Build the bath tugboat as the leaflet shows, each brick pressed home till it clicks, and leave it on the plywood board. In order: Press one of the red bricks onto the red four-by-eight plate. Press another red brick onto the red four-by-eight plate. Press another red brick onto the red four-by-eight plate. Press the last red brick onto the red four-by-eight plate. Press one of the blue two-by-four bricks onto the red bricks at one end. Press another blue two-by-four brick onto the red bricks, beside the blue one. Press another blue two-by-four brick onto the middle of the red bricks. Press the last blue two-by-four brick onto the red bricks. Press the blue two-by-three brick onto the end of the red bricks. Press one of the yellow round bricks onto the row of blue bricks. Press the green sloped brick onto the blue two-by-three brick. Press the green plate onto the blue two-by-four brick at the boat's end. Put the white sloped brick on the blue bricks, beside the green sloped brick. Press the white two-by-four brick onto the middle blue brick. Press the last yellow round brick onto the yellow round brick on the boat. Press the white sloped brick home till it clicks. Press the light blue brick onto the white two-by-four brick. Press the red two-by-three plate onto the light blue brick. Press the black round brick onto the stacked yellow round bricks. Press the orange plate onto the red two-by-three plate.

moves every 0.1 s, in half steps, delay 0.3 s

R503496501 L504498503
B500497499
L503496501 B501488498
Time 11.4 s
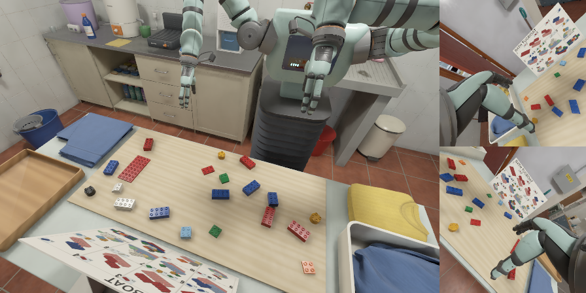C545 R473607424500600500475500403081t513490603i518589604m503590605e487506492 L553565360500600500526500597080t513510603i518411604m503410605e634526376

B501477495
R491502505 B501466493
B502456491
B502449489
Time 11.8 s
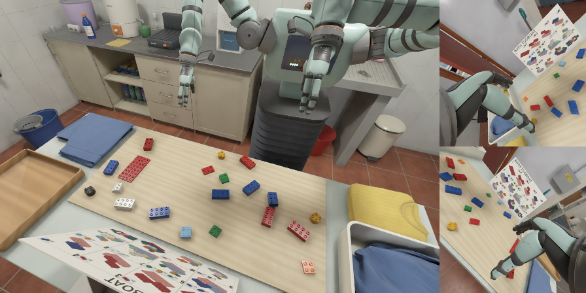C545 R470606425499600500474500403081t513490603i518589604m503590605e482506494 L549565361499600500526500596080t513510603i518411604m503410605e628526377

B502444488
B503440487
B503438487
B502439487
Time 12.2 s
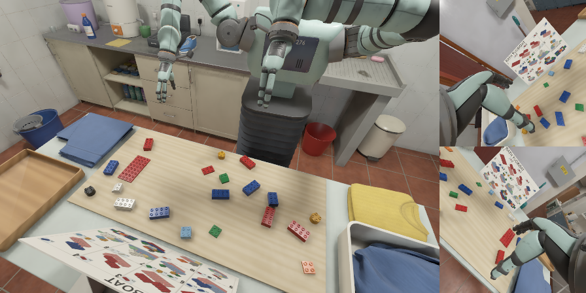C545 R445607435500600500471500404081t513490603i518589604m503590605e462506503 L521565368500600500529500596080t513510603i518411604m503410605e603526381

B502442488
B502447489
B502455491
B502464492
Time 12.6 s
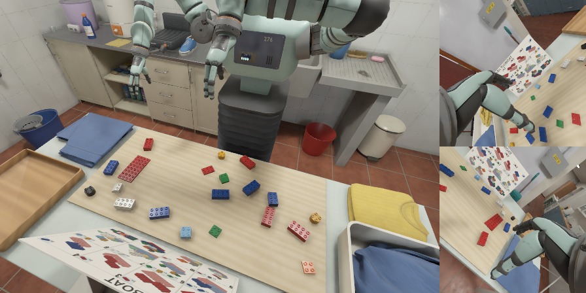C545 R417607447500600500467500406081t513490603i518589604m503590605e437506514 L491566377501600500533500594080t513510603i518411604m503410605e573526386

B501474494
B500485497
hold
hold
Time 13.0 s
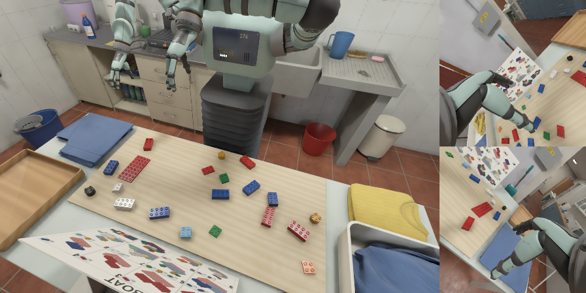C545 R399607455501600500465500406081t513490603i518589604m503590605e422506521 L472565384501600500536500593080t513510603i518411604m503410605e556526390

hold
hold
hold
hold
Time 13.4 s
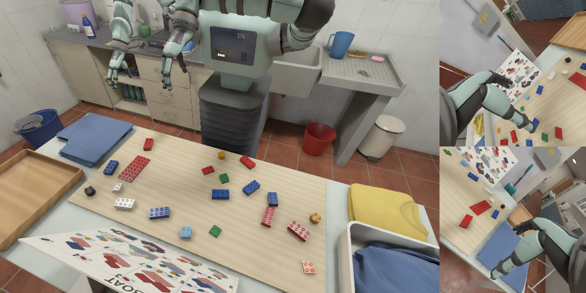C545 R400606455500600500465500407081t513490603i518589604m503590605e421506522 L472565384500600500536500593080t513510603i518411604m503410605e554526391

hold
hold
hold
hold
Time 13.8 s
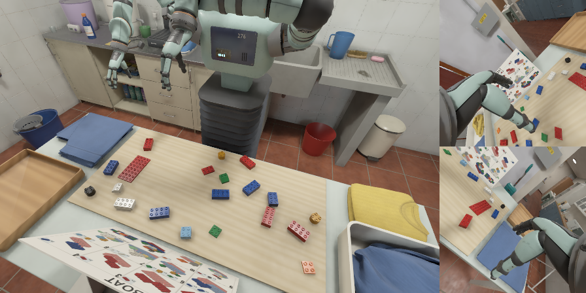C545 R398607456500600500464500407081t513490603i518589604m503590605e420506522 L471565384501600500536500593080t513510603i518411604m503410605e553526391

hold
Re492510511
hold
Re492512514
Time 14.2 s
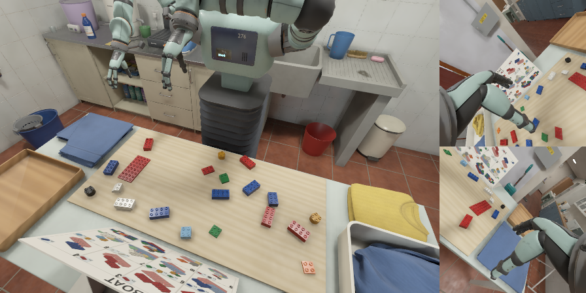C545 R399606455500600500464500407081t513490603i518589604m503590605e420506522 L472565384500600500536500593080t513510603i518411604m503410605e554526391

R505500497500498500500t500501500i500499500 L509500500t500496501i500504501m500504500
R514508488500494500500t500509503i500494502m500497501 L520510491500502500500t500490501i500510501m500510500
R523520471500490500500t500501500i500498501m500499500e457536497 L534524479t500489501i500512501m500512500
R534536451500484500500t500500501m500498500e430562486 L556540464500504500500t500489500i500511500m500512500
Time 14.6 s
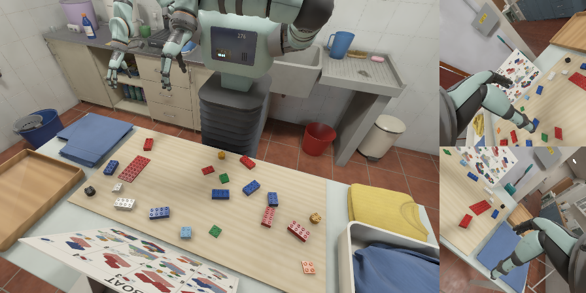C545 R399607455500600500465500406081t513490603i518589604m503590605e418509525 L472566384500600500536500593080t513510603i518412605m503411605e554526391

R542546435500478500500 L571550455500508500500t500493501i500503501m500502500
R548550427498478501500t500499500 L578554451500510500500t500499500i500500499m500501500
R548550427498480501500 L580554451500510500500t500497500i500501500m500501500
R548550430498480501500e426722498 L579552453500510500500t501483499i500511500m500507500
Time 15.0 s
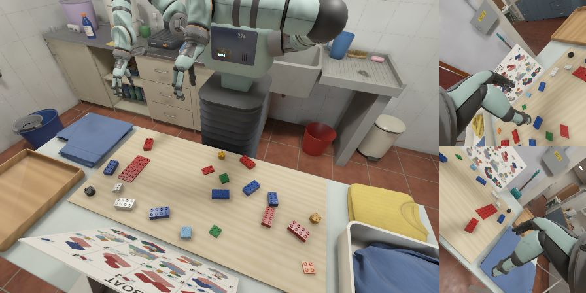C545 R406615445501600501477501403081t512491604i518586605m503587605e405521521 L482574376500600500539500592060t513497605i518425606m504424605e566534385

R547550432498478501500 L580554455500510500500t500501500i500501500m500501500
R550554433498476501500 L581554452500510500500t500495500i500504500m500503500
R543556442498480501500 L582554450500510500500t499507500i500496500m500499500
R531558462498486501500 L581554448500510500500i500498500
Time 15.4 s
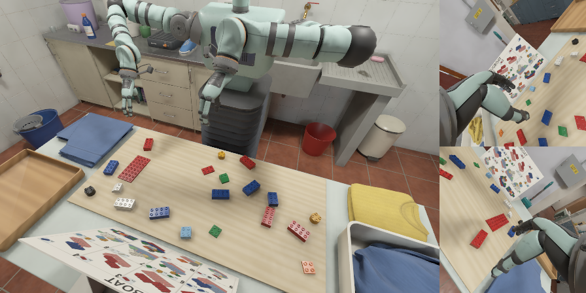C545 R415627429500600501493501400081t513492604i518586605m503587605e389563518 L500587365500600500547500588047t513488605i518430606m504427605e586546383

R517558481498492501500 L580554451500510500500
R506558494 L579554453500510500500
R501558502 L579554453499510498500
R500558504 L577552452499510498500
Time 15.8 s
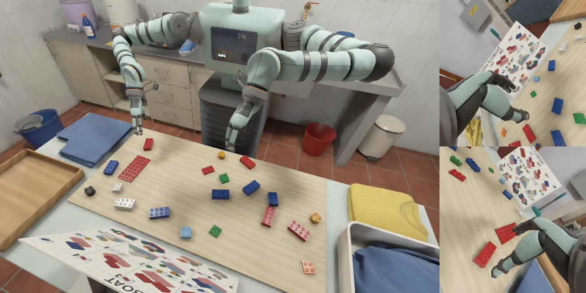C545 R422641419500600500504500400081t513492604i518586605m503587605e390584509 L517600354500600500554500584055t513494605i518427606m504426605e604556387

R501550502500500500500 L577554452500510500500
R501534502 L578554451500510500500
R501518502 L579554449500512500500
L579554449500512500500
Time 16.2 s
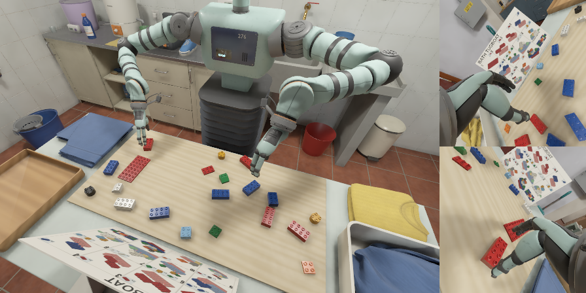C545 R422654419500600500504500400081t513492604i518586605m503587605e393593509 L535613343500600500560500580056t512495605i518426606m504426605e616561394

R501498502 L578554451497510499500
L578554454497508499500
L572556457500506500500
L557560463499506498500
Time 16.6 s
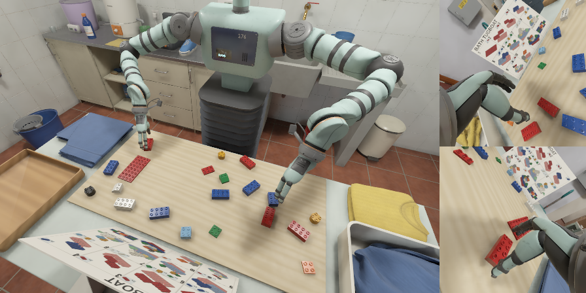C545 R422657419500600500505500400081t513492604i518586605m503587605e394595509 L552626331500600500567500574056t512495605i518426606m504426605e621566397

L541562475
L521562488499502498500
L506562499
L499560503
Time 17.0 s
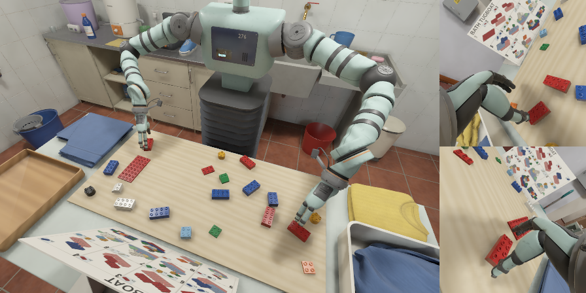C545 R422657419500600500504500400081t513492604i518586605m503587605e394595509 L565640323500600500570500572056t512495605i518426606m504426605e620575398

L499552503
L499536503
L499520503498500501500
hold
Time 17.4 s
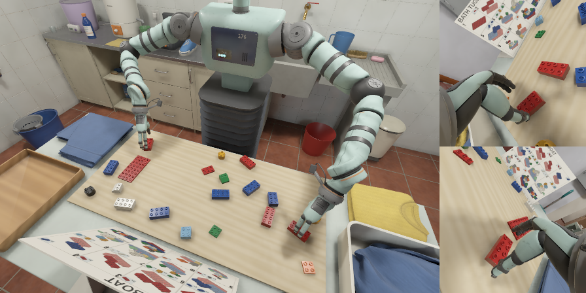C545 R422657419500600500504500400081t513492604i518586605m503587605e394595509 L566654322500600501570499571056t512495605i518426606m504426605e616583397

L499498503
hold
hold
hold
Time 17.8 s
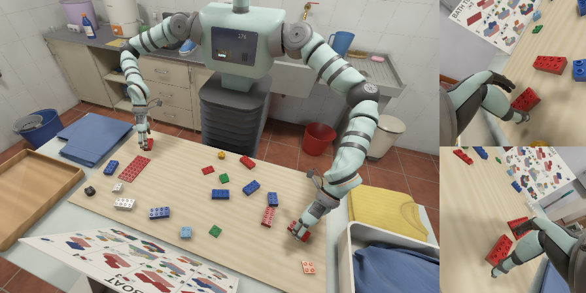C545 R422657419500600500504500400081t513492604i518586605m503587605e394595509 L566657322500600500570500571056t512495605i518426606m504426605e615585397

hold
R501496502 L499494503
L499492503
R499496503
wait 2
R502510503t500501500m500499500
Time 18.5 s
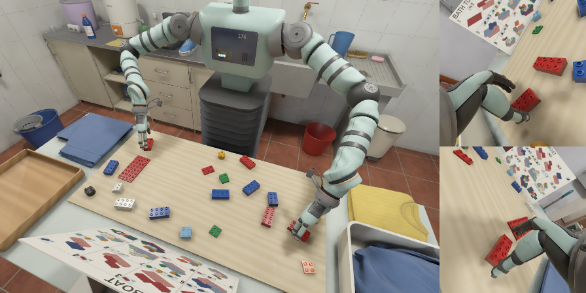C545 R422656419500600500504500400081t513492604i518586605m503587605e394595509 L566656322500600500570500571056t512495605i518426606m504426605e616585397

R504522503t500503501i500499500
R502524503t500515503i500492502m500495500
R501518502t500503501i500499500m500499500
R501510502t500512502i500496501m500496500
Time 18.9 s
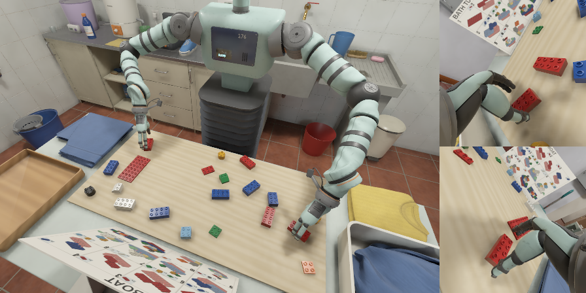C545 R422658420500600500504500400081t513493604i518586605m503587605e395596509 L566656322500600500570500571056t512495605i518426606m504426605e616585397

Rt500494498i500506498m500501500
Rt501500500i500504499m500498500
Rt500505501i500499500m500496500
Rt500495499i500504499m500501500
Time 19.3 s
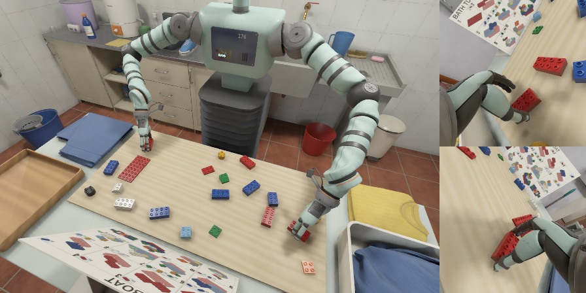C545 R423662420500600500504500400067t513501606i518579607m503584605e396598509 L566656322500600500570500571056t512495605i518426606m504426605e616585397

Rm500502500
Rt500492498i500508498m500498500
hold
hold
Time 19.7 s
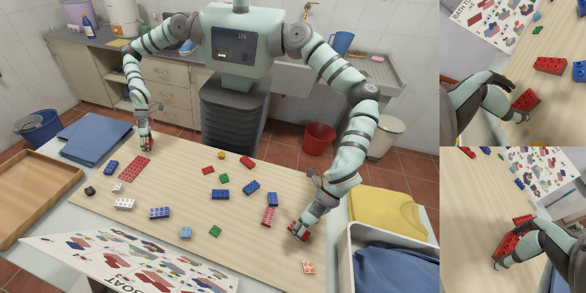C545 R423662420500600500504500400069t513500606i518580607m503582605e396598509 L566656322500600500570500571056t512495605i518426606m504426605e616585397

Rm500495500
Rm500495500
Rm500495500
Rm500495500
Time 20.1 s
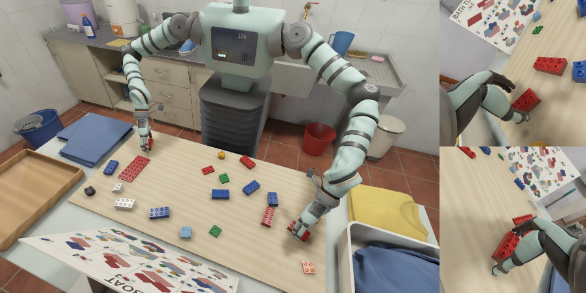C545 R423662420500600500504500400077t513493604i518587605m504580605e396598509 L566656322500600500570500571056t512495605i518426606m504426605e616585397

Rm500495500
Rm500495500
Rm500495500
Rm500495500
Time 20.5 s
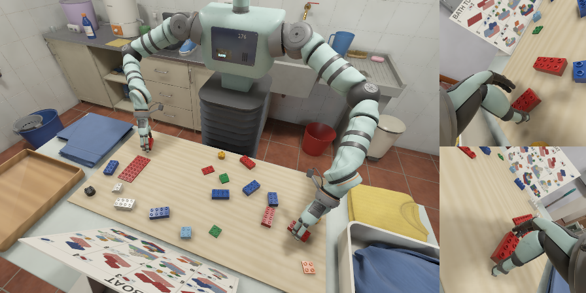C545 R423662420500600500504500400075t513493604i518587605m504574605e396598509 L566656322500600500570500571056t512495605i518426606m504426605e616585397

Rm500495500
Rm500495500
Rt500507502i500497501m500499500
Rt500513502i500494502m500499499
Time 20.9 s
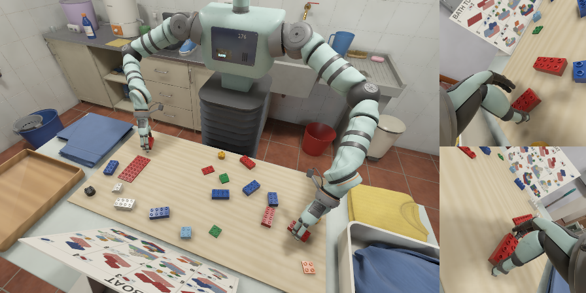C545 R423662420500600500504500400072t513493604i518587605m504569606e396598509 L566656322500600500570500571056t512495605i518426606m504426605e616585397

Rt500518503i500491503m500497499
Rt500515502m500495499
Rt499510501m500492498
R500494500t499508501m500491498
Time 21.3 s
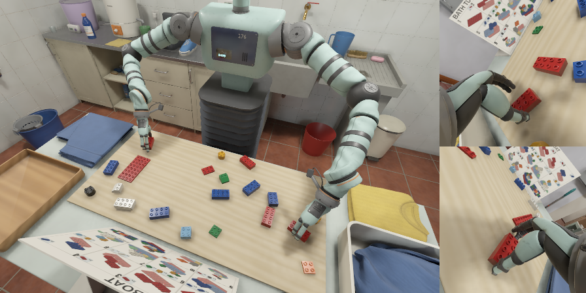C545 R423662420500600500504500400065t513498605i518582606m503570606e396598509 L566656322500600500570500571056t512495605i518426606m504426605e616585397

R500480500m500490498
R499464498500504500500
R494456481500514500500
R489454460500524500500
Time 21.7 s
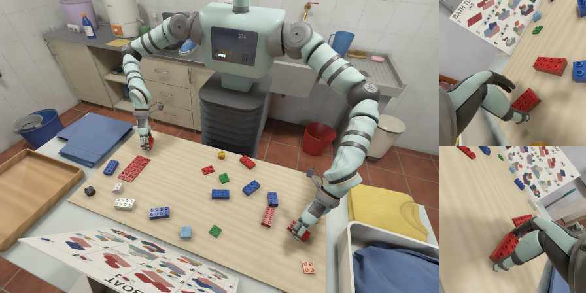C545 R422660420500600500504500400062t514499606i517576608m503571605e395597509 L566656322500600500570500571056t512495605i518426606m504426605e616585397

R482470435500532500500
R475492415500536500500
R477510419498536501500t498509501m501491499
R484522435498534501500
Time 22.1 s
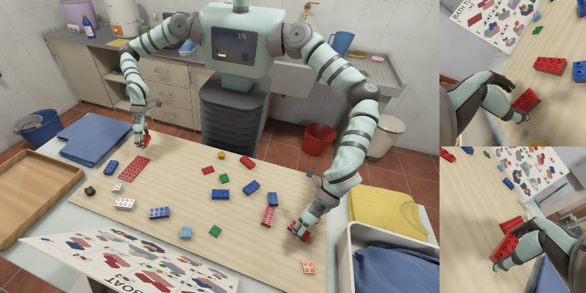C545 R420652411500600501487501401062t513499606i517576608m503570605e395599502 L566656322500600500570500571056t512495605i518426606m504426605e616585397

R490524462498524501500
R497520486498512501500
R499512498
hold
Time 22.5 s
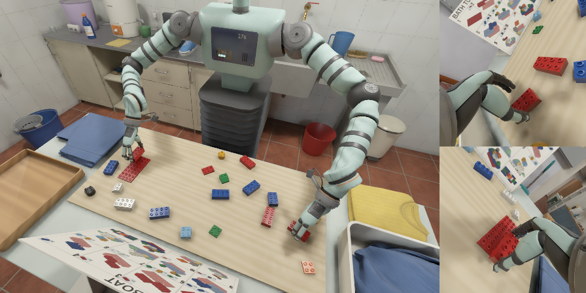C545 R416657396501600501464501407062t513499606i517576608m503571606e401607489 L566656322500600500570500571056t512495605i518426606m504426605e616585397

hold
hold
R497498495501494502500
R495500491499490503500
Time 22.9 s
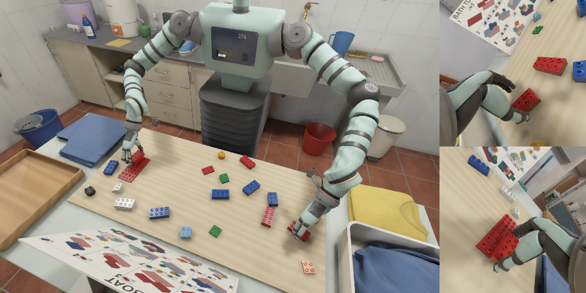C545 R416659396500600500463500407062t513499606i517576608m503571606e402608489 L566656322500600500570500571056t512495605i518426606m504426605e616585397

R495500496
R498502501500498500500
R501504502
R501504502
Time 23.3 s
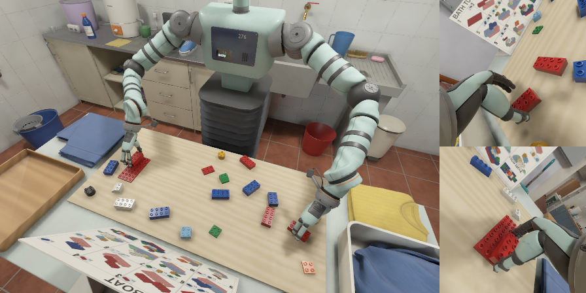C545 R415659394499600500467500406062t513499606i517576608m503571606e402608488 L566656322500600500570500571056t512495605i518426606m504426605e616585397

hold
hold
R499504503t499513501i500498500m501490498
R499508503t500526500i500490501m501486497
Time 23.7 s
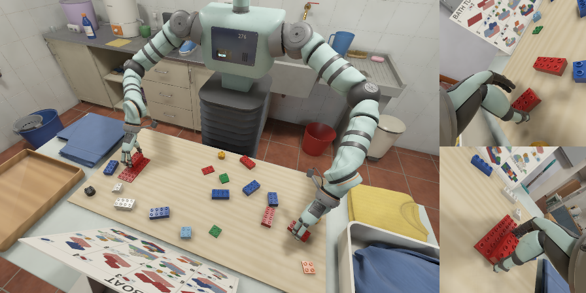C545 R415660394499600500467500406062t512499606i517576608m503570606e402608488 L566656322500600500570500571056t512495605i518426606m504426605e616585397

R501514502t500536498i499484500m501483496
R501520502t500537497m500483496
R499524503
R499526503t502539497i500486500m500486497
hold
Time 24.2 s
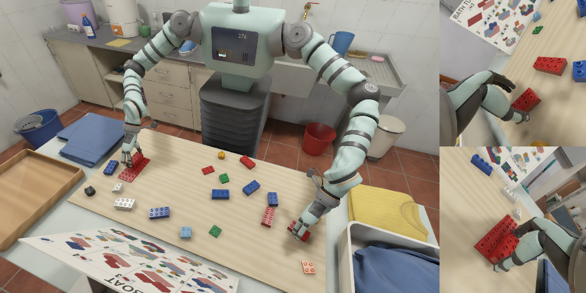C545 R415660394499600500467499406059t512499605i517572608m504569605e403609487 L566656322500600500570500571056t512495605i518426606m504426605e616585397

hold
R498508505t502533499i500491500m501488498
R498496505t502528500i500494500m501489498
R499480503t501525500i500496500m501490498 L498496501
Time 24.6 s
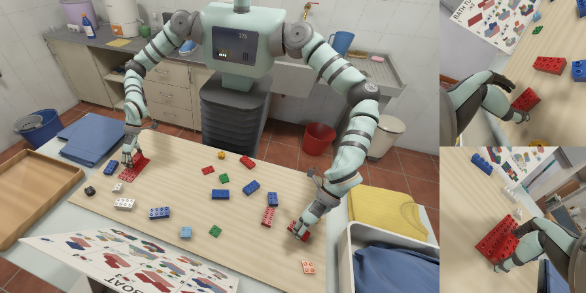C545 R415661394499600499467499406059t512499605i517571608m503569605e403609487 L566656323500600500570500571056t512495605i518426606m504426605e615585397

R502462503500498500500t501523501i500498500m500491498
R511448496500486500500t501521501i500499500
R521446488500476500500t500519501
R526464481500468500500t500518501i500499500m500491499
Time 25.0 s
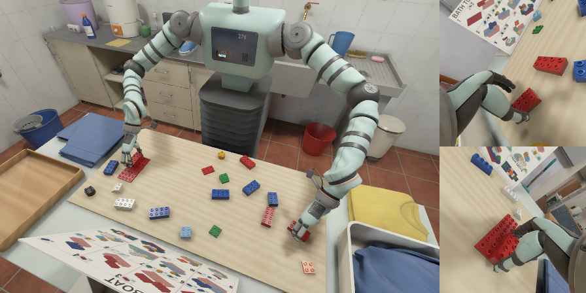C545 R415659394499600500467500405059t512499605i517572608m504570605e402607487 L566656322500600500570500571056t512495605i518426606m504426605e616585397

R527484478500464500500t500517501
R527496478499462498500i500499500
R528498477499462498500t499516501
R528496477500462500500
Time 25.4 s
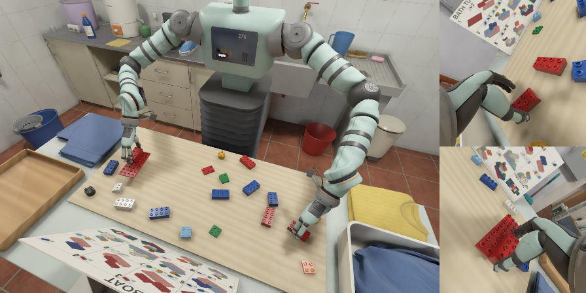C545 R420650390499600500487500401060t513499605i517573608m503570605e400602483 L566656322500600500570500571056t512495605i518426606m504426605e616585398

R529496479500462500500i500499500
R529496479499462498500t499515501
R529498479499462498500
R529498479500462500500
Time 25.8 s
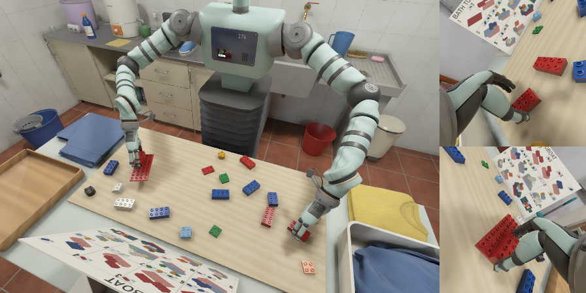C545 R426650385499600500516500401060t512499605i517574608m503570605e400600477 L566656322500600500570500571056t512495605i518426606m504426605e616585398

R528496477498462501500
R528496477498462501500
R529496479500462500500
R529496479500462500500
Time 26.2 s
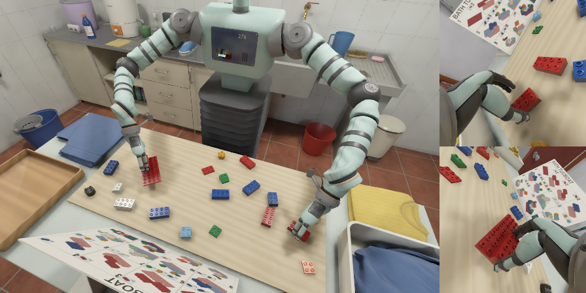C545 R432650379500600500545500410060t512499605i517574608m503570606e403599469 L566656322500600500570500571056t512495605i518426606m504426605e616585398

R529498479500462500500
R528498480500462500500
R528496480500462500500
R528498477498464501500
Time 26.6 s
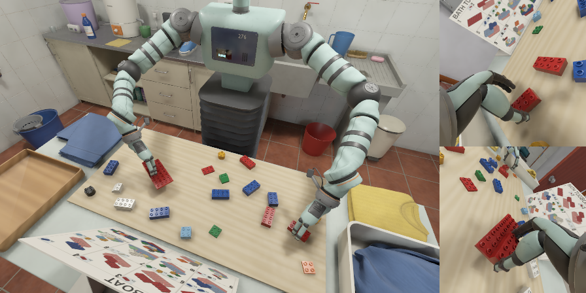C545 R439650374500600500569500427060t512499605i517574608m503570606e409599459 L566656322500600500570500571056t512495605i518426606m504426605e616585398

R528504477498464501500
R525514479500464500500
R522524483500468500500
R516530491498480501500
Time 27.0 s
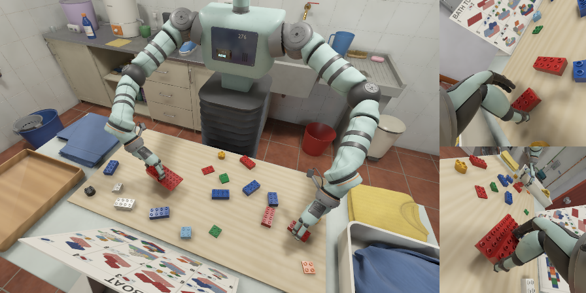C545 R446651368500600499587500450060t512499605i517574608m503570606e418598448 L566656322500600500570500571056t512495605i518426606m504426605e616585398

R506532499
R500526504
R498520505500500500500
hold
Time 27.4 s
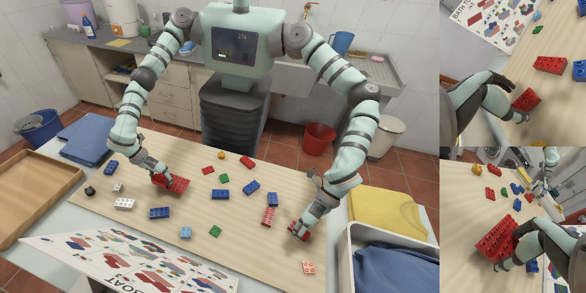C545 R450657365500600499595499469060t512499605i517574608m503570606e429598441 L566656322500600500570500571056t512495605i518426606m504426605e616585398

R499500503
hold
hold
R499498503t499511501m501493499 L498508501t500499500i500501500m500503500
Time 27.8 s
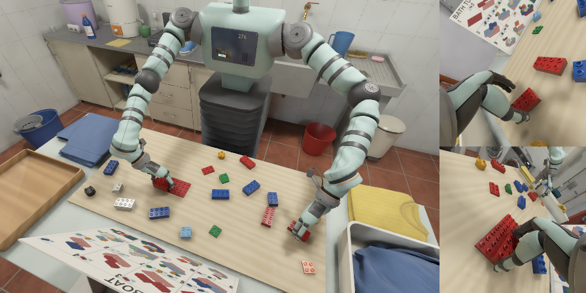C545 R450661365500600499595499469060t512499605i517574608m503570605e431598440 L566656322500600500570500571056t512495605i518426606m504426605e616585398

R499496503t499504501i501500500m500498500 L499518503t500497500i500503500m500505500
Rt500499500i500501500m500501500 L497520504
R499494503t500499500i500502500 L499518503t500497500i500503500m500505500
R497480504t500499500m500502500 L499512503t500497500i500504500m500505500
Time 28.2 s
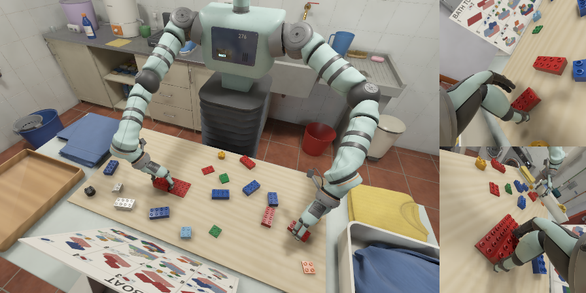C545 R450661365500600499595500469061t512499605i517573608m503570605e431598440 L566658322500600500570500571055t512494605i518427606m504427605e615587398

R494462506500504500500t500499500m500503500 L499506503t500497500m500505500
R485444506500516500500t500497499m500504500 Li500504500m500505500
R476430507500526500500t500497499i500504499m500506500 Lt500497500i500505500m500505500
R473432508500532500500i500509498m500510500 L497494504t500497500i500505500m500505500
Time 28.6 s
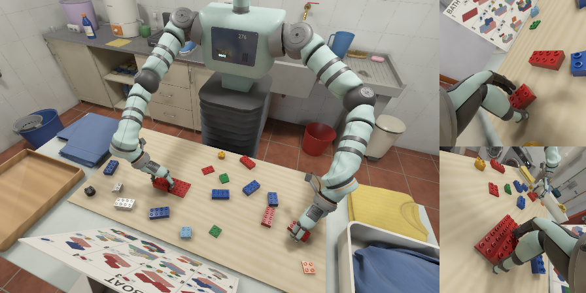C545 R450658365500600500595500468065t512496605i517575608m503572606e428598441 L566662322500600500570500571046t513491605i518431606m504433605e614589398

R471444509499536498500i500510498m500512500 Lt500496500i500506500m500505500
R470466508499536498500t500498500 Lt500496500i500507500m500505500
R471484505500536500500i500506499e472490523 L499494503t500495500i500507500m500505500
R472494507500536500500 L499482503t500495500i500507500m500505500
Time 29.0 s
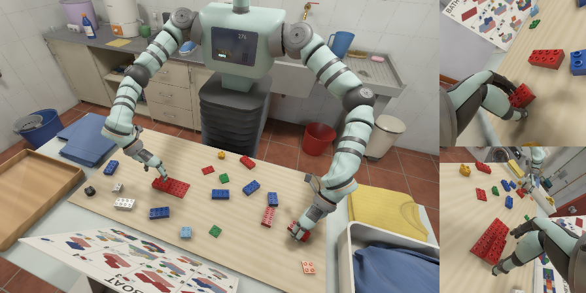C545 R445645366499600500586500449073t512493604i517578607m503581606e416595449 L566662322500600500570500571038t513488605i518436606m504439605e614589398

R470498508500536500500 L497464504t500497500i500507500m500503500
R470498508500536500500 L484450512t500496499i500503499m500501499
R470496508499536498500 L465444520500498500500t501491498i500505498m500502499e509456491
R470498508499534498500 L440458529500494500500t501485497i500507497m500504498e497464486
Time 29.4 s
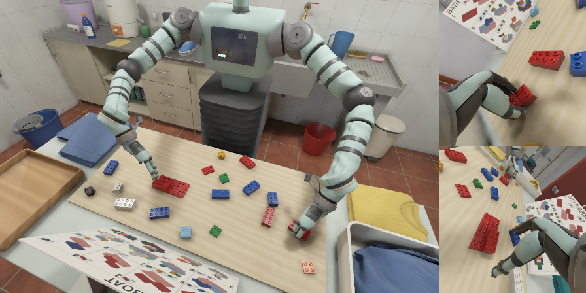C545 R438642367499600500568500427081t512492604i517585606m503587606e409594455 L566660322500600500570500571029t513485605i518443606m504444606e615587398

R469498506500534500500 L420478538500492500500t501484496i499509497m500505498
R471498505500536500500 L411490541500490500500t501484497i499510497m500506498
R472498507500536500500 L407496543501488502500t501485497
R472498507500536500500 L405498544501488502500
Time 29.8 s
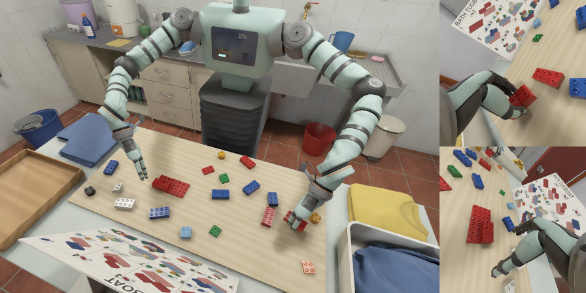C545 R431642368500600500546500411081t512492604i517585606m503588606e405593460 L556651327500600499568500573027t513484605i518444605m504444605e615579396

R472496507500536500500 L405496544500488500500
R472496507500536500500 L405496544500488500500
R472496507500536500500 L407496543501488502500
R472498507500536500500 L408496545501488502500
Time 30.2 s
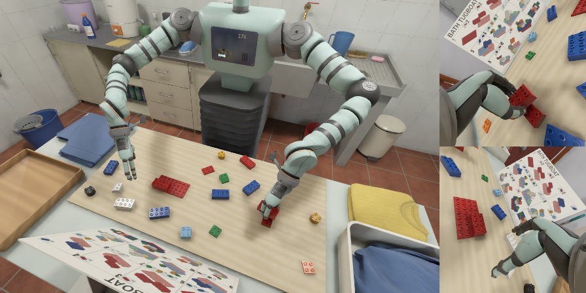C545 R425642368500600500519500402081t512492604i517585606m503588606e403593463 L535651336500600500561500579027t513483604i517444605m503444605e608584392

R472502507500536500500 L408498545500488500500
R472510507500536500500 L408498545500488500500
R473516506500534500500 L407496543500488500500
R478512506500528500500 L407496543500488500500e412518494
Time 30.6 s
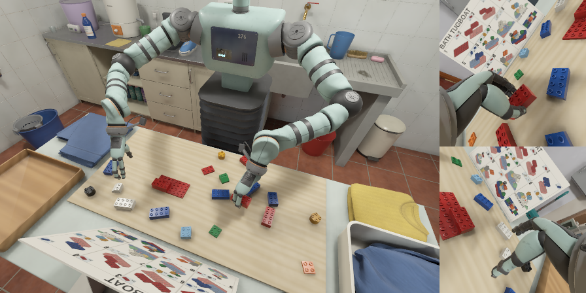C545 R418642369500600500491500400081t512492604i517585606m503588606e402593465 L514651345500600500554500584027t513483604i517444605m503444605e594591389

R482504505501522502500 L408496545500488500500
R490498503499512503500 L408498545498488501500
R499496503498504501500 L410498544498488501500
L415500541500490500500
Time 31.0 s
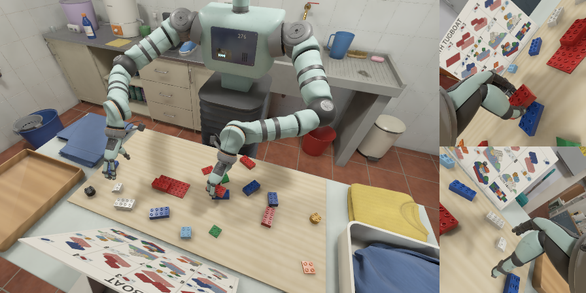C545 R412645370501600500468501405081t512492604i517585606m503588606e403595465 L493650355500600500545500589027t513483604i517444605m503444605e575596388

L425506538500494500500
L445520529498496501500e437504522
L466530517
L488528507501498502500
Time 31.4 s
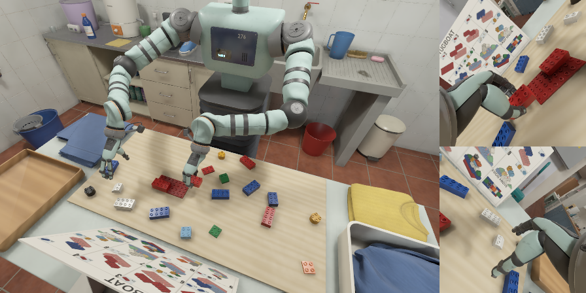C545 R411645371500600500464500407081t512492604i517585606m503588606e403595465 L473651364500600500538500593027t513483604i517444605m503444605e555600393

L500520504
R503496501 L504508503
hold
hold
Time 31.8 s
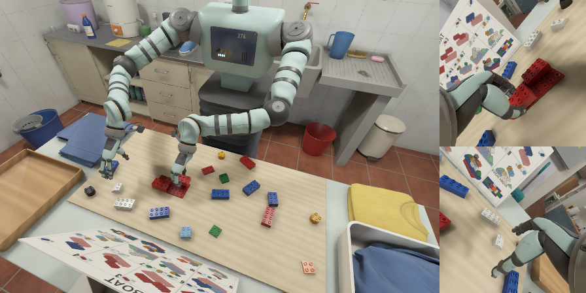C545 R411645371500600500464500407081t512492604i517585606m503588606e403595465 L466658367500600500536500593027t513483604i517444605m503444605e549601396

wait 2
L504496500
R505496502 L506498499
hold
L504496503
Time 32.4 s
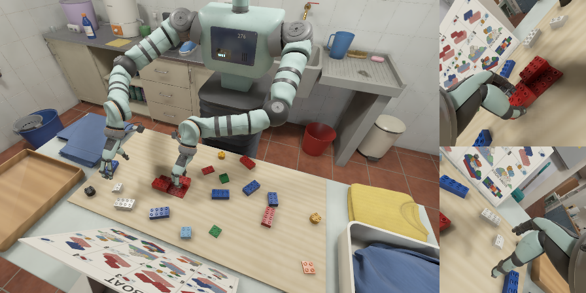C545 R411645371500600500464500407081t512492604i517585606m503588606e403595465 L466658367500600500536500593027t513483604i517444605m503444605e549601396

hold
hold
L495498496498504501500
L492498491499508503500
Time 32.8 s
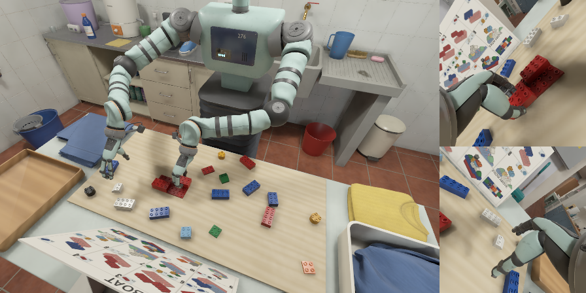C545 R412645371500600500464500407081t512492604i517585606m503588606e403595465 L467659367500600500536500593027t513483604i517444605m503444605e550601396

L496498493
L500500500
hold
L504502503
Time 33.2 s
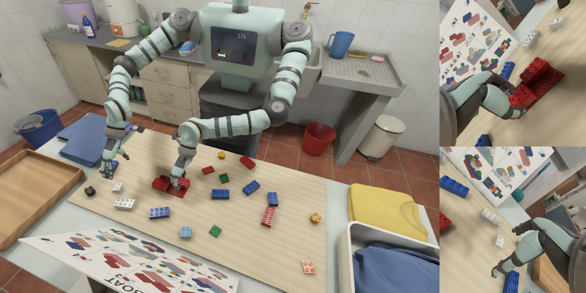C545 R412645371500600500464500407081t512492604i517585606m503588606e403595465 L465659365499600500539500592027t513483604i517444605m503444605e549601396

L503504501
L503504501
hold
hold
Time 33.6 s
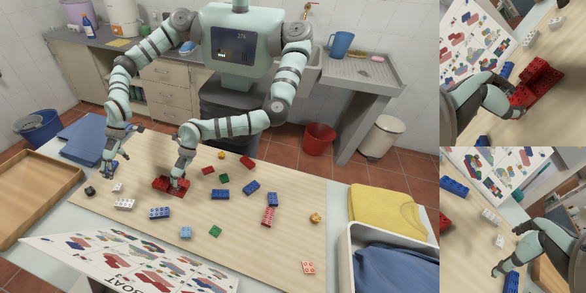C545 R412645371500600500464500407081t512492604i517585606m503588606e403595465 L465660365499600500539500592026t513484604i517444605m503444605e549601396

L503504501t500481496i500512497m500506498
L503506501t502470490i500519493m500510496
L503514501t503463485i499523490m500513495
L503520501t503462484
L502522503t504462484i497524490
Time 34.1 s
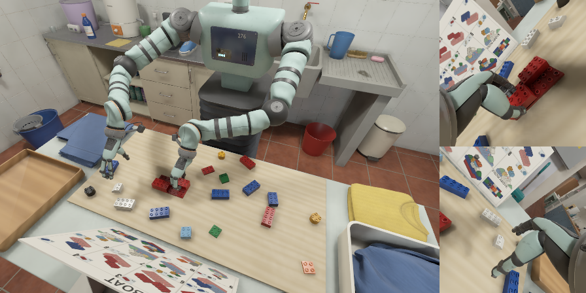C545 R412645371500600500464500407081t512492604i517585606m503588606e403595465 L465660365499600500539501592026t513483604i518445605m503445605e548601396

L502524503i494523490
hold
L502520503
hold
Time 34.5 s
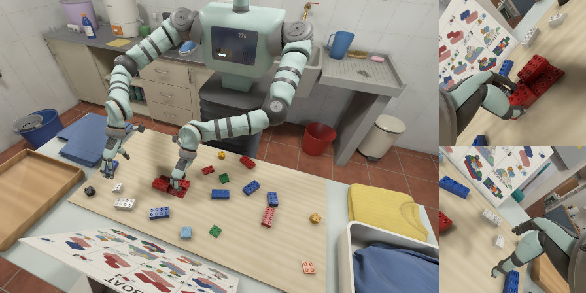C545 R412645371500600500464500407081t512492604i517585606m503588606e403595465 L465662365498600500539501592025t513483604i521446605m503446604e548602397

hold
L500508504t501479495i496512496m501506498
L500498504t500499500i500500501m500500501
L500496504t500501500i500499500m500499500
L500494504t500501500i501499500m499498500
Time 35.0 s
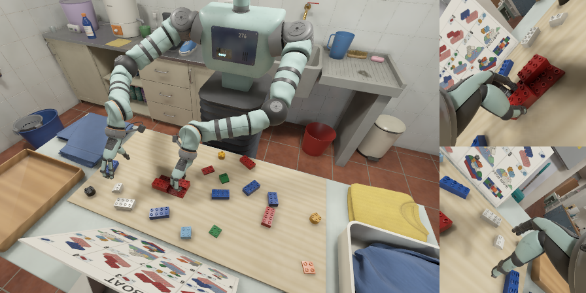C545 R412645371500600500464500407081t512492604i517585606m503588606e403595465 L466661365499600500538501592025t514484604i522446605m503446605e548602397

L503482505t500501499i501498499m500498499
L507466505t500502500i501498500m500497500
L522456511498504501500t500505500i500490500m500491500e528484480
L540454519500508500500t500509500i498485500m500486500
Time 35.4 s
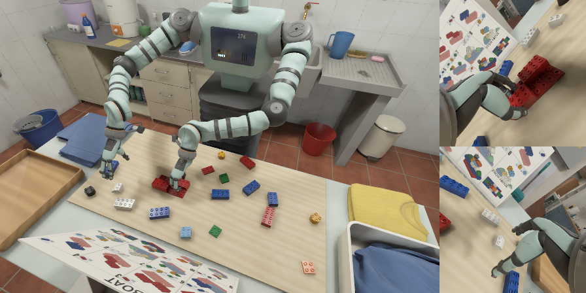C545 R412645370500600500464500407081t512492604i517585606m503588606e403595465 L465660365499600500539500592030t514487604i522444605m503444605e549602396

L563470527502512499500t500512500i497482500m500482500
L581488535502518499500t499515500i497482500m501481500
L593496539500520500500t499514499i497486500m501482500
L597498542500518500500
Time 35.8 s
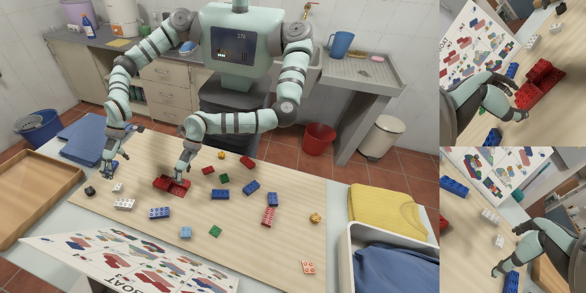C545 R412645371500600500464500407081t512492604i517585606m503588606e403595465 L473652369499600500544501590051t513494604i521430605m503431605e560600392

L595498543502518499500i498494500e598490500
L595500543503518498500t500502500i499496500m500498500e596482503
L597500542501518497500
L597498542501520497500
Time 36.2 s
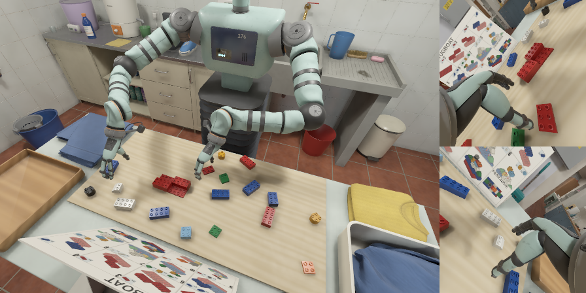C545 R412645371500600500464500407081t512492604i517585606m503588606e403595465 L494651378498600499557502582080t512508604i518416605m504414605e583600391

L595500543502520499500
L594502541502518499500
L588508538501518497500
L577516535501516497500
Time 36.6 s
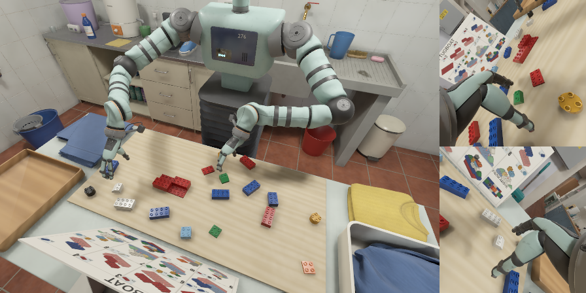C545 R412645370500600500464500407081t512492604i517585606m503588606e403595465 L515652387499600500568501573080t512509604i518414605m503413605e605595395

L553520525502510499500
L529518516500506500500
L513510507
hold
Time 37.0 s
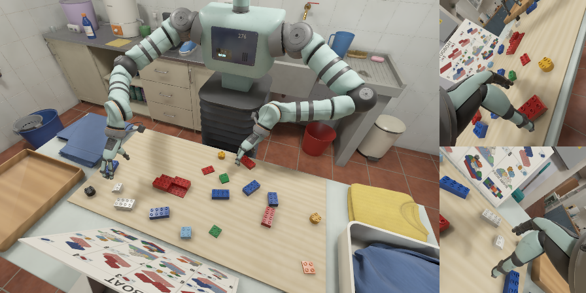C545 R412645371500600500464500407081t512492604i517585606m503588606e403595465 L531655394500600500576500565080t512509604i518414605m503413605e620589403

hold
hold
hold
hold
L499498503
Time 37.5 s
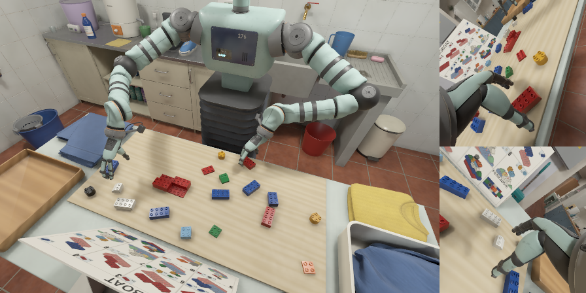C545 R412645370500600500464500407081t512492604i517585606m503588606e403595465 L533656394500600500577500564080t512509604i518414605m503413605e622589404

hold
L499498503
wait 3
Li499498499m500505500
Lt500501500i497498499m500527495
Li496497499m501545477
Lt500502499i496496498m501543462
Lm503525466
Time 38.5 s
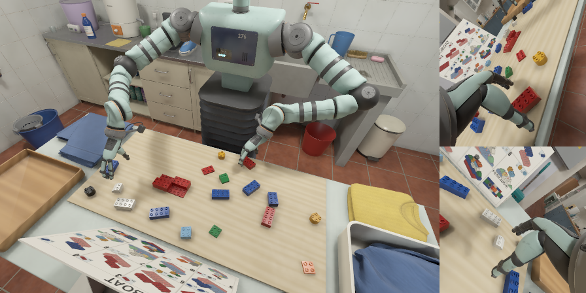C545 R412645370500600500464500407081t512492604i517585606m503588606e403595465 L532657394500600500577500564078t512509604i517415605m503420605e621590404

hold
Lm500502493
Lm500501495
hold
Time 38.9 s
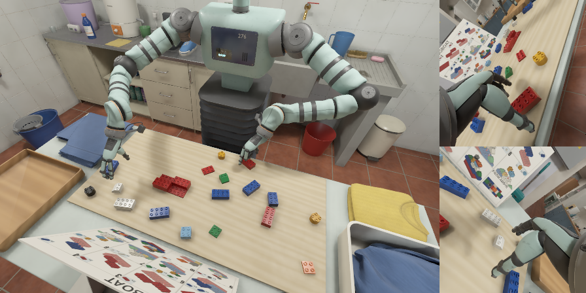C545 R412645370500600500464500407081t512492604i517585606m503588606e403595465 L532657394500600500577500564061t512510603i513411604m505463567e621590404

hold
hold
hold
hold
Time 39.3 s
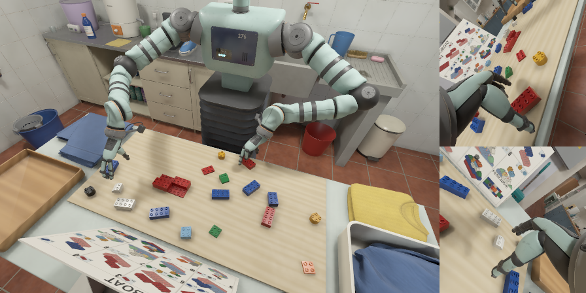C545 R412645370500600500464500407081t512492604i517585606m503588606e403595465 L532657394500600500577500564061t512511603i513411604m505464563e621590404

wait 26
Lt501491500i500510499
Lt501487496i500517490
Lt500483489i500517487
Lt500486488i500512489
Lt500489491i500503495
Lt500496496i500503499
Lt500497498
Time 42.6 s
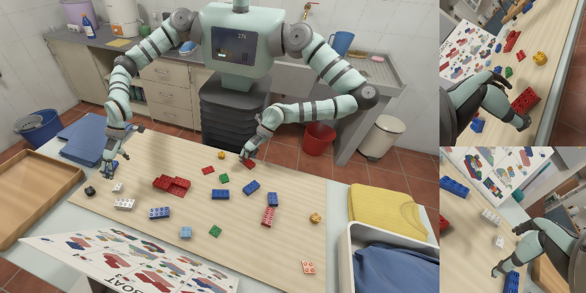C545 R412645370500600500464500407081t512492604i517585606m503588606e403595465 L532657394500600500577500564036t513495597i513429594m505464563e621590404

hold
Li500501500
hold
L500504500e494498494
L499516503
L499522503
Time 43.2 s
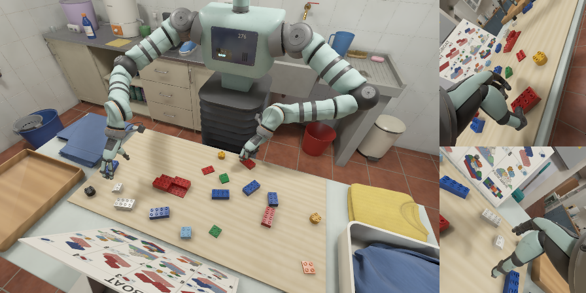C545 R412645370500600500464500407081t512492604i517585606m503588606e403595465 L532657394500600500577500564026t513488591i513433592m505464563e621590404

L501522502
L501518502
L501510502
L501504502
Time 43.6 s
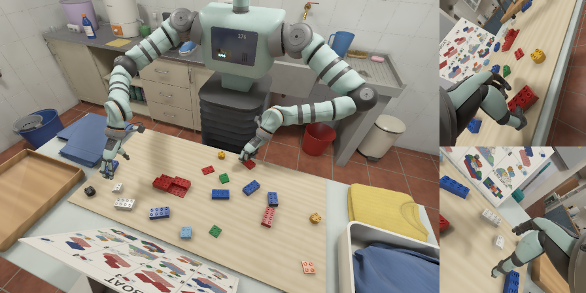C545 R412645370500600500464500407081t512492604i517585606m503588606e403595465 L532661394500600500577500564026t513487590i513434592m505464563e620592404

hold
hold
hold
Lt501495500i501505500
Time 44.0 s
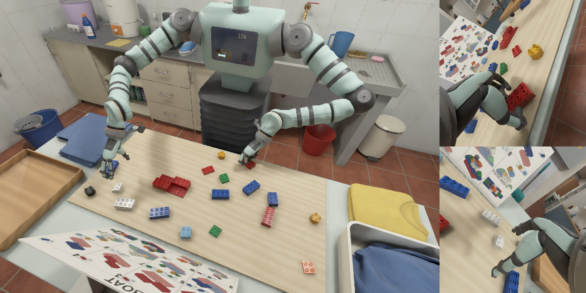C545 R412645370500600500464500407081t512492604i517585606m503588606e403595465 L532663394500600500577500564026t513487590i513434592m505464563e620593405

hold
Li501505500
Lt500498500i500505500
Li500505500
Lt500501500i501505500
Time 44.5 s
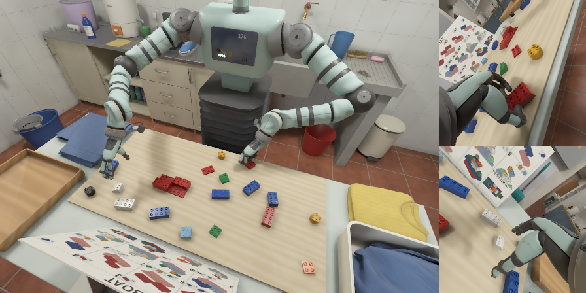C545 R412645370500600500464500407081t512492604i517585606m503588606e403595465 L532663394500600500577500564020t514483590i514438592m505464563e620593405

Lt500504500i501505500
Li501505500
Lt500498499i500501499
Lt500493499i500502498m500500498
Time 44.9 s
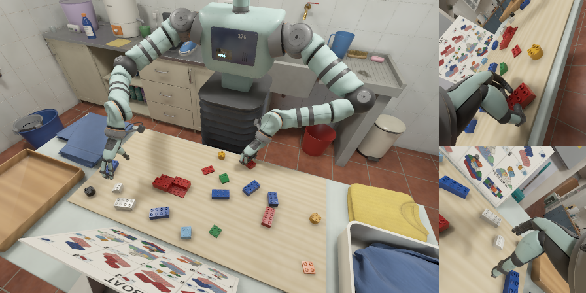C545 R412645370500600500464500407081t512492604i517585606m503588606e403595465 L532663394500600500577500564017t514484591i515443592m505464563e620593405

Lm500500497
Li500505498
L498488501i501506498m500500497
L498472501i501506498m500500497
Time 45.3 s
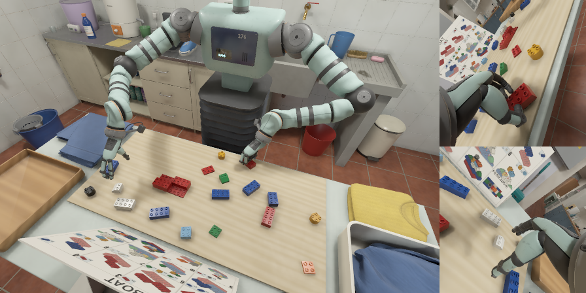C545 R412645370500600500464500407081t512492604i517585606m503588606e403595465 L532663394500600500577500564016t514482591i514443592m505464561e620593405

L491454496500498500500
L473438485500494500500
L450442473500490500500m500500497
L427464463500484500500
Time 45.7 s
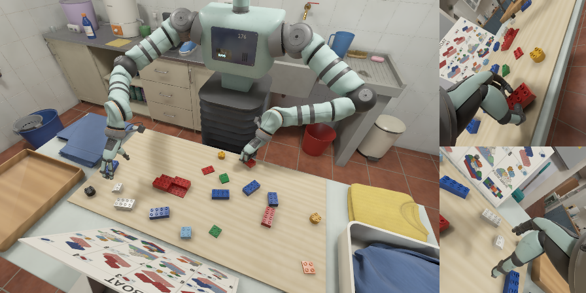C545 R412645370500600500464500407081t512492604i517585606m503588606e403595465 L531658394500600500576500565016t514482591i514442592m505464558e620591403

L413482455500480500500e409524457
L408492451500480500500m500500498e401522462
L407496449498480501500
L408496451498480501500
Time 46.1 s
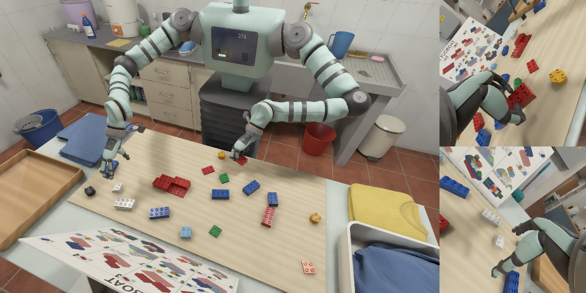C545 R412645370500600500464500407081t512492604i517585606m503588606e403595465 L516650386500600500568500573016t514482591i514442592m505464555e606592394

L408496451498480501500m500499499
L408498451498480501500
R501496502 L408498451498480501500
L407498449498480501500e389494503
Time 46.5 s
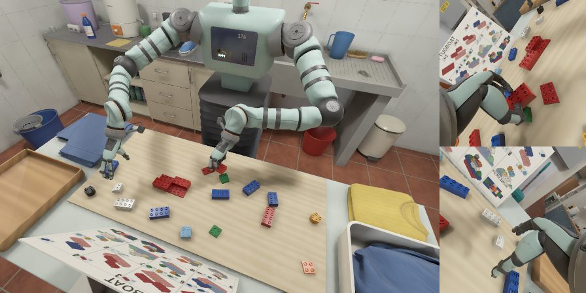C545 R412645370500600500464500407081t512492604i517585606m503588606e403595465 L495649374500600501556499583016t514482591i514442592m505463553e583597389

L411502451498480501500
L417508455498482501500
L437520465497486502500
L462534478497490502500
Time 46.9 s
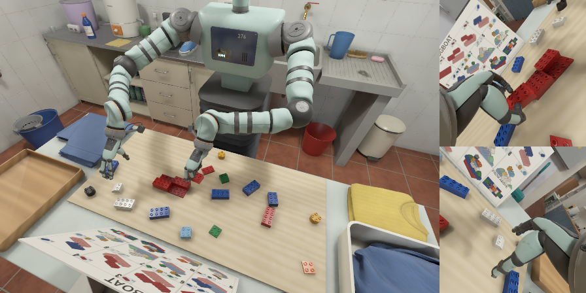C545 R412645370500600500464500407081t512492604i517585606m503588606e403595465 L474650362501600501543499590016t514482591i514442592m505463553e559596390

L481538487
L497530495498498501500
L503518498
hold
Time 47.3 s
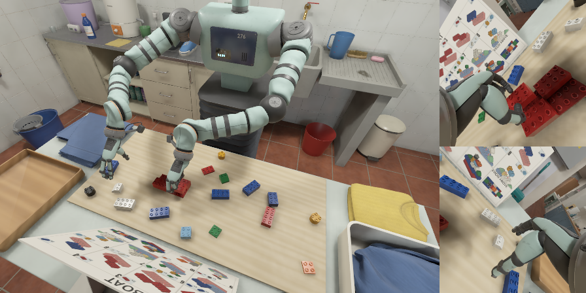C545 R412645371500600500464500407081t512492604i517585606m503588606e403595465 L464657357501600501536499593016t514482591i514442592m505463553e544597396

hold
hold
hold
hold
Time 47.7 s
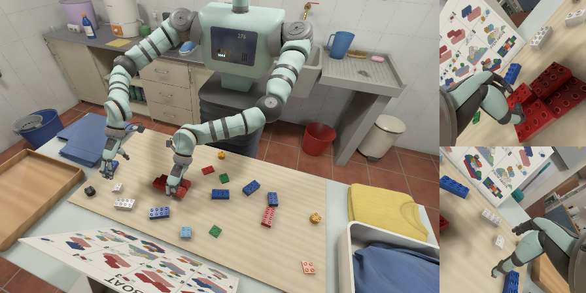C545 R412645371500600500464500407081t512492604i517585606m503588606e403595465 L464659356500600500535500594016t514482591i514442592m505463553e543598397

L505496502
Lt498497498
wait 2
L502498508502502503500
L503500514504502507500
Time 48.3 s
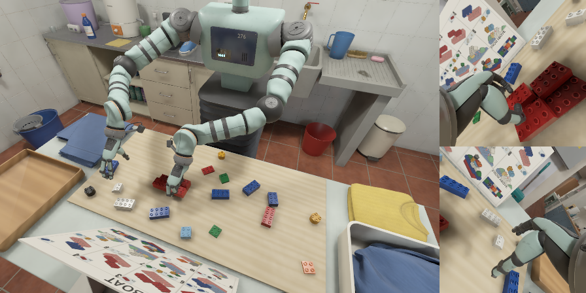C545 R412645371500600500464500407081t512492604i517585606m503588606e403595465 L464659356500600500535500594016t513482591i514442592m505463553e543598396

L502500512
L502500508
hold
L502500503
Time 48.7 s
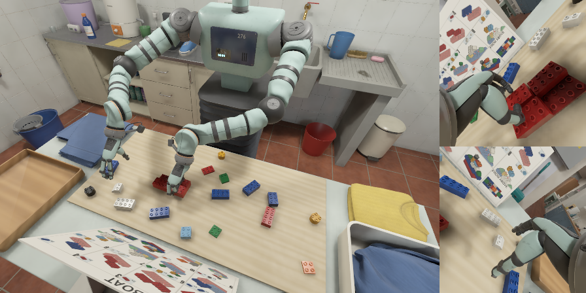C545 R412645371500600500464500407081t512492604i517585606m503588606e403595465 L464660358497600502536499593016t513482591i514442592m505463553e545599396

L501502502
L503502501
L503504501
hold
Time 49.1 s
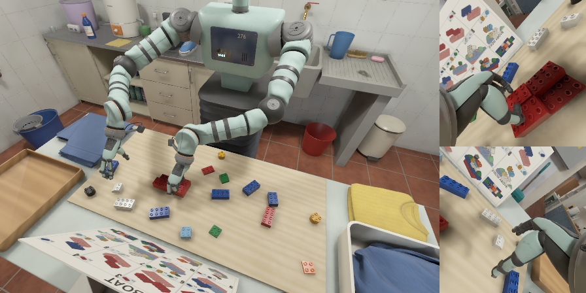C545 R412645371500600500464500407081t512492604i517585606m503588606e403595465 L464660359497600502536499593016t512481591i514442592m505463553e545599397

hold
L503498501
L504494503
L502494503497496502500
L501494506494492506500
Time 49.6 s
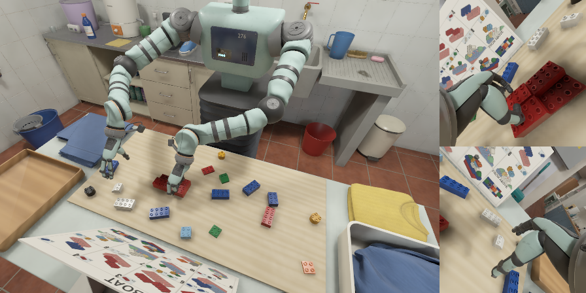C545 R412645371500600500464500407081t512492604i517585606m503588606e403595465 L464660359497600502536499593016t512481591i514442592m505463553e545599397

L503496505
L504498503
L503500501
L503502501499500498500
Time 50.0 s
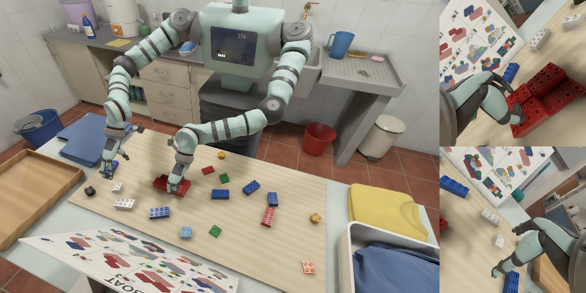C545 R412645370500600500464500407081t512492604i517585606m503588606e403595465 L463660359495600500533502594016t512481591i514442592m505463553e546600397

L503502501
L503504501
hold
hold
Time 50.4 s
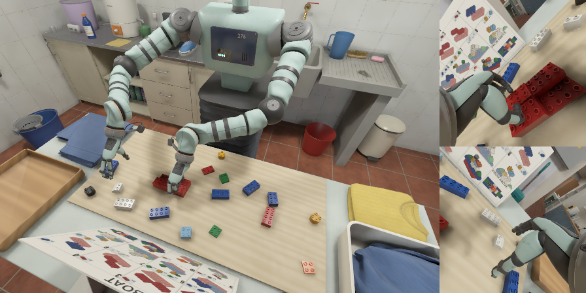C545 R412645371500600500464500407081t512492604i517585606m503588606e403595465 L464660359496600499533502595016t513481591i514442592m505463553e545600397

L503500501t500499500i500504499
L503496501t500500501i500501500
Lt500501500i500499500
Lt499502500i500498500
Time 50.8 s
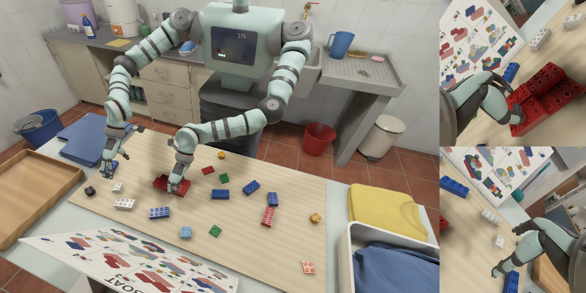C545 R412645371500600500464500407081t512492604i517585606m503588606e403595465 L464660359496600499533502594016t513481590i514442592m505463553e545600397

L504492503t499503500i500497500
L504488503t499504500i499496500e501490493
L503486501t500506500i499493499m500501503e499490494
L503486501t500504500i499495499m500500505
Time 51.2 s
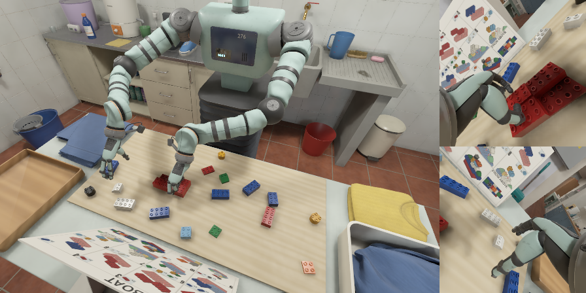C545 R412645370500600500464500407081t512492604i517585606m503588606e403595465 L464660359496600499533502595018t513482590i514441592m505463553e545600397

Lt501502500m500500506
Lm500500505
Lm500500505
hold
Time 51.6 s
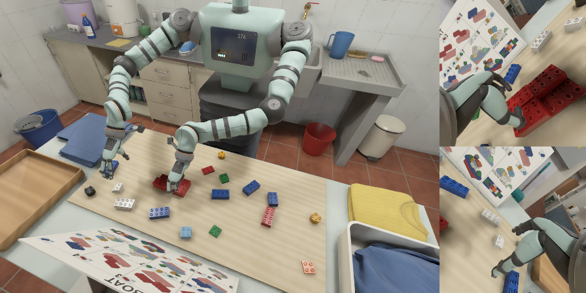C545 R412645370500600500464500407081t512492604i517585606m503588606e403595465 L464658359496600499533502594026t512487591i513434592m505463556e546599396

Lt500497500i500503500
L503496501503500496500t501495500i501505500m500500501
L503498501502500492500i501505500
Li501505500
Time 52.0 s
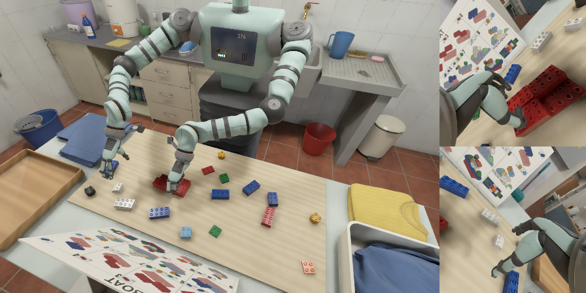C545 R412645371500600500464500407081t512492604i517585606m503588606e403595465 L464658359496600499533502594026t513487591i513434592m505463562e546599396

L504496503i500505500
L505496502i500505500
L505498502t500498500i500505500
Lt500497500i501505500
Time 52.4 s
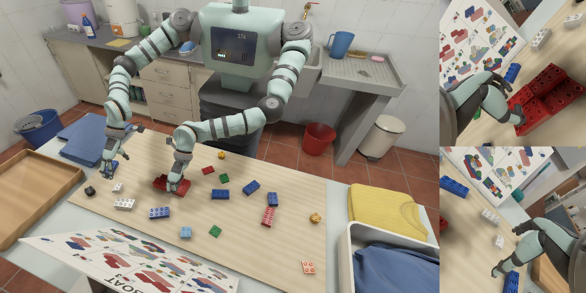C545 R412645371500600500464500407081t512492604i517585606m503588606e403595465 L464658359500600500533500594018t514482591i514440592m505463562e544598396

Lt500496500i500505500
L503496501t501496500i501505500
Lt501496500i501505500
Lt501496500i501505500
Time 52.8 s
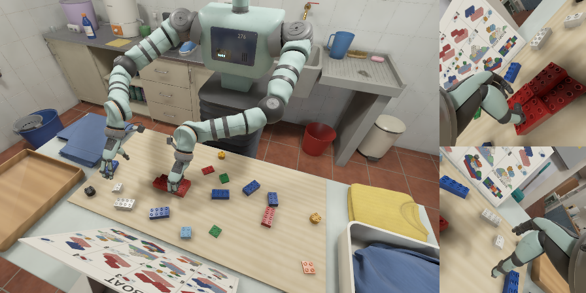C545 R412645371500600500464500407081t512492604i517585606m503588606e403595465 L464658359500600500533500594013t514480591i515446592m505463562e544598396

Lt500496500i500505500
L504500503t500496500i500505500
L504506503t500496500i501505500
L503512501i501505499
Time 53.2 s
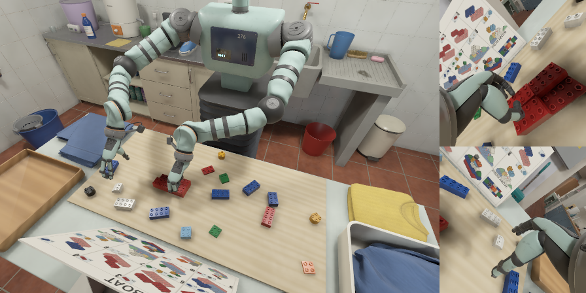C545 R412645371500600500464500407081t512492604i517585606m503588606e403595465 L464658359500600500533500594006t515476591i516451592m505463562e544598396

L503516501t500496499
L504524503
L504526500
L502524499t500499503
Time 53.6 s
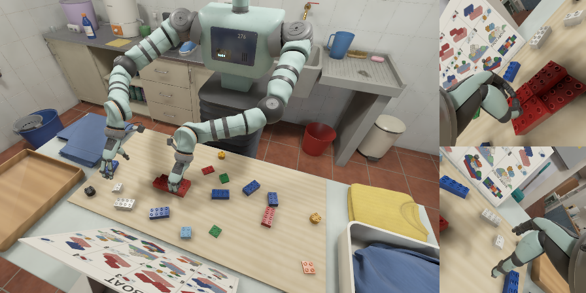C545 R412645371500600500464500407081t512492604i517585606m503588606e403595465 L464660359500600500533500594000t514471590i516457591m505463562e544599397

L503518498
L503508498
L503496498t501499503
L503490498t501498503
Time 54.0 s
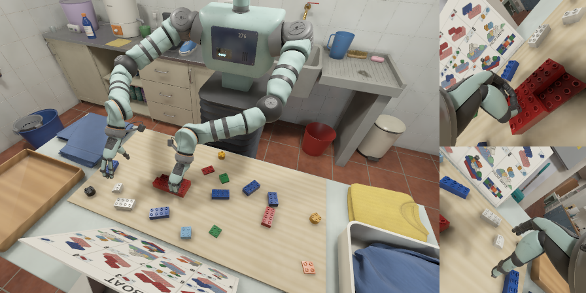C545 R412645371500600499464500407081t512492604i517585606m503588606e403595465 L464661359499600500533501594000t514468587i516458590m505463562e543599398

L502488499t501497501
L504490503t500496501
L505492504t500497498i500504498
Lt501489493i502511492m500500498
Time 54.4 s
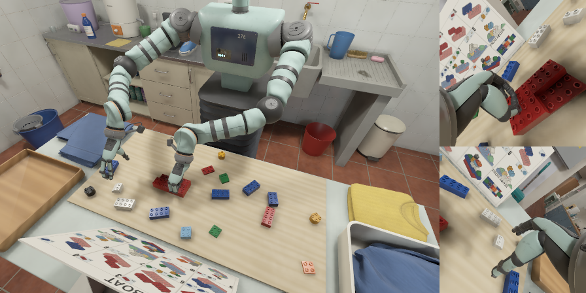C545 R411646370500600500464500407081t512492604i517585606m503588606e403595465 L464660359500600500533500594000t515467590i516457592m505463562e544599397

Lt503483487i504517486m500500497
L503494501t504481486i505518484m500500498
L504482500500498500500t502489492i502510491
L509472500500494500500t500505500i499491499m500500501
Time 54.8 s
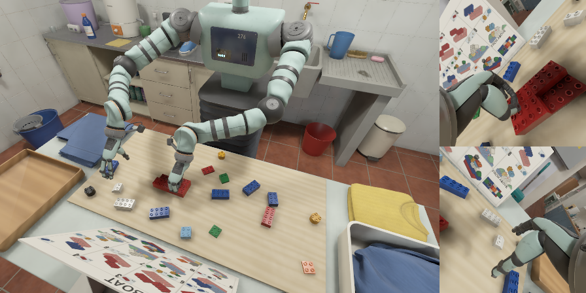C545 R412645371500600500464500407081t512492604i517585606m503588606e403595465 L464659359500600500533500595000t514466590i516457592m505463561e544599397

L521474497500484500500t498521501i497477501m500500502e505490493
L536482491500472500500t498522502i497477502e510496494
L554490486500466500500t499518501i497482501e522508494
L567498481500464500500m500500501e533512493
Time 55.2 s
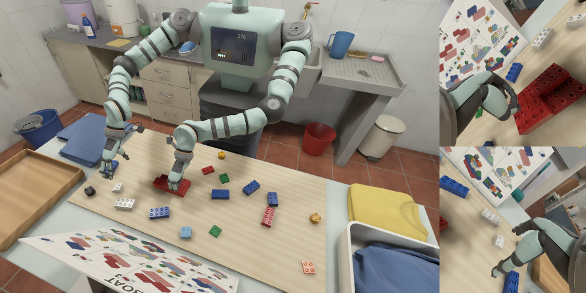C545 R412645370500600500464500407081t512492604i517585606m503588606e403595465 L465656359500600500529500596000t514466589i516455590m505463560e546598395

L575498479499464498500t500503499
L577496478499464498500i500500499
L577498478500464500500
L578498479502464499500i500501500
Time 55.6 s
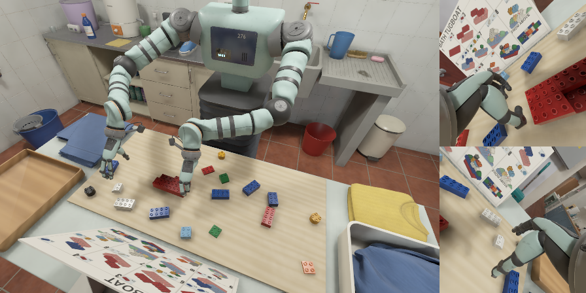C545 R412645371500600500464500407081t512492604i517585606m503588606e403595465 L478654355500600500503500600026t513487591i513433592m505463562e553600394

L578498479502464499500e535506497
L577498478499464498500e532504496
L577498478499464498500e531506499
L577498478500462500500e530506499
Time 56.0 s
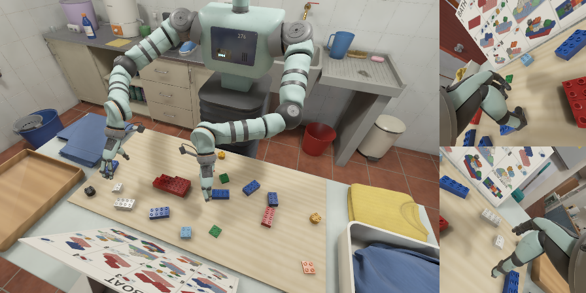C545 R412645371500600500464500407081t512492604i517585606m503588606e403595465 L495654349500600500476500597026t513487590i513434591m505463562e563603393

L577496478500462500500
L577496478499464498500
L576498480499464498500
L575496479500464500500
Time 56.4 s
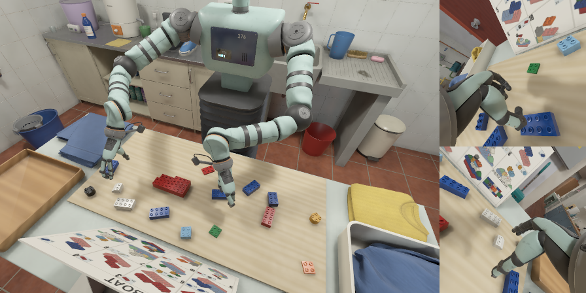C545 R412645370500600500464500407081t512492604i517585606m503588606e403595465 L512654344499600500449500586026t513487590i513434592m505463562e571604393

L577498478500464500500
L575500479499464498500e520494498
L568506482501464497500e511494499
L558512486500466500500e502498499
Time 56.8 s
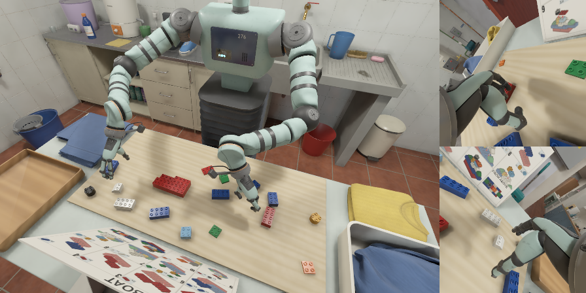C545 R412645371500600500464500407081t512492604i517585606m503588606e403595465 L529654339499600500427500568026t513487590i513434592m505463562e577605394

L539518492500472500500e493500499
L522516494499480498500
L509508500499490498500
hold
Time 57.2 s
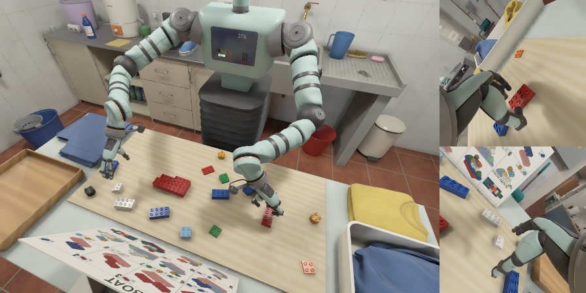C545 R412645370500600500464500407081t512492604i517585606m503588606e403595465 L543657335500600500412500547026t513487590i513434592m505463562e579605394

hold
hold
hold
L501498502
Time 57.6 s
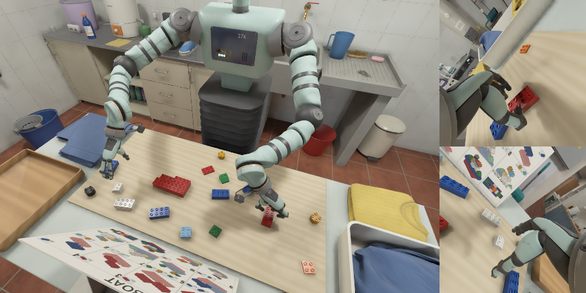C545 R412645370500600500464500407081t512492604i517585606m503588606e403595465 L544659334501600500409500541026t513487590i513434592m505463562e578605394

L498498501
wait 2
L502496503
hold
L502500503
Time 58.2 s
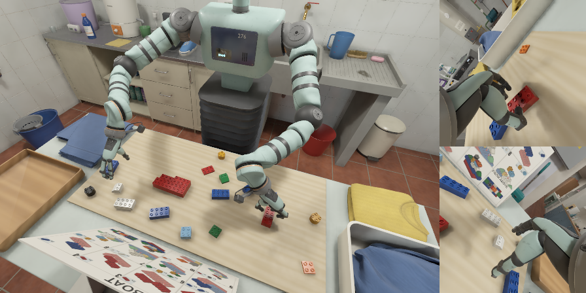C545 R412645370500600500464500407081t512492604i517585606m503588606e403595465 L544659334501600500409501541026t513487590i513434592m505463562e577605394

L502506503
L502512503
L501512502
L501508502
L501504502
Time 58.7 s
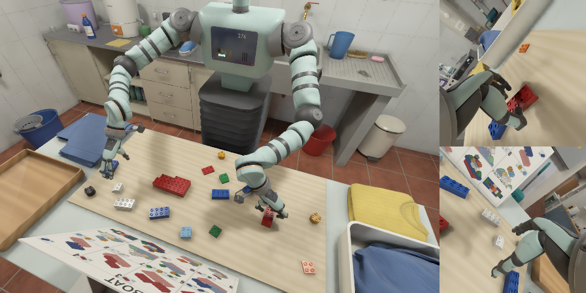C545 R412645370500600500464500407081t512492604i517585606m503588606e403595465 L544661334501600500409500541026t513487590i513434592m505463562e577605394

L502502503
hold
hold
hold
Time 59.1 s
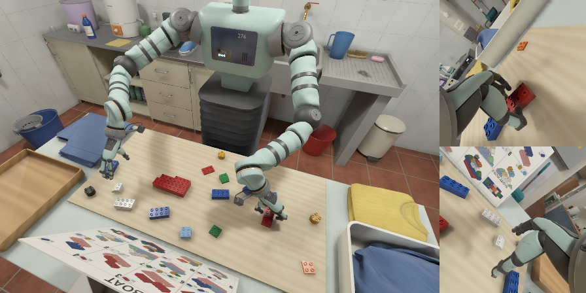C545 R412645370500600500464500407081t512492604i517585606m503588606e403595465 L544663334501600500409500541026t513487590i513434592m505463562e577606394

Lt501496500i501505500
hold
L501496502i501505500
Lt500498500i500505500
Lt500498500i500505500
Lt500500501i500505500
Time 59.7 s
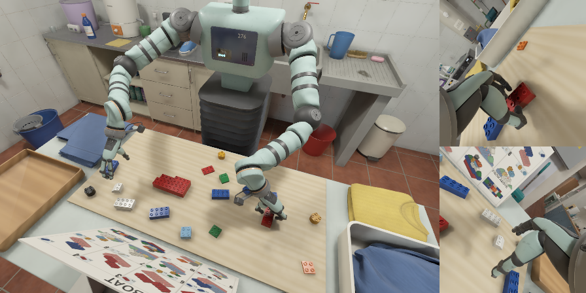C545 R412645370500600500464500407081t512492604i517585606m503588606e403595465 L544663334501600500409500541021t514485590i514438592m505463562e577606394

Lt500504500i501505500
Lt500501500i500501500
Lt500497499i500502499m500500499
Lt500493499i500503498m500500497
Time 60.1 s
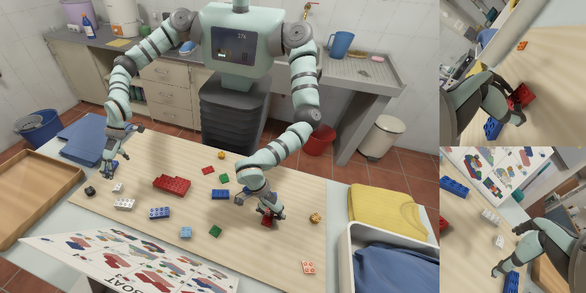C545 R412645370500600500464500407081t512492604i517585606m503588606e403595465 L544663334501600500409500541017t514483591i514443592m505463562e577606394

hold
Li501506498m500500497
L501488502m500500497
L501470502i501506498
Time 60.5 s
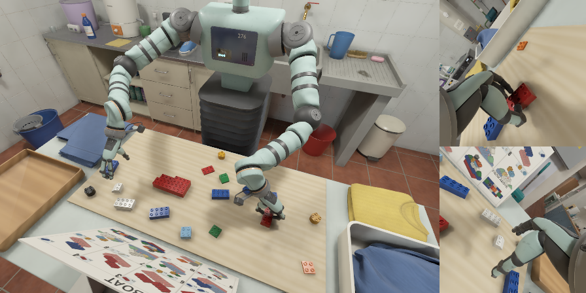C545 R412645371500600500464500407081t512492604i517585606m503588606e403595465 L544663334501600500409500541017t514483591i514443592m505463561e577606394

L494452506501508502500m500500497
L482436513500520500500
L463442521500530500500
L442464528500536500500m500500498
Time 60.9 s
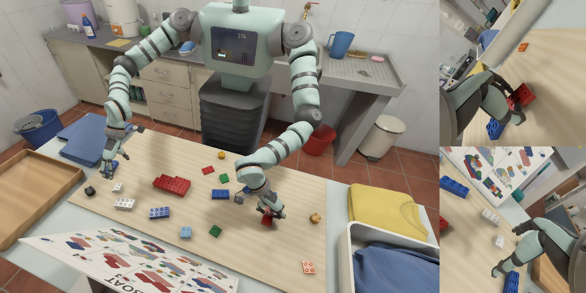C545 R412645370500600500464500407081t512492604i517585606m503588606e403595465 L544659334500600500409500542016t514482591i514443592m505463557e578605394

L425484533500538500500e479498496
L414492539500538500500e466498496
L409496542500536500500m500499498e459502500
L407496543501538502500e454500500
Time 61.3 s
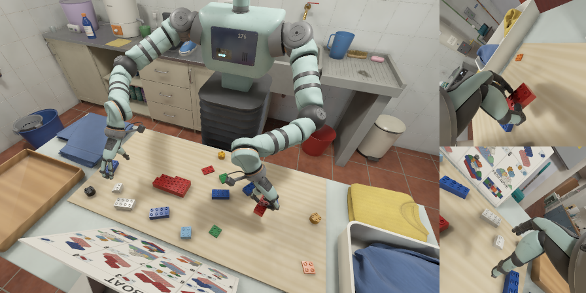C545 R412645371500600500464500407081t512492604i517585606m503588606e403595465 L534650339500600500422500562016t514482591i514443592m505463555e578604393

L409498542501538502500e454498500
L411496541500538500500
L409496542500538500500
L409496542501536502500
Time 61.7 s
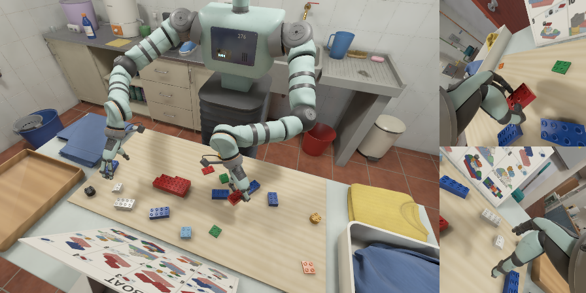C545 R412645370500600500464500407081t512492604i517585606m503588606e403595465 L513649348500600500443500582017t514482591i514443592m505462553e568605394

L409498542501538502500
L409496542501538502500e447482504
L410496544499538503500e446480505
L411496541499538503500e444482511
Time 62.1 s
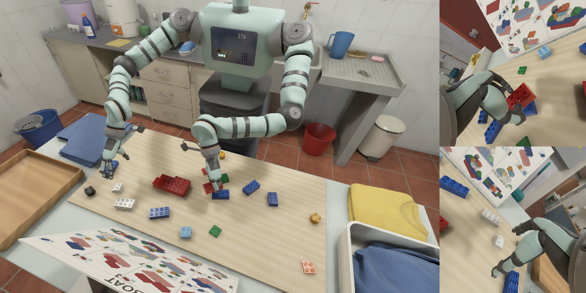C545 R412645371500600500464500407081t512492604i517585606m503588606e403595465 L492649357501600500469500595017t514482591i514443592m505462553e556604395

L412496540501538502500e442480514
L412496540501538502500e439478518
L420500538501538502500e446482519
L433506531501536502500e459486516
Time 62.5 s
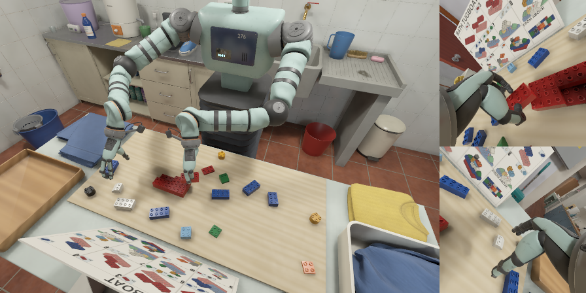C545 R412645371500600500464500407081t512492604i517585606m503588606e403595465 L471649366501600500498500600017t514482591i514443592m505462553e544599397

L451518523499532503500e471494514
L473534513499526503500
L490536506501518502500
L497528504
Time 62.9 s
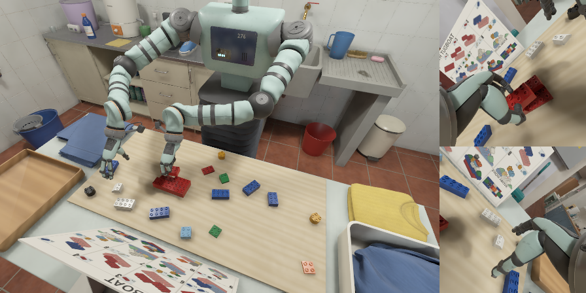C545 R412645371500600500464500407081t512492604i517585606m503588606e403595465 L454651373501600500526500596017t514482591i514443592m505462553e534596401

L504516503
L505506502
hold
L503496501
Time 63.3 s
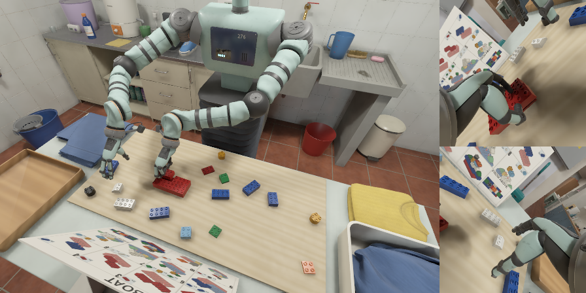C545 R412645370500600500464500407081t512492604i517585606m503588606e403595465 L450659375500600500537500593017t514482591i514443592m505462553e532598403

hold
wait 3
L505496502
hold
L503496501
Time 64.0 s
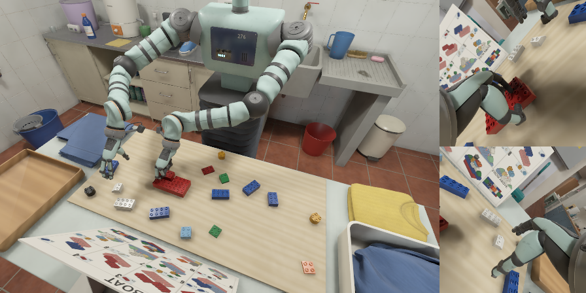C545 R412645371500600500464500407081t512492604i517585606m503588606e403595465 L451659374500600500537500593017t514482591i514443592m505462553e533598403

hold
L503496501
L506498494502500503500
L509500488502500508500
L509500491
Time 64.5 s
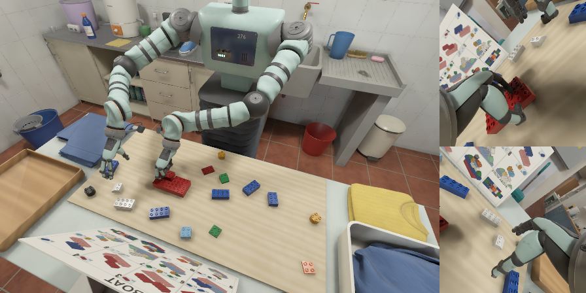C545 R412645371500600500464500407081t512492604i517585606m503588606e403595465 L451659374500600500537500593017t514482591i514443592m505462553e533598403

L506500494
hold
L503500501
hold
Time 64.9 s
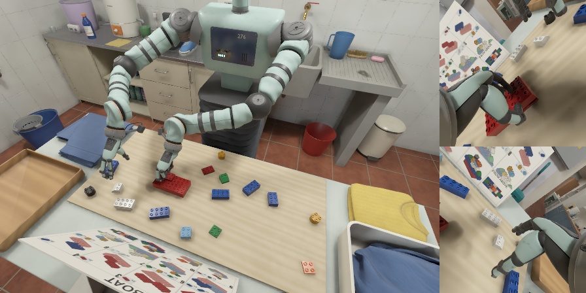C545 R412645370500600500464500407081t512492604i517585606m503588606e403595465 L452660372497600501537500593017t514482591i514443592m505462553e535599402

L504500503
L504502503
L503502501t499496497
L503502501
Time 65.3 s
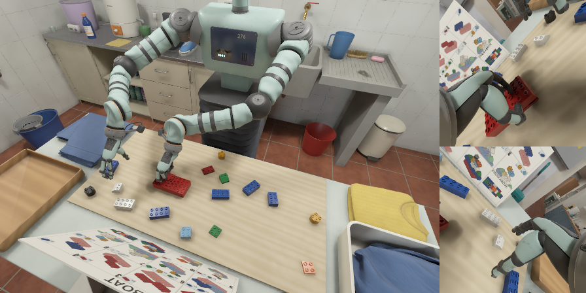C545 R412645371500600500464500407081t512492604i517585606m503588606e403595465 L452660372497600501537500593017t514482592i514443592m505462553e535599402

hold
hold
L503498501t499498499i500503499
L503496501t500500501i500501500
Lt500501500i500499500
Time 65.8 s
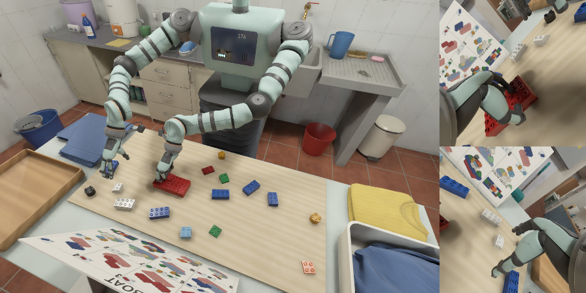C545 R412645371500600500464500407081t512492604i517585606m503588606e403595465 L452660372497600501537501593017t514482591i514443592m505462553e535599402

L503494501t500502500i500498500
L504490503t500503500i500497500
L504488503t499505500i499494500m500501502
L503488501t499504499i499493499m500501505
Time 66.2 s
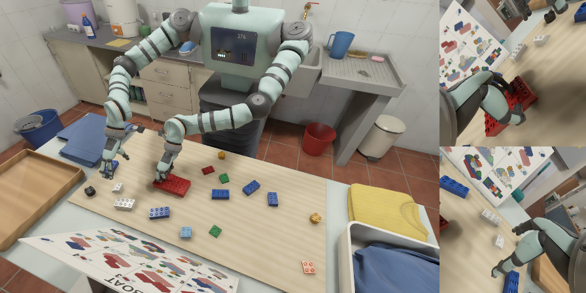C545 R412645370500600500464500407081t512492604i517585606m503588606e403595465 L452660372497600501537500593017t514482592i514443592m505462553e535599402

L503486501i499494500
Lt500501499m500500505
Li500499500m500500505
hold
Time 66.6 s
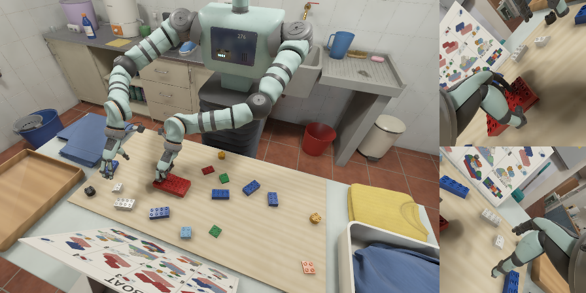C545 R412645371500600500464500407081t512492604i517585606m503588606e403595465 L452658372497600501537500593025t513487591i513436591m505463556e535598402

Lm500500503
Lt500497500i500503500
L502496503498500497500t501495500i501505500
L502496503499500494500
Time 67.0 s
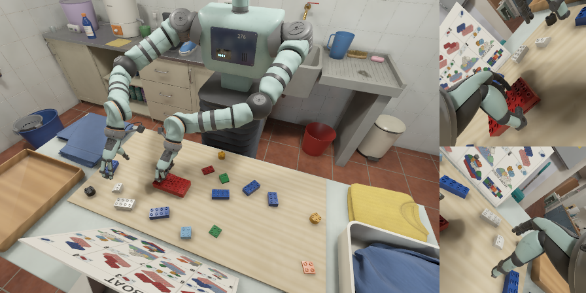C545 R412645371500600500464500407081t512492604i517585606m503588606e403595465 L452658372497600501537500593026t513488591i513434591m505463561e535598401

L504498503i501505500
L504498503499500498500i500505500
Lt500499500i500505500
L505496502t500498500i500505500
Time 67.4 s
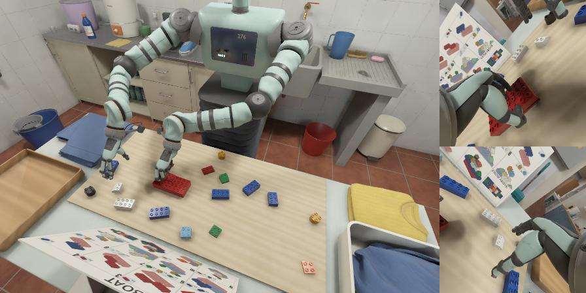C545 R412645371500600500464500407081t512492604i517585606m503588606e403595465 L452658372500600500537500593020t514483591i514439591m505463562e534598402

Lt500496500i500505500
Lt500496500i500505500
Lt501496500i501505500
Lt501496500i501505500
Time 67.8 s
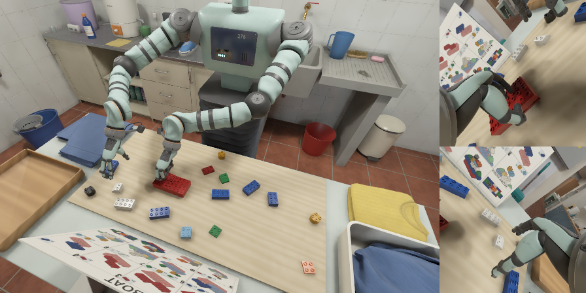C545 R412645371500600500464500407081t512492604i517585606m503588606e403595465 L452658372500600500537500593015t514481591i514444592m505463562e534598402

Li501505500
Lt500496500i500505500
L503500501t500496500i500505500
L503506501t500496500i501505500
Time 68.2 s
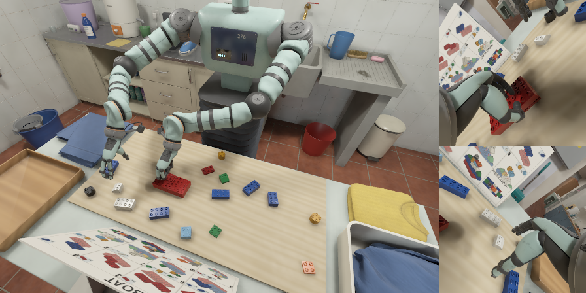C545 R412645371500600500464500407081t512492604i517585606m503588606e403595465 L452658372500600500537500593007t515477591i515450592m505463562e534598402

L502512503t500496500i501504500
L504516503t500496500
L504522503t499496500
L502528503
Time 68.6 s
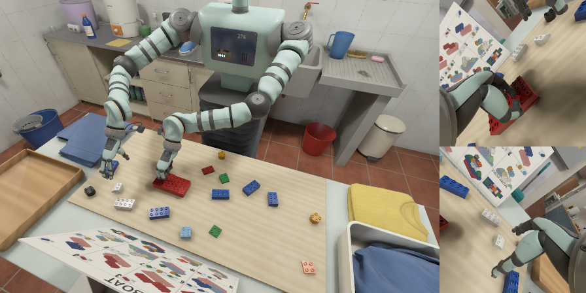C545 R412645371500600500464500407081t512492604i517585606m503588606e403595465 L452659372500600500537500593000t515472590i516455592m505463562e534599403

L503524501t499498502
L500518500
L500508500
L500496500
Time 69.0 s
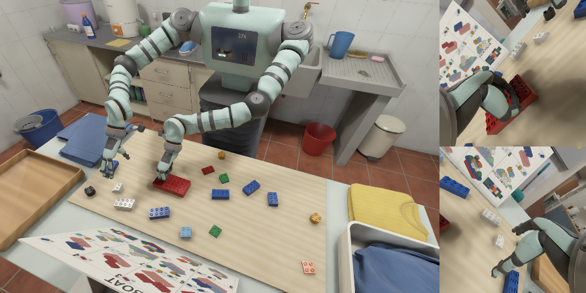C545 R412645371500600499464500407081t512492604i517585606m503588606e403595465 L452661372499600500537501593000t516468588i517458590m505463562e533599404

L500490500t499498502e500490496
L503488501t499497501
L504488503t500498500i500501499
Lt501494496i501508495m500500499
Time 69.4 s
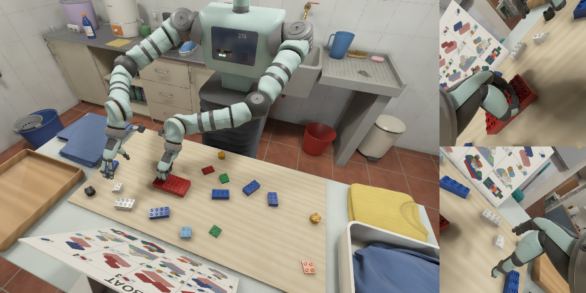C545 R412646370500600500464500407081t512492604i517585606m503588606e403595465 L452660372500600500537500593000t515467590i516457592m505463562e533598403

Lt502487491i503514489m500500497
Lt503481485i504519483
L503496501t503481487i503518485
L504488500t502490500i501510499
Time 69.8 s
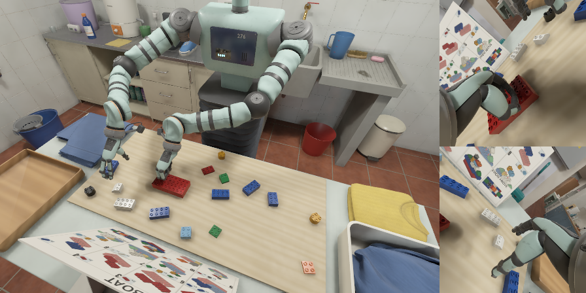C545 R412645371500600500464500407081t512492604i517585606m503588606e403595465 L452659372500600500537500593000t515466590i517457592m505463562e534598402

L509478500t500516515i497481515m500500502
L514474501500502500500t497540514i496458513m500500503
L521476500500504500500t497540510i497458508
L530478499500506500500t499531501i499472500
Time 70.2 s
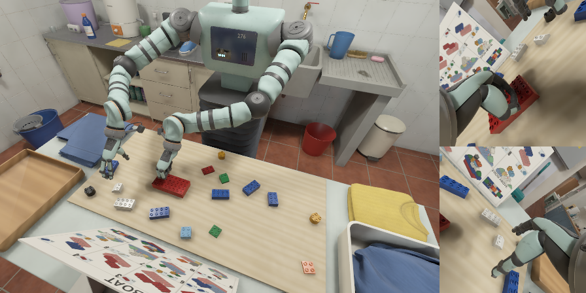C545 R412645370500600500464500407081t512492604i517585606m503588606e403595465 L452658372500600500537500593000t514465592i516458594m505463559e535597401

L540480498500508500500t500514498i500488498
L548486496500508500500
L554490495500510500500
L560494496500512500500e563496474
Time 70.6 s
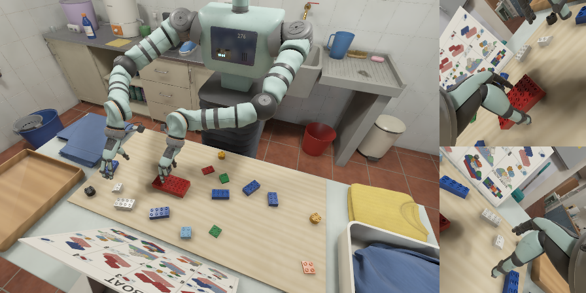C545 R412645371500600500464500407081t512492604i517585606m503588606e403595465 L457653372500600500540500592052t512504605i513416605m505463562e543597397

L564498496502512499500
L565498493502510499500
L565496493500510500500
L566498495500512500500
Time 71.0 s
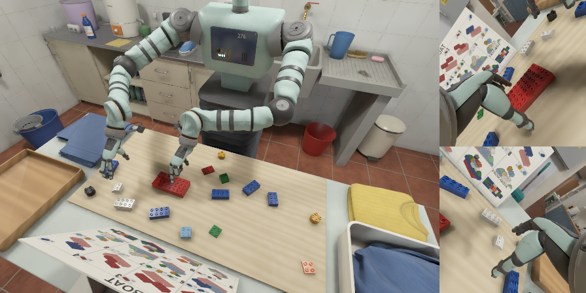C545 R412645371500600500464500407081t512492604i517585606m503588606e403595465 L469652371500600499548501588057t513508604i513413604m505463562e557597391

L564498496500512500500
L564498496502512499500
L563496494502512499500e563482494
L563498494500512500500e563480497
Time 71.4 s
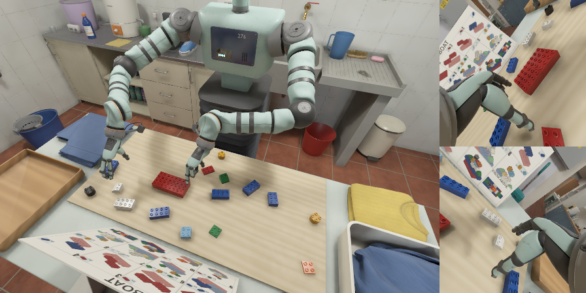C545 R412645371500600500464500407081t512492604i517585606m503588606e403595465 L484652369500600499555501584057t513508604i513413604m505463562e573597389

L563498494500512500500
L565498493502510499500
L564498496502510499500
L564498496500512500500
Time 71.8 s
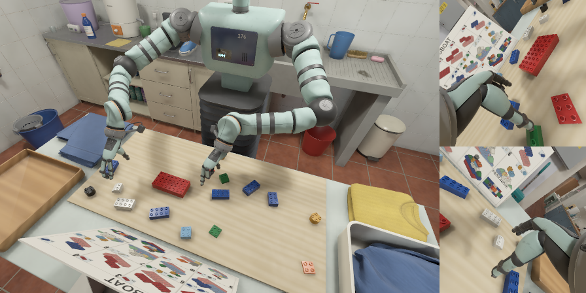C545 R412645370500600500464500407081t512492604i517585606m503588606e403595465 L498652368500600499563501578057t513508604i513413604m505463562e588593389

L563498494500512500500
L561498494500512500500
L560502496500512500500
L557506495500510500500
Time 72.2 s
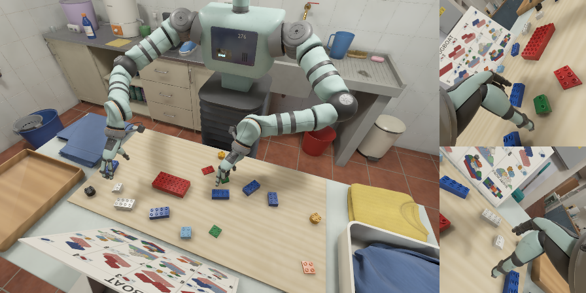C545 R412645370500600500464500407081t512492604i517585606m503588606e403595465 L512652366500600500569500572057t513508604i513413604m505463562e602588391

L551508497500508500500
L540510498502508499500
L531510499502506499500
L522510499500504500500
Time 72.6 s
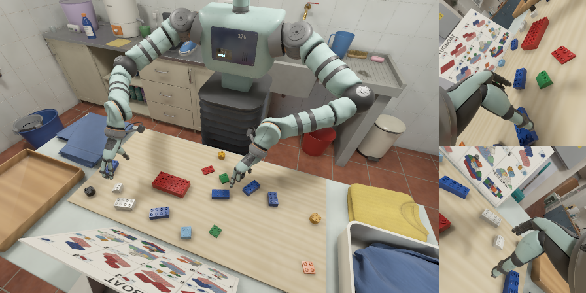C545 R412645370500600500464500407081t512492604i517585606m503588606e403595465 L525653365500600500575501566057t513508604i513413604m505463562e612584395

L516508500
L510504501499502498500
hold
L499498503500500500500
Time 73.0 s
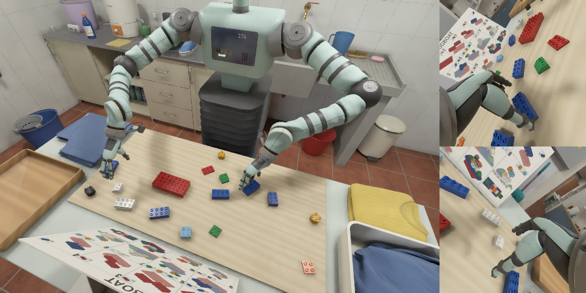C545 R412645370500600500464500407081t512492604i517585606m503588606e403595465 L531656364500600500578500563057t513508604i513413604m505463562e616583397

hold
hold
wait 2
L497498502
hold
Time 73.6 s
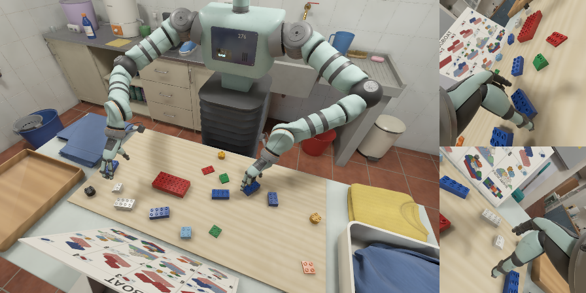C545 R412645370500600500464500407081t512492604i517585606m503588606e403595465 L532657364500600500578500562057t513508604i513413604m505463562e616583397

hold
L501496502
hold
Lm500500501
Lt500501500i502500500m499500510
Lt500502500i503499500m499492527
Li504498500m498467540
Lt500502499i504497499m499449532
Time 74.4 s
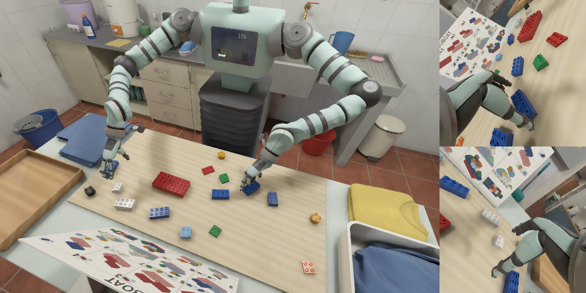C545 R412645370500600500464500407081t512492604i517585606m503588606e403595465 L531657364500600500578500562057t512508604i513413604m505463563e615583396

Li502498499m499454517
Lt500501500m500475503
Lm500490500
hold
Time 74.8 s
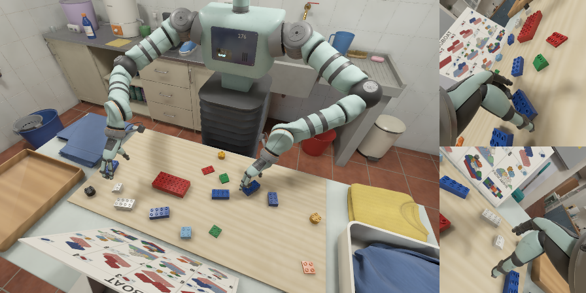C545 R412645370500600500464500407081t512492604i517585606m503588606e403595465 L531657364500600500578500562077t513510603i517413605m504428605e615583396

hold
hold
L501510502t500495501i500503500m500504500
L501522502i500503500e492512498
L501522502t500495501m500504500e492512498
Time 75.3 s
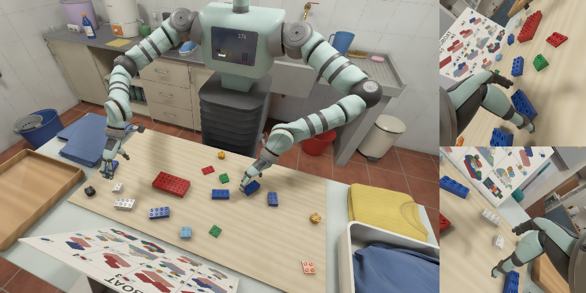C545 R412645370500600500464500407081t512492604i517585606m503588606e403595465 L531657364500600500578500562080t512511603i517414605m504411606e615583396

L501518502t500493501i501499499m500504500e493512499
L499510503t500494500i501497498m500504499
Li501496498m500504500
Lt500496500i500492498m500505500
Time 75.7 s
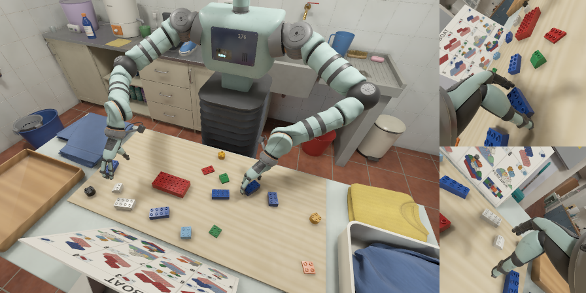C545 R412645370500600500464500407081t512492604i517585606m503588606e403595465 L532661364500600500578500562075t513505604i517421607m504415606e614585396

Lt500495500m500505500
Lt500495500m500505500
Lm500505500
Lt500499500m500501500
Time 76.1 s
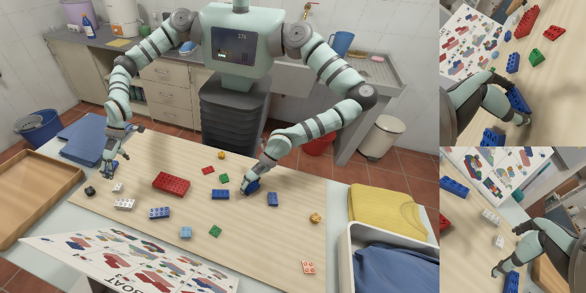C545 R412645370500600500464500407081t512492604i517585606m503588606e403595465 L531662364500600500578500562067t513499605i518418606m504420605e614586397

L501494502t500495500i500503501m500502500
L501482502t500489500i500507502m500503500
L497466502t500486500i500509502m500505500
L482450501500494500500m500506500
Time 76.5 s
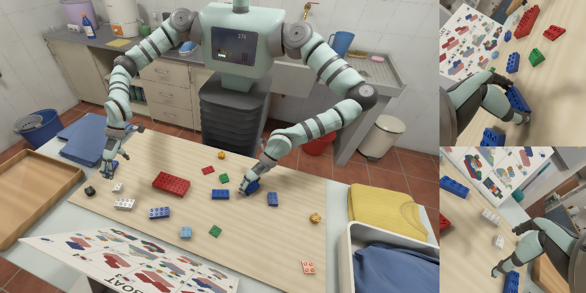C545 R412645370500600500464500407081t512492604i517585606m503588606e403595465 L531662364500600500578500562066t513497604i518413605m504423605e614586396

L465440499500488500500t500488499i500505501m500509499
L440454499500484500500m500510499
L417476499500480500500
L404488497500478500500
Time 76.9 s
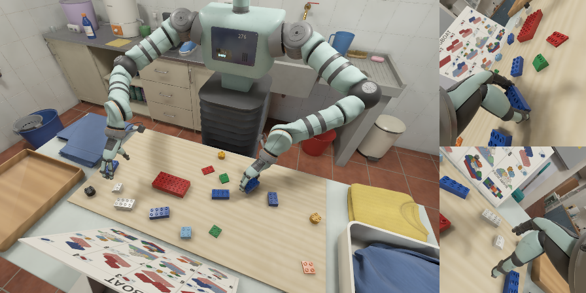C545 R412645370500600500464500407081t512492604i517585606m503588606e403595465 L529654364500600500576500565060t513493605i518420607m504422605e613582395

L401494496498476501500
L400496497498476501500e395530481
L400496497498478501500e389522486
L401496496498478501500e387520495
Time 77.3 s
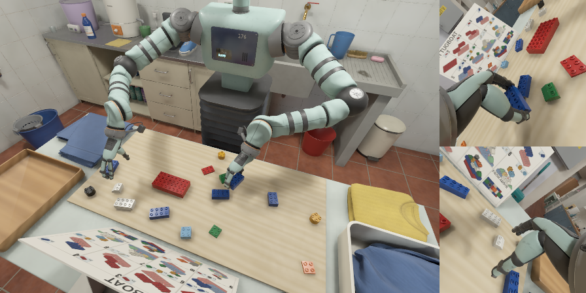C545 R412645370500600500464500407081t512492604i517585606m503588606e403595465 L510650363500600501565499576060t513494605i518420607m503422605e595589389

L401498496498476501500e386518505
L407506497498476501500e389516514
L418514498498478501500t499487499
L442516498498484501500
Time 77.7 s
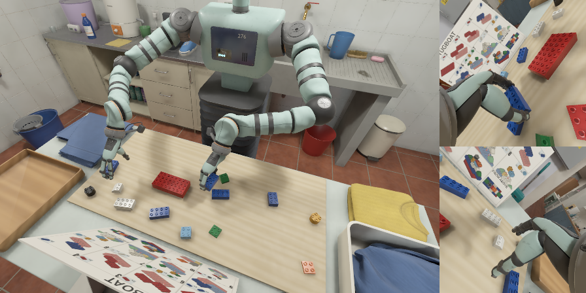C545 R412645370500600500464500407081t512492604i517585606m503588606e403595465 L488650361500600501550499586060t513494604i518420607m503422605e570593387

L465514499498490501500
L487506501
L500500500
hold
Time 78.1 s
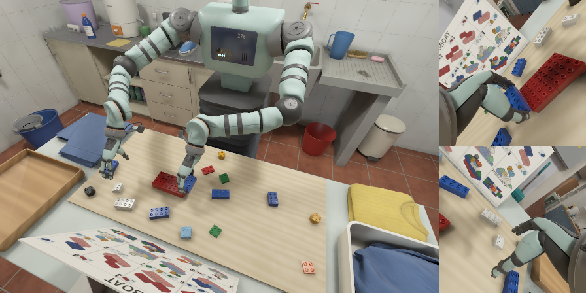C545 R412645371500600500464500407081t512492604i517585606m503588606e403595465 L471653361500600500537500593060t513493604i518420607m503422605e553596392

L503498501500500500500
hold
hold
L505500504499502498500
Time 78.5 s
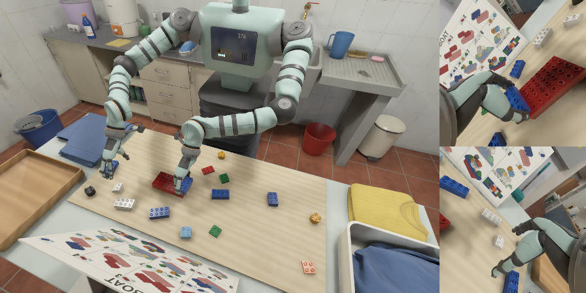C545 R412645371500600500464500407081t512492604i517585606m503588606e403595465 L470654360500600500536500593060t513493604i518420607m503422605e552596392

L505502504499504498500
L504502503499504498500
L504500503
L504502503
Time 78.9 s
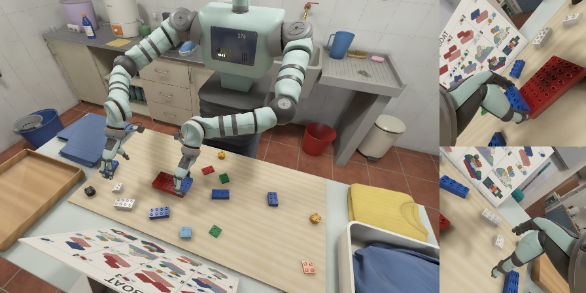C545 R412645371500600500464500407081t512492604i517585606m503588606e403595465 L470654361501600500537500593060t513493604i518420607m503422605e552596392

L503504501
hold
L503502501
hold
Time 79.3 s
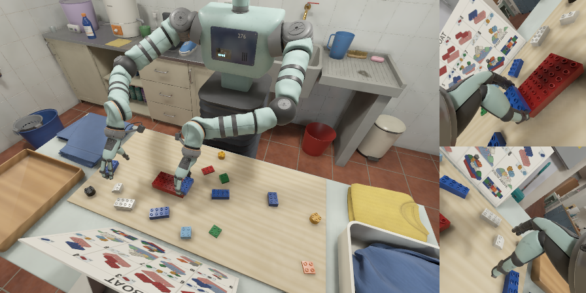C545 R412645371500600500464500407081t512492604i517585606m503588606e403595465 L471655361502600499538500592060t513494604i518420607m503422605e552596392

hold
L501504502498500497500t499483499i500506501m501510500
L501506502497500490500t500471495i499514501m501514499
L501512502497500490500t502463491i499521500m501517498
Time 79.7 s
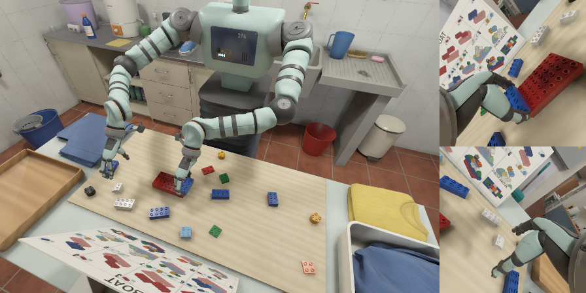C545 R412645371500600500464500407081t512492604i517585606m503588606e403595465 L471655361502600499538500592060t513494604i518420607m503423605e552597392

L501516502498500492500t502462491
L503516501t502461490i500519500m501518498
L504516503499500498500
Lt504462490i500521500m500517498
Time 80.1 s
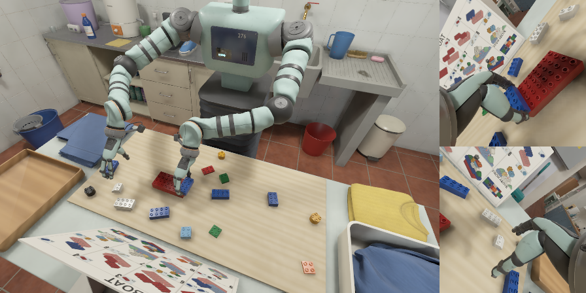C545 R412645371500600500464500407081t512492604i517585606m503588606e403595465 L470657361507600497538500592057t512493604i517423607m504423605e549596393

L504516500
hold
hold
L504506500t502480498i500511501m500509500
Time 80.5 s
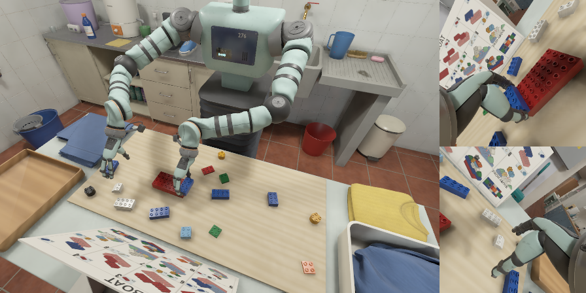C545 R412645371500600500464500407081t512492604i517585606m503588606e403595465 L470657361508600496538500592057t512492604i517422607m503423605e548597394

L504498500t500501500i500501500m500501500
L503498501i500499500m500499500
L504496503t500501500i500498500m500498500
L504484503t500501500i500497500m500497500
L504470503t500501500i500498500m500497500
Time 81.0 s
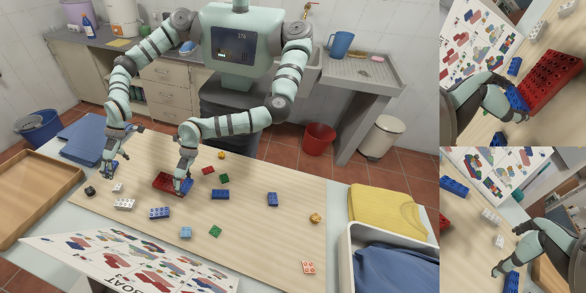C545 R412645370500600500464500407081t512492604i517585606m503588606e403595465 L470657361509600497538500592061t512496604i517422607m503422605e549597393

L504464503t500510499i500495499m500492500
L503468501t500514499i501494498m500491500e501482490
L503480501t501511499i501494498m500494500
L503492501t501505500m500499500
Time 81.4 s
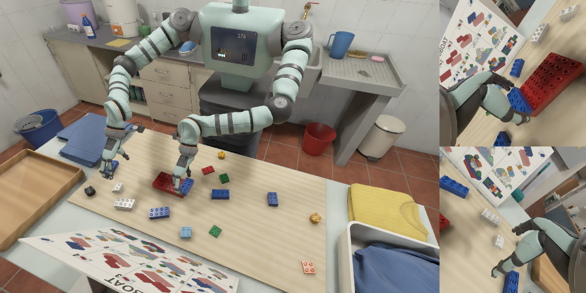C545 R412645371500600500464500407081t512492604i517585606m503588606e403595465 L471652361509600496538500592067t512498604i517418606m503418605e550595392

Li501496499
hold
Li500496499
Li500499499
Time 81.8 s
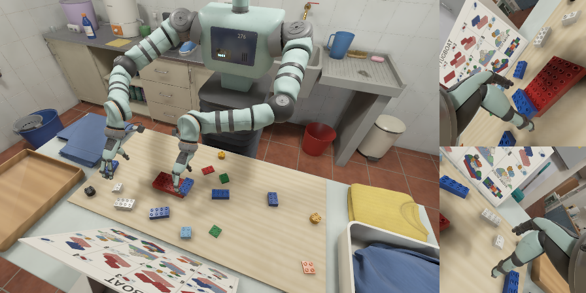C545 R412645370500600500464500407081t512492604i517585606m503588606e403595465 L470650361509600496538500592080t513509604i517415605m503413605e550593391

Li500501500
L505498502
hold
hold
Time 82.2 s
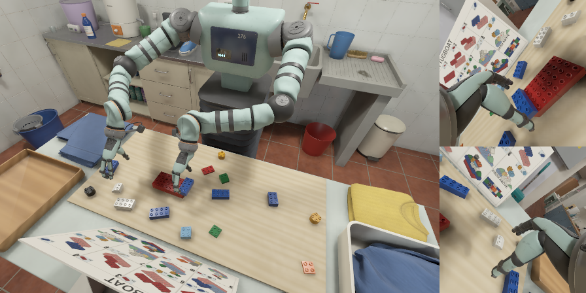C545 R412645371500600500464500407081t512492604i517585606m503588606e403595465 L470650361509600496538500592080t513508604i518414605m503413605e550593391

hold
L503496501
R503494501 L503494501
Re495504496 Le501506493
Re493510495 Le501514490
Re491514496 Le502518487
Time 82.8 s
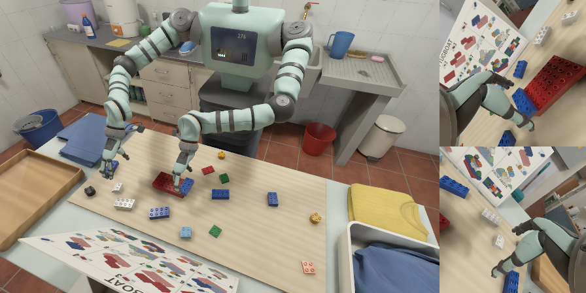C545 R412645370500600500464500407081t512492604i517585606m503588606e403595465 L471649361509600496538500592080t513508604i518417606m503413605e550593391

R503492501e490514494 Le502516487
Re488518495 L503494501e501522486
Re487522493 Le502524483
Re486524492 Le501526481
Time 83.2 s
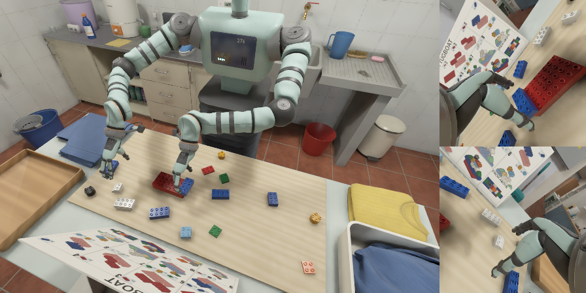C545 R412645370500600500464500407081t512492604i517585606m503588606e401598465 L471650361509600496538500592080t513508604i518417606m503413605e551597389

Re485522490 Le500528479
R501492502e485524490 L501494502e498530480
Re487524489 Le497528479
Re487524489 Le497528479
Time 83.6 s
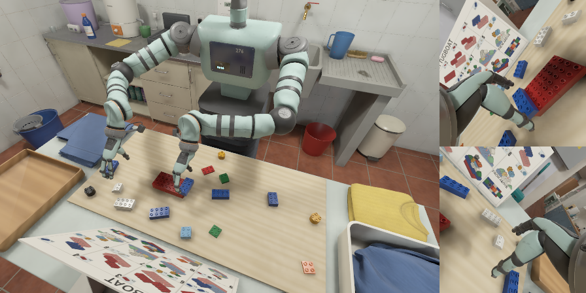C545 R412645371500600500464500407081t512492604i517585606m503588606e397603464 L471649361509600496538500592080t513508604i518417606m503413605e552603384

R503496501e486524487 Le495528480
Re488524486 Le495528480
Re488524486 Le495528480
Re488522486 L504498503e493526479
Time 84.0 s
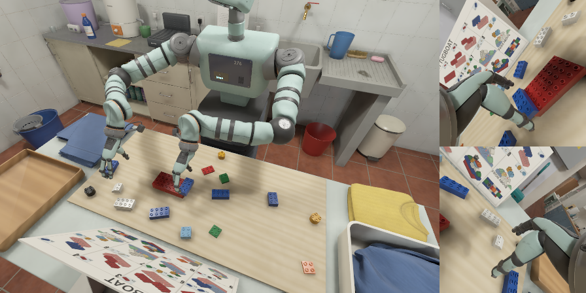C545 R412645371500600500464500407081t512492604i517585606m503588606e394608462 L471649361508600496538500592080t513508604i518417606m503413605e551609380

Re490520487 Le494522481
R503496501e493518488 Le494518485
Re494514490 L501498502e494516490
R504500503e497512490 Le495514491
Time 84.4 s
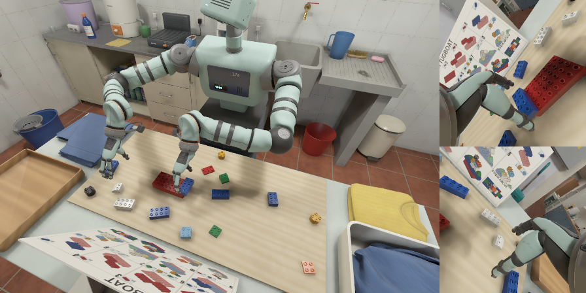C545 R412645370500600500464500407081t512492604i517585606m503588606e390613461 L471649361509600496538500592080t513508604i518417606m503413605e551615375

Re498510492
hold
hold
hold
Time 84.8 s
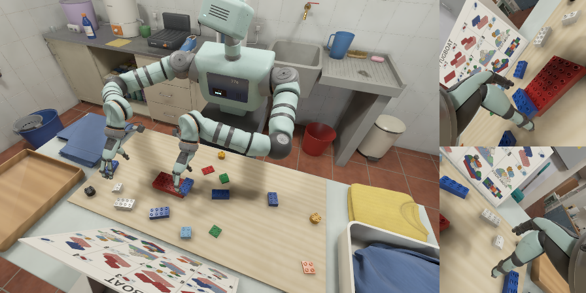C545 R412645371500600500464500407081t512492604i517585606m503588606e389615460 L471649361509600496538500592080t513508604i518417606m503413605e550617373

hold
hold
R510498494500510500500 L512492500501510502500
R520498487500522500500 L522484499501520502500
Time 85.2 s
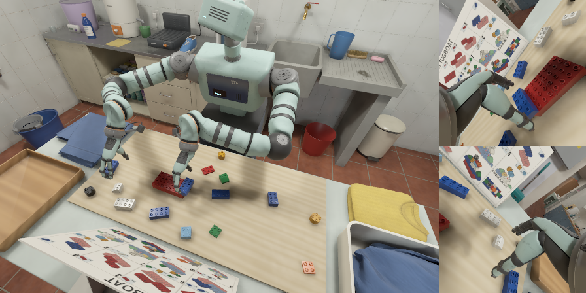C545 R412645371500600500464500407081t512492604i517585606m503588606e389615459 L471649361509600496538500592080t513508604i518417606m503413605e550617373

R535498473501530502500 L532488496501528502500
R548498464501534502500 L538496495502536503500
R556496457500538500500 L541498495502538503500
R559496453500538500500 L539498496503538501500
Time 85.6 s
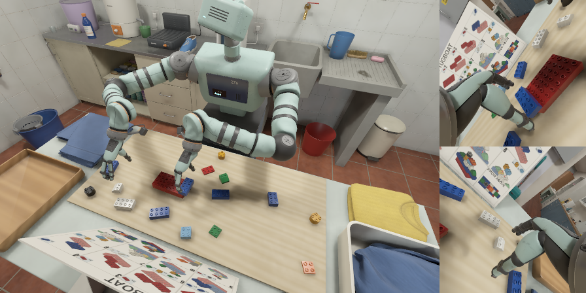C545 R416645367500600500451500413081t512492604i517585606m503588606e392615453 L475647360507600496550500586080t513508604i518417606m503413605e557618371

R559496453500538500500 L537498496503538501500
R559498453498538501500 L538498495502536503500
R559498453498538501500 L539498496502536503500
R559498453500538500500 L537498497503538501500
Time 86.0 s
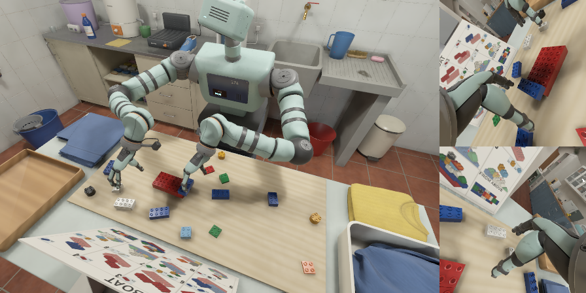C545 R428645357501600501428501431081t512492604i517585606m503588606e404613435 L483648359504600496574500568080t513508604i518417606m503413605e571622371

R557506454500538500500 L537498496503538501500
R555516455498538501500 L538498495503536501500
R553532459498538501500 L537502496503536501500e534514511
R548546464497536499500 L537508496503538501500e528518514
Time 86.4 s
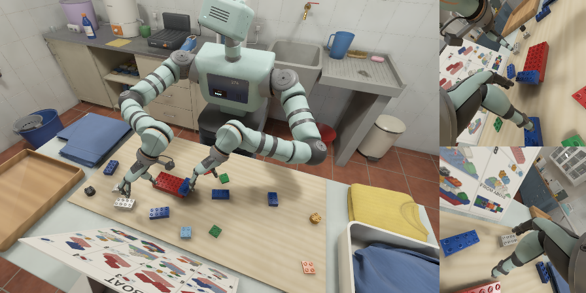C545 R441646345500600501411501455081t512492604i517585606m503588606e423610420 L491648358501600496590500544080t513508604i518417606m503413605e583624373

R534540474497530499500 L537524496502538499500
R518526487498522501500 L535536497502536499500
R508514498498512501500 L527534499503530501500
L518522499502522499500
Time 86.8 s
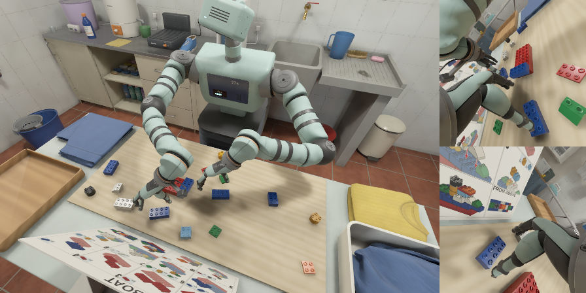C545 R451654337500600501402500481081t512492604i517585606m503588606e446610412 L500651356500600498599500516080t513508604i518417606m503413605e591627376

L507510501
hold
L499498503500500500500
hold
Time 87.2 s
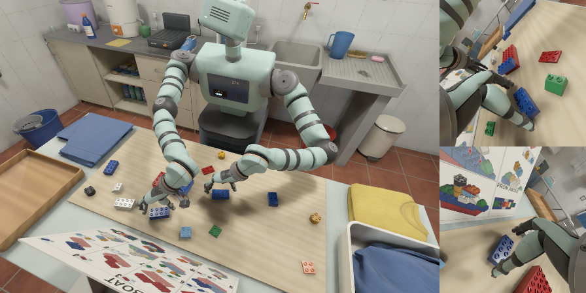C545 R452656336500600500401500486081t512492604i517585606m503588606e452610411 L504656355500600500600500500080t513508604i518417606m503413605e593630379

hold
hold
hold
R498496508
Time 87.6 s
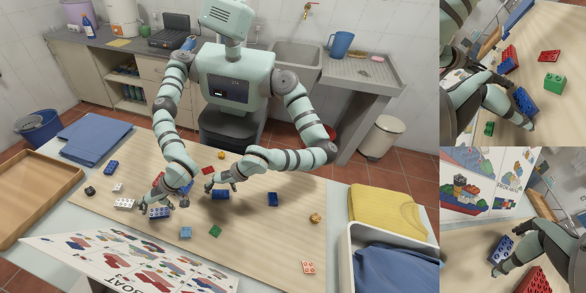C545 R452656336500600500401500486081t512492604i517585606m503588606e452610411 L504657355500600500600500500080t513508604i518417606m503413605e594630379

R495496512 L496496505
hold
L497498502
hold
hold
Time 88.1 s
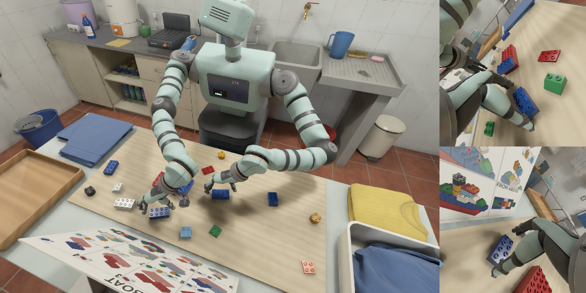C545 R452657336500600500401500486081t512492604i517585606m503588606e450610411 L504656356500600500600500500080t513508604i518417606m503413605e593630379

R500510504t500502501i501500500m500498500
R500522504t500505501i500501500m501500500
R498522505t500510502i500498500m500498500
R498518505t500501500i500501499m500501499
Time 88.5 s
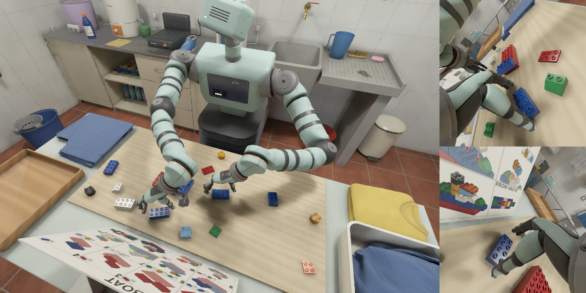C545 R452657336500600500401500486081t512492604i517585606m503588606e450611411 L504657356500600500600500500080t513508604i518417606m503413605e593630379

Rt500503501i500499500m500498500
R499500507t500496500i500502500
Rt500501500i500498500
Rt500497499i500501500m500499500
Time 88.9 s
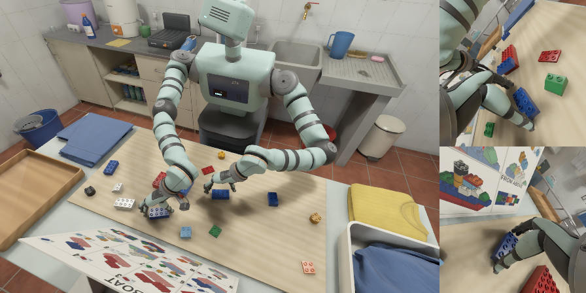C545 R452662336500600500401500486075t512497605i517583606m503586605e452613411 L504657356500600500600500500080t513508604i518417606m503413605e593630379

hold
Ri500502500
Rt500502500i500498500m500498500
R498496505t500504500m500495500
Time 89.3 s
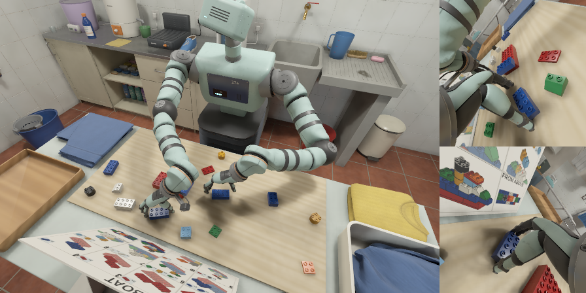C545 R452662336500600500401500486077t512495605i518585606m503585605e451613411 L504657356500600500600500500080t513508604i518417606m503413605e593630379

Rt500504500i500497500
Rt500504500i500497500m500495500
Rt500504500i500497500m500495500
Ri500497500m500495500
Rt500504500i500497500m500495500
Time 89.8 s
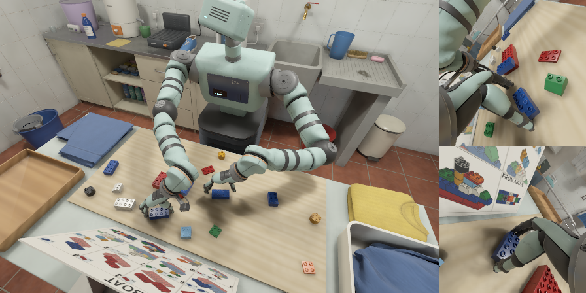C545 R452662336500600500401500486070t513499605i517582606m504580605e452613411 L504657356500600500600500500080t513508604i518417606m503413605e593630379

Rm500495500
Rt500499500i500497500m500501500
Rt500498500m500501500
hold
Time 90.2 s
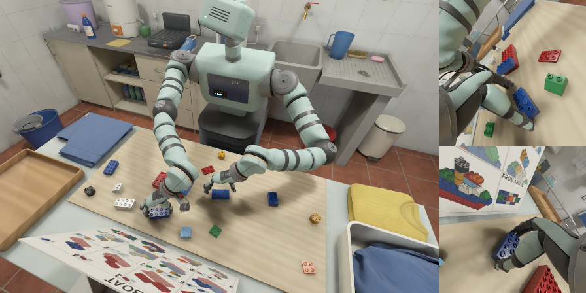C545 R452662336500600500401500486062t513502605i517578606m504576605e452613411 L504657356500600500600500500080t513508604i518417606m503413605e593630379

Ri500497500
hold
Rt500499500
Rt500502500i500501500m500499500
Rt500509501i500498500m500497500
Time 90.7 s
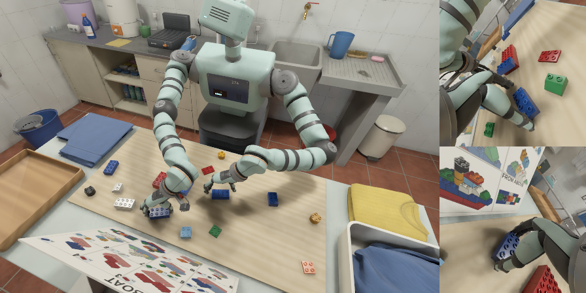C545 R452662336500600500401500486063t513500605i517575606m504577605e452613411 L504657356500600500600500500080t513508604i518417606m503413605e593630379

Rt501514500i500494500m500495499
Rt501514500i500492500
Ri500491500m500495500
Rt500513500i500490500m500494500
R498494505
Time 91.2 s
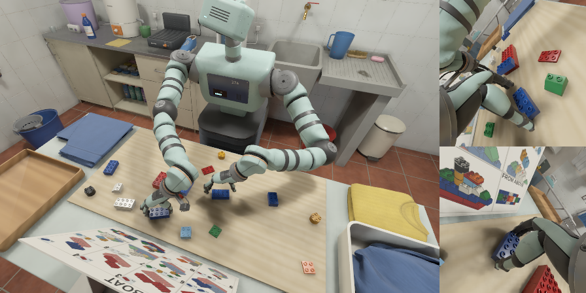C545 R452662336500600500401500486059t513503605i517575606m504575605e452613411 L504657356500600500600500500080t513508604i518417606m503413605e593630379

R499480507499498498500
R500462509499496498500
R505442518500488500500
R508430527500476500500
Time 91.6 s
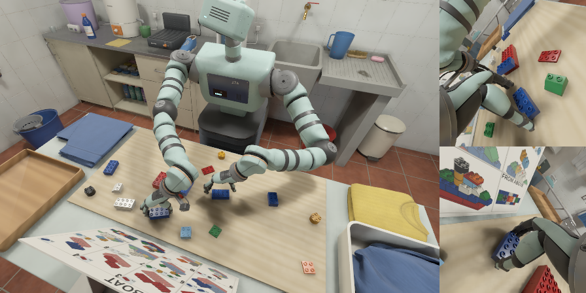C545 R452661336500600500401500485059t513503605i518574606m504575605e450612411 L504657356500600500600500500080t513508604i518417606m503413605e593630379

R510440534500468500500
R512458537500466500500
R513478536502464499500
R515492535502464499500
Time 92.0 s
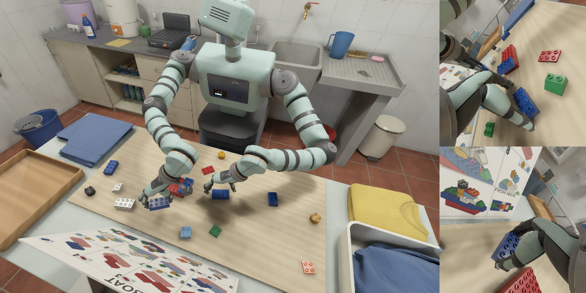C545 R454648340500600499405500469059t513503605i518574606m504575605e438610413 L504657356500600500600500500080t513508604i518417606m503413605e593630379

R515498535502464499500
R513498536502464499500
R513496536500464500500
R515496535500464500500
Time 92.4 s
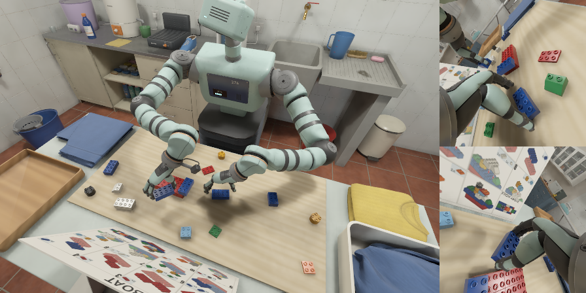C545 R457646348500600500417500444059t513503605i518574606m504575605e428613418 L504657356500600500600500500080t513508604i518417606m503413605e593630379

R515496535502462499500
R512498534502462499500
R512500534500464500500
R514506533500466500500
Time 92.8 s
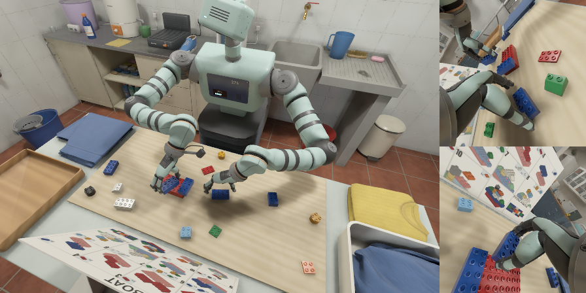C545 R460646355500600500437500423059t513503605i518574606m504575605e420617423 L503657356500600500600500500080t513508604i518417606m503413605e593630379

R511520528502470499500
R508530523502476499500
R505528513
R501522506500496500500
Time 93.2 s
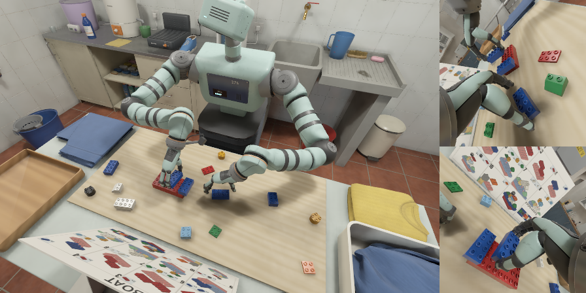C545 R463648362500600500459500409059t513503605i518574606m504575605e414621428 L503657356500600500600500500080t513508604i518417606m503413605e593630379

hold
R501500502
hold
hold
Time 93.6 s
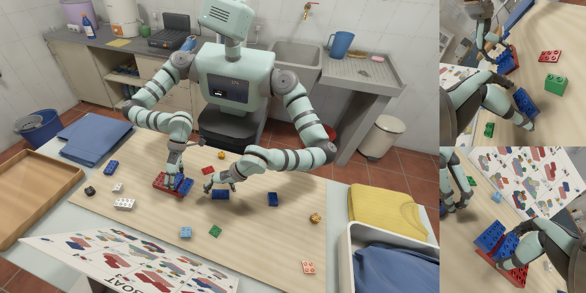C545 R464654363500600500465500406059t513503605i518574606m504575605e414625430 L503657356500600500600500500080t513508604i518417606m503413605e593630379

hold
hold
hold
R502496499
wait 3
R504500500500502500500 L500510504
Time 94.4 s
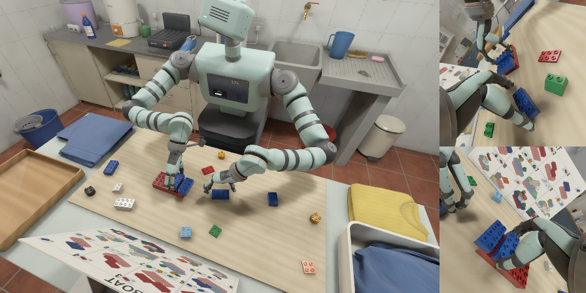C545 R464654363500600500464500407059t513503605i518574606m504575605e414625430 L503657356500600500600500500080t513508604i518417606m503413605e593630379

R507502496 L500522504
R505502497 L501522502
R503500501 L499516503
R502502503 L499510503
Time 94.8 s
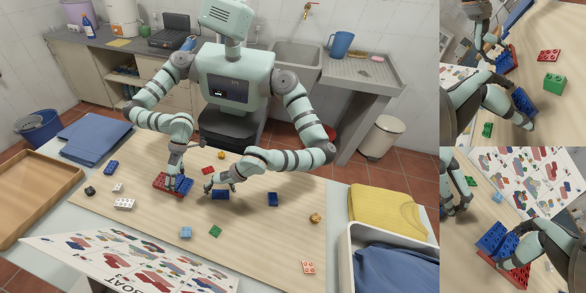C545 R465654362500600500464500407059t513503605i518574606m504575605e415625429 L503659356500600500600500500080t513508604i518417606m503413605e593632379

R499504503
R499502503
hold
hold
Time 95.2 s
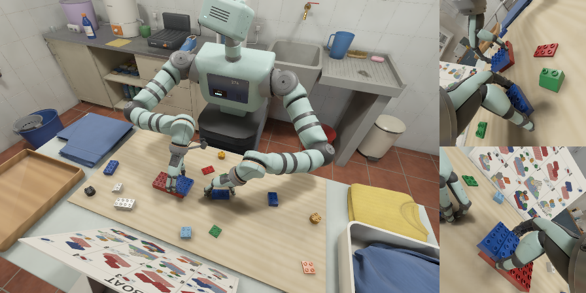C545 R465655362500600500464500407059t513503605i518574606m504575605e415626429 L504662356500600500600500500080t513508604i518417606m503413605e593633380

R499504503t501523498i500485499m500492499
R499508503t502536494i499476497m500487498
R499514503t502538492i499475496
R499520503t502539492i499474496m500486498
R499524503
R499524503t503539492
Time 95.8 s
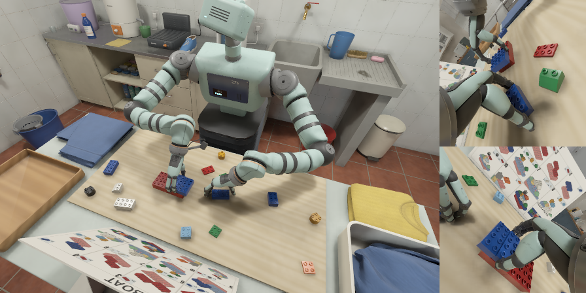C545 R465656362500600500464500407058t513504605i517573606m503574605e416626429 L504662356500600500600500500080t513508604i518417606m503413605e593633380

R497522504
hold
hold
R499508503t501521498i500487499m500493499 Lt500493500i500501499m501505500
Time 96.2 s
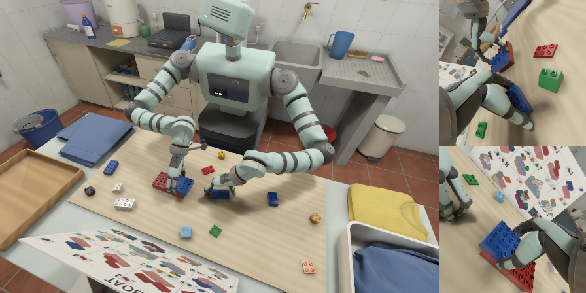C545 R465657362500600499464499407057t512504605i517573605m503574605e416627429 L504662356500600500600500500080t513508604i518417606m503413605e593633380

R499498503t500501500i500500501m500500501 Li500501499
R497498504t500499500i500501500m500501500 Lt500494500i500500499m500505500
R498496505t500499500i500502500m500502500 Lt500495500i500498499m500505500
R498480505t500499500i500502500m500502500 Lt500494500i500497498m500505500
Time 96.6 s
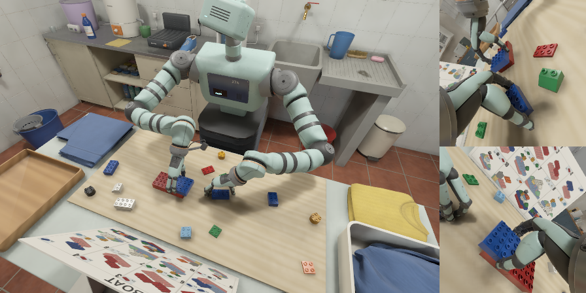C545 R465656362500600500464500407059t512502604i517574605m503574605e416627429 L503663356500600500600500500073t513503604i518420607m504416605e593633380

R496464505t500499500i500503500m500503500 Lt500494500i500496498m500505500
R480458509500498500500t500493500i500508500m500508500 Lt500494500i500492498m500505500
R459458516500496500500t500491499i501510499m500511500 Lt499500500m500505500
R433472524500494500500 Lt500497501i500495499m500501500
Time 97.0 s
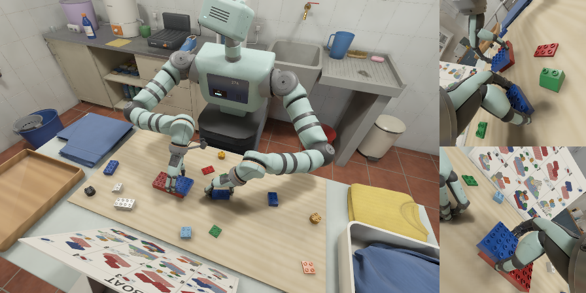C545 R465653362500600500464500407064t512500604i517577606m503577605e415625429 L503662356500600500600500500064t513498604i517421607m504422605e593633380

R414490530500492500500 L499496503t500492501i500502501m500502500
R404496533500490500500 Lt501485500i500507502m500503500
R400498535500490500500 L499494503t500485499i500508502m500505500
R400498535500490500500 L499480503t500488499m500507499
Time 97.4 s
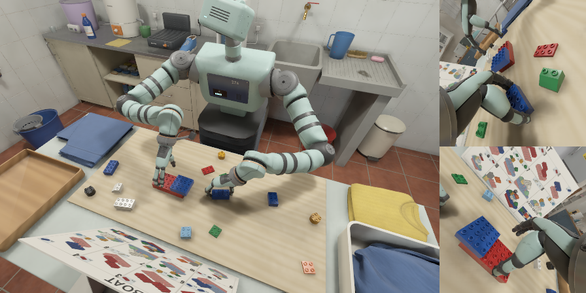C545 R451648366500600500468500405081t512492604i518586605m503587605e404622438 L504662356500600500600500500065t513496605i517415605m503423605e593633380

R402498534500488500500 L497462504500498500500m500509499
R402498534502488499500 L487442505500488500500
R402498534501488502500 L473430506502476499500
R401504532501488502500e477498570 L460434511500468500500
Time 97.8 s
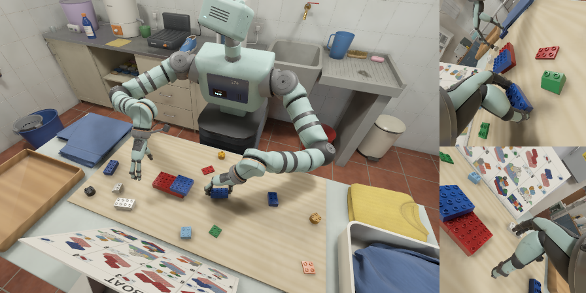C545 R429648374500600500477500403081t512491603i518587605m503587605e392621456 L503658356500600500600500500060t513493605i517419607m503422605e593631379

R406510532500490500500 L450446512500464500500
R412524531500492500500 L445468512500462500500e446484482
R422536528500492500500 L448488513500462500500
R446534519 L448496513500462500500
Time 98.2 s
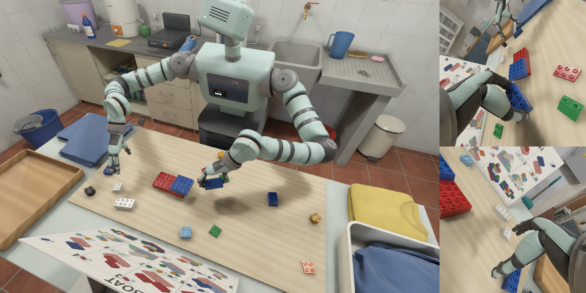C545 R407649381501600500485500401081t512491603i518587605m503587605e386619473 L494645358500600500597500523060t513493605i517419607m503422605e586622374

R470522512501498502500 L448498513498462501500
R488508507 L450498512499462503500
R499500503 L450496512501464502500
L448496513500464500500
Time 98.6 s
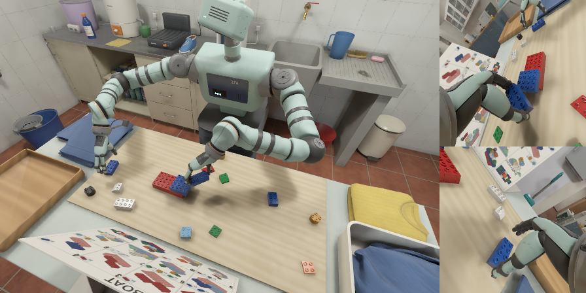C545 R394656385501600500490500401081t512491603i518587605m503587605e385621481 L482644360501600500586499550060t513493605i517419607m503422605e574619371

L448498513498462501500
L449498515498462501500t499488499m501508500
L449498515500462500500
L450504512500462500500
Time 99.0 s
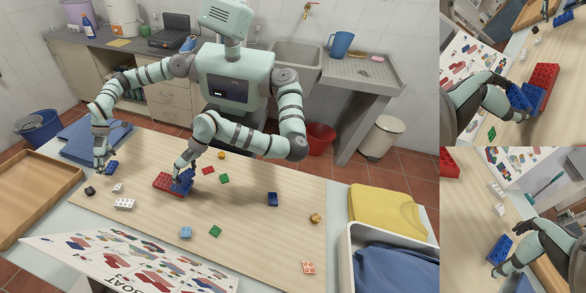C545 R393657385500600500489501401081t512491603i518587605m503587605e385621481 L470644363500600500568500573060t513493605i517419607m503422605e558616371

L454514512499464503500
L469528510499472503500
L484538504498482501500
L495534503
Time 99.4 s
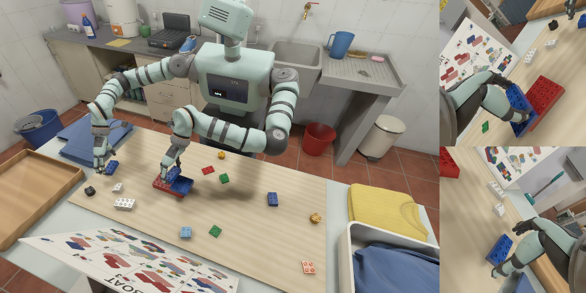C545 R393657385500600501489501401081t512491603i518587605m503587605e385621481 L458646366500600501545499590060t513493605i518419607m504422605e542613374

L501522502500498500500
L502510503
hold
hold
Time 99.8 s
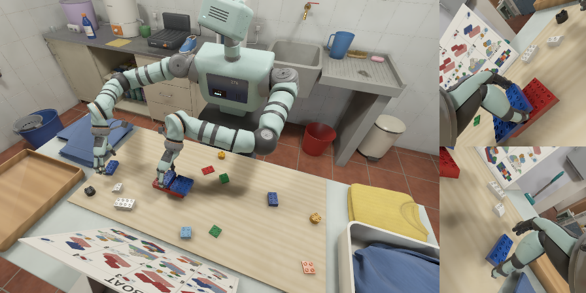C545 R393657385500600501489501401081t512491603i518587605m503587605e385621481 L455653366501600500537500593060t513493605i518419607m504422605e538616376

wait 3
R504496500 L504496500
L506496499
hold
hold
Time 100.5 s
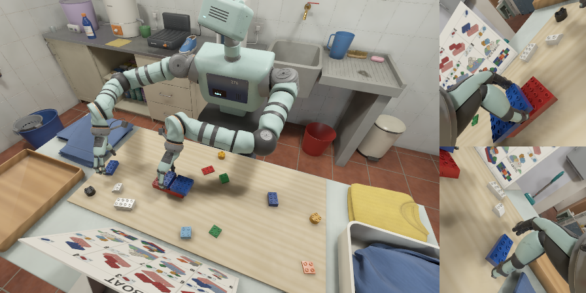C545 R393657385500600501489501401081t512491603i518587605m503587605e385621481 L455654366501600500537500593060t513493605i518419607m504422605e538617376

R504510503t500504501i500497501m500498500 L509500504497500504500
R504522503t500509501i500493501m500495500 L515502506
R503522501 L513502502
R503516501t500507500i500495500m500495500 L506502499498500501500
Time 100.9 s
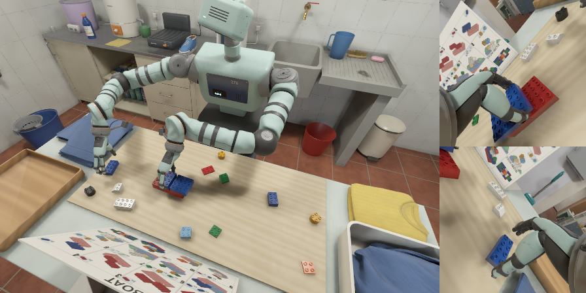C545 R393657385500600500489500401081t512491603i518587605m503587605e385621481 L456654366500600500537500593060t513493605i518419607m504422605e540617376

R501508502t500505500i500497500m500495500 L503502501
Rt500506500i500496500m500495500 L504504503
R503498501t500506500i500496500m500495500 L504504503
Rt500506500i500496500m500495500
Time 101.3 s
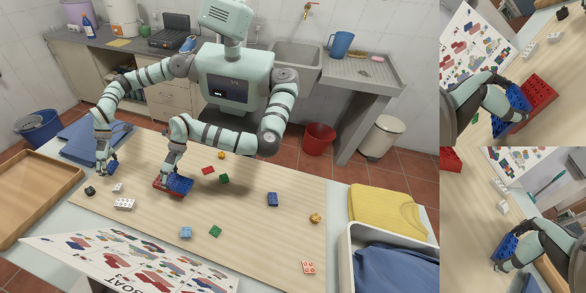C545 R393662385500600501489501401067t512501604i518579606m503582605e386624481 L457655366499600498537502593060t513493605i518419607m504422605e541618376

Rt501500500i500502500m500495500
Rt501504500i500499500m500499500
Rt501510500i500495500m500498500 Lt500485499i499506501m500510500
Rt501516500i500491500m500497500 L501504502t501472496i499515502m500514499
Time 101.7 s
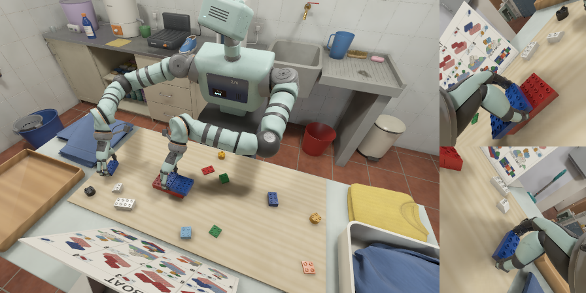C545 R393662385500600500489501401061t512504604i518577605m503577605e386624481 L457655366498600498537502593060t513493605i518419607m504422605e541618376

Rt500516500m500495500 L503506501t502464491i499521501m500517498
Rt500516499i500491500 L503514501
Ri500490500m501494499 L503522501t503463490i499521500m500518497
L503524501i500519501
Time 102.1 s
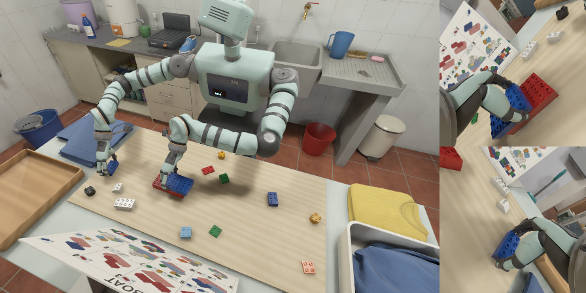C545 R393662385500600500489501401059t513505604i518577605m503577605e386624481 L457655366498600498537502593059t513493605i517420607m504422605e541618376

L503522501t503463490i500521500m500516498
hold
hold
L503508501t502471494i500516501m500512499
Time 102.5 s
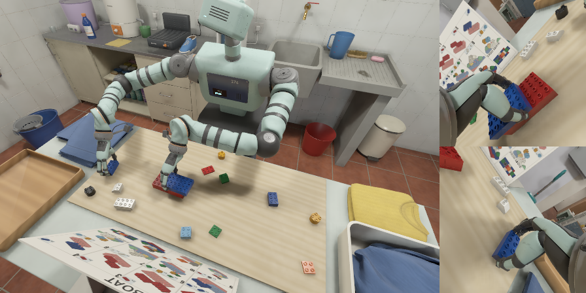C545 R394662386500600500489500401059t512505604i518576605m504577605e386624481 L457657366498600498537503593057t513492604i517422607m503422605e541619376

R502494499 L503498501t501490499i500505501m500504500
R502478499 L503496501t500501500i500499500m500499500
R507458501 L503494501t500501500i500499500
R526438497498502501500 L505482502500502500500t500501500i500498500m500498500
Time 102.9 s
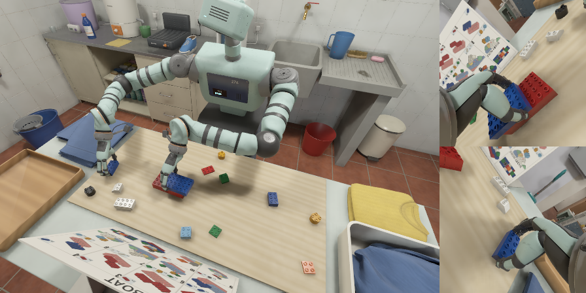C545 R393662385500600501489501401059t512505604i518576605m504577605e386624481 L457657366499600498537502593058t513492604i517421607m503422605e541619376

R549426489498506501500 L508468502500504500500t500501500i500498500m500497500
R573440479500510500500 L522456499500512500500t500505499i500497499m500494500
R593462473500512500500 L543456494500522500500t500514500i500495499m500491501
R604480469500514500500 L567472488502530499500i500494498
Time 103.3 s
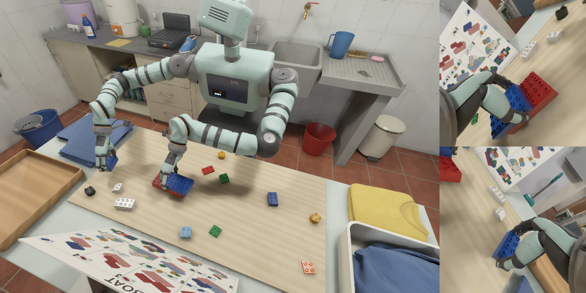C545 R399651384500600500487500401059t512505604i518576605m504577605e385618478 L458653366499600498538502592063t512495604i517418607m503419605e542617375

R609490469500514500500e528518415 L585488484502532499500m500496500
R610496471499514498500 L597496485500534500500m500501500
R606498473499516498500 L601498484502534499500i501496499
R603498472500514500500 L603498483502534499500
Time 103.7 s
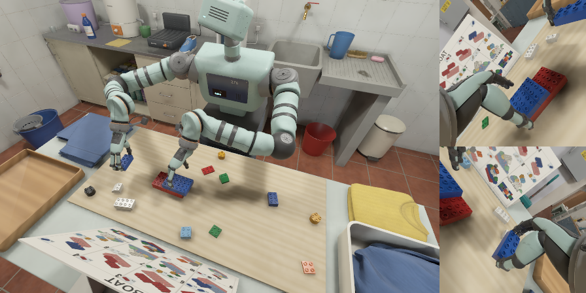C545 R421646377500600500477500403059t512505604i518576605m504577605e389619462 L471647363499600499557502582080t512508604i517415606m503411605e558616371

R595502474500512500500 L602498482502536499500t500499500
R573518479499510498500 L602500482502536499500
R548532487499506498500 L601500484502534499500i500501500e607502536
R523530496 L599498484499534498500
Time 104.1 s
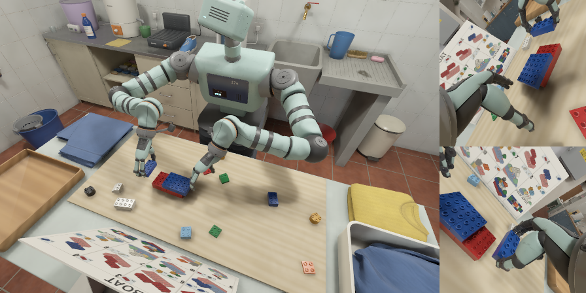C545 R443646370500600500467500406059t512505604i518576605m504577605e399620444 L493647359499600499577501564080t512509604i518412605m503413605e585618372

R505522502500502500500 L598498482499534498500
R499512503t502515499m499494500 L600498483502534499500
L600498483502534499500
L600504483502534499500
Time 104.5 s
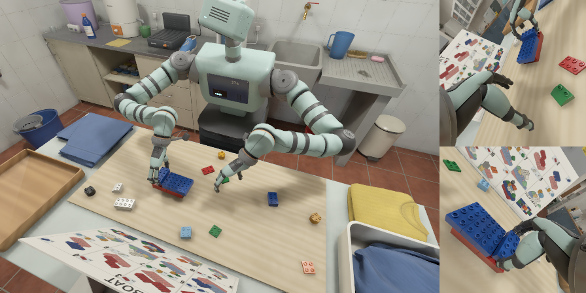C545 R450653368500600500464500407059t512505604i518576605m504577605e403624439 L516647355499600499591501541080t512508604i518413605m503413605e608616381

L598512482501534497500e546496541
L590526484501534497500
L579538485502532499500
L557534491500526500500
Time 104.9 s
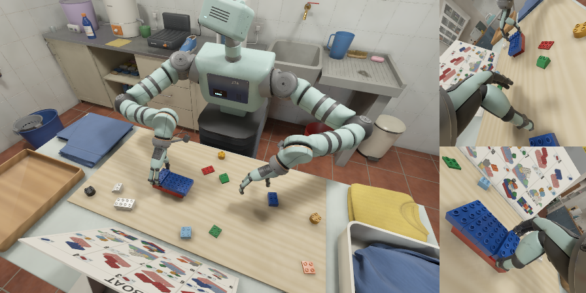C545 R450654368500600500464500407059t514505604i518576605m503577605e403624440 L538649351499600500599501516080t512508604i518413605m503413605e623612392

L530522497499518498500
Rt500516499m501495500 L512510500
L504502503501502497500
hold
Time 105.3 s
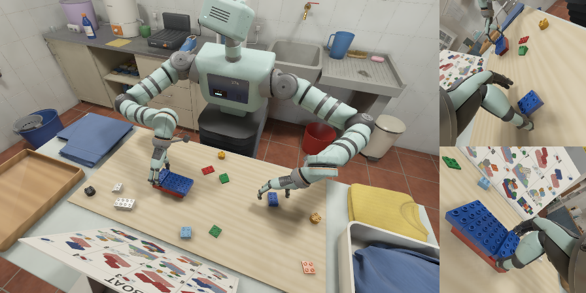C545 R450654368500600500463500407059t514505604i518576605m503577605e403624440 L551656349499600500600501496080t512508604i518413605m503413605e626614396

L499496503
hold
hold
R497498504 L497496504
R496498505 L496496505
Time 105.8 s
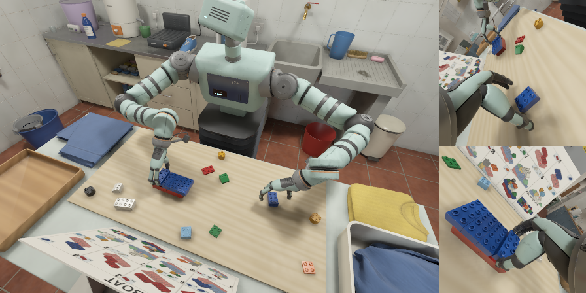C545 R450654368500600500464500407059t513505604i518576605m504577605e403624440 L551657349500600500600500495080t512508604i518413605m503413605e626614396

hold
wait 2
R503498501503500501500 Lt500492501i500508501m500505500
R507500501 Li500513501m500511500
R505502502501500502500 Lm500511500
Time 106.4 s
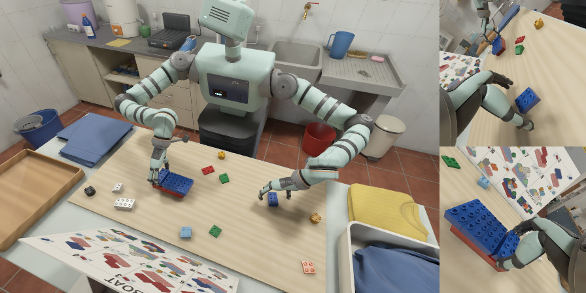C545 R449654369500600500463500407059t513505604i518576605m504577605e403624440 L551656349500600500600500495080t512508604i518413605m503413605e626614396

Lt500496500i500504500m500505500
R499502503 Lt500496500i500502500m500505500
R499504503
Lt500499500i499500500m500501500
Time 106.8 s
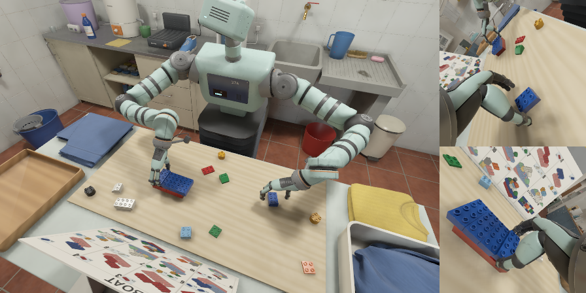C545 R450655368499600501463501407059t513505604i518576605m504577605e404624439 L551657349500600500600500495064t513500605i518425606m503423605e626614396

R499502503t499515499 Lt500494500i500504500m500501500
L498498501t501500500i500499500
Lt500495500i500502500m500503500
Lt500501500i500499500m500501500
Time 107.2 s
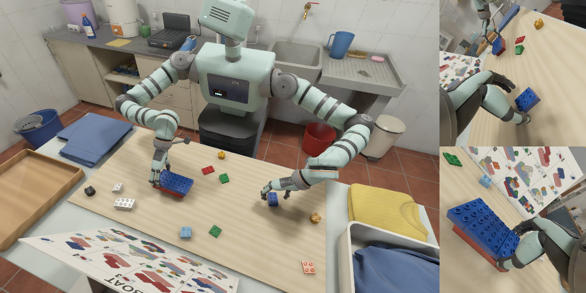C545 R450655368499600501463501407059t513505604i518576605m504577605e404625439 L551656349500600500600500495059t513497605i517426606m503425605e626615396

R499500503 L499496503
R499502503t500525497i499484500m500491500 L499502503t500497500i500503500m500505500
R499504503t502537492i499475498m500486499 L499512503
R499510503t502539490i499474497m500485498 L497518504m500504500
R499518503t503540490i499473497m500485498 L497520502t500501500i500499500m500501500
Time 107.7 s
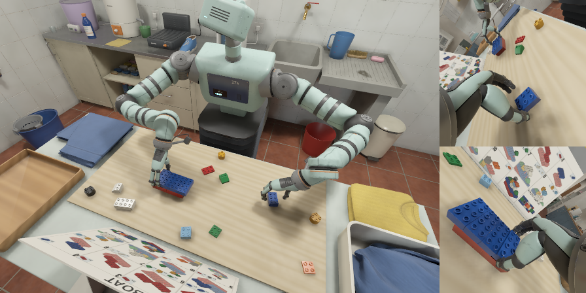C545 R450655368499600501463501407059t513505604i518576605m504577605e404625439 L551657349500600500600500495056t513495605i518427606m503427605e626615396

R499522503502500499500 L498516501t500491499i500505499m500503499
R499524503t503540489 L498510501t500499500i500501500m500500499
R499522503 Lt500494500i500504500m500502500
Lt500502500i500500501m500499500
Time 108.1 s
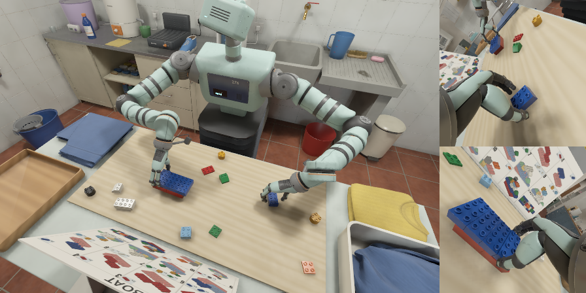C545 R450656368499600501463500407057t512506604i517576605m503576605e404626439 L551661349500600500600500495049t513492605i518429606m503431606e625618396

L499498498i500501500
Li500499500m500499500
hold
hold
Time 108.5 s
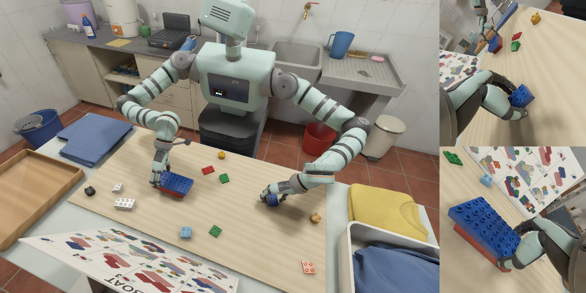C545 R450657368499600501463500407057t512506604i517576605m503576605e404626439 L551662350500600500600500495043t513488605i518432606m503433605e625618396

hold
L496496497
hold
hold
hold
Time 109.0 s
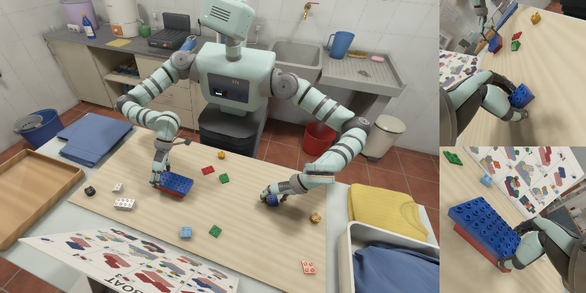C545 R450657368499600501463500407057t512506604i517576605m503576605e404626439 L551662349500600500600500495045t513490604i518431606m503432605e625618396

R497510504t502521498i500486500m500492500 Lt500495500i500505500m500505500
R497500504t500499500i500499500m500499500
R499498503i500501500m500501500 Lt500495500m500505500
R499496503t500499500i500502500m500502500 Lt500496500i500506500m500505500
R497480504t500499500i500502500m500502500 Lt500496500i500506500m500505500
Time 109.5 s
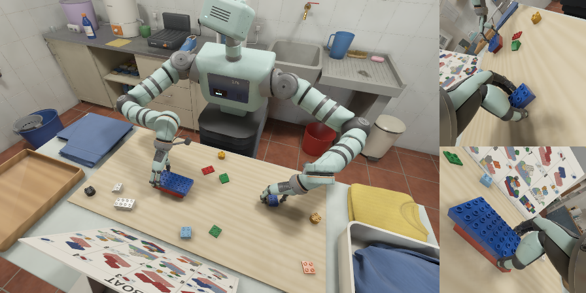C545 R450656368499600501463501407059t512505604i517576605m503577605e404626439 L551663349500600500600500495039t513487605i518435606m503435605e625618396

R494460506500496500500t500499500i500503500m500503500 Lt500496500i500506500m500505500
R482442505500484500500t500490499i500508500m500508500 Lt500496500i500507500m500505500
R465432503500472500500t501487499m500511500 Lt500501500i500502500m500505500
R452448504499464498500t501490499i500507499m501509500 Lt500495499i500504499m500501500
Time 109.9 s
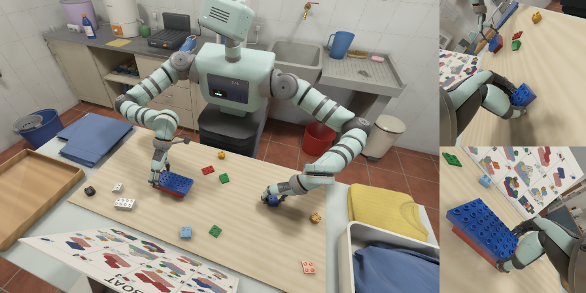C545 R450652368499600502465501407064t512503604i517579605m503579605e403623439 L550662349500600500600500495030t513483605i518441606m503440605e625618396

R444474506499462498500t501495500m501504500 L499494503t500489498i500506498m500501499
R441490505499462498500t500500501i501501500m501500500e476516543 L499480503t501483496i500509497m500502498
R441496505500462500500i501499500m500498500e483518539 L495464503500498500500t501485497
R440498504498462501500 L478444506500490500500t502485497i499510498m500505499
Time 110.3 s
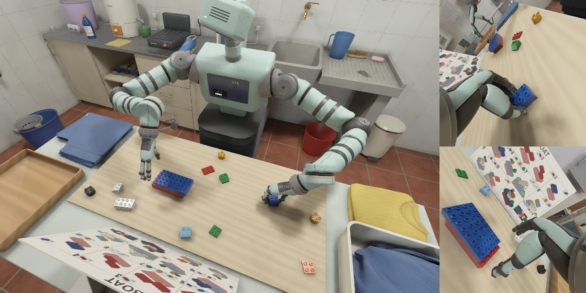C545 R440642369499600501489501401081t513491603i517587605m503589605e396619447 L550662349500600500600500495028t513483605i518443606m503442605e625618396

R443498505498462501500 L458428512500482500500
R441500505500462500500 L434434517500474500500
R441502505500462500500 L414446518500470500500
R443512505500462500500 L403468523501470502500
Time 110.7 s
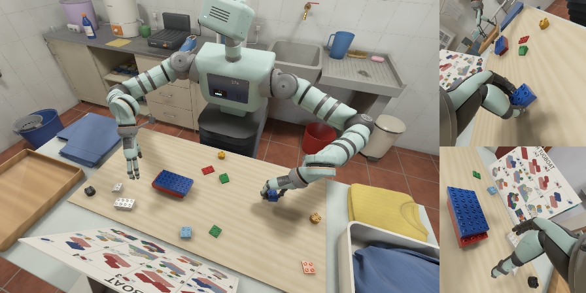C545 R427642369499600500519500402081t513492604i518586605m503588605e392621455 L546651350500600500600500502027t513482604i517442606m503442605e625612394

R445518504500462500500 L398488523499470503500
R458514503500468500500 L395496522498468501500
R474504503498476501500 L396498524500468500500
R489498504498486501500 L396498526501468502500e405522453
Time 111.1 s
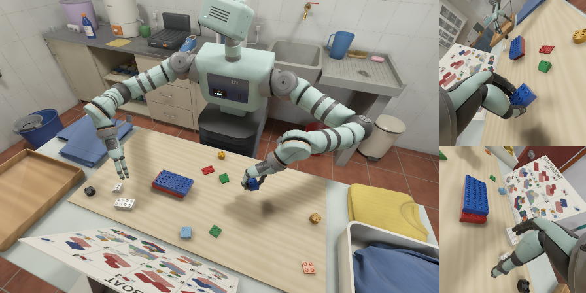C545 R414644370500600500546500411081t513492604i518586605m503587605e391623458 L525643354500600500597500525027t513482604i517443606m503442605e615611385

L395498525499468503500
L396498524498468501500
L396498524500468500500
L395500525500468500500
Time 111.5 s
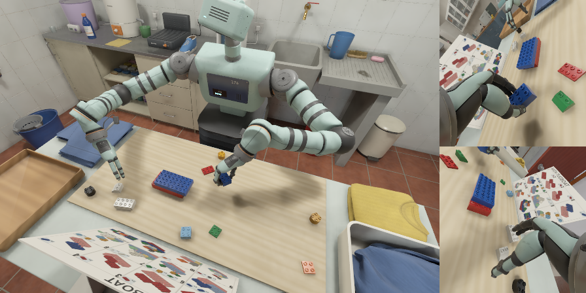C545 R411645370500600500557500418081t513492604i518586605m503587605e392623458 L501643359500600500587500548027t513482604i517443606m503442605e594614374

L395500525498468501500
L396498524499468503500
L398498523501468502500
L398500523500468500500t500486497i500511497
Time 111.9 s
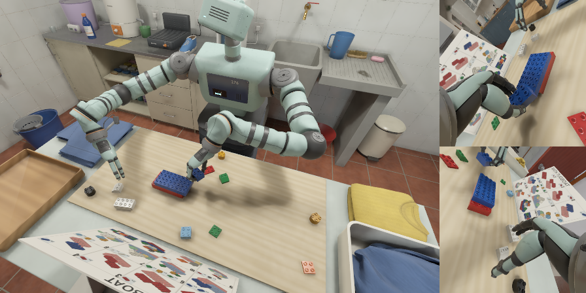C545 R410645370500600500557500417081t513492604i518586605m503587605e392623458 L477643364501600500573499568027t513482604i517443606m503442605e567612369

L398502523498468501500
L407508522498468501500
L419518520500470500500
L446532514501476502500
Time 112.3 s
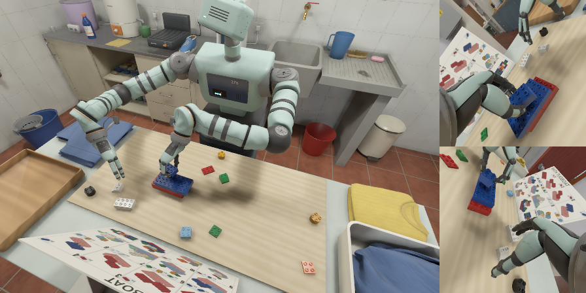C545 R410645370500600500556500417081t513492604i518586605m503587605e392623458 L454643368500600500554500584027t513482604i517443606m503442605e540608374

L473540508499484503500
L491536505
L501526502500498500500
L503512501
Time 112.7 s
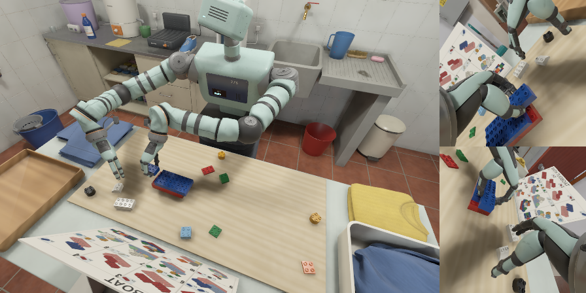C545 R410645370500600500556500417081t513492604i518586605m503587605e392623458 L440650371500600500538500593027t512482604i518443606m503442605e524609383

hold
L504498503
L504498503
hold
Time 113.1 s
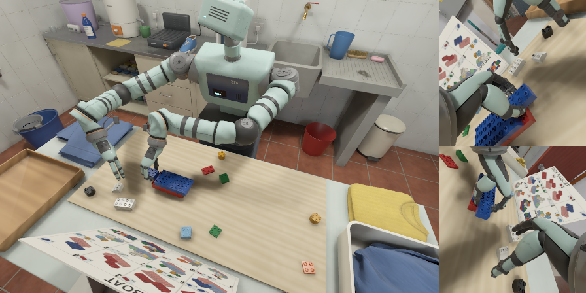C545 R410645370500600500556500417081t513492604i518586605m503587605e392623458 L440654371500600500537500593027t512482604i518443606m503442605e524611384

hold
L505496502
R504496500 L506496503
L506498503
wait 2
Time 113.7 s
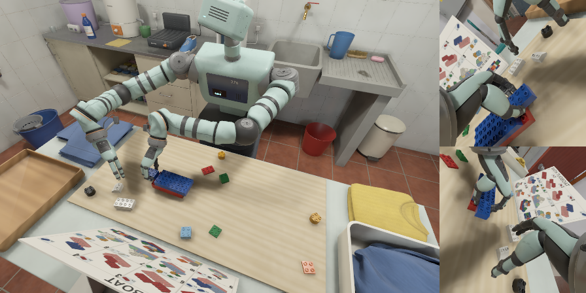C545 R410645370500600500556500417081t513492604i518586605m503587605e392623457 L440654371500600500537500593027t512482604i518443606m503442605e524611383

L509496500498500501500
L512498498497498502500
L511500499
L505500502
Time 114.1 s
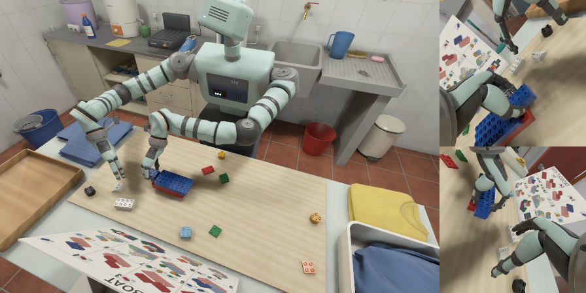C545 R411645370500600500556500417081t513492604i518586605m503587605e392623457 L441654371500600500537500593027t512482604i518443606m503442605e525611383

L503502501
L503504501
L503502501t502486497i500510497m501505498
hold
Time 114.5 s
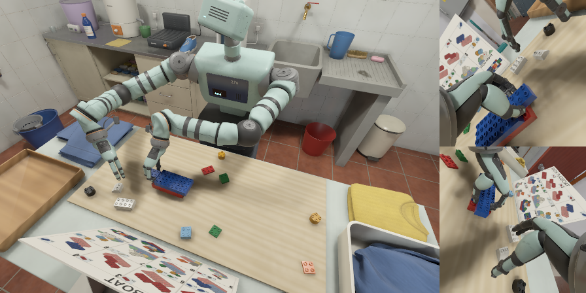C545 R411645370500600500556500417081t513492604i518586605m503587605e392623457 L442655371499600498536502593027t512482604i518443606m503442605e526612382

hold
L504502503503500505500t502476493i499516495m500507497
L504504503504500511500t504465486i499523491m500511496
L504508500503500510500t504463485i499524490m500512496
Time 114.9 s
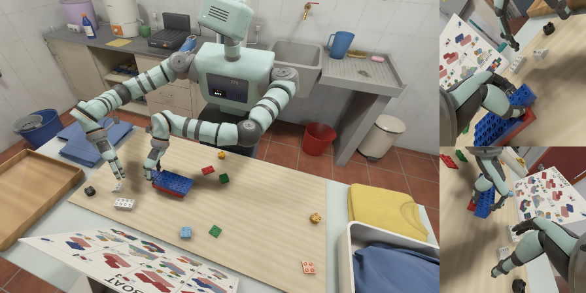C545 R411645370500600500556500417081t513492604i518586605m503587605e392623457 L442655371500600498536502593027t513482605i518443606m504442605e526612382

L504510500504500507500t504463484i498525490m500513496
L503510501503500505500
L501514502t504463484
Lt505462484i490523490
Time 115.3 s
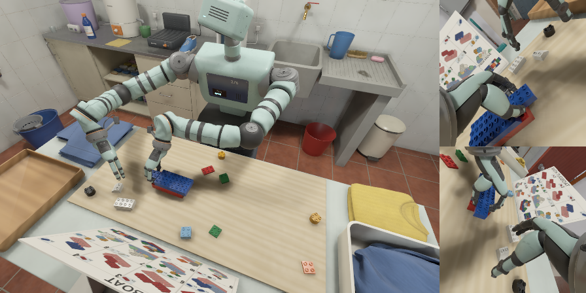C545 R411645370500600500556500417081t513492604i518586605m503587605e392623457 L442656371494600501536502593025t513482605i523444605m504443604e528614381

Lt504462484i490521491
hold
Li495524490
Lt503471490i496519493m501509497
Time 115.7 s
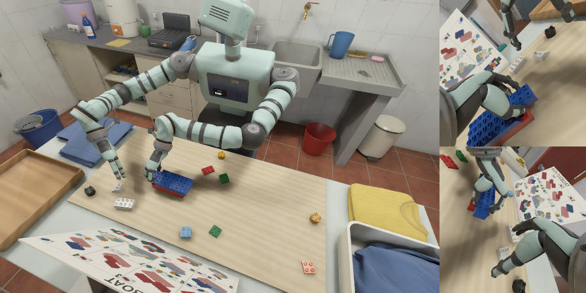C545 R411645370500600500556500417081t513492604i518586605m503587605e392623457 L442656371492600502536502593025t513482604i523444605m504443605e529615381

L503504501t501490498i497506498m500503499
L502498503t499500500i497499500m500499500
L504496503t500501500i499499500m499499500
Lt500502500i500498500m500498500
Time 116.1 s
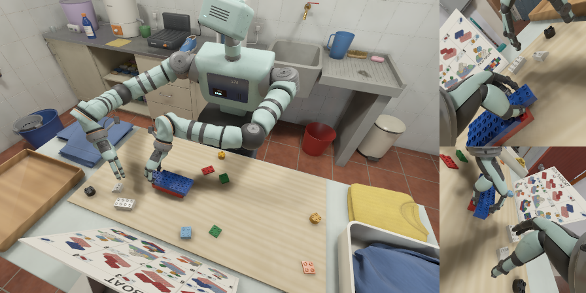C545 R411645370500600500556500417081t513492604i518586605m503587605e392623457 L442656371492600502536501593025t513482604i524444605m504443605e529615381

L504486503t500502500i500498500m500498500
L504476503t500504500i500494500m500494500
L504472503t500505500i498492500m500492500
L503476501t501503500i497494500m500495501
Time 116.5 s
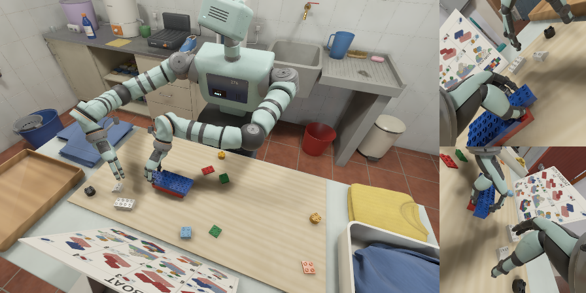C545 R411645370500600500556500417081t513492604i518586605m503587605e392623457 L442656371492600502536501593030t512484604i522441606m503441605e529614381

L503486501i497497500
L503494501t501499500i498499500
Lt500499500
Li499500500
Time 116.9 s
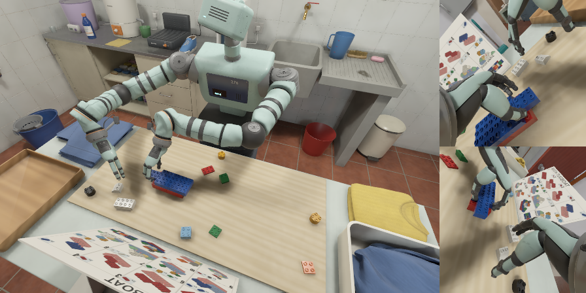C545 R411645370500600500556500417081t513492604i518586605m503587605e392623457 L442651371492600502536501593041t512488605i520434606m503434605e529612380

L503496501499500498500t500497500i499504500m500504500
L503496501498500492500t500495500i499506500m500506500
L504498503497500486500t500495500i500506500
L505498502498500488500t500495500i500506500m500506500
L507496501t500496500i500506500m500506500
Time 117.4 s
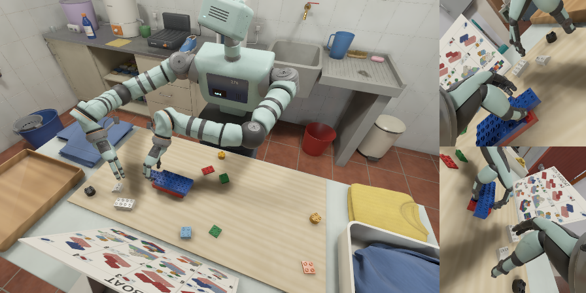C545 R411645370500600500556500417081t513492604i518586605m503587605e392623457 L442651370493600501536501593038t513486605i518436606m503436606e528611381

L507496501t500496500i500506500m500506500
L509498500t500496500i500507500m500506500
Lt500496500i500507500m500506500
Lt500495500i500507500m500506500
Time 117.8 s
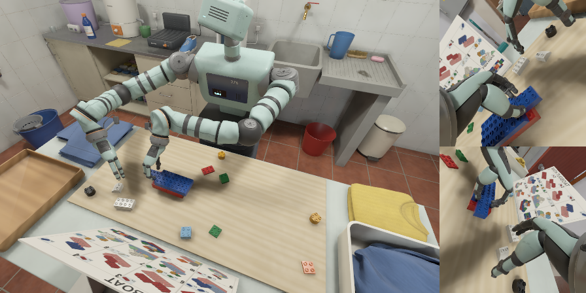C545 R411645370500600500556500417081t513492604i518586605m503587605e392623457 L443651370500600500536500593025t513481605i518443606m503443606e526610382

Lt500495500m500505499
Lt500495500
L503496501t500495500
Lt500495500
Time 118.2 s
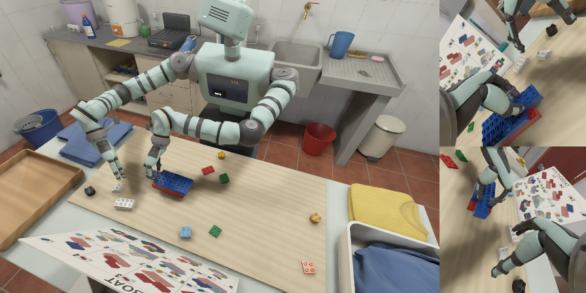C545 R411645370500600500556500417081t513492604i518586605m503587605e392623457 L444651370500600500536500593013t513476605i518451606m503450606e527610381

L503500501t500495498i500503498m500502499
L503504501t499497500i500500499m500500501
L504506503i500499500m500500501
L504508503
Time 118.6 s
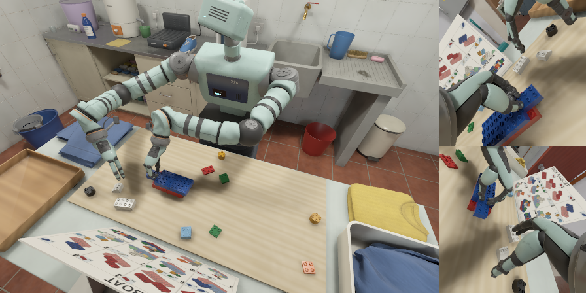C545 R411645370500600500556500417081t513492604i518586605m503587605e392623457 L444651370500600500536500593005t513471605i518453606m503452605e527611381

L503514501
L502520499m500500499
L502522499t500502500
L502520499t501503501
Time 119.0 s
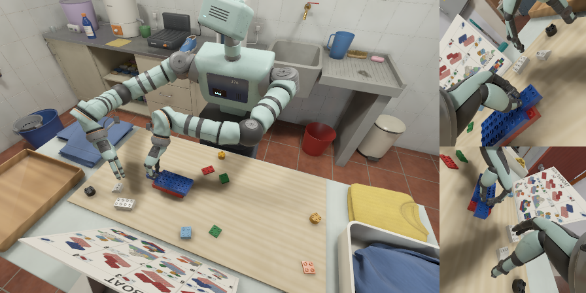C545 R411645370500600500556500417081t513492604i518586605m503587605e392623457 L444652371500600500536500593002t513467604i518453605m503452606e527611381

L502512499i500499500
L502504499t501503501
L502498499t501504501
L503494501
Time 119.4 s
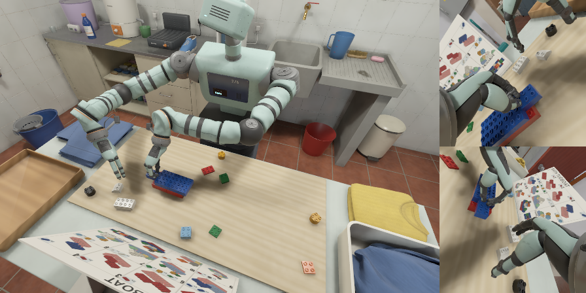C545 R411645370500600500556500417081t513492604i518586605m503587605e392623457 L444652371500600500536500593002t512467604i518453605m503453605e527611382

L504494503
hold
Lt500499500
Lt500498500
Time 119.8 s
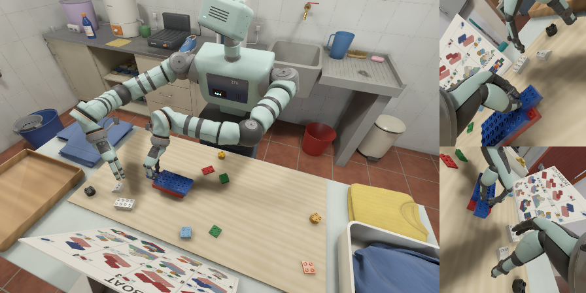C545 R411646370500600500556500417081t513492604i518586605m503587605e392623457 L443651370500600500536500593005t513470605i518452605m503453605e527611381

Rt500505501i500495501m500497501 L504494500t500502499i500497500m500496500
Rt500510501i500492501m500491501 L515480494t500508499i500491500m500491500
R505496502t500512500m500488500 L529466486500502500500t500514500i500486500m500486500
R517496506i500495500m500489500 L552458473500504500500t500517500i500483500m500484500
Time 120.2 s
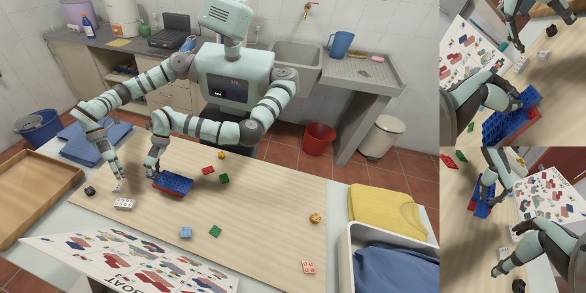C545 R411645370500600500556500417081t513492604i518586605m503587605e392623457 L444651370500600500536500593005t513470605i518452605m503453605e527610381

R535498513t500502500i500496500m500496500 L572456462500504500500t500519500i500482500m500483500
R560498521t500501500i500496500m500498500 L585470455500504500500t500519500i500481500m500481500
R583496529t500501500i500496500 L592488451500506500500t500515500i500485500m500485500
R596496536e503514501 L593496450502508499500m500490500
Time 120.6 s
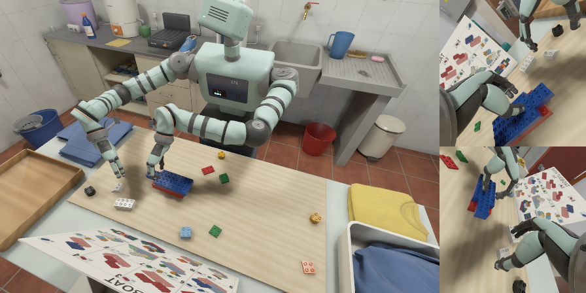C545 R413645371500600500556500417060t513504604i518578605m503575606e392624458 L452644365500600500538500593034t513484604i518437605m503437605e538607375

R602496539i500499500m500499500 L593498450502510499500
R604498538 L593498450500510500500t500502500
R604498538 L591496449500508500500
R604496538 L591498449500508500500
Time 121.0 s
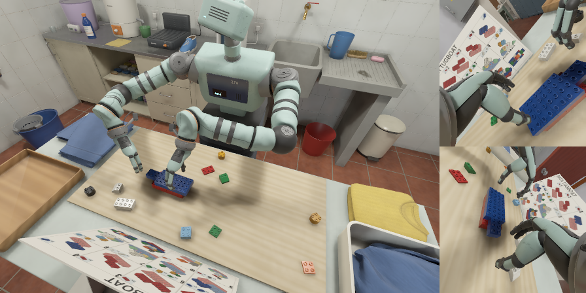C545 R431645377500600500556500417057t513505605i518574605m503575605e392625460 L472642354500600500543500590068t513501604i518420605m503420605e559609369

R604496538e522508462 L592498451499510498500
R604496538e527510455 L592498448501508497500
R604498538e532506447 L591502449502506499500
R603498536e538504442 L585510455500506500500
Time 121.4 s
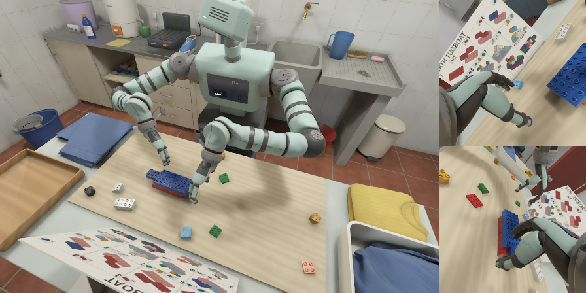C545 R454645386499600500556500417057t513505605i518574605m503574606e394626454 L492642343499600500549500587070t513502604i518419605m503420605e580611370

R603498536e547502437 L578516459500506500500
R602506539e555508439 L556512469
R599518538 L533504481
R591534536 L515500494
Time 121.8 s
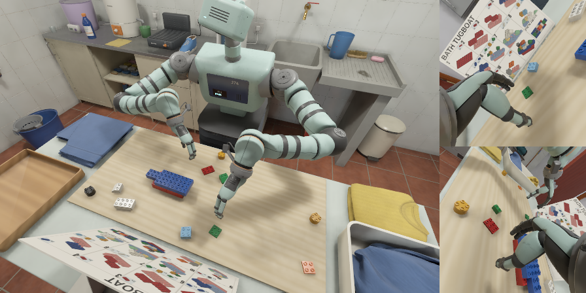C545 R477645394500600500556500417057t513505605i518574605m503574606e403626441 L511644331500600500554500584070t513502605i518419605m503420605e596612374

R579544531
R557536523
R534524515
R514510508
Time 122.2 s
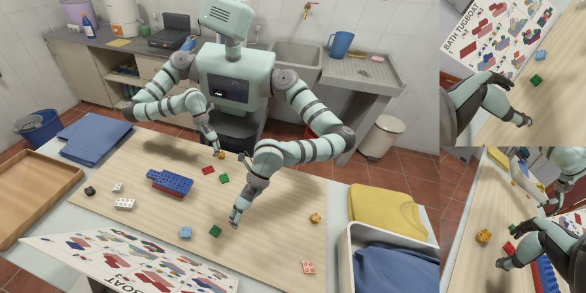C545 R499652401499600500556500417057t513505605i518574605m503574606e417631430 L518645327500600501555500584070t513502605i518419605m503420605e599612376

hold
hold
R499498503
hold
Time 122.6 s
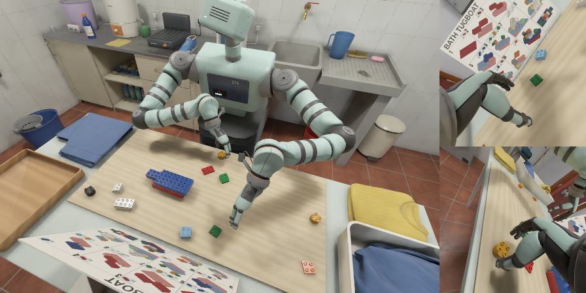C545 R505656404500600500556500417057t513505605i518574605m503574606e421634429 L518645328500600501555500584070t513502605i518419605m503420605e599612376

L496496505
hold
hold
hold
R497506504t500505500i500496500m500495500
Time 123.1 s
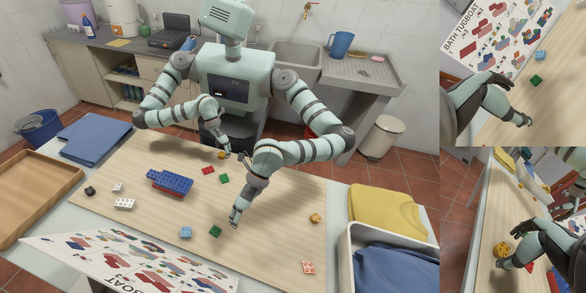C545 R505657404500600500556500417057t513505605i518574605m503574606e421634429 L518645328500600501555500584070t513502605i518419605m503420605e599612376

R498516505
R497520504i500496500m500495500
R499518503t500504500i500496500m500495500
R499512503t500504500i500495500m500495500
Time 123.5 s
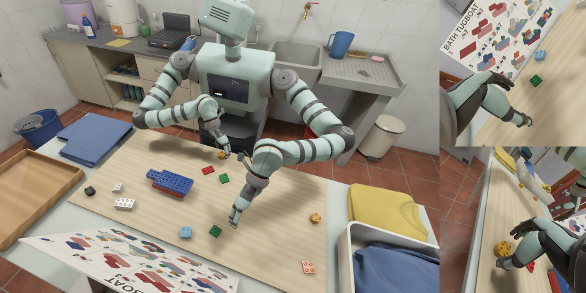C545 R505659404500600500556500417051t513508605i518571605m503571606e421636430 L518645328500600501555500584070t513502605i518419605m503420605e599612376

R499506503t500504500i500495500m500495500
Rt500504500i500495500m500494500
Rt500504500i500495500m500494500
Rt500504500i500495500m500494500
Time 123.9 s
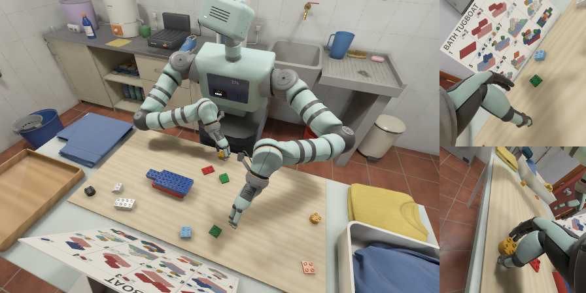C545 R505662404500600500556500417041t513512605i518566605m504565606e421639432 L518645328500600501555500584070t513502605i518419605m503420605e599612376

Rt500504500i500494500m500494500
Rt500504500i500494500m500494500
Rt500504500i500494500m500494500
Rt500499500i500494500m500499499
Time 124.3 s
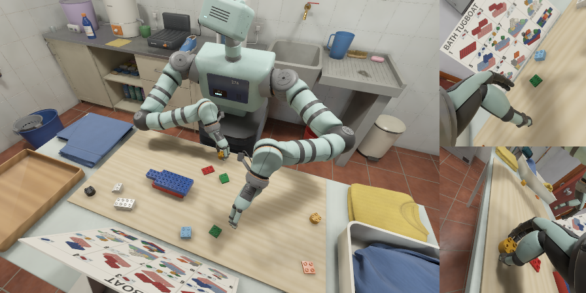C545 R505662404500600500556500417031t513516605i518560606m504558606e421639432 L518645328500600501555500584070t513502605i518419605m503420605e599612376

R499496503t500504499i500497499m500498499
R499484503t500510498i500495498m500497498
R498466501t501517496i499494497m500495498e500484488
R492446493500510500500t501514497i499494498
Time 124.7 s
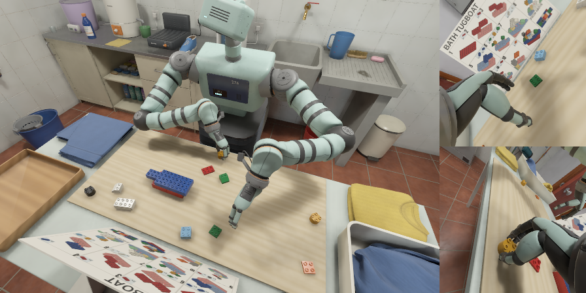C545 R505662404500600500556500417028t513515605i518556606m503556606e421639432 L518645328500600501555500584070t513502605i518419605m503420605e599612376

R484434484500522500500
R471436473500528500500i500493499
R461448462500532500500i500492498
R449468450500534500500
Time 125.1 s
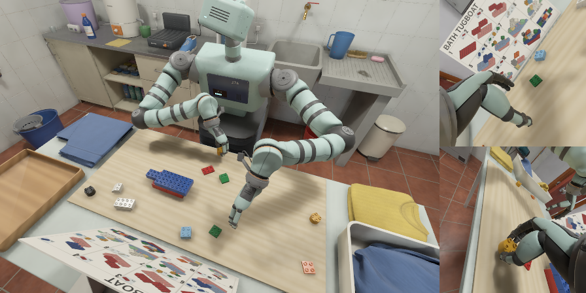C545 R503652402500600500549500413026t513518604i517556605m503556605e421630427 L518645328500600501555500584070t513502605i518419605m503420605e599612376

R440486442500534500500e475488512
R436494439500534500500t501514497m500494498e477498515
R435498438498536501500i499492498e482498513
R437498437498536501500
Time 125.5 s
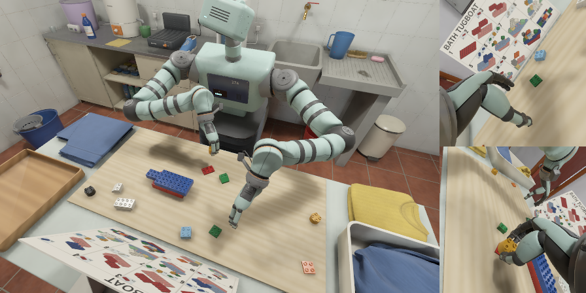C545 R492645391500600501526500403025t513518604i518556605m503556605e416622427 L518645328500600501555500584070t513502605i518419605m503420605e599612376

R438498438498534501500
R439496440498534501500
R440498442498534501500
R448506451498534501500
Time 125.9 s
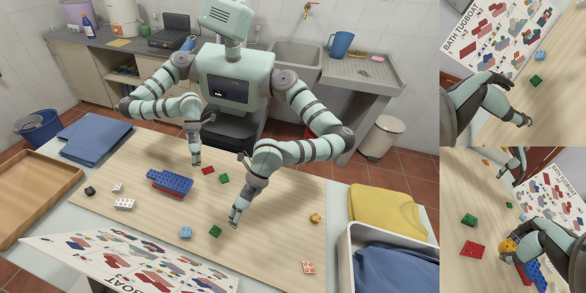C545 R478645376501600501499501400025t513518604i517556605m503556605e412620429 L518645328500600501555500584070t513502605i518419605m503420605e599612375

R458514462498534501500
R474516474498528501500
R485514485498520501500
R493508495498510501500
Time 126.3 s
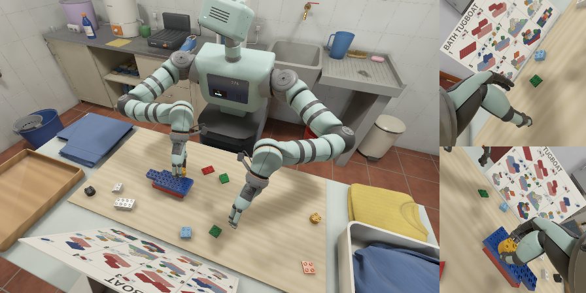C545 R467647365501600501473501404025t513518604i517556605m503556605e412619429 L518645328500600501555500584070t513502605i518419605m503420605e599612375

hold
R500496504500500500500
hold
hold
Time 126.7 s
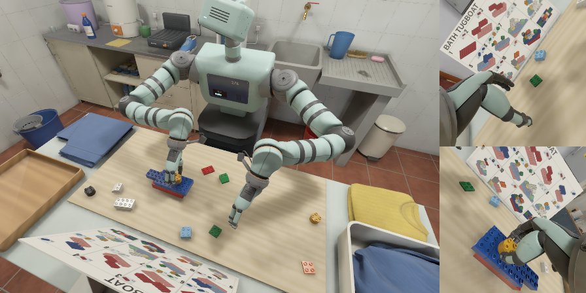C545 R464649362500600500464500407025t513518604i517556605m503556605e413619428 L518645328500600501555500584070t513502605i518419605m503420605e599612376

hold
hold
R499498503
R497498504
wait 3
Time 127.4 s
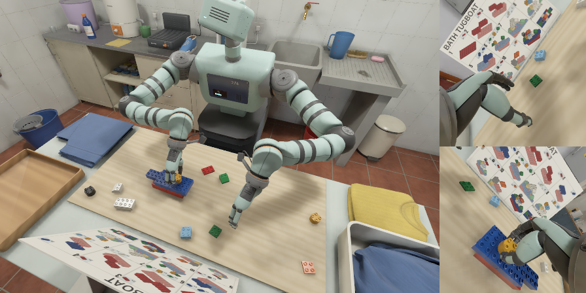C545 R464649362500600500464500407025t513518604i517556605m503556605e413619428 L518645328500600501555500584070t513502605i518419605m503420605e599612375

R503498501500498500500t500514497m501495499
R503500498500496500500
R502500499
R500500500
R499504503
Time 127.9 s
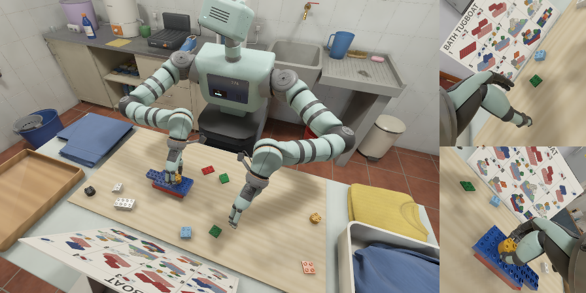C545 R465650362500600500465500406026t513518604i517556605m503556606e413620428 L518645328500600501555500584070t513502605i518419605m503420605e599612375

R499504503
R499502503
hold
L498498501
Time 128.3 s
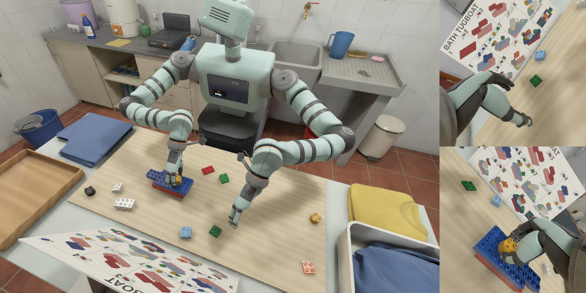C545 R465650362500600500466500406026t512518604i517556605m503556606e413620428 L518645328500600501555500584070t513502605i518419605m503420605e599612376

hold
Rt501518496i500489497m500493498
R499504503t502529490i500482493m501489495
R499506503t504536485i499477490m501486494
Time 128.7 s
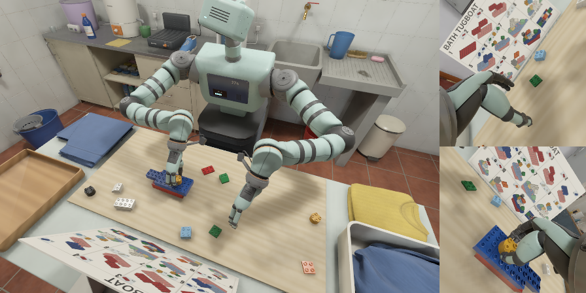C545 R465651362500600500465500406025t512518604i517556605m503556606e413620428 L518645328500600501555500584070t513502605i518419605m503420605e599612375

R499510503
R499516503t504536485i499477491
R499516503502500499500t504537484
R497516504i503477491
hold
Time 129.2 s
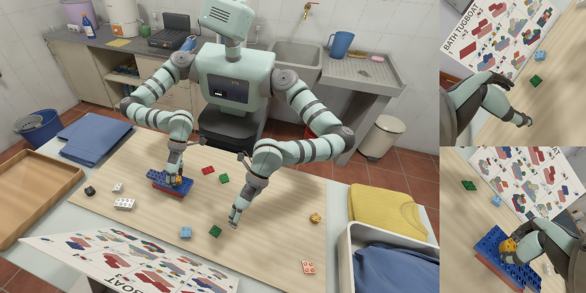C545 R465651361500600500466500406024t512519604i514555604m503555605e414621428 L518645328500600501555500584070t513502605i518419605m503420605e599612375

R497516504
hold
hold
R497506504t504528490i502481493m501489496
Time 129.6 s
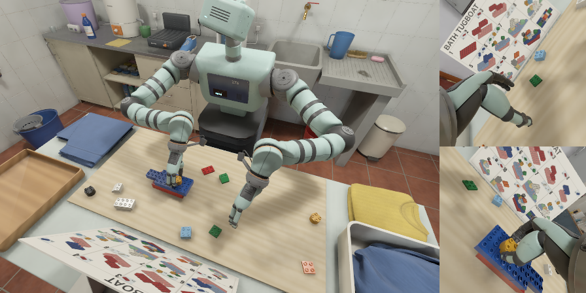C545 R465652361500600500466500406024t512519604i514556605m503555605e414621428 L518645328500600501555500584070t513502605i518419605m503420605e599612375

R497498504t501510498i501494499m500496499
R497498504t500499500i500501500m500501500
R498496505t500499500
R498482505t500499500i499502500m500502500
R500466504500496500500t500499500i499502500m500502500
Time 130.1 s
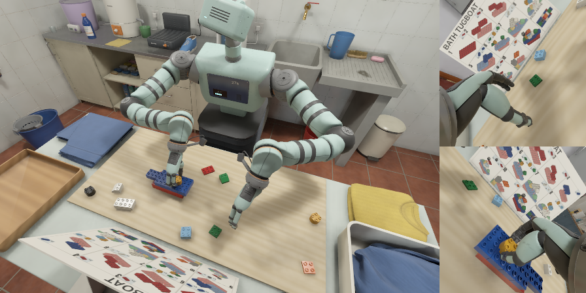C545 R465651361501600501466501406025t512518604i515556605m503555605e414621428 L517646328500600501555499584070t513502605i518419605m503420605e599612375

R510456506498484501500t500496500i499506500m500506500
R519458510500474500500t500491500i501512500m500512500
R522474511500468500500t501488500i502516500m500515500
R521490509500464500500t501491500i502511500e501520506
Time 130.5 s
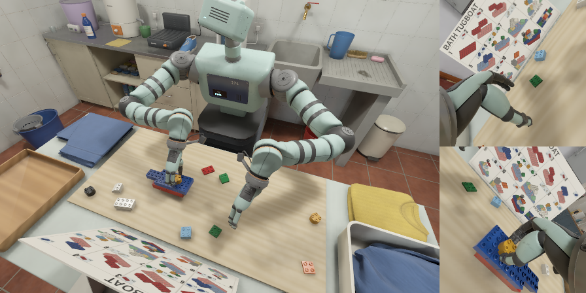C545 R465647362500600501468501405030t512516604i514559605m503558605e413618428 L517645328500600501555500584070t513502605i518419605m503420605e599612375

R521496509500464500500i503505500
R522498511499464498500t500499500i502501500
R522498511499464498500
R521498509500464500500
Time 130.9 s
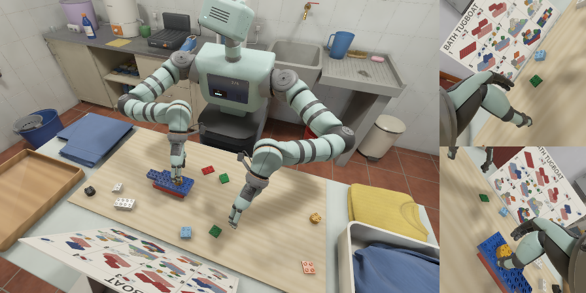C545 R470643363500600501493501400056t513505605i516573605m503573606e413619428 L517645328500600501555500584070t513502605i518419605m503420605e599612376

R523498508500464500500
R524498510500464500500
R522498511500464500500
R522498511500464500500
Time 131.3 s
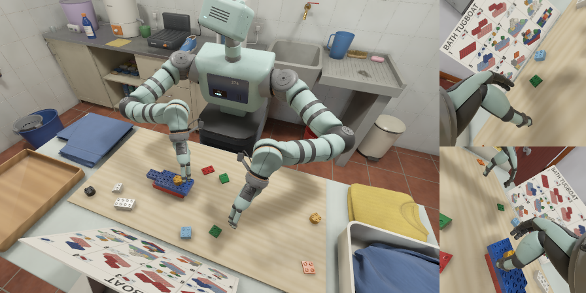C545 R475643365500600500521500402057t512505604i517574605m503574605e413622429 L517645328500600501555500584070t513502605i518419605m503420605e599612376

R521496509499464498500
R521496509501464497500
R522498511500464500500
R522498511500464500500
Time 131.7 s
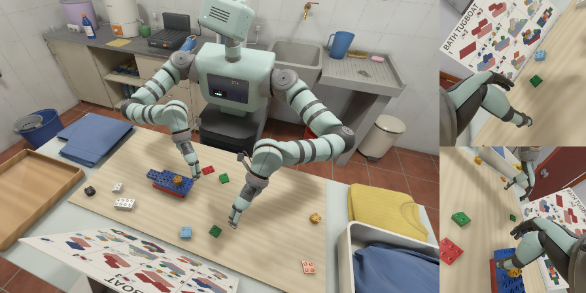C545 R480643367499600500548501412057t512505605i517574605m503574605e414624429 L517645328500600501555500584070t513502605i518419605m503420605e599612376

R521496509500464500500e518512492
R521496509500464500500
R522498511500464500500
R522498511500464500500
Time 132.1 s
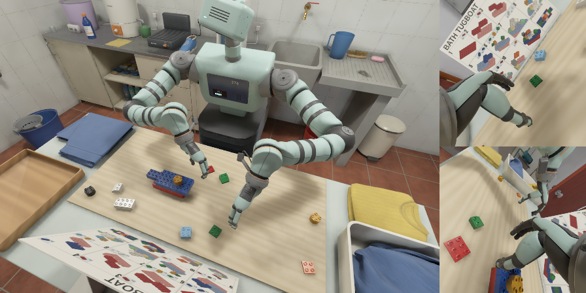C545 R485643368500600500571500429057t512505605i517574605m503574605e417625428 L517645328500600501555500584070t513502605i518419605m503420605e599612376

R521496509500464500500
R521496509500464500500
R522498511500464500500
R522498511500464500500
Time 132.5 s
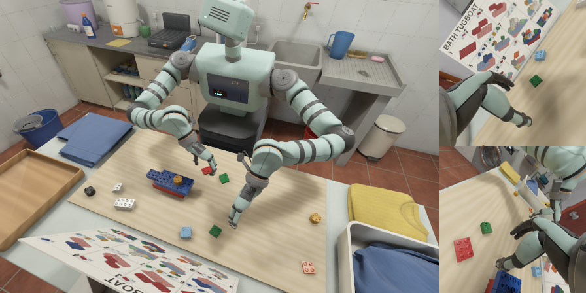C545 R490643370499600500588501452057t512505605i517574605m503574605e421626425 L517645328500600501555500584070t513502605i518419605m503420605e599612376

R522496511499464498500
R521496509499464498500
R521498509500464500500
R522504511500464500500
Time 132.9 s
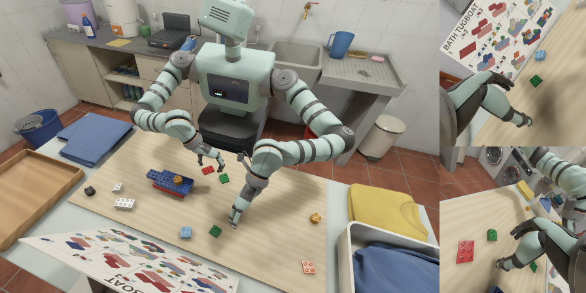C545 R495643372499600500598501478057t512505605i517574605m503574605e426625422 L518645328500600501555500584070t513502605i518419605m503420605e599612376

R522516511500464500500e539510487
R522530511500464500500
R522544511500464500500
R521550509500466500500
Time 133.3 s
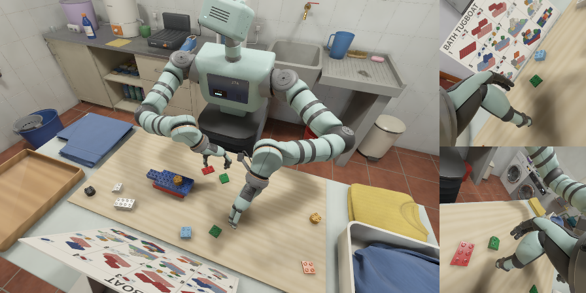C545 R500644373500600500600500507057t512505605i517574605m503574605e433625419 L518645328500600501555500584070t513502605i518419605m503420605e599612376

R518540508500472500500
R513524507498480501500
R506508506498490501500
hold
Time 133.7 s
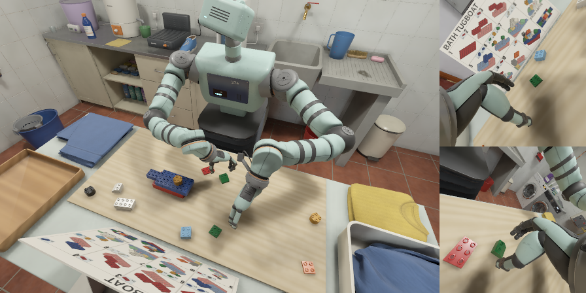C545 R505654375500600501594500533057t512505605i517574605m503574605e441629418 L518645328500600501555500584070t513502605i518419605m503420605e599612376

hold
hold
R499498503
R499500503t500503500i500497500m501497500
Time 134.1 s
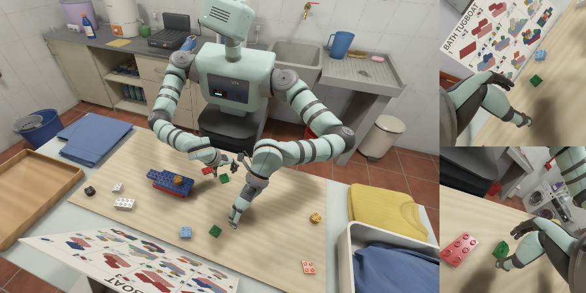C545 R507656375500600500592500540057t512505605i517574605m503574605e442629418 L518645328500600501555500584070t513502605i518419605m503420605e599612376

R497508504t500505500i500495500m501495500
R497516504
R499520503t500505500i500495500m500495500
R499518503t500504500i501495500m500495500
R499512503t500504500i501495500m500495500
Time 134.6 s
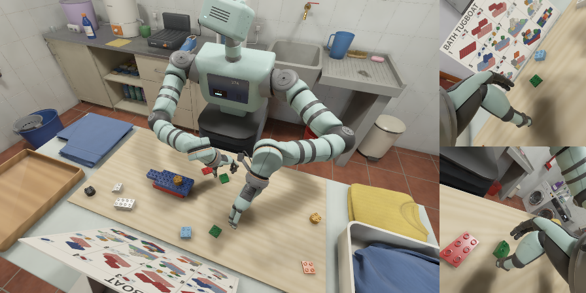C545 R507658375500600500592500539051t513507605i517570605m504571605e442631418 L518645328500600501555500584070t513502605i518419605m503420605e599612376

R498506501t500504500i500495500m500495500
Rt500504500i500495500m500495500
R497498504t500504500i500495500m500495500
Rt500504500i500495500m500495500
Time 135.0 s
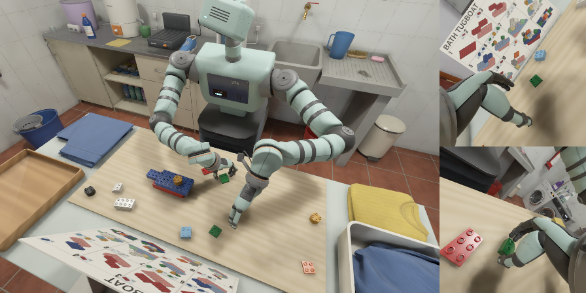C545 R507662375500600500592500539040t513512605i518565605m504565606e443633419 L518645328500600501555500584070t513502605i518419605m503420605e599612376

Rt500504500i500495500m500494500
Rt500504500i500495500m500494500
R499494503t500501500i500499500m500499500
R499480503t500506499i500497499m500499499
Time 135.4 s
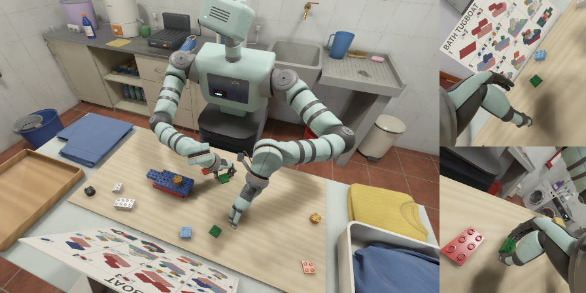C545 R506663375500600500592500539031t513516605i518559605m504559606e442633419 L518645328500600501555500584070t513502605i518419605m503420605e599612376

R497462502500502500500t501512497i500495498m500498498
R487442501500514500500t501515497i499492498m500496498
R478428501500524500500m500495498
R469428501500530500500i499491498m500494498
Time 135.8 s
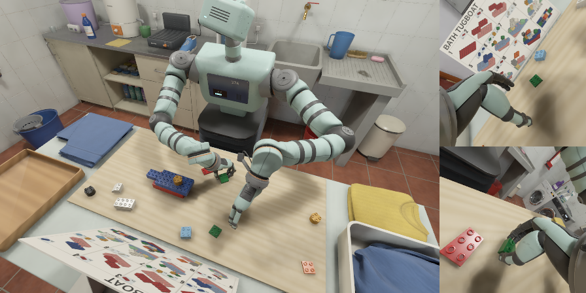C545 R506660375500600500592500539029t513517605i518558605m504558606e442631418 L518645328500600501555500584070t513502605i518419605m503420605e599612376

R466434501499536498500
R465456499501538497500i500491498
R465478499502536499500e465504515
R466492501500536500500
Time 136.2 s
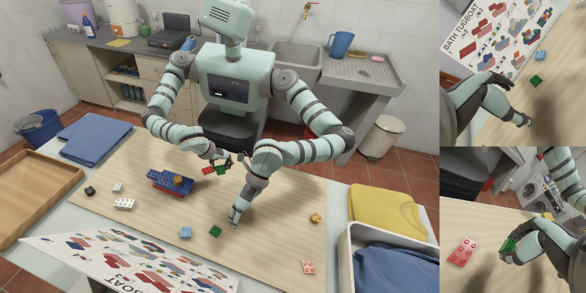C545 R501645375499600500598501520027t513518604i517557605m504558605e432624419 L518645328500600501555500584070t513502605i518419605m503420605e599612376

R466496501500536500500
R463496500500536500500
R463498500500536500500
R466498501500536500500
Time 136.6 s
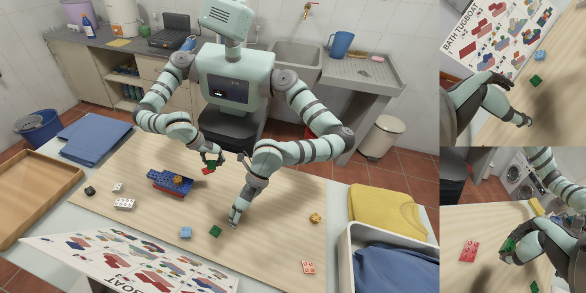C545 R494641374500600500600500491027t513518604i518557605m504558605e423625423 L518645328500600501555499584070t513502605i518419605m503420605e599612375

R466498501500536500500
R465498499500536500500
R465498499500536500500
R465496499500536500500e479504521
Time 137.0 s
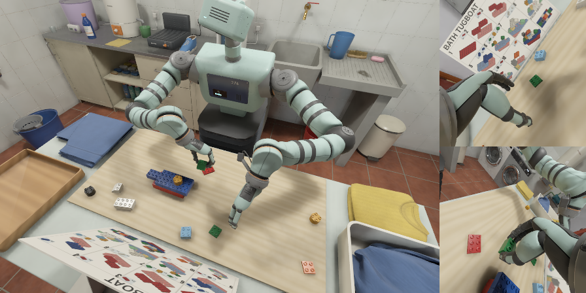C545 R486641374500600500593500464027t513518604i518557605m504558605e415625428 L517645328500600501555500584070t513502605i518419605m503420605e599612375

R466496501500536500500
R466498501500536500500
R466498501501536502500
R467496498501536502500
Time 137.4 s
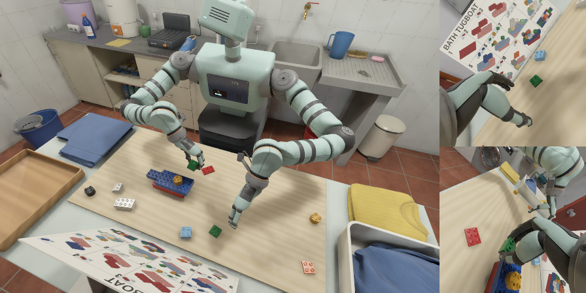C545 R478641373500600500579500439027t513518604i518557605m504558605e410625433 L517645328500600501555500584070t513502605i518419605m503420605e599612376

R467496498500536500500
R466498501498536501500
R466498501498536501500t500514497m500495499
R466496501500536500500
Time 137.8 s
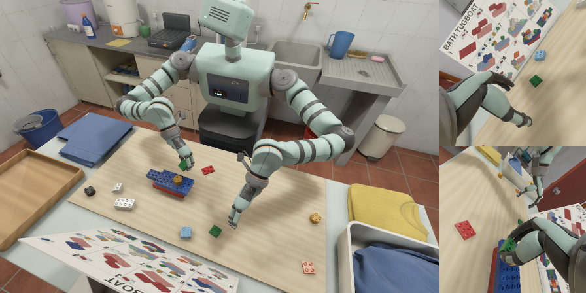C545 R470641372500600501559500419027t513518604i518557605m504558605e405623437 L517645328500600501555500584070t513502605i518419605m503420605e599612376

R465496499500536500500e491496509
R467496498500536500500
R467498498500538500500
R466498501500538500500
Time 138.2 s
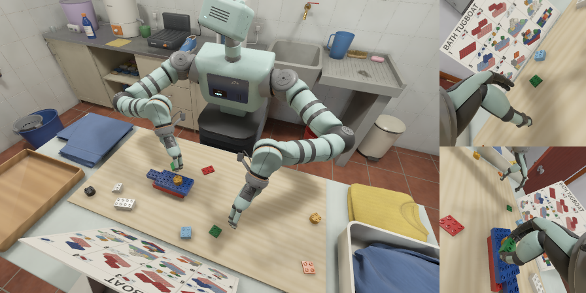C545 R463641372500600500534500406027t512518604i518557605m503558605e402621440 L517645328500600501555500584070t513502605i518419605m503420605e599612376

R466496501500536500500
R468496500499536503500
R468498500501536502500
R466500501500536500500
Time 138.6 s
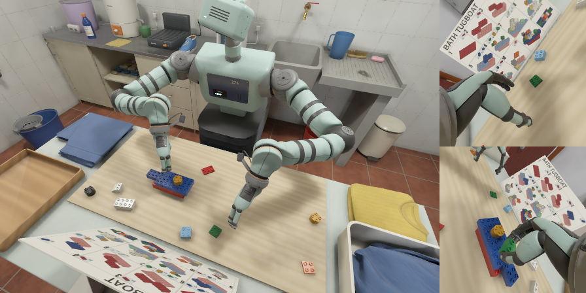C545 R455642371501600500506500400027t512518604i518557605m503558606e399619442 L517645328500600501555500584070t513502605i518419605m503420605e599612376

R468504500498536501500
R472518500500530500500
R478530501500524500500
R488530502
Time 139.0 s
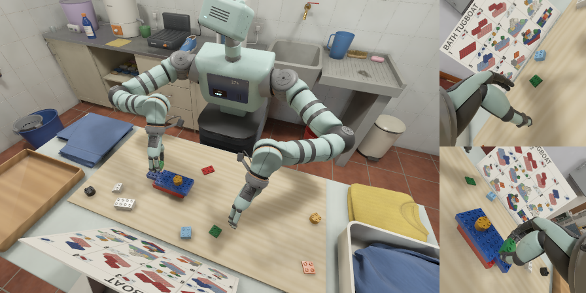C545 R447642371500600500478500403027t512518604i518557605m503558606e398616442 L517645328500600501555500584070t513502605i518419605m503420605e599612376

R497522502500504500500
R501510502
hold
hold
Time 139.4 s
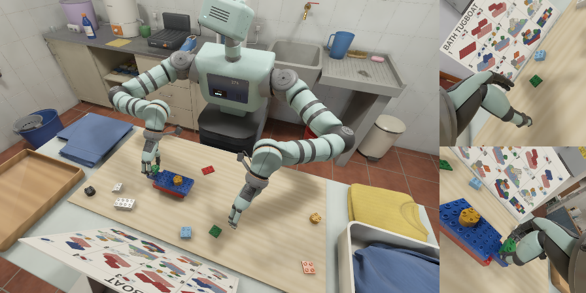C545 R443648370500600500464500407027t512518604i518557605m503558606e398619444 L517645328500600501555499584070t513502605i518419605m503420605e599612376

hold
R504500500
R506502499498500501500
R504502500
R504502503
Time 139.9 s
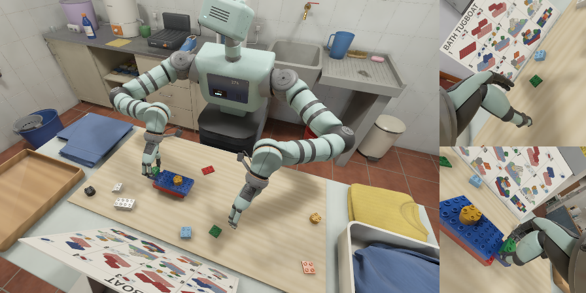C545 R443649370500600500463500407027t512518604i518557605m503558606e399619443 L517645328500600501555500584070t513502605i518419605m503420605e599612376

R502502503
R499504503
hold
hold
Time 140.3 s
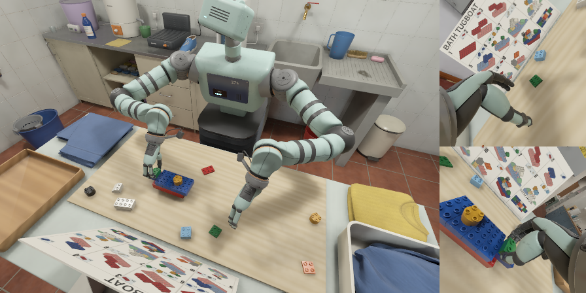C545 R444651370500600499463499407027t512518604i518557605m503558606e399620443 L517645328500600501555500584070t513502605i518419605m503420605e599612376

hold
R499504503t502523493i500485495m500492497
R499506503t504534486i499478491m500487495
R499512503t504536485i499477491
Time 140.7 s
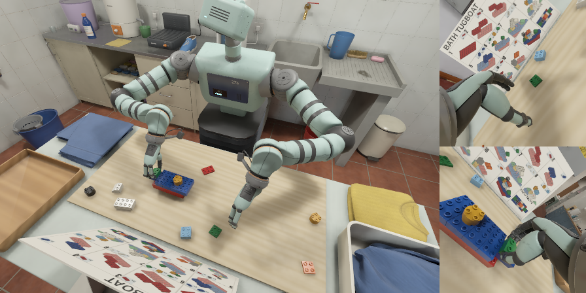C545 R444651370500600499463499407027t512518604i518557605m503558605e399620443 L517645328500600501555500584070t513502605i518419605m503420605e599612376

R499516503i499476490m501486495
R499516503
R499518503
Rt505536484
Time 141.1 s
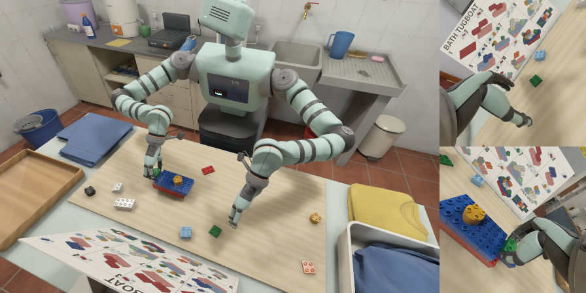C545 R444652370500600499463499407025t512519604i516557605m503557605e399621443 L518645328500600500555500584070t513502605i518419605m503420605e599612376

hold
hold
Lm500501500
Lt500502500i499497500m500510499
Lt500505500i497494500m501533485
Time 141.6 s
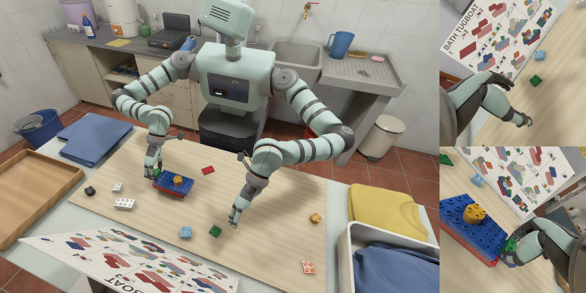C545 R444652370500600499463499407025t512519604i515557605m504557605e399621443 L518645328500600501555500584070t513502605i518419605m503420605e598612376

Lt500507499i496493499m501539469
Lt500506499i496495499m502532460
Lt500504499
hold
hold
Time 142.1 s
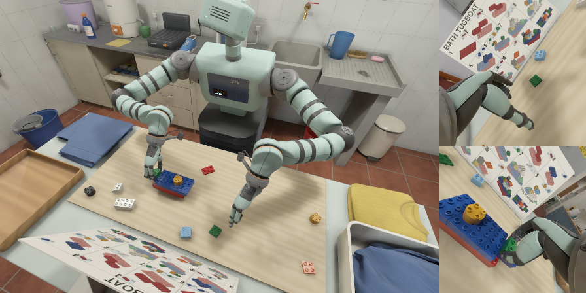C545 R444652370500600499463499407025t512519604i515557605m504557605e399621443 L518645328500600501555500584060t513508604i514412604m504459578e598612375

hold
R499508503t502519495i501488497m500493498 L486506496t500495501i500505501
R499500503t500499500i500499500m500499500 L470518492t501491500i500511495
R499498503i500501500m500501500 L449532487t500489496i500512492
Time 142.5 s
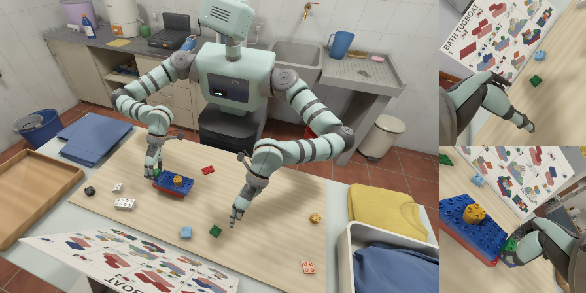C545 R444652370500600499463499407025t512519604i515557605m504557605e399621443 L518645328500600500555500584060t512510603i513413604m506464563e598612375

R499496503t500499500i499502500m500502500 L434544484498502501500t500487489i500509489
R497482504t500499500i499502500m500502500 L432550485t500488487i500508488
R495468503t500499500i499503500m500503500 L443550488t500490490i500503494
R483456498500496500500t500493500i501509500m500508500 L467538494t500496495i500504496
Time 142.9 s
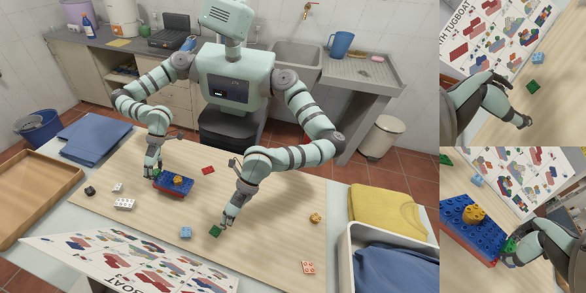C545 R444652369500600500463500407030t512516604i515558605m503558605e399621443 L507653324500600501555499583040t513498601i513427598m506464563e589617373

R464456493500490500500t501488500i501514500m500513500 L488524500t500497498i500503499
R439474489500484500500i502512500m500512500 L497510502t500496499i501506498m500500499
R418498484500480500500t501494500i502507500e480518539 L499502503t500498500i500502500
R409520480500480500500
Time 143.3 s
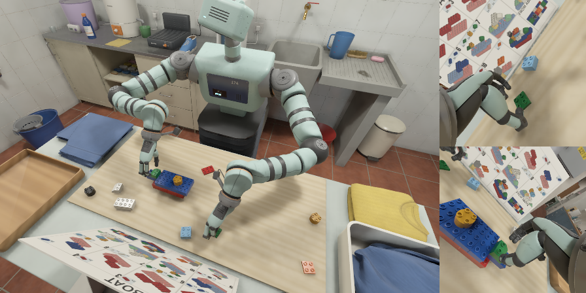C545 R440644369500600500467500406043t512511604i515566605m503566605e397616444 L499662322500600500556500583028t513489591i513432592m506464563e580622372

R409534480500480500500
R417544482500480500500i501501500 Li500499500
R429548485498482501500
R451536491499488503500
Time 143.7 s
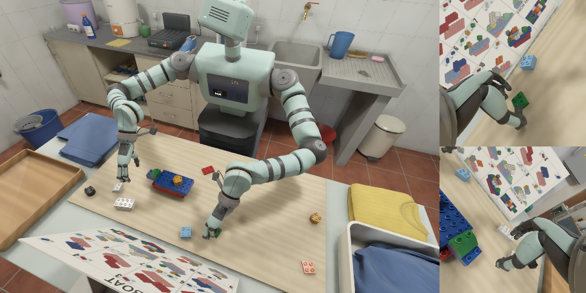C545 R420648364501600500482500402056t513505604i517573605m503573605e393620453 L499662322500600500556500583025t513487591i513434591m506464562e580623372

R473522497499492503500
R490510499
hold
R501496502500500500500
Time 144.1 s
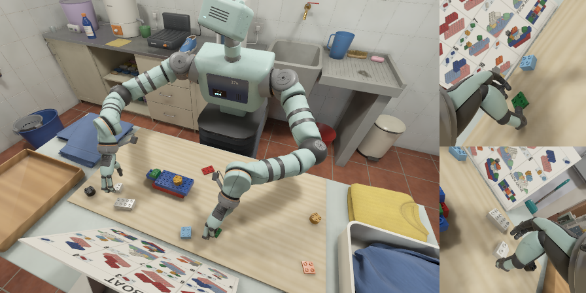C545 R408656361500600500492500400056t513505604i518574605m503574605e393624456 L499662322500600500555500583026t513487591i513434591m506464562e580623373

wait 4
R504498503
R505498502 L503498501
hold
hold
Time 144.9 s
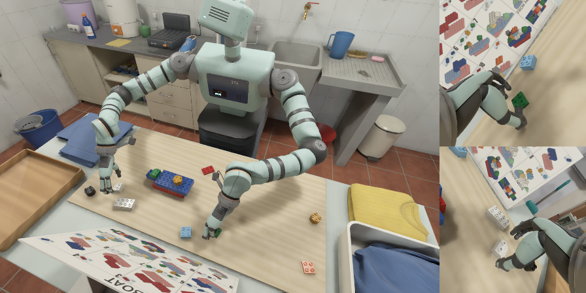C545 R408657361500600500492500400056t513505604i518574605m503574605e393624456 L499662322500600500555500583026t513487591i513434591m506464562e580623372

R501496502
hold
L502500503
L501508502
L501514502
L501516502
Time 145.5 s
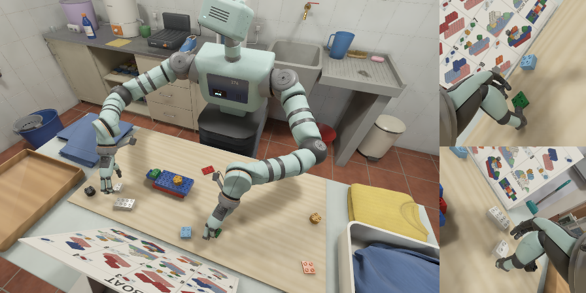C545 R408657361500600500492500400056t513505604i518574605m503574605e393624456 L499663322500600500555500583026t513487591i513434591m506464562e580623373

L501512502
L501506502
hold
hold
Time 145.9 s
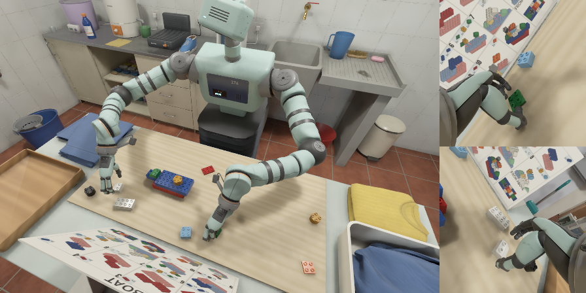C545 R408657361500600500492500400056t513505604i518574605m503574605e393624456 L499666322500600500556500583026t513487591i513434591m506464562e580625373

hold
Lt501495499i501505500
hold
hold
Lt500498500i500505500
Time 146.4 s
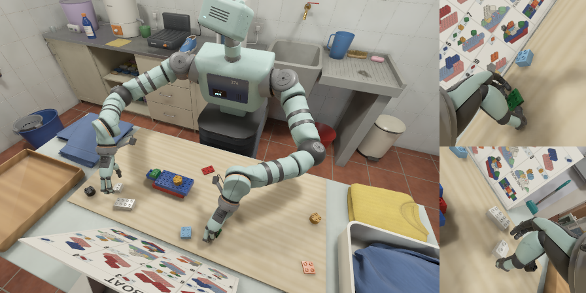C545 R408657361500600500492500400056t513505604i518574605m503574605e393624456 L499667322500600500556500583025t513486591i513435591m506464562e580625373

Li500505500
Lt500499500i500505500
Lt500498500i500499500
Lt500499499i500501499
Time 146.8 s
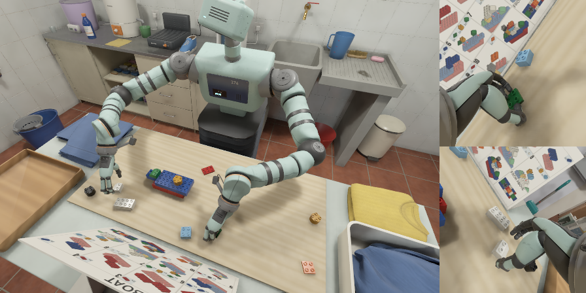C545 R408657361500600500492500400056t513505604i518574605m503574605e393624456 L499667322500600500555500583017t514482590i514441591m506464562e580625373

Lt500498499i501503498m500500498
Lm500500497
Lt500497499i500505499
Li500505499m500500497
L501488502t500497499m500500497
L501472502
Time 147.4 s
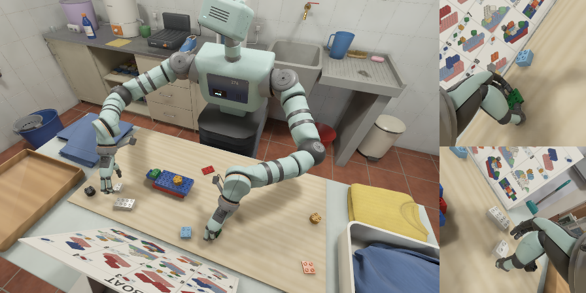C545 R408657361500600500492500400056t513505604i518574605m503574605e393624456 L499667322500600500555500583016t514481590i514441591m506464560e580625373

L495450512t500497499m500500497
L483430530500496500500
L469424547499492498500
L457428563499490498500m500500498
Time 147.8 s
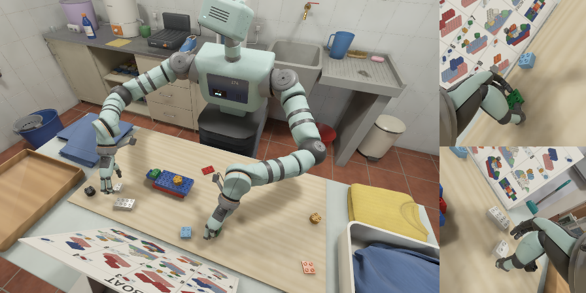C545 R408657361500600500492500400056t513505604i518574605m503574605e393624456 L498661323499600500555500583016t514481590i514441591m506463557e580622372

L447446578502486499500
L442470588503484501500
L440486589500484500500
L442496588500484500500m500499499
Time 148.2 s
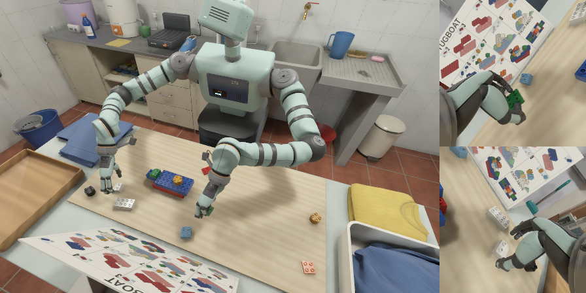C545 R408657361500600500492500400056t513505604i518574605m503574605e393624456 L489647336500600500548500588016t514481591i514441591m506463554e573615370

L451508576500488500500
L466524554500492500500
R503496501 L481530531503494501500
L494526515
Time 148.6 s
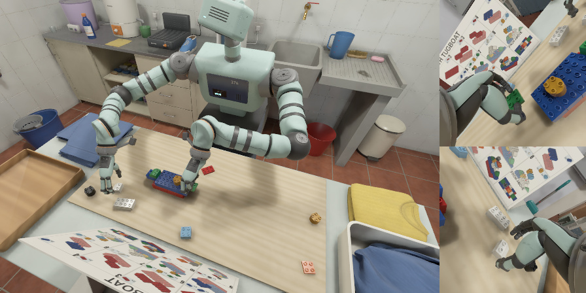C545 R408657361500600500492500400056t513505604i518574605m503574605e393624456 L476647355500600499538501592016t514481591i514441591m506463553e559614370

L502516503
L503506501
hold
hold
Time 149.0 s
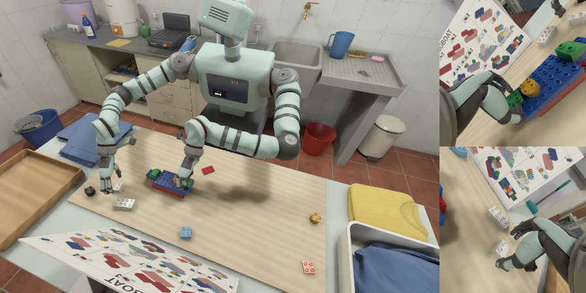C545 R408657361500600500492500400056t513505604i518574605m503574605e393624456 L473653359500600500536500593016t514481591i514441591m506462553e556617371

hold
L500498504501500511500
L498500505505502518500
L497500504504502511500
L499500503
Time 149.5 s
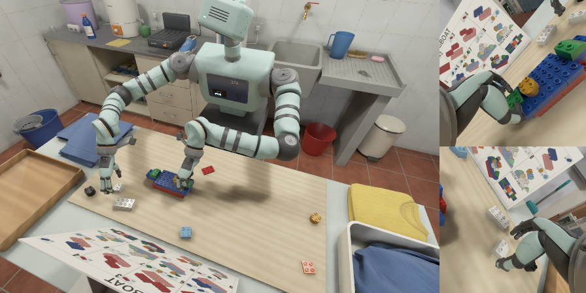C545 R408657361500600500492500400056t513505604i518574605m503574605e393624456 L473653359497600501536500593016t514481591i514441591m506462553e557618371

hold
L501500502
L503502501
hold
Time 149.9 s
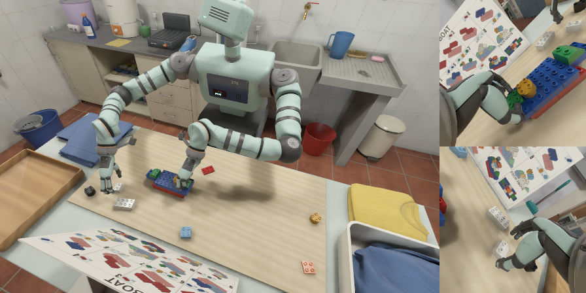C545 R408657361500600500492500400056t513505604i518574605m503574605e393624456 L472654359492600503537500593016t514481591i514441591m506462553e558620371

L504500503
hold
hold
R503506501t500504500i500497500m500497500 L503500501t500495498i501508498
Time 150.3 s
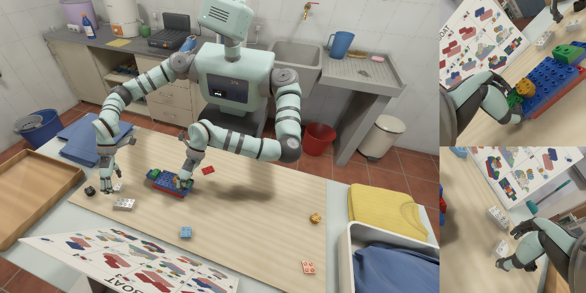C545 R408657361500600500492500400056t513505604i518574605m503574605e393624456 L472654359492600503537500593016t514481591i514441591m506462553e558620371

R503516501t500505500m500499500 Lt501488496i503514495m500500501
R501520502t501517499i500489500m500495499 L504504503t502481492i504520490
R501520502t500503500i500496500m500496500 L502510503t502480491i504521488e500502500
R501512502t501512499i500491500m500494500 L501516502t502479491i504522488
R503504501t499495500i500502500m500499500 L501518502m500500499
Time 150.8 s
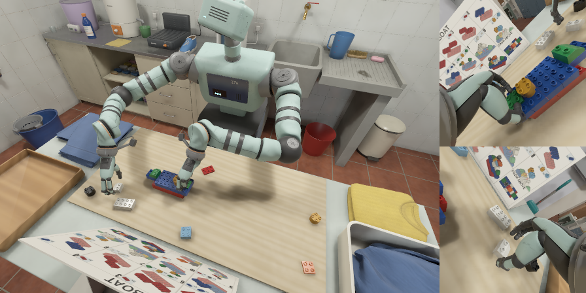C545 R408660361500600500492500400051t513508604i518571605m503572605e393626456 L472654359492600503537501593016t514481591i515442592m506462553e558620372

R503500501 L502516503
hold
L503516501
hold
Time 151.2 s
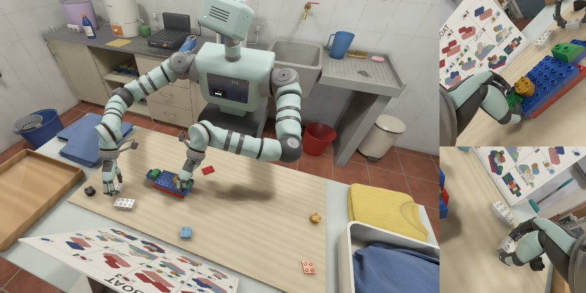C545 R408662361500600500492500400038t513516604i518565605m503567605e394627456 L472655359492600502537501593016t514481590i514441591m506462553e558620371

hold
hold
hold
R501498497
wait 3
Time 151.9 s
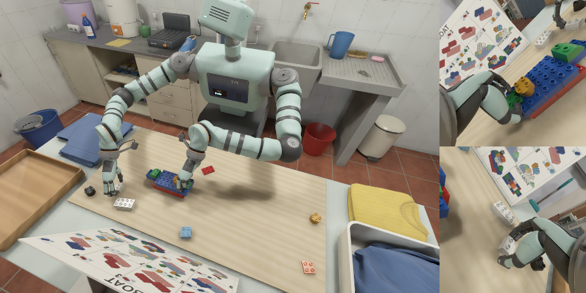C545 R408663361500600500492500400045t512511604i518568605m503568605e394627456 L472655359492600502537501593016t514481590i514441591m506462553e559620371

Rt500505500i500495500m500496500 L503508501t501489497i502512496
L504498503t501500500i500501500
R502496499t500505500i500495500m500496500 L504496503t500501500i500499500
Rt500504500i500495500m500496500 L502494503t500502500i500498500
Rt500504500i500495500m500496500 L502480503t499503500i499497500
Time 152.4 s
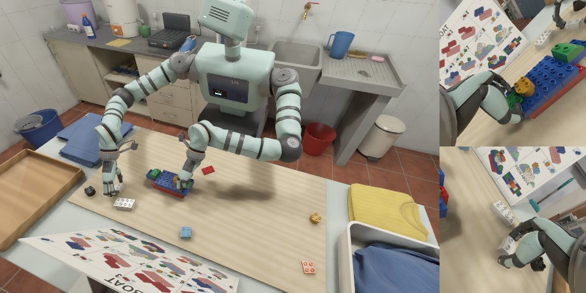C545 R408663361500600500492500400040t512513604i518565605m503566605e394627456 L472655359492600503537500593016t514481591i514442592m506462553e559620371

Ri500495500m500496500 L504464503t499505500i499494500m500501502
Rt500503500i500495500m500496500 L512450500500498500500t499509501i499489501m500500505
R501494502t500499500i499500500m500496500 L523442496500494500500t499513508i499485508m500500505
R503482501i500501500m500496500 L549456489499488498500t499515512i499483513m500500505
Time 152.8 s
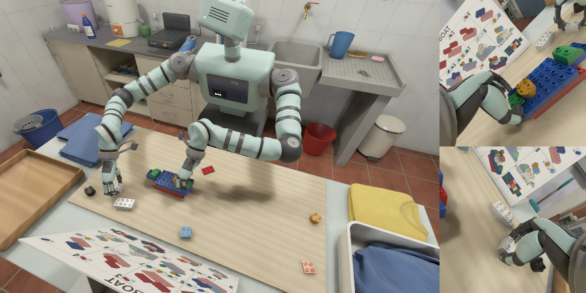C545 R408663361500600500492500400031t512517604i518560605m503561605e394627456 L472651359492600503537500593021t514484591i514439592m506463553e558617371

R505466502m500496500 L572478485499484498500t501518511i500485511m500500505
R521448504500504500500t501504499i500497499m500501500 L590492481499480498500t500512507
R538434506500508500500t501510499i500493499m500500499 L600496478501478497500i501495501m500500503
R557428507500510500500t501515497i500490498m500498499 L604498476501478497500t499502500
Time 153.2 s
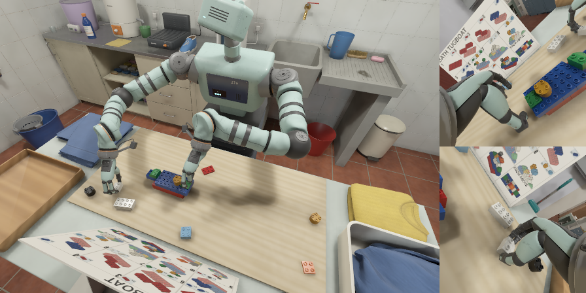C545 R408659361500600500492500400031t512515604i518560605m503558605e393625456 L482643357492600501529501596047t513501602i512418604m506463559e566611369

R574434509500512500500m500496499 L604498476501478497500i500499500
R585444512500514500500i500490498m500495499 L602498477500478496500
R590456514500516500500 L602500477500478496500t500501500
R595476513502518499500 L602498477501478497500
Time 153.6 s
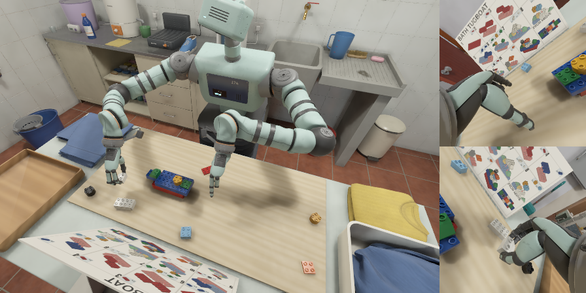C545 R420645362500600500485500401027t513519604i518558605m503559605e393618452 L504642352493600500513501599057t513507604i513413604m506463562e585607370

R596492512502518499500 L602498477501478497500
R586506511500516500500 L602498477501478497500
R572520510500514500500 L600498478501478497500
R546532509 L597496477501478497500
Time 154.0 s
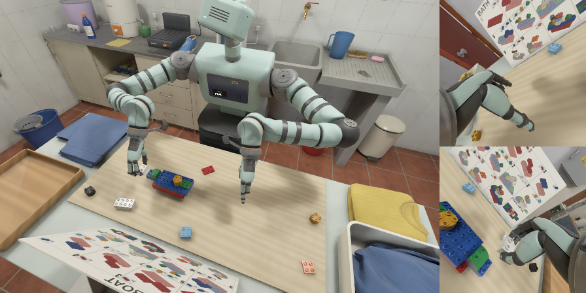C545 R441639365500600500472500404027t513518604i518557606m503558605e398614441 L526643346495600499496500600058t513509604i513413605m506463562e603603377

R524538505501504497500 L599498476500478496500
R509530504 L597500477500478496500
R502520503 L597504477501478497500
R499510503 L596518478501480497500
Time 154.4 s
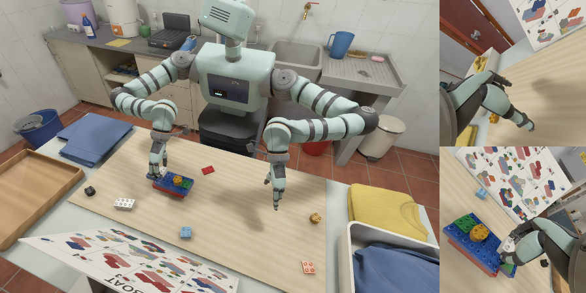C545 R452646366500600500465500406027t513518604i518557606m503558605e404616436 L549643341497600499479500598057t513508604i513413605m506463562e618597387

L592532480501480497500
L586542482501480497500
L575546483501482497500
L553536489499486498500
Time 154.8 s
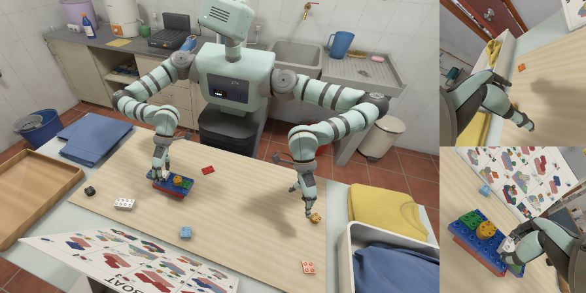C545 R452649366501600500465500406027t513518604i518557606m503558605e404618436 L571648336498600500464499593057t513508604i513413605m506463562e627592397

L529522495499492498500
L512508500
L504500503
hold
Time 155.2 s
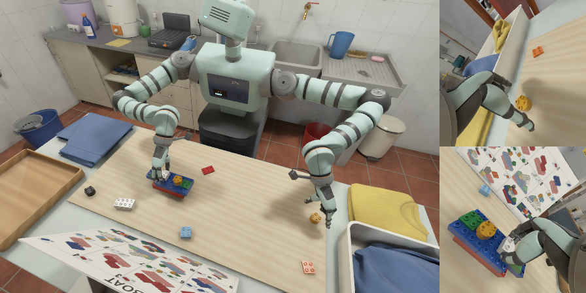C545 R452649366501600500465500406027t513518604i518557606m503558605e404618436 L583656332499600500454500589057t513508604i513413605m506463562e629592400

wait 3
R497496504 L497496502
R497496506 L495494503
hold
hold
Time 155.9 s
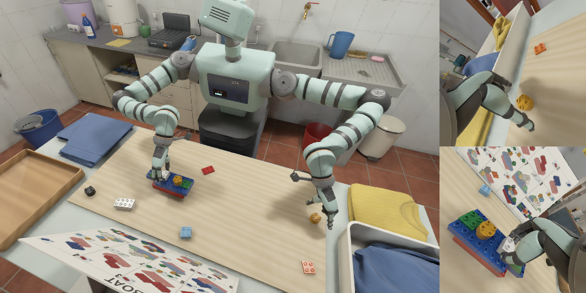C545 R452649366501600500465500406027t513518604i518557606m503558605e404618436 L584657332500600500454500589057t513508604i513413605m506463562e629592400

hold
R494500506493500499500
R490502506487502501500
R492502507
R496502505496500500500
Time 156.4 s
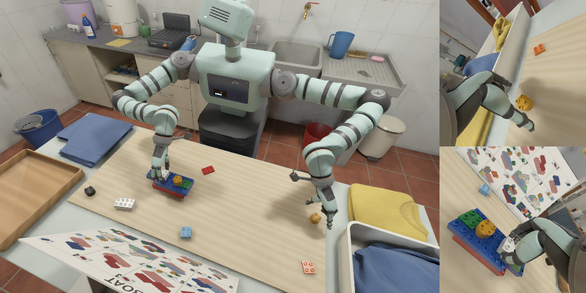C545 R452649367501600499465500406027t513518604i518557606m503558605e403619438 L583656332500600500454500589057t513508604i513413605m506463562e629592400

R499502503
R499504503
R499504503
hold
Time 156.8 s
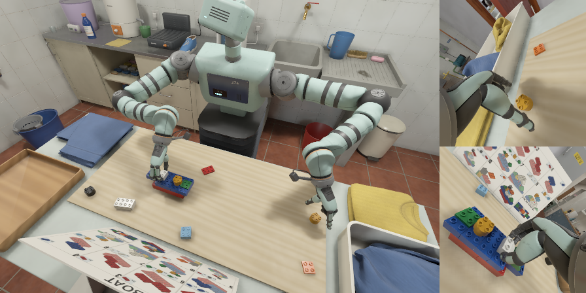C545 R450650367500600493464494407027t513518604i518557606m503558605e402621440 L583656333500600500454500589057t513508604i513413605m506463562e629592400

hold
Lm500500501
Li501499500m499500510
Lt500501500i503498500m498492527
Lt500502499i505498499m498468539
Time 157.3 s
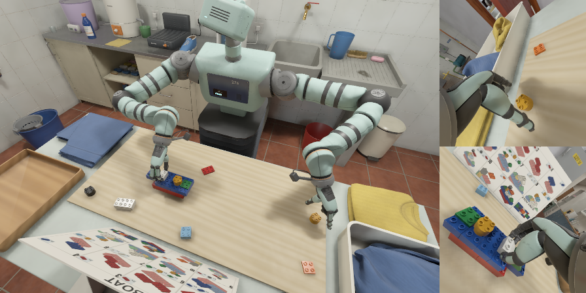C545 R451651367500600493464494407027t513518604i518557606m503558605e402621440 L583656333500600500454500589057t513508604i513413605m506463562e629592400

Lm499449533
Lm500461518
Lm500475503
Lm500488499
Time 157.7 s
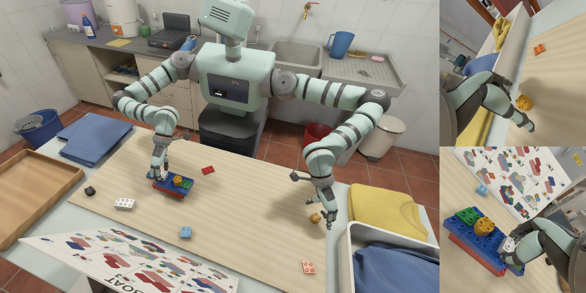C545 R451651367500600493464494407027t513518604i518557606m503558605e402621440 L583656333500600500454500589071t513510603i517414605m503439602e629592400

hold
hold
Lt500501500m500499500
Rt501515497i499489497 Lt500495501i500499500m500502500
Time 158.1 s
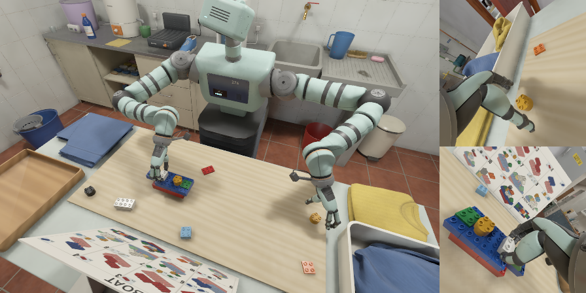C545 R451651367500600493464494407027t513518604i518557606m503558605e402621440 L583656333500600500454500589080t513510603i518415605m503412605e629592400

R499504503t503526492i499482493m501492497 Lt500489501i500505500m500508500
R499506503t504535486i499476490m501488496 Lt500485501i500510500m500512500
R499510503 Lt500494500m500512500
R499516503t504536485i497476490 Lt500494500i500502499m500505500
R501518502 Li500503500m500505500
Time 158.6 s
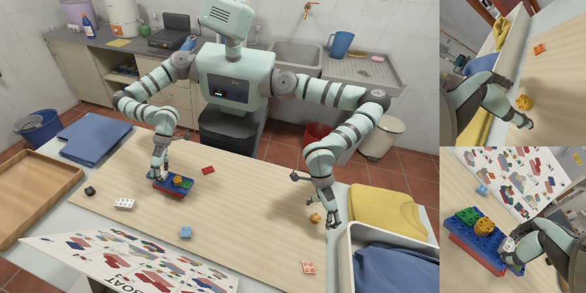C545 R450651367500600493464494407026t513518604i520556605m504557604e402621440 L583656333500600500454500589070t513501604i517420606m503417605e629592400

R501520502i493478491m499489496 Lt500491500m500501500
R497522502 Lt500499500i500501500
Li500501500m500502500
hold
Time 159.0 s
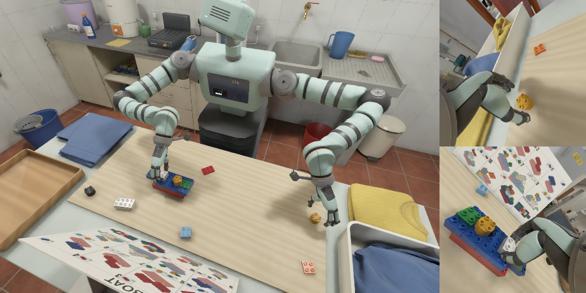C545 R451651367500600493464494407025t511519604i514557605m504557605e402621440 L584656333499600500454500589057t513495604i517425606m503424605e629592400

R498520501500500500500
hold
hold
hold
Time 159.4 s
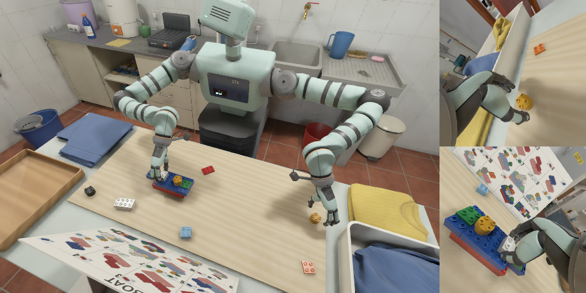C545 R451652367501600494464495407025t513520604i519557605m504558605e402621440 L583656333499600500454500589056t513495604i517426605m503426605e629593399

L497498499
hold
hold
R498526501 L499496498
R498528501
R498530501 L497498499
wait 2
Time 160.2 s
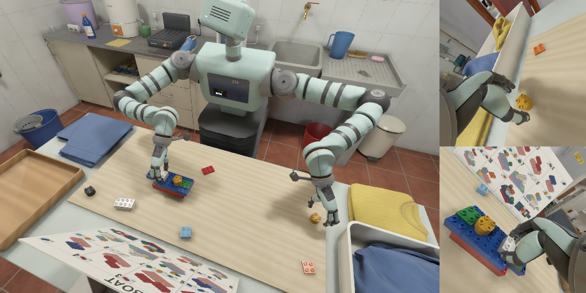C545 R451652367501600494464494407025t513520604i519557605m504558605e402622440 L584656333499600500454500589056t513495604i517426605m503426605e629593399

hold
R498514501t502519495i499487496m500494498
R498500501t500501500i500499500m500499500
R498498501t500499500i500501500m500501500
R499496503t500499500i500502500m500502500
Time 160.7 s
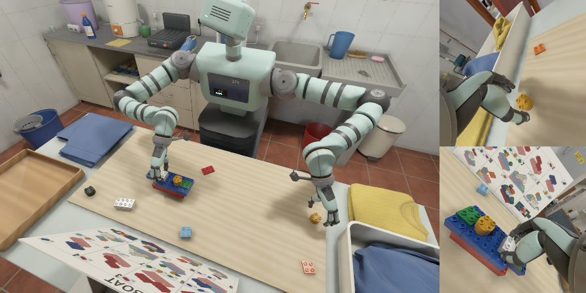C545 R451652367501600494464495407025t513519604i519557605m504558605e402621440 L583657333500600500454500589056t513495604i517426605m503426605e629593399

R500486504t500500499i500503500m500503500
R500474504t500499499i500503500m500503500
R500472504t500494500i500507500m500507500
R501476502t500495500i499506500m500505500
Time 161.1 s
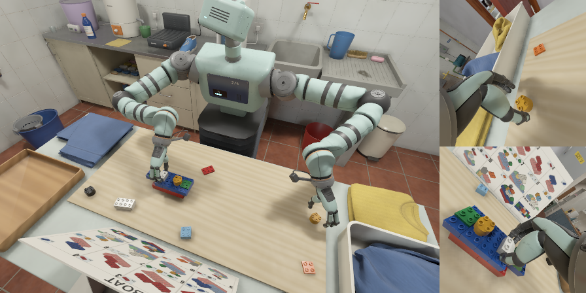C545 R450650367501600494464495407031t513516604i519559606m504560605e402621440 L583656332500600500454500589056t513495604i517426605m503426605e629592400

R501484502t500497501m500504500
R499494503
Rt500501501
hold
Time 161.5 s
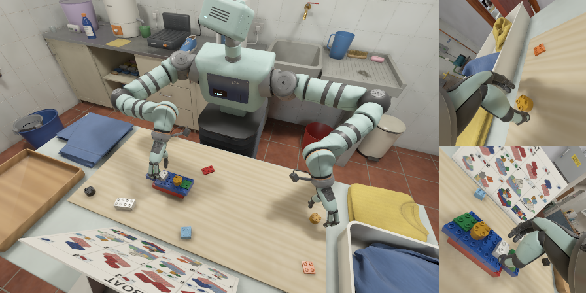C545 R451646367501600494464494407041t513512604i518565606m504565605e402618439 L583656332500600500454500589056t513495604i517426605m503426605e629592400

Rt500504500i500497500m500498500
R501498502507500501500t500506500i500495500m500495500
R503498501514500501500i500495500
R503498501t500505500i500494500m500495500
R503498501t500504500i500494500m500495500
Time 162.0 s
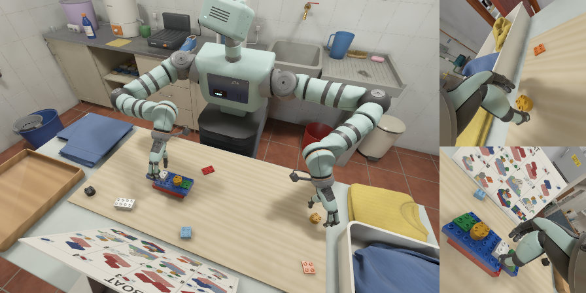C545 R451646367500600496464496407037t513515605i518564606m504564605e402617438 L583656332500600500454500589056t513495604i517426605m503426605e629592400

R503498501t500504500i500494500
R501498502t500504500i500494500m500495500
Rt500505500i500494500m500495500
Rt500505500i500494500
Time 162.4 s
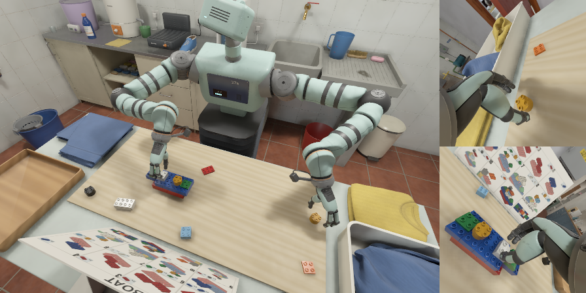C545 R451646367500600500464500407025t513520605i518557606m504558605e403616436 L583656332500600500454500589056t513495604i517426605m503426605e629592400

Rt500505500i500494500m500495500
Rt500505500m500495500
Rt500505500m500495500
R499498503t500504499i499497499m500499500
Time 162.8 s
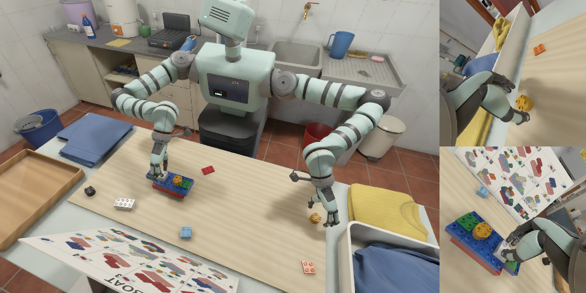C545 R452646367500600500464500407014t513525605i518550606m504553605e403616436 L583656332500600500454500589056t513495604i517426605m503426605e629592400

R499502503t501513495i499492496m500496498
R499506503t500503499i500499499m500499500
R499510503t501509497i500496498m500497499
R499514503t501507498i500496499m500498499
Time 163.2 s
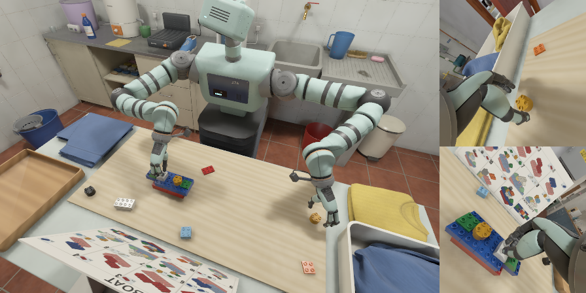C545 R452646367500600500464500407003t513532604i517545605m504549605e403616436 L583656332500600500454500589056t513495604i517426605m503426605e629592400

R499520503t501513495i499492497m500496498
R499528503t502514494i499491496m500496498
R499530503t502512495
R500526504t503510496i500494498m500499500
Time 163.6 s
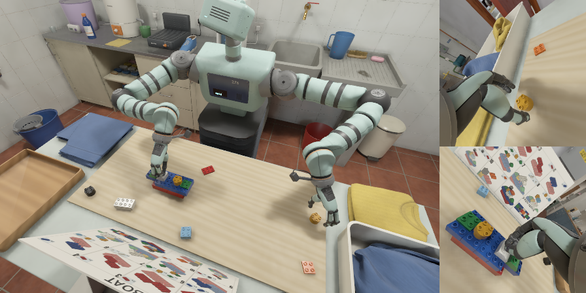C545 R452647367500600499464499407000t513536602i517543604m504546603e403617437 L583656333499600500454500589056t513495604i517426605m503426605e629592400

R499514507t503508497i500495499
R499502507t502494502i501506503m500504502
R500494504i501507503
R500490504
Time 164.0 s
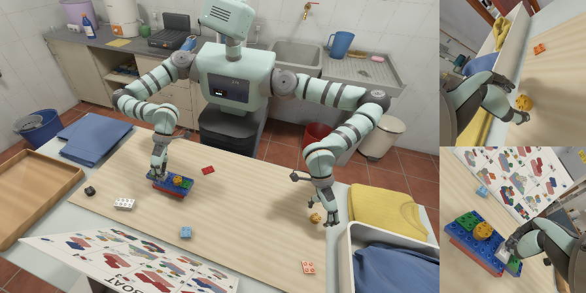C545 R451647366500600499464499407000t511537602i517542603m504544603e403618437 L583657332500600500454500589056t513495604i517426605m503426605e629593399

Rm500501501
hold
Ri500499500
hold
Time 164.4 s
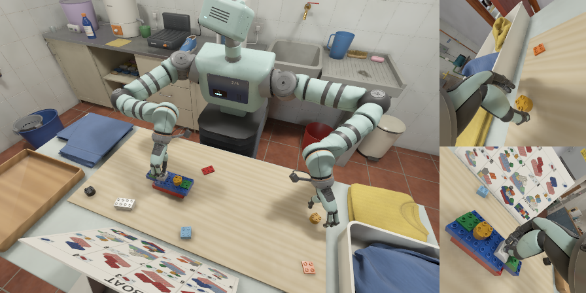C545 R452647367500600500464500407004t513532604i518549606m504548605e403616436 L583657332500600500454500589056t513495604i517426605m503426605e629592400

hold
R499496503
R499494503
R499498503
R499506503
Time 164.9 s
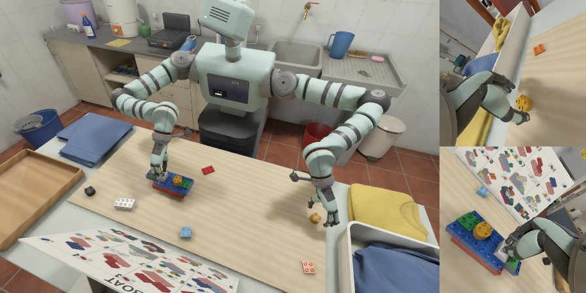C545 R452646367500600500464500407004t513531604i518548606m504548605e403616436 L583657332500600500454500589056t513495604i517426605m503426605e629592400

R499514503
R499518503
R499530503
R499540503
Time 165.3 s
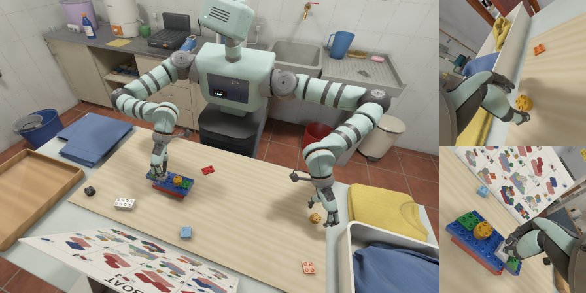C545 R452647367500600499464499407004t513531604i518547605m504548605e403617437 L583656332500600500454500589056t513495604i517426605m503426605e629592400

R499542503t500500501
R498540501
R498524501
R498510501t500499501
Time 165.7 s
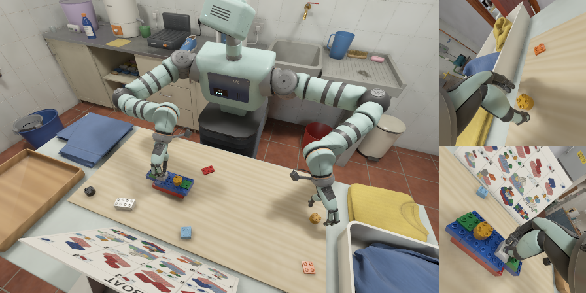C545 R452647367500600497464498407004t513532604i518548605m504548605e403618437 L584656333499600500454500589056t513495604i517426605m503426605e629593399

R498500501t500498501
R499496503
R498494505
hold
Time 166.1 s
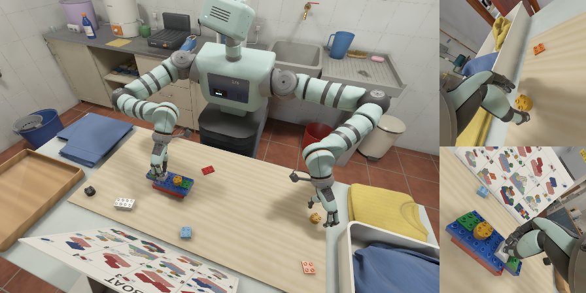C545 R452647367500600500464500407004t513531605i518547606m504548605e403617436 L583657332500600500454500589056t513495604i517426605m503426605e629593399

hold
hold
Rt500501500
R499496503 L499496503
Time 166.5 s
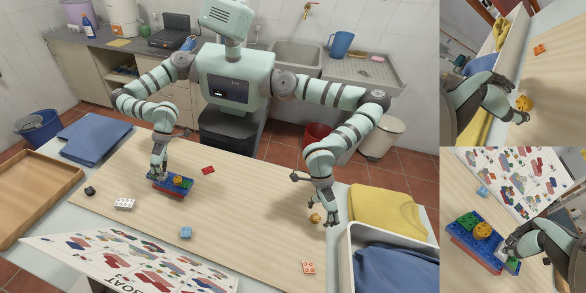C545 R451646367500600500464500407005t513530605i518548606m504548605e403616436 L583656332500600500454500589056t513495604i517426605m503426605e629592400

R500494504 L499496503
R502496503t500500499
R501504502
R499512503
R499516503
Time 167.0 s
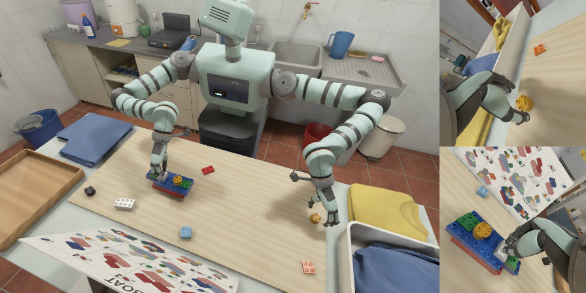C545 R452646367500600500464500407004t513531605i518548606m504548605e403616436 L583656332500600500454500589056t513495604i517426605m503426605e629592400

R499526503
R499538503
R499544503t500500501
hold
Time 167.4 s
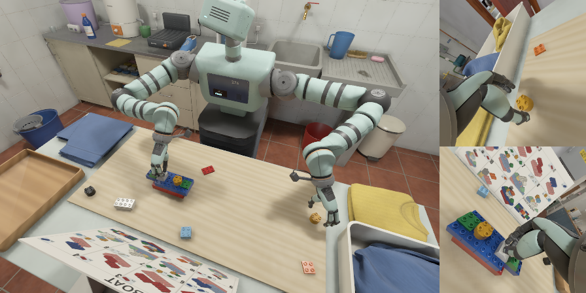C545 R452647367500600499464499407004t513531604i518547605m504548605e403617437 L583656333499600500454500589056t513495604i517426605m503426605e629592400

R495502496500500500500
Ri500499500 L495500496
R496504497500500500500
hold
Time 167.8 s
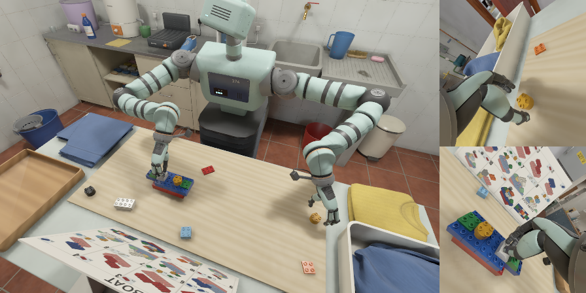C545 R452647367500600498464498407003t513532604i518548606m504548605e403617437 L584656333499600500454500589056t513495604i517426605m503426605e629593399

hold
hold
R499502503
R499500503
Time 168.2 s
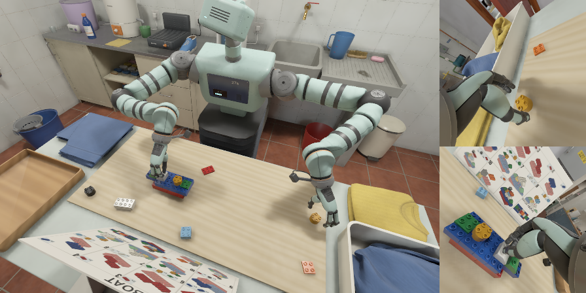C545 R452647366500600498464498407004t513531605i518547606m504548605e403617437 L583656332500600500454500589056t513495604i517426605m503426605e629593400

R499498503t500499500
R498494501500504500500t500495500i500504500m500504500
R492484498500510500500t500488499i500510500m500510500
R487480493500514500500t500484500i500515500m500514500
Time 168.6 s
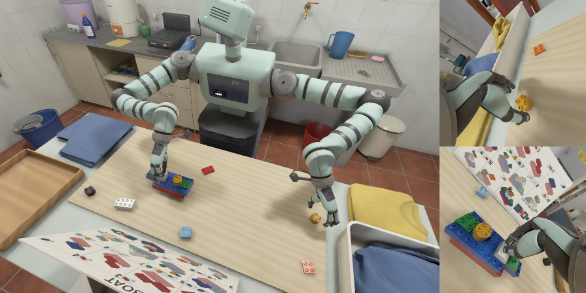C545 R452647366500600498464498407004t513531605i518547606m504548605e403617437 L583657332500600500454500589056t513495604i517426605m503426605e629593400

R483482491500520500500t500482500i500518500m500518500
R481488490500524500500t500482500i500519500m500517500
R478492489500524500500t500482500i500519500m500519500
R477494488500526500500t500482500i500519500m500519500
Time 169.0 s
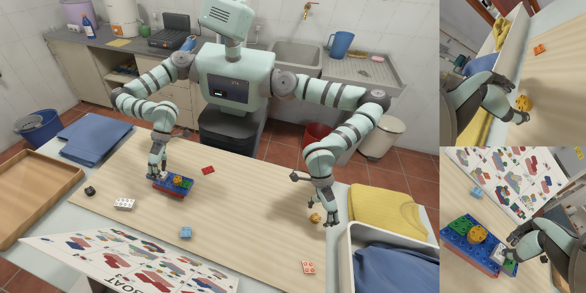C545 R450644365500600498456499410026t513520605i518558606m504558605e404614435 L583656332500600500454500589056t513495604i517426605m503426605e629592400

R477496488500528500500t500485499i500512500m500515500
R477498488498526501500i500508499
R477498488498526501500
R477498488500526500500
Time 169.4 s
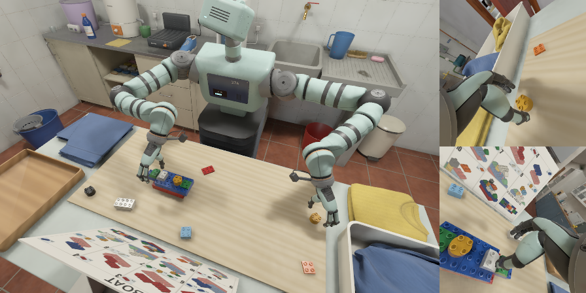C545 R445643362500600499441499419065t513501605i518579606m504578606e405611433 L583656332500600500454500589056t513495604i517426605m503426605e629592400

R479498487500526500500
R479498487500528500500m500501500
R477496488500526500500
R478496489500526500500
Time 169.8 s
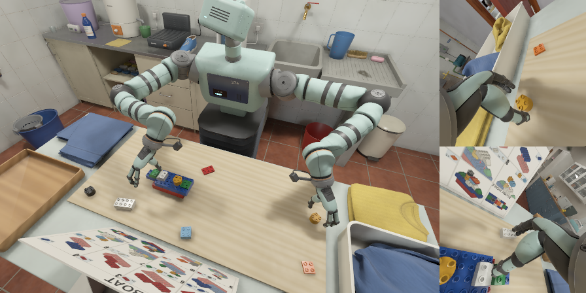C545 R440643358499600499424499435081t513492604i518587605m503586606e408608429 L583657332500600500454500589056t513495604i517426605m503426605e629592400

R477498488500526500500
R475498489500526500500
R477498488498526501500
R477498488498526501500
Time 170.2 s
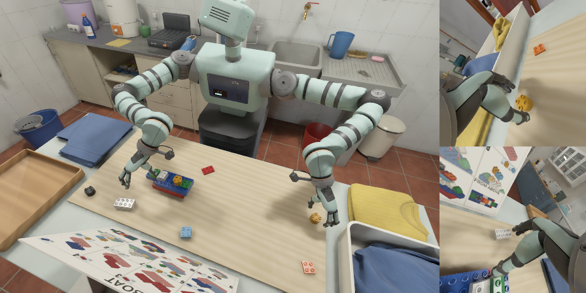C545 R435643355499600499412499452081t513492604i518587605m503587606e412606426 L583657332500600500454500589056t513495604i517426605m503426605e629592400

R478502489500528500500
R478506489500528500500
R477516488500526500500
R477524488498526501500
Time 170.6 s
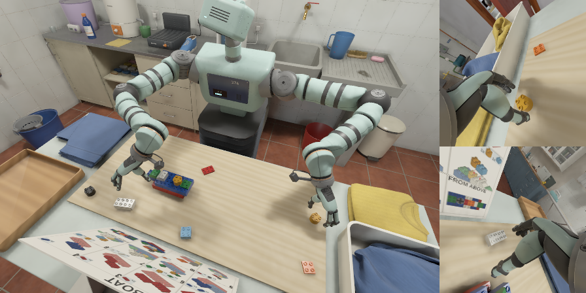C545 R430643351499600500404499471081t513492604i518587605m503587606e416604423 L583657332500600500454500589056t513495604i517426605m503426605e629592400

R477532488498526501500
R478534489500524500500
R481532490500522500500
R483526494498520501500
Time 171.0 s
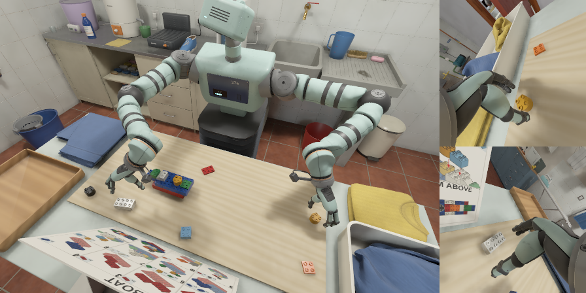C545 R425648348499600500400499492081t513492604i518587605m503587606e422606420 L583657332500600500454500589056t513495604i517426605m503426605e629592400

R486520496498518501500
R490512499500512500500
hold
hold
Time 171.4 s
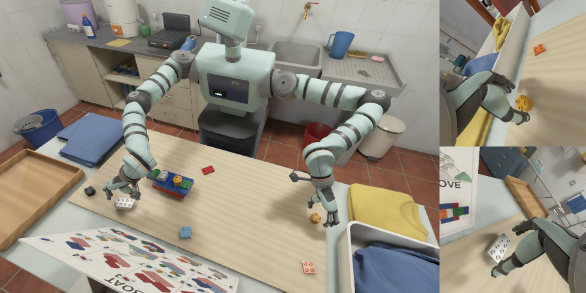C545 R421655345499600500400499509081t513492604i518587605m503587606e429608416 L583657332500600500454500589056t513495604i517426605m503426605e629592400

R500496504
hold
hold
hold
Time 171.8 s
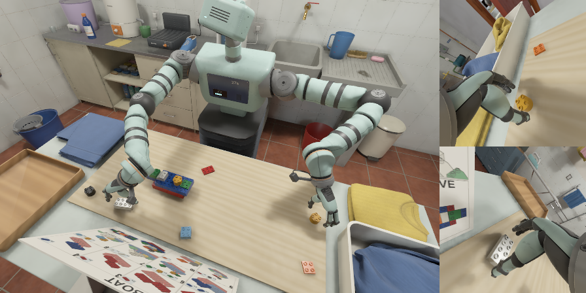C545 R420657344499600501401499512081t513492604i518587605m503587606e431609416 L583657332500600500454500589056t513495604i517426605m503426605e629592400

hold
R501496506
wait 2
R499510507t500505501i500498501m500499500
R498522508t500507501i500496501m500496500
R499522507i500496500
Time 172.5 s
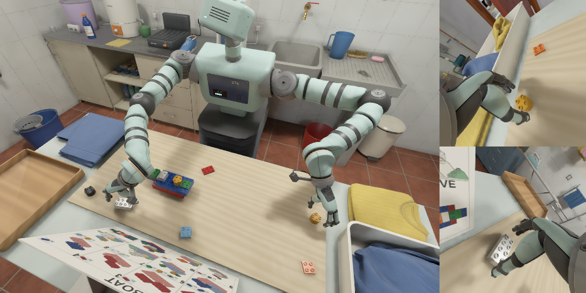C545 R420657344499600501401499512081t513492604i518587605m503587606e430609416 L583657332500600500454500589056t513495604i517426605m503426605e629592400

R500518504t500505500i500497500m500496500
R500508504t500503500i500497500m500496500
Rt500503500i500496500m500496500
R498498505t500504500m500496500
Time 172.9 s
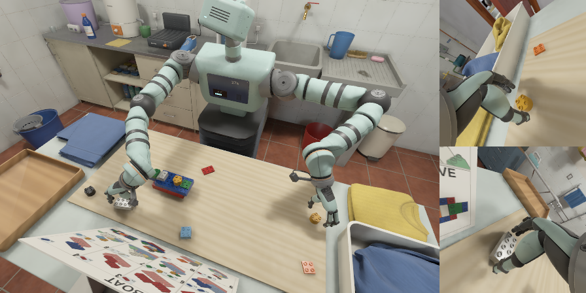C545 R420661345499600501401499512072t513498605i518582606m504584606e431611416 L583657332500600500454500589056t513495604i517426605m503426605e629592400

Rt500504500i500497500m500495500
Rt500504500i500497500m500495500
Rt500504500i500497500m500495500
Rt500499500i500496500m500501500
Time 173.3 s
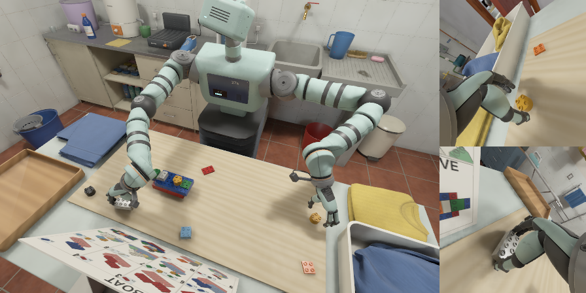C545 R420662345499600501401499512064t513502605i518578606m504579605e431612416 L583657332500600500454500589056t513495604i517426605m503426605e629592400

R500492504t500503500i500499500m500499500
R500478504t500509500i500497500m500498499
R501462506499498498500t500516500i500494501m500495500
R511444512499486498500i500493501
R521428518500476500500i500491500m500494499
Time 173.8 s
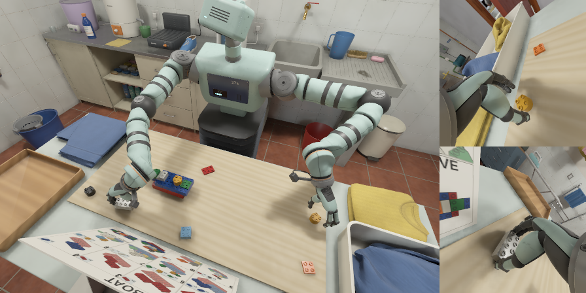C545 R420662345499600501401499512062t513503605i518577606m504577606e430611416 L583657332500600500454500589056t513495604i517426605m503426605e629592400

R531424522500468500500m500493499
R536430523500464500500t501513499
R536452523500464500500m500494500
R536476523502464499500
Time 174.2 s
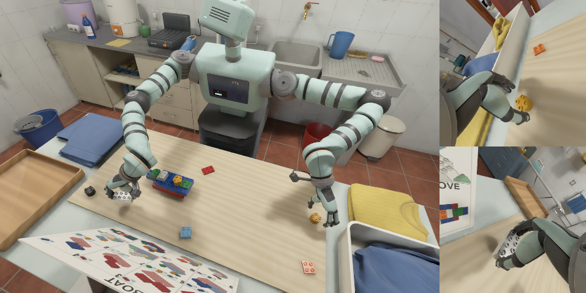C545 R423649347500600500400500499059t513505605i518576606m504577605e422605419 L583657332500600500454500589056t513495604i517426605m503426605e629592400

R536490523502464499500
R535496522502464499500
R535498522502462499500
R538496522500464500500
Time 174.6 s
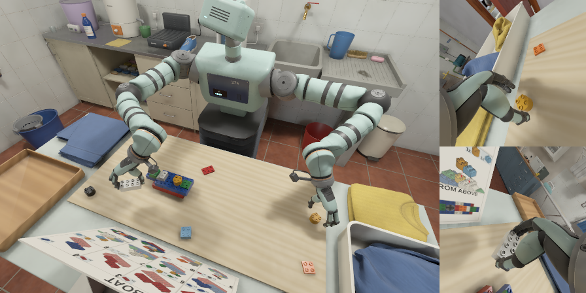C545 R432641351499600500404499471059t513505605i518576605m504576605e415603423 L583657332500600500454500589056t513495604i517426605m503426605e629592400

R536496523499464498500e489524513
R536498523501464497500e491528512
R535498522502464499500
R535498522500464500500
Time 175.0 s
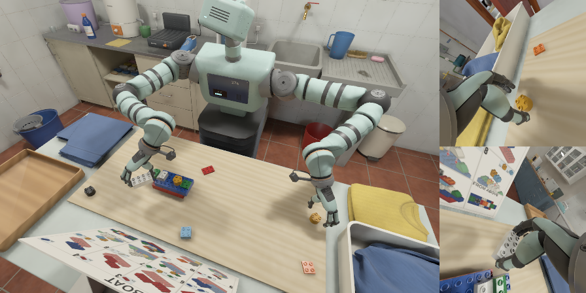C545 R440640356499600500416499445059t513505605i518576605m504576605e412607427 L583657332500600500454500589056t513495604i517426605m503426605e629592400

R535496522500464500500
R536498523500464500500
R536504523500464500500
R534510520501464497500
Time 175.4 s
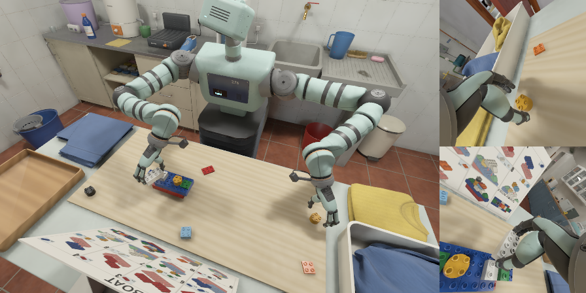C545 R448641360499600499435499424059t513505605i518576605m504576605e409611429 L583657332500600500454500589056t513495604i517426605m503426605e629592400

R528516517501470497500
R519518513500478500500
R509510509500488500500
hold
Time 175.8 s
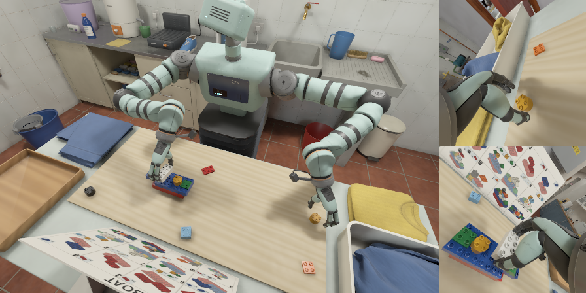C545 R456643364500600500458500409059t513505605i518576605m504576605e408616431 L583657332500600500454500589056t513495604i517426605m503426605e629592400

hold
hold
hold
hold
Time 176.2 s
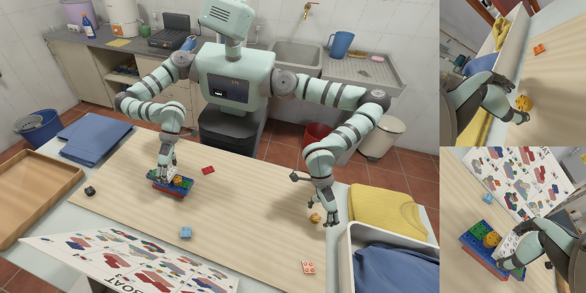C545 R458645365500600500465500406059t513505605i518576605m504576605e408618432 L583657332500600500454500589056t513495604i517426605m503426605e629592400

R497498502
hold
R498496501
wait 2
R497500504499500494500 L499506503t500497500i500502500m500503500
R496504505496500489500 L499516503t500495500i500504500m500505500
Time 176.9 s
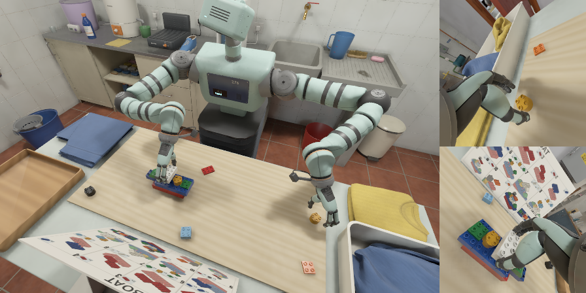C545 R458645365500600500465500406059t513505605i518576605m504576605e408618432 L583657332500600500454500589056t513495604i517426605m503426605e629592400

R496504505 L499520503t500495500i500504500m500505500
R497504504 L500518504t500495500i500504500m500505500
L501512502t500495500i500504500m500505500
R499498503 L499506503i500505500m500505500
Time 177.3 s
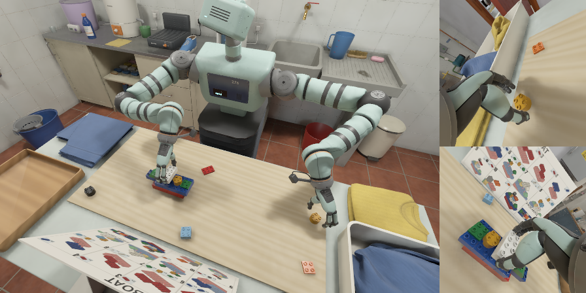C545 R457646365505600498465500406059t513505605i518576605m504576605e407620434 L583659332500600500454500589051t513492604i517428605m504429605e629594399

R497496504 Lt500496500i500505500m500505500
L499496503t500496500i500505500m500505500
R499500503500500504500 Lt500496500i500505500m500505500
R501502502502500508500 Lt500496500i500505500m500505500
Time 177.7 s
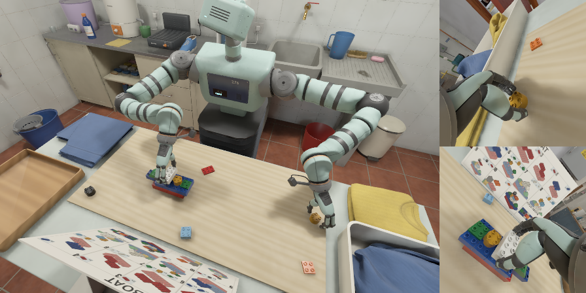C545 R457647365505600498465500406059t513505605i518576605m504576605e406620435 L583663332499600500454500589040t513487604i517433606m504435605e629595399

R503504501502500508500 Lt500496500i500506500m500505500
R501508502504500507500 Lt500496500i500506500m500505500
R501510502 Lt500499500i500506500m500505500
R499508503 Lt500498499i500502499m500501499
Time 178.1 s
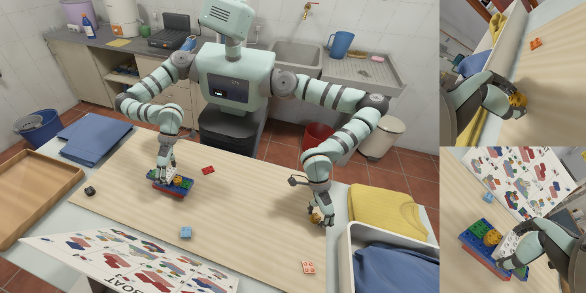C545 R457647365501600499465499406059t513505605i518576605m504576605e408620433 L583662332500600500454500589030t513483604i517439606m504441605e629595399

R499504503 Lt500492498i500504498m500501499
R499502503 Lt501485497i500506498m500502499
R500504504 Lt501485497i500508498m500503499
R500504504 Lm500504498
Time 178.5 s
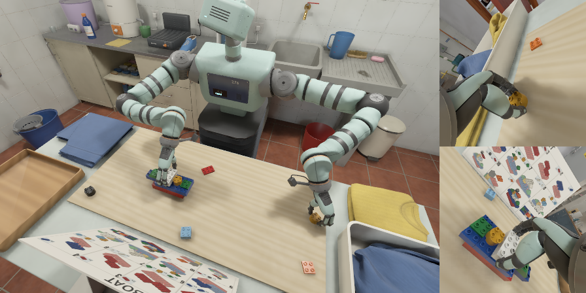C545 R457650365499600501465500406059t513505605i518576605m504576605e408620433 L583662332500600500454500589028t513484604i517443605m504444605e629595399

R499502503 Li500510498m500505498
hold
Li499509498
hold
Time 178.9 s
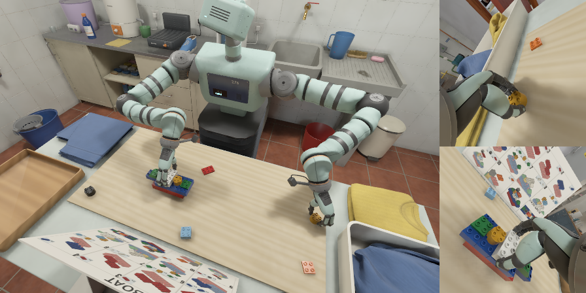C545 R457651365499600500465500406059t513505605i518576605m504576605e408621433 L583662332500600500454500589025t513481604i518442605m503443605e629595399

hold
hold
L499496503
hold
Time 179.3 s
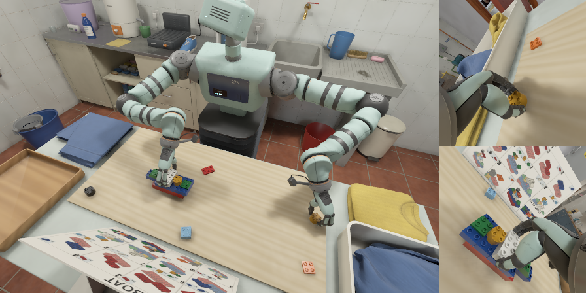C545 R457651365499600500465500406059t513505605i518576605m504576605e408621433 L583662332500600500454500589025t513481604i518443605m503443605e629595399

hold
R499504503t502518499i499489501m500493500 L499496503
R499508503t503530495i499481499m500489499
R499516503t503539491i499475498m500486498
R499524503m500485498
R499528503t504539490i499474497m500484498
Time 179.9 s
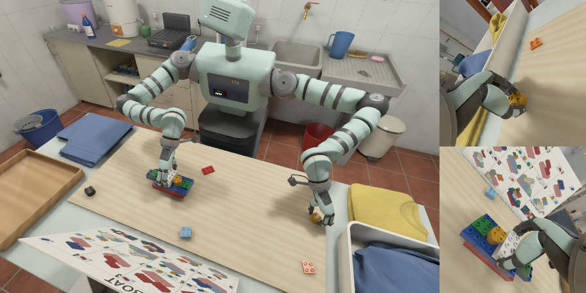C545 R458651365499600500465500406058t513505605i518576606m503576605e408621433 L583662333500600500454500589025t513481604i517443605m503443605e629595399

R499526503t503539490
R499526503
hold
hold
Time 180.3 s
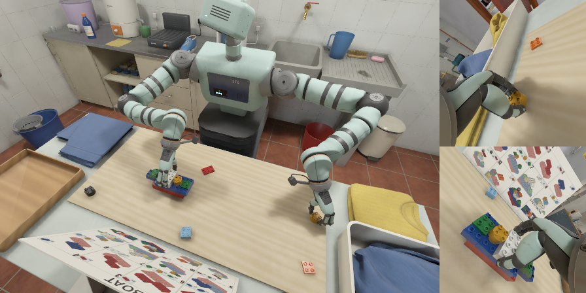C545 R458652365498600499465499406057t512506604i517576605m503576605e409622433 L584662333499600500454500589025t513481604i517443605m503443605e629595399

R497512504t503530495i500480499m501488499
R497500504t501511500i500493500m500496500
R499498503t500499500i500501500m500501500
R499496503
R498486505499500498500t500499500i500502500m500502500
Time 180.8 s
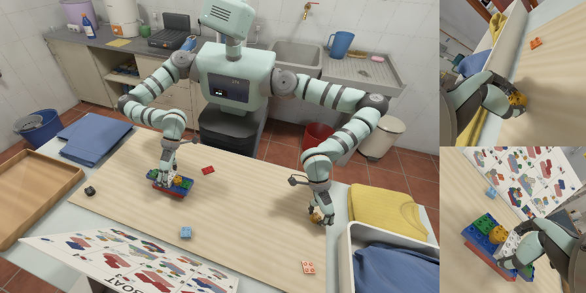C545 R458652365499600500465499406058t512505604i517576605m503576605e408622433 L583663333500600500454500589025t513481604i517443605m503443605e629596399

R498472505t500499500i500502500m500502500
R499468503499500498500t500495499i500506500m500506500
R499472503t500491499i500508500m500507500
R499482503t501494500i501505500m500505500
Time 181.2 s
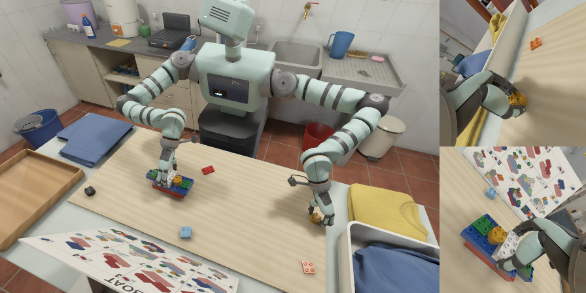C545 R457649365499600500465500406063t512503604i517578605m503578605e408620433 L583662332500600500454500589025t513481604i517443605m503443605e629595399

Rt501497501i501500500m501500500
Rt501501501i501496500m501497500
Ri500497500
Rt500504500m500497500
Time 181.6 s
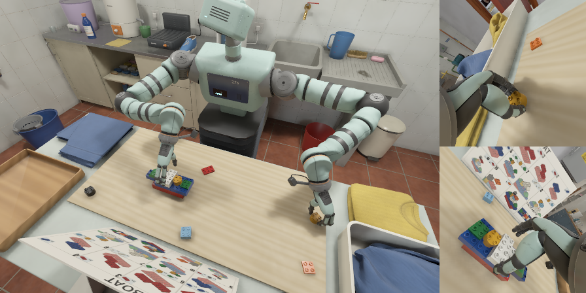C545 R458646365500600500465500406076t513495604i517584605m503584605e408618433 L583662333500600500454500589025t513481604i517443605m503443605e629595399

R496498505498504501500t500505500i500495500m500494500
R491498505498508501500
R490496506498510501500t500505500m500495500
R492496507497510499500t500505500i500496500m500495500
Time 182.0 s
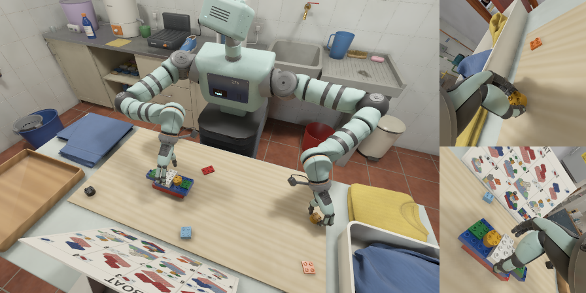C545 R457646365500600499464499407069t513499605i518581605m504580605e408618433 L583662333500600500454500589025t513481604i517443605m503443605e629595399

R492498507496510500500t500505500i500496500m500495500
R491498505497512502500t500505500i500496500m500495500
R491498505498510501500t500504500i500496500m500495500
R492498507498510501500t500504500i500495500m500495500
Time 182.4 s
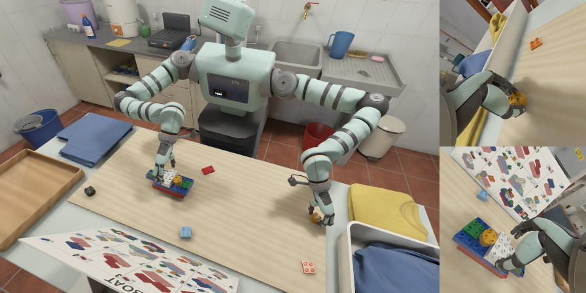C545 R455646366499600497457497410057t513505605i518575605m504573605e407617433 L583662333500600500454500589025t513481604i517443605m503443605e629595399

R491498508498510501500t500504500i500495500m500495500
R491498508498510501500t500504500i500495500m500495500
R492498507498510501500t500504500i500495500m500495500
R491496505497510502500t500504500i500495500m500495500
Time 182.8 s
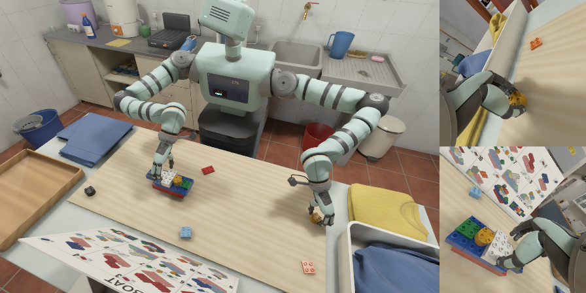C545 R454646367498600496450495414047t513509605i518570605m504567605e407617433 L583662333500600500454500589025t513481604i517443605m503443605e629595399

R491496505497510502500t500504500i500495500m500496500
R490498506497510499500t500504500i500495500m500496500e502506499
R491498508497512499500t500504500i500494500m500496500e502506499
R492498507498510501500t500504500i500495500m500496500
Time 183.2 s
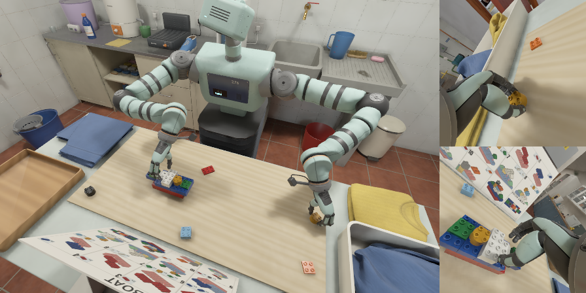C545 R452646367496600494443493418037t513513605i518564605m504562605e406616433 L583662333500600500454500589025t513481604i517443605m503443605e629595399

R495496503498506501500t500505500i500494500m500496500
Rt500505500i500494500m500496500
Rt500505500i500494500m500496500
Rt500505500i500494500m500496500
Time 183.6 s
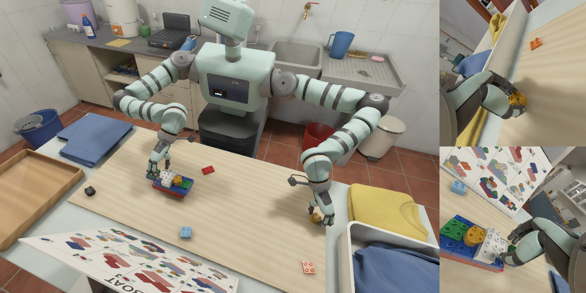C545 R450646368496600493438492422027t513518605i518557605m504557605e406616433 L583662333500600500454500589025t513481604i517443605m503443605e629595399

Rt499505500i500494500m500496500
Rt499505500m500496500
Rt500505500m500496500
Rt500505500m500496500
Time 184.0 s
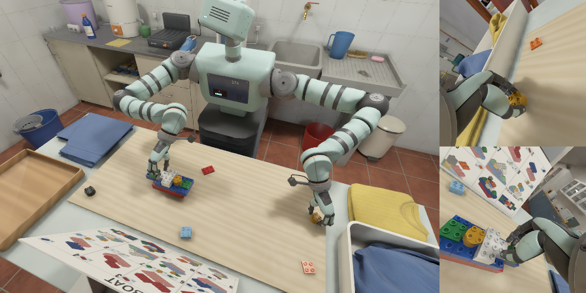C545 R450646368496600493438492422015t513524605i518550606m504552605e406616433 L583662333500600500454500589025t513481604i517443605m503443605e629595399

Rt500504499i500497499m500499500
Rt501512496i500492497m500497499
R500502504t500503499i500498499m499500500
R500506504t501509497i500495498m500497499
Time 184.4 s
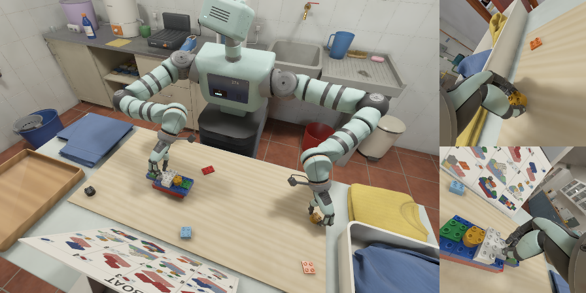C545 R450646368496600493438492422006t513529605i518547605m504548605e406616433 L583662333500600500454500589025t513481604i517443605m503443605e629595399

R499510503t501507498
R499514503t501512495i499493497m500496498
R498522501i499493497
R497528502t501504499i499496499m500499500
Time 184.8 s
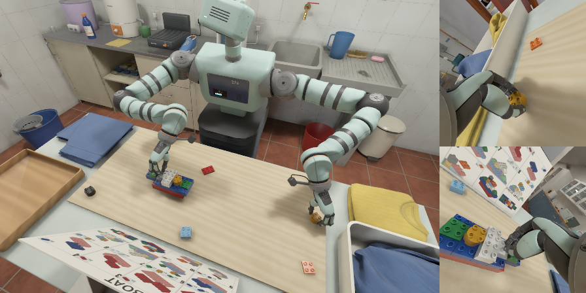C545 R450647368496600492438491422000t513536602i518544604m504546604e406617433 L583662333500600500454500589025t513481604i517443605m503443605e629595399

R497528504t501493503i500505502m500503502
Rt501494503i500507503
R500516504i501508503
R499504503i501509503
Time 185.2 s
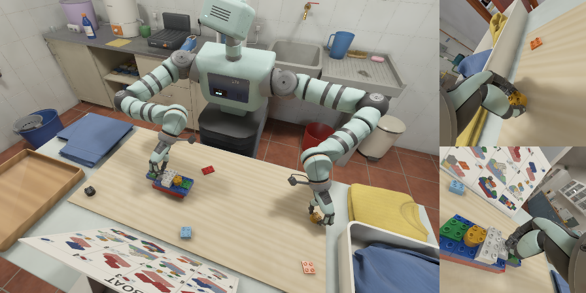C545 R450648368496599491438490423000t511537602i517542603m504545604e406618434 L584662333499600500454500589025t513481604i517443605m503443605e629596399

R499496503t502493502i501509503
R499490503t502493502i500509503
R500490504t502492502
Rt502493502i500499500
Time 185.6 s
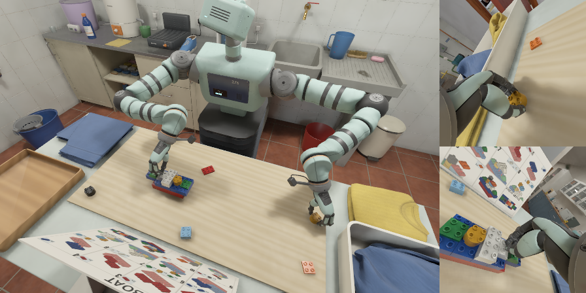C545 R450647368496600492438491422000t512536603i518547605m503547605e406617433 L583663332500600500454500589025t513481604i517443605m503443605e629596399

Rt500498501i500496499
Rt499501500i500495499
R497496502t499500499i500499499m500503500 L499494503
R487486501t500494499i500507499m500509500 L499480503
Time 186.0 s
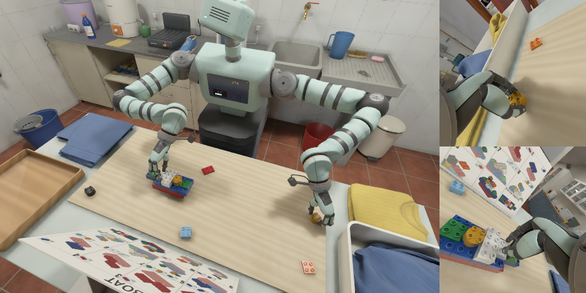C545 R450646368496600493438492422008t513528605i518551606m503547605e406616433 L583662333500600500454500589025t513481604i517443605m503443605e629595399

R474476499502502499500t500488500i500513500m500514500 L495462503500502500500
R450480496503502498500t500483500i500517500m500517500 L479442507500504500500
R426490491503504498500t500481500i500518500m500517500 L459428514500508500500i500510497m501504499
R411496488502506499500t500485500i500514500m500514500 L436428517500514500500
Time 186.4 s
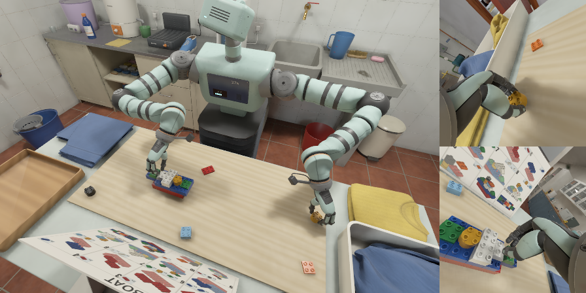C545 R447644367496600493437492423017t513525605i518554605m503555605e405614434 L583658333500600500455500589025t513481604i517443605m503443605e629593400

R404498488502508499500 L422436521500516500500
R403498486502510499500 L412452524500518500500
R403498486502510499500 L402468525500520500500
R401502487500510500500 L398484527500520500500
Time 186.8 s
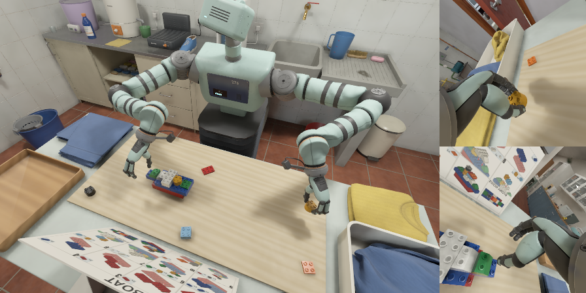C545 R428643364497600496434495425053t513507605i518572606m503572605e399614441 L570644336500600500463500593025t513481604i518443605m504443605e626591397

R403508486500510500500 L398494527500520500500
R406520488502508499500 L398498527501520502500
R411534488502508499500 L398498527501520502500
R418544489500506500500 L399498529500520500500
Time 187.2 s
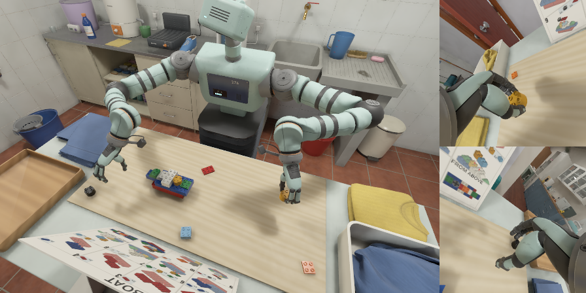C545 R407644361498600498428497430056t513505605i518573606m503574605e395614447 L548640341500600500478500598025t513481604i518443605m504443605e616597385

R431546491500504500500 L399498529500520500500
R451536495500504500500 L398496527501520502500
R473520497500502500500 L398496527501520502500
R490508499 L401498528500520500500
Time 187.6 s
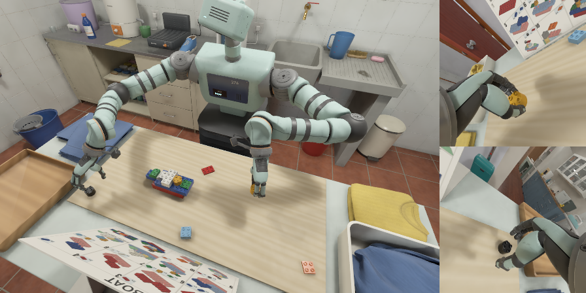C545 R388654358500600500425499434056t513505605i518573606m503574605e395617448 L525640347500600500493500600025t513481604i518443605m504443605e599601375

L401498528498522501500
L401496528499522503500
L401496528501520502500
L401498528501520502500e410524503
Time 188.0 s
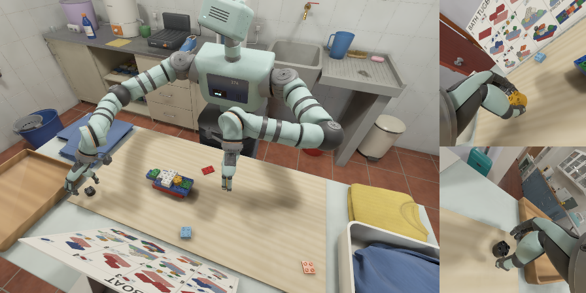C545 R384657357500600500424500435056t513505605i518573606m503574605e395618448 L502640353501600500509500600025t513481604i518443605m504443605e579603369

L400500526499520503500
L406504525499520503500
L417512524499518503500
L443516516499514503500
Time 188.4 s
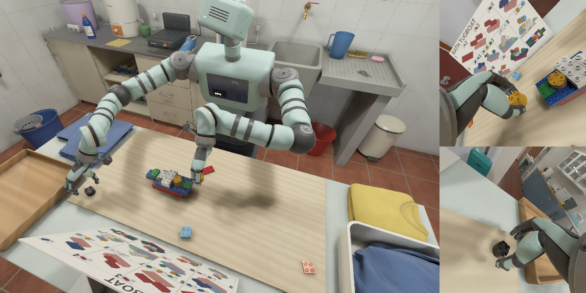C545 R384657357500600500424500435056t513505605i518573606m503574605e395618448 L479640359501600501525499597025t513481604i518443605m504443605e558606369

L466516510499508503500
L487508505499504503500
hold
hold
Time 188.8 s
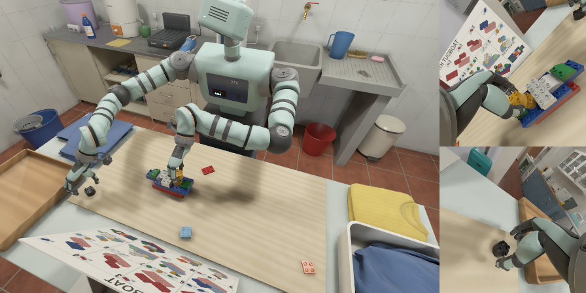C545 R384657357500600500424500435056t513505605i518573606m503574605e395618448 L465644362501600500535500594025t513481604i518443605m504443605e547610372

hold
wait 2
R504496503 L504498500
R505494502 L506498499t502486497i499509498m500504499
hold
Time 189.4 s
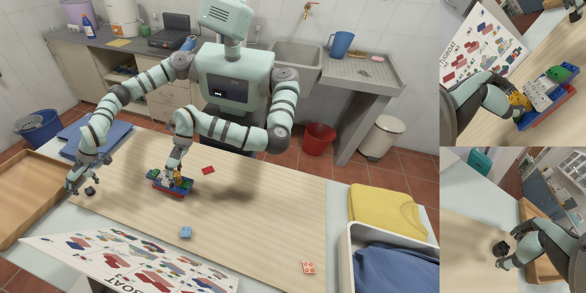C545 R384657357500600500424500435056t513505605i518573606m503574605e395618448 L464644362500600500535500594025t513481604i518443605m504443605e546610372

L504496503
hold
hold
L503498501501500497500
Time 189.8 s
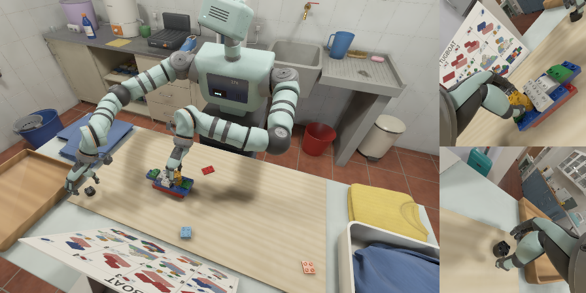C545 R384657357500600500424500435056t513505605i518573606m503574605e395618448 L465644362500600500535500594025t513481604i518442605m504443605e547611372

L503500501
L501502502499500498500
L501502502
L503502501
L504504503
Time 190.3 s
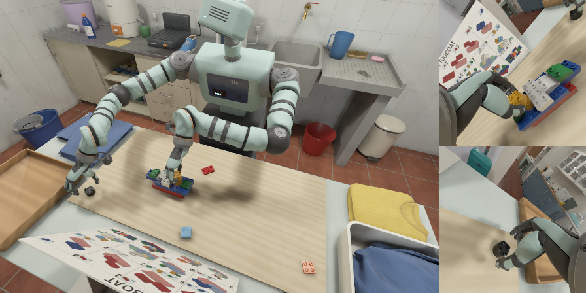C545 R384657357500600500424500435056t513505605i518573606m503574605e395618448 L465645362501600500535499594025t513481604i517442605m504443605e546610372

L504502503
hold
hold
L503504501t502478493i499516495m500507498
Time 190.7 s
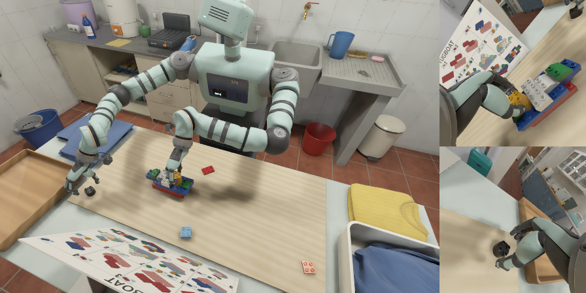C545 R384657357500600500424500435056t513505605i518573606m503574605e395618448 L465646362501600500535500594025t513481604i517442605m504443605e546611372

L503506501t504467486i499523491m500512496
L504512503t504465485i499524490
L504520503t504465485i500525490m501513496
L503520501m501513495
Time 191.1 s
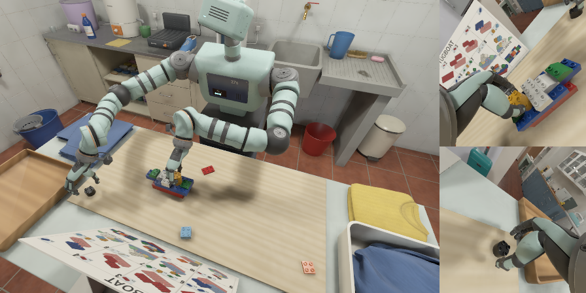C545 R384657357500600500424500435056t513505605i518573606m503574605e395618448 L464646362501600500535500594024t513480604i517443605m503444605e546611372

L505520502
Lt504465484
hold
hold
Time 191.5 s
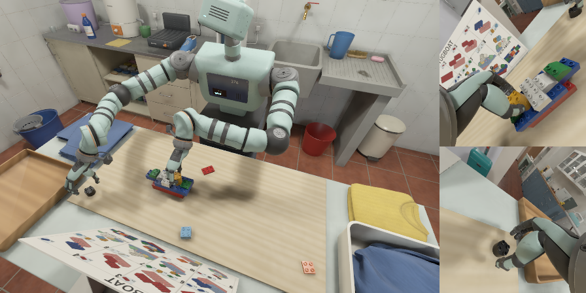C545 R384656357500600499424499435056t513505605i518573606m503574605e396618448 L464647362501600499535501593024t513480604i515443605m503444605e546612373

hold
L503508501t502473490i502519493m501510496
L503500501t501490498i501507499m500503499
L504498503t500501500i499499500m500499500
L504496503t500501500i498498500
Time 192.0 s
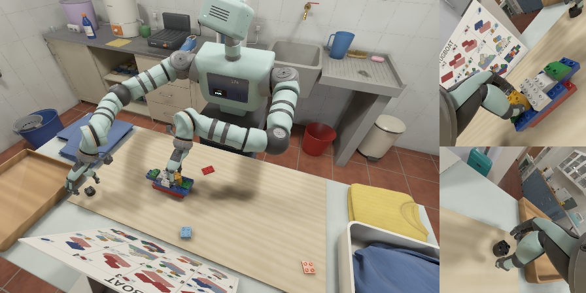C545 R384657357500600500424500435056t513505605i518573606m503574605e396618447 L464647362501600499536500593024t513480604i516443605m503444605e546612373

L504484503t500501500i499498500m500498500
L504470500500498500500t500501500i499498500m500498500
R504496503 L507458484500494500500t500505500i500495500m500494500
L513456465501488502500t500510500i501489500m500489500
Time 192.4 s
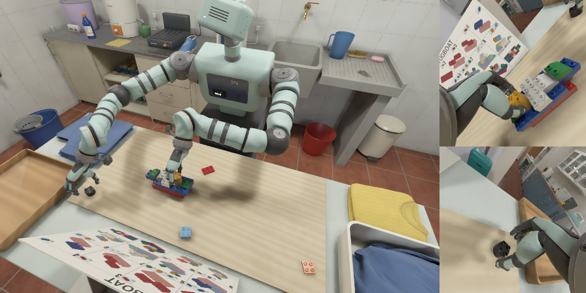C545 R384657357500600500424500434056t513505605i518573606m503574605e395618448 L464646362502600500535499594029t513483604i515440605m503442605e546611372

L521472443499482503500t500512500i502486500m500486500
L524496425500478500500i502490500
L525516415500478500500
L525530415498478501500i501499500
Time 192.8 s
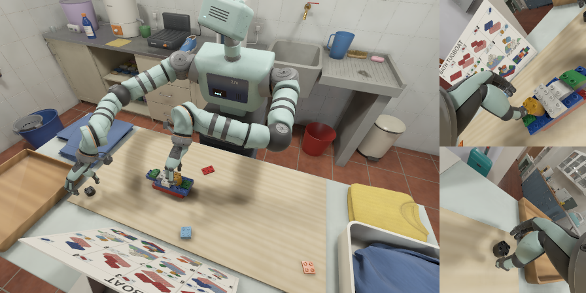C545 R384657357500600500424499435056t513505605i518573606m503574605e395618448 L467638354501600500527500596046t513491604i516431605m503432605e547606371

L526540416498480501500
L525546422498480501500t499500500
L523550430498480501500
L520548438498480501500
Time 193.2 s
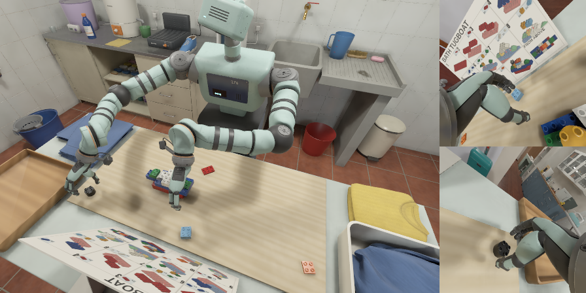C545 R384657357500600500424500434056t513505605i518573606m503574605e395618448 L472645335501600501511499599056t513495604i517426605m503427605e548609371

L515536457498486501500
L510522481497494502500
L506510494
hold
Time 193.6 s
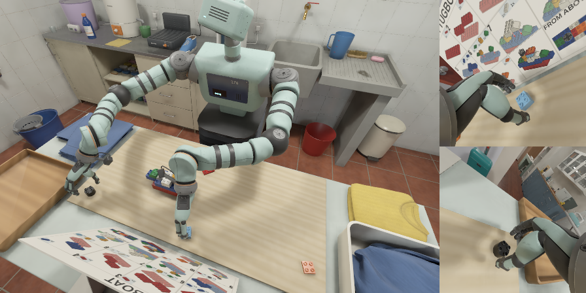C545 R384657357500600500424500435056t513505605i518573606m503574605e395618448 L476655321501600501497499600056t512495604i517426605m503427605e545613373

hold
hold
hold
hold
L502498503
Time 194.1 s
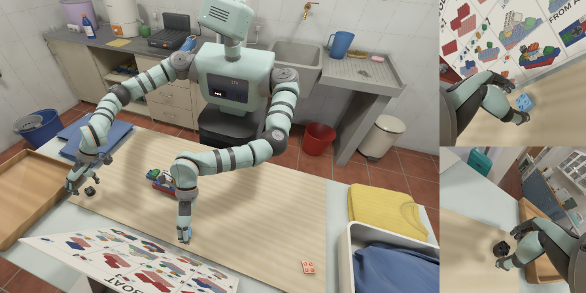C545 R384657357500600500424500435056t513505605i518573606m503574605e395618448 L476657320500600500496500600056t512495604i517426605m503427605e545614373

hold
L502496503
L502496503
hold
L504498503t500496500i500502500m500503500
L503506501t500494500i500504500m500505500
L503516501t500494500i500504500
L504520503t500495500i500505500m500505500
L504518503t500495500i500505500m500505500
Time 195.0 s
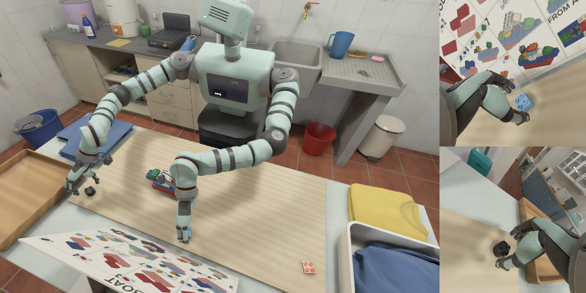C545 R384657357500600500424500435056t513505605i518573606m503574605e395618448 L476657320500600500496500600054t512494604i517427605m503428605e545614373

L504512503i500505500m500505500
L504504503t500496500i500505500m500505500
L503500501t500496500i500505500m500505500
Lt500496500i500505500m500505500
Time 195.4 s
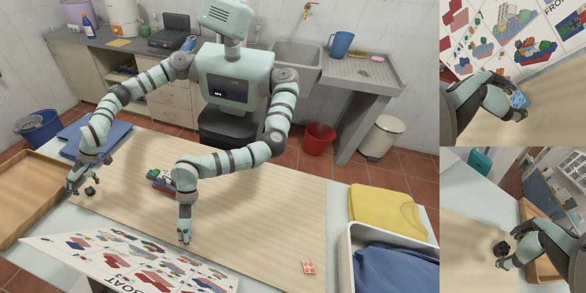C545 R384657357500600500424500435056t513505605i518573606m503574605e395618448 L476662320500600500496500600042t513488604i517433605m503434605e545616374

Lt500496500i500505500m500505500
Lt500496500i500506500m500505500
Lt500499500i500505500m500502500
Li500501500
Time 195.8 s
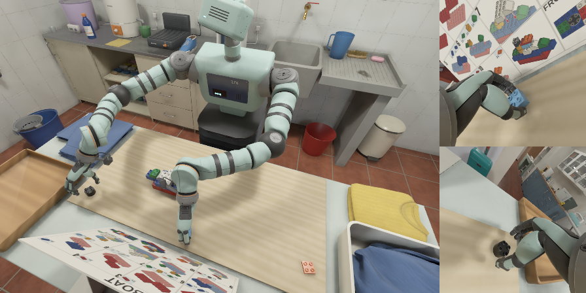C545 R384657357500600500424500435056t513505605i518573606m503574605e395618448 L476663320500600500496500600032t513483604i517439605m503440605e545616374

Lt500494499i500503499m500501499
L502494503t501488498i500506498m500503499
L502480503t501485497i500508498m500504499
L501460506i500508498
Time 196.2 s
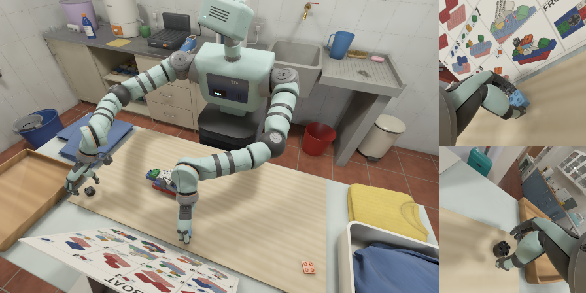C545 R384657357500600500424500435056t513505605i518573606m503574605e395618448 L476662320500600500496500600029t513484605i517442606m503442605e545616374

L495440524500504500500t501486497i500509498m501506499
L487428542502510499500
L477426561502516499500
L470430574500518500500m500505498
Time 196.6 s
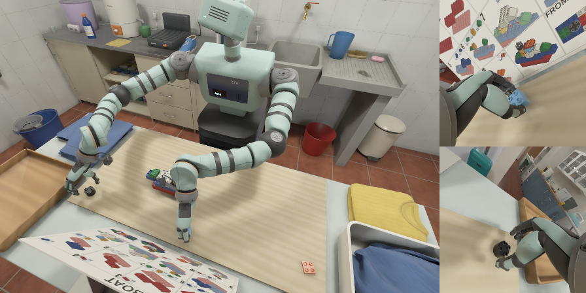C545 R384657357500600500424500435056t513505605i518573606m503574605e395618448 L475657321500600500496500600027t513481604i518442605m503442605e545613373

L467432580501520502500e488470500
L464440587503520501500e483470503
L462458592502522499500
L460480596500522500500
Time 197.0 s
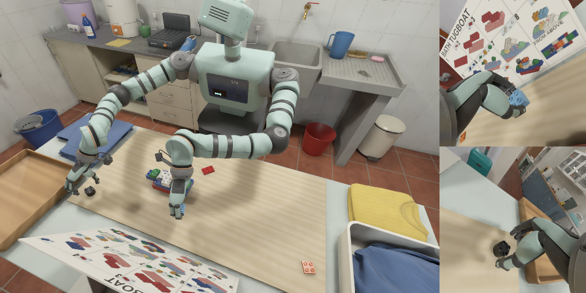C545 R384657357500600500424500435056t513505605i518573606m503574605e395618448 L469641335500600500509500600027t513482604i518442605m504442606e545607372

L462498592500522500500
L468514582502522499500
L478530556502516499500
L490538531501508502500
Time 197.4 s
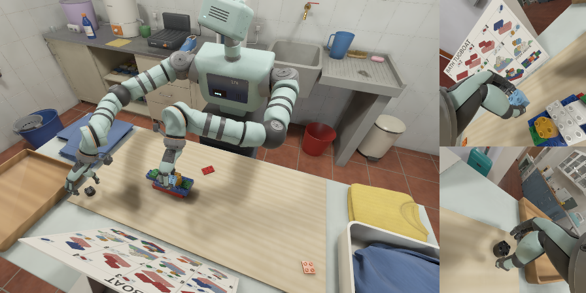C545 R384657357500600500424500435056t513505605i518573606m503574605e395618448 L460635355500600499525501597027t513482604i518442605m504442605e540605374

L497534515
L503522505
L503510501
hold
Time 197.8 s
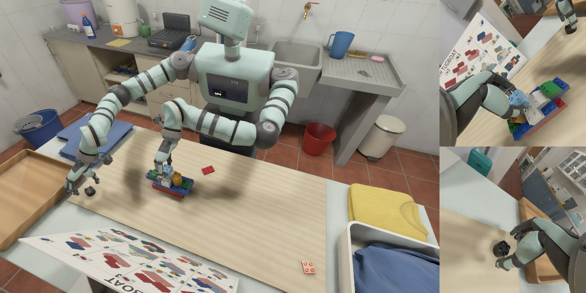C545 R384657357500600500424500435056t513505605i518573606m503574605e396618448 L456642365500600500535500594027t513482604i518442605m503442605e538610375

hold
hold
hold
hold
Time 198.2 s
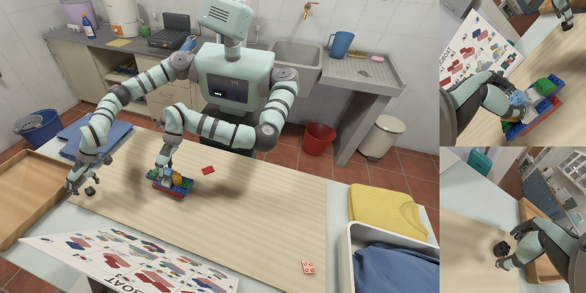C545 R384657357500600500424500435056t513505605i518573606m503574605e395618448 L455644365499600500535500594027t513482604i518442605m503442605e538611375

L504496500
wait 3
L508498498500502496500
L512500498499504494500t502486497
L509502500
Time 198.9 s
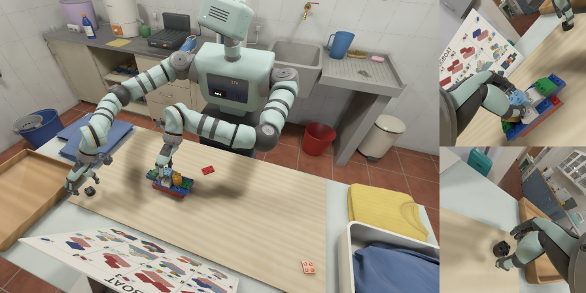C545 R384657357500600500424500435056t513505605i518573606m503574605e395618448 L456644365499600500535500594027t513482604i518442605m503442605e538611375

L504502500
L503502501
L502504503
hold
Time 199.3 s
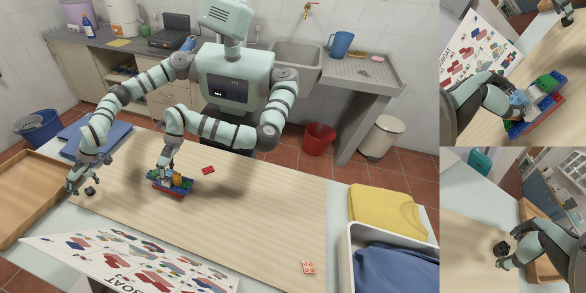C545 R384657357500600500424500435056t513505605i518573606m503574605e395618448 L457645364502600500536499593027t513482604i518442605m504442605e539611375

hold
L503502501t502482495i499511497m500506498
L503506501t503471490i499518494m500510497
L504512503t504464485i499523491m500513495
L503518501
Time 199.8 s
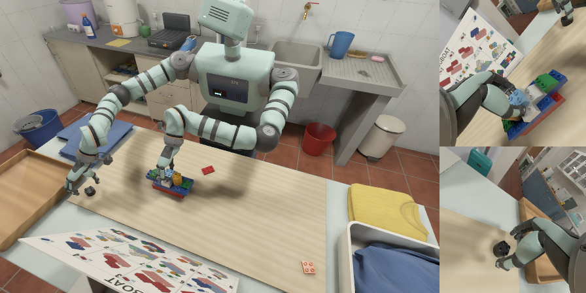C545 R384657357500600500424500435056t513505605i518573606m503574605e396618448 L457646365502600500536500593027t513482604i518442605m503442605e539611375

L503520501t504464485i499524491m501514495
L503520501t505464484
L503520501t504464484m501513495
hold
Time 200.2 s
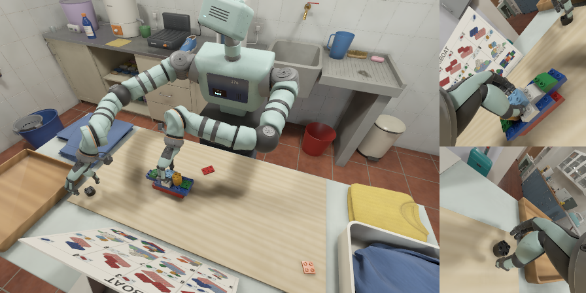C545 R385657357500600500424499435056t513505605i518573606m503574605e396618448 L457647365502600499536500593025t513481604i518443605m503443605e539612375

hold
hold
L503508501t502481494i500513496m500507498
L503500501t501500500i500501500m500501500
L503498501t500501500i500499500m500499500
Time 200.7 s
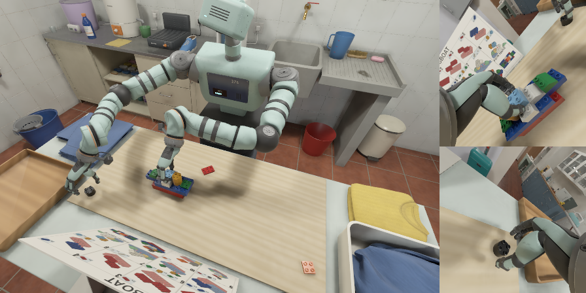C545 R385657357500600500424499435056t513505605i518573606m503574605e396619447 L457647365501600499536500593025t513481604i517443605m503443605e539613375

L504494503t500501500i500498500m500498500
L505484504i500496500m500497500
L504472503t500501500i500497500m500497500
L504464503t500507500i500491500m500492500
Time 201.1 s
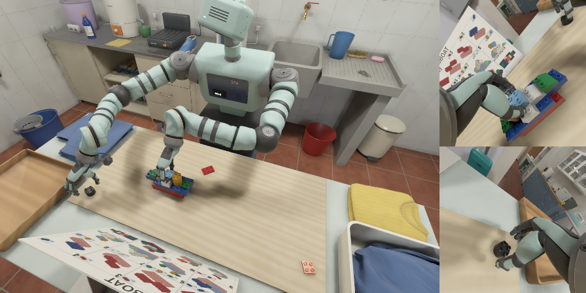C545 R384657357500600500424500434056t513505605i518573606m503574605e396618448 L457647364502600500536499593030t513484604i517442605m503442605e538612375

L504466503t500510500i500489500m500489500
L503480501t500508500
Lt500504500i501495500
hold
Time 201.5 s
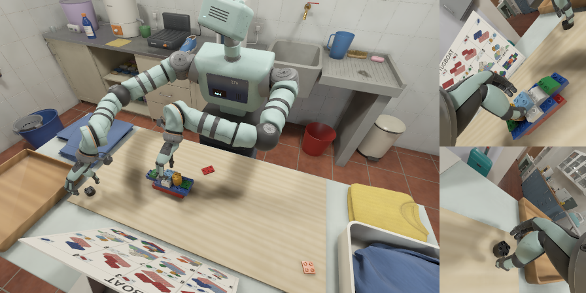C545 R384657357500600500424500435056t513505605i518573606m503574605e395618448 L457641365502600500536500593042t512489604i517434605m503434605e538608375

hold
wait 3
L504498503
hold
hold
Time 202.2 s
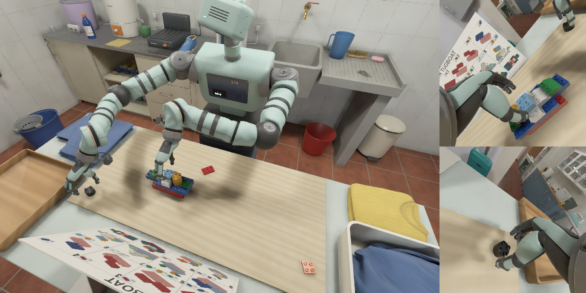C545 R384657357500600500424500435056t513505605i518573606m503574605e395618448 L457640365502600500536499593051t512493604i518429605m503429605e538608375

R504494503 L502496503
R504492503 L502494503
Re496512493 Le496510493
Re490524490 L503496501e495518487
Re489528488 Le493520483
R502494499e490520490 L502494499e495514487
R503496501e495516491 L504496503e494512490
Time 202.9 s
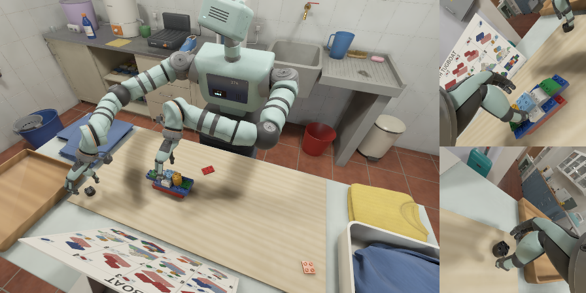C545 R385657358500600500424500435056t513505605i518573606m503574605e394621447 L457640365502600500536499593051t512493604i518429605m503429605e537610373

R502494503e498510492 Le497508495
hold
R504496503
hold
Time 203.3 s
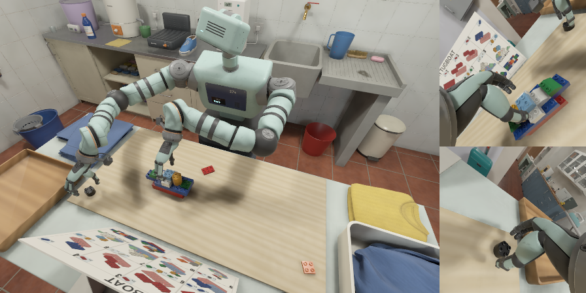C545 R384657357500600500424499435056t513505605i518573606m503574605e392624447 L457640365502600500536499593051t512493604i518429605m503429605e537611371

hold
L503498501
R504494503 L503494501
R504492503e498510492 Le497506495
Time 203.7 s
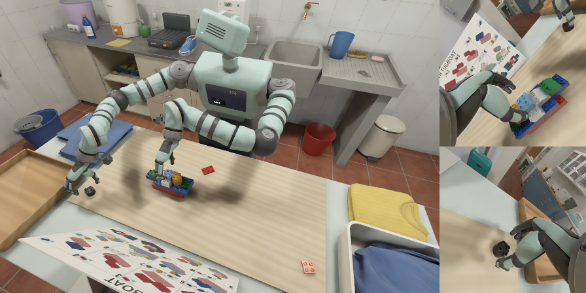C545 R384656357500600499424499435056t513505605i518573606m503574605e392624447 L457640365502600500536500593051t512493604i518429605m503429605e537611371

Re494518490 Le494512490
Re491524489 L503498501e492516486
R500494500e491522489 Le493514488
R503496501e494520490 L502498503e494514490
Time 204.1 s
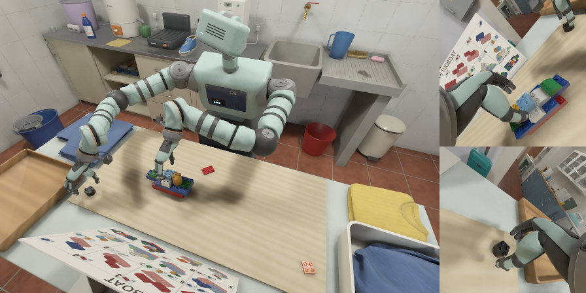C545 R385656357500600500424500434056t513505605i518573606m503574605e391626446 L457640365502600500536500593051t512493604i518429605m503429605e536612370

R502496503e497512490 Le494510494
hold
R504494503
hold
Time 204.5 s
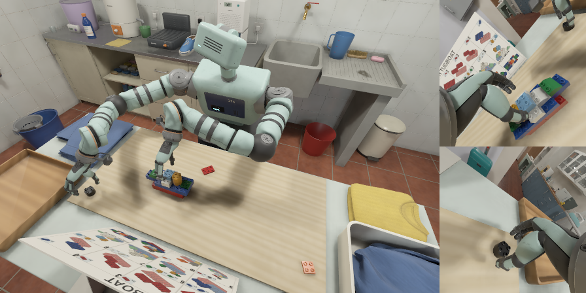C545 R384657357500600500424500434056t513505605i518573606m503574605e389630445 L457640365502600500536499593051t512493604i518429605m503429605e535614367

hold
hold
L512490505500490500500t500503500i500496500m500496500
L523482512501480502500t500509500i500491500m500491500
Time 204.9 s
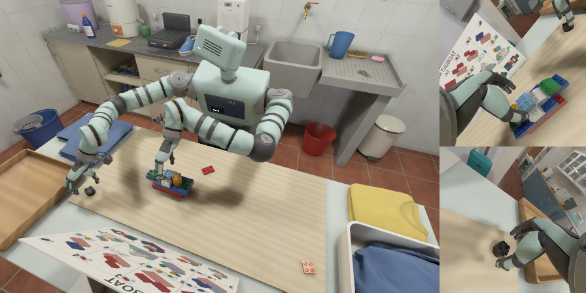C545 R385656357500600499424499435056t513505605i518573606m503574605e389629445 L457640365502600500536500593051t512493604i518429605m503429605e535614367

L539486524501472502500t500514500i500486500m500485500
L554494534500466500500t500513499i500491500m500487500
L564496537500462500500i500494500e524418510
L571500540500462500500i500497500e530404517
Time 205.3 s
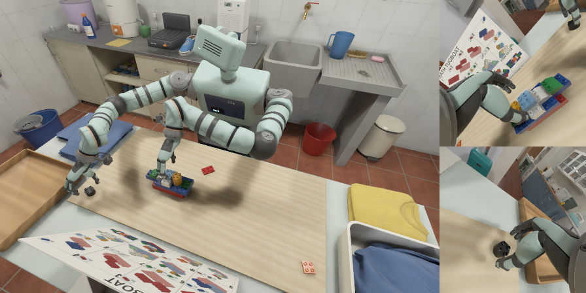C545 R384657357500600500424500434056t513505605i518573606m503574605e389629445 L460638367501600500526499596061t512498605i518423605m503423605e537606367

Re503502494 L573514544502462499500e525404527
L573532544502460499500e512404542
L570548543502460499500e493384573
L566558541502462499500e468374610
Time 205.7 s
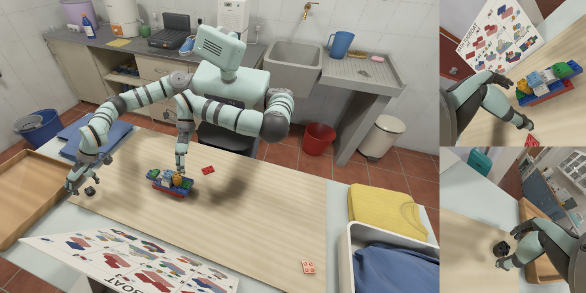C545 R384657357500600500424500434056t513505605i518573606m503574605e389629445 L474639375500600500498500600080t512508604i518414605m503413605e543586371

L553560530500464500500e444402621
L539556520500468500500e433444606
L521540509501480502500e448480566
L510524501e469500527
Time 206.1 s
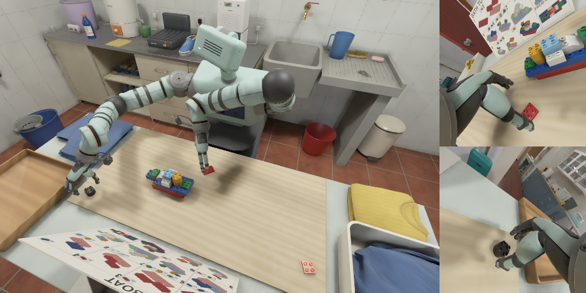C545 R384657357500600500424500435056t513505605i518573606m503574605e389630445 L489651384500600500469500595080t512508603i518413605m503413605e536561393

L504510500
hold
hold
hold
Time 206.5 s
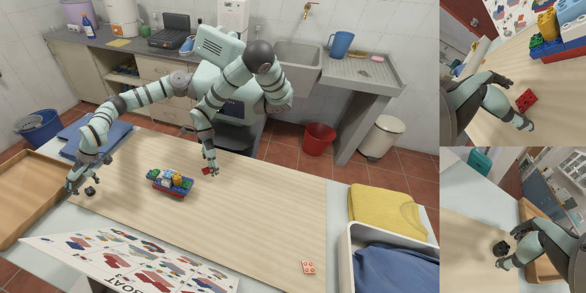C545 R384657357500600500424500435056t513505605i518573606m503574605e389629445 L492660385499600500458500591080t512508603i518413605m503413605e529558403

hold
L503498501
Li499499500m500506500
Lt500501500i497499499m500527495
Lt501502500i496498499m501545477
Li496497499m502543462
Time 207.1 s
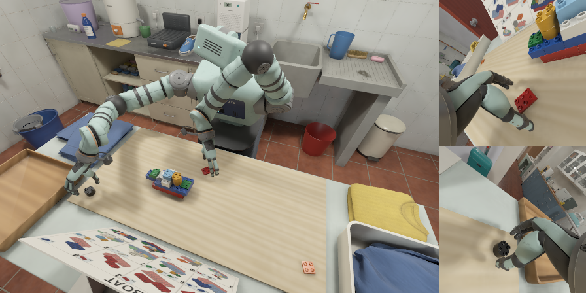C545 R384657357500600500424500435056t513505605i518573606m503574605e389629445 L492660385499600500458499591080t512508603i518413605m503413605e529558403

Lt500501500m501525466
Lm500508478
Lm501502494
Lm500501495
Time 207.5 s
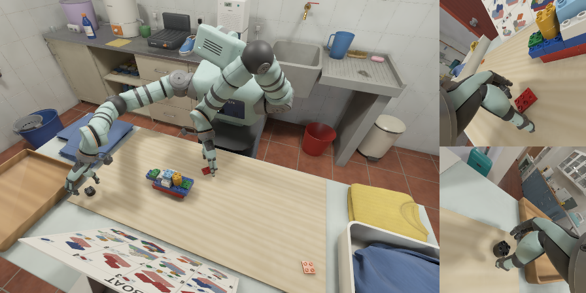C545 R384657357500600500424500434056t513505605i518573606m503574605e389629445 L492660385499600500458499591062t513510603i514412604m504460578e529558403

Lt500498501i499507502
R503492501 Lt500493501i499513496
R503490501 Lt500490498i500516491m500500499
R504494503 Lt500488494i500512487
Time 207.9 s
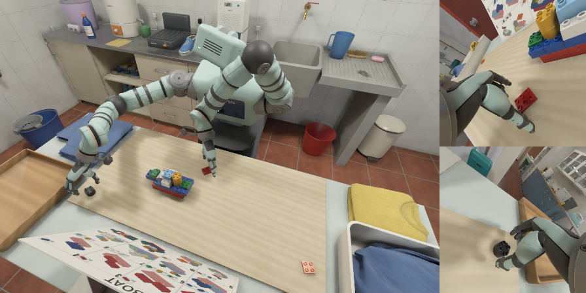C545 R384657357500600500424500435056t513505605i518573606m503574605e389629445 L492660385499600500458499591060t513510603i513412604m505464563e529558403

R502500503 Li500509490
R501502502 Li500503494
L501498502t497501492i500503498
hold
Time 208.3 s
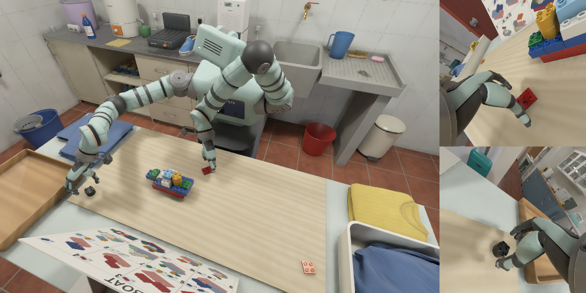C545 R384656357500600500424500434056t513505605i518573606m503574605e389629445 L492660385499600500458499591034t516494603i513430593m505464562e529558403

Lt499501487
Lt499499493i500501500
Lt500497495
Lt500496497
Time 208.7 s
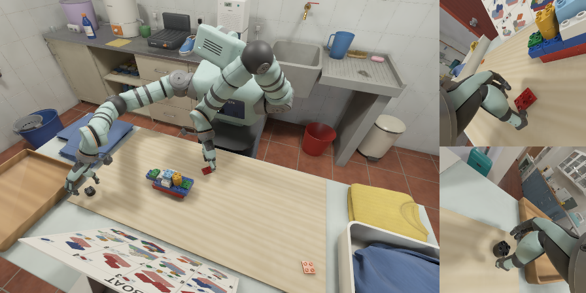C545 R384657357500600500424500435056t513505605i518573606m503574605e389629445 L492660385499600500458499591032t513493596i513433591m505464562e529558403

Lt500498500i500502500
Lt500494500i501507498m500500498
L504500503t500498500i500500499m501500500
L503510501i500498500m500500501e486508503
L503520501m500500501e477512508
L503524501e474514510
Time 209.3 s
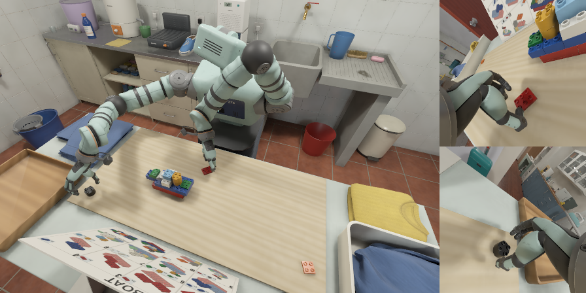C545 R384657357500600500424500435056t513505605i518573606m503574605e389629445 L492660385499600500458499591024t513488592i514437591m505464561e529558403

L503524501e474514510
L503516501e480512505
L503508501e488508500
L504502503500500500500
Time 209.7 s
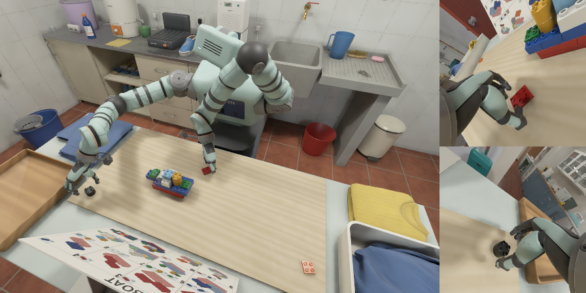C545 R384657357500600500424500435056t513505605i518573606m503574605e389630445 L492665385500600500458500591026t513487591i513434591m505464562e523560406

hold
hold
Lt501497499i500503500
Lt501495499i500505500
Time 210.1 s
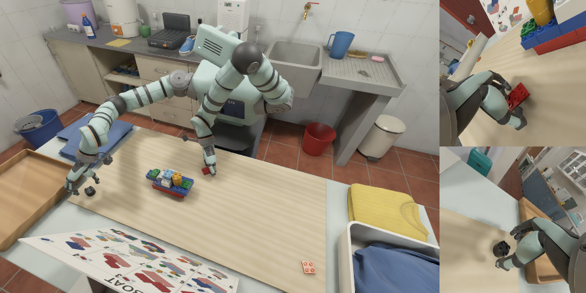C545 R384657357500600500424500435056t513505605i518573606m503574605e389629445 L492667385500600500458500591026t513487591i513434591m505464562e522560407

hold
Lt500497500i500505500
Li501505500
Li501505500
Lt500498500i500502500
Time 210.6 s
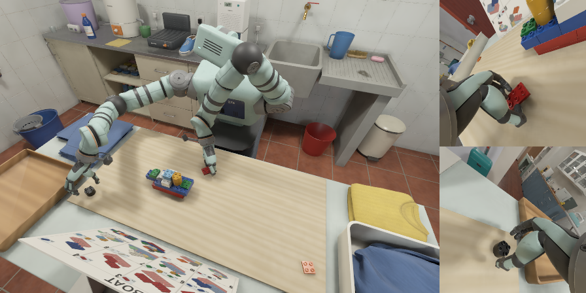C545 R384657357500600500424500434056t513505605i518573606m503574605e389629445 L492667385500600500458500591019t514483590i514439591m505464562e522560407

Lt500500499
Lt500497499i500503499m500500498
Lm500500497
Lt501496500i501504499
Li501505499m500500497
L502496499m500500497
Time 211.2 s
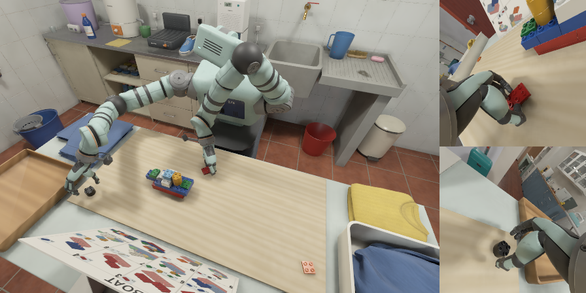C545 R384657357500600500424500435056t513505605i518573606m503574605e389629445 L492667385500600500458500591016t514482590i514442591m505464561e522560407

L502484499t500496499
L500470500m500500497
L496450500500508500500e533482493
L488434495500516500500e552484471
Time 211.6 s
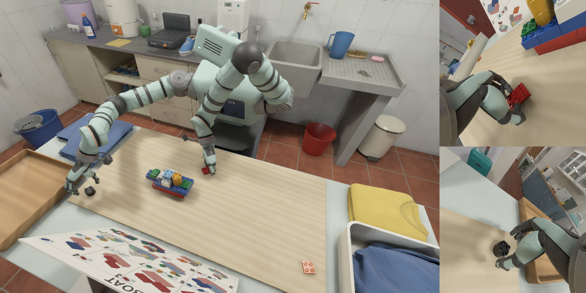C545 R384657357500600500424500435056t513505605i518573606m503574605e389629445 L492666385500600500458500591016t514482591i514442592m505464558e523559407

L475428484500524500500m500500498e558496449
L460428474500532500500e551504448
L448432469500534500500e540518448
L440438467498532501500m500499499e524524452
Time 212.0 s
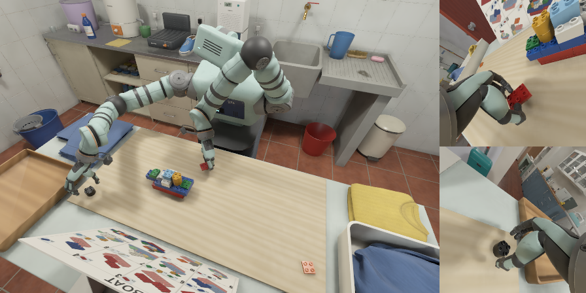C545 R384657357500600499424499434056t513505605i518573606m503574605e389629445 L490655384500600500466500594016t514481591i514442592m505464555e534556402

L437456465498532501500
L436474463498534501500
L437490465501534502500
L438498464501534502500
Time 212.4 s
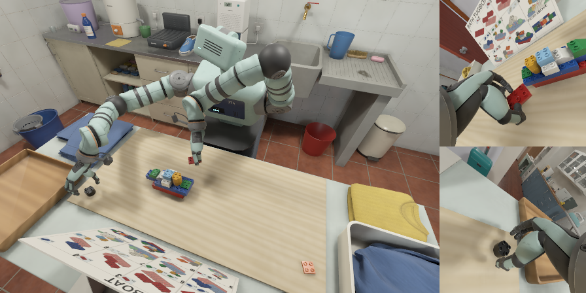C545 R384657357500600500424500435056t513505605i518573606m503574605e389629445 L477641377500600500490500600016t514481591i514442592m505463554e539559393

L445508467499534503500
L454516475499534503500
L468518484499528503500
L481514490499520503500
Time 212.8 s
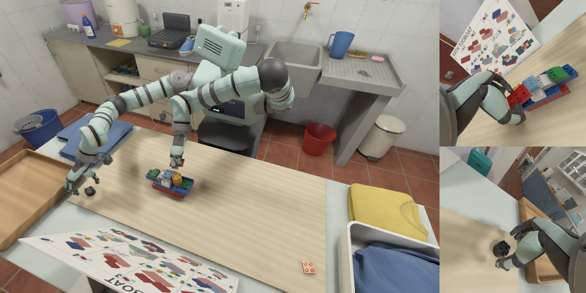C545 R384657357500600500424500435056t513505605i518573606m503574605e389629445 L463639369501600501516499599016t514481591i514442592m505463553e536568386

L494508497499512503500
hold
L502498503
hold
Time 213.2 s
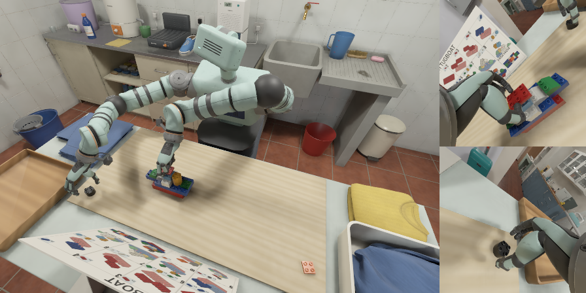C545 R384657357500600500424500434056t513505605i518573606m503574605e389629445 L457643365500600500534499594016t514481591i514442592m505463553e536574381

hold
L504500500502500508500
L507502501504500516500
L507502501502500512500
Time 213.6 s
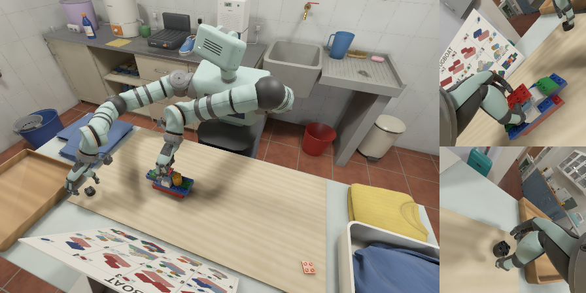C545 R384657357500600500424500435056t513505605i518573606m503574605e389629445 L456643365500600500535500594016t514481591i514442592m505463553e536574381

L504502500
hold
L501500502
L503502501
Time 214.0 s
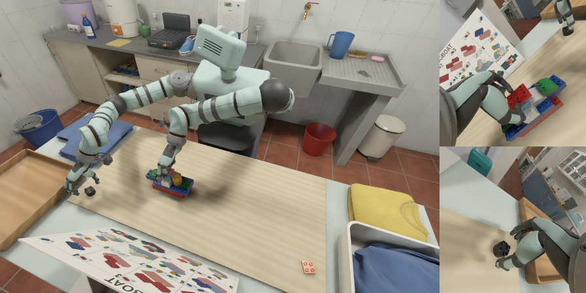C545 R385657357500600500424500434056t513505605i518573606m503574605e389629445 L457644365492600502535501594016t514481591i514442592m505463553e539575379

hold
hold
R503506501t500501500i500498500m500497500 Lt500494498i501507497
R504516503t500504500i500496500m500495500 L503502501t501488495i502513493m500500501
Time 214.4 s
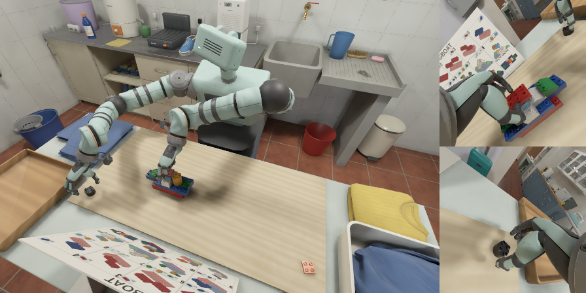C545 R384657357500600500424500435056t513505605i518573606m503574605e389629445 L457645365492600502535501594016t514481591i514442592m505463553e539575379

R502518503m500495500 L503506501t502480492i504519489
R501518502i500496500 L503512501t502479491i504520489
R502512499t500499500i499500500m500499500 L503518501t502478490i504521488m500500499
R502506499t500508499i500495499m500497499 L503522501i504521489
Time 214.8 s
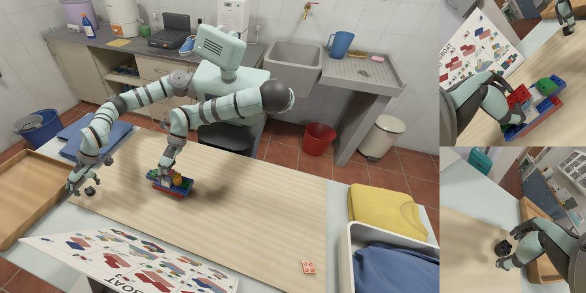C545 R384659357500600500424499435052t513507605i518571606m503571605e389631446 L457645365492600502535501594016t514481591i514442591m505463554e539575379

Rt500501500i500499500m500499500 L503522501
Rt500505500i500496500m500498500
Rt500499500i500502500m500501500 L499520503502500499500
Rt500499500m500501500
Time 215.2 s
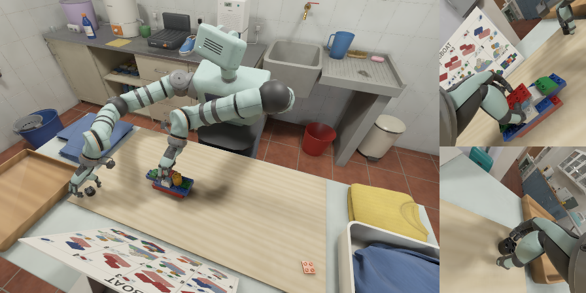C545 R385662357500600499424499434047t513509605i517569605m503568605e389632446 L457646365492600501535502594016t515481590i516442591m505463553e539576378

Ri500502500
hold
hold
hold
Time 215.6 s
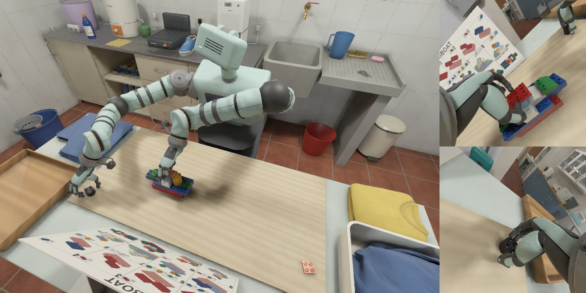C545 R385662357500600500424499434045t513511605i518568605m503568605e389632446 L457646365491600502534502594016t516481590i516441591m505463553e539576378

hold
R497498499
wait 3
Rt500505500i500495500m500495500 L499508503t500489497i500512496
L499500503t500500499i500501500
Rt500505500i500495500 L499498503t500501500i500499500
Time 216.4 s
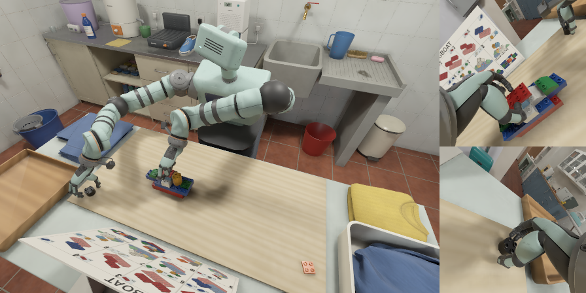C545 R384662357500600500424499435045t513511605i518568605m503568605e389632446 L457646365491600502534502594016t515481590i516441591m505463553e539576378

Rt500504500i500495500m500495500 L501496502t501502500i501498500
Rt500504500i500495500m500495500 L504480503t500503500i500497500
Rt500504500i500495500 L507464501t500503500i500497500
Rt500505500i500495500m500495500 L520456491t497508501i498491500m500501504
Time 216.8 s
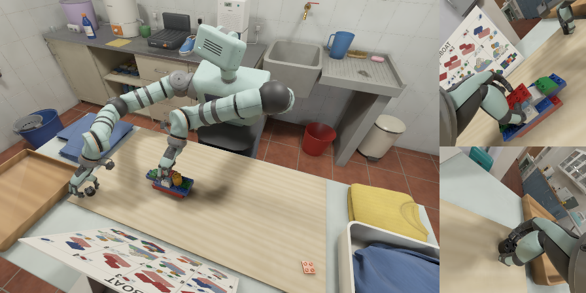C545 R384662357500600500424500435035t513515605i518563605m503563605e389632446 L457646365492600502535501594017t515482590i516441591m505463553e539575379

R503494501t500502500i500497500m500495500 L537456479500498500500t498508502i498490502m500500505
R504480500t500500499i500500499 L561472466499496498500m500500505
R507464501t500505499i500497499m500500499 L579490453501496497500i498496501m500500505
R524444502500498500500t501511498i500494499m500500499 L588498448501494497500m500500504
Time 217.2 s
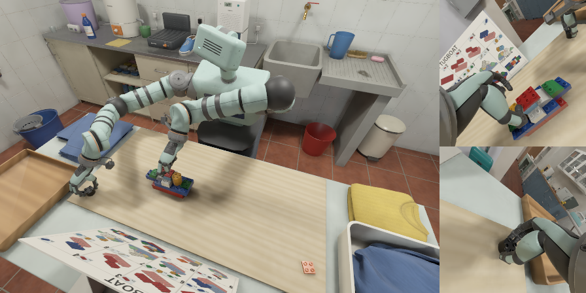C545 R384662357500600500424500435028t513518605i518559606m503558605e389632446 L461637362492600502534501594028t513489591i515433592m505463556e545572379

R543430503500492500500t501513498i500493499m500499499 L591498446499492498500m500500504
R563426506500488500500t501511498 L591498446499492498500
R579428506500486500500i499492498m500496499 L591498446501492497500
R588434506502486499500t501511497i499491498 L591498446500492496500e569512500
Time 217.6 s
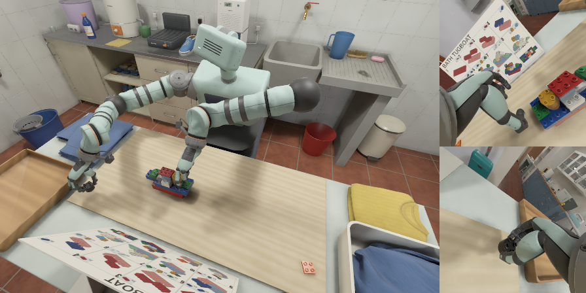C545 R389651357500600499426499432026t513519605i518558605m503558605e389627444 L479636351493600501530501595033t513492592i513429593m505463561e563572375

R592444505502484499500t501513497 L590498445498490497500
R600462506500482500500t501514497i500490498 L589498446499490498500
R604478506500482500500 L590498447501490497500
R607490507502482499500 L591498446501490497500
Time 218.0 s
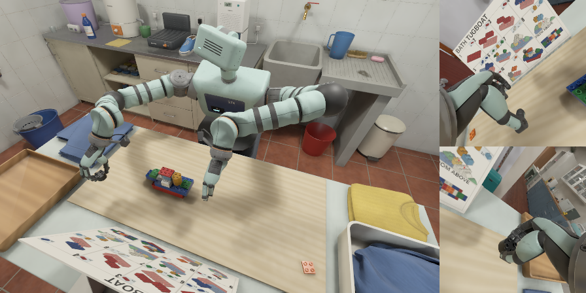C545 R407637358500600500434500425026t513520604i518558605m503557605e391620439 L499636339495600501524501597033t513492592i513429593m505463562e580575376

R607496507502482499500i499490497m500496499 L590500447499492498500
R607498507499480498500e534500458 L590500447499492498500
R605498508499480498500e537502456 L590504447499490498500
R605498508502482499500e543496453 L586516449498490497500
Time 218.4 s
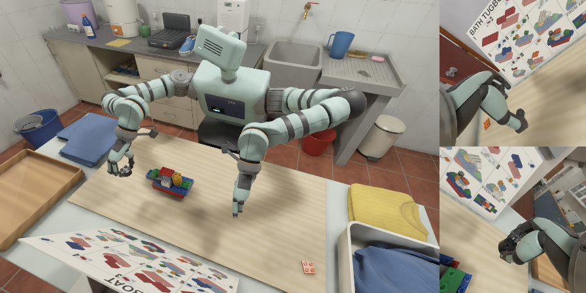C545 R431635359499600500445499416025t513520605i518558606m503558605e396616432 L520636326495600501517500598033t513492592i513429593m505463562e595580378

R602498507502482499500e546496456 L582530450498492497500
R592506508499482498500e543504462 L578542451499492498500
R576514508499486498500e537512468 L578550454499492498500
R547520506501492497500 L576552455501494497500
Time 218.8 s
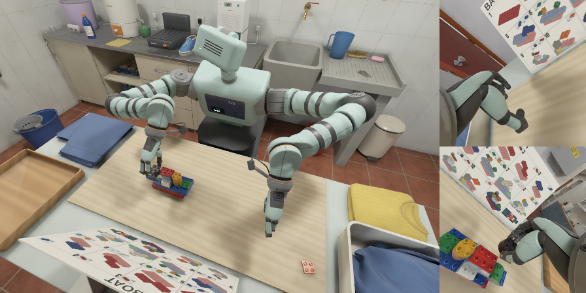C545 R454635360499600500458500409025t513520605i518558605m503557605e406614422 L539641314497600500511500599033t513492592i513429593m505463562e604586380

R523516503499496498500 L574550456499494498500e506522494
R506508503500498500500 L571550458
L565548464499496498500
R499498503 L547538474
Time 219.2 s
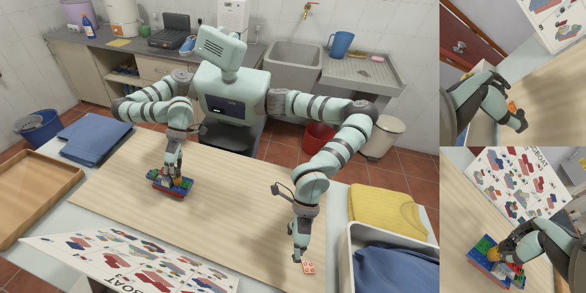C545 R466639361500600499465499406025t513520605i518558605m503557605e411616417 L557653303498600501505499600033t513492592i513429593m505463562e609592381

L526522485498498497500
L510508494
hold
L499496503
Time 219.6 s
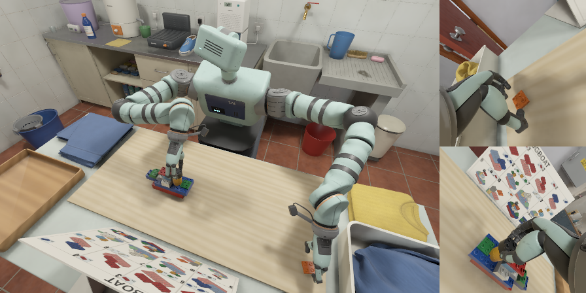C545 R466639361500600500465500406025t513520605i518558605m503557605e411616417 L568662296499600501503499600033t513492592i513429593m505463562e609596380

hold
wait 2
L496494505
R498498505
L495496503
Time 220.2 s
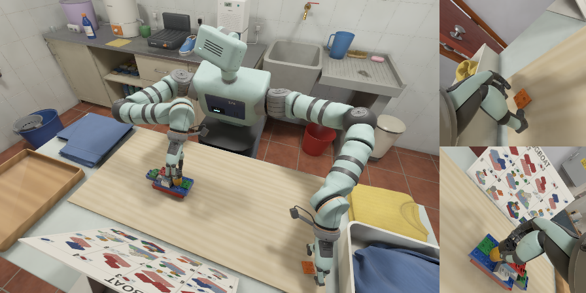C545 R466639361500600500465500406025t513520605i518558605m503557605e411616417 L568663296500600500503500600033t513492592i513429593m505463562e609596379

L497496502
L499496503
hold
R497496504
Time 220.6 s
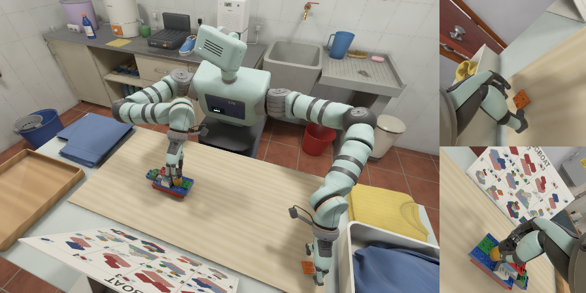C545 R466640361500600500465500406025t513520605i518558605m503557605e411616417 L567662296500600500503500600033t513492592i513429593m505463562e609596379

R492498507498500501500
R491500509497502504500
R495500507
R499500503
R499504503
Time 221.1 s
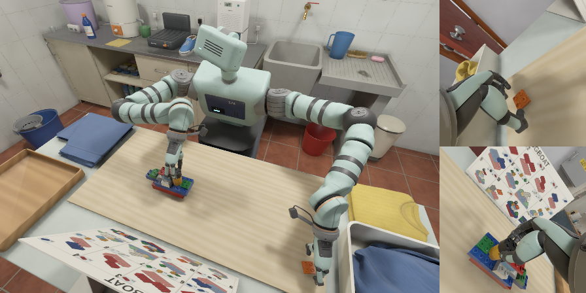C545 R465640362498600499465499406025t513520605i518558605m503557605e410616418 L568662296500600500503500600033t513492592i513429593m505463562e609596379

R499504503
hold
R499500503
hold
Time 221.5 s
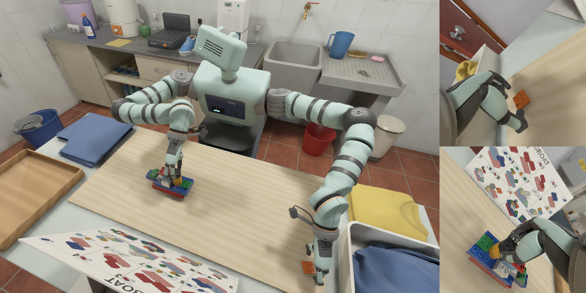C545 R465641362498600499465498407025t513520605i518558605m503557605e410617418 L568662296500600500503500600033t513492592i513429593m505463562e609596379

hold
R499502503t501518495i500488497m501495498 L499504503t500496499i500505499
R499506503t502529490i499481494m501491497 L499512503t500497500i501504500
R499512503t504536484i499476490m501488495 L499514503t500490499i501510498m500500498
R499518503 L499514503t500498499i500502499m500501500
R499518503t504536484i499475490m501487495 L498510501t500495499i501507498m500500499
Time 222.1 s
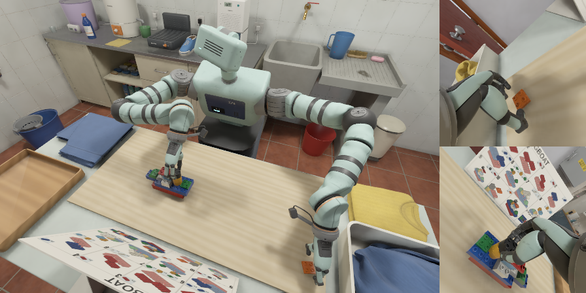C545 R465641362498600499464498407025t512520604i518558605m503557605e410617418 L568664296500600500503500600031t513490592i513431592m505463562e609596379

R499518503 Lt500502499i500497500m500500501
R499520503t505536483m500488496 L498500501
hold
hold
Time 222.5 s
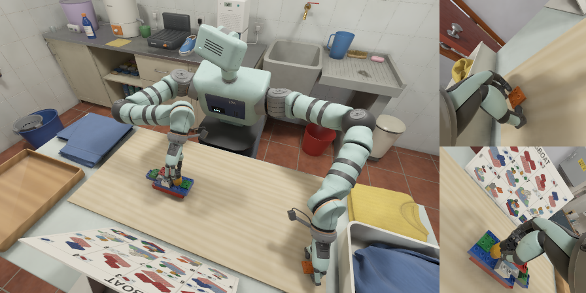C545 R465642362498600498464498407024t512521604i518557605m504557604e410618418 L568667296500600500503500600022t513485591i514438591m505463562e608597378

hold
hold
hold
L497496499
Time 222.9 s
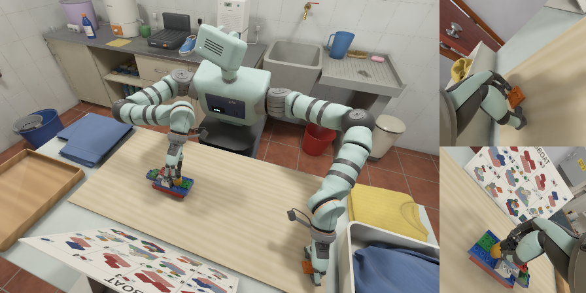C545 R465642362498600498464498407023t512521604i520557605m502557604e410618418 L568667297500600500503500600026t513487590i513434591m505463562e608597378

L499496498
L499496498
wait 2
R498508501t503527490i497481494m501491498 Lt500498500i500503500
R498500501t501510498i499493499m500497500 Lt500496500i500505500
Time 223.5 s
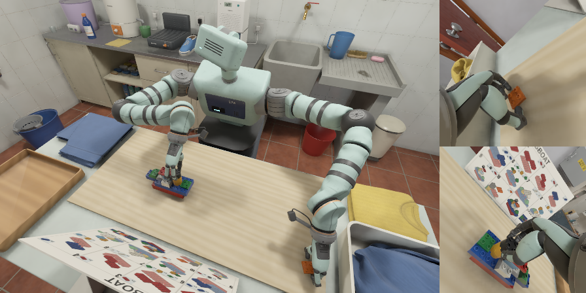C545 R465642362498600498464498407023t512521604i520557605m502557604e410618418 L568667296500600500503500600026t513487590i513434591m505463562e608597378

R498498501t500499500i501500500m500501500
R499496503i501501500 Lt501497500i501505500
R498482505t500500499i501502500m500502500 Li501505500
R495464507t500499500i500503500m500503500 Li501505500
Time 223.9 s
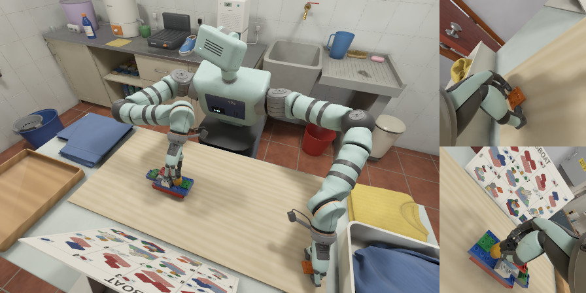C545 R465642362498600499464498407026t512519604i519557606m502557605e410617418 L568667296500600500503500600021t513484590i514438591m505463562e608598378

R480454518t500495500i500506500m500506500e486482512 Lt500498500i500505500
R461458533t500489500i499511499m501511500e470488528 Lt500501500i500501500
R439476550t501485500i499515499m501516500e448496550 Lt500498499i500502499m500500499
R422490562502500499500t501483500i498517500m501518500e432508568 Lt500497499i500503499m500500497
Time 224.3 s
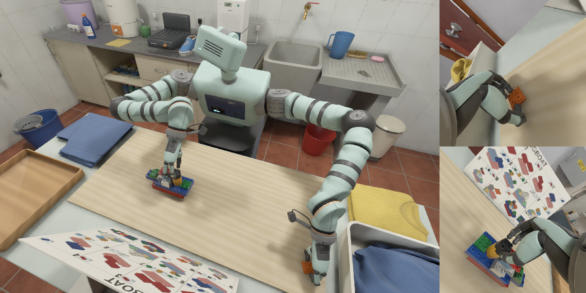C545 R463636363498600499465498406031t512517604i520561606m502561605e408613420 L568667296500600500503500600017t514483591i514442591m505463562e608597378

R415500569i499511500m501512500 Lt500496499i500504499
R415502569502498499500t500493500i499506500 L499496503i501505499m500500497
R415510569 L499482503t500496499i501506498m500500497
R416524568502500499500e450532606 L496466505
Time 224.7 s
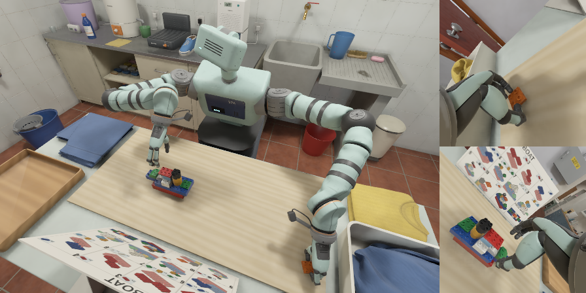C545 R447633376499600499465498406066t513500604i518579605m503579605e395613434 L568667296500600500503500600017t514482590i514442591m505463560e608597378

R421538563e461540607 L484444512m500500497
R428548556 L468428520500502500500
R448540543 L450426533
R467526528 L437432542500502500500m500500498
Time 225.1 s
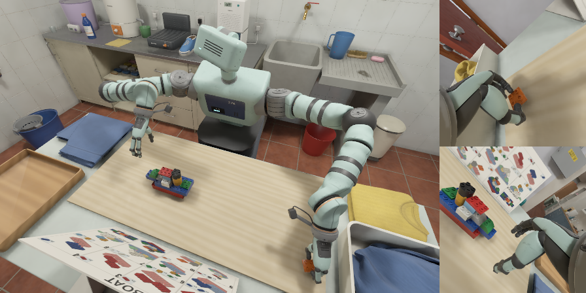C545 R429638390500600499466499406070t512498604i518580605m504581605e383618459 L566660297500600500503500600016t514482591i514442592m505463557e609595380

R485514513 L430436544500504500500e478468498
R496504505502500499500 L429440545502506499500
L423446548503506501500m500499498
L421456551501508502500
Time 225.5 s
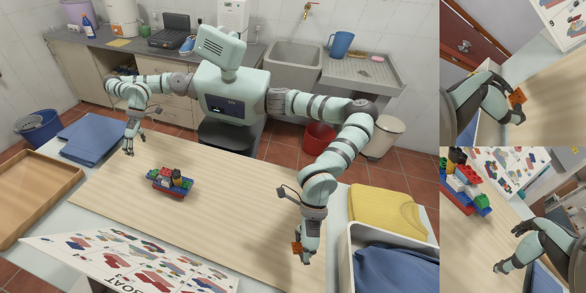C545 R421645397500600499466499406070t512498604i518580605m504581605e380620473 L553645305500600500506500600016t514482591i514442592m505463555e607589381

L417474553500508500500
L414490555500508500500
L410496557501510502500e447476484
L412498556501510502500e441474485
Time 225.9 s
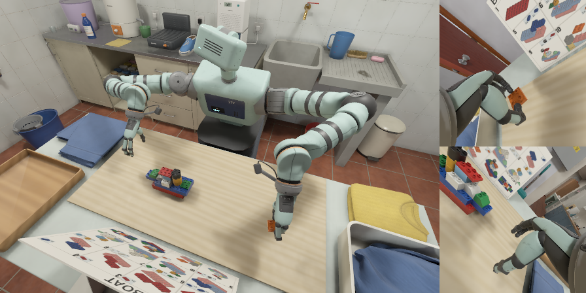C545 R421645397500600500466500406070t512498604i518580605m504581605e380620473 L535636316500600500511500599017t514482591i514442592m505462553e601583380

L414498555500508500500
L414498555500508500500
L414498555501508502500
L414498555501510502500
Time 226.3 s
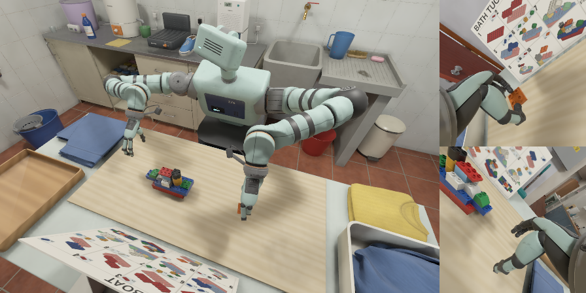C545 R421645397500600500466500406070t512498604i518580605m504581605e380620473 L515636328500600500518500598017t514482591i514442592m505462553e589577377

L415496557500510500500
L415496557500508500500
L414496555501508502500e418486505
L414498555501508502500
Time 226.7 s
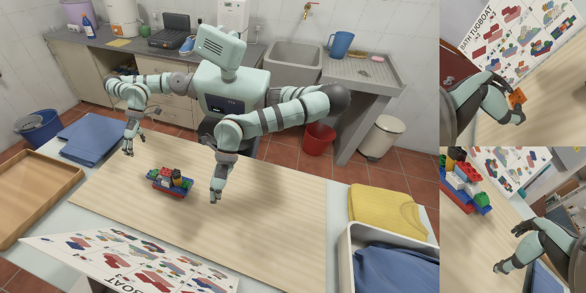C545 R421645397500600500466500406070t512498604i518580605m504581605e380620473 L495636340500600500524500597017t514481591i514442592m505462553e574574375

L414496555501508502500
L414498555501508502500
L416498554499508503500
L421500551498506501500
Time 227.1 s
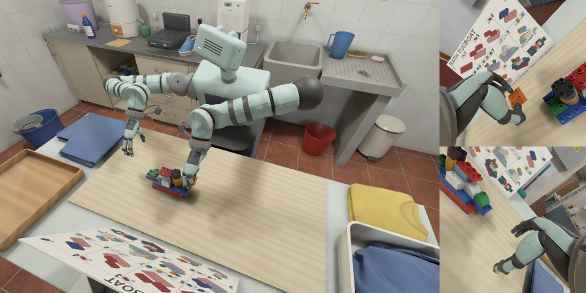C545 R421645397500600500466500406070t512498604i518580605m504581605e380620473 L475636352500600500530499595017t514481591i514442592m505462553e555571377

L435510543
L452522534501502502500
L476524518
L492518507
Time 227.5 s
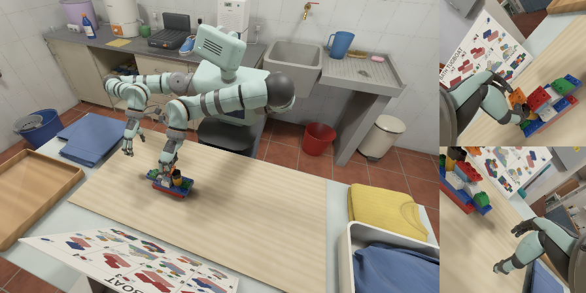C545 R421645397500600500466500406070t512498604i518580605m504581605e380620473 L457637363501600500534500594017t514481591i514442592m505462553e538572382

L501508502
L504500503
L504498503
hold
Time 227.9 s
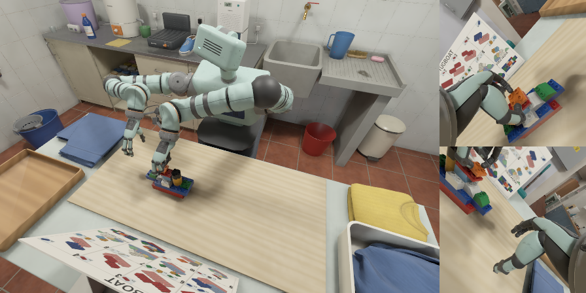C545 R421645397500600500466500406070t512498604i518580605m504581605e380620473 L453642366500600501534499594017t514481591i514442592m505462553e534574382

hold
hold
L505496502
R504496500 L507498501
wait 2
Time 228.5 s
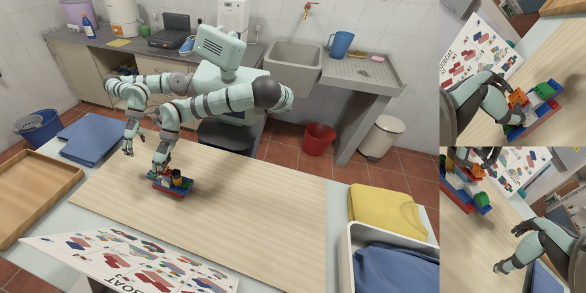C545 R421645397500600500466500406070t512498604i518580605m504581605e380620473 L454642366500600501534499594017t514481591i514442592m505462553e534574382

L503496501
hold
R504496503
L505498502503502505500
L505500502505502509500
L504502500
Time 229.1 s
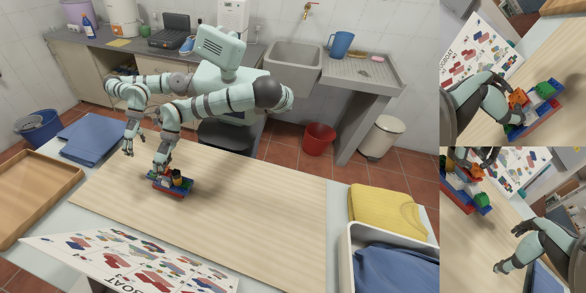C545 R421645396500600500466500406070t512498604i518580605m504581605e380620472 L454642366500600501534499594017t514481591i514442592m505462553e534574382

L503502501
L501502502
hold
L503500501
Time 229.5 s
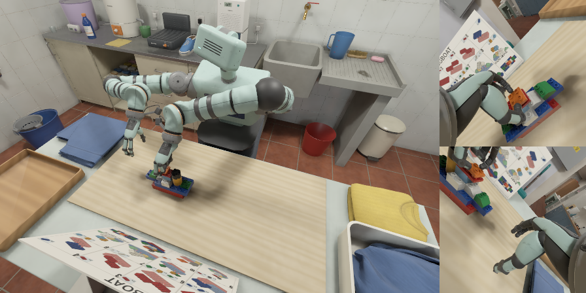C545 R421645396500600500466500406070t512498604i518580605m504581605e380620472 L455643365496600503535499594017t514481591i514442592m505462553e536575380

hold
hold
L503500501t499494497i501508497m500500501
Lt500488495i502514494
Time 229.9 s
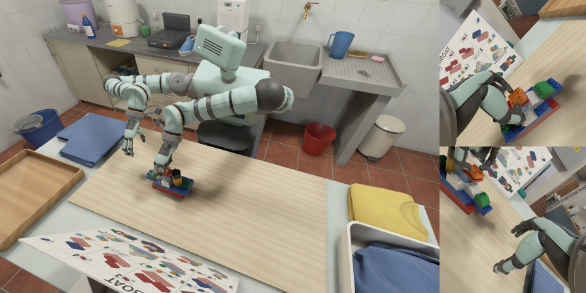C545 R421645397500600500466500406070t512498604i518580605m504581605e380620472 L454643366496600503535499594017t514482591i514442592m505462553e536575380

L503506501t501480491i504520489
L503510501i504521488
L503518501t502478490i505522488
L503522501i504522488m500500499
L503520501500500500500
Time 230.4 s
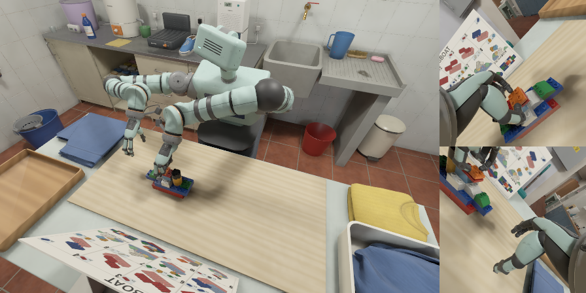C545 R421645397500600500466500406070t512498604i518580605m504581605e380620472 L454644366496600503535499594017t514481591i515442592m505462554e536575380

hold
hold
L503520501
hold
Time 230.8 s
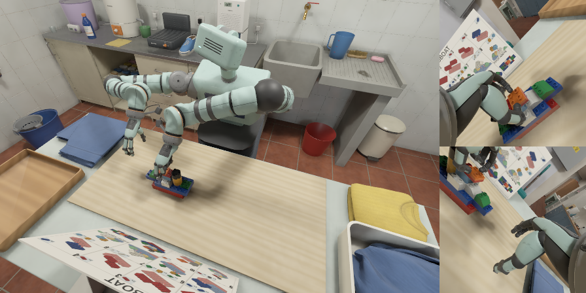C545 R421645397500600500466500406070t512498604i518580605m504581605e380620472 L454644366495600502535500594017t514481590i514442591m505462553e536576380

hold
L503508501t501489497i502512496
L503500501t500500501i500501500
L503498501t500501500i500499500
L503494501t500502499i500498500
L504482503t500503500i500497500
L505466502t499503500i499496500
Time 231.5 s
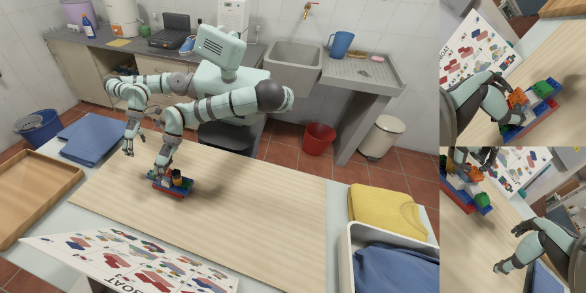C545 R421646396500600500466500406070t512498604i518580605m504581605e380620472 L454644366496600503535499594017t514482591i514442591m505462553e536576380

L515448498t498508501i498491500m500501504
L530440492t499512506i499486506m500500505
L556456485499500498500t500514511i499483512m500500505
L575478479t501512511i500487511m500500505
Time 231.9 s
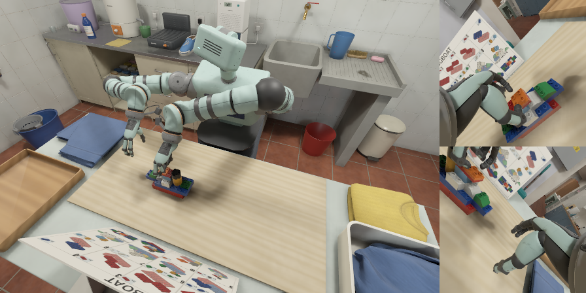C545 R421645396500600500466500406070t512498604i518580605m504581605e380620472 L455639365496600503535499594022t513485591i514438591m505462553e538572381

L588492473498500497500i500493507m500501504e577492486
L596498471t500504503m500501504e584494490
L599498472e590504489
L599502472500500496500
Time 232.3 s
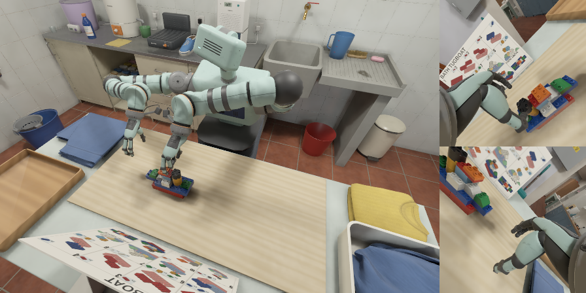C545 R421645397500600500466500406070t512498604i518580605m504581605e380620472 L468632361496600502535500594046t513500602i512420603m505463559e554568379

L593512473
L583518476
L559514483498500497500
L536506491
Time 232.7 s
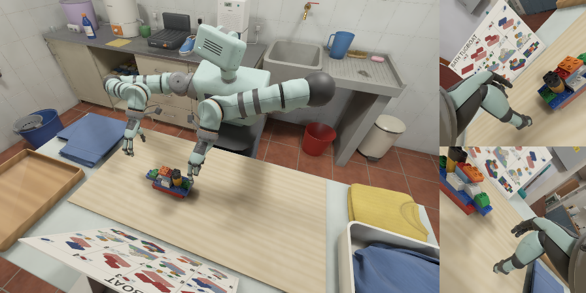C545 R421645397500600500466500406070t512498604i518580605m504581605e380620472 L489632355498600501535500594048t513502604i512419605m505464562e574570378

L517500497
hold
hold
hold
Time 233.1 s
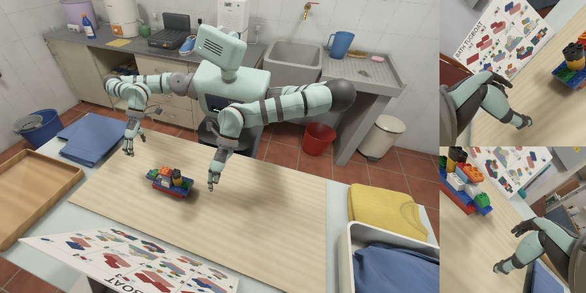C545 R421645396500600500466500406070t512498604i518580605m504581605e380620472 L501635351499600500535500594048t513502604i512419605m505464562e582573378

hold
hold
hold
L501498502
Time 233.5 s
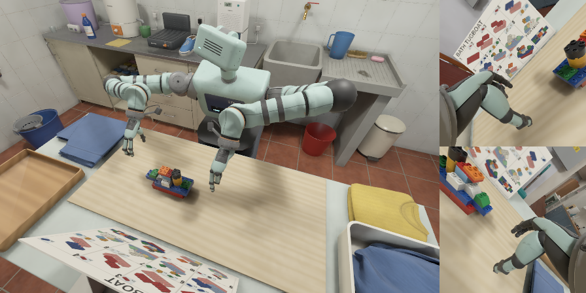C545 R421645396500600500466500406070t512498604i518580605m504581605e380620472 L500635351500600500535500594048t513502604i512419605m505464562e582573378

hold
hold
hold
hold
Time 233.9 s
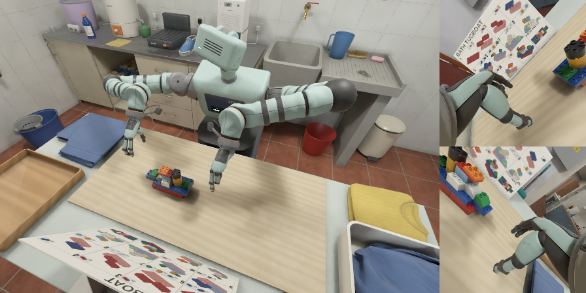C545 R421645396500600500466500406070t512498604i518580605m504581605e380620472 L500635351500600500535500594048t513502604i512419605m505464562e582573378

hold
hold
hold
hold
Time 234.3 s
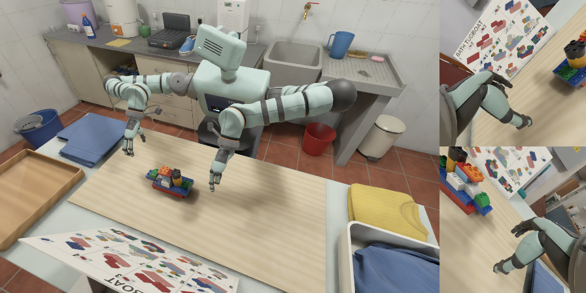C545 R421645396500600500466500406070t512498604i518580605m504581605e380620472 L500635351500600500535500594048t513502604i512419605m505464562e582573378

done
